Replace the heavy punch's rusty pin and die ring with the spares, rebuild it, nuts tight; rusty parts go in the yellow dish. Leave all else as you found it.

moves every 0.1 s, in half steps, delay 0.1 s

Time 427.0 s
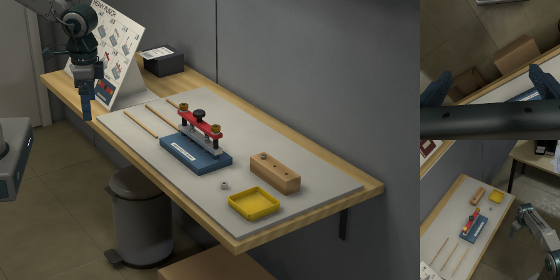C528 R417694651500600500492500600110e338603672

hold
B505500500
B518500500
B534500500
B547500500
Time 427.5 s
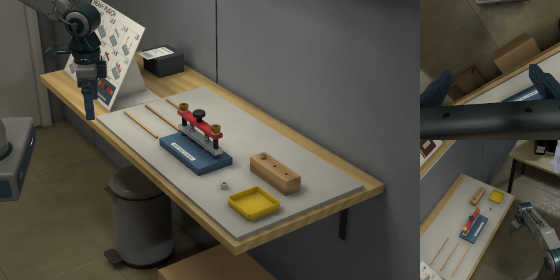C528 R423694651501600500492500600110e344603672

B553500500
B551500500
B543500500
B528500500
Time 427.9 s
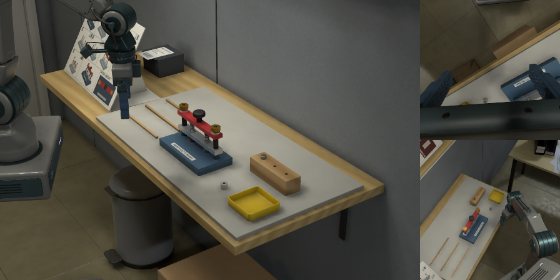C528 R445694653500600500492500600110e365603674

hold
hold
hold
hold
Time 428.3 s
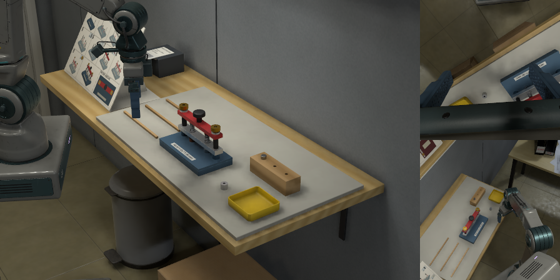C528 R447694653500600500492500600110e368603674

hold
hold
hold
hold
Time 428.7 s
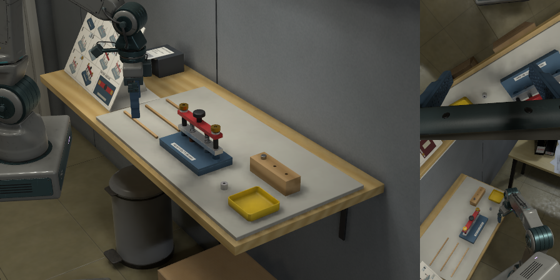C528 R447694653500600500492500600110e368603674

R509500504500518500460
R520500510500542500460
R537504517500568500460
R547504521500588500465
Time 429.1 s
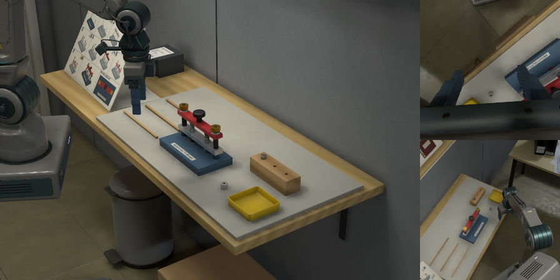C528 R451694655500600500519500598068e371603674

R552504524500598500500
R554504527500602500500
R554506527500602500500
R552506524500604500500
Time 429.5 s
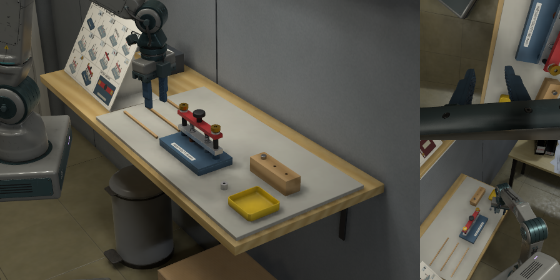C528 R462695660500600500579500562042e381605673

R552506524500604498500
R554508527498604498500
R554508527498602498500
R552508524500602500500
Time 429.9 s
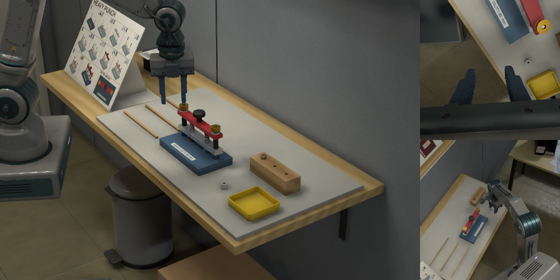C528 R473697666500600500600500492042e391607674

R552510524500604498500
R554512525500604498500
R554512527500602498500
R552514524500602500500
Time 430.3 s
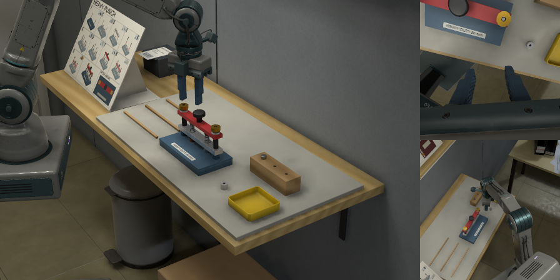C528 R484699671500600500569500427042e401611678

R552518524500602500500
R550520524498598498500
R539520518498578498500
R526520513500556500500e531524549
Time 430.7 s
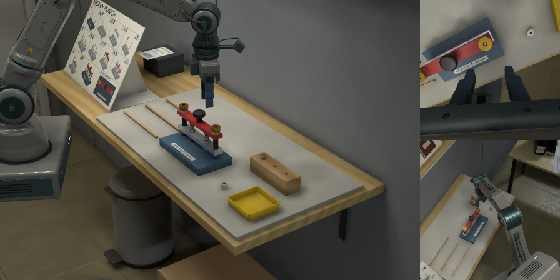C528 R494703676500600500509500400042e410617683

R521518508500542500500e529532581
R518518512500532500500e526534589
R511520508500520498500e519526561
R506518499498510498500e510516531
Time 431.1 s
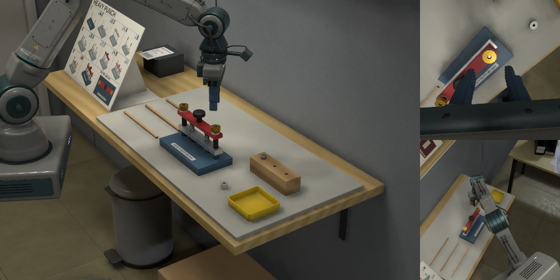C528 R497707678500600500485500401042e416623698

R503510496498504500500
R500502500500502500500
hold
hold
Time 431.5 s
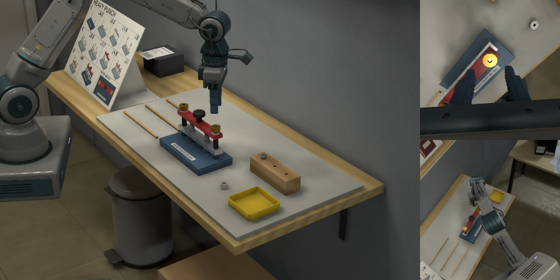C528 R497709678500600500483500402042e416624699

hold
R500526500e511512516
R498550500e518520524
R500566502e523524519
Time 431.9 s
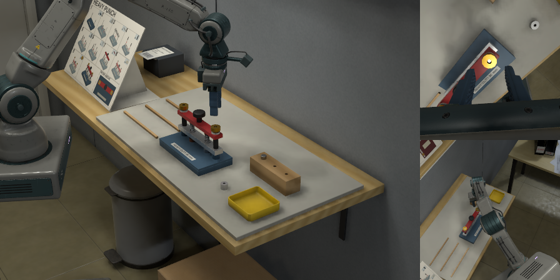C528 R497714678500600500483500402042e418626702

R500562500e521520508
R498548498e518516503
R500530500e512510502
R500518500
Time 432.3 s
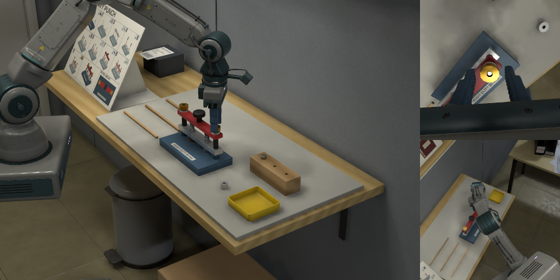C528 R497724678500600500483500402042e421629703

R498510500
hold
R500500500
R500500500502500500460
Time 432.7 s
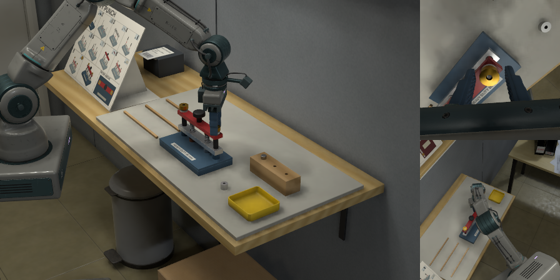C528 R497725678500600500483500402042e421629703

R500500500502500500460
R500498500500500500460
hold
hold
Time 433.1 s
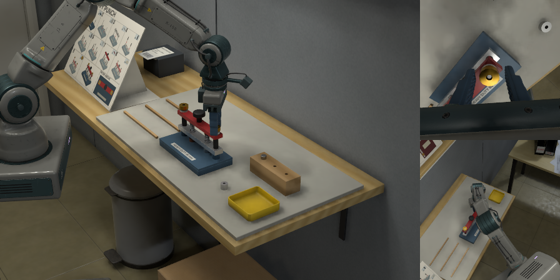C528 R497725678500600501483500402042e421629703

hold
R500500498500500500490
R500500498500500500490
R500500498500500500490
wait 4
R500502498500452500500
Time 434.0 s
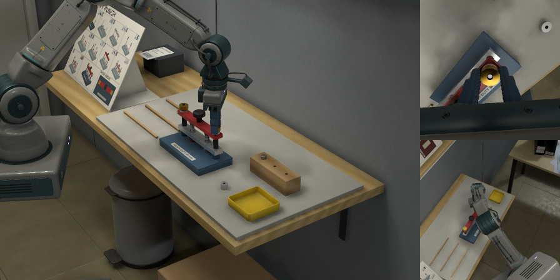C528 R497725678500600500483500402027e422629703

R500502500500404500500
R500502498500380500500
R500502498500378500500
R500502498500378500500
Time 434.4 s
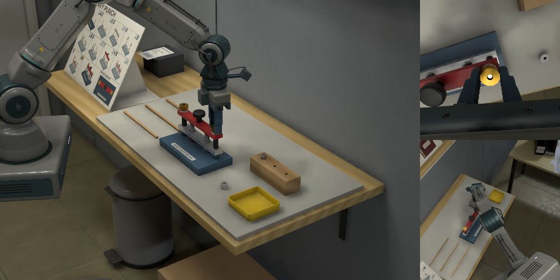C528 R497725678500600500555500417027e421626696

R500502498500380500500
R500502498500380500500
R500502498500380502500
R500502498500378502500
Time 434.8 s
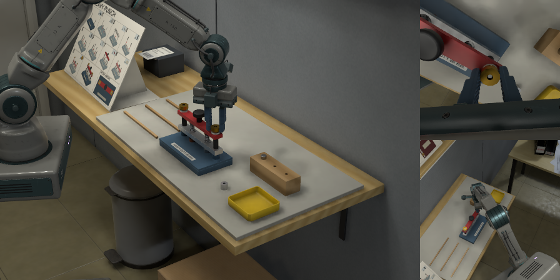C528 R497725678500600500599500488027e420624689

R502502498500378502500
R502502498502380502500
R502502498502380502500
R502502498500380500500
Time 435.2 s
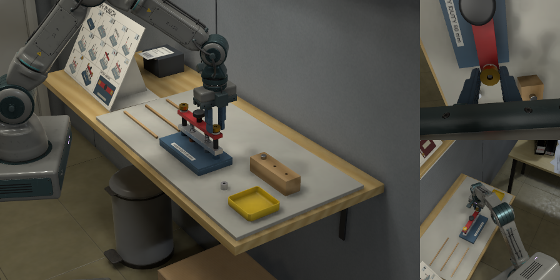C528 R497725678500600501573500568027e420623682

R502502498500378500500
R502502498500378500500
R502502498500380500500
R502504498500380500500
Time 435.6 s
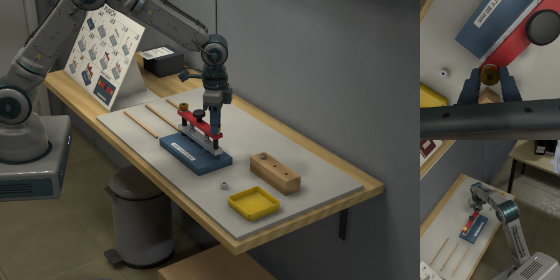C528 R497725678500600500496500600027e420623676

R502504498500378500500
R502504500500378500500
R502504500500380500500
R502504500500380500500
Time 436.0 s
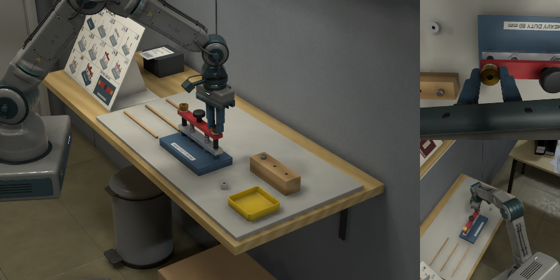C528 R497724678500600500421500562027e420624669

R502504500500378502500
R502504500500378502500
R502504500500380500500
R502504500502380500500
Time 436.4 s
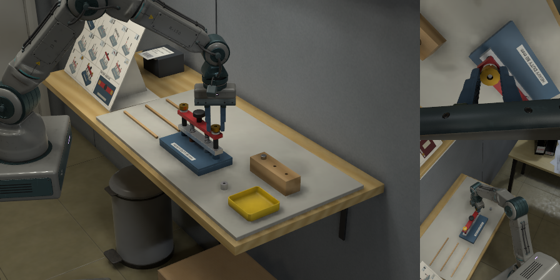C528 R497724678500600500402500480027e421625662

R502504500502378502500
R502504500502378502500
R502504500500380500500
R502504500500380500500
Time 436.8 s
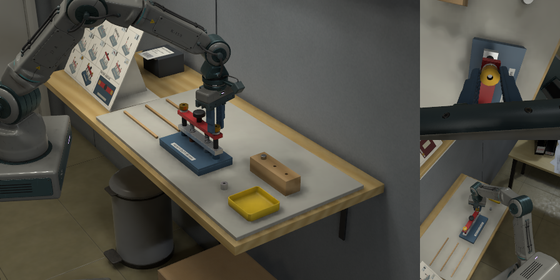C528 R497724678500600500452500412027e421627655

R502504500500384500500
R502504500500410500500
R502504500500442500500
R502504500500472500500
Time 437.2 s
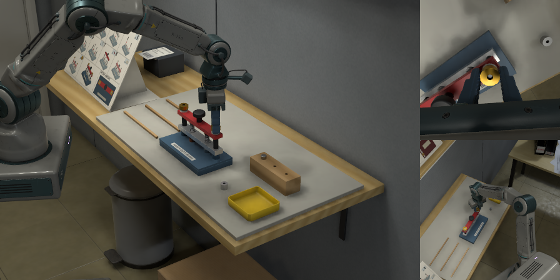C528 R497724678500600500515500401027e422629649

R502504500500490500500
hold
hold
R502504500500500500512
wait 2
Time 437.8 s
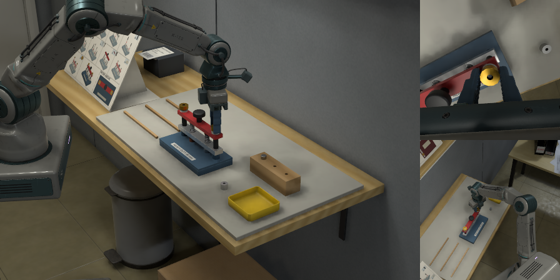C528 R497724678500600500520500402027e422630649

hold
hold
hold
R500502500500510502500
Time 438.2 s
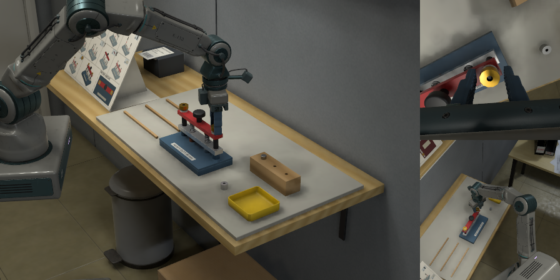C528 R497725678500600500520500402039e422630649

R498500500500550502500
R498498500500592500500
R498498500500616500500
R500498500500620500500
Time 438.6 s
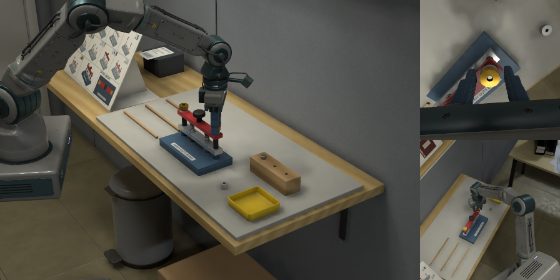C528 R497725678500600500466500406039e422628654

R500500500500620500500
R500498500498620500500
R498500500498622500500
R500500500500622500500
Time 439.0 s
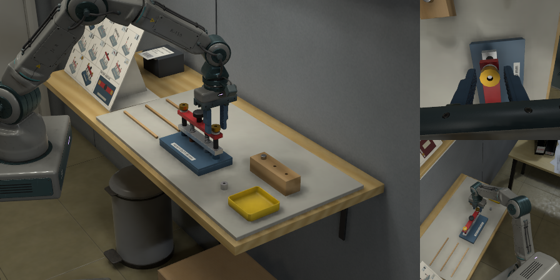C528 R497725678500600500406500465039e421625661

R500500500500620500500
R500500500498620500500
R500500500498620500500
R500500500500620500500
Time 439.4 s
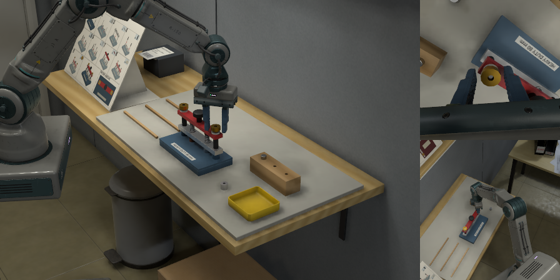C528 R497725678500600500413500549039e420624668

R500500500500620500500
R500500500500622500500
R500500500500622500500
R500500500500620500500
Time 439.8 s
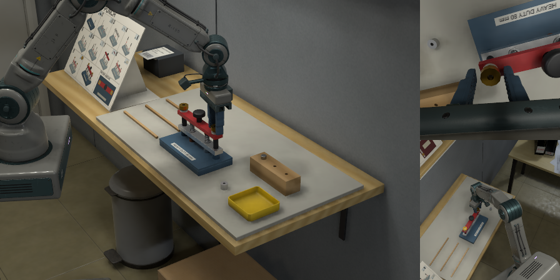C528 R497725678500600501481499598039e420623675

R500500500498620500500
R500498500498620500500
R500498500500620500500
R500500500500620500500
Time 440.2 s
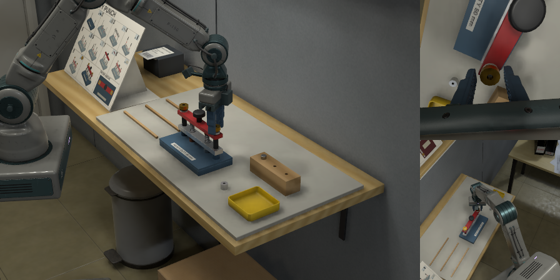C528 R497725678500600500562500578039e420623682

R500502500500622500500
R500500500500622500500
R498500500500620500500
R500500500500620500500
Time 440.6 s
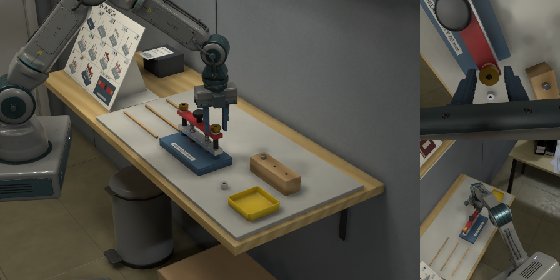C528 R497725678500600501600500503039e421624688

R500500500498620500500
R500500500498620500500
R500500500500620500500
R500500500500622500500
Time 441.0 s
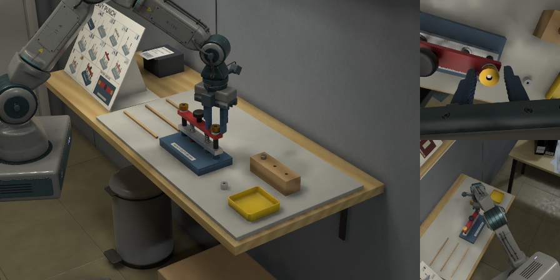C528 R497725678500600501567501426039e421626695

R500500500500622500500
R500500500498616500500
R500500500498588500500
R500500500500556500461
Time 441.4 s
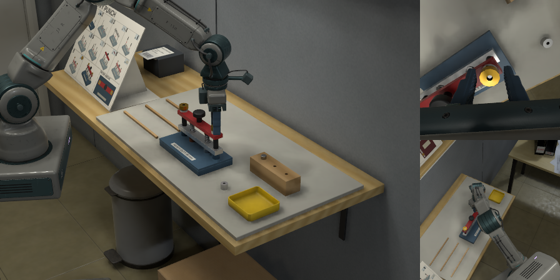C528 R497725678500600500495500400039e422629703

R500500500500528500500
hold
hold
R500500500500492500500
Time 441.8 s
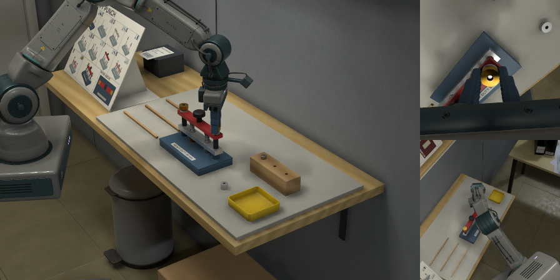C528 R497725678500600501483501401025e422630703

R500500500500452500500
R500500500500408500500
R498500498500384500500
R498500498500380500500
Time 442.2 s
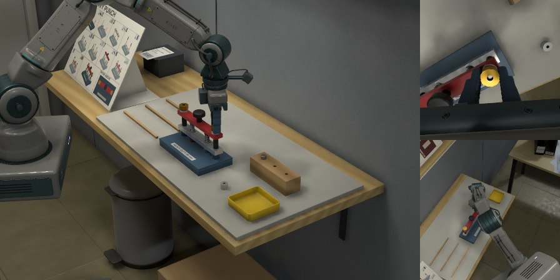C528 R497725678500600500536501407025e421628699

R498500498500378500500
R500500498500378500500
R500500498500380500500
R500500498502380500500
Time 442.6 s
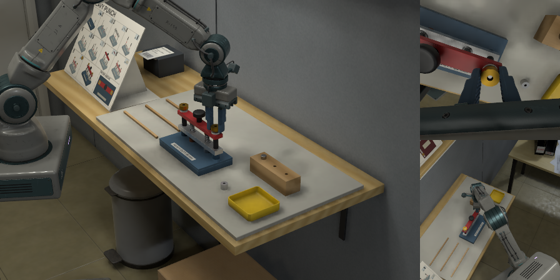C528 R497725678500600500594500467025e420625692

R500500498502380500500
R500500498500378500500
R500500498500378500500
R500500498500380502500
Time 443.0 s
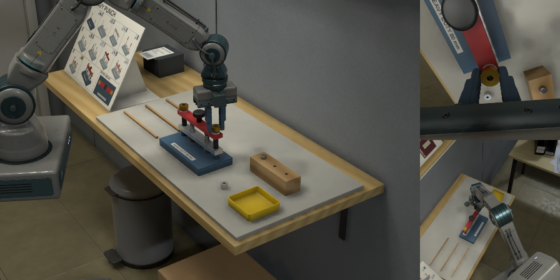C528 R497725678500600500586500551025e420623684

R503500496500380502500
R503500496502380502500
R502500498500378500500
R502500498500378500500
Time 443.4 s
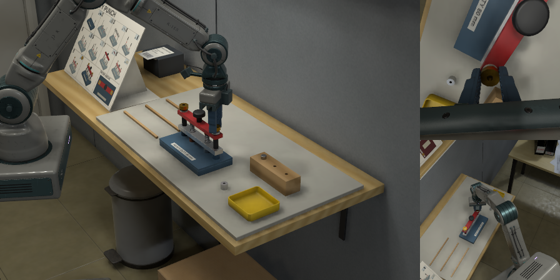C528 R497724678500600500517500599025e420623678

R502500498500380500500
R502500498500380500500
R502500498502380500500
R502500498502378500500
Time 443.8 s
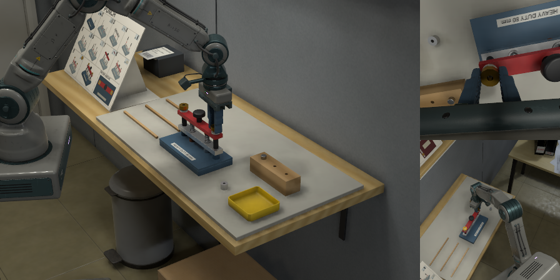C528 R497724678500600500436500577025e420623671

R502500498502378500500
R502500500502380500500
R502500500502380500500
R502500500500378500500
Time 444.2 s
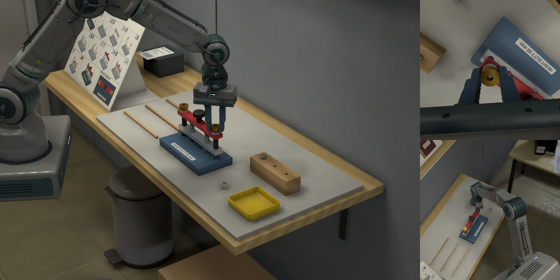C528 R497724678500600500400500501025e420624664

R502500500500378500500
R500500500500380502500
R500500500502380502500
R500500500502380502500
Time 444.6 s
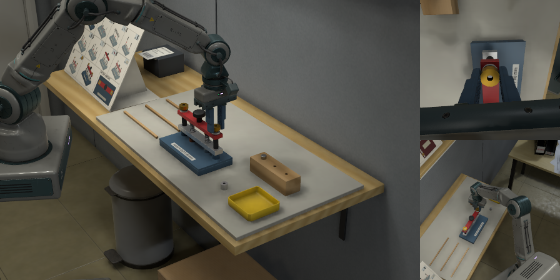C528 R497724678500600500434500425025e421626657

R500500500502378500500
R500500500500384500500
R500500500500410500500
R500500500502442500500
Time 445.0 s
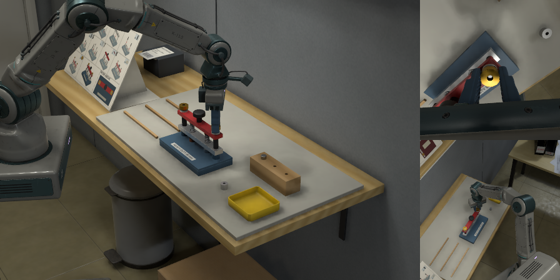C528 R497724678500600500507500400025e422629651

R500500500500472500500
hold
hold
R500500498500500500514
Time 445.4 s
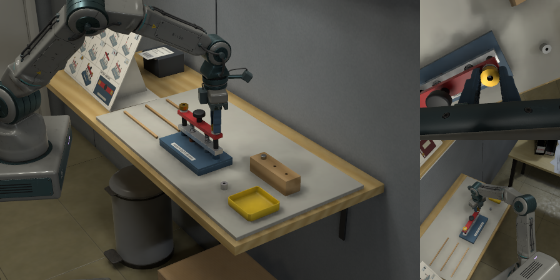C528 R497724678500600500519500402025e422629650

hold
hold
hold
R498500502500508500500
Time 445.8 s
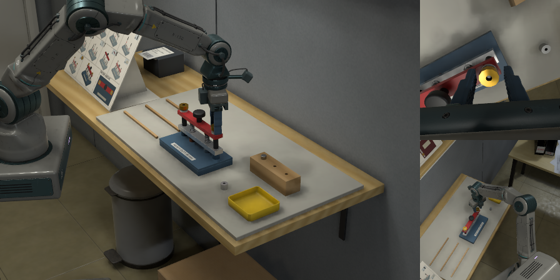C528 R497724678500600500519500402039e422629650

R500500502500548500500
R500500500500592500500
R500498500500616500500
R500500500500620500500
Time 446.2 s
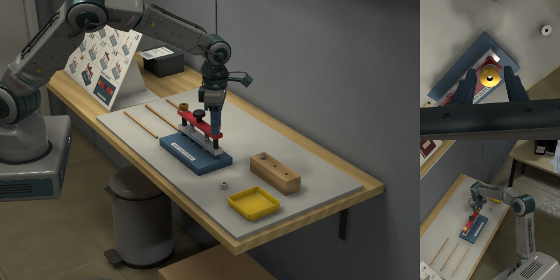C528 R497724678500600501466500406039e421627654

R500500500500620500500
R500500500500620500500
R500498500498620500500
R500498500498622500500
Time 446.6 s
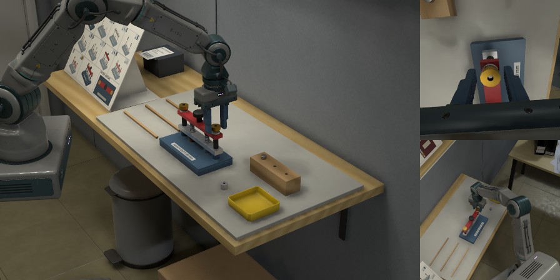C528 R497724678500600501406500465039e421625662

R500500500500622500500
R500500498500620500500
R500500500500620500500
R500500502500620500500
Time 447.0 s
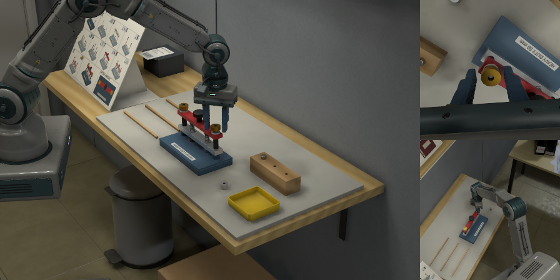C528 R497724678500600501413500549039e420624669

R498500500500620500500
R498500498500620500500
R500500500500620500500
R500500500500622500500
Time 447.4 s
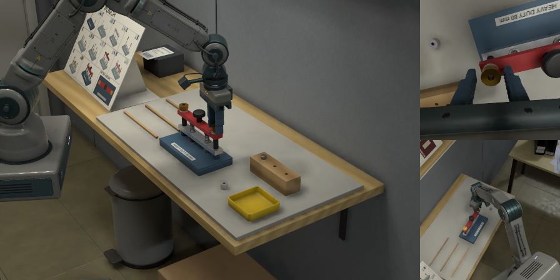C528 R497724678500600501480499598039e420623675

R500500500500622500500
R500500500500620500500
R500500500500620500500
R500500500500620500500
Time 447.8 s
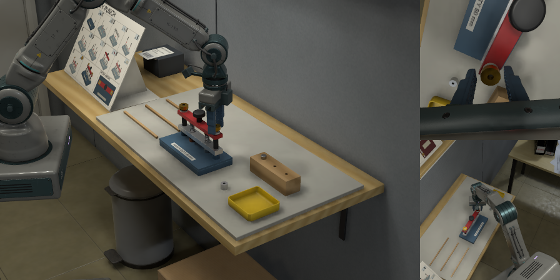C528 R497724678500600501562499578039e420623682

R500500500500620500500
R500500500500620502500
R500500500500620502500
R500500500498620500500
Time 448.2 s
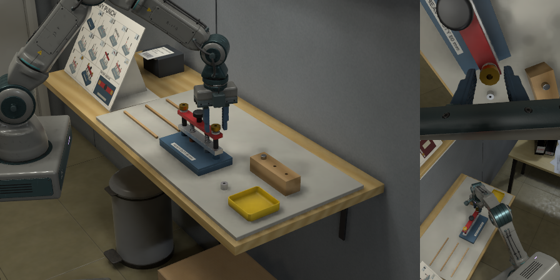C528 R497724678499600501600501504039e421625689

R500500500498622500500e499504528
R500500500498622500500
R500500498500620500500
R500500500500620500500
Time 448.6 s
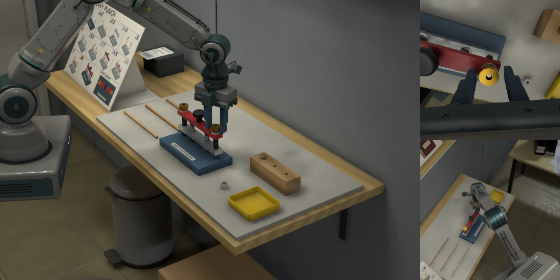C528 R497724678499600500567501426039e421626695

R498500500498620500500
R500500500498616500500
R500500502500590500500
R500500500500558500461
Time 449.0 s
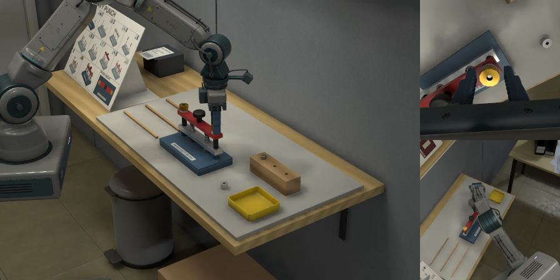C528 R497724678499600501496501400039e421629702

R500500498500528500500
hold
R500500500
R500500500498492500500
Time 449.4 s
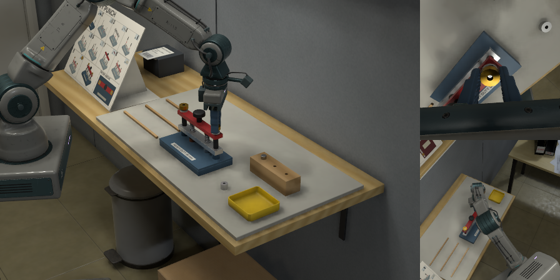C528 R497724678499600501483501401027e422629703

R500500500500452500500
R500500500500406500500
R500500498500384500500
R500500498500380500500
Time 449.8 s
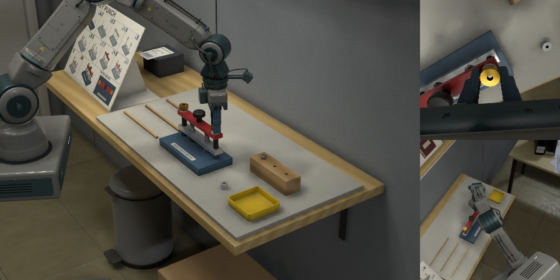C528 R497724678500600500537500407027e421627698

R500500498500380500500
R500500498502378500500
R500500498502378500500
R500500498500380500500
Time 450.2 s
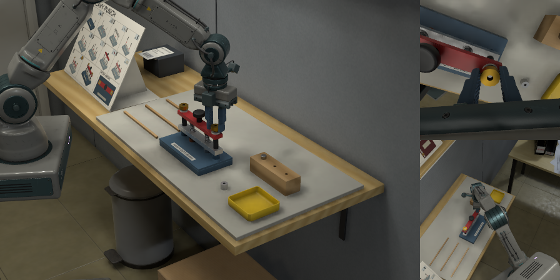C528 R497724678500600500595500468027e420625691

R500500498500380500500
R500500498502380502500
R500500498500380502500
R500500498500380500500
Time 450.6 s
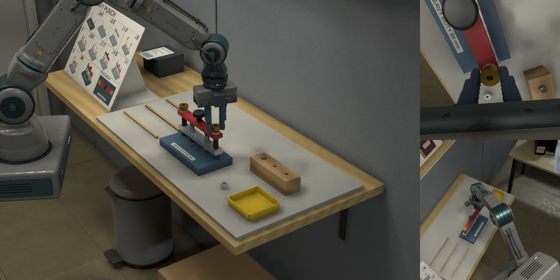C528 R497724678500600500586500551027e420623684

R502500498500378500500
R502500498500378502500
R502500498500380500500
R502500498500380500500
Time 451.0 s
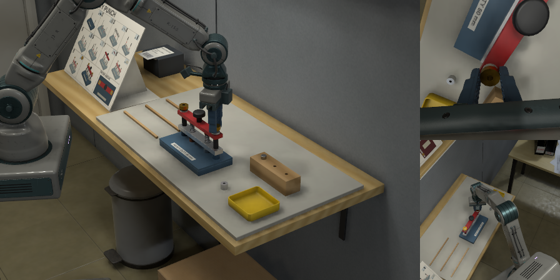C528 R497724678500600501517500599027e420623677

R502500498500378500500
R502500498500378500500
R502500498500380500500
R502500498500380500500
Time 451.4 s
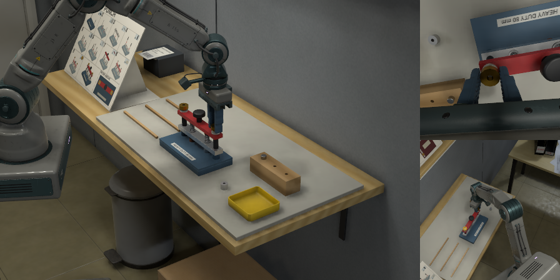C528 R497724678500600500436500577027e420623671

R502500498500378500500
R502500500500378500500
R502500500500380502500
R502500500500380502500
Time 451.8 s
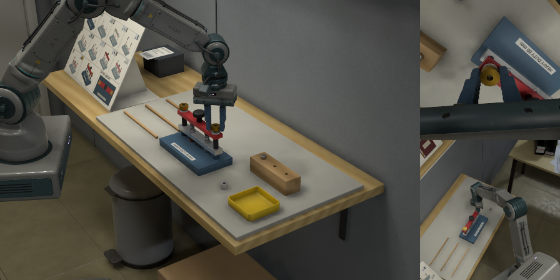C528 R497724678500600500400500501027e420624664

R502500500502380502500
R500500500502378500500
R500500500502378500500
R500500500500380500500
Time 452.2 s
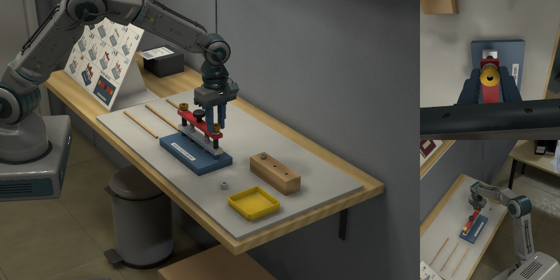C528 R497724678500600500435500424027e421626657

R500500500500380500500
R500500500500384500500
R500500500500410500500
R500500500500442502500
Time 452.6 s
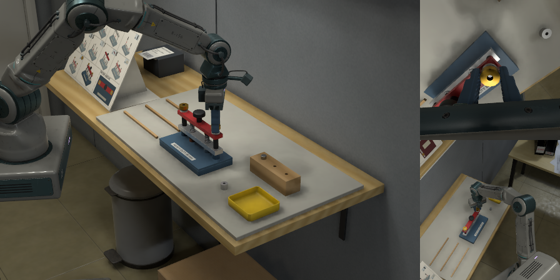C528 R497724678500600500507500400027e421629650

R500500498500472502500
R500500498500490500500
hold
hold
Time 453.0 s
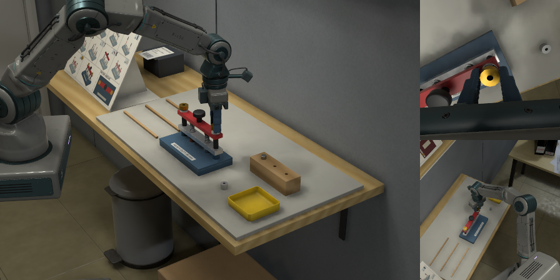C528 R497724678500600500520500402027e422629649

R500500500500502500512
hold
R500500500
hold
R500500500500508500500
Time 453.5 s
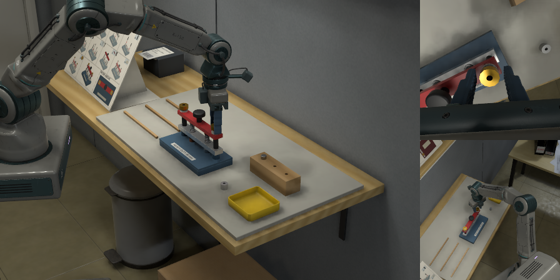C528 R497724678500600500519500402039e422629649

R500500500500548500500
R500500500500592500500
R500500500500616500500
R500500500500620500500
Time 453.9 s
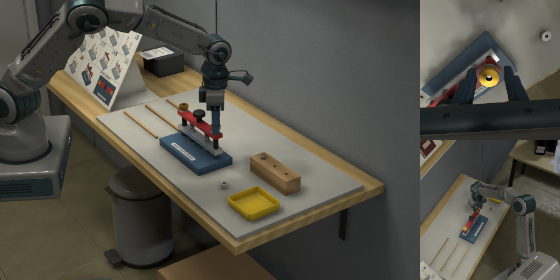C528 R497724678500600501476500403039e421627654

R500500500498620500500
R500498502498620500500
R500500502500620500500
R498500500500622500500
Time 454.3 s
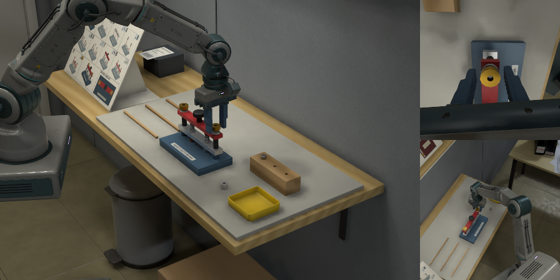C528 R497724678500600500411500455039e421625661

R498500498500622500500
R500498500498620500500
R500498500498620500500
R500500500500620500500
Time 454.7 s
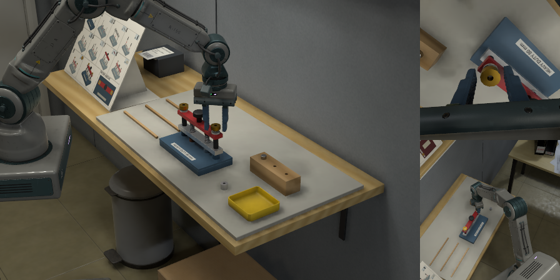C528 R497724678500600500408500539039e420623669

R500500500500620500500
R500500500500620500500
R500500500500622500500
R500500500500622500500
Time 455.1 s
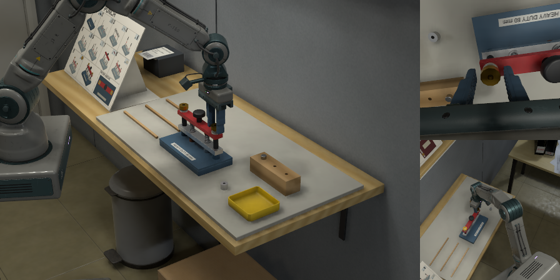C528 R497724678500600501470499595039e420623675

R500500500500620500500
R500500500500620500500
R500500500500620500500
R500500500500620500500
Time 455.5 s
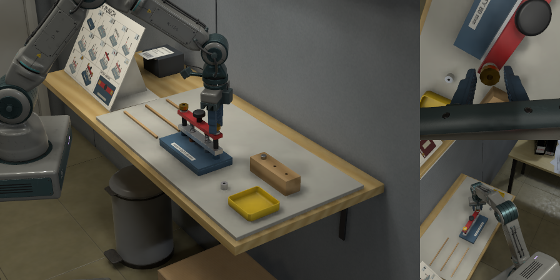C528 R497724678500600501553499585039e420623681

R500500500500620500500
R500500500500622500500
R500500500500622500500
R500500500498620500500
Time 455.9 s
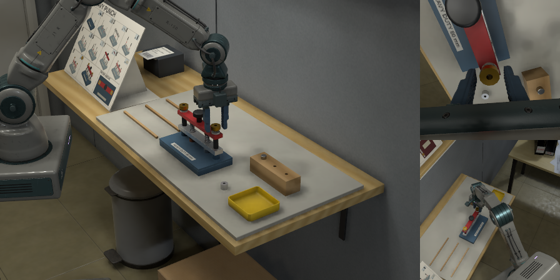C528 R497724678500600501599500514039e420624688

R500500500498620500500
R500500500500620500500
R500500500500620500500
R500500500500620500500
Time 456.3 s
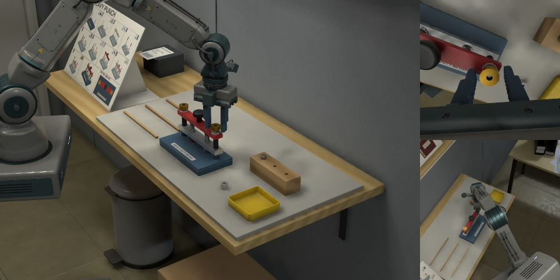C528 R497724678500600501575500434039e421626695

R500500500500622500500
R498500500500616500500
R500500500500590500500
R500500500498558500461
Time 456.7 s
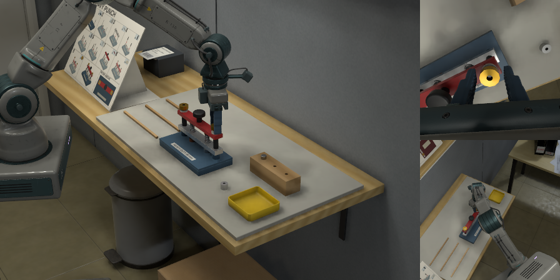C528 R497724678500600501501501400039e421629702

R500500498498528500500
hold
hold
R500500500500492500500
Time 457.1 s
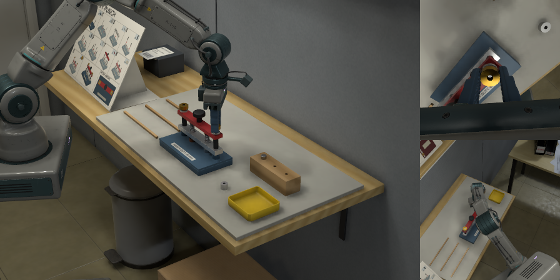C528 R497724678500600500483500401026e421629704

R500500500500452500500
R500500500500408500500
R500500500500384500500
R500500498500380500500
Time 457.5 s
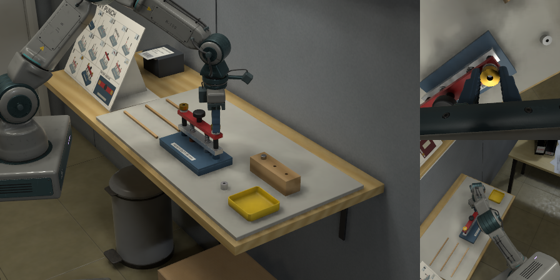C528 R497724678500600500526500403026e421627699

R500500498500378500500
R500500498500378500500
R500500498500380500500
R500500498500380500500
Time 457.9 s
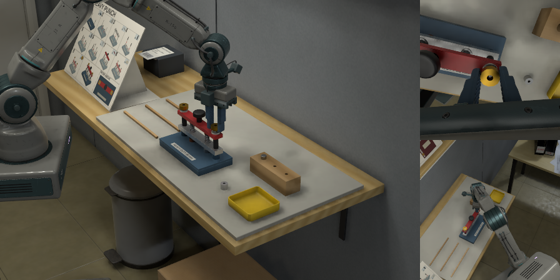C528 R497724678500600500591500458026e420625691

R500500498500380500500
R500500498500378500500
R500500498500378502500
R502500498500380502500
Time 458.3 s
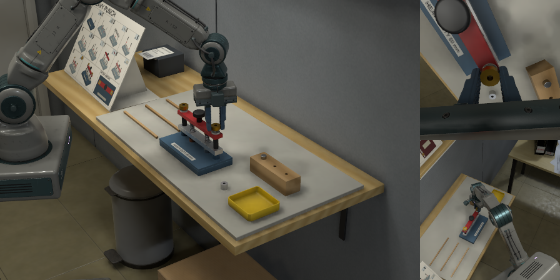C528 R497724678500600501591499542026e420623684

R502500498500380500500
R502500498500380500500
R500500498500380500500
R500500498500380500500
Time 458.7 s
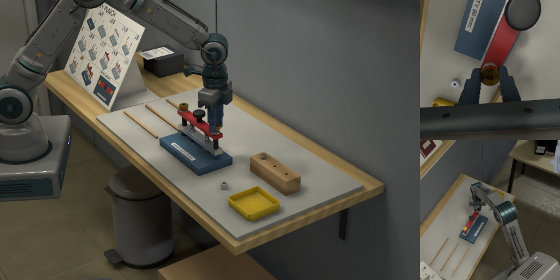C528 R497724678500600500528500596025e420623678

R500500498500378500500
R500500498500378500500
R500500498500380500500
R500500498500380500500
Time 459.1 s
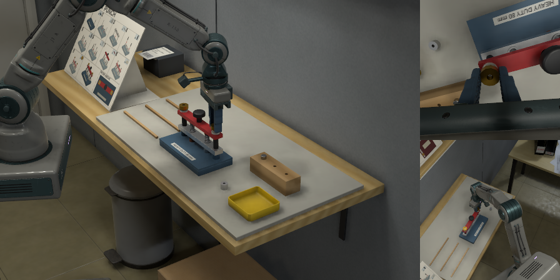C528 R497724678500600500445500583025e420623671

R500500498500380500500
R500500498500378502500
R500500498500378502500
R500500498500380500500
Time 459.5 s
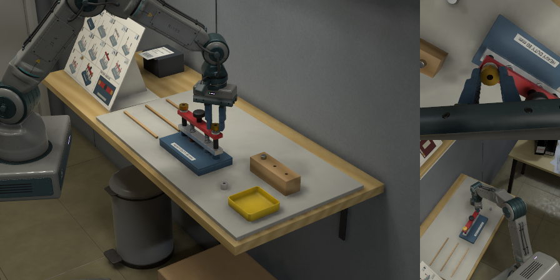C528 R497724678500600500401500511025e420624665

R500500498500380500500
R502500498500380500500
R502498500500378500500
R500498500500378500500
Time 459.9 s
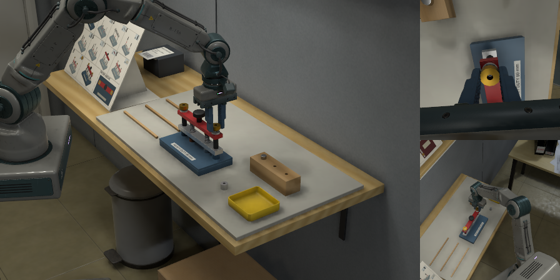C528 R497723678500600501427500432025e421626658

R500498500500380500500
R500498500500386500500e504518458
R502498500500410500500
R500498498500442500500
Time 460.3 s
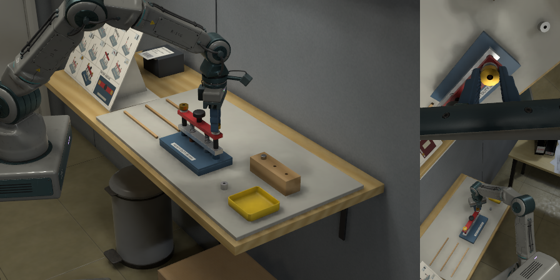C528 R497723678500600500501500400025e421629650

R500500500500472500500
hold
hold
hold
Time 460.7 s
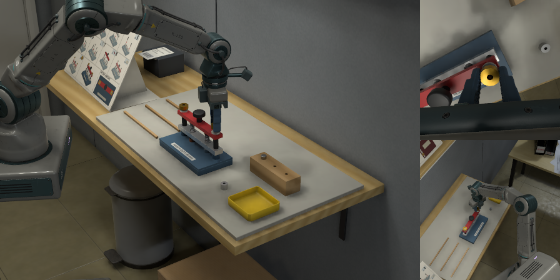C528 R497723678500600500519500402025e421629649

R500488500500500500500
R500474498500502500500
R498470491500520500500
R491476486500542500500
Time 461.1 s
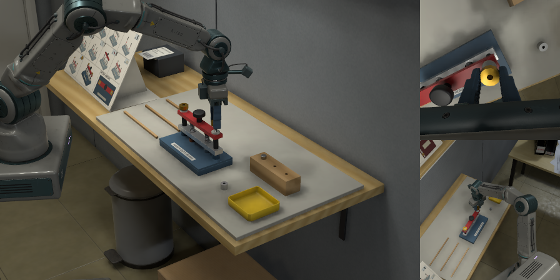C528 R497719677500600500514500401025e420628649

R484488477500570500500
R482498468500590500500
R481510464500600500500
R481516464500602500500
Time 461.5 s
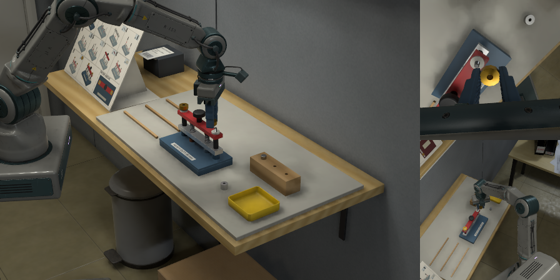C528 R494718671500600501457501410025e415623652

R481522464500602500500
R481524464500602500500
R481528464500600502500
R480530466500600502500
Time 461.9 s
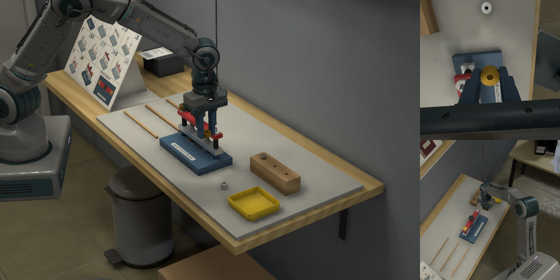C528 R490723664500600501408500462025e414621655

R480534466498600500500
R480538466498598500500
R480542466500598500500
R480548466500596500500
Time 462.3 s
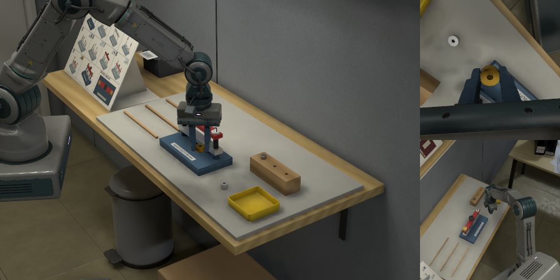C528 R486731656500600501405500531025e414621657

R482556468500590500500
R483562472498582500500
R488564479500562502500
R492558486500540500500
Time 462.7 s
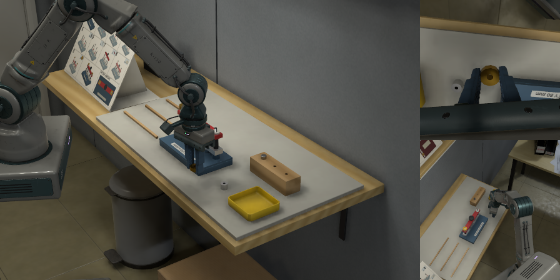C528 R483744651500600500437499578025e419625658

R495546493500520500500
R498532498
R500518500
R500510500
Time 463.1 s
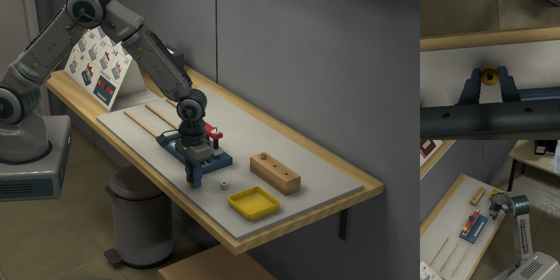C528 R482752650500600500445499583025e423628658

hold
hold
R500500500500500500514
hold
hold
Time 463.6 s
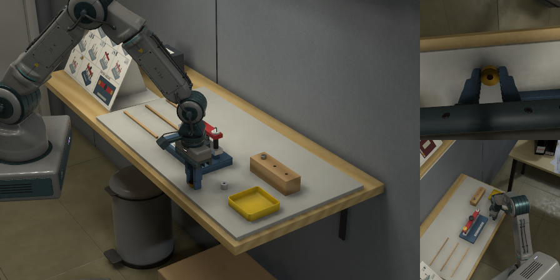C528 R482752650500600500445499583039e423628658

hold
R500498500
R500484500
R500464502500502500500
R498434508500512500500
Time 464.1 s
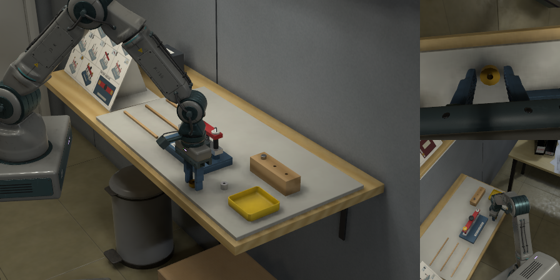C528 R482750650500600500445499583039e422627658

R499410516500526500500
R496402530500548500500
R494410542500568500500
R494428552500584500500
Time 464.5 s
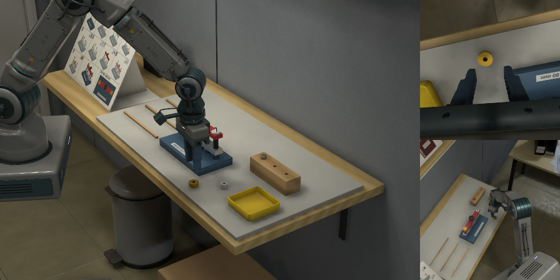C528 R482732654500600501467499594039e412618665

R493442556500592500500
R492452560500596502500
R492460560500598500500
R492468560500600500500
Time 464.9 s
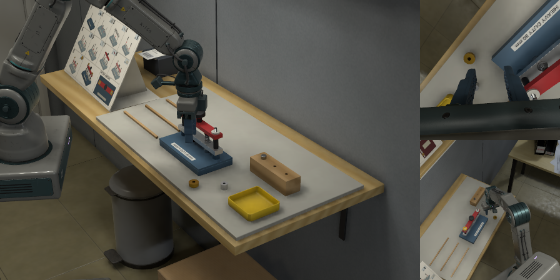C528 R480720666500600500532500595039e406614675

R492472562500600500500
R492476562500600500500
R492480562500602500500
R492486562500604500500
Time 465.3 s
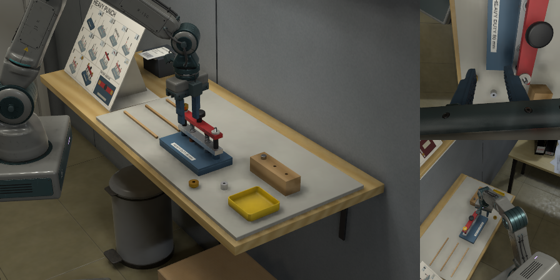C528 R478715679500600500586500550039e401612683

R494488562500604500500
R494490564500602500500
R492494564500602500500
R492498562500604500500
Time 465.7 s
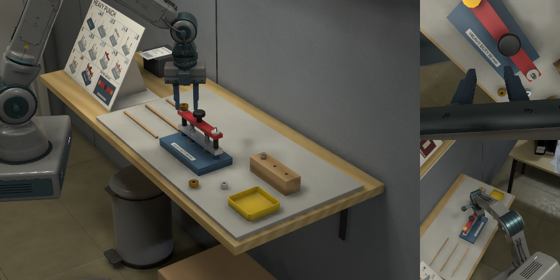C528 R477712692500600500598500479039e399612690

R492500562500604500500
R492504562500602500500
R492508560500598500500
R495512546500578500500
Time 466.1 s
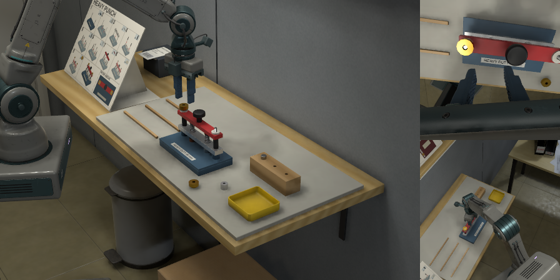C528 R475713705499600500559501419039e398612697

R495514534500556498500
R495514524500542500500e498508530
R496514520500534500500e496514550
R499520516500524500500e498516553
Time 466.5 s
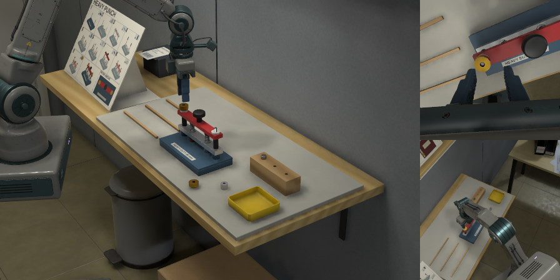C528 R474715711499600501522501402039e397614704

R500518510500514500500e499512536
R500510500
hold
hold
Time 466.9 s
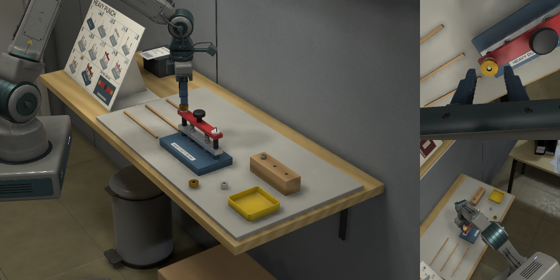C528 R474718713499600501513501401039e397616709

R500500500
R500508500
R500522500e504510519
R500530500e506516530
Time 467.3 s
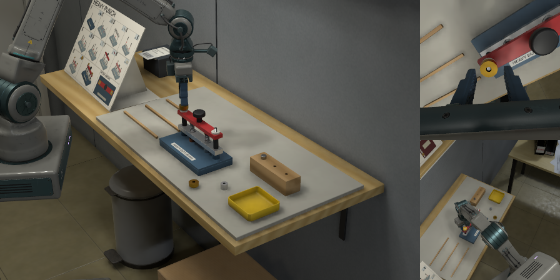C528 R474720713499600501513501401039e398617710

R500526502e505514527
R500518502e502510519
R500512500498500498500e501508515
Re500506512
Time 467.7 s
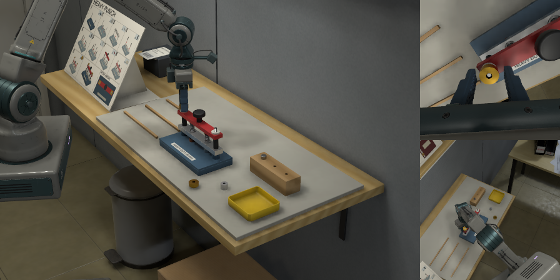C528 R474725713500600500513500401039e399619715

hold
R500500500
hold
R500500500500500500461
hold
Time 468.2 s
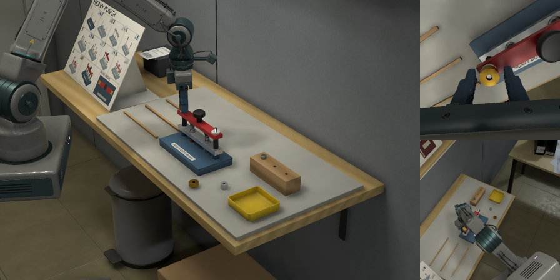C528 R474725713500600500513500401039e399620716

hold
hold
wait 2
R500500498500452500500
R500500498502404502500
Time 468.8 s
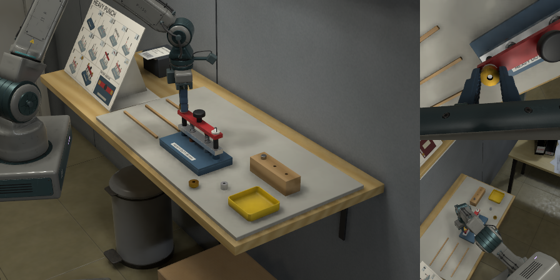C528 R474725714500600500516500401025e399619715

R500500500500380502500
R500500498500378500500
R500500498500378500500
R500500498500380500500
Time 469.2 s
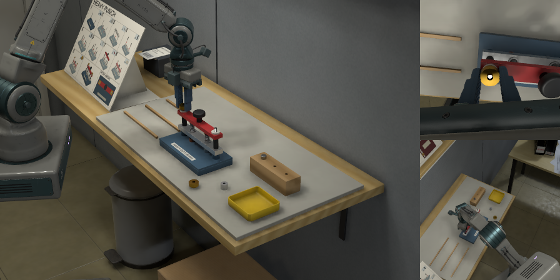C528 R474725714500600500585500447025e401617707

R500500498500380500500
R500500498500378500500
R500500498500378502500
R500500498500380502500
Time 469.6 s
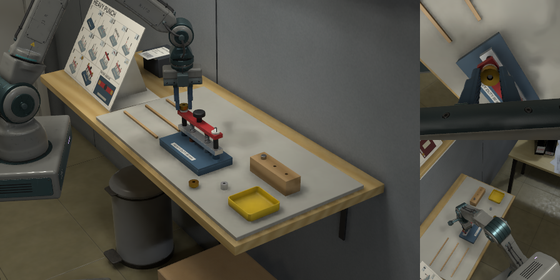C528 R474725714500600500595500530025e402616701

R500500498500380500500
R502500498500378500500
R502500498500378502500
R502500498500380500500
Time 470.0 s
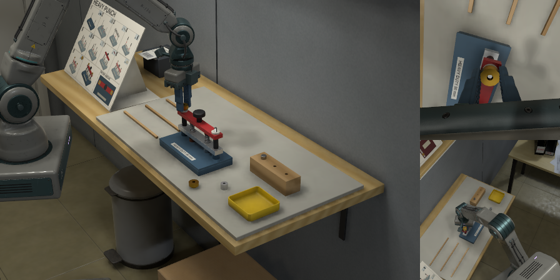C528 R473725714500600501539499592025e404615695

R502500498500380500500
R502500498500380500500
R502500498500378500500
R502500498500378500500
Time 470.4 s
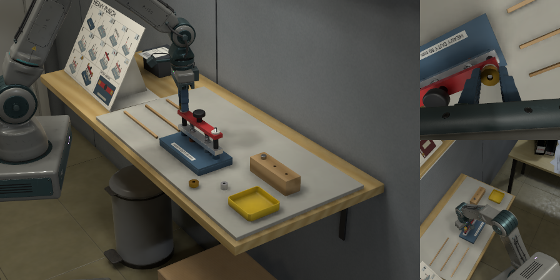C528 R473725713500600501456499590025e406615690

R502500498500380500500
R502502500500380500500
R502502500500380500500
R502502500500378500500
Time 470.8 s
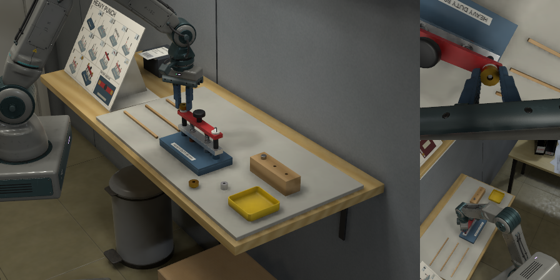C528 R473725713500600501403500524025e408615684

R502502500500378500500
R502502500500378500500
R502502500500380500500e508504481
R502502500500380500500
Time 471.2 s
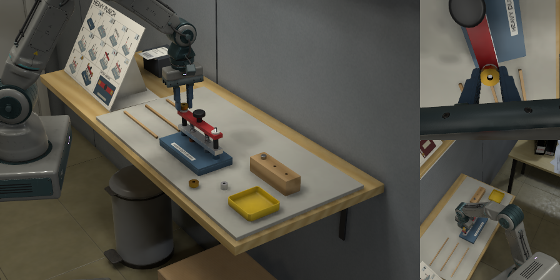C528 R474725713500600500419500441025e409616679

R500502500500380500500
R500502500500378500500
R500502500500378500500
R500502500500384500500
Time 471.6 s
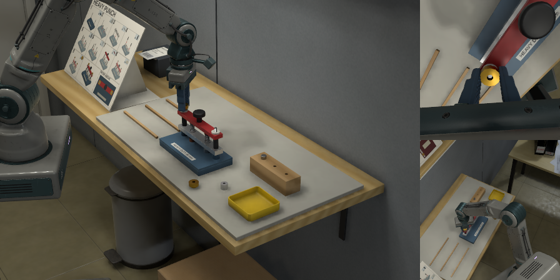C528 R474724713500600500492500400025e411617674

R500502500500410500500
R500502500500442500500e516512469
R500502500500472500500
hold
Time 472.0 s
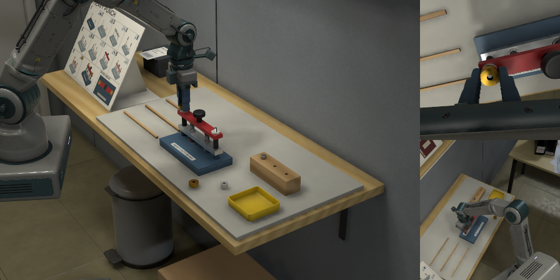C528 R474724713500600500547500412025e414619668

hold
R500502500500500500514
hold
hold
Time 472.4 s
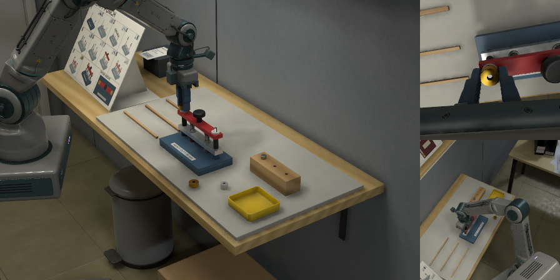C528 R474725713500600500549500413039e414619668

R500500500
R500500500500508500500
R500500500500548500500
R500498500500592500500
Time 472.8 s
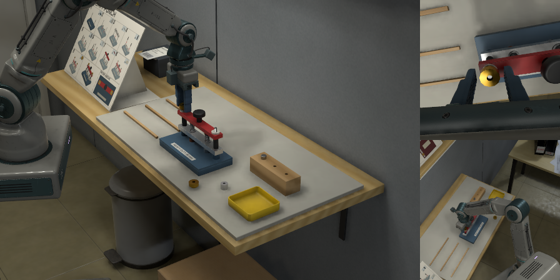C528 R474725713500600500544500410039e414619669

R500498500500616500500
R500498500500620500500
R500500500500622500500
R500500500500622500500
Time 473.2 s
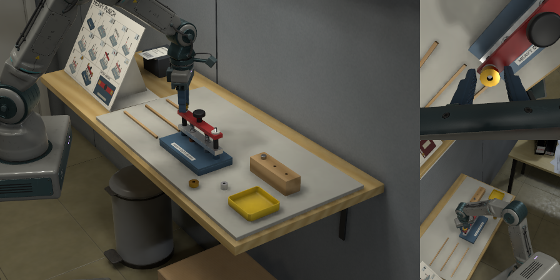C528 R474725713500600500465500406039e411617675

R500500500500620500500
R500500500500620500500
R500500500500620500500
R500498500500620500500
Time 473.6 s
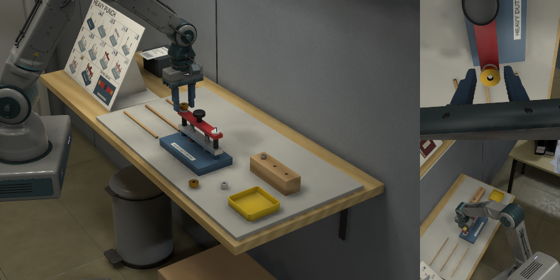C528 R474725713500600501406500466039e409615681

R500498500500620500500
R500500500500622500500
R500500500500622500500
R500500500500620500500
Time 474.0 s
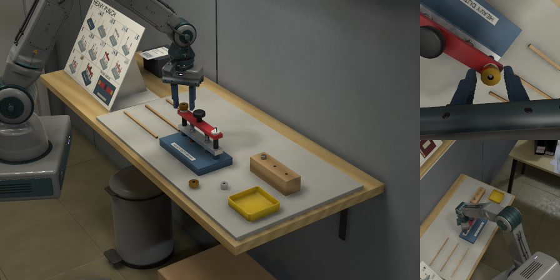C528 R474725713500600501413500550039e407615686

R498500500500620500500
R498500500500620500500
R500500500500620500500
R500500498500620500500
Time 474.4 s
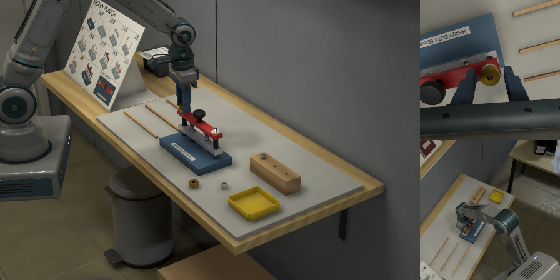C528 R474725713500600501482499598039e405615691

R500500498500620500500
R500500500500622500500
R500500502500622500500
R500500500500620500500
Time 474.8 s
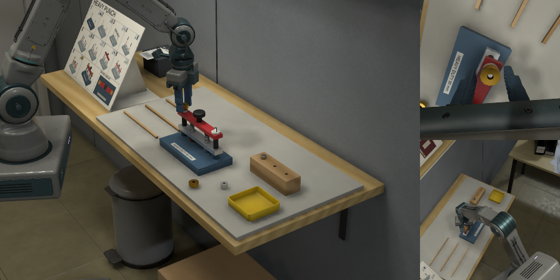C528 R474725713500600500563500577039e404615697

R500500500500620500500
R500500500500620500500
R500500500500620500500
R500500498500620500500
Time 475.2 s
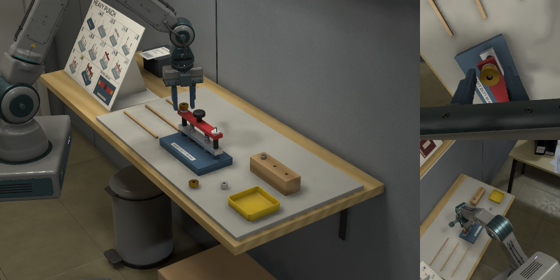C528 R474725714500600500600500502039e402616702

R500500500500622500500
R500500500500622500500
R500500500500620500500
R500500500500614500500
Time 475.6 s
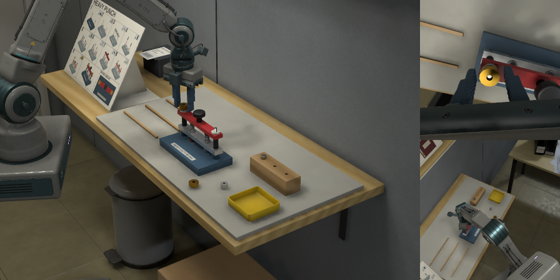C528 R474725713500600501566501425039e401617708

R500500500500588500500
R500500500498558500461e490510529
R500500500498530500500
hold
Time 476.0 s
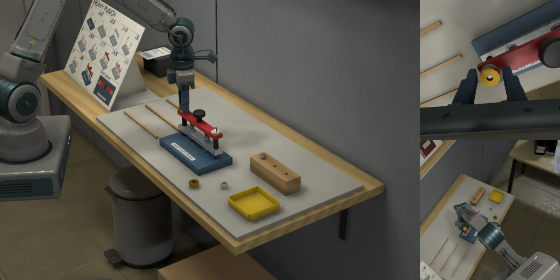C528 R474725714500600500516500401027e399619714

hold
R500500498500490500500
R500500498500450500500
R500500498500408500500
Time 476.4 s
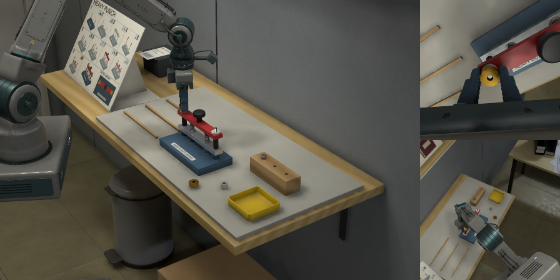C528 R474725714500600500519500402027e400619712

R500500498500384500500
R500500498500380500500
R500500498500378500500
R500500498500378500500
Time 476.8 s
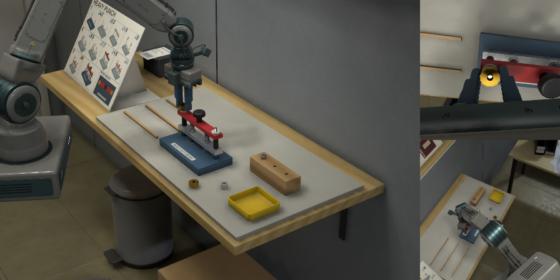C528 R474725714500600500585500447027e401617706

R500500498500380500500
R500500498500380500500
R500500498500378500500
R500500498500378500500
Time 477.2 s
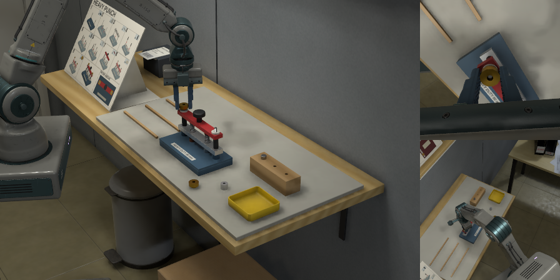C528 R473725714500600500595500530027e403615699

R502500498500380500500
R502500498500380500500
R502500498500380500500
R502500498500380500500
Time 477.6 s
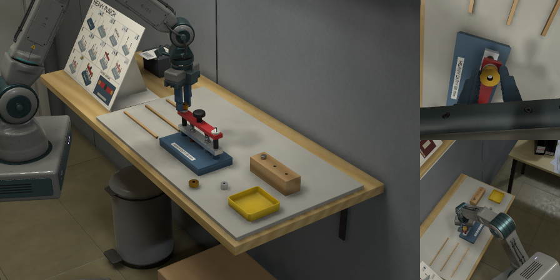C528 R473725714500600501539499592027e404615694

R502500498500378500500
R502500498500378500500
R502500498500380500500
R502500500500380500500
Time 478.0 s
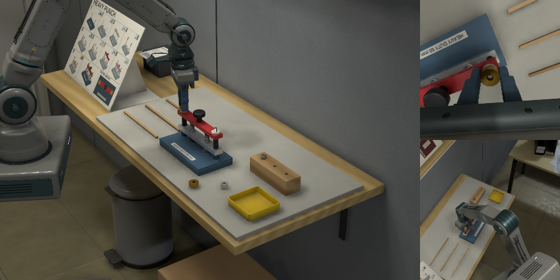C528 R473724713500600501455499589027e406615689

R502500500500378500500
R502500500500378500500
R502500500500380500500
R502500500500380500500
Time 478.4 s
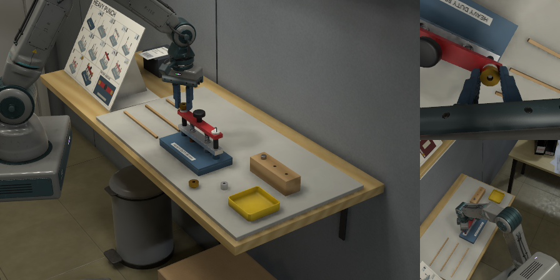C528 R473724713500600501403500523027e408615683

R502500500500378500500
R502500500500378500500
R500500500500380500500
R500500500500380500500e508504479
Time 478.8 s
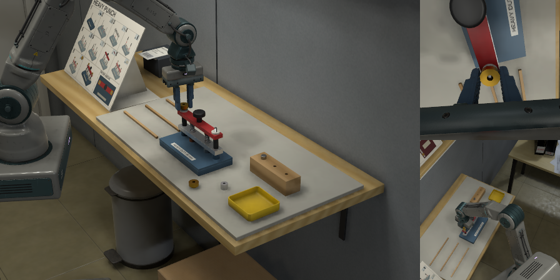C528 R474724713500600501419500441027e410616678

R500500500500380500500
R500500500500378500500
R500500500500378500500
R500500500500384500500
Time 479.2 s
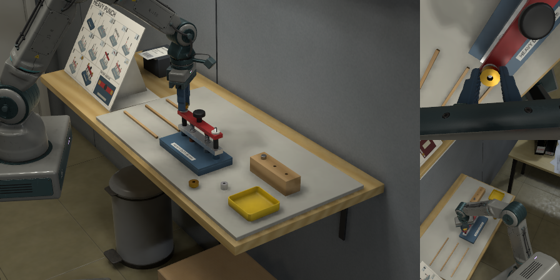C528 R474724713500600500493500400027e412617673

R500500500500412500500
R500500500500442500500e514512470
R500500500500472500500
R500500500500490500500
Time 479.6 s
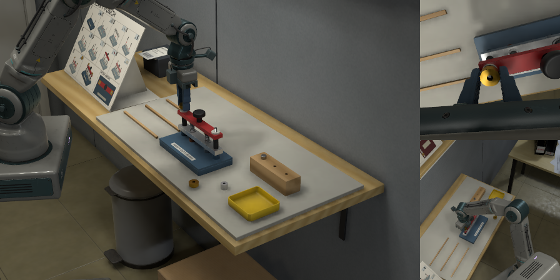C528 R474724713500600500548500412027e414619667

hold
hold
R500500500500500500512
hold
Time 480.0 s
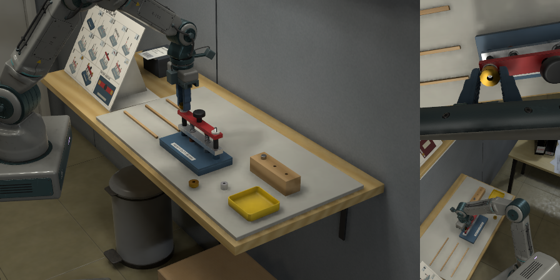C528 R474724713500600500549500413027e414619667

hold
hold
R500500500500526500500
R500500500500572500500
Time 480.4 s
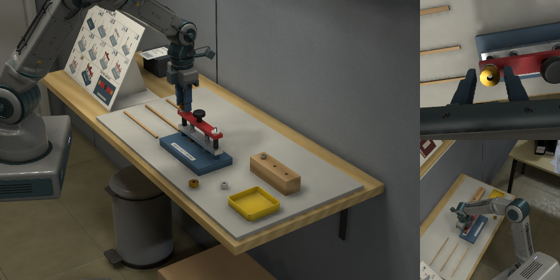C528 R474724713500600500548500412039e414619667

R500500500500608500500
R498500500500620500500
R500498498500620500500
R500500500500620500500
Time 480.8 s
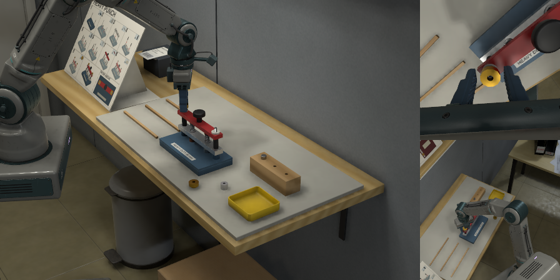C528 R474724713500600501475501403039e411617674

R500500500498622500500
R500500500498622500500
R500498500500620500500
R500500500500620500500
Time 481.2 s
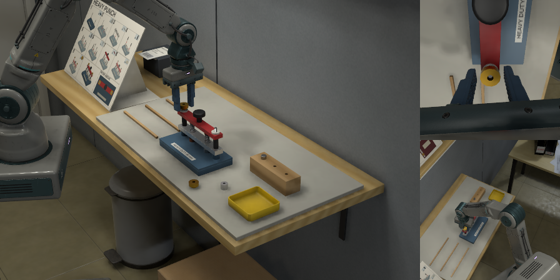C528 R474724713500600500410500456039e409616680

R500500500500620500500
R500500500500620500500
R500500498500622500500
R500500500500622500500
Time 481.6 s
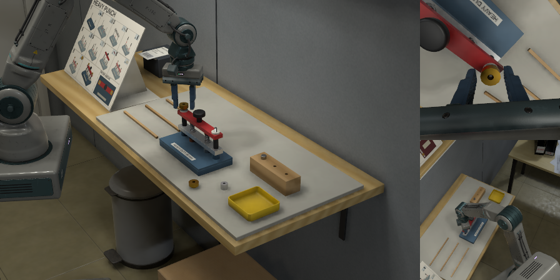C528 R474724713500600501408500540039e407615685

R500500500500620500500
R500500500498620500500
R498500500500620500500
R500500500500620500500
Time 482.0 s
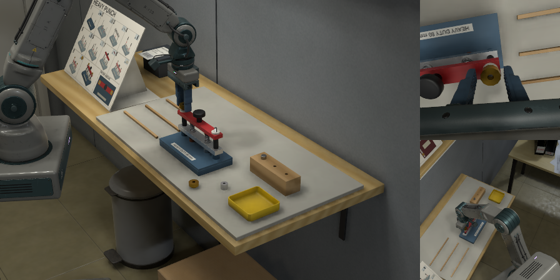C528 R474724713500600500471500596039e405615690

R500498498500622500500
R500500500500622500500
R500500500500620500500
R500500500500620500500
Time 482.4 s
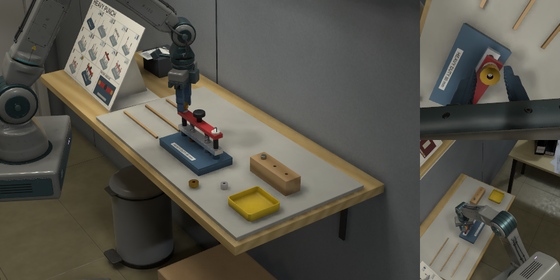C528 R474724713500600500555500584039e404615695

R500500500500620500500
R500500500500620500500
R500500500498622500500
R500500500498622500500
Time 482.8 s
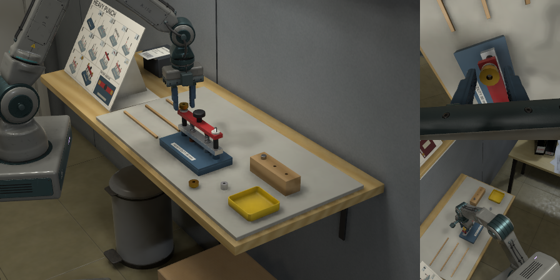C528 R474724713500600501599500513039e403616701

R500500500500620498500
R500500500500620498500
R498500500500620500500
R500500500500620500500
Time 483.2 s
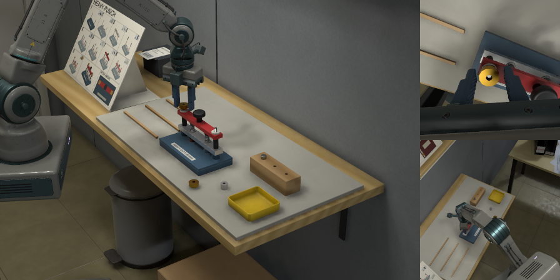C528 R474724713500600500574500433039e401617707

R500500500500604500500
R500500500500574500500e491510535
R500500500500542500461
R500500500500518500500
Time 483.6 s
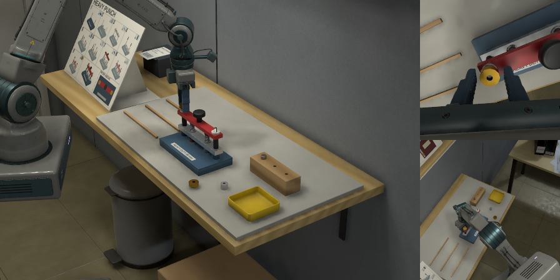C528 R474724713500600501518501402039e399619713

hold
hold
R500500498500474500500
R500500498500428500500
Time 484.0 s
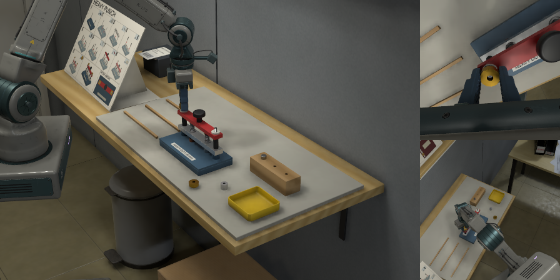C528 R474724714500600501515501401025e399619713

R500500498500392500500
R500500498500380500500
R500500498500380500500
R500500498500380500500
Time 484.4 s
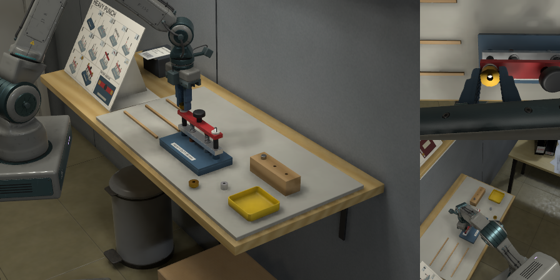C528 R474724714500600500578500438025e401617706

R500500498500378500500
R500500498500378500500
R500500498500380500500
R500500498500380500500
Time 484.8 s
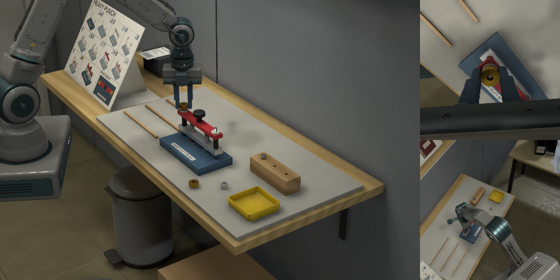C528 R473724714500600501598500519025e402615700

R502500498500380500500
R502500498500378500500
R502500498500378500500
R502500498500380500500
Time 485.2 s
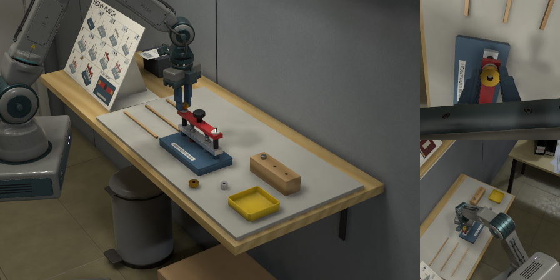C528 R473724714500600501549500587025e404615694

R502500498500380500500
R502500498500378500500
R502500498500378500500
R502500498500380500500
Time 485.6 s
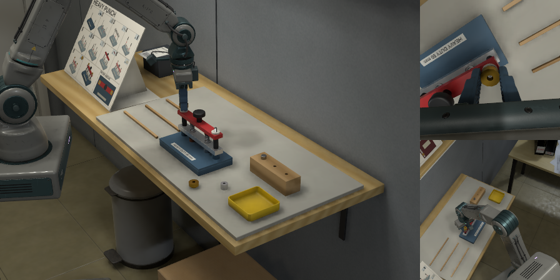C528 R473724713500600501465499594025e406615689

R502500500500380500500
R502500500500380500500e507502485
R502500500500378500500
R502500500500378500500
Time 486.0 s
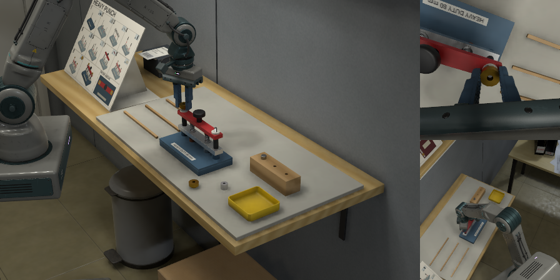C528 R473724713500600500406500534025e407615685

R502500500500380500500
R502500500500380500500
R502500500500378500500
R500500500500378500500
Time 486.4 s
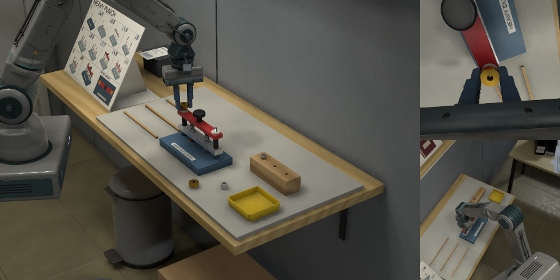C528 R474724713500600501413500451025e409616680

R500500500500380500500
R500500500500380500500
R500500500500378500500
R500500500500378500500
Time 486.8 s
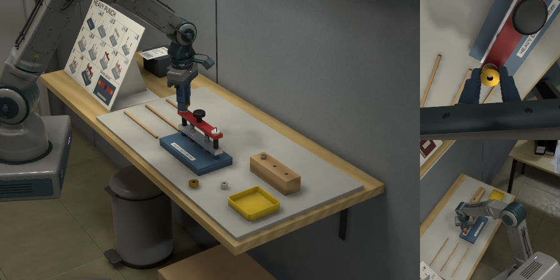C528 R474724713500600501481501402025e411617674

R500500500500396500500
R500500500500426500500e514510472
R500500500500458500500e511510474
hold
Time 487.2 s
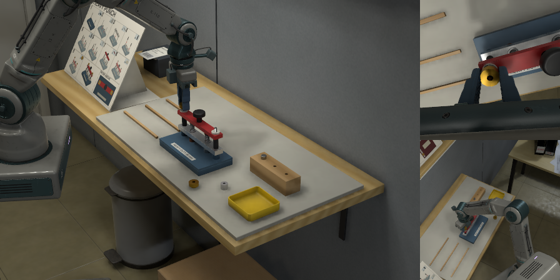C528 R474724713500600501545501411025e414619668

R500500500500496500500
hold
hold
R500500500500500500514
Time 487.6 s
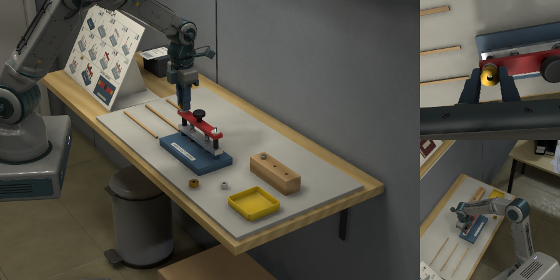C528 R474724713500600501549501413025e414619667

hold
hold
hold
R500500498500526500500
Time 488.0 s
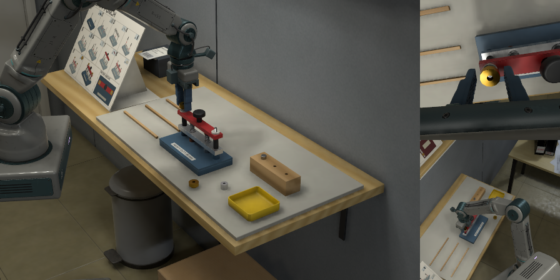C528 R474724713500600501549501413039e414619667

R500500498500572500500
R500500500500608500500
R498500502500620500500
R500498500498620500500
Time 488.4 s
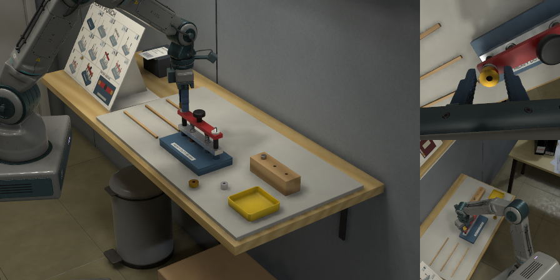C528 R474724713500600501496501400039e412617672

R500498500498620500500
R500500500500620500500
R500500500500622500500
R500500498500622500500
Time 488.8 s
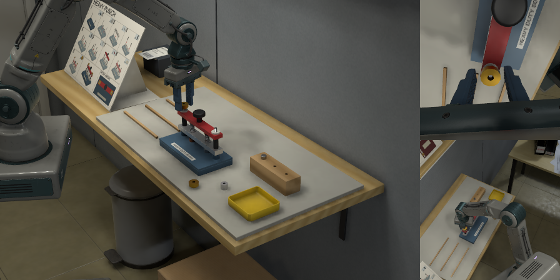C528 R474724713500600500422500438039e410616679

R500498500500620500500
R498500500500620500500
R500500500498620500500
R500500500498620500500
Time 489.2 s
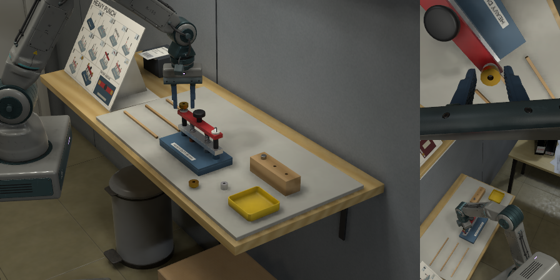C528 R474724713500600501402500520039e407615684

R500500500500620500500
R500500500500622498500
R500500500500622500500
R500500500500620500500
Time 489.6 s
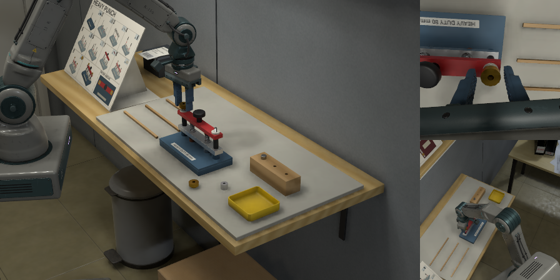C528 R474724713500600500452500588039e406615689

R500500500500620500500
R500500500500620500500
R500500500500622500500
R500500498500622500500
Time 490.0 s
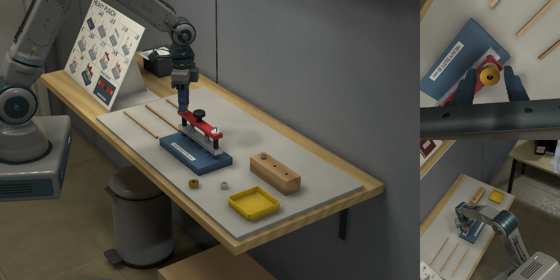C528 R474724713500600500535500594039e404615694

R500500500500620500500
R500500500500620500500
R500500500500620500500
R500500500498620500500
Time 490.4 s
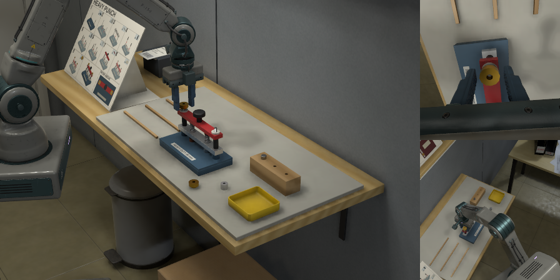C528 R474724713500600501594500534039e403615699

R500500500498620500500
R500500500500622498500
R500500500500622498500
R498500500500620500500
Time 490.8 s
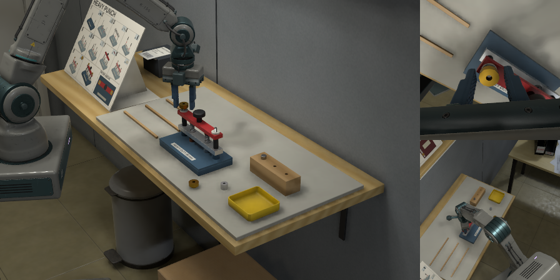C528 R474724713500600501586500450039e401616705

R500500500500620500500
R500500500500604500500
R500498500500574500500e491510535
R500500500500542500461
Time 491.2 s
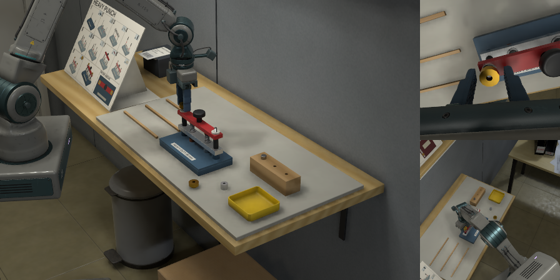C528 R474724713500600501526501403039e400618711

R500500500498518500500
hold
hold
R500500498500472500500
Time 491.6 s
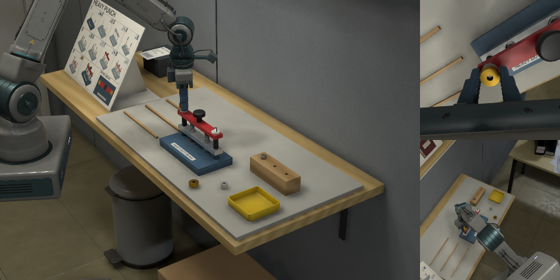C528 R474724714500600500513500401027e399619713

R500500498500428500500
R500500498500394500500
R500500498500380500500
R500500498500378500500
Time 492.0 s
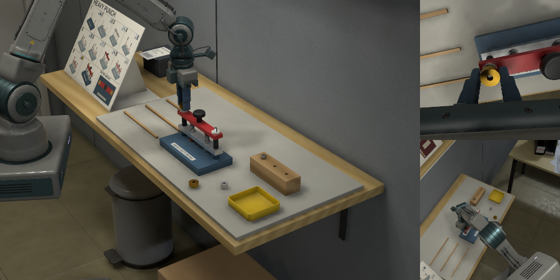C528 R474724714500600501562500422027e400617708

R500500498500378500500
R500500498500380500500
R500500498500380500500
R500500498500380500500
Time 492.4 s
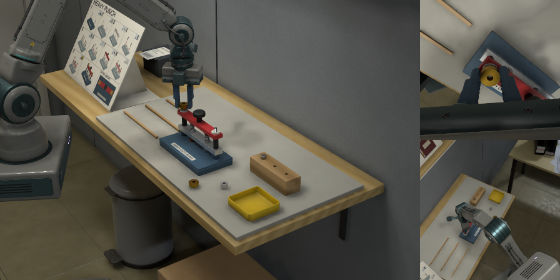C528 R474724714500600501600500497027e402615701

R500500498500378500500
R500500498500378500500
R502500498500380500500
R502500498500380500500
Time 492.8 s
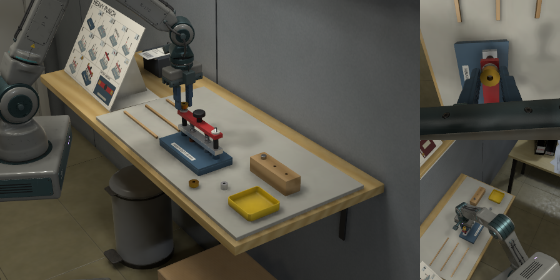C528 R473724714500600501567500575027e403615696

R502500498500378500500
R502500498500378500500
R502500498500380500500
R502500498500380500500
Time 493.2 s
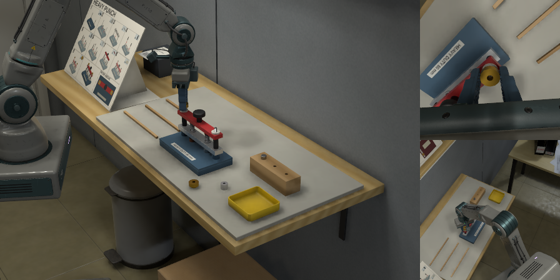C528 R473724713500600501486499599027e405614690

R502500498500380500500
R502500498500378500500
R502500500500378500500
R502500500500380500500
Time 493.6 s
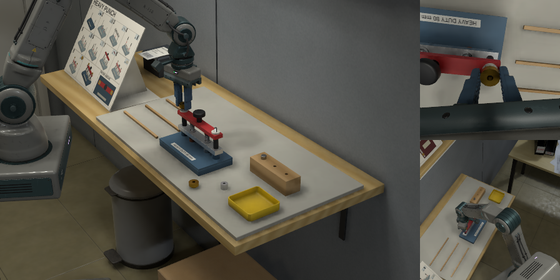C528 R473724713500600501416500554027e407615685

R502500500500380500500e507502483
R502500500500380500500
R502500500500378500500
R500500500500378500500
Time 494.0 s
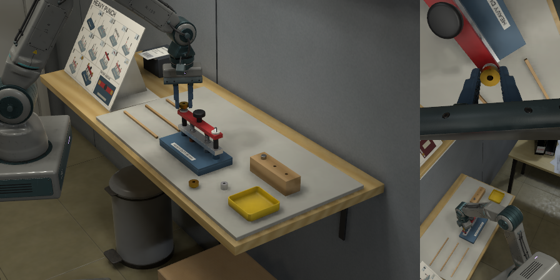C528 R474724713500600500404500471027e408615681

R500500500500380500500
R500498500500380500500
R500498500500380500500
R500498500500378500500
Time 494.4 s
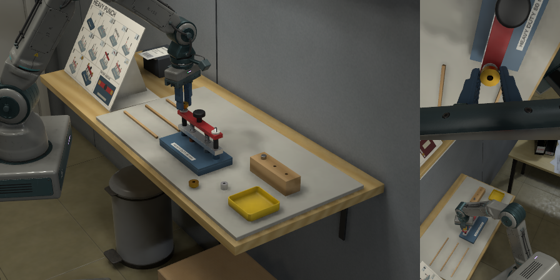C528 R474723713500600500460500408027e410616675

R500498500500378500500
R500498500500396500500
R500498500500426500500e512510472
R500500500500458500500
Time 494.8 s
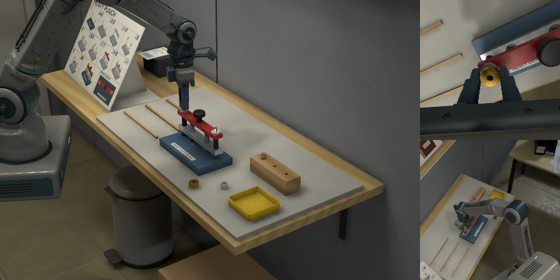C528 R474723713500600500537500407027e413618669

Re507508483
R500500500500496500500
hold
hold
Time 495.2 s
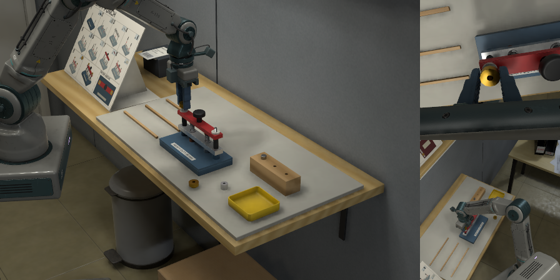C528 R474723713500600500549500413027e414619667

R500486500e498498491
R498474500500504500500e494498487
R492470498500520500500e485490493
R484476499500540500500e474484507
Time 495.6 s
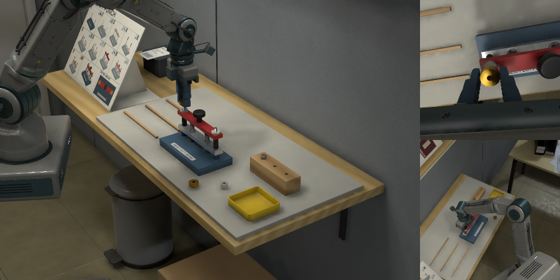C528 R474720713500600500547500411027e412618665

R474486499500568500500e468478520
R468498496500588500500e464476526
R464508495500598500500e463476534
R464512497500600500500e464480536
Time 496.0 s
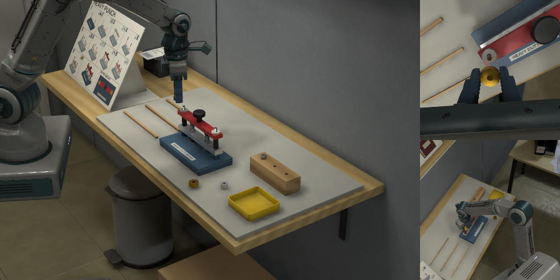C528 R468718713500600500497500400027e405613670

R464516497500602500500
R464518497500602500500
R464522495500600500500
R464524497500600500500
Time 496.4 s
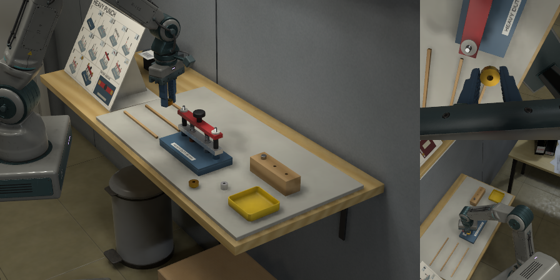C528 R461721712500600500431500428027e399610676

R462528497500600500500
R464530497500598500500
R464534495500598500500
R464538495500598500500
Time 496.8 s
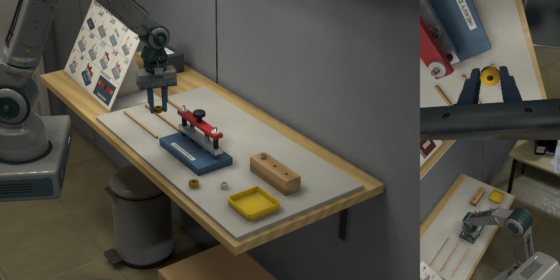C528 R453728711500600500400500490027e396609680

R464542497500596500500
R466544497500594500500
R468552498502588500500
R472558497502580500500
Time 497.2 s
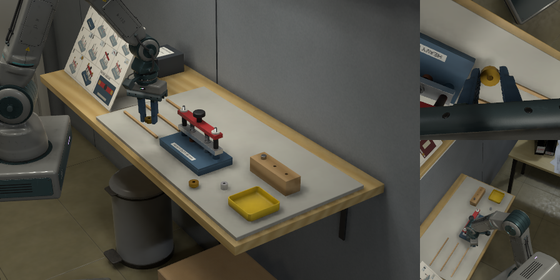C528 R446737710500600500417500555027e397610684

R478560498500560500500
R488556500500538500500
R494542499500518500500
R498528498
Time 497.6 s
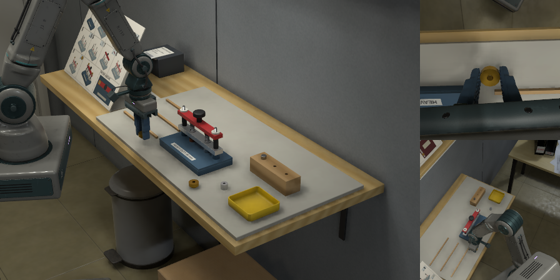C528 R442749710500600501443499582027e405614689

R498516500
R500510500
hold
hold
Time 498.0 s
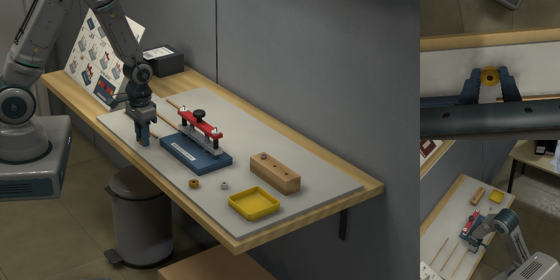C528 R442752710500600501444500583027e407615690

R500500500500500500512
hold
hold
hold
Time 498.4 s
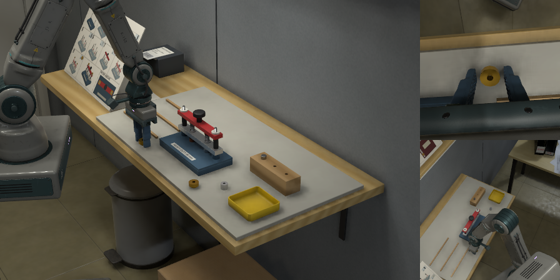C528 R442752710500600501444500583039e407615690

R500498500
R500486500
R502466498500500500509
R513434494
R529410489
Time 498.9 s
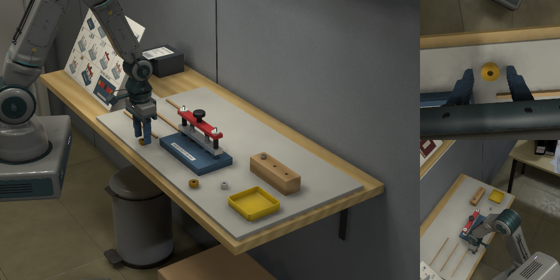C528 R443745710500600500444500583048e401612687

R552400482
R574402474
R592410469
R598420466
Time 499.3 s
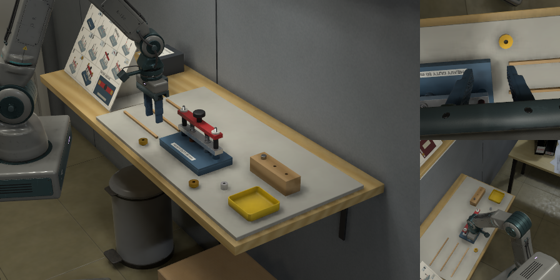C528 R457725705500600501444499583048e394609682

R605432463
R609444462
R601466465
R581486469
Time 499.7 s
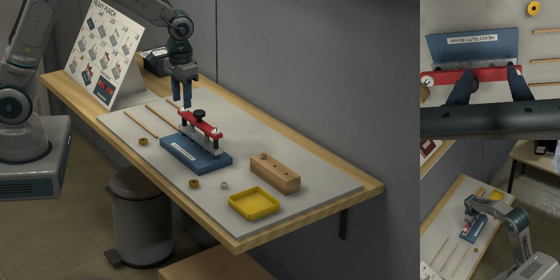C528 R478713698500600501444499583048e403612679

R551508481
R524518492
R507516497
hold
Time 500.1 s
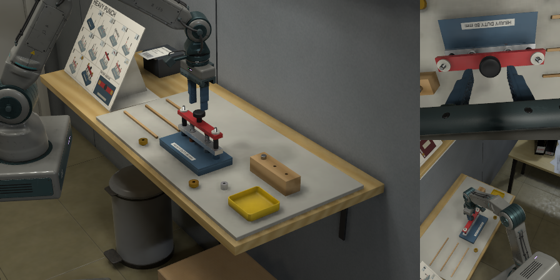C528 R485715695500600501444499583048e409615679

hold
hold
R500518502
R500534502500502500500
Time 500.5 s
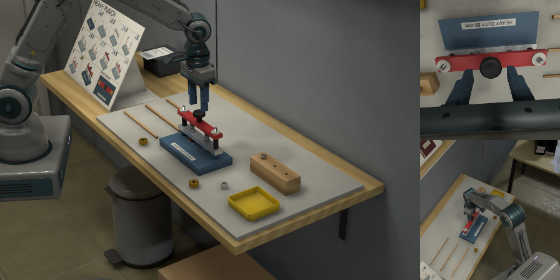C528 R485716695500600501444499583048e409616679

R500538500
R500528500
R500518500
R500510500
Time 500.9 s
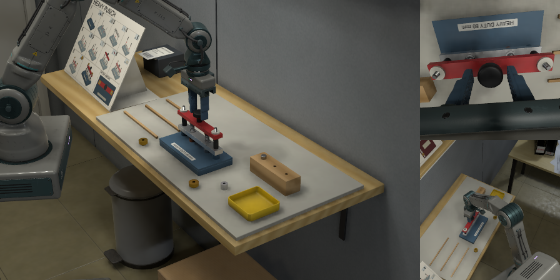C528 R485723696500600501445499583048e412617679

hold
R500500500
R502500500498500500460
R500500500498500500460
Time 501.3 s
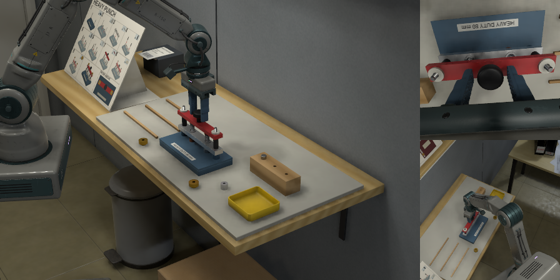C528 R485723696500600500445500583035e412618679

R500500500500500500465
hold
hold
hold
hold
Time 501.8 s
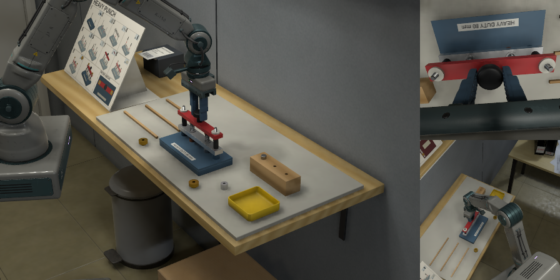C528 R485723696500600500445500583035e412618679

hold
R500490500
R500478500
R500468500
R498468500
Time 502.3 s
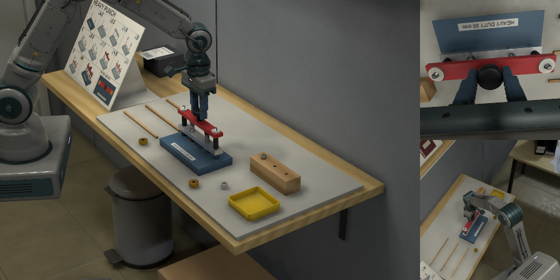C528 R485720696500600500445500583035e411617679

R500466500
R498466500
R487468491
R473478482
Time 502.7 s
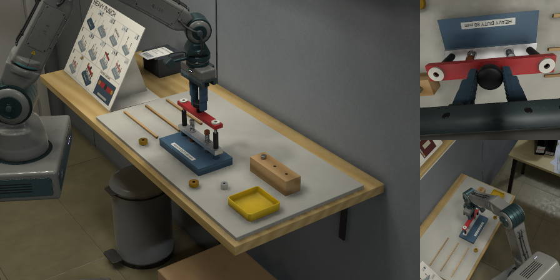C528 R485714696500600500445500583035e407615679

R453500468
R439526460
R433550456
R437562459
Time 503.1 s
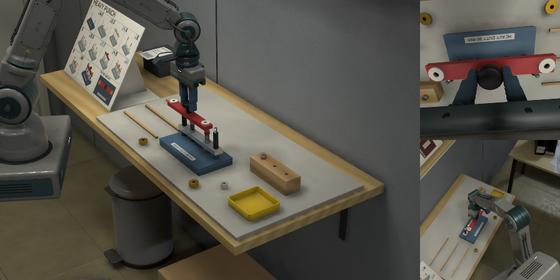C528 R475716689500600500445500583035e400611676

R447570467
R458572474
R471566482
R482556488
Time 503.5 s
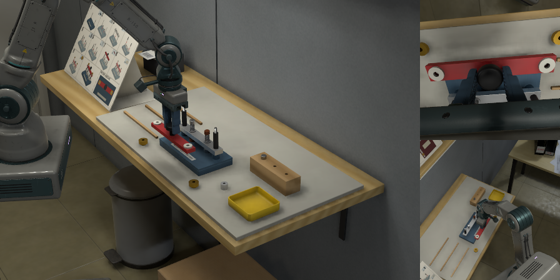C528 R465731682500600500445500583035e402612675

R493538495
R498524500
hold
R498502500
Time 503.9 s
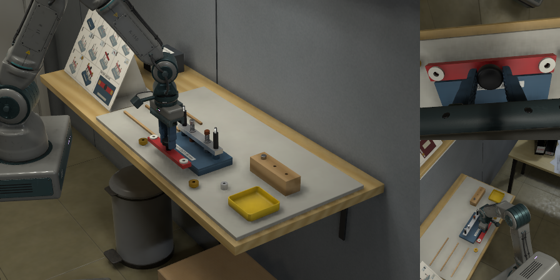C528 R463739681500600500445500583035e406614675

hold
hold
R500514500
R500530500
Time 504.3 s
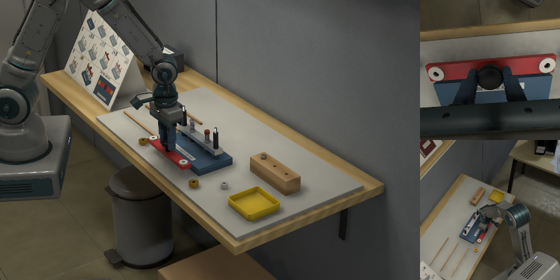C528 R463739681500600500445500583035e406614675

R500536500
R502526500
R500516500
R500508500502500500500
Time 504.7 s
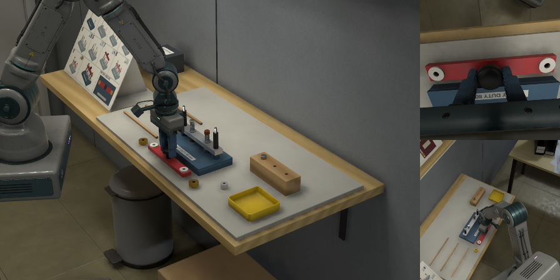C528 R463745681500600500445500583035e411617675

R498504500
hold
hold
R500500500
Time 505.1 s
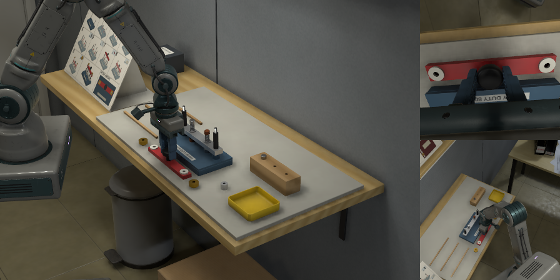C528 R463746681500600500445500583035e411617674

R500502500500500500512
hold
hold
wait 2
R500500500
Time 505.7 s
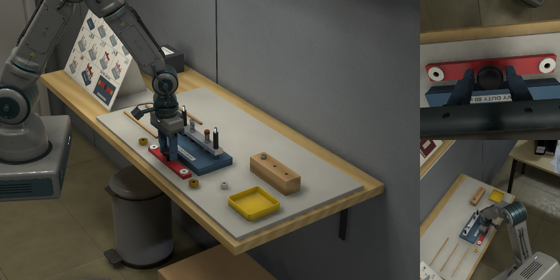C528 R463746681500600500445500583047e411617674

R500496500
R500476500
R502454500
R517424497
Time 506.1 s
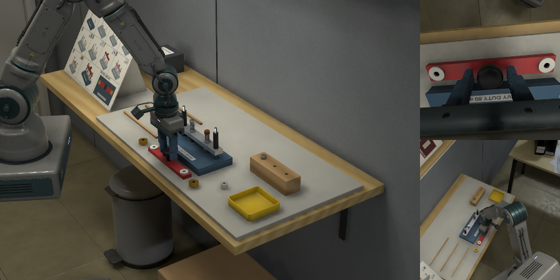C528 R463743681500600500445500583047e408615674

R538408495
R565408492
R585418492500500502480
R602434489
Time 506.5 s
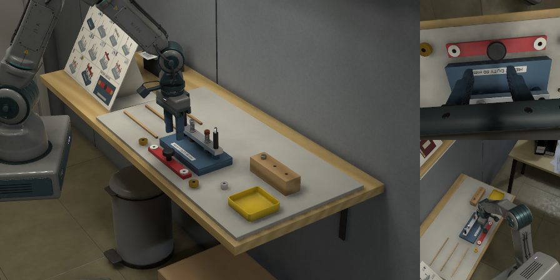C528 R473725680500600500445500583046e404613674

R606452488
R596478490
R577500493
R548516495
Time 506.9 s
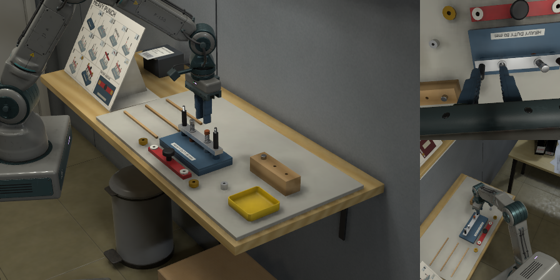C528 R493717678499600501445499583027e416620673

R521522498
R504516499
hold
hold
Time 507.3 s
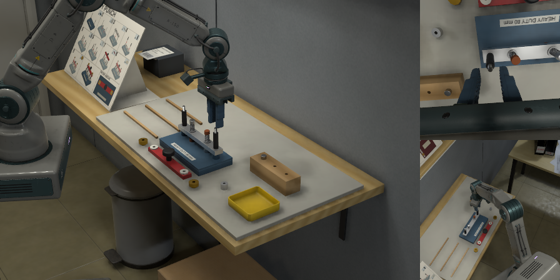C528 R497720678499600501445499583027e419622673

hold
R500516500
R500532500500502498500
R500542500
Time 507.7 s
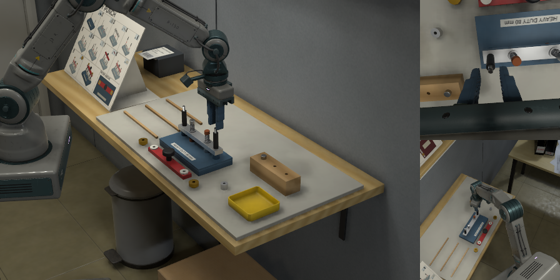C528 R497724678500600501445500583027e420623673

R498538500
R498530500
R500520500
R500512500
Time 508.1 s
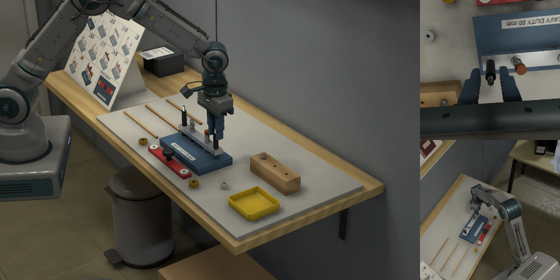C528 R497730678500600501445500584027e422625673

R500508500
hold
hold
R500498500500500500473
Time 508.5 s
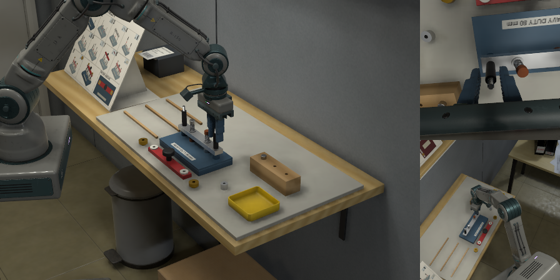C528 R497731678500600501445500584027e423625673

hold
R500500500
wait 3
R500488500
R500474500
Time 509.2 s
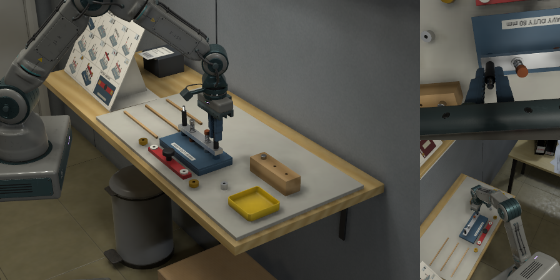C528 R497731678500600501445500584014e422625673

R500460500
R500454500
R500452500
R500452500
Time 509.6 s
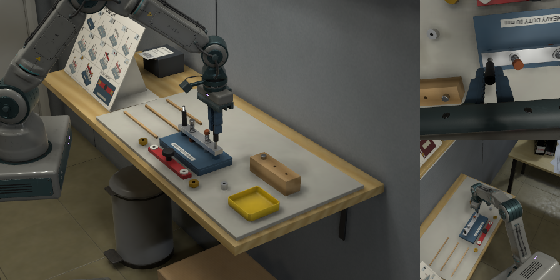C528 R497723678500600501445500584014e419622673

R500452500
R499456496
R495470485
R488496467
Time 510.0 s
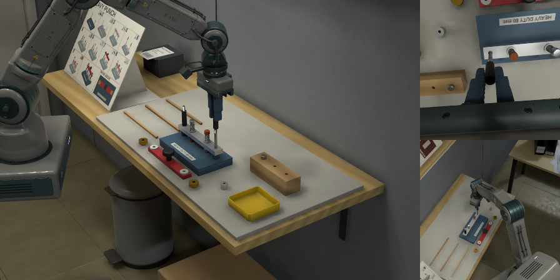C528 R497713677501600501445500584014e415620672

R480536445
R477570432
R476596434
R480606443
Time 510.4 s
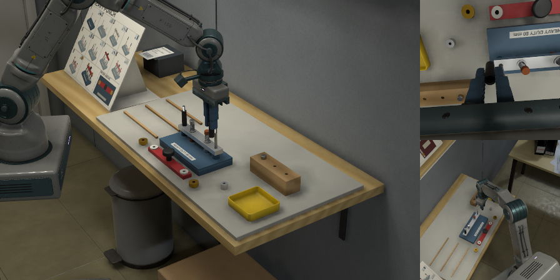C528 R493722666500600501445500584014e417621667

R487598461
R492580478
R496556491
R498536498
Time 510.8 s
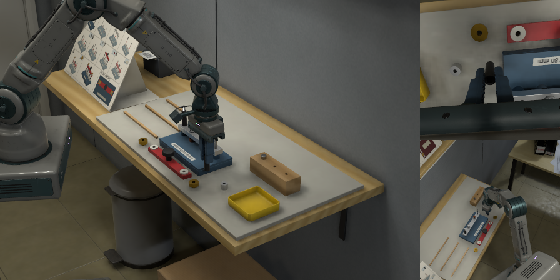C528 R491741659500600501445499584014e423627664

R500520500
R500510502
R500504500
hold
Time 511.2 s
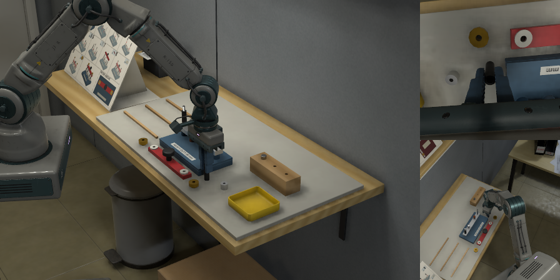C528 R491745659501600501445500584014e425628664

hold
R500502500500500500512
hold
hold
hold
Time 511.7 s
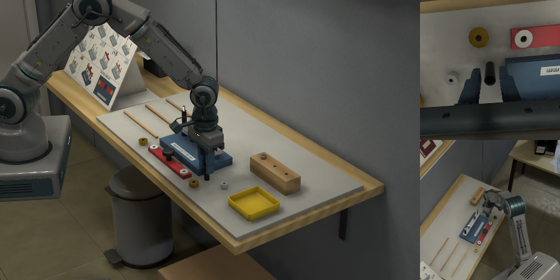C528 R491746659500600501445500584026e425628664

R500486500
R500466500
R495440513
R489420537
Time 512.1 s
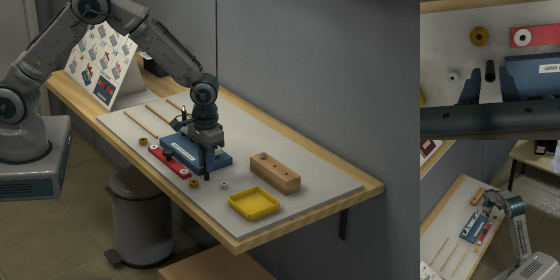C528 R491741659500600501445500584026e421625664

R481414568
R471424594
R466438614
R464450621
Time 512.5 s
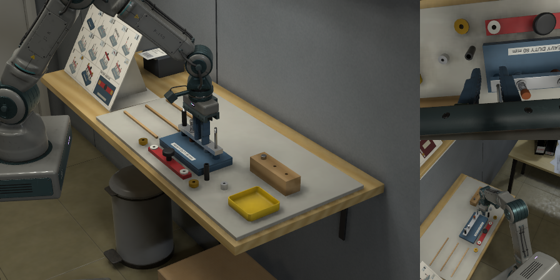C528 R486725674501600500445500584026e411617673

R464460623
R464470623
R466482620
R469498606
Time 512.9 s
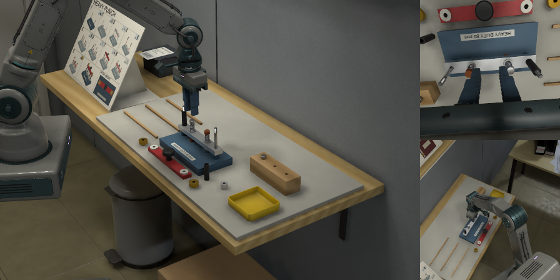C528 R478717700501600500445500584026e404613682

R477512577502500500500
R488522542
R495522515
hold
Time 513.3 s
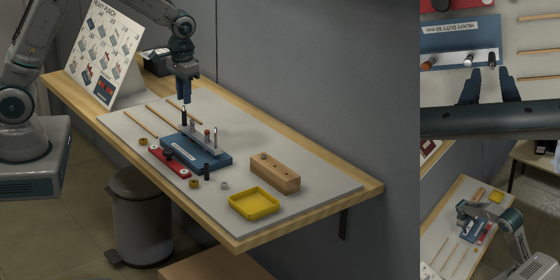C528 R474720713500600501445499584026e405614685

hold
hold
R500516500
R500534500
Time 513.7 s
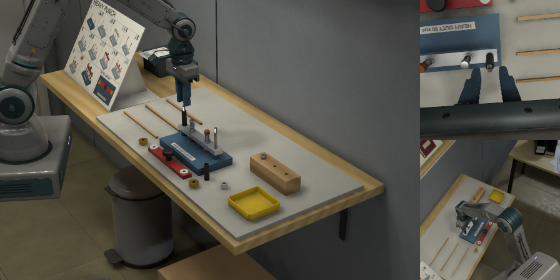C528 R474721713500600501445499584026e405614685

R500542500
R500538500
R498530500500498500500
R498522500
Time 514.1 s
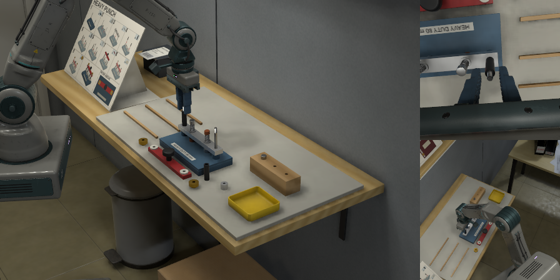C528 R474729714500600501445499584026e409616686

R500512500
R500506498
hold
R500502500
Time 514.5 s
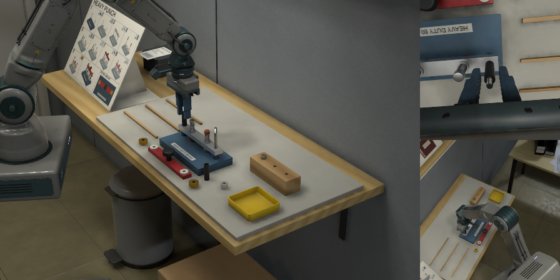C528 R474731713500600501445499583026e410617686

R500500500500500500474
R500500500
hold
hold
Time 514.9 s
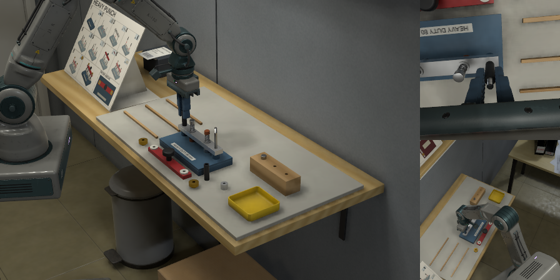C528 R474731713500600501445499583014e410617687

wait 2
R500488500
R500474500
R500462500
R502454500
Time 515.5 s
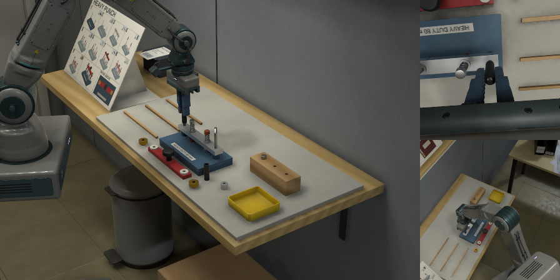C528 R474727713500600501445499583014e408616686

R502452500
R500452500
R500450500
R498452500
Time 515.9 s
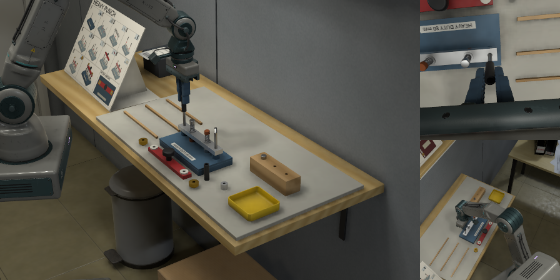C528 R474717714500600501445499583014e403613685

R484470501
R463494503
R440532507
R423568507
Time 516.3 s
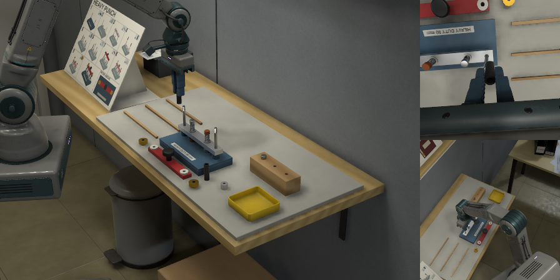C528 R467715714500600501445499583014e398610684

R426596506
R438606504
R461598503
R482582500
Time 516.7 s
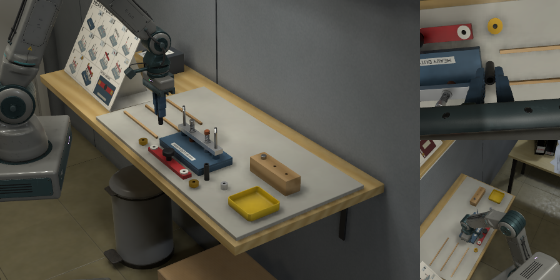C528 R454736715500600501445499583014e401612687

R494558501
R498536500
R500518500
R500510500
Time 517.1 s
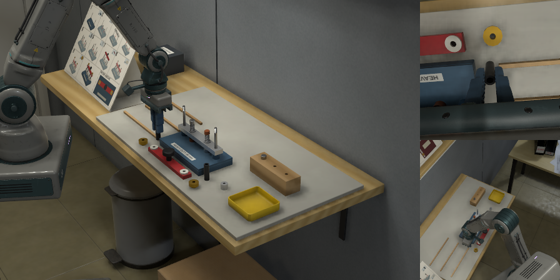C528 R453745715500600501445499583014e407615689

R500506500
hold
hold
R500500500500500500512
hold
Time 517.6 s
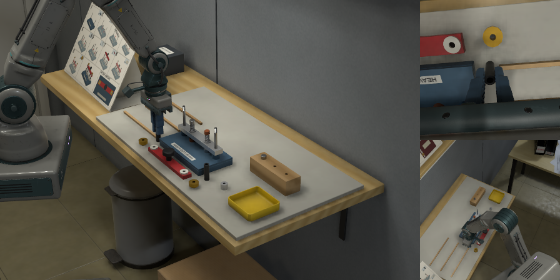C528 R453745715500600501445499583014e407616690

hold
hold
R500496500
R500478500
R504456499
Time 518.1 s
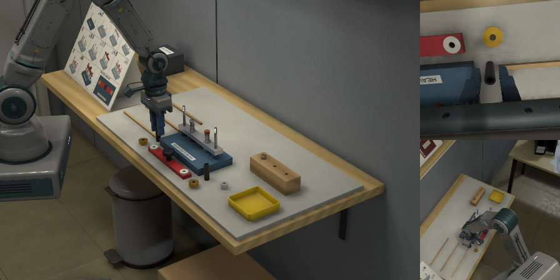C528 R453745715500600501445499583026e406615689

R517436487500500500503
R534428474
R555432456
R572440443
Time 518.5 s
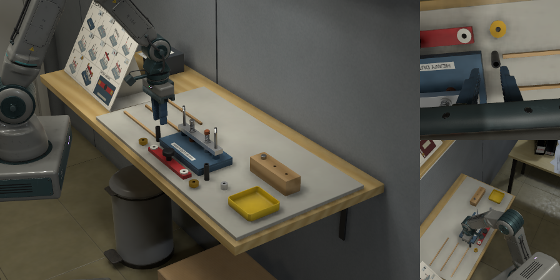C528 R458732712500600501445499583029e400611684

R584454435
R588466434
R591478432
R588488434
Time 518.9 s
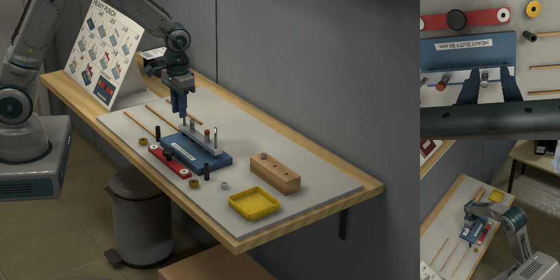C528 R476723699500600501445499583029e407614679

R575502441
R557516456
R534524474
R514522491
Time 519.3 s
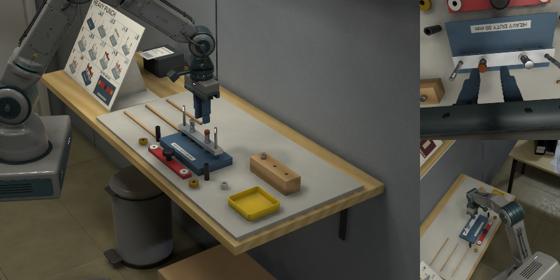C528 R490724688500600501445499583029e416620676

R502512498
hold
R500502500
hold
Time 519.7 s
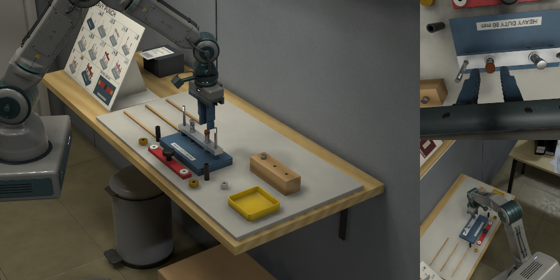C528 R491726687500600501445499583029e417621676

R500502500
R500512500
R500522500
R500526500
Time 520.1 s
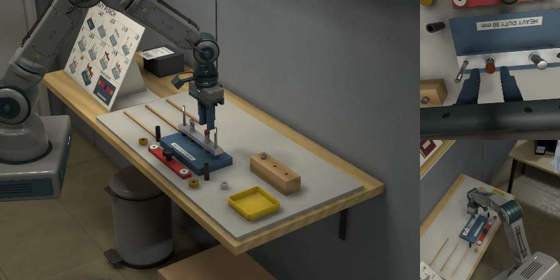C528 R491728687500600501445499583029e418621676

R500520500
R500512500
R500508500
hold
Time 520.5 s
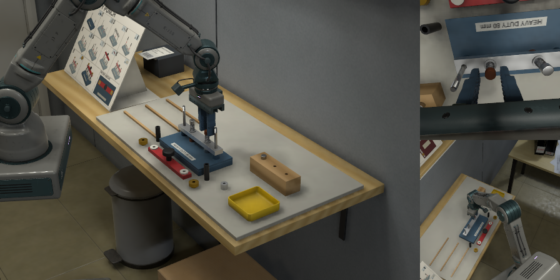C528 R491731687500600501445499583029e419622676

hold
R500498500498500500471
hold
hold
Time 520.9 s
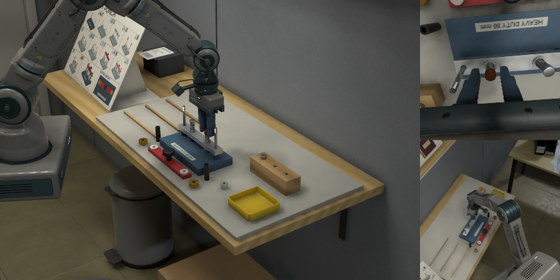C528 R491732687500600500445500583015e419622677

hold
hold
R500500500
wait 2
R500488500
R500476500
R500462500
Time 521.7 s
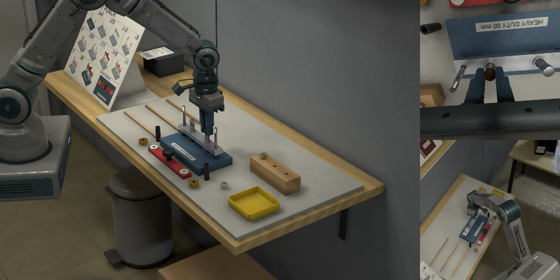C528 R491730687500600500445500583014e418622677

R500458500
R500452500
R500450500
R505444493502502500500
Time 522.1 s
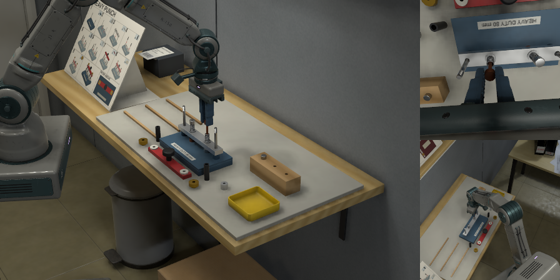C528 R491721687501600500445500583014e414619676

R510438480502502498500
R524444448505500493500
R536454419508500489500
R544470399509500485500
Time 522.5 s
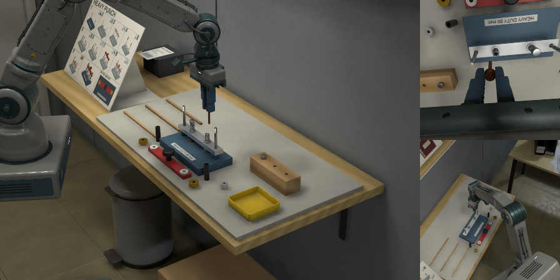C528 R494710680504600503445500583014e411617672

R547484393509500485500
R549496393509500483500
R549504393509500483500
R549512393509500483500
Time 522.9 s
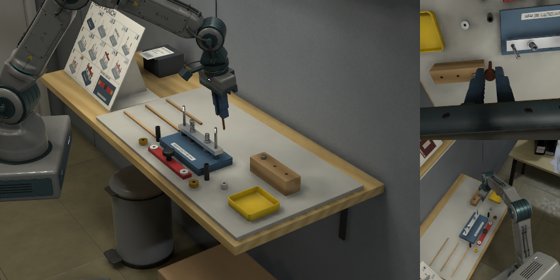C528 R505707659514598510445499584014e414620661

R547518393509500483500
R549530395509500485500
R546542399509500485500
R542558408509500485500
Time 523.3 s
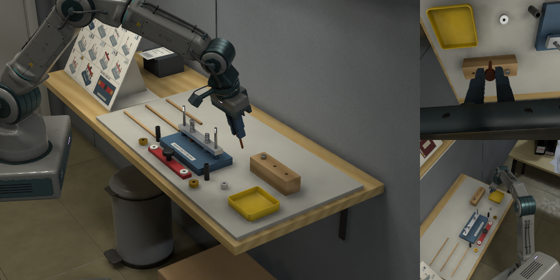C528 R515711637524596517445499583014e421629647

R536570417509502487500
R526576440506502491500
R517576465503500494500
R507558487
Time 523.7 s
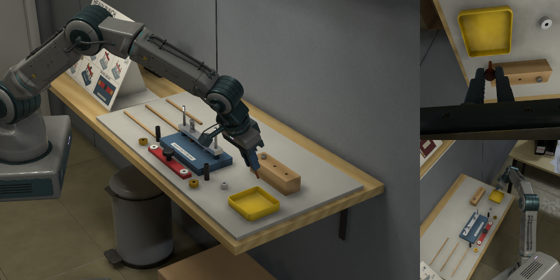C528 R522726621531592522445499584014e426641636

R503538496
R500516500
R500506502
hold
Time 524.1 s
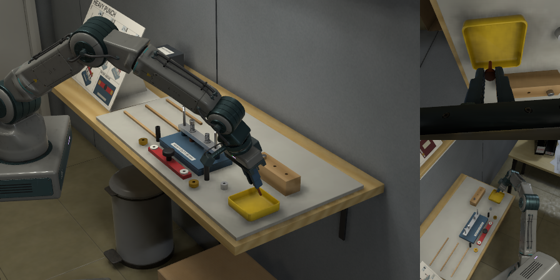C528 R522733620532592522445499584014e427643635

hold
R500518498500500498500
R503534494
R503540494
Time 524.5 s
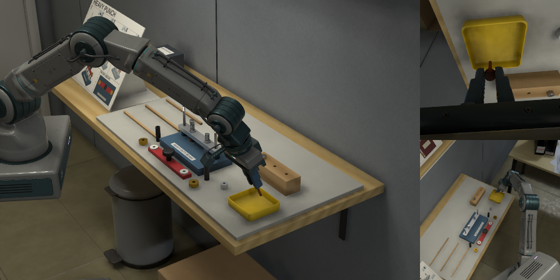C528 R522735620532592522445500583014e428645634

R503532496
R496526497
R495524495
R491524494
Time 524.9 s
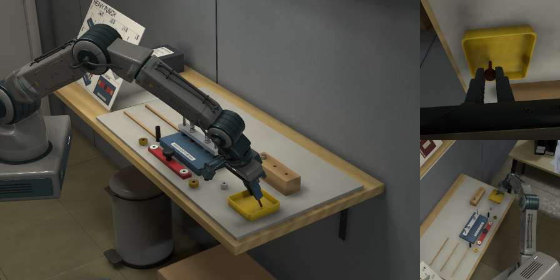C528 R523741619533592522445500583014e429647632

R487532491
R489536494
R491530494
R491526496
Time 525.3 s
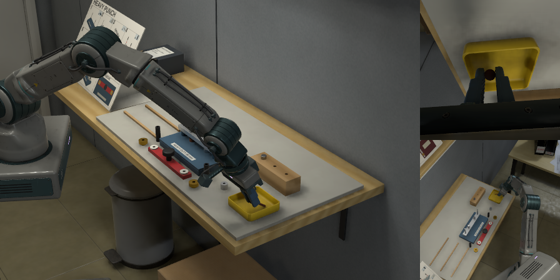C528 R520746618533592522445500584015e429649630

R493524497
R494516497
R498508500
hold
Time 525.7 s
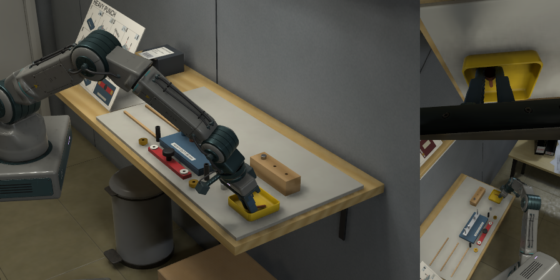C528 R519750617533592522445500584015e429650629

hold
R500502500500500502514
hold
hold
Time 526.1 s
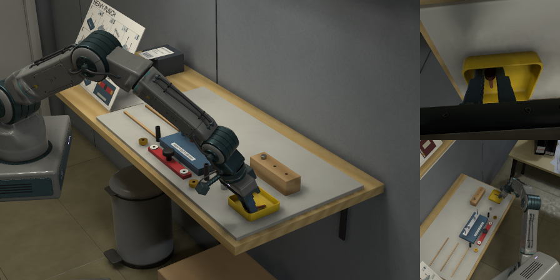C528 R519750617533592522445499584028e429650630

hold
R498494500
R500476500
R501454504500500500506
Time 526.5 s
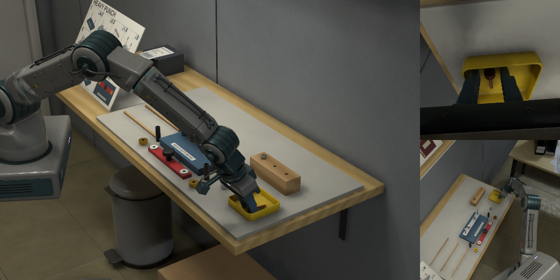C528 R519748617532592522445499584028e429649630

R506436524497500504500
R509432549494500509500
R518438577489500514500
R522452596486500520500
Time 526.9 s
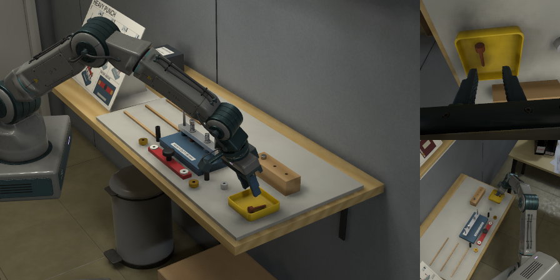C528 R521735626527594518445500584034e429642640

R526466607486500522500
R527476611486500522500
R525486611486500522500
R525494611486500522500
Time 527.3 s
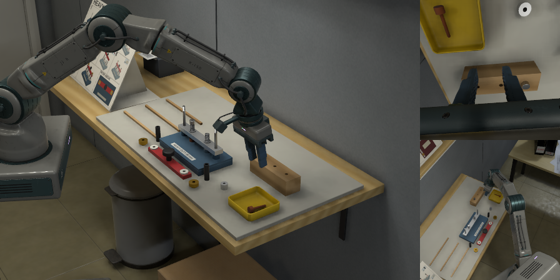C528 R526730649512599508445500584034e437643658

R522508598488500520500
R517520581491500517500
R511526549494500511500
R506526522
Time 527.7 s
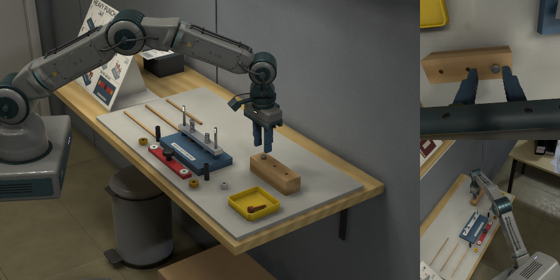C528 R530733666501600501445500584034e444651670

R501518504
hold
hold
hold
R500512500
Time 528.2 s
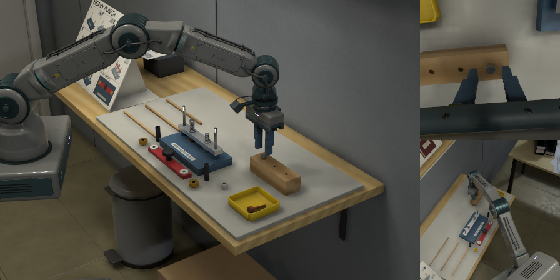C528 R530735666500600501445500584034e445653670

R500524502500498500500
R500528502
R502520502
R500512500
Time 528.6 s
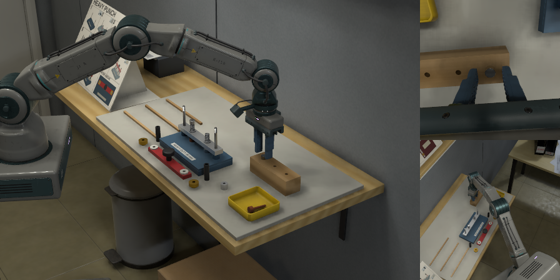C528 R530739667500600501445500583034e446655670

R500506500
hold
R500500500
R500500500500500500466
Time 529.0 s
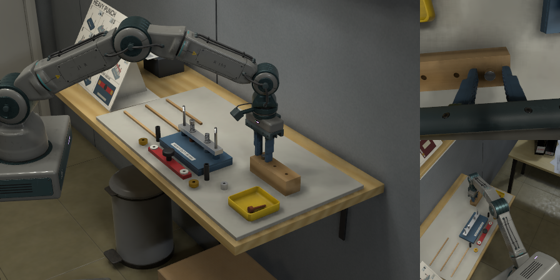C528 R530741667500600501445500583034e446655670

hold
hold
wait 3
R500488500
R500476500
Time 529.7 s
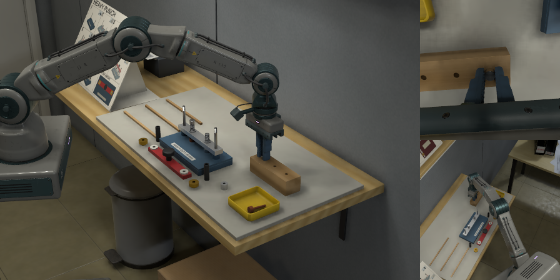C528 R530741667500600501445499583014e446655670

R500462500
R500458500
R500454500
R498450502
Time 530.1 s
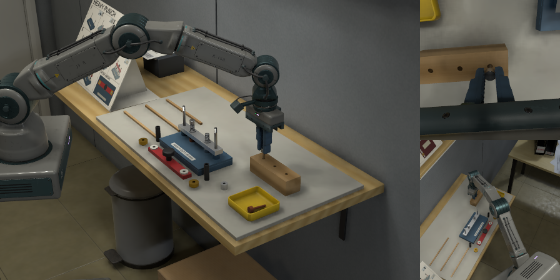C528 R530733667500600501444499583014e444652670

R482442509
R464436519
R437438532
R416446543
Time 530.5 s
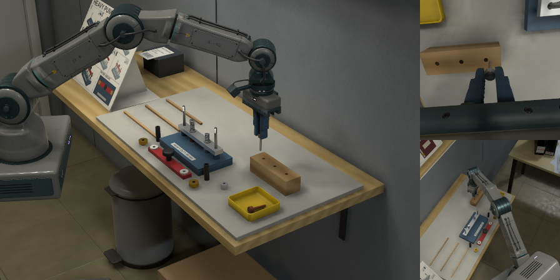C528 R525721669501600501445500583014e437640672

R402460552
R399472556
R400488554
R407500549
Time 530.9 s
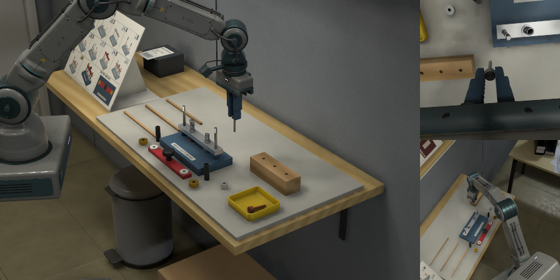C528 R505713680501600500444500583014e420623677

R425516538
R448526527
R475530513
R491524506
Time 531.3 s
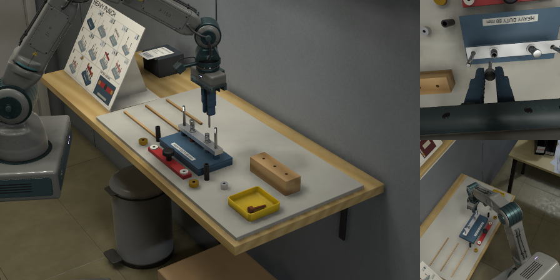C528 R491717687500600500444500583014e413618679

R500512502
hold
hold
hold
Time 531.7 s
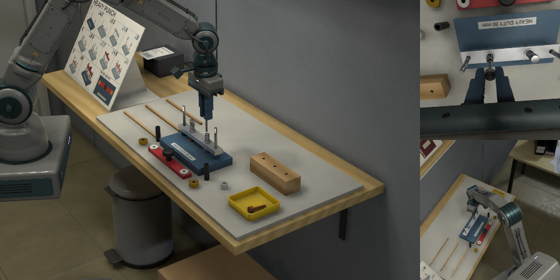C528 R491719687500600500444500583014e414618679

R502504500
R502508500
R502508500
R500508500
R500506500
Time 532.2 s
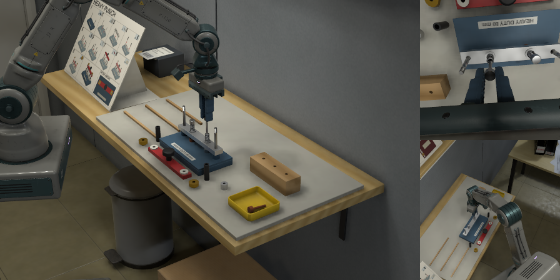C528 R491721687500600500444500583014e414619679

R500504498
hold
hold
hold
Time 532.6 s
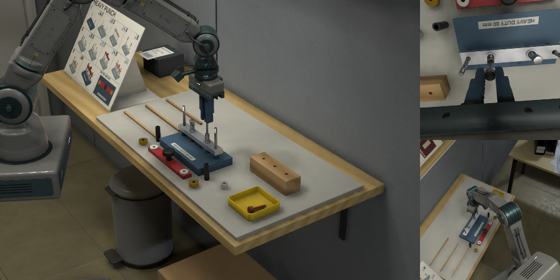C528 R491722687500600500444500583014e415619679

R500512500
R498522500
R498526500
R500522500500500498500
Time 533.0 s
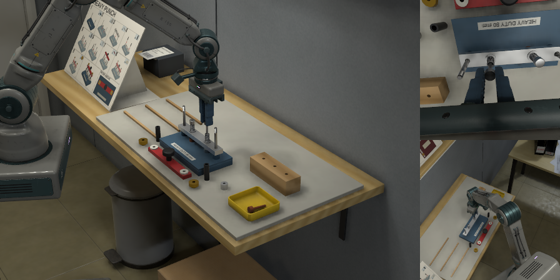C528 R491725687500600500444500583014e416620679

R500516500
R500512500
R500506500
R500504500
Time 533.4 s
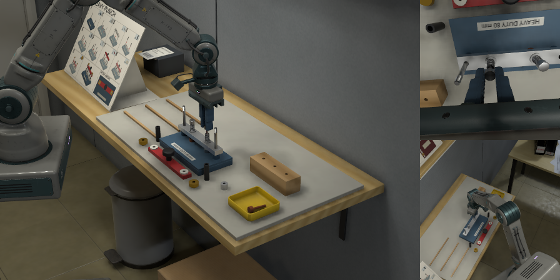C528 R491728687501600501444500583014e417621679

hold
hold
hold
R500510500
R500518500
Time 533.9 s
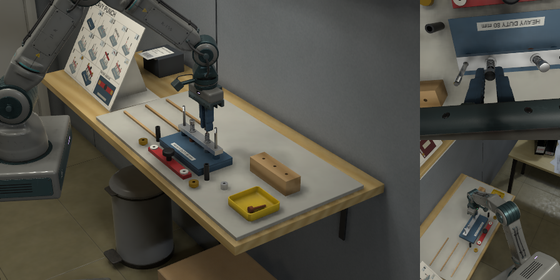C528 R491729687501600501444500583014e417621679

R500520500
R500512500
hold
hold
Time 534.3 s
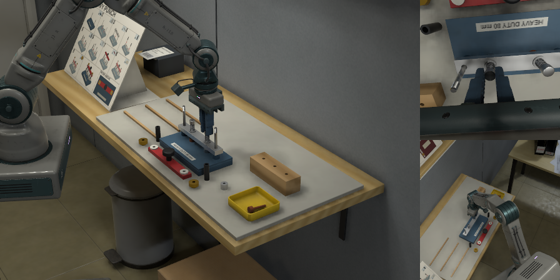C528 R491732687501600501444500583014e419622679

hold
R500500500500500500513
hold
hold
hold
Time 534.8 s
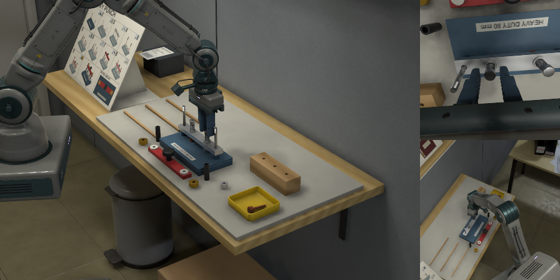C528 R491732687501600501444500583027e419622679

R500494500
R500482500
R498474502500512500513
R495476505500532500500
R492482511500558500500
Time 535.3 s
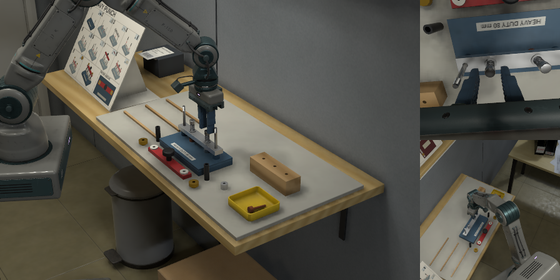C528 R491728687501600501449500586040e417620680

R489490514500584502500
R488496520502600500500
R488500520500604500500
R488506520500604500500
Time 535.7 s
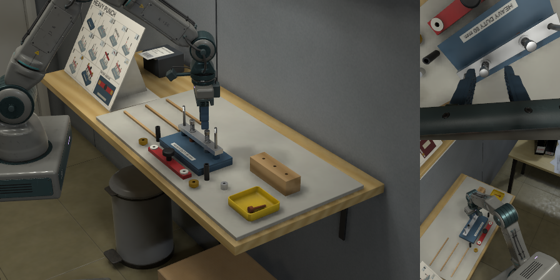C528 R488726691501600501508499600040e414619686

R488512520500604502500
R488520518502596500500
R489526514500580500500
R492530509500556500500
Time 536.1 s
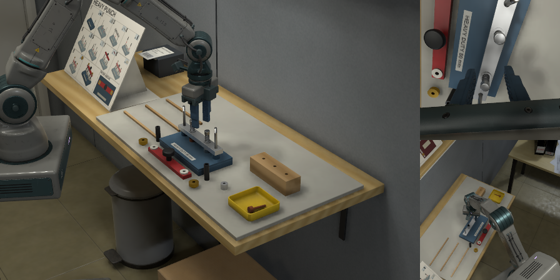C528 R486729695500600501571499571040e414620693

R497530506500530500500
R500520502500512500500
R500508500
R500502500
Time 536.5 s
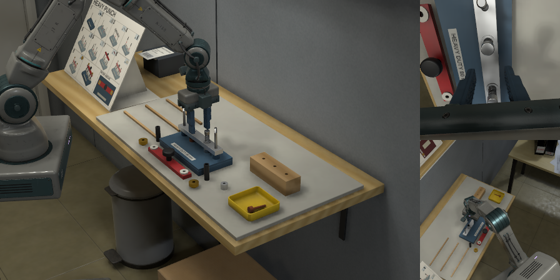C528 R485734696500600501584500555040e415622695

hold
hold
R500516500
R500530500
R500534500
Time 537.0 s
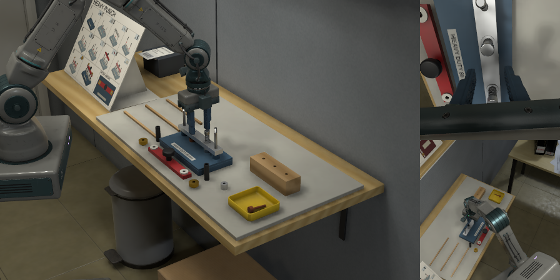C528 R485736696500600501583500555040e417623695

R500524500
R500516500
R502510500
hold
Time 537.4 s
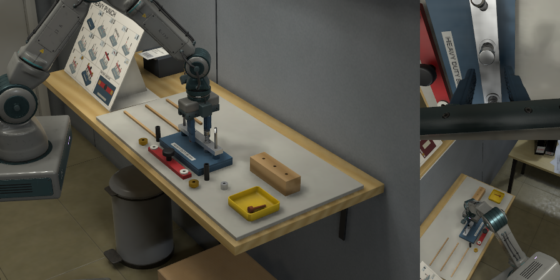C528 R485741696500600501584500555040e419625695

hold
R498500500500500500460
hold
hold
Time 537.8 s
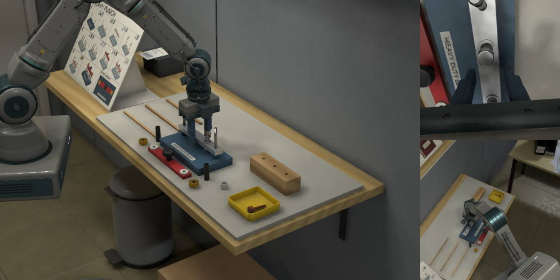C528 R485742696500600501584500555027e419625695

hold
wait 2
R500486500
R500472500
R500460500
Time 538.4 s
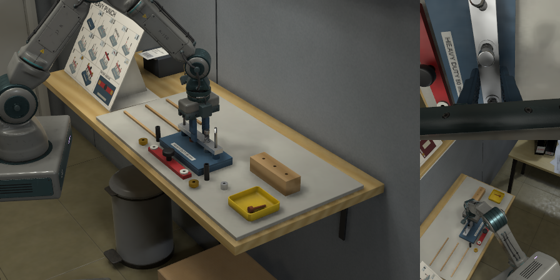C528 R485739696500600501583500555027e418624695

R500454498
R500452498
R500452500
R500454500
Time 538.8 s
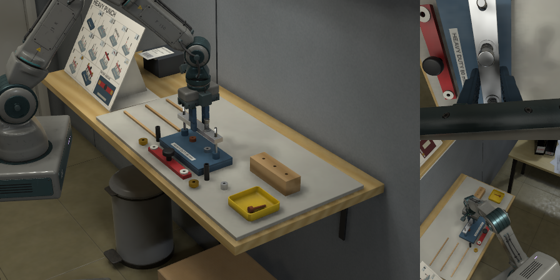C528 R485730696500600501584500555027e413620694

R500454500
R500456500
R502456502
R513466509
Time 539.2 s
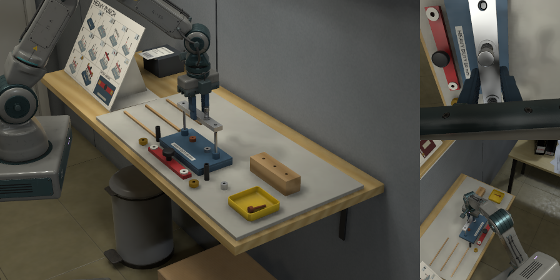C528 R485721696500600501583500555027e410618693

R526480515
R546510527
R556536537
R559560540
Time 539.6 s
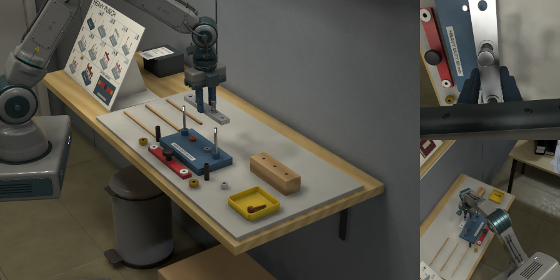C528 R493722701499600501583500555027e416622696

R554572535
R540580524
R527582518
R513572509
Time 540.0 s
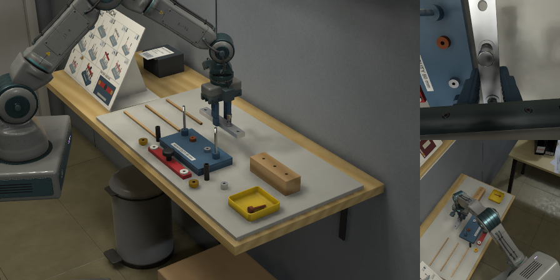C528 R502738707499600501584500555027e427634700

R504558503
R500538500
R500522500
R500508500
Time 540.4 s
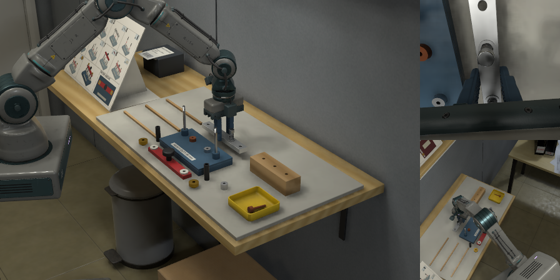C528 R503748707500600501583500555027e431638701

hold
hold
R498510500
R498520500
R498520500
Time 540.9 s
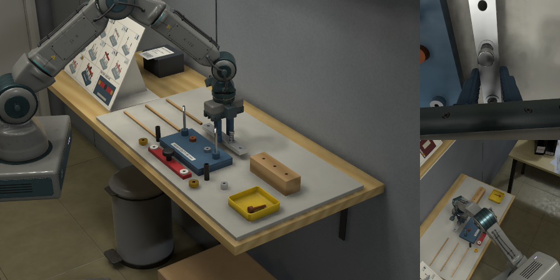C528 R503750707500600501584500555027e432640702

R500510500500500498500
R500504500
hold
hold
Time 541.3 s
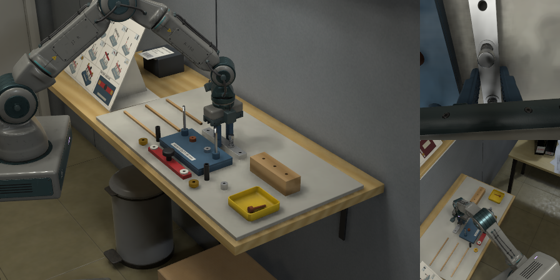C528 R503752707500600501584499555027e432640702

hold
R500500498500500500512
hold
hold
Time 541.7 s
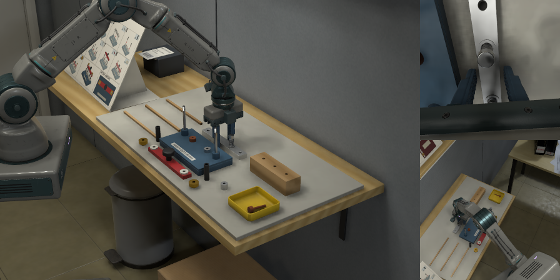C528 R503752707500600501584499555039e433640701

hold
R500490500
R500472500
R494450499500498500500
R482432499500492500500
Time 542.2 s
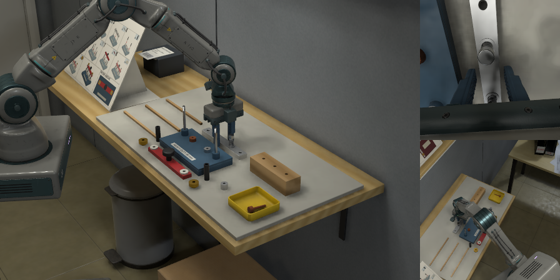C528 R503748707500600501583499555039e430637701

R456432496500476500500
R425446489500458500500
R407472488500450500493
R409498488500450500500
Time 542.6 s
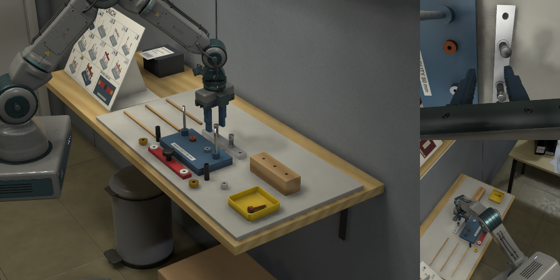C528 R492736706501600501570499571039e419625697

R432518491500462502500
R462528495500480502500
R486524499
R498512502
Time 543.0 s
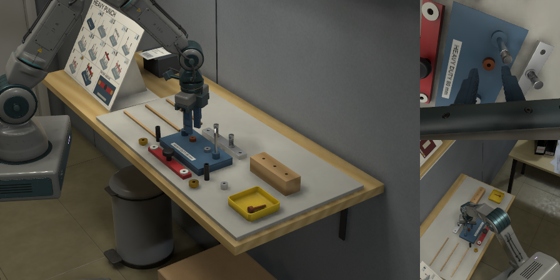C528 R480740704501600501552499585032e415622694

R500504500500500500500
hold
hold
R500512500
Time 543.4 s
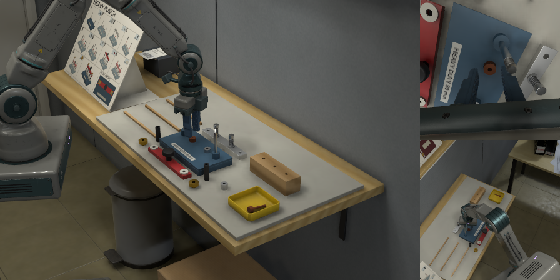C528 R480741704500600501552499585032e416622695

R500522500
R500526498
R500518498
R498512500
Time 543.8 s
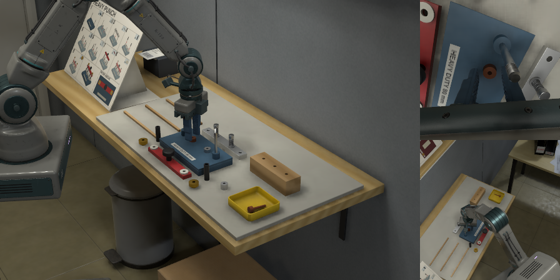C528 R480745704500600501552499585032e418624695

R500506500498500500500
R500504500
hold
hold
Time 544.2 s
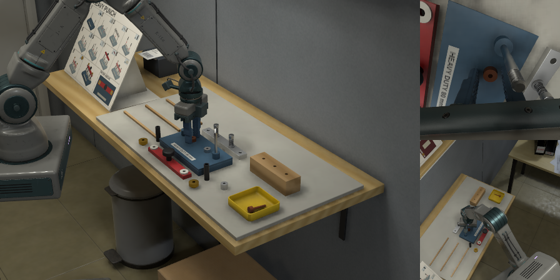C528 R480746704500600500552500585032e419624696

R500498500500500500468
hold
hold
hold
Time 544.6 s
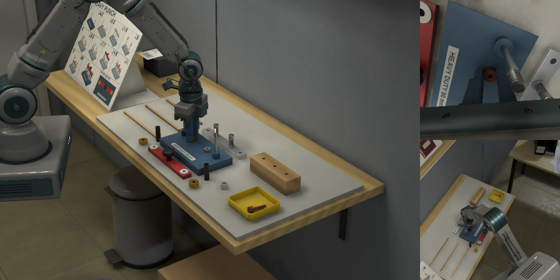C528 R480746704500600500552500585018e418624696

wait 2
R500486500
R500468498
R504440491
R508418479500504500500
R521408455500508502500
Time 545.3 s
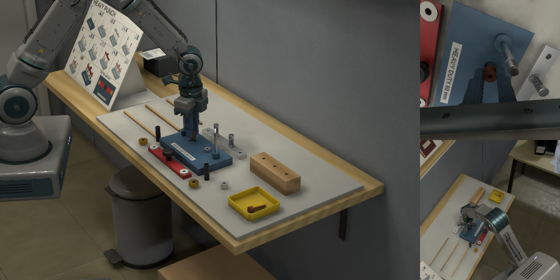C528 R480738703501600500552499585018e413620693

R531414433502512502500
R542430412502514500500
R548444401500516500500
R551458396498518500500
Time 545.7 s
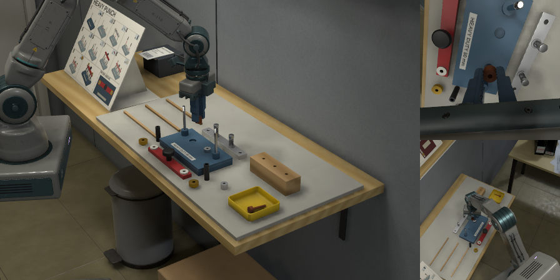C528 R487721688500600501560499580018e412618686

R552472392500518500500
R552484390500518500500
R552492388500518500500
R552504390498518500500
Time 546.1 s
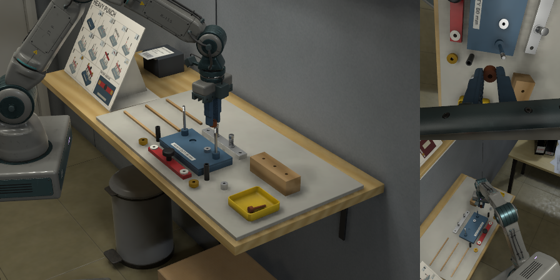C528 R498715666500600501570499572018e420623679

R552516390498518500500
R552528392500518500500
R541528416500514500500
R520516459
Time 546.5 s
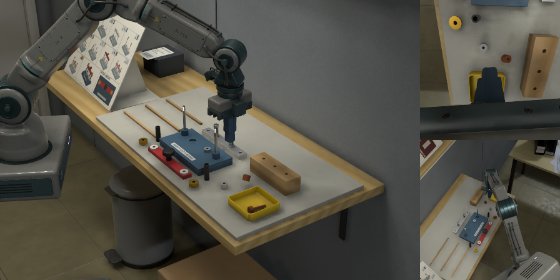C528 R509719644499600501578500562000e431634669

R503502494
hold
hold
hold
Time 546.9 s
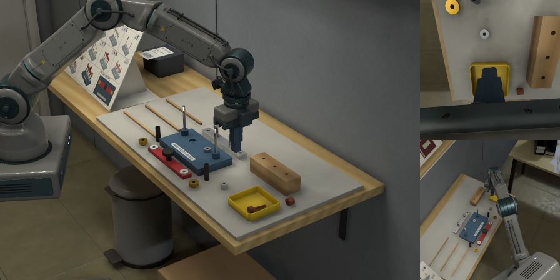C528 R510720641500600500579500561000e432634669

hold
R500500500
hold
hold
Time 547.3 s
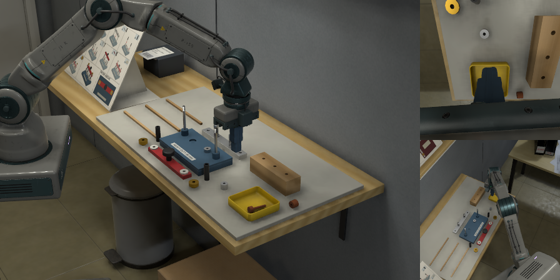C528 R510720641500600500579500561000e432634669

R516504493496500497532
R533508486491500492500
R558518477484500487500
R576524468479498484500
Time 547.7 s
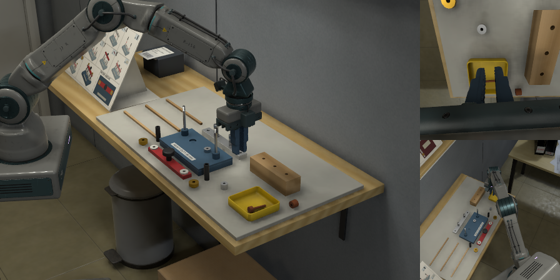C528 R515722639503600497579500561032e435638669

R587532462475498481500
R591538463475498481500
R586544464475500481500
R582550465477500481500
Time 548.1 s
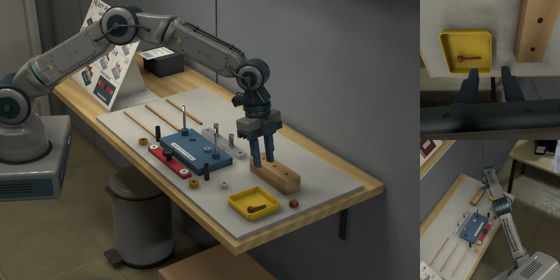C528 R533728632516597480578500562032e444651670

R565556472481498484500
R545556480486498489500
R524546490
R511532496497500495500
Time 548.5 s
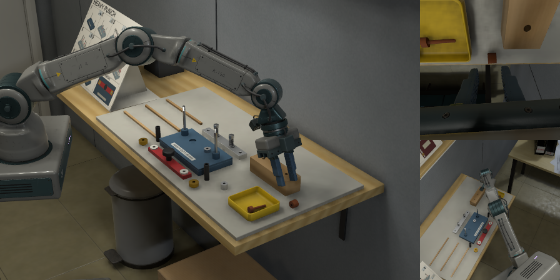C528 R544740627524592469578500562032e450663671

R502514498
hold
hold
hold
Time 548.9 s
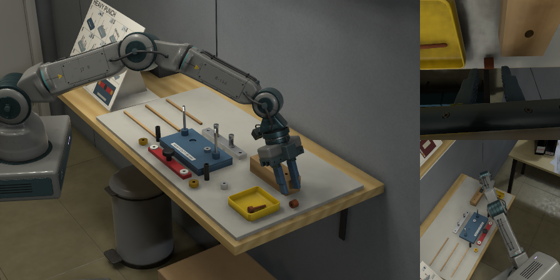C528 R545743627526592469578499562032e450664671

R501512496500502500500
R503526493500504502500
R506534489500504502500
R508530489500504500500
R505522493500504500500
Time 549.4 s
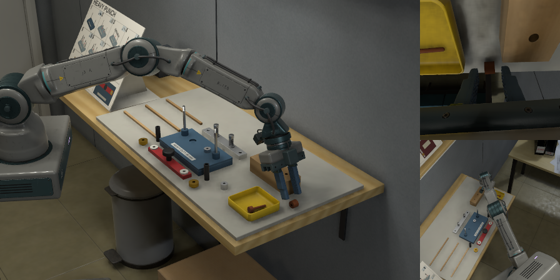C528 R546748625524592468580500560032e452669669

R503516494
R503510496500502500500
R500506498
hold
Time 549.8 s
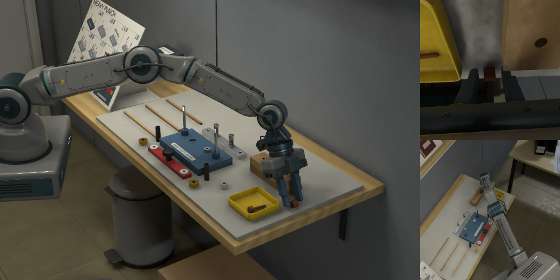C528 R547751624523592468581500559032e453672669

hold
R500500500500500500468
hold
hold
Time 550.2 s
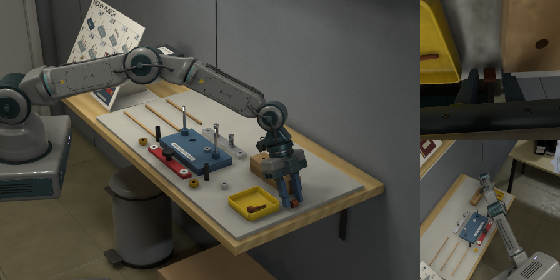C528 R547751624523592468581500559016e453673669

hold
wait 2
R500480500
R496460499
R481442502506500503500
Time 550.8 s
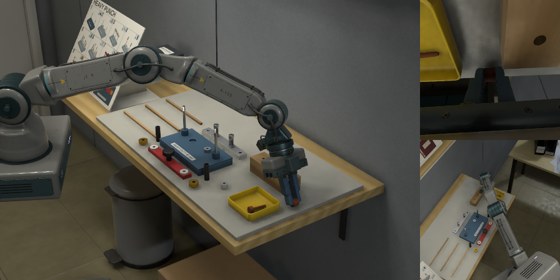C528 R547747624523592468581500559016e452670669

R462438505513502509500
R438446506522504514500
R418460511529504518500
R408478515533504521500
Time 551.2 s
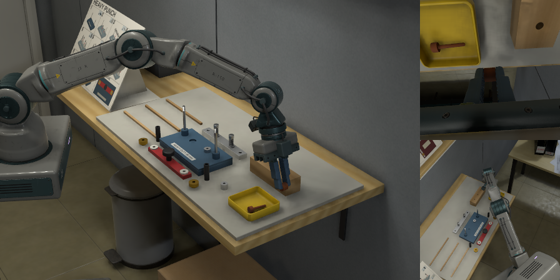C528 R535737625515597480582499557016e446657666

R408492515532504523500
R420514511527504519500
R437528508521502516500
R462532507512502511500
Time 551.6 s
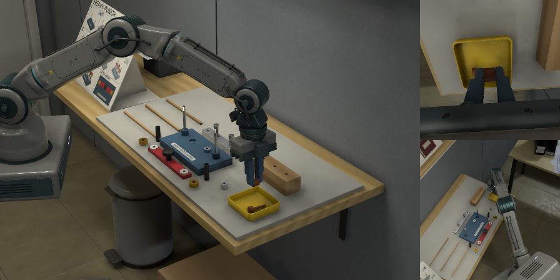C528 R519738628502600498583500555016e442649661

R483526503
R496516501
R500508500
hold
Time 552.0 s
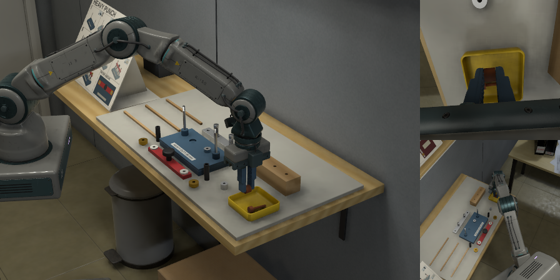C528 R517742628500600500584500555016e442650660

R500500500
R500502500
R502518500
R504534503
R506538503
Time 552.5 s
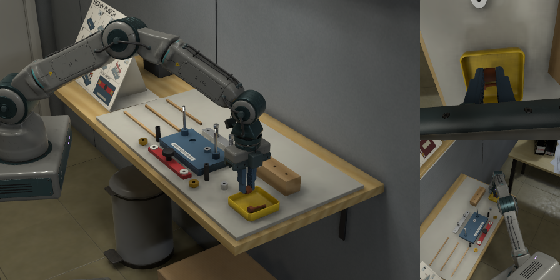C528 R517744628499600500584500555016e443652660

R504530503
R502520500
R502512500
R502506500
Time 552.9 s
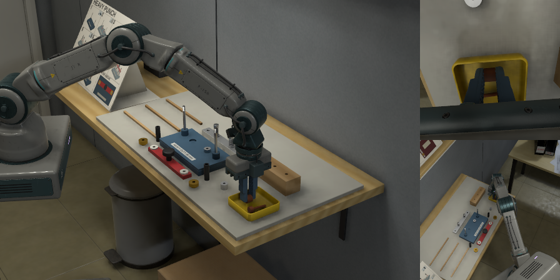C528 R518750629499600500584500555016e444655660

hold
R502506500502498498500
hold
hold
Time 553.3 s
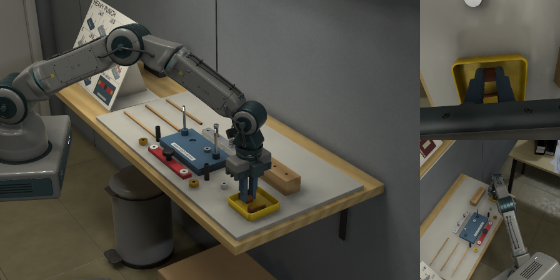C528 R518750629500600501583499555016e444655659

R500504500500500500511
R500502500
R500494500
R500484500
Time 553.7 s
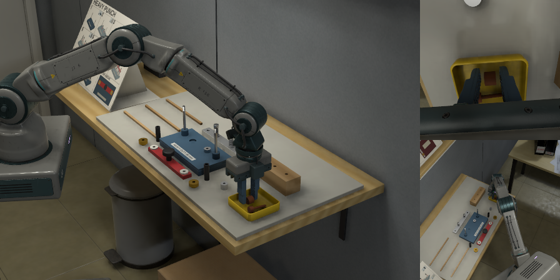C528 R518750629500600501583500555027e444655659

R500472500
R500462502500498500511
R487454516500490500500
R471454533500478500500
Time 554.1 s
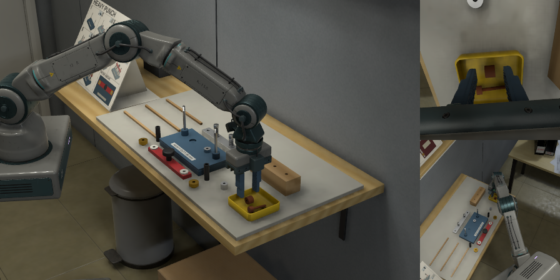C528 R517743630500600501582499558038e442650660

R452466558500462500500
R441486572500452500500
R443512572500452500500
R454528556500462502500
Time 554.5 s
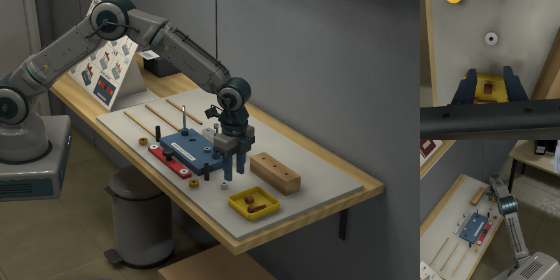C528 R506739643500600501561499579038e434637666

R473534533500478502500
R489530514
R497518504502498500500
R500506500
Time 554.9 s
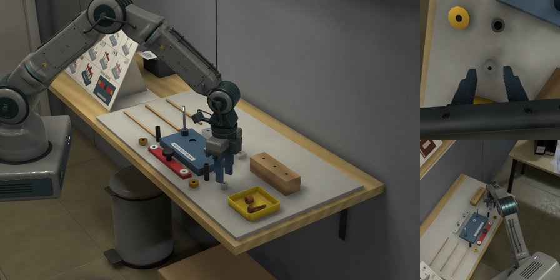C528 R503745647500600501552499585038e433636667

hold
hold
R500512498
R498524498498500500500
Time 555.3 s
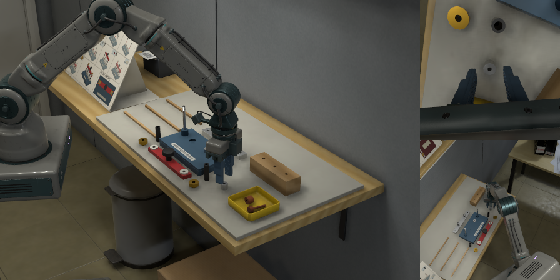C528 R503746647500600501552499585038e434637667

R500526500
R500518500
R500512500
hold
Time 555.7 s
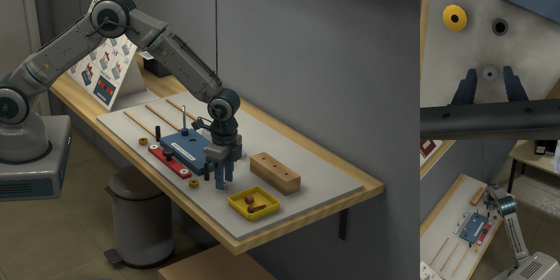C528 R503750647500600500552500585038e435639667

R500502500
R500500500500500500462
hold
hold
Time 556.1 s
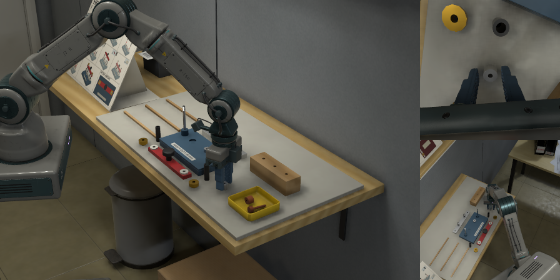C528 R503751647500600500552500585018e435639667

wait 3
R500496500
R500488500
R500466502
R497440507
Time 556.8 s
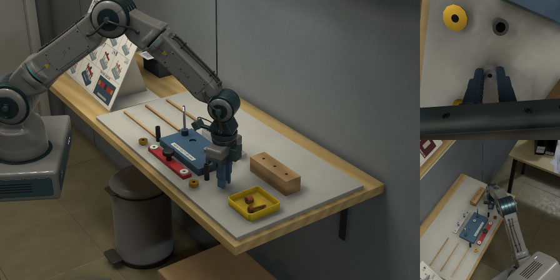C528 R503748647500600500552500585018e434637667

R489414524500500502500
R481400543
R475404566501500504500
R468418581503500507500
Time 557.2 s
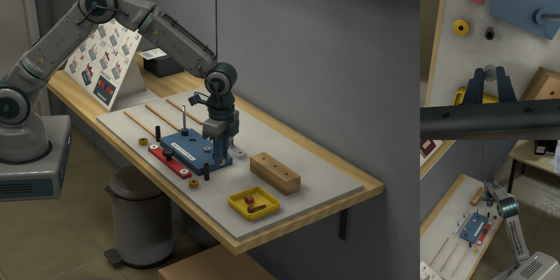C528 R499729655499600501552500585018e425627672

R463440597502500509500
R459458606502500511500
R455480614502500511500
R455498614502500509500
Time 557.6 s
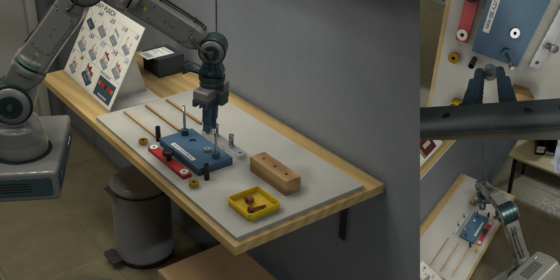C528 R491719677492600502552502585018e417621681

R456520612502500509500
R459540604502500509500
R466564589500500508500
R474580570501500504500
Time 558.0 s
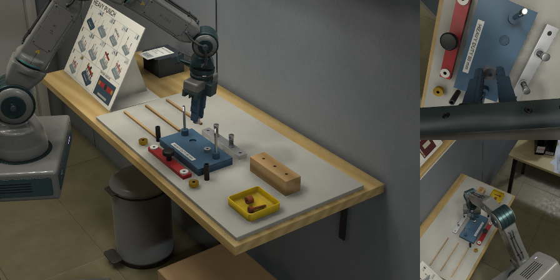C528 R482727698486599502552505585018e416621689

R483580544502500502500
R490568520
R497548506
R500530500
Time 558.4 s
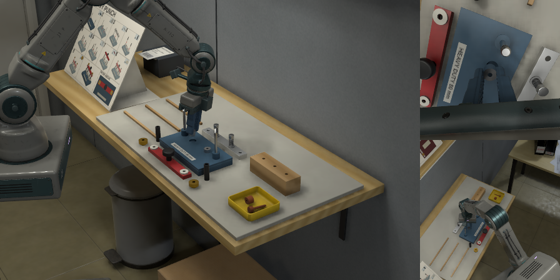C528 R479741704485599503552505585018e422626693

R500514498
hold
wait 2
R500502500
R502506500
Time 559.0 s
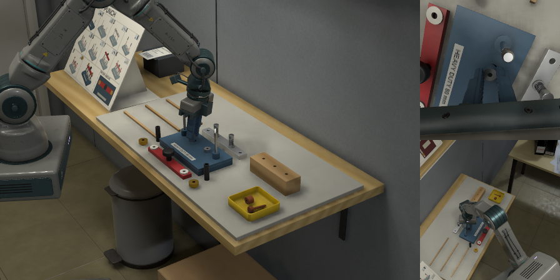C528 R480743704485599503552505585018e423627693

R502508500
R502506500
R502504498
R507504497
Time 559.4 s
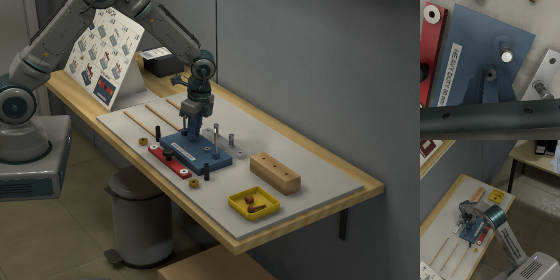C528 R480744704485599503552505585018e423628693

R504506499500500492500
R502504498497500483500
R500504498494500478500
R500506500496500481500
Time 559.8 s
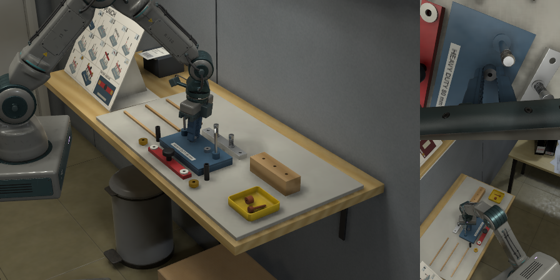C528 R480745704492600502552502585018e421626694

R500506500496500487500
hold
R500506500
hold
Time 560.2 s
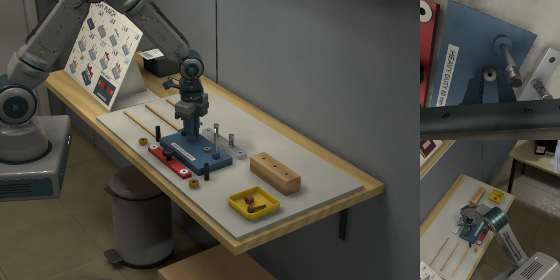C528 R480745704500600500552500585018e419624695

hold
R500496498
R500486498500500502500
R500480498502500509500
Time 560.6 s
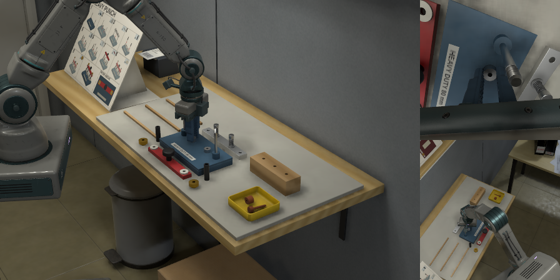C528 R480744704499600500552500585018e418624694

R500484498503500515500
R500496500504500519500
R498504502504500519500
R498502500504500513500
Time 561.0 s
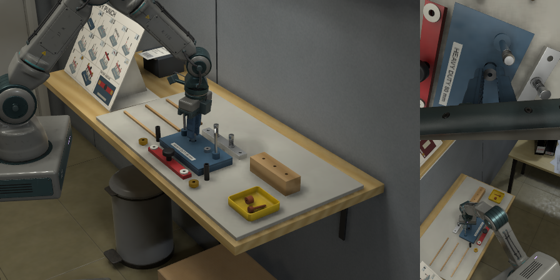C528 R480743704487599503552504585018e422626693

hold
hold
hold
R500504502
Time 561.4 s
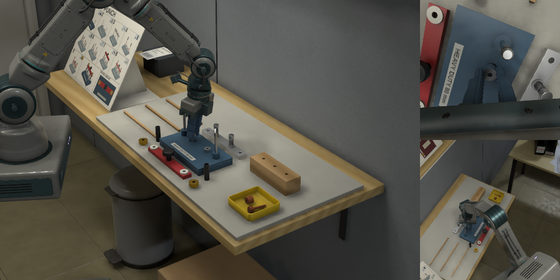C528 R480743704485599504552505585018e423627692

R500508502498500500500
R500508500
R500506500
R502504498
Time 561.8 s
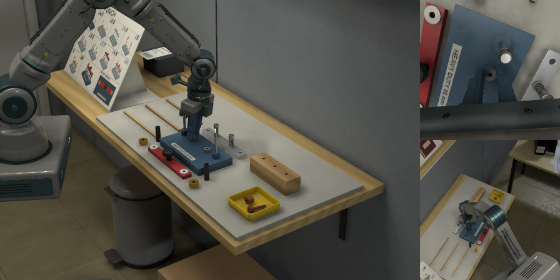C528 R480744704485599503552505585018e423628693

R507504497500500498500
R506506499500500492500
R502504498497500485500
R500504500496500479500
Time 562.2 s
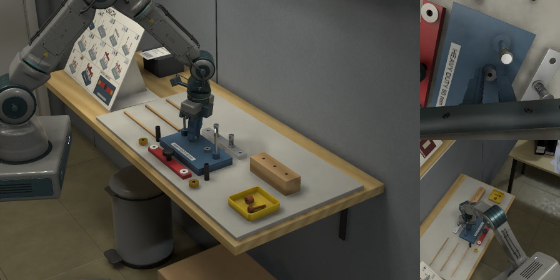C528 R480745704490599502552503585018e422627694

R500506500496500479500
R500504500496500487500
R500506500
R500506500500500500500
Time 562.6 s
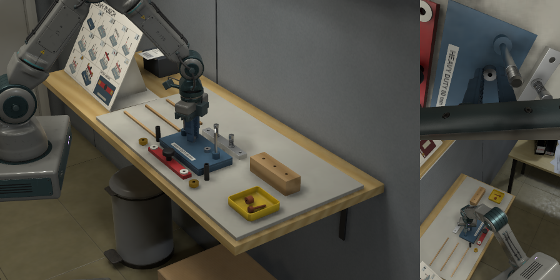C528 R480745704500600500552500585018e419624695

hold
hold
R500504500500500500513
R500502500
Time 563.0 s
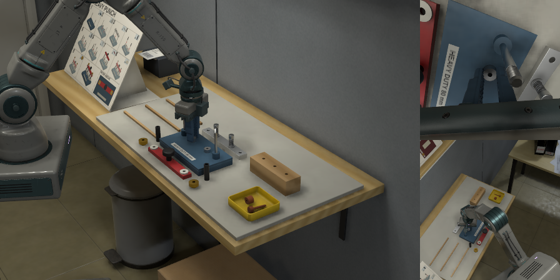C528 R480745704500600500552500585020e419624695

hold
hold
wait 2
R500488500
R504474501500502500515
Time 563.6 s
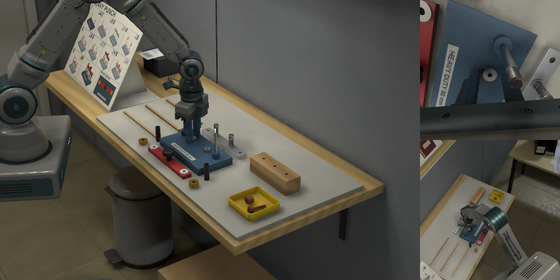C528 R480745704500600500552500585031e418624695

R524458503500514500500
R548452505500528500500
R579464511500542500500
R595488514500552500500
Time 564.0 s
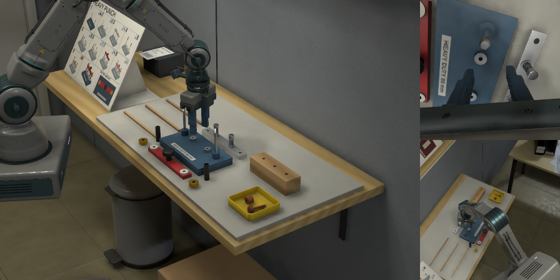C528 R489736705500600500567499575046e419625696

R585518512500546500500
R560538508500534500500
R530542504
R510536502500506498500
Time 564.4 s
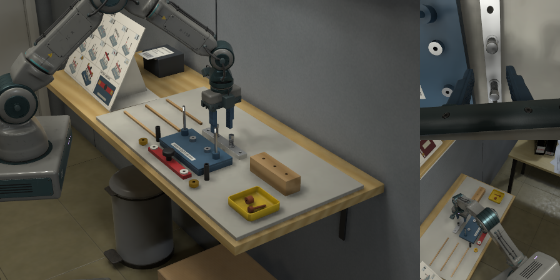C528 R502742708499600500583500556046e429636700

R502520500
R498508498
hold
R500500500
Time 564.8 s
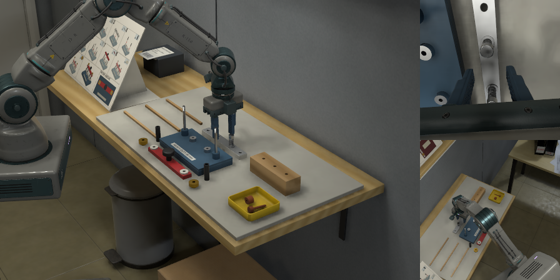C528 R503745707500600500583500555046e430637701

R500502500
R500516500
R498530500
R498532500
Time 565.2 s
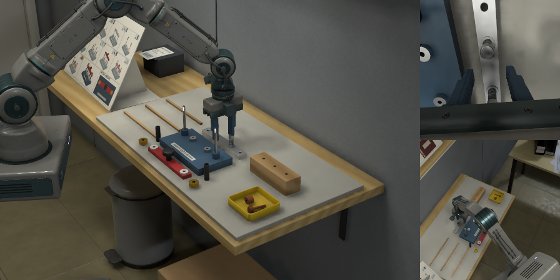C528 R502748707500600500583499555046e431638701

R498524500
R500516500
R500510500
hold
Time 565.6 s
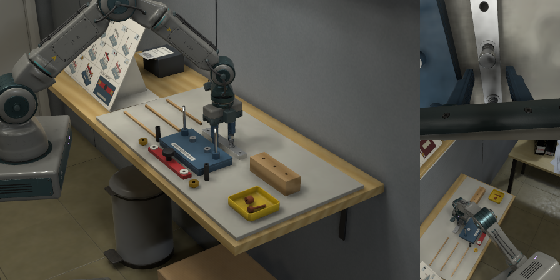C528 R502752708500600500583499555046e432640701

hold
R500500500500500500460
R500500500500500500460
R500500500500500500460
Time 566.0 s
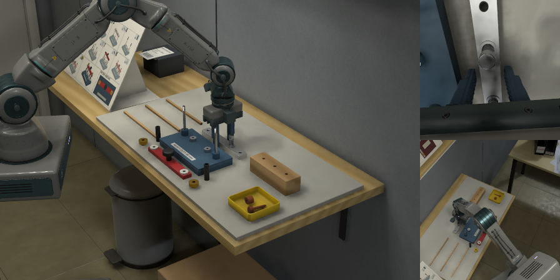C528 R502752708500600500583499555028e432640701

hold
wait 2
R500496500
R500488500
R498464500
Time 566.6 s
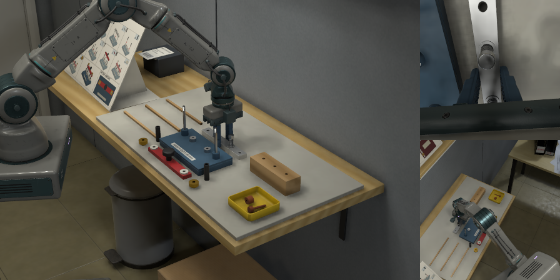C528 R502752708500600500583500555027e432640701

R496440497
R487416491
R476406485
R464406477
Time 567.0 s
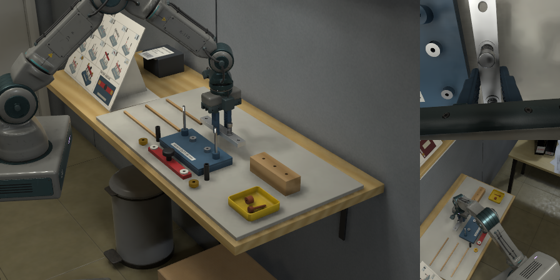C528 R500736706501600501583499555027e425631699

R457412469
R450422466
R448436465
R453460470
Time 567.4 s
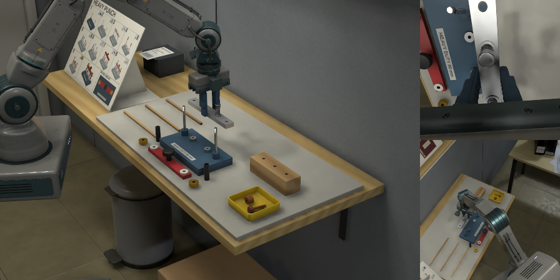C528 R490720699501600501583499555027e412620694

R464486475
R480506486
R493514495
R498512500
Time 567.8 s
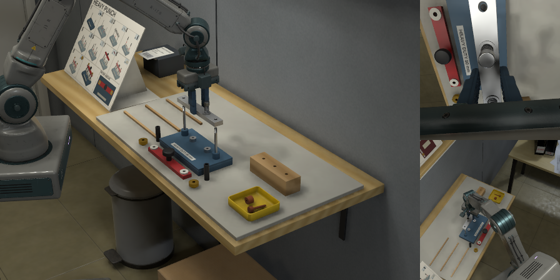C528 R485720696500600500583499555027e409617692

hold
hold
hold
R500502500
R500504500
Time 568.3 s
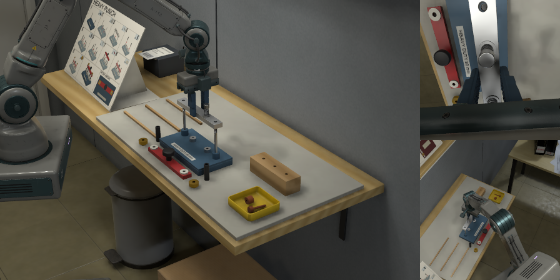C528 R485721696500600500583499555027e409617692

R500506498
R500506498
R500506500
R500504500
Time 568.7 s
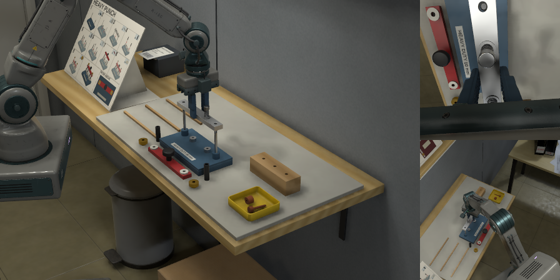C528 R485723696500600500583499555027e410618692

hold
hold
hold
R500502500496500501500
R500504502491500502500
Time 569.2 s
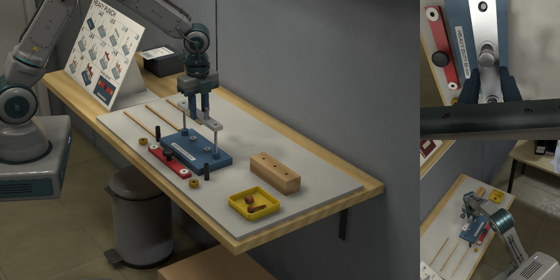C528 R485723696500600500583500555027e410618693

R500506502491500502500
R500506502494500501500
R500504500
R500504500
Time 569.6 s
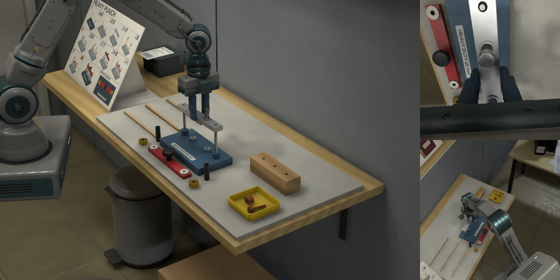C528 R485725696499600495583504555027e411619695

R500506500
R500506500
R500504500502500500500
R500502500504500503500
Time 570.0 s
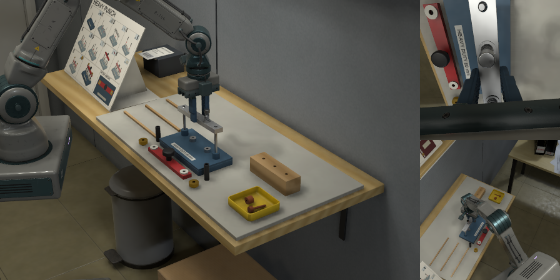C528 R485726696499600495583504555027e412619695

R500502498506500503500
R500502498506500503500
hold
R500500500
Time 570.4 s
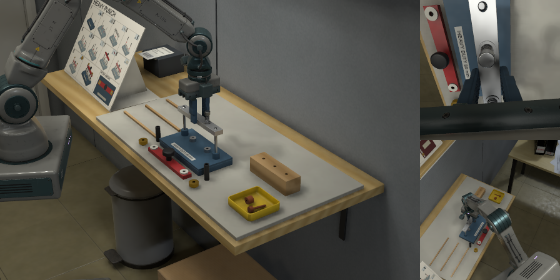C528 R485727696497600498583503555027e413620694

hold
hold
R498506500503500496500
R498516498503500493500
R498528498503500494500
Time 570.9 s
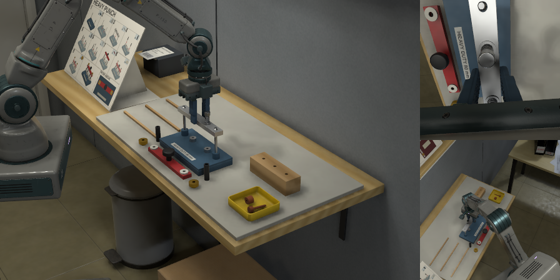C528 R485728696499600499583502555027e413620693

R500538500
R500544500
R500542500
R500534500
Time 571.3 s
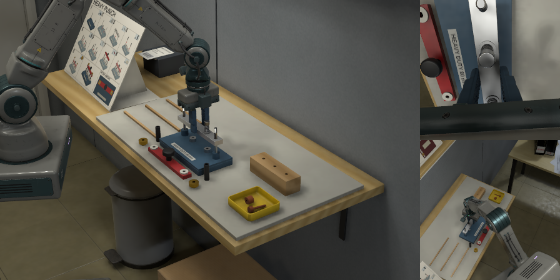C528 R485736696500600500583500555027e417623694

R500526500
R500516500
R498510500
hold
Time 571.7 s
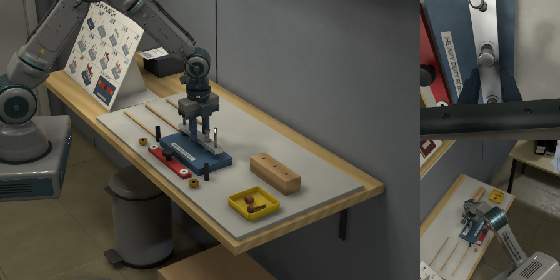C528 R485741696500600500583500555027e419624695

hold
hold
R500502498500500500512
hold
hold
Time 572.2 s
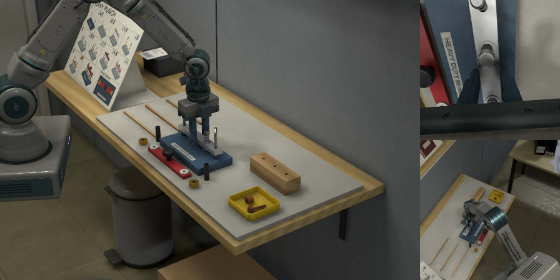C528 R485742696500600500583500555039e419625694

hold
R500496500
R500480500
R500460498500498500500
R501444486500484500500
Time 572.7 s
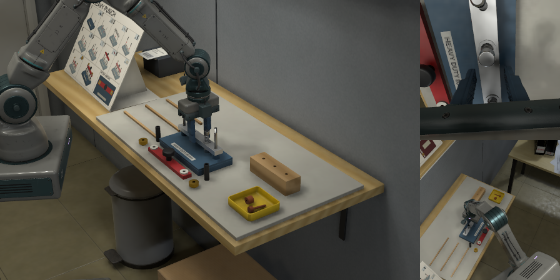C528 R485739696500600500583499555039e417623694

R503438472500466500500
R507446453500442500500
R508460438500424500494
R509476431500416502500
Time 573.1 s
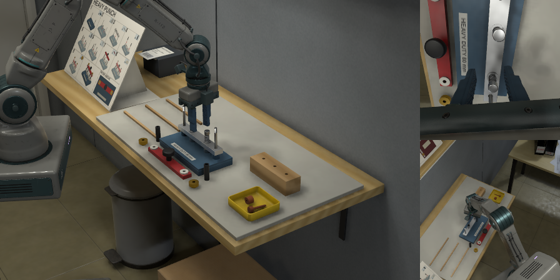C528 R486728689501600500563499578037e413619686

R510486429500414502500
R510496429500412500500
R510504429500412500500
R510516429500412500500
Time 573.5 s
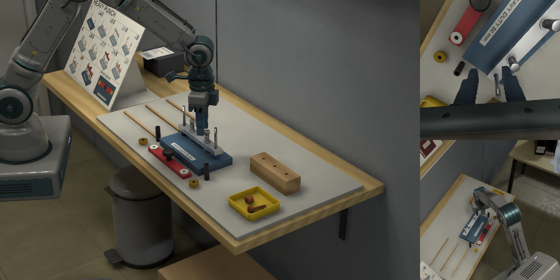C528 R488725674501600501506499600033e415619676

R509526432500416500500
R507538444500430500500
R504544458500448500500
R505542476498470500500
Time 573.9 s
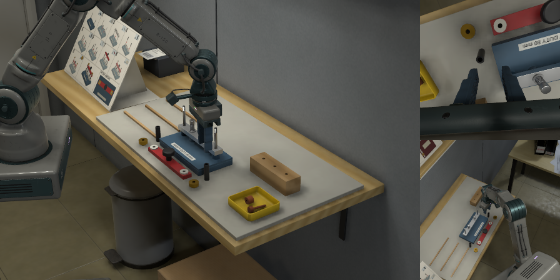C528 R490731661500600501453499588033e419623667

R502532490498488500500
hold
R498506500500500500500
R500500500
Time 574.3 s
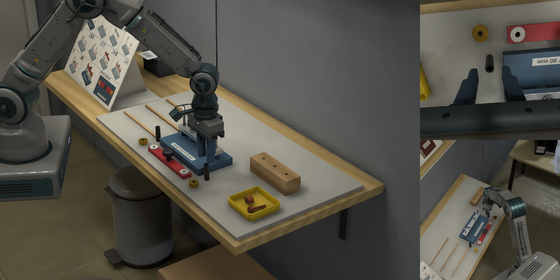C528 R491737659500600500445500584033e421625666

hold
hold
hold
R500518500
R500534500
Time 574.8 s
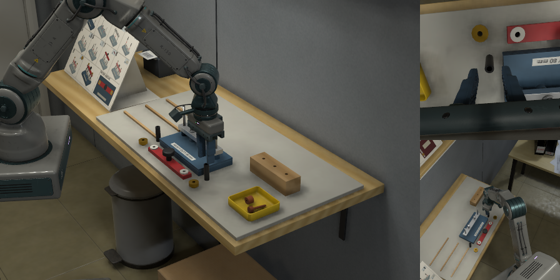C528 R491737659500600500445500584033e422625666

R500538498
R500528498
R500518500
R500510500
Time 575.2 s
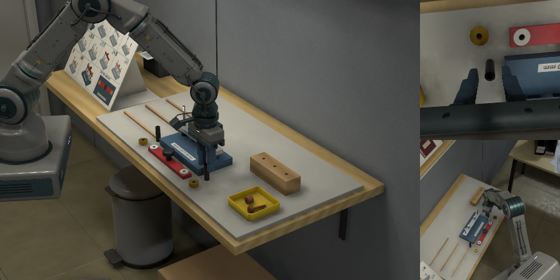C528 R491744659500600500445500584033e425628665

R500504500
hold
R500500500500500500467
hold
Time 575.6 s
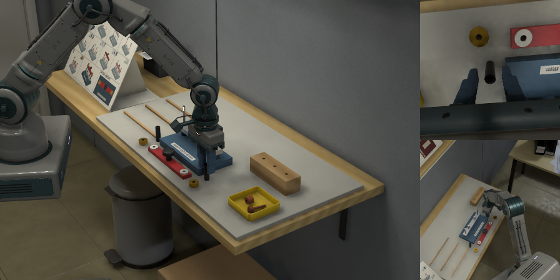C528 R491745659500600500445500584033e425628665

hold
hold
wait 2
R500496500
R500488500
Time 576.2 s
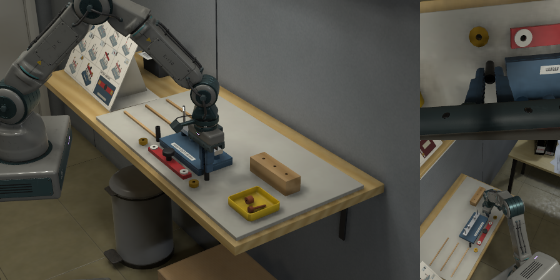C528 R491745659500600500445500584014e425628665

R501462504
R504432513
R511402529
R516388546
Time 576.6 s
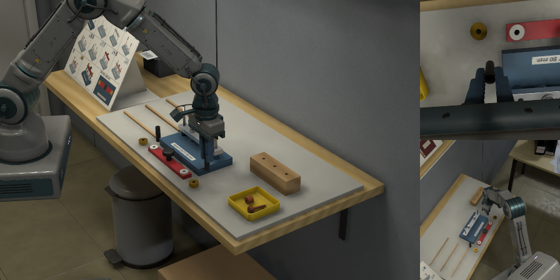C528 R492732662501600500445500584014e419623667

R521390559
R522404567
R521434561
R517466550
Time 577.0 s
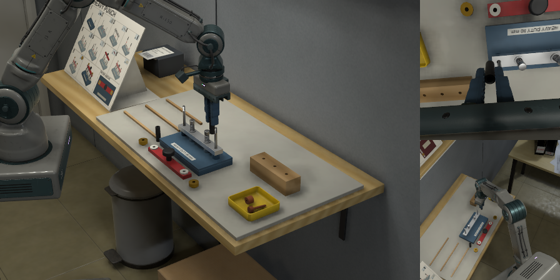C528 R496712674500600500445500584014e415619673

R511498529
R504516511
R502516500
hold
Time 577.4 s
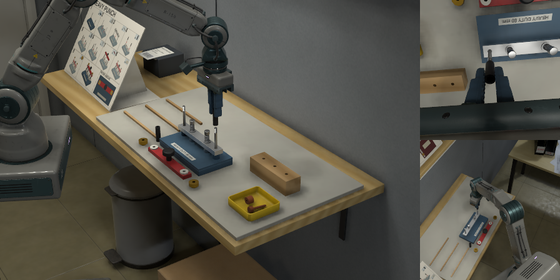C528 R497713678500600500445500584014e416620674

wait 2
R500504500
R500506500
R500508500
R500508500
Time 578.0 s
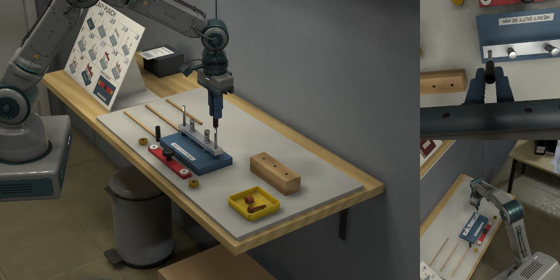C528 R497714678500600500445500584014e417620674

R498508500
hold
hold
R500500500
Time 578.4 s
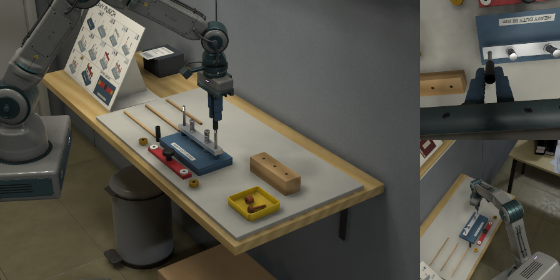C528 R497716678500600500445500584014e417621674

hold
hold
R500506500496500497500
R500510502493500495500
R499512504493500495500
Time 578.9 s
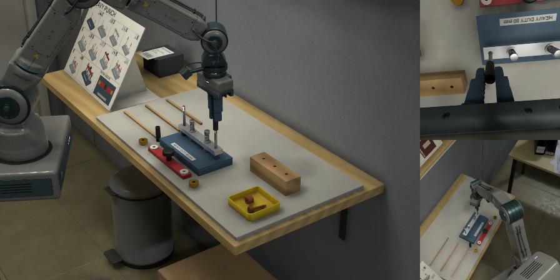C528 R497717678502600498445503584014e416620675

R498508502
R498508500
R500508500500500500500
R500508500
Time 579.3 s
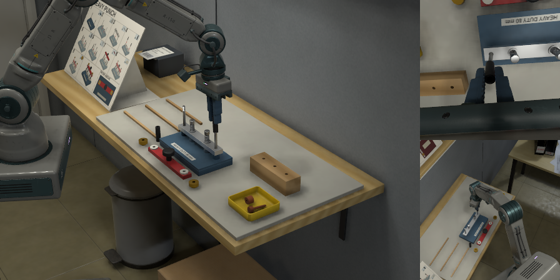C528 R497719678503600496445505584014e416620676

R500506500
R500504500
hold
hold
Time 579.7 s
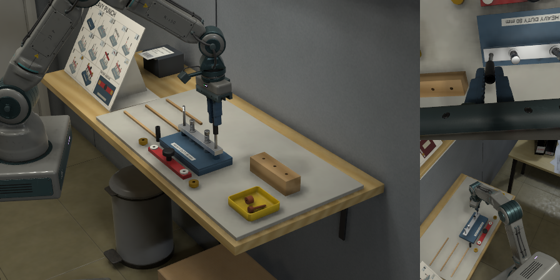C528 R497720678503600496445505584014e417621676

hold
R500506498504500503500
R502516498509500506500
R500534498
R500544498
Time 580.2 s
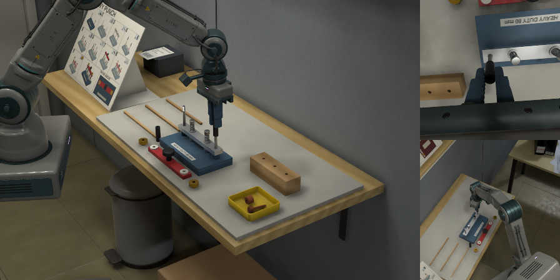C528 R497723678500600500445500584014e419623674

R500544500
R500534500
R500522500
R500512500
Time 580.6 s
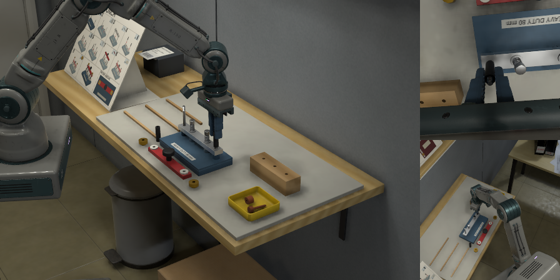C528 R497730678500600500445500584014e422625674

hold
hold
R500502500500500500512
hold
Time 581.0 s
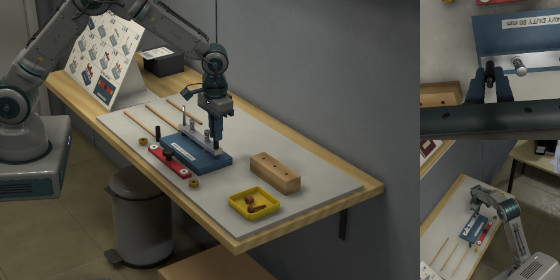C528 R497731678501600500445500584019e423625674

hold
hold
R500496500
R500488500
R500476500
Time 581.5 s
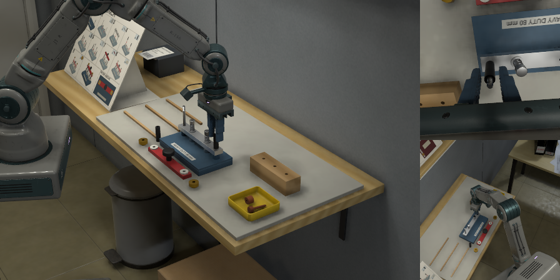C528 R497730678500600500445500584026e422625674

R500458500
R495446503500500500507
R478450518
R456460538
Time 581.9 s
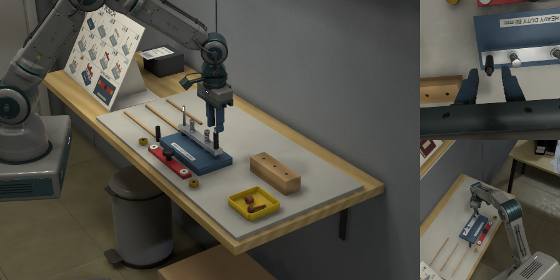C528 R496721679501600500445500584033e417621675

R427480563
R407498580
R397514588
R397524588
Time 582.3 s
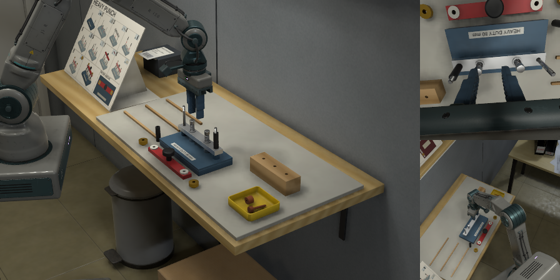C528 R478720694501600500445501584033e405613680

R400536586
R404546583
R419556570
R436560555
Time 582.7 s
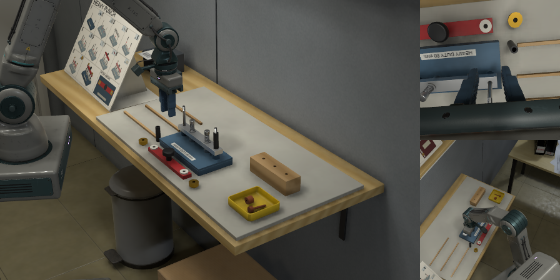C528 R458729711501600500445501584033e398611686

R463552532
R485538513502498500500
R498520502
hold
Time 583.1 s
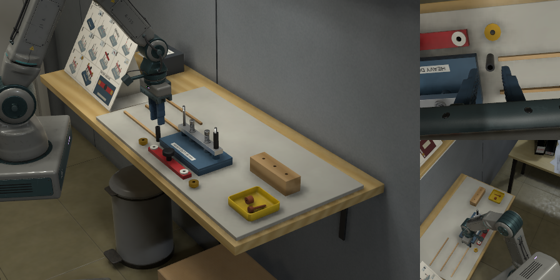C528 R453737715501600500445500583033e401612688

hold
R500500500
R500504500
R498518500
R498532500
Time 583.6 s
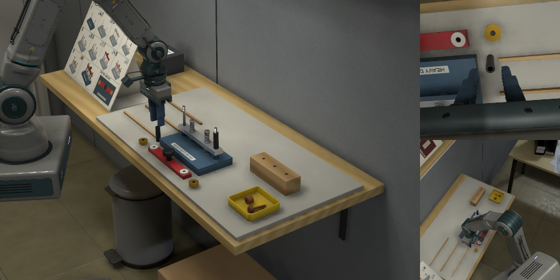C528 R453738715501600501445500583033e402613689

R498534500500502502500
R500528500
R500518500
R500510500
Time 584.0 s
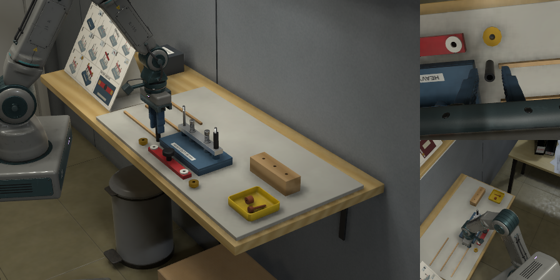C528 R453744715500600500445500584033e406615690

hold
hold
R500500500500500500467
hold
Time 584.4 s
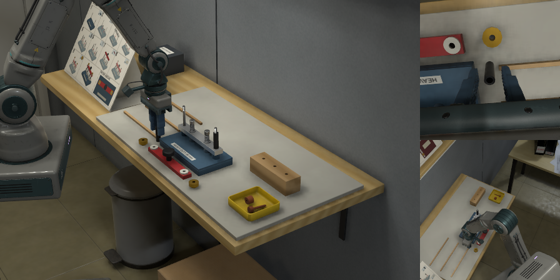C528 R453745715500600500445500584033e407615690

hold
hold
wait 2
R500496500
R500488500
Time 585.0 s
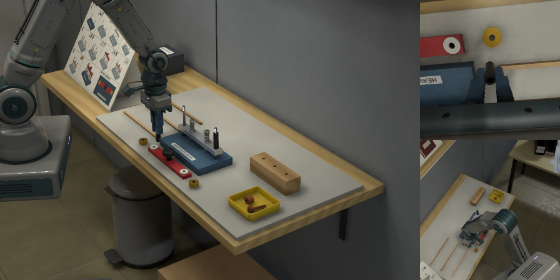C528 R453745715500600500445500584014e407615690

R504460499
R513432498
R531402496
R550390495
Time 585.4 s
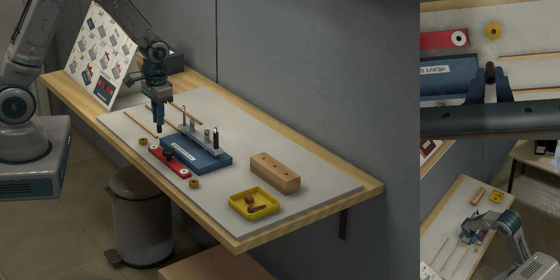C528 R456732715500600500445500584014e400611687

R565390492
R571404491
R565436492
R554468494
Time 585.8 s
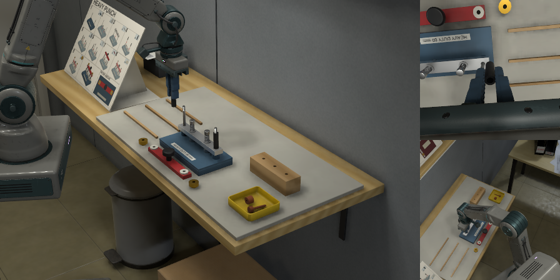C528 R469712714500600501445499584014e398610685

R533500496
R513516498
R502516500
hold
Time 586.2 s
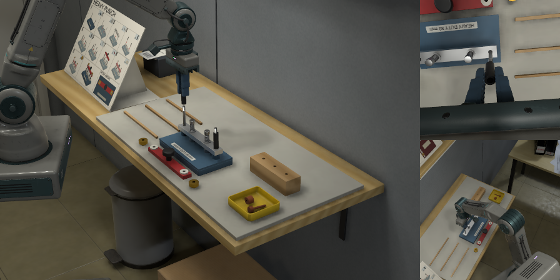C528 R473714713500600500445499584014e402612685

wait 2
R500502500
R500506500
R500508500
R500508500
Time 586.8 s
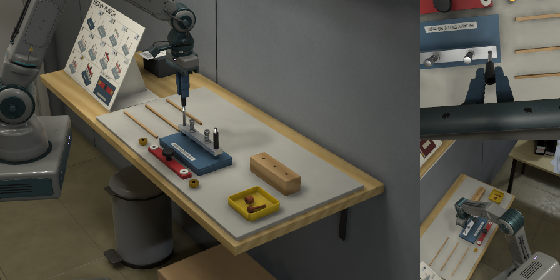C528 R473715713500600500445499584014e402612686

R498506500
R498506500
hold
hold
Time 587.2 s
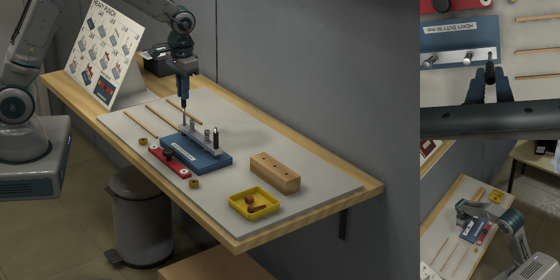C528 R473716713500600500445499584014e402613686

hold
R500506502498500498500
R500512502495500495500
R500512502493500495500
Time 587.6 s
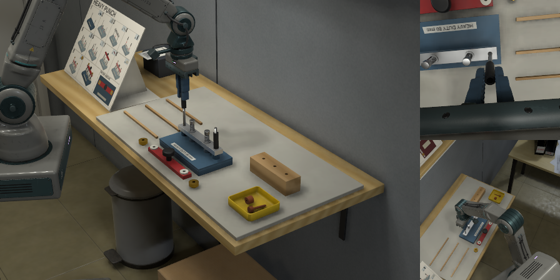C528 R473717714501600499445502584014e402613686

R498508502
R500506500
R500506500
R500508500
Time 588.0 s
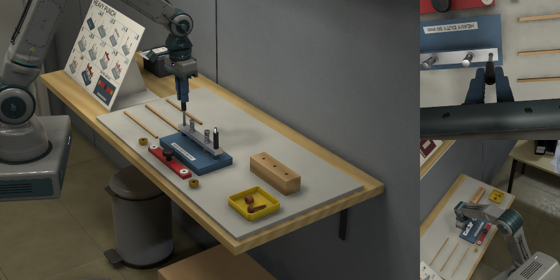C528 R473719714503600497445504584014e403613687

R500506500
R500504500
hold
hold
hold
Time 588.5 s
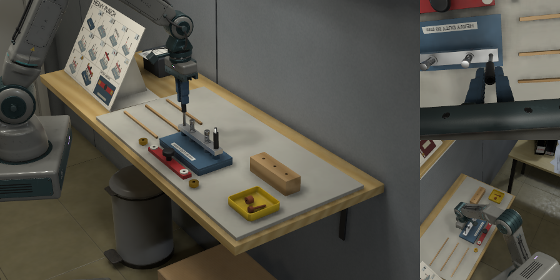C528 R473720714503600497445504584014e403613687

R500508498504500503500
R500518498509500506500
R502534498
R500544498
R500542500
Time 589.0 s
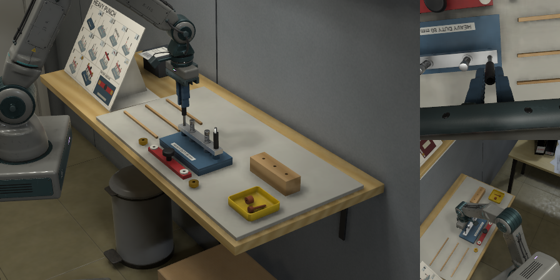C528 R473725713500600501445499584014e407615687

R500534500
R500522500
R500512500
hold
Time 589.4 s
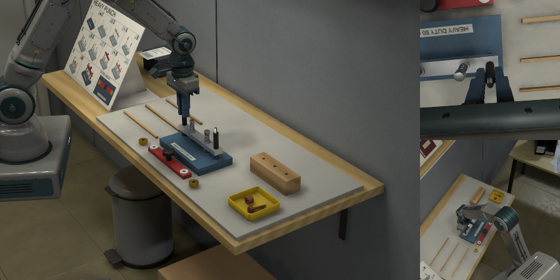C528 R473731713500600501445499584014e410617687

hold
R500502500500500500512
hold
hold
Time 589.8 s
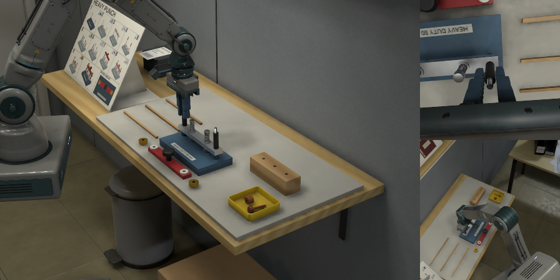C528 R473731713500600501445499584026e410617687

hold
R500498500
R500488500
R500476500
R498458498
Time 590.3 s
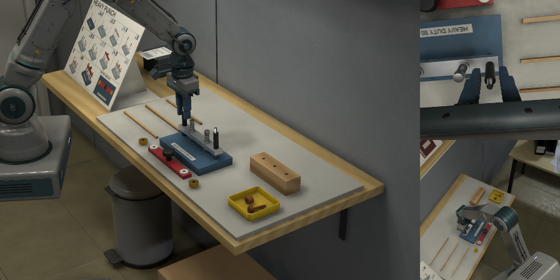C528 R473730713500600501445499584026e409616687

R499446496500500500528
R494446480
R486460457
R474488422
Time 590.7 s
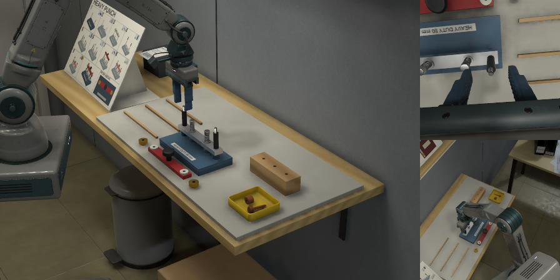C528 R473720711500600501445499584054e402612684

R467516400
R464542393
R467558400500498502500
R474568422
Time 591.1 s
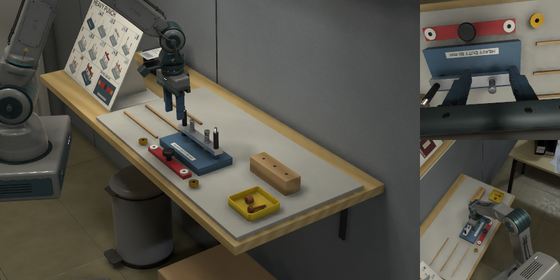C528 R466724691500600501445499584054e399610678

R484568446
R491554474
R496536489
R498518498
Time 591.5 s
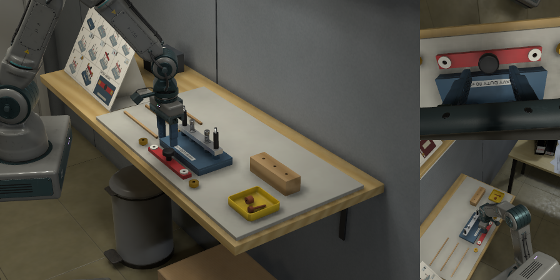C528 R463737681499600501444499583054e405613675

hold
hold
hold
R500518500
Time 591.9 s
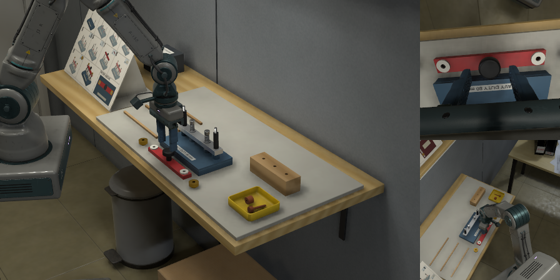C528 R463738681500600501445499583054e405613675

R502534500
R502538500
R502526500498500498500
R500516500
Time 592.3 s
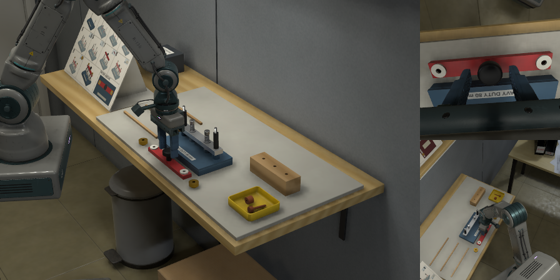C528 R463745681500600500445500583054e410616676

R500510500
hold
hold
R500500500500500500460
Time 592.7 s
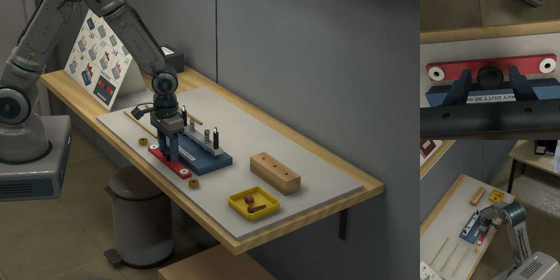C528 R463746681501600500445500583054e411617676

R500500500500500500460
R500500500500500500461
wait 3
R500496500
R500488500
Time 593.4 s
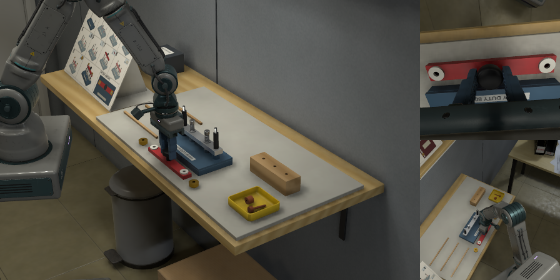C528 R463746681500600500445500583035e411617676

R504466503
R509440506
R522416512
R533406521
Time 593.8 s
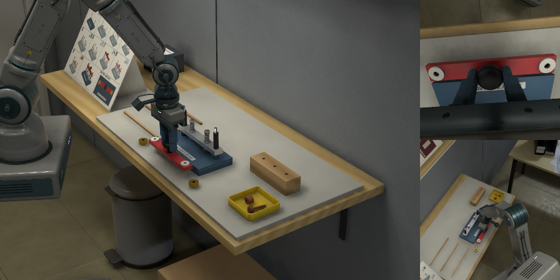C528 R465735682501600500445500583035e404613676

R547404530
R556412535
R562422539
R562436539
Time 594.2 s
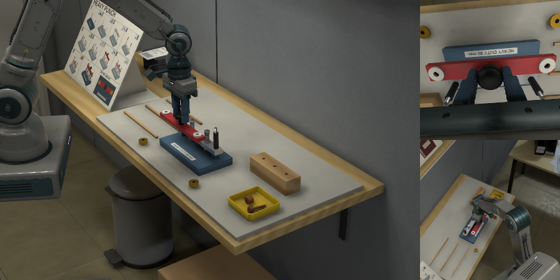C528 R476717689500600500445500583035e402612678

R556462535500500498500
R545486529
R527506518
R511514506
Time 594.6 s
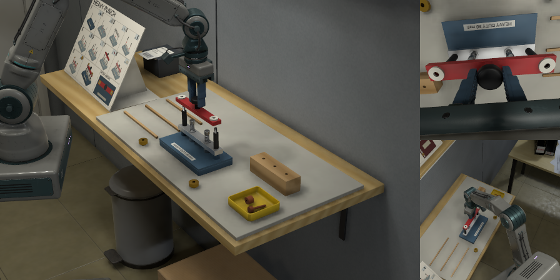C528 R485713695501600500444500583035e407615680

R502512500
hold
hold
hold
R498504500
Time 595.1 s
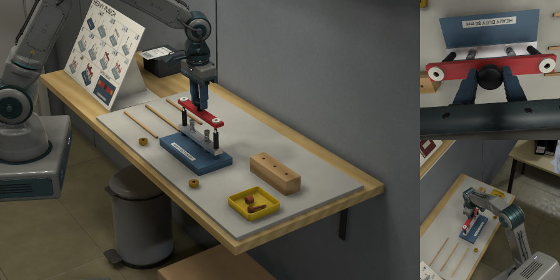C528 R486714695501600500445500583035e408615680

R498510500500502500500
R498514500
R498516500
R500514500
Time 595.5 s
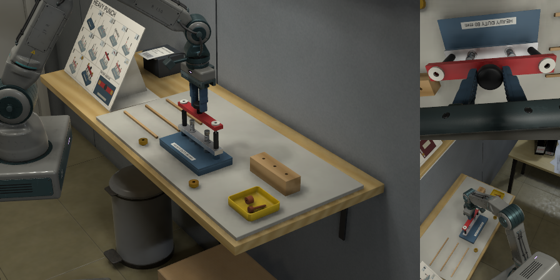C528 R485717695501600500445500584035e409616680

R500512500
R500508500
R498508500
R498508502
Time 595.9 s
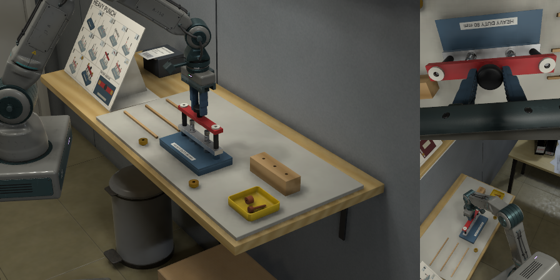C528 R485720695501600500445500584035e410616680

R498510502
R500506500
hold
hold
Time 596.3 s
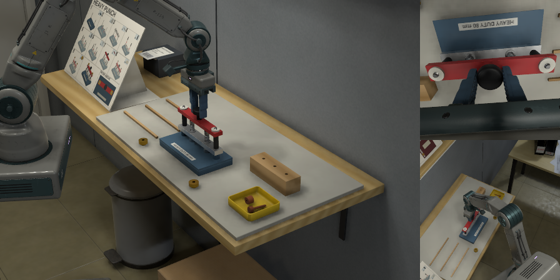C528 R485721696501600500445500584035e411617681

hold
R500506500
R500512500
R498512500
R500508500
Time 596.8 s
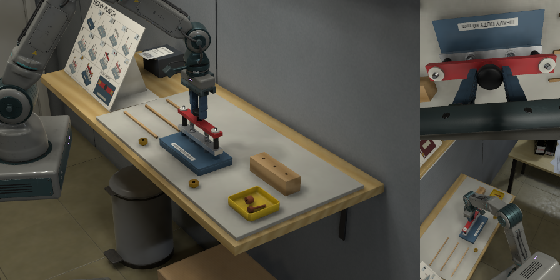C528 R485723696501600500445500584035e412617681

hold
R500502500
hold
hold
R500504500500500500512
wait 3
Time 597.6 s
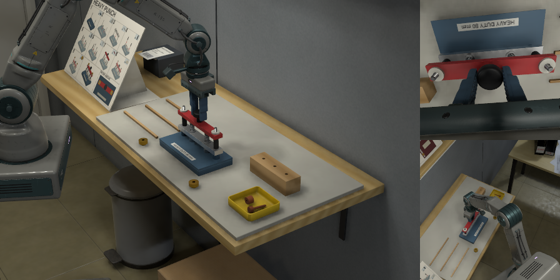C528 R485723696501600500445500584035e412617681

hold
hold
R500494500
R500488500
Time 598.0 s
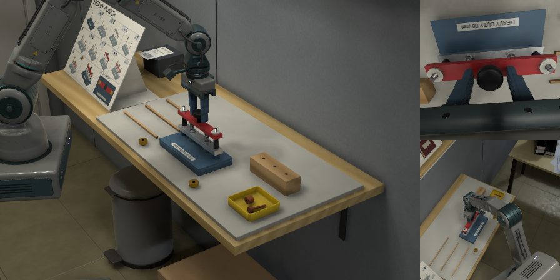C528 R485724696501600500445500584047e412617681

R500478500
R500468500
R498466487
R497470465
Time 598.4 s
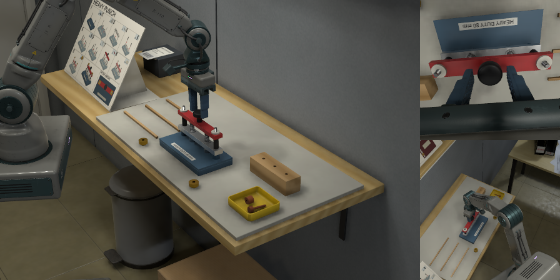C528 R485719696501600500445500584047e409616680

R493486433
R490510402
R490534384500500502500
R491550378
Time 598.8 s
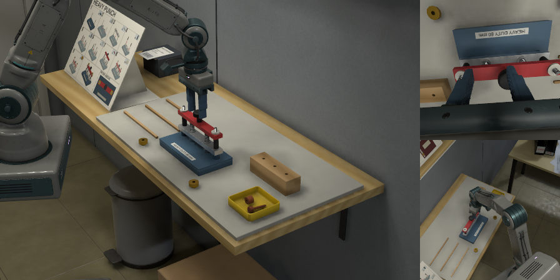C528 R484718680501600500445500584047e408615674

R492564384
R490574394
R491582411
R495582434
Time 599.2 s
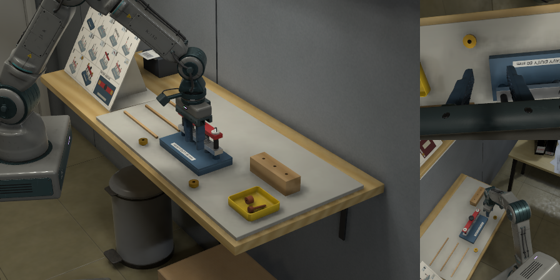C528 R482731657500600500445500584047e414620665

R497570461
R499550484
R499528496
R498512500
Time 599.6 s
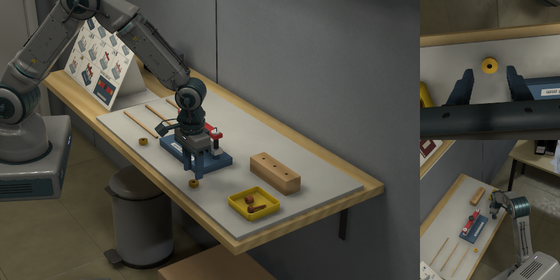C528 R482745650500600500445500584047e420625661

hold
hold
hold
R502514500
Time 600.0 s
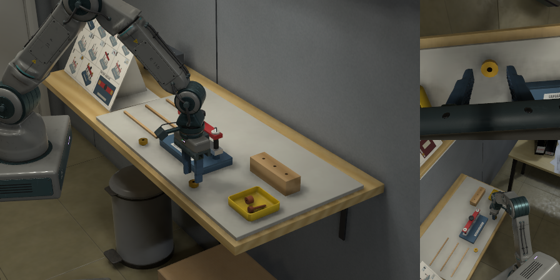C528 R482745650500600500445500584047e420625661

R500528500
R500530498
R500522500502498500500
R500514500
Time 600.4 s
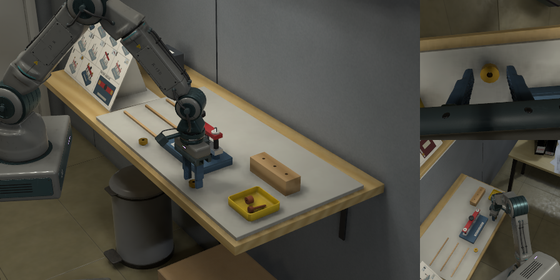C528 R482751650500600501445500584047e423627660

R500510500500500500500
hold
hold
hold
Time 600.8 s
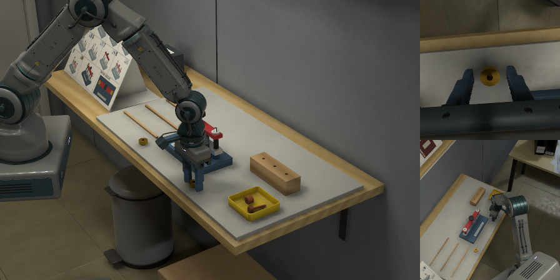C528 R482752650500600501445500584047e424628660

R500500500500500500460
R500500500500500500460
R500500500500500500462
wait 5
R500496500
R500488500500498500500
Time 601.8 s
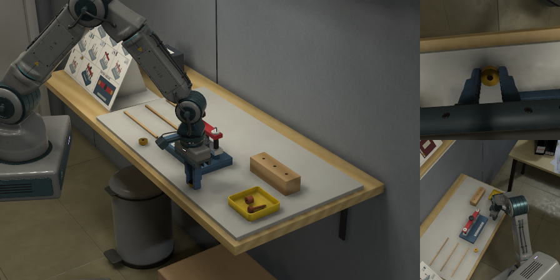C528 R482752649500600501445500584025e423628660

R502466502500488500500
R504444509500474500500e474476509
R509430518500450500500
R513430527500428500500
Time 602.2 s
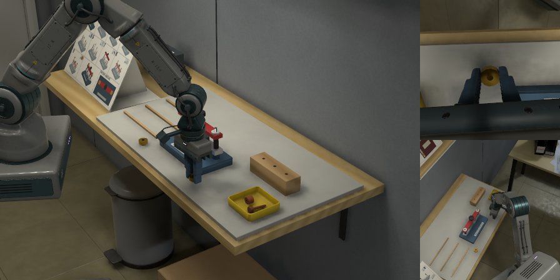C528 R483744651500600501435500576025e419623661

R519436530500412500500
R520442532502406500500
R520450534502404502500
R520454534500402500500
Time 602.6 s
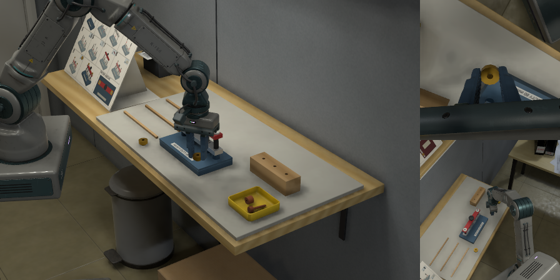C528 R486731657500600501403500522025e414621659

R519460536500400498500
R519464536500398498500
R520468534500398500500
R519472536500396500500
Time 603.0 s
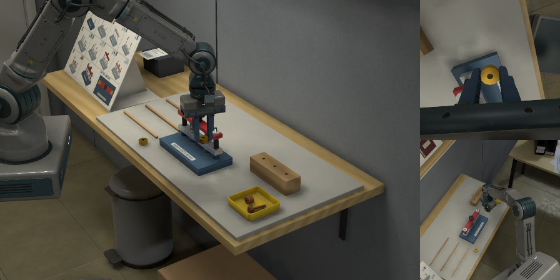C528 R490722665500600501412500452025e414621657

R521474537502396500500
R521476537502396500500
R520484534500398500500
R518490534500402498500
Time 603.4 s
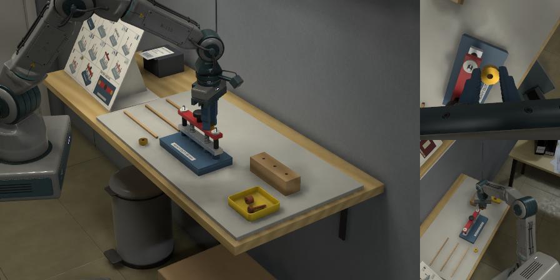C528 R494717672499600501468501405025e416623654

R515502529502420500500
R512512521502440500500e521524476
R508522512500466500500e518524473
R501522504e510518478
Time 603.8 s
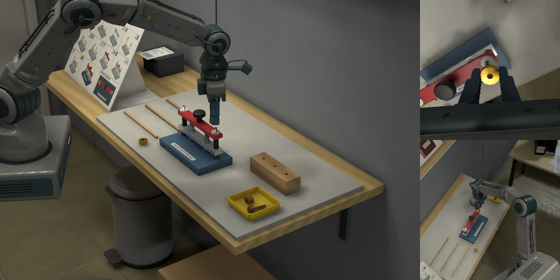C528 R497718678499600501521501402025e420628650

hold
R500504502
R500500500500500500500
hold
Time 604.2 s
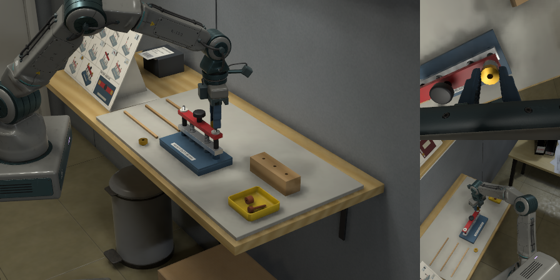C528 R497721678500600501523501403025e421629649

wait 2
R500500500e504506489
R500504500e505510483
R500506498e505512485
R500506502
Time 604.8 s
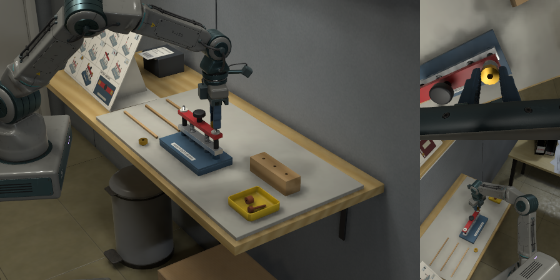C528 R497721678500600501522501403025e421630646

R500504502
hold
hold
hold
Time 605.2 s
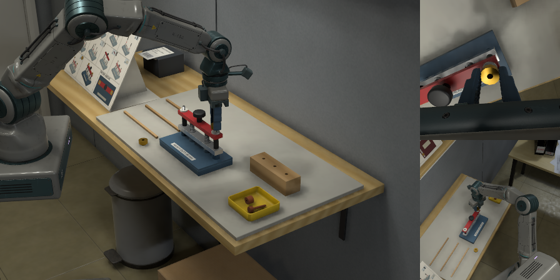C528 R497722678500600501522501403025e421631646

R500502500
R500504500
R500506500
hold
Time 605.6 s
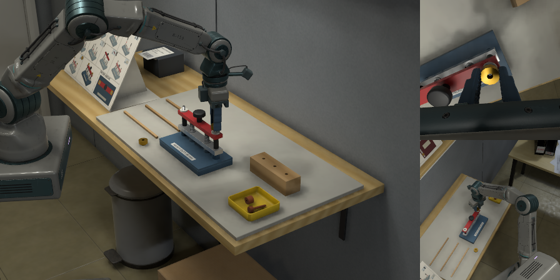C528 R497722678500600501522501403025e422631646

R498506500
hold
hold
R498506500502500502514
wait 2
R498506500500500500500
hold
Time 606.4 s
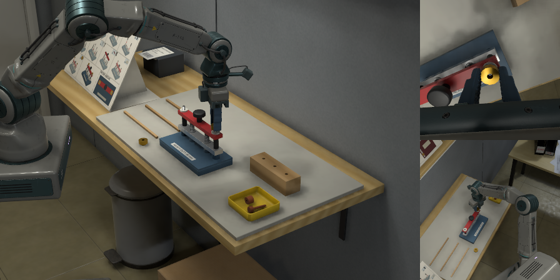C528 R497722678499600501522501403025e422631646

hold
hold
hold
R500500500
R500502500
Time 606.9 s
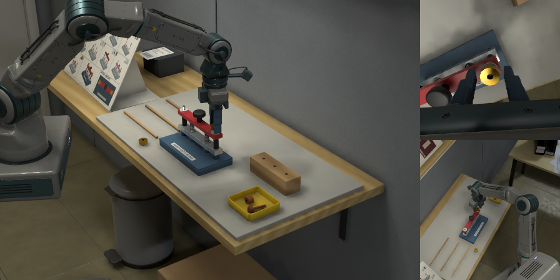C528 R497723678499600501522501403039e422631646

R500502500500500500461
R500502500
hold
hold
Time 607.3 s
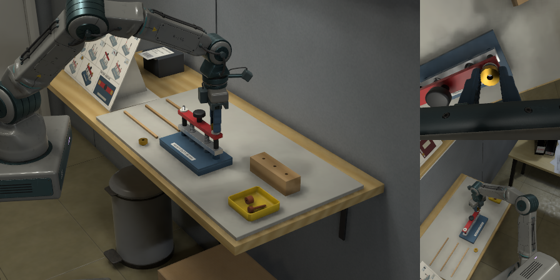C528 R497723678499600501522501403025e422631646

R500502500500526500500
R500502500500572500500
R500504500500608500500
R500504500498620500500
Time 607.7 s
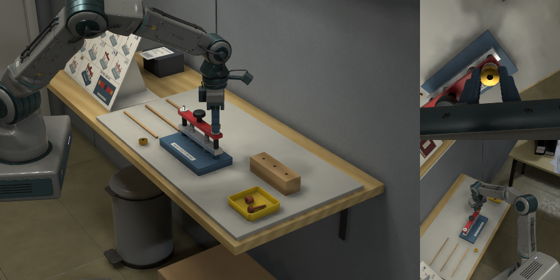C528 R497723678500600502479501402025e421629650

R500504500498622502500
R500504500500622502500
R500502500500622502500
R500502500498622502500
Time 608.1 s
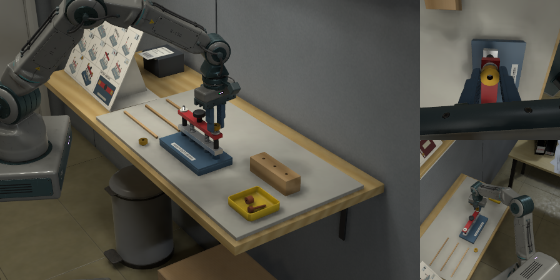C528 R497724678500600502412501453025e420626657

R500502500498622502500
R500502498500622502500
R500502498500622502500
R500502498500622502500
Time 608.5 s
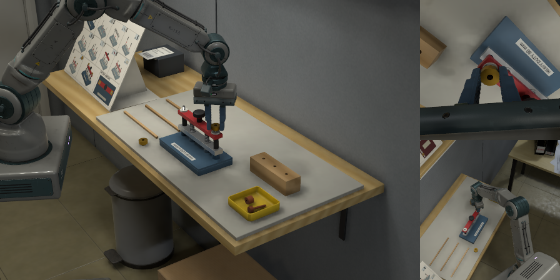C528 R497724678500600501407500538025e420624665

R500502500499622504500
R500502500499622504500
R500502500500622502500
R500500500500622502500
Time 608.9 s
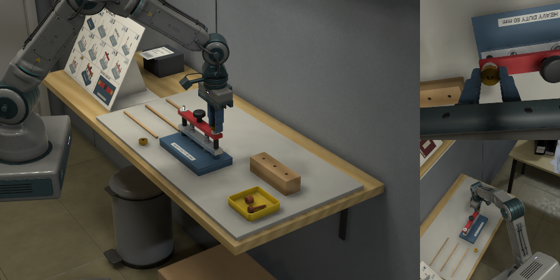C528 R497724678500600501470499595025e420623672

R500500500500622502500
R500500500500622502500
R500500498500622502500
R500500498500622502500
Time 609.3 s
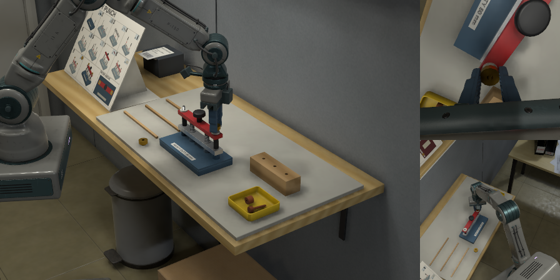C528 R497724678500600501554499584025e420623678

R500500498498622502500
R500500498498622502500
R500500498498622502500
R500500498498622502500
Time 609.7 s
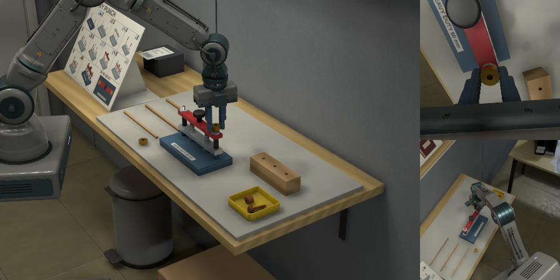C528 R497724678500600501599500513025e420624685

R500500498500622502500
R500500498500622502500
R500498498500622502500
R500498498500624502500
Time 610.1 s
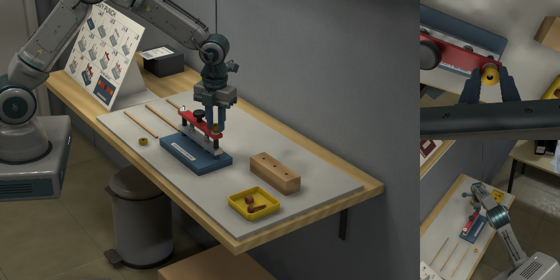C528 R497724678500600502573501432025e420625692

R500498498500624502500
R500498498499622504500e504512529
R500498498500604502500
R500498498500574502500e504514531
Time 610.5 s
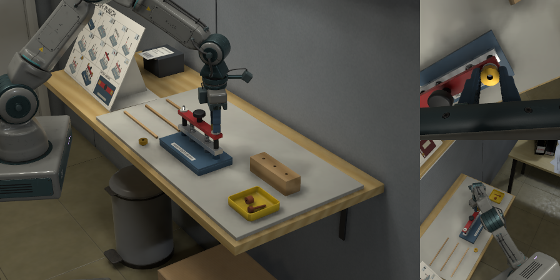C528 R497724678500600502499501400025e421627698

R500498498500544502500
hold
hold
hold
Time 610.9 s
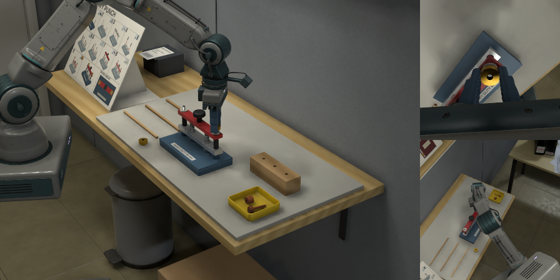C528 R497724678500600502479501402025e421629702

R500498498500500500514
hold
hold
hold
R500502500500472500500
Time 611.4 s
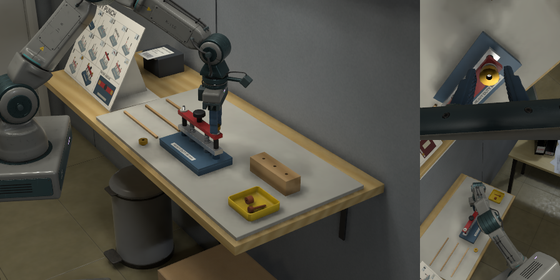C528 R497724678500600502479501402039e421629702

R500502500498426500500
R500500500500392500500
R500500502500380500500
R500500500500378498500
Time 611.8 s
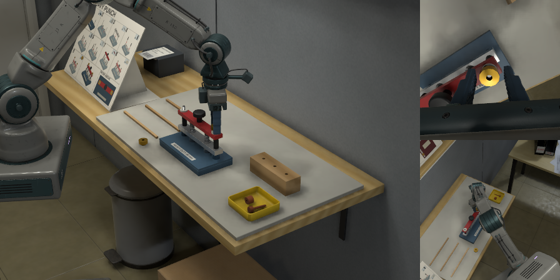C528 R497724678499600501533501406039e421627696

R500500500500378498500
R500498500502378500500
R500500500500378500500
R500500500500378500500
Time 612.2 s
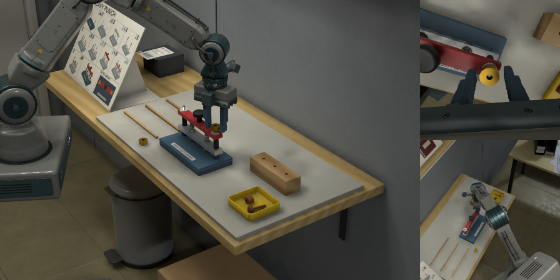C528 R497724678500600501594501465039e420624689

R500500500500378500500
R500500500500378500500
R500500500502378500500
R498500500502378500500
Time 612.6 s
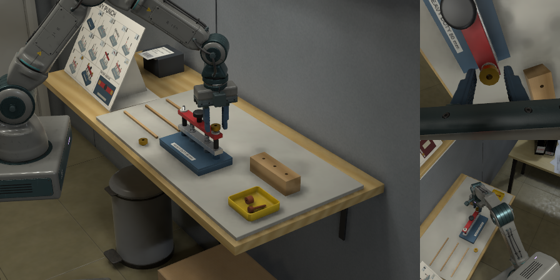C528 R497724678500600501587500550039e420623682

R500500500500378500500
R500500500500378500500
R500498500500380500500
R500500500500380500500
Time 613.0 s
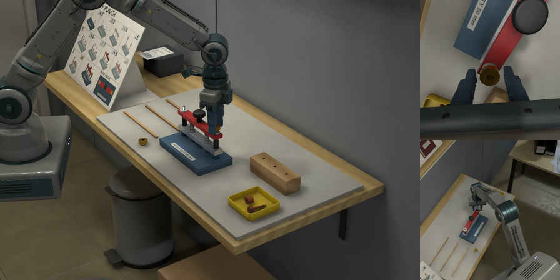C528 R497724678500600501517499598039e420623676

R500500500500378500500
R500500500500378500500
R500500500502378500500
R498500500502378500500
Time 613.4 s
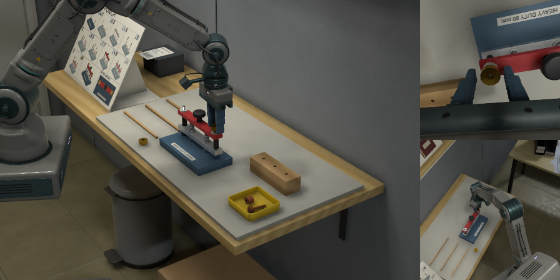C528 R497724678500600501436500577039e420624669

R500500500500378500500
R500502500500378500500
R500502500500378500500
R500500500500378498500
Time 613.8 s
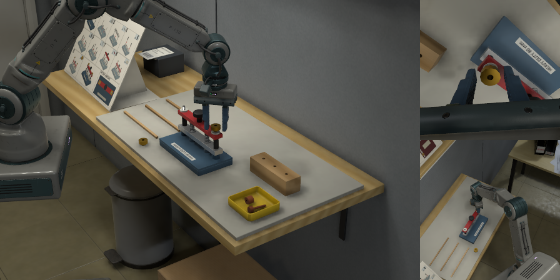C528 R497724678499600501400499500039e421625662

R500498500500378498500
R500500500500378500500
R500502500500380500500
R500500500502380500500
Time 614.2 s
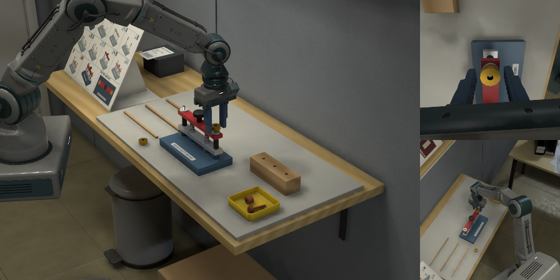C528 R497724678500600500436500423039e421627655

R498500500502378500500
R500500500500394500500
R500500500500426500500
R500500502500458500461
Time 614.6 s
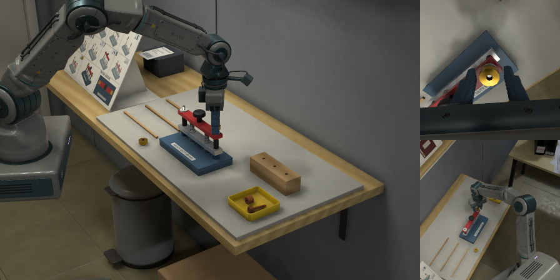C528 R497724678500600501510501400039e422630649

R500500500500482500500
hold
hold
R500500500500528500500
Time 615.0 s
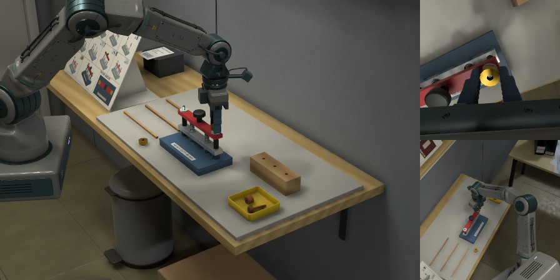C528 R497724678500600501522501402027e422630648

R500500500500574500500
R500500500500608500500
R500500500500620500500
R500500500500622500500
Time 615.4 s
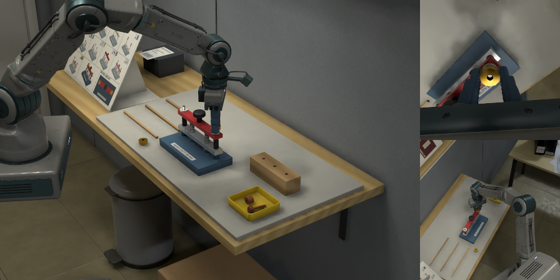C528 R497724678500600501468501405027e421627654

R500500500500622500500
R500500500500622500500
R500500500500622500500
R500500500500622502500
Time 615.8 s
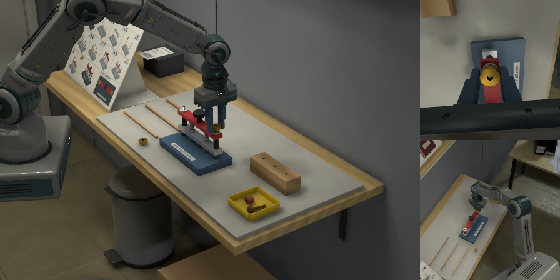C528 R497724678500600501407500464027e420625662

R500500500500622502500
R500500500500622500500
R500500500500622502500
R500500500500622502500
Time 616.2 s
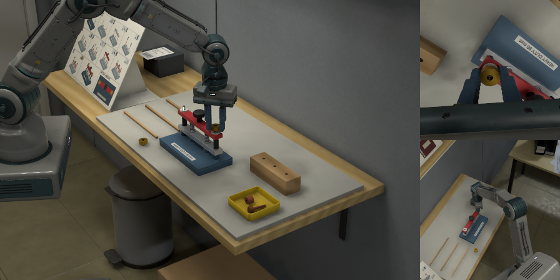C528 R497724678500600501413500549027e420624669

R500500500500622500500
R500500500500622500500
R502500500500622502500
R502500500500622502500
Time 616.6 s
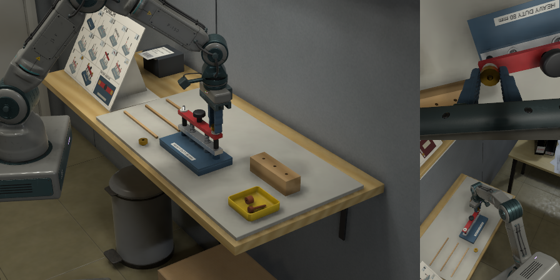C528 R497724678500600501481499598027e420623675

R502500500500622500500
R502500498500622500500
R502500498500622500500
R500500498498622500500
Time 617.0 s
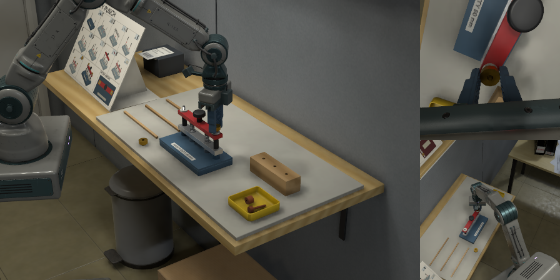C528 R497724678500600501563499577027e420623682

R500500498498622500500
R500500498498622500500
R500498498500622502500
R500498498500622502500
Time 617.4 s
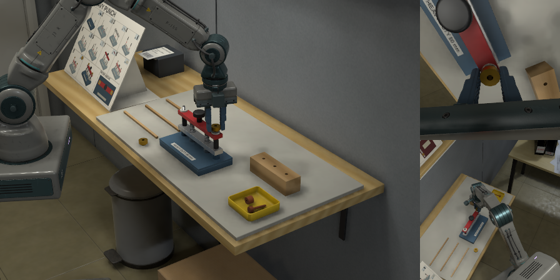C528 R497724678500600501600500501027e420624689

R500498498500622502500
R500498498498622502500
R500498498498622502500
R500498500500622500500
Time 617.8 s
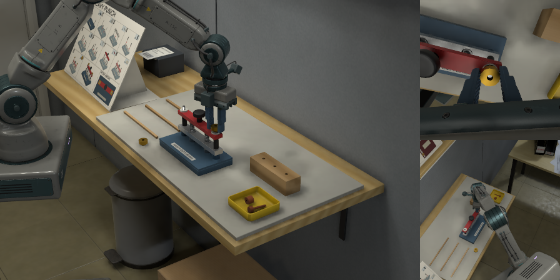C528 R497724678500600501565501424027e421626696

R500498500500622500500
R500498500500606500500
R500498498500576500500
R500498498500542500500e504510521
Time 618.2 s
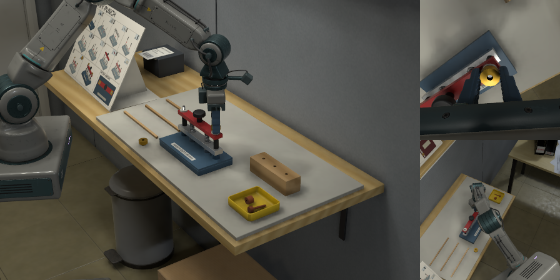C528 R497725678500600501491501400027e421629702

R500498498500518500500
hold
hold
R500498500500500500512
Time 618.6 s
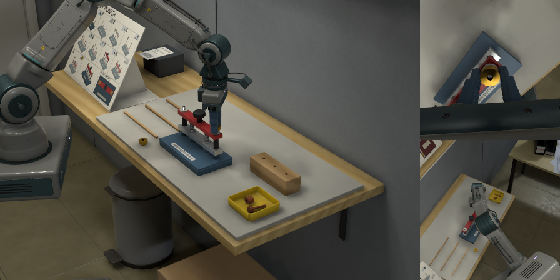C528 R497725678500600501478501402027e422630704

hold
hold
hold
R500502500500490502500
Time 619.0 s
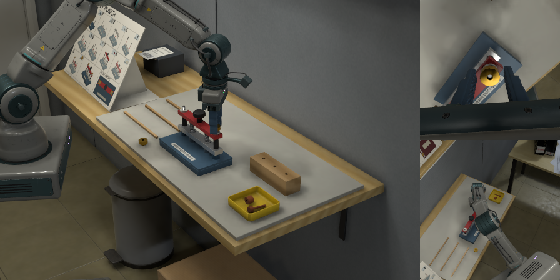C528 R497724678500600501478501402039e421630704

R500502500500450502500
R500500498500406500500
R498500498500384498500
R498500500500378498500
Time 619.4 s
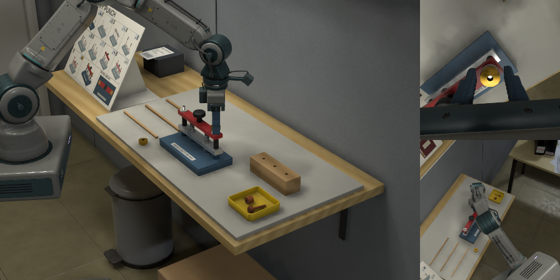C528 R497724678500600501522501402039e421628699

R500500502500378500500
R502498500500378500500
R500500498502378500500
R498500500502378500500
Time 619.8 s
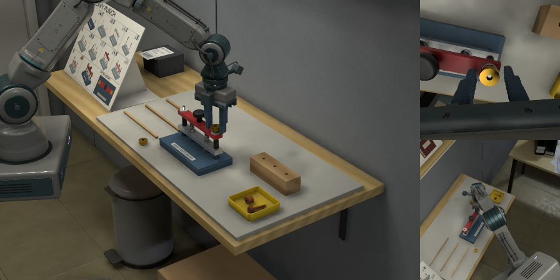C528 R497724678500600501589500454039e421625692

R500500500500378500500
R500500500500378500500
R500498500500378500500
R500498500502378500500
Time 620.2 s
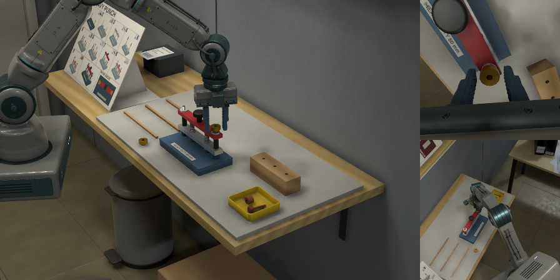C528 R497724678500600501592500539039e420624685

R500500500502378500500
R500502500500378500500
R498500500500378500500
R498500500500378500500
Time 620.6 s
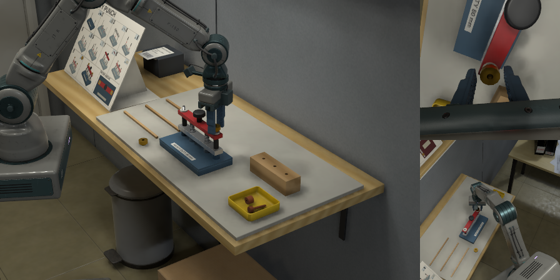C528 R497724678500600501529500596039e420623678

R500500498502378500500
R500500500502378500500
R500500500500378500500
R500500502500378498500
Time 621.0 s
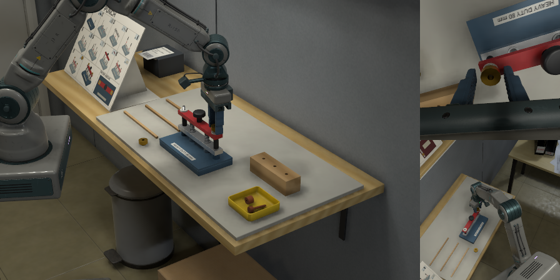C528 R497724678499600501445499583039e420623672

R500500500500378498500
R500500500500378500500
R500500500500378500500
R500500500502378500500
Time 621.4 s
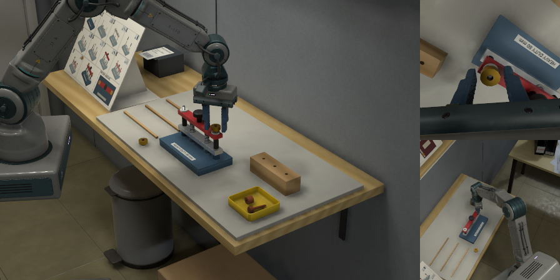C528 R497724678500600501401500511039e420624665

R500500500502378500500
R500500500500378500500
R500500500500378500500
R500500500500378500500
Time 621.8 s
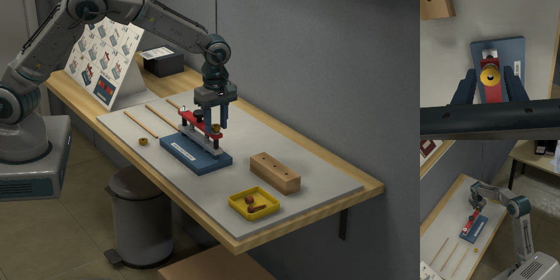C528 R497724678499600501428500430039e421626658

R500500500502380498500
R500500500502384498500
R500500500500410500500
R500500500500442500461e503512474
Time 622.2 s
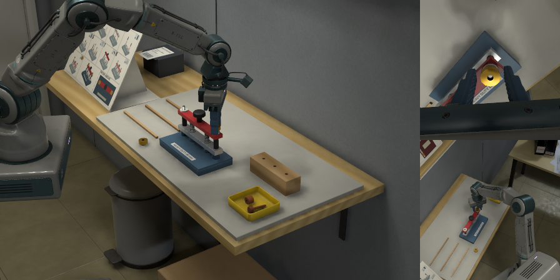C528 R497724678500600501504501400039e422629651

R500500502500472500500
R498500500500490500500
hold
R500500500500508500500
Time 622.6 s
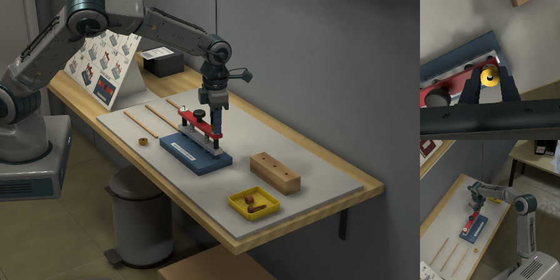C528 R497724678500600501522501403025e422630649

R500500500500550500500
R498500500500594500500
R498500500500618500500
R498500500500622500500
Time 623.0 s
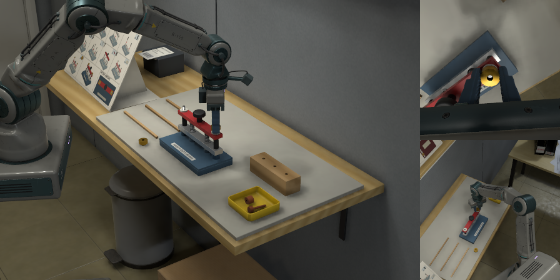C528 R497724678500600501479501402025e421627653

R500500500500622502500
R500500500500622502500
R500500500500622500500
R500500500498622500500
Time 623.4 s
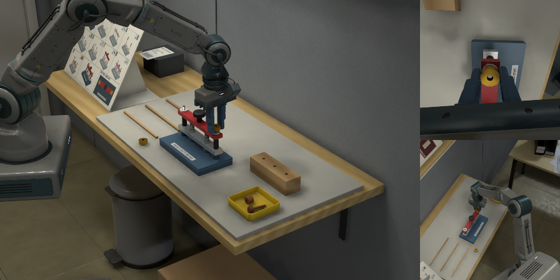C528 R497724678500600501411500454025e421625661

R500500500498622502500
R500500500500622502500
R500500500500622502500
R500500500500622502500
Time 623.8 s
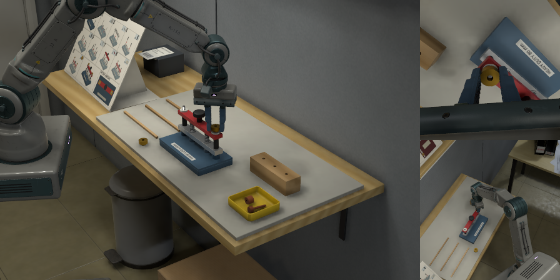C528 R497724678500600501408500538025e420623668

R502500500500622502500
R502500500500622502500
R502500500500622502500
R502500500500622502500
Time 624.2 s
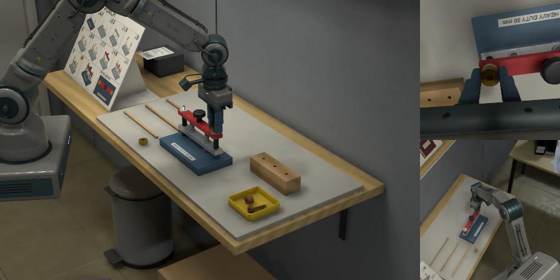C528 R497724678500600501470499595025e420623675

R502500500500624500500
R502500498500624500500
R502500498500622500500
R502500498500622500500
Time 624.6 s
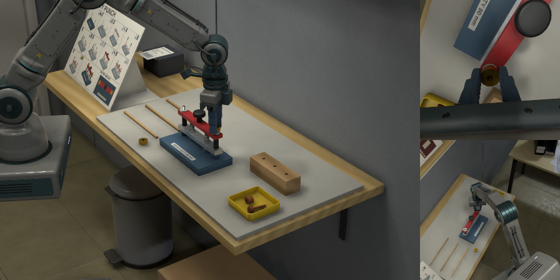C528 R497725678500600501555499584025e420623682

R502500498498622500500
R500500498498622502500
R500500498500622502500
R500500498500622502500
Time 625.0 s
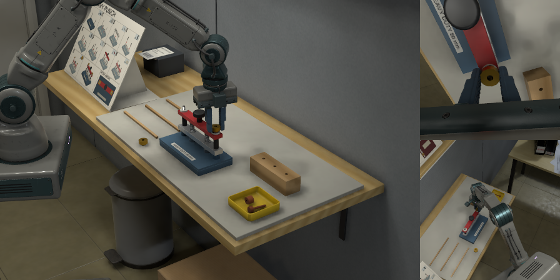C528 R497725678500600501599500512025e420624688

R500500498500622502500
R500500498500622502500
R500500498500622502500
R500500498500622502500
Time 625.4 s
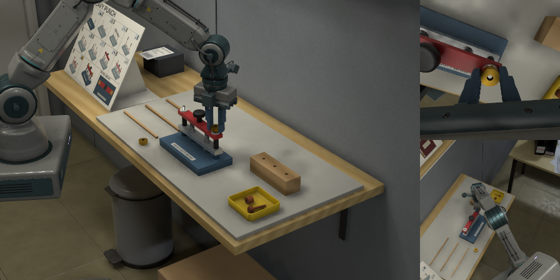C528 R497725678500600501573501431025e421626696

R500500498500622502500
R498500498500616502500
R500500498500590502500
R500500500500560502500
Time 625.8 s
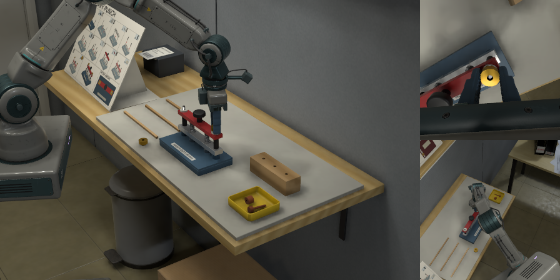C528 R497725678501600501498501400025e421629703

R500498500500530502500
hold
hold
R500498500500500500514
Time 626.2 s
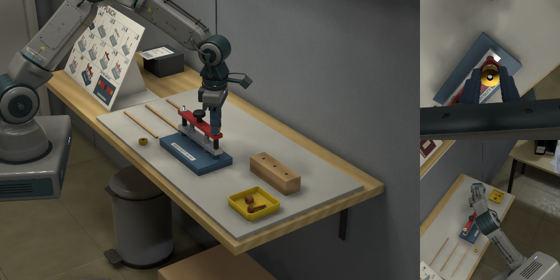C528 R497725678500600501478501402025e422630704

hold
hold
hold
R498502500500490502500
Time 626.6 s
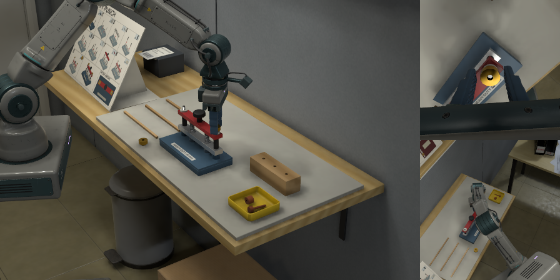C528 R497725678500600501478501402039e422629704

R498502500500450502500
R500500498500408500500
R500498498502384498500
R498500500502378500500
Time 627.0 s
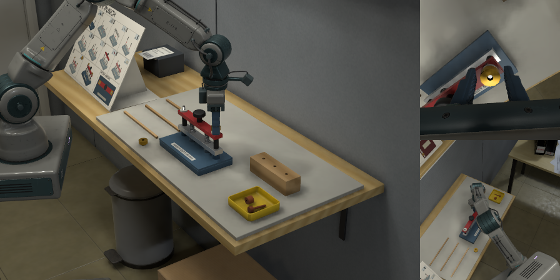C528 R497725678500600501522501402039e421627699

R498500500500378500500
R500500500500378498500
R500500500500378498500
R500500500500378500500
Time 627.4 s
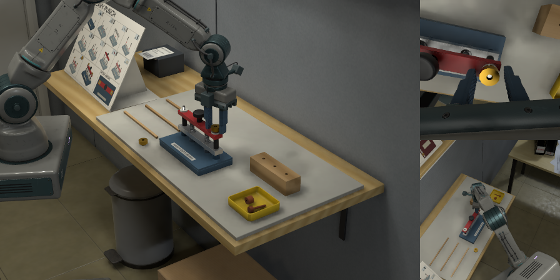C528 R497725678500600501589500455039e421625691

R500500500500378500500
R500498500502378500500
R500498500502378500500
R500500500500378500500
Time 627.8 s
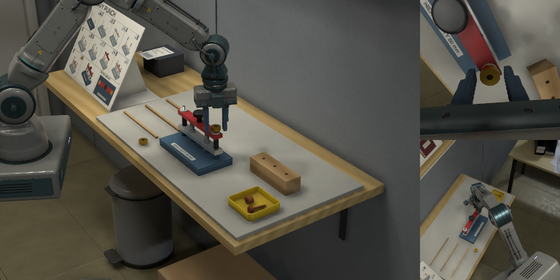C528 R497725678500600501592500539039e420624684

R500502500500378500500
R500500500500378500500
R500500500500378500500
R500500500500380500500
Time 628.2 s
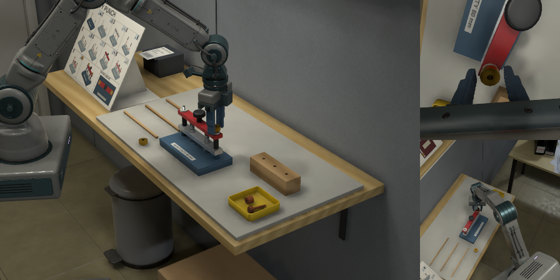C528 R497725678500600501529499596039e420623678

R500500500502380500500
R500500500502378500500
R500500500500378500500
R500500500500378500500
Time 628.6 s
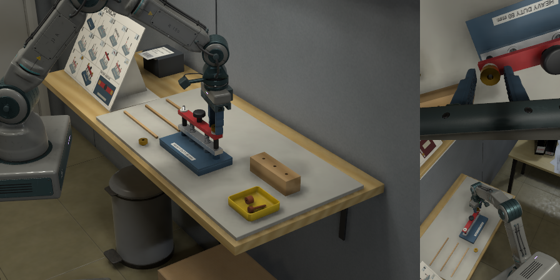C528 R497725678500600501445499584039e420623671

R500500500500378500500
R500500500502378500500
R498500500502378500500
R500500500500378498500
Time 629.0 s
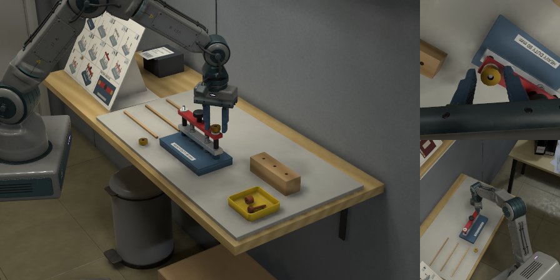C528 R497725678499600501401499511039e421625664

R500500500500378498500
R500500500500378500500
R500500500500378500500
R500500500502378500500
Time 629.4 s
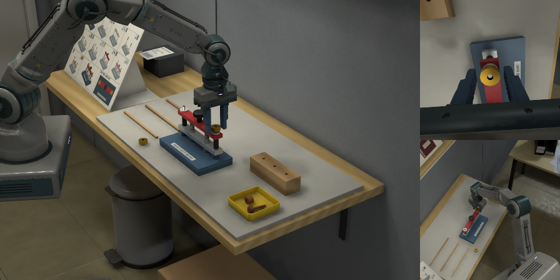C528 R497725678500600501428500431039e421626657

R500500500502378500500
R500500500502384500500
R500500500500410500500
R500500500500442498461
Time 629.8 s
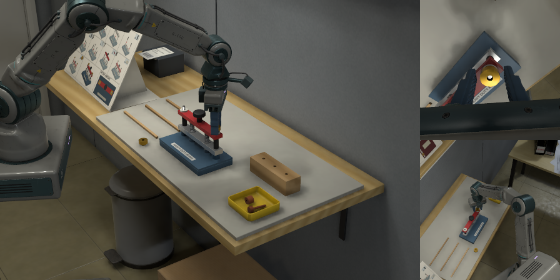C528 R497724678499600501503501400039e422629650

R500500502500472498500
hold
hold
R498500500500508500500
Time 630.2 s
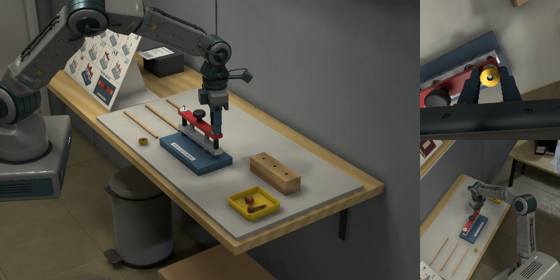C528 R497724678500600501522501402027e422630649

R498500500500548500500
R498500500500594502500
R498500500500618502500
R498500500500624500500
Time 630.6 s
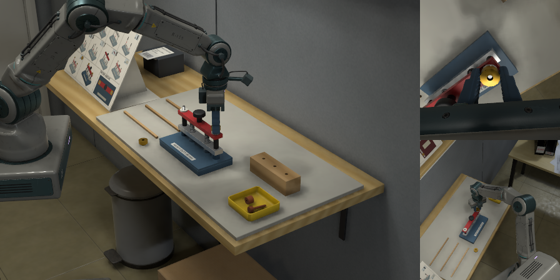C528 R497724678500600501479501402027e421627654

R498500500500624500500
R500500500500624502500
R500500500500622502500
R500500500500622502500
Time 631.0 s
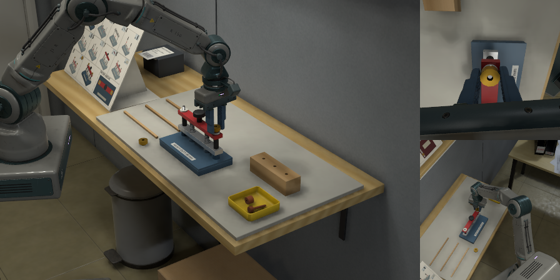C528 R497725678500600501411500454027e421625661

R500500500498622502500
R500500500498622502500
R500500500500622502500
R500500500500622502500
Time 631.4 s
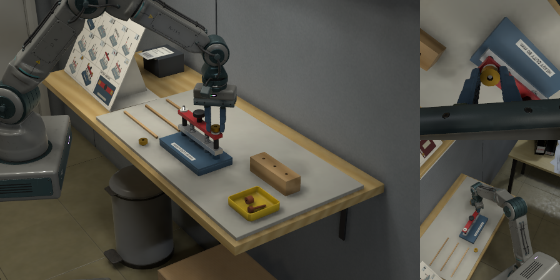C528 R497725678500600501408500539027e420624668

R502500500500622502500
R502500500500622502500
R502500500500622500500
R502500500500624500500
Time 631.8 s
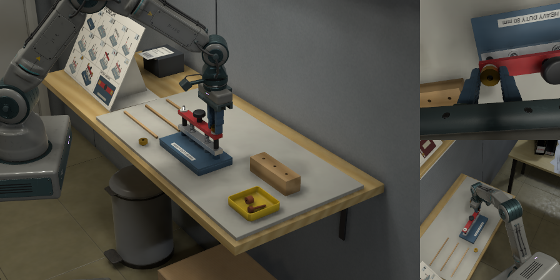C528 R497725678499600501471499596027e420623675

R502500500500624500500
R502500498498622500500
R502500498498622500500
R502500498500622500500
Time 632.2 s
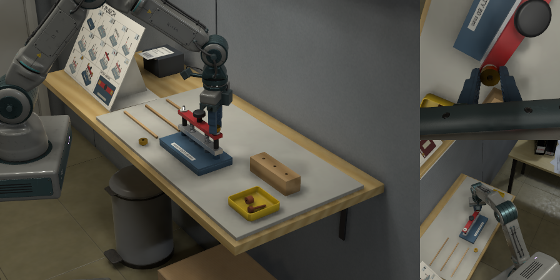C528 R497725678500600501555499584027e420623682

R502500498500622502500
R500500498500622502500
R500500498498622502500
R500500498498622502500
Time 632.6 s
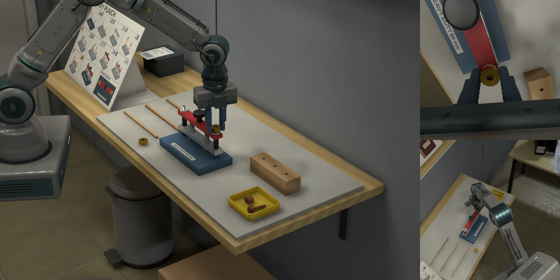C528 R497725678500600502599500511027e421624689

R500500498498622502500
R500500498500622502500e502510529
R500500498500624502500
R500500498500624500500
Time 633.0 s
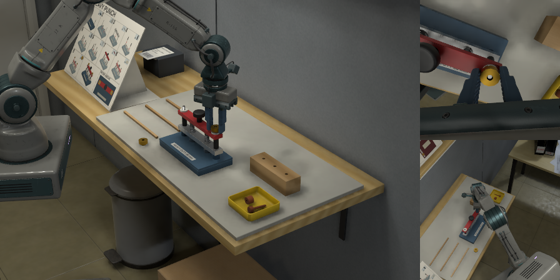C528 R497725678499600501573501431027e421626695

R502502500498622500500
R500502498498618500500
R500502498500594502500
R498502498500562502500
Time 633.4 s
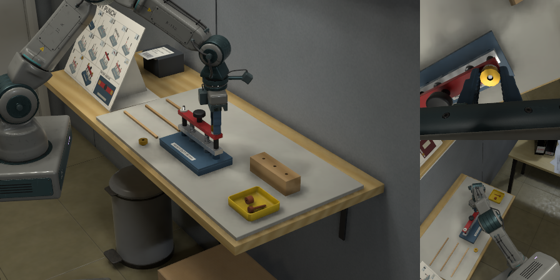C528 R497725678500600501498501400028e422629702

R500502500500532500500e502508519
hold
hold
hold
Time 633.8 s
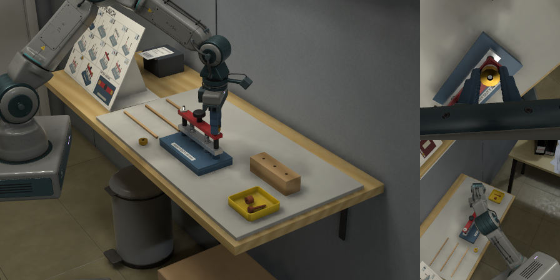C528 R497725678500600501478501402026e422630704

hold
R500500498500500502513
hold
R500500500
hold
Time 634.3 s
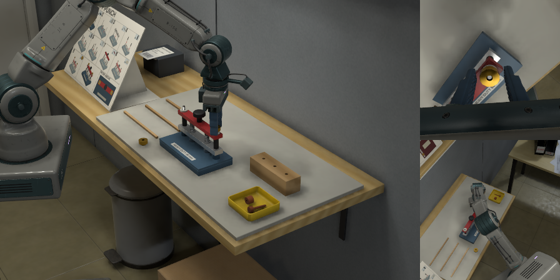C528 R497725678499600501478501402039e422630704

R500500500500476498500
R500500500500434498500
R500498498500400500500
R500498500500388500500
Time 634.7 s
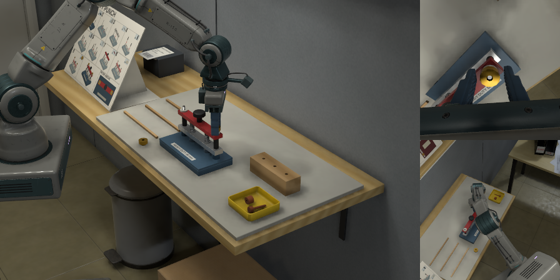C528 R497725678500600501508501400039e422629701

R500500500500388500500
R498500500500388500500
R500500500500404498500
R500500500502432500500
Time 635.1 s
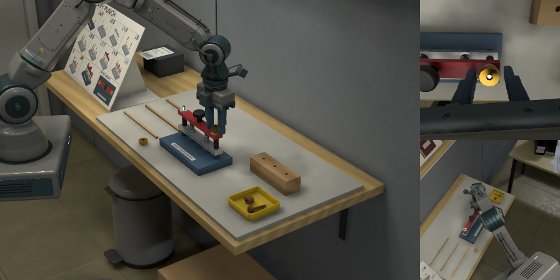C528 R497725678500600500577501436039e421626694

R500500500502460500461
hold
R500500500500496500500
hold
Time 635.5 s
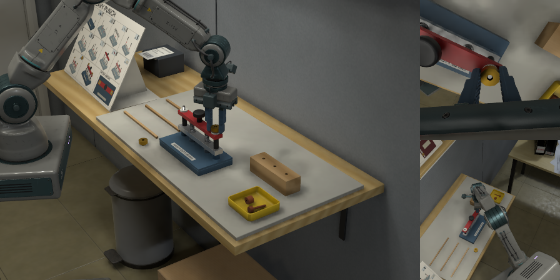C528 R497725678500600501591501458025e421626693

R500500498500524500500
R500500498500568500500
R502500500500602500500
R502500500498616500500
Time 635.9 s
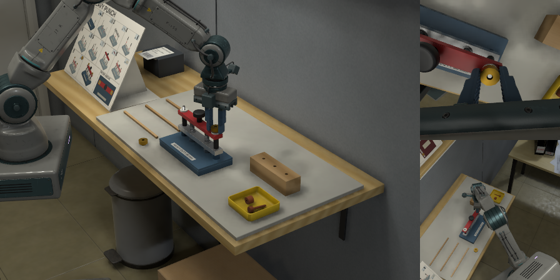C528 R497725678500600501575501434028e421626696

R502500498498616500500
R500500498500616500500
R500500498500600500500
R500502498500572502500
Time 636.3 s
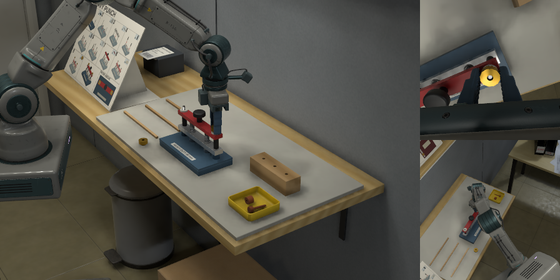C528 R497725678500600501504501400028e422629703

R500500500498542500500e504514523
hold
R498500500500506500500
hold
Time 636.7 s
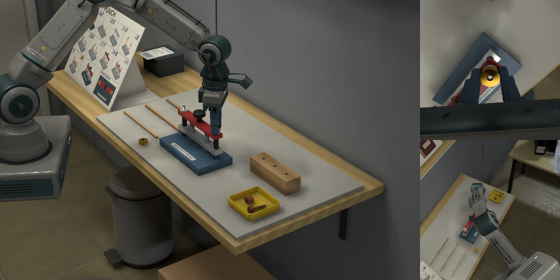C528 R497725678500600501478501402026e422631706

hold
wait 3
R498500500500500500514
hold
hold
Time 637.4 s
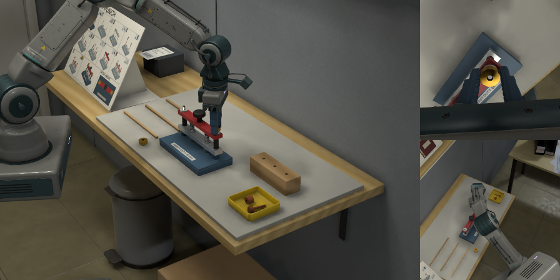C528 R497725678500600501478501403040e422631706

R502500500
hold
R500488500
R498472500500498500506
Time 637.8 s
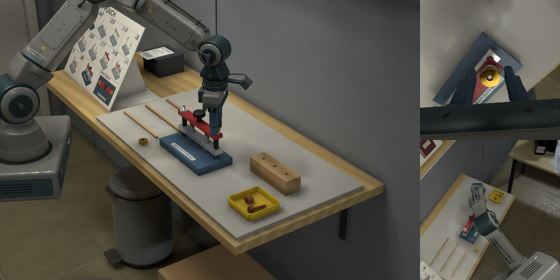C528 R497725678500600501478501402040e422631706

R491464504500482500500
R482466511500462500500
R468474518500436500500
R459480525500414500500
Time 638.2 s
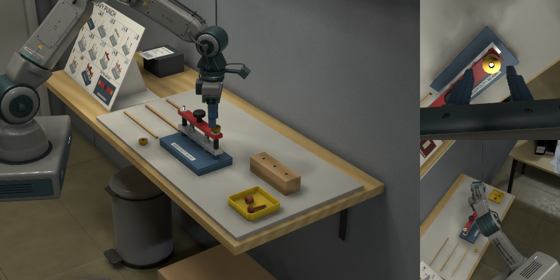C528 R494718680500600501504501400046e416625704

R453488530500402500500
R451492531500398500500
R452496529500396500500
R452498529502396500500
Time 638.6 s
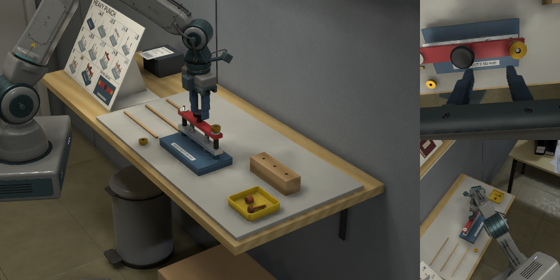C528 R484716686500600500569500428046e406617699

R452500529502398502500
R452502529500398500500
R452506529500398500500
R450508529500398500500
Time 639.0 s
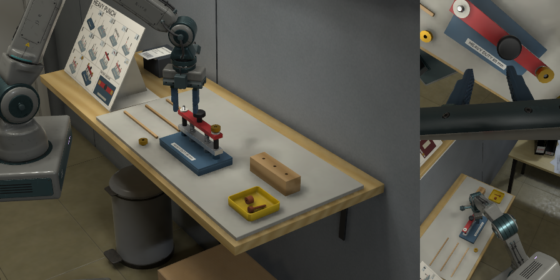C528 R474716692500600501600500493046e398612693

R452510529500398500500
R452512529500398500500
R452514529500398500500
R452518529502398502500
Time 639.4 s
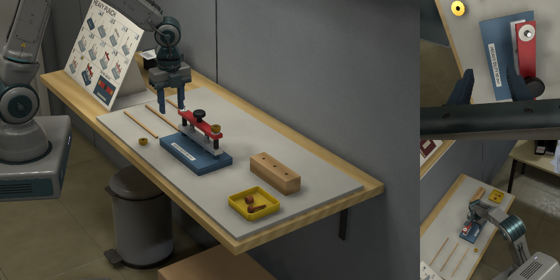C528 R463719698500600500579499562046e392609690

R452522529502400502500
R452526529500400500500
R452530529500400500500
R452536527500402500500
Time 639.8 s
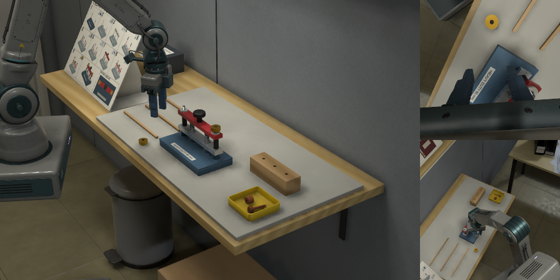C528 R453724704500600501518499598046e389608688

R456548526500406500500
R458558526500410500500
R465566522500426500500
R475572515502446500500
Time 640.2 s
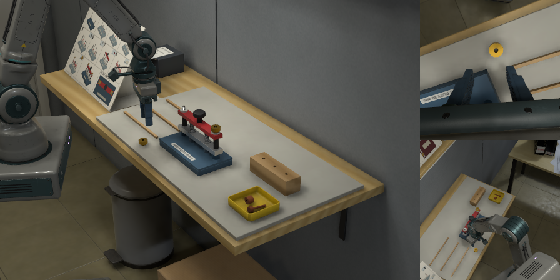C528 R445736709500600500457500590046e392609690

R484562507502470500500
R493544503500488500500
R498522502
R500508500500500500500
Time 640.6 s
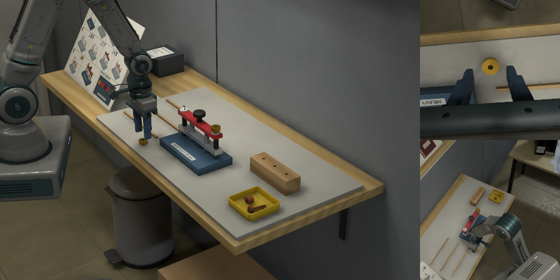C528 R443746710500600500445499583046e399612692

hold
hold
R498512500
R498526500
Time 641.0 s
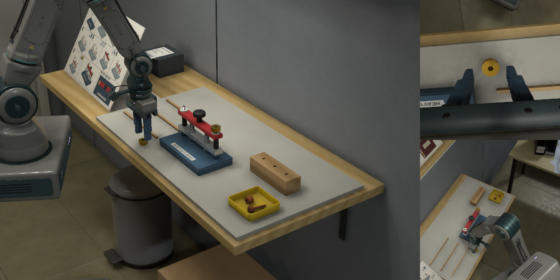C528 R443746710500600501445499583046e400613692

R498528498
R498522498
R496514497
R498508500
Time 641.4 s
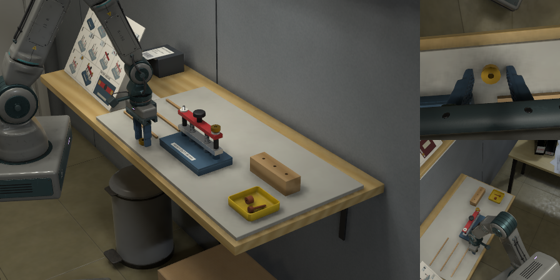C528 R442751710500600501445499583046e404615694

hold
R500500500
R500500500500500498460
R500500500500500498460
R500500500500500500460
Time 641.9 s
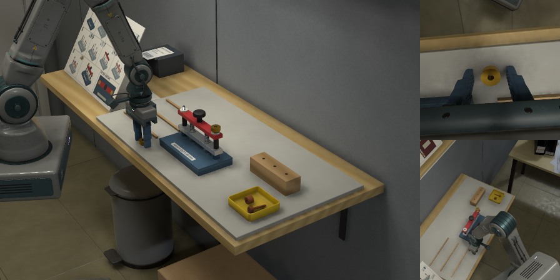C528 R442752710500600501445499583046e404615694

hold
hold
hold
R500500500500500500460
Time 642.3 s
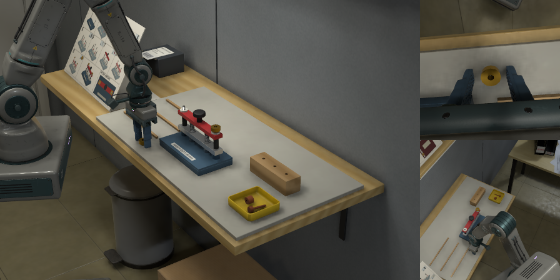C528 R442752710500600501445499583029e404615694

R500500500500500500490
R500500500500500500490
R500500500500500500490
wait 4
R500496500
R500488498
R504468499500490500500
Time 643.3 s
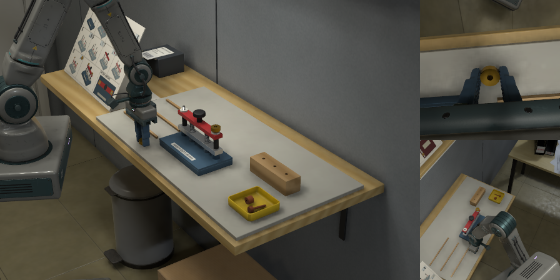C528 R442751710500600501445499583027e404614694

R508448500500474500500
R518434501500450500500
R526432503500428500500
R532440502500414500500
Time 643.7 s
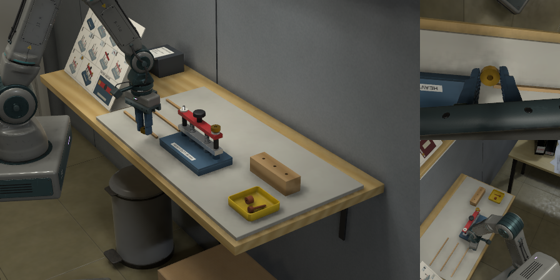C528 R446739710500600501421500561027e396610688

R534448503500408500500e485492483
R534454503500404500500
R534458505500402500500
R536462503500400498500
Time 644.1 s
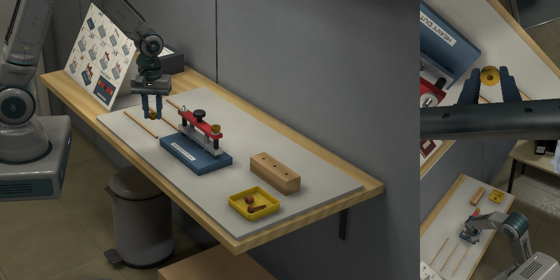C528 R452729711500600501400500497027e394609684

R536466503500400498500
R536468503500400500500
R536470503498398500500
R536472503500398500500
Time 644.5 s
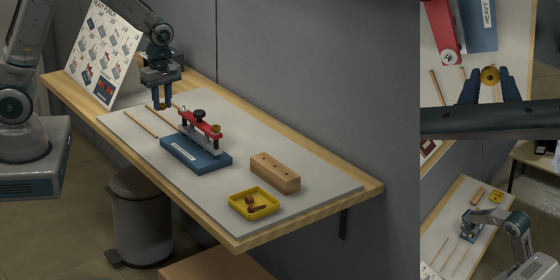C528 R460722712500600501427500432027e397610681

R536476503500398500500
R536480503500398500500
R536482505500398498500
R534486505500400500500
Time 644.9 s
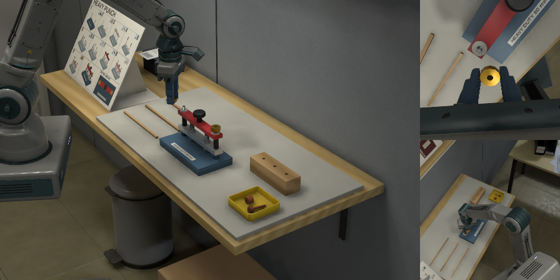C528 R467717712500600500491500400027e401611678

R534494503500406500500
R528506501500422500500e539520469
R520516502500442500500e546528442
R510520500500468500500e541526445
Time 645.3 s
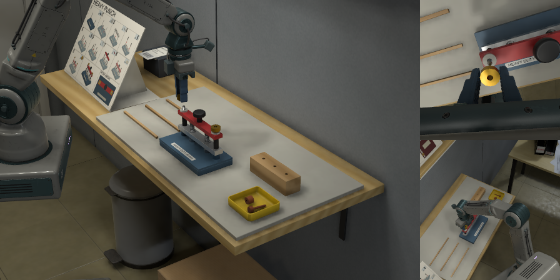C528 R473718713500600500546500411027e409616671

R504520501502488500500e525518468
R499512504e510508490
R500504502
hold
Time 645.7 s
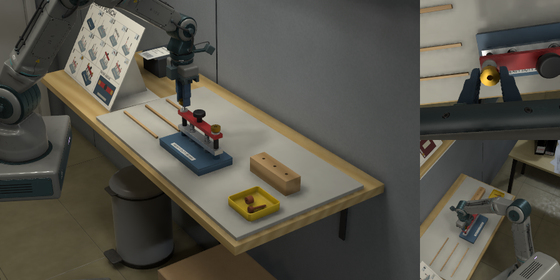C528 R474720713500600501551501414027e412618667

hold
R500502500
R500506500e508504491
R500508500e511508488
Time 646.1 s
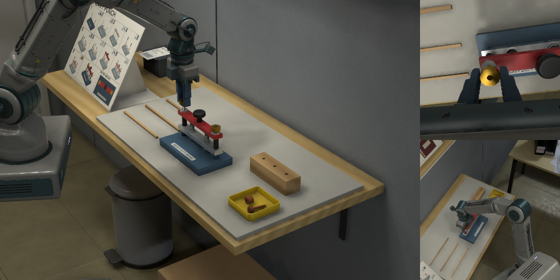C528 R474721713500600501551501414027e413619666

R500508500e511508488
R500506502e508508489
Re508508489
R500508502500500500500
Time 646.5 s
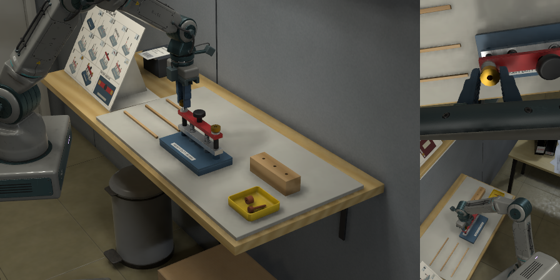C528 R474721713500600500551500414027e414620664

hold
hold
R500502502e503504493
R500496502e502504488
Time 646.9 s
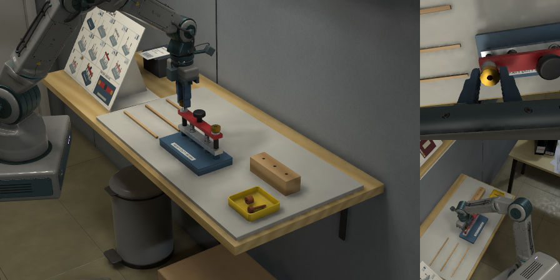C528 R474721713500600500551500414027e415620663

R500492500e502504488
R500488498e500502488
R500494500e502502492
R500502500
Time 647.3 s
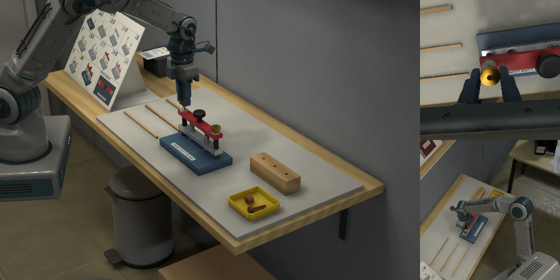C528 R474720713500600501551501414027e415621661

hold
hold
hold
R500502500
R500506500
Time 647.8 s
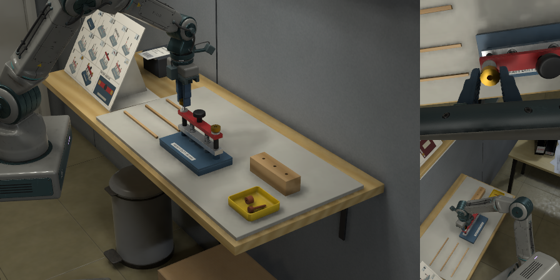C528 R474721713500600500551500414027e415621661

R498508500
R498508502
R500506502
R500506500
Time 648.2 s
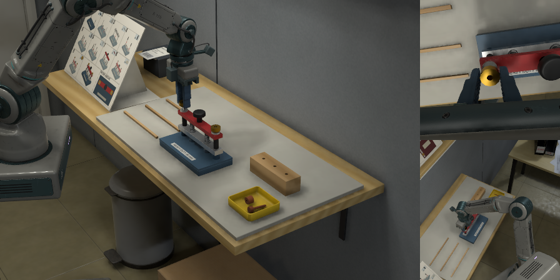C528 R474722713500600500551500414027e416622661

hold
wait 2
R500502500
R500504500
R500506500
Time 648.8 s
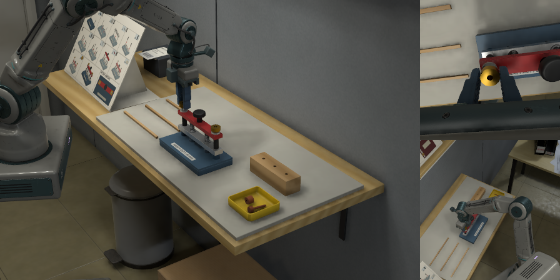C528 R474723713500600501551500414027e416622661

R500506500500508500500
R500504498500548500500
R500504498500592502500
R498504498500618500500
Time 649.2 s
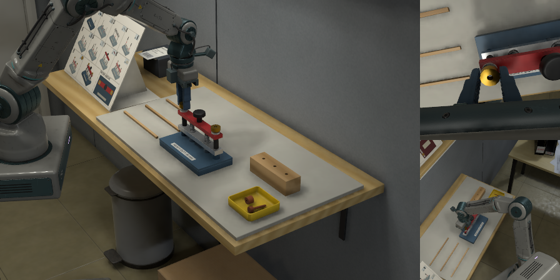C528 R474723713500600501531501405027e415621664

R498504498500624500500
R498504500498624500500
R498504500500624502500
R500504500500624502500
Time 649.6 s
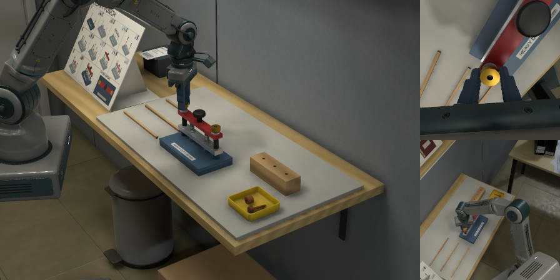C528 R474723713500600501447500415027e412617671

R500504500500624502500
R500504500498624500500
R500504500498624500500
R500504500500624502500
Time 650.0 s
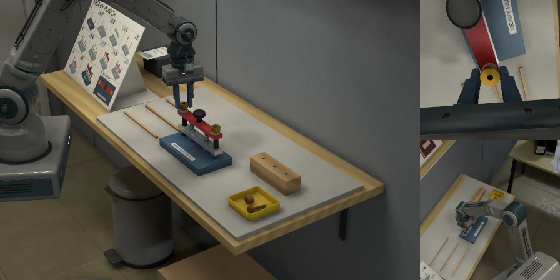C528 R474723713500600501401500486027e409616678

R500504500500624500500
R500502500500624500500
R502502500500624500500
R502502500500624500500
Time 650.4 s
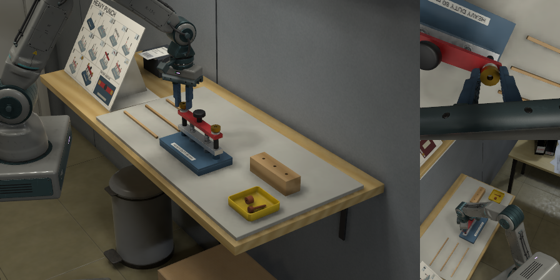C528 R473723713500600501426499567027e407615684

R502502500500622500500
R502502498500622502500
R502502498500622500500
R502502498498624500500
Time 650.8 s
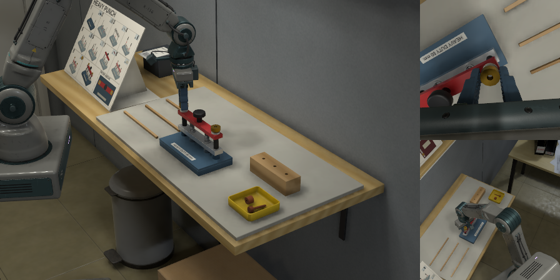C528 R473724713499600501504499600027e406615689

R502502498498624500500
R502502498498622500500
R500502498498622500500
R501502496498622500500
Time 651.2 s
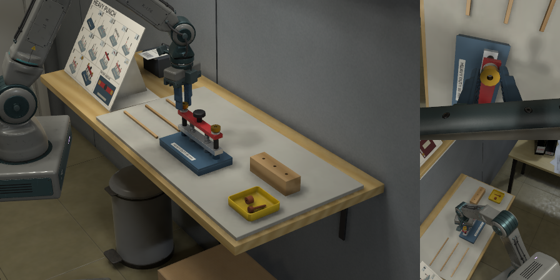C528 R473724714500600501579500561027e404615694

R501502496498624500500
R501500496498624500500
R501500496498622502500
R501500496500622502500
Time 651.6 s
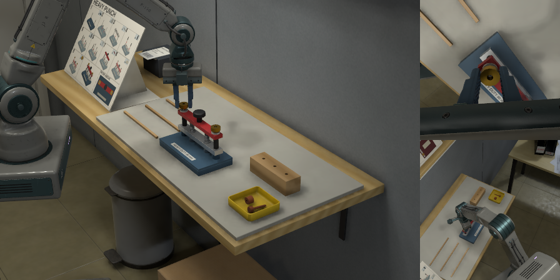C528 R474724714500600501597500477027e402615699

R499500496500622500500
R499500496498622500500
R499500496498618502500
R498500498500592502500e492510541
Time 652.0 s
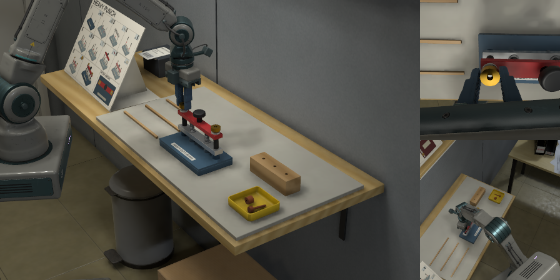C528 R474724714500600501546501411027e401616705

R498500498500560500500e489512545
R498500498498528500500
hold
hold
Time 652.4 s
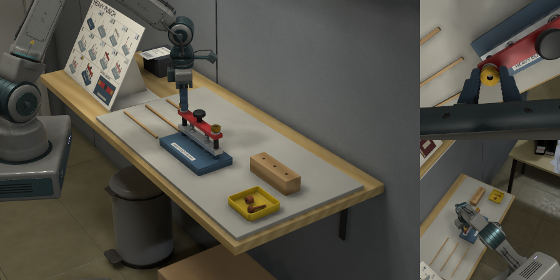C528 R474724714500600501510501400027e400618711

hold
R498500498500500500512
hold
hold
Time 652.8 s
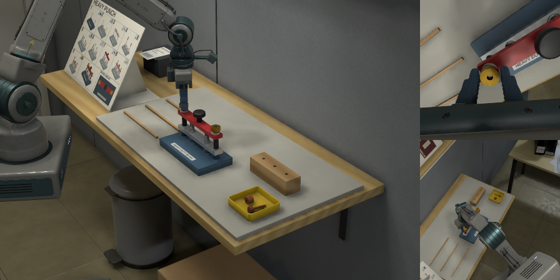C528 R474724713500600501509501400039e399618711

hold
R500500500500492500500e500504508
R500500500500450500500e501502506
R500500500500406500500
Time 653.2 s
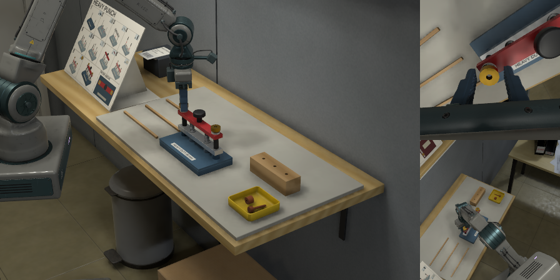C528 R474724713500600501515501401039e399618712

R500500500500382500500
R500500498500378500500
R502500500500378500500
R502500500500378500500
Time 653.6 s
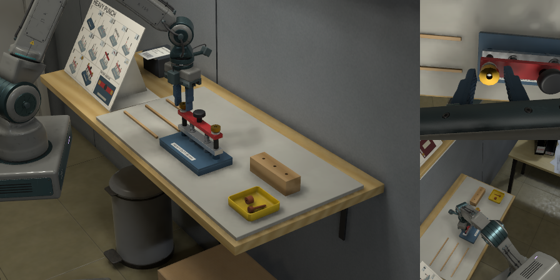C528 R474724713500600500583500444039e401616706

R500500500500378500500
R498500500500378500500
R500498500500378500500
R500498498500378500500
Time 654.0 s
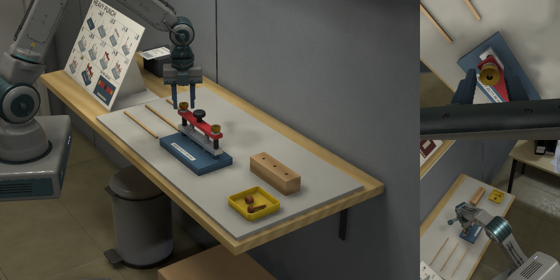C528 R474724713500600500596500528039e402615699

R500500500500378500500
R500502500500378502500
R500500500500378502500
R500500500502378502500
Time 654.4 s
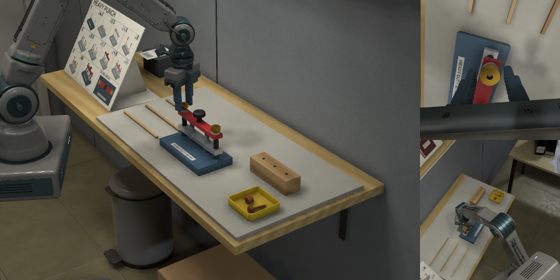C528 R474724713500600500540500592039e404615694

R500500500502378500500
R500500500500378500500
R500500500500378500500
R500500500500378500500
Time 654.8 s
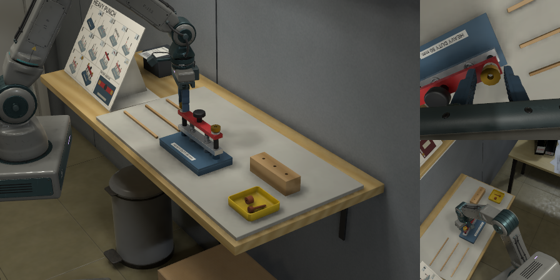C528 R474724713500600500455500589039e406615689

R500500498500378500500
R500500500500378500500
R500500500500378500500
R500500500500378500500
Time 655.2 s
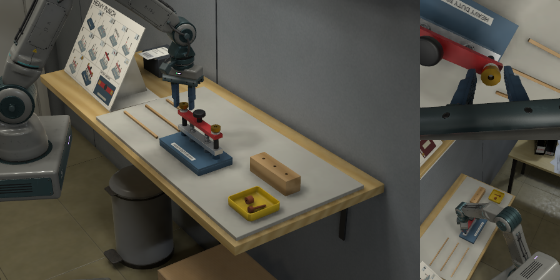C528 R474724713500600500403500523039e408615684

R498500500500378500500
R498500500500378502500
R500500500500378502500
R502500500500378500500
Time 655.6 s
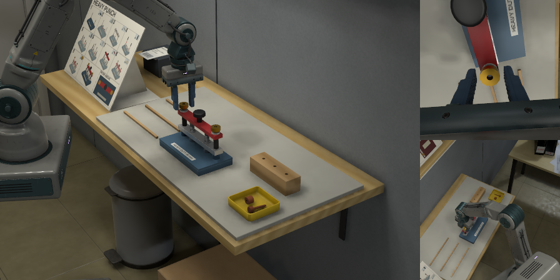C528 R473724713499600500420500440039e410616678

R500500500502380500500
R498500500502380500500
R500500498500378500500
R500500500500382500500
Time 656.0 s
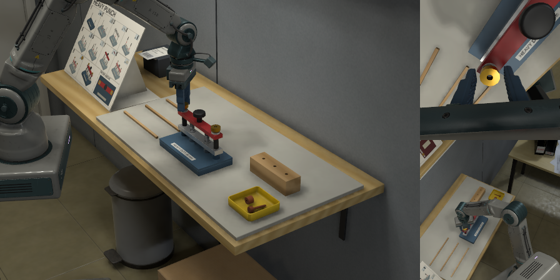C528 R474724713500600500494500400039e412617672

R500502500500410500500
R500500500500442500461e515514466
R500500500500472500500
hold
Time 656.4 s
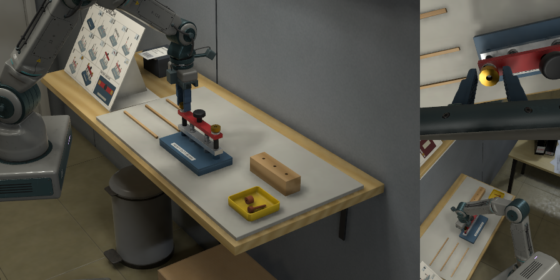C528 R474724713500600500550500413025e415620666

hold
R500500500502508500500
R500500500500548500500
R500500500500594500500
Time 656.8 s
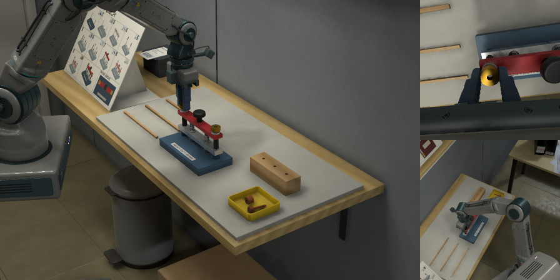C528 R474724713500600500547500412025e414619667

R500500498500618500500
R500500498500622500500
R500500498500622500500
R500500498500622500500
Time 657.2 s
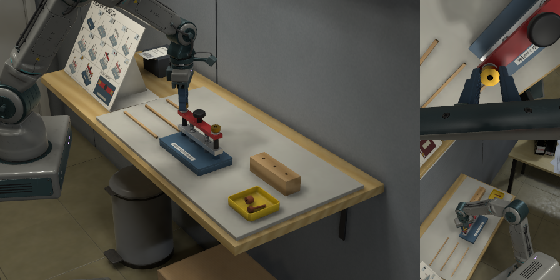C528 R473724713500600500467500406025e412617673

R500500498500622500500
R500500498500622500500
R500500498498622500500
R500500498498622500500
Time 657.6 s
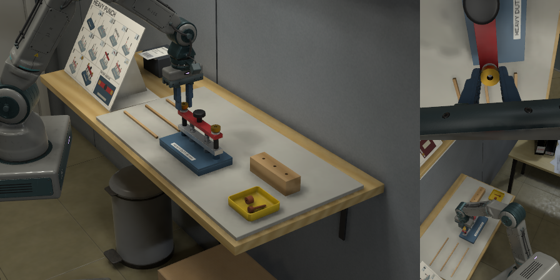C528 R473724713499600501406500465025e409616679

R500500498498622500500
R500500498498622500500
R500500498498622500500
R500500498498622500500
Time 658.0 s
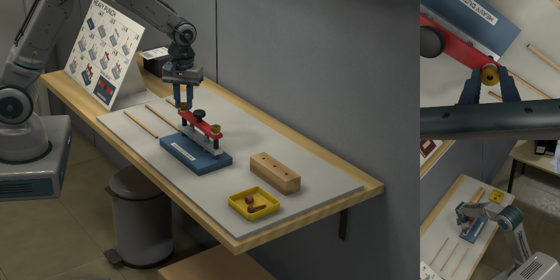C528 R474724713500600501413499550025e407615685

R500500498498622500500
R500500498498622500500
R500500498500622500500
R500500498500622500500
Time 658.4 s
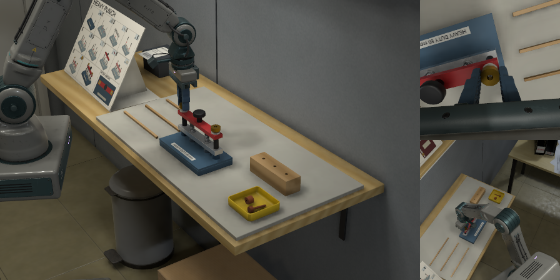C528 R474724713500600501482499598025e405615690

R500500498498622500500
R500500498498622500500
R500498498500622500500
R500498498500622500500
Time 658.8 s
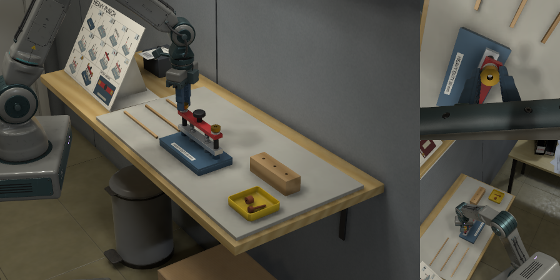C528 R474724713500600501564499577025e404615695

R500498498498622500500
R500498498498622500500
R500498498500622500500
R500498498500622500500
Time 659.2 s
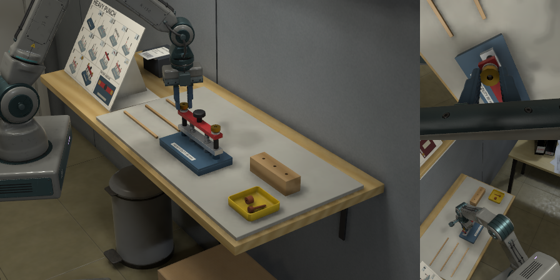C528 R474724713500600501600500500025e402615700

R500498498500622500500
R500498498500622500500
R500498498500622500500
R500498498500618500500
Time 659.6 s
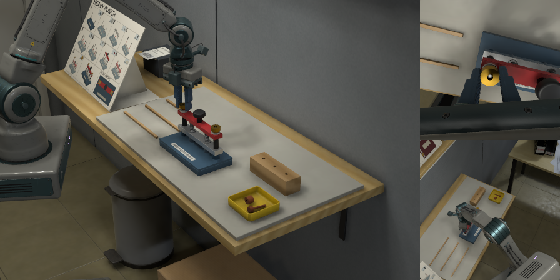C528 R474724713500600501564500423025e401617707

R500498498500592500500e492514539
R500498498500560500500e492516543
R500498498500528500500
hold
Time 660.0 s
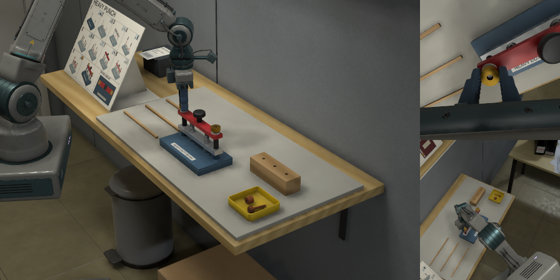C528 R474724713500600501511501401025e399619714

hold
hold
R500498498500500500514
hold
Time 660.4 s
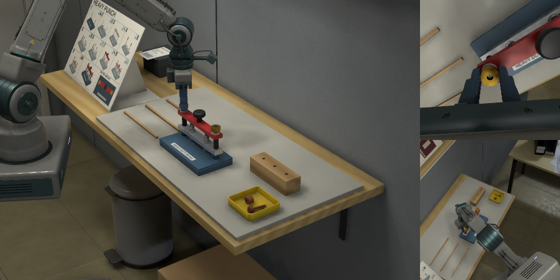C528 R474724713500600501510501400038e399619714

hold
hold
R500500500500492502500e501504506
R500500500500450502500e501502506
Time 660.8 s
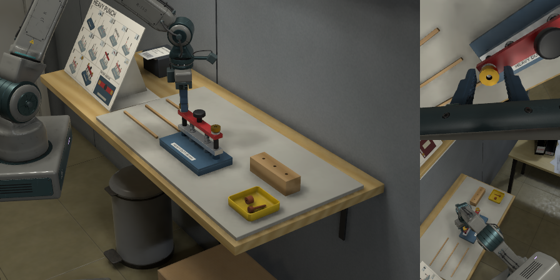C528 R474724713500600501511501401039e399619714

R500502502500406500500
R500502500500382500500
R500500498500378500500
R500498500500378500500
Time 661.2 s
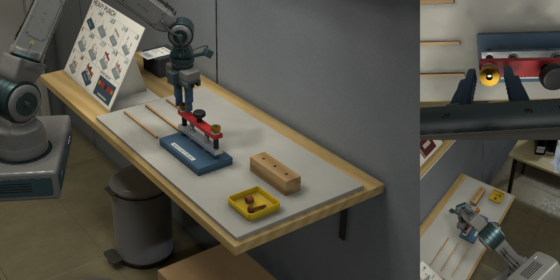C528 R474724713500600500576500435039e400618710

R500498502500378500500
R500500500500378500500
R500500500502378500500
R498500498502378502500
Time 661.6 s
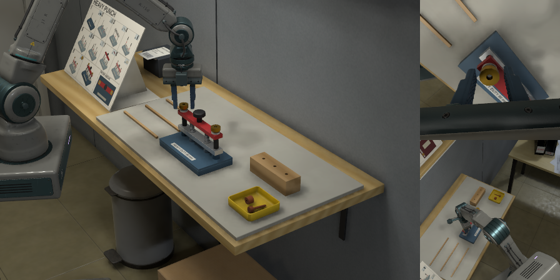C528 R474724713500600500598500517039e402616703

R500500498500378500500
R500500500500378500500
R500500500500378500500
R500500500500378502500
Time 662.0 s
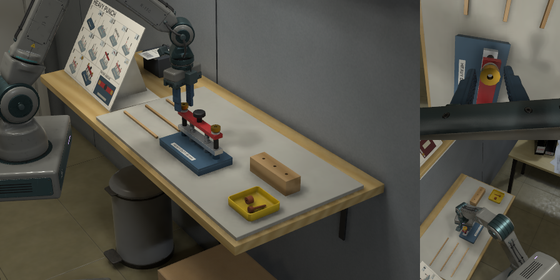C528 R474724713500600500550500587039e403615697

R500500500500378502500
R500500500500380500500
R500498500500380500500
R500498500500378500500
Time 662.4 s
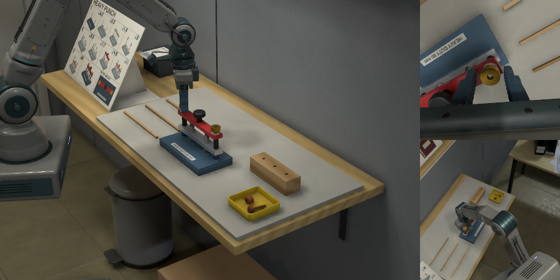C528 R474724713500600500466500594039e405615692

R500500500500378500500
R500500500500378500500
R500500500500378502500
R500500500500378502500
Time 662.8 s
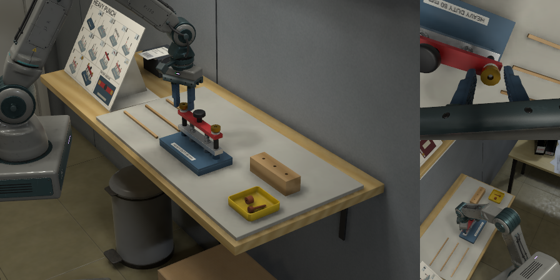C528 R474724713500600500406500534039e407615686

R500500500500378500500
R500500500500378500500
R500500500500378500500
R500502500500378500500
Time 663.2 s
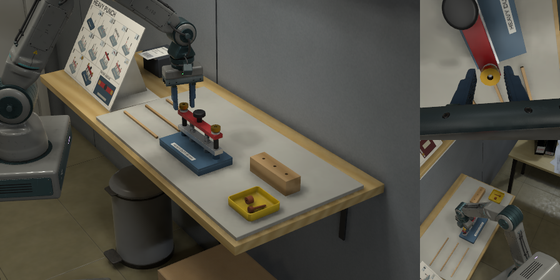C528 R474724713500600500414500449039e409615681

R500500498500378500500
R500500500500378502500
R500500500500378502500
R500500500502378500500
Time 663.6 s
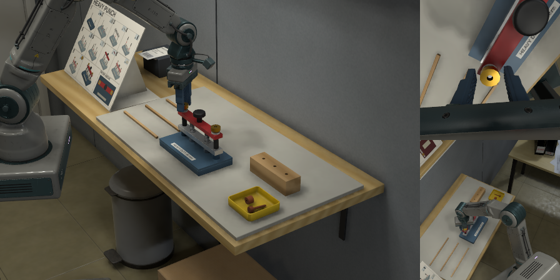C528 R474724713500600500484500401039e411617675

R498500500502384500500
R498500500500410500500e513512466
R500502500500442500461e515514462
R500500500500472500500
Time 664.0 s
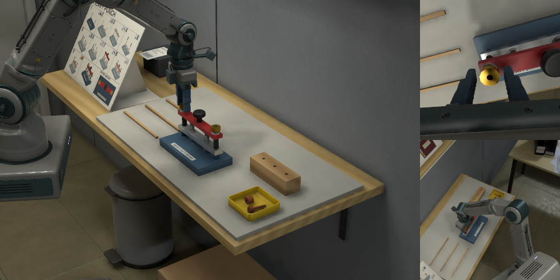C528 R474724713500600500547500412030e414619668

hold
hold
R500500500500508500500e503504494
R500500498500548500500e503502496
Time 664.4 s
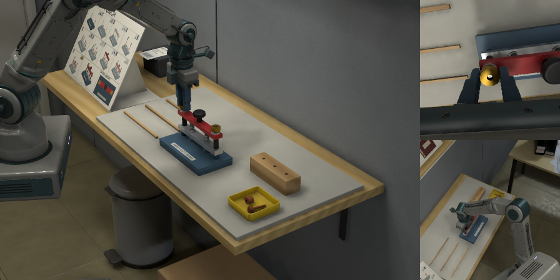C528 R474724713500600500550500413027e415620666

R500500498500594500500
R500500498500618500500
R500500500500622500500
R500500500500622500500
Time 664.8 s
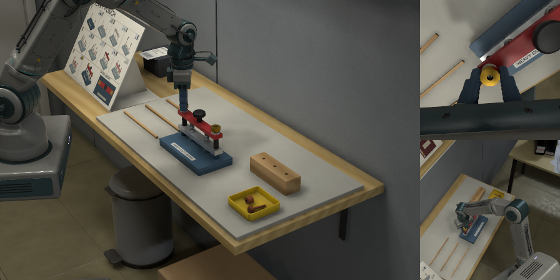C528 R474724713500600500478500403027e413618671

R500500500500622500500
R500500498500622500500
R500500498500622500500
R500500498498622500500
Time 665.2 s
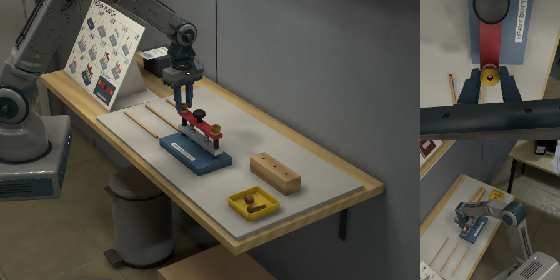C528 R474724713499600501411500455027e410616677

R500500498498622500500
R500500498498622500500
R500500500498622500500
R500500500498622500500
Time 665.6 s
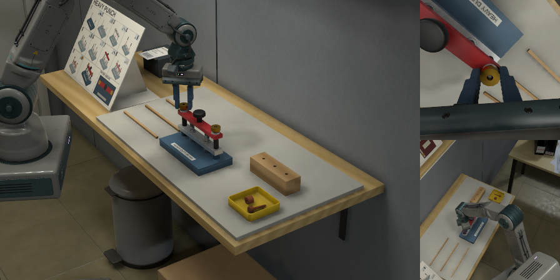C528 R473724713500600500408499539027e408615683

R500500500498622500500
R500500498500622498500
R502500498498622498500
R502500498498622500500
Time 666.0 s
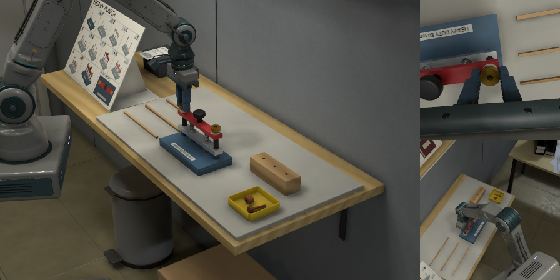C528 R473725713500600501471499596027e406615688

R500500498498622500500
R500500498498622500500
R500500498498624500500
R500500498498624500500
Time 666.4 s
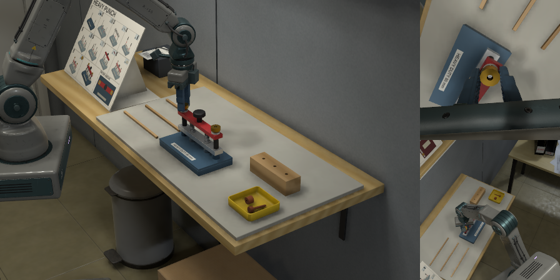C528 R473725713500600501556500583027e405615693

R500500498498622500500
R500500498498622500500
R500500498498622500500
R500500498500622500500
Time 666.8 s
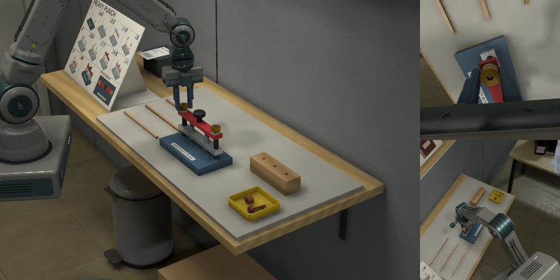C528 R474725714500600500599500510027e403615699

R500500498500622500500
R500500498500622500500
R500498498498622500500
R500498498498622500500
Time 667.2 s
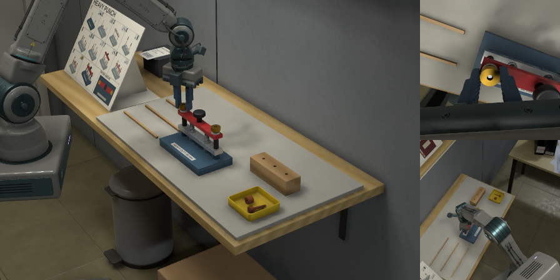C528 R474725714500600501572500430027e401616705

R500500498500616500500
R500500498500590500500e489514545
R500498498500560500500e488516549
R500498498498530500500
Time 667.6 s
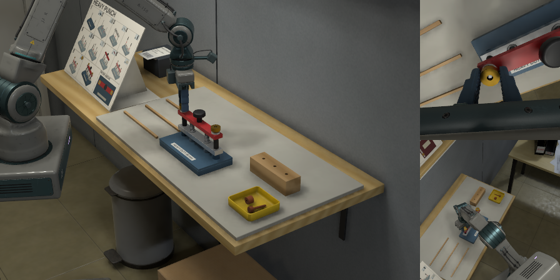C528 R474725713500600501514501401027e399619713

hold
hold
R500498498498498500512
hold
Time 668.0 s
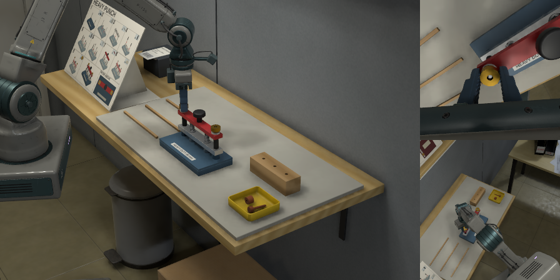C528 R474725713500600501510501400033e399619714

R500498498500500500500
R500500502500500500500
R500502500500492500500
R498500500500452500500e499502504
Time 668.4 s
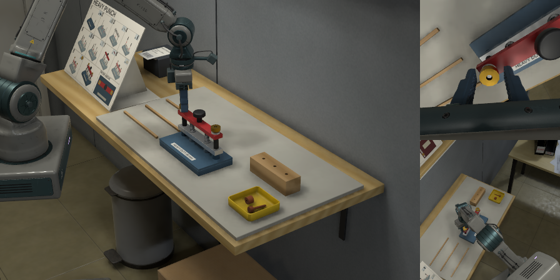C528 R474725713500600500512500401039e399619714

R498500500500408500500
R498500502500382500500
R500500498500378500500
R500500498500378500500
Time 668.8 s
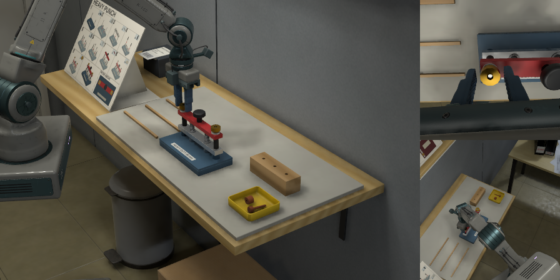C528 R473725713500600500576500435039e400618710

R502500500500378500500
R500500500500378500500
R500498500500378500500
R500500500500378502500
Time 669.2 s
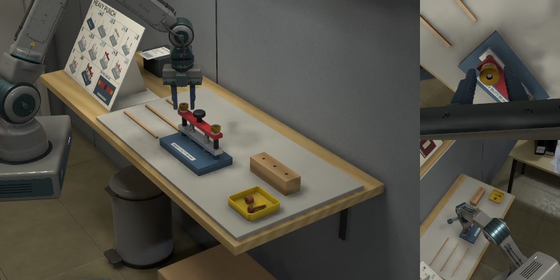C528 R474725713500600500599500517039e402616703

R500500500500378502500
R500500500500378500500
R500498500500378500500
R500500500500378502500
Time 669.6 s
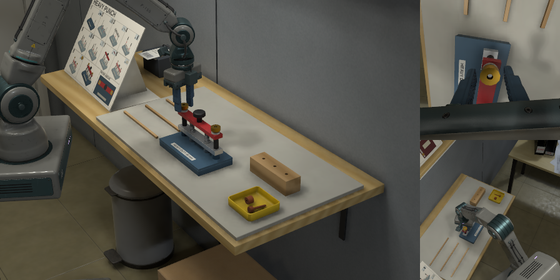C528 R474724713500600500550500587039e403615697

R500500500500378502500
R500500500502378500500
R498500500502380500500
R500500500500380500500
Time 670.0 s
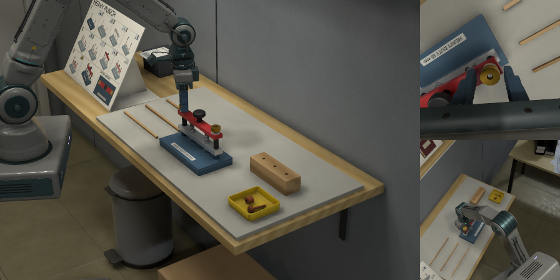C528 R474725713500600501466500594039e405615692

R500500500500378500500
R500500500500378500500
R500500498500378502500
R500500500500378500500
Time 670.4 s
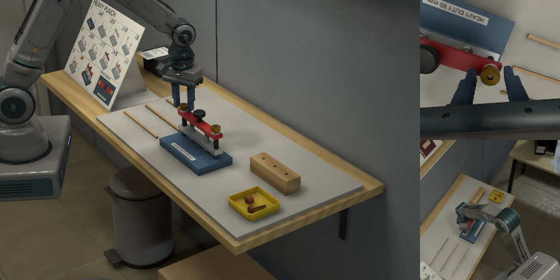C528 R474725713500600500406500534039e407615686

R500500500500378500500
R500500500500378500500
R500500500500378500500
R500500500500378500500
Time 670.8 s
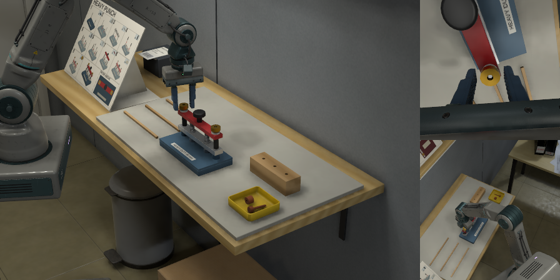C528 R474725713500600500414500449039e409616681

R500500500500378500500
R500500500500378500500
R500500500500378500500
R498500500500378502500
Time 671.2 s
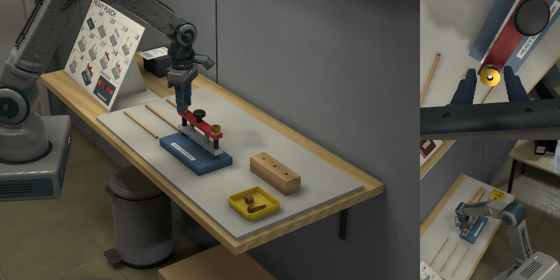C528 R474724713500600500484500401039e411617675

R500500500500384502500
R502500500502410500500e515512464
R500500500502442500461e516514460
R498500498500472500500
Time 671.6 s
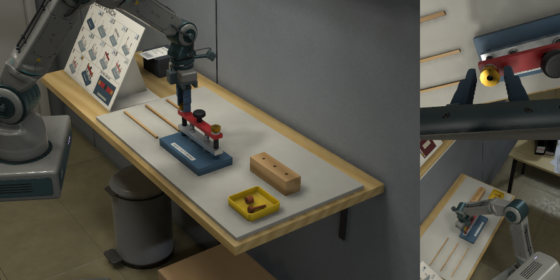C528 R474724713500600500547500412027e414619668

hold
hold
R500502498500510500500
R500502500500550500500
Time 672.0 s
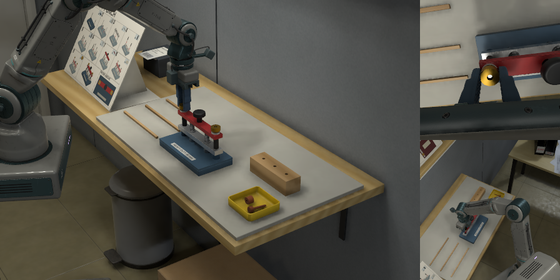C528 R474724713500600500549500413025e415619667

R500502500500594500500
R500502500500618500500
R500502498500622500500
R500502498498622500500
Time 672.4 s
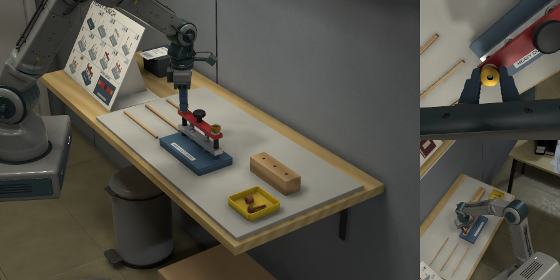C528 R474724713500600501477500403025e412617673

R500500498498622500500
R500500500498622500500
R500500500498622500500
R500500500498622500500
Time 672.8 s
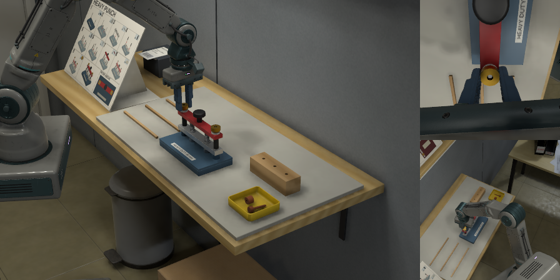C528 R474724713500600501411500455025e409616679

R500500500498622500500
R500500500500622500500
R500500500500622500500
R500500500500622500500
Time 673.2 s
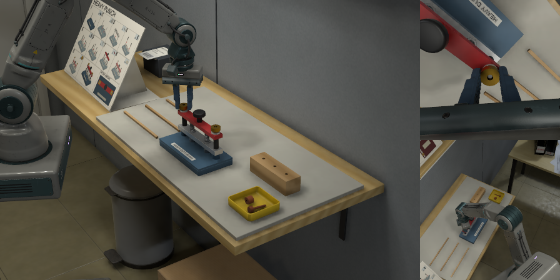C528 R473725713500600500408500540025e407615685

R500500498500624500500
R500500498498624500500
R500500498498622500500
R502500498500622500500
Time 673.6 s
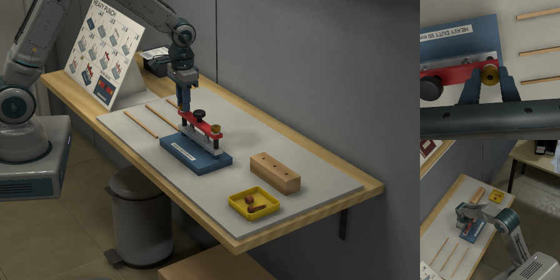C528 R473725713500600500472500596025e406615690

R502500498500622500500
R502500498498622500500
R500500498498622500500
R500500498498622500500
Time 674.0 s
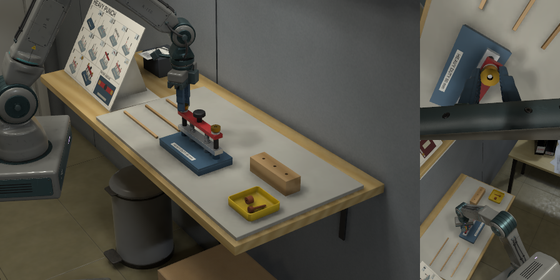C528 R473725713500600501556500583025e404615695

R500500498498622500500
R500500498498622500500
R500500498498622500500
R500500498498622500500
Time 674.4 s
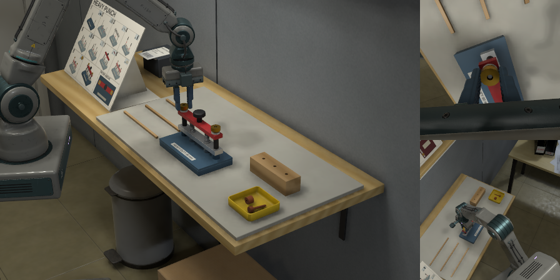C528 R474725714500600501599500510025e403615700

R500500498498622500500
R500500498498624500500
R500500498500624500500
R500502500500626500500
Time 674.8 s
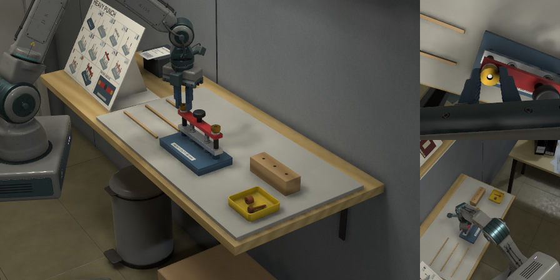C528 R473725713500600500573501431027e401617706

R500502500498622500500
R500502500498594500500e490514543
R500502498500562498500e489516545
R500502498500530498500
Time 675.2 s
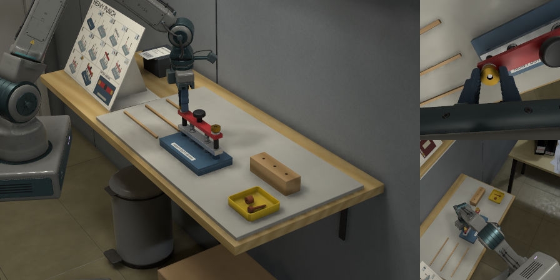C528 R473725713500600501515501401026e399619714

hold
hold
R500502498500504500514
hold
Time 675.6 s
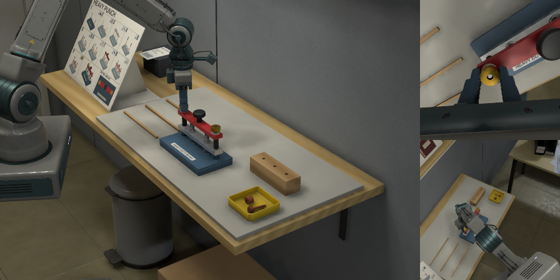C528 R473725713500600501511501401026e399620715

hold
hold
R500496502
R500484500e492500511
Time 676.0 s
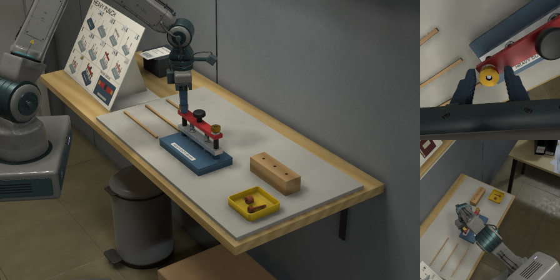C528 R474725713500600501509500400040e399620716

R498464500500500500540e481498515
R489432494500500500540e462490515
R480406488500500500540e447484510
R469400480e439482511
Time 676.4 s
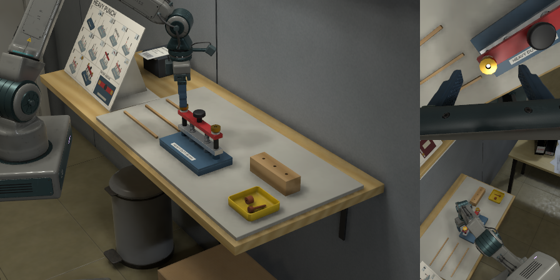C528 R472712712500600501509501400109e391618718

R464412477e443488511
R469438480e457496514
R480462486e475502515
R491482494e489504512
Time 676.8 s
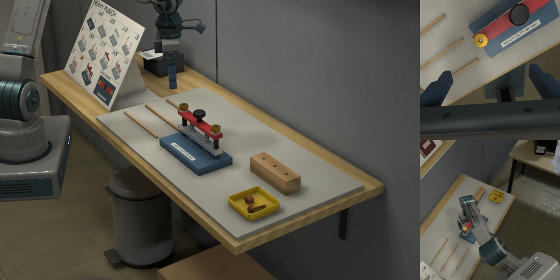C528 R466698708501600501509501400110e382616720

R496494497
hold
hold
hold
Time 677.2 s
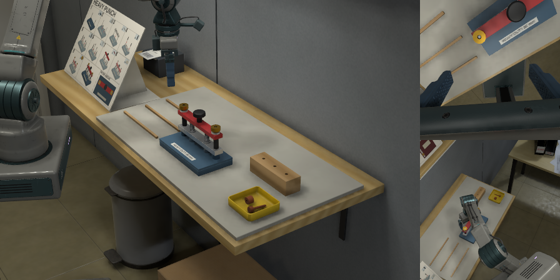C528 R465698708500600500510500400110e381616721

hold
hold
hold
hold
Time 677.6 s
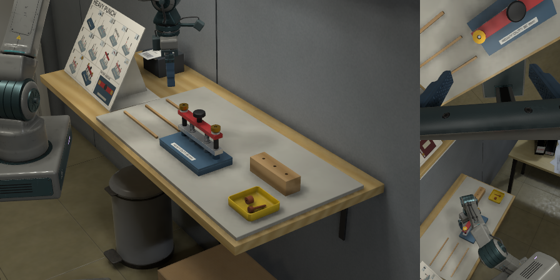C528 R465698708500600500510500400110e381616721

hold
hold
hold
hold
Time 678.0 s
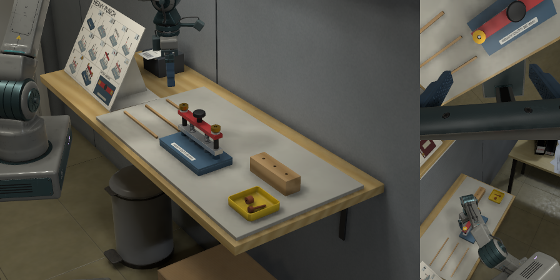C528 R465698708500600500510500400110e381616721

done
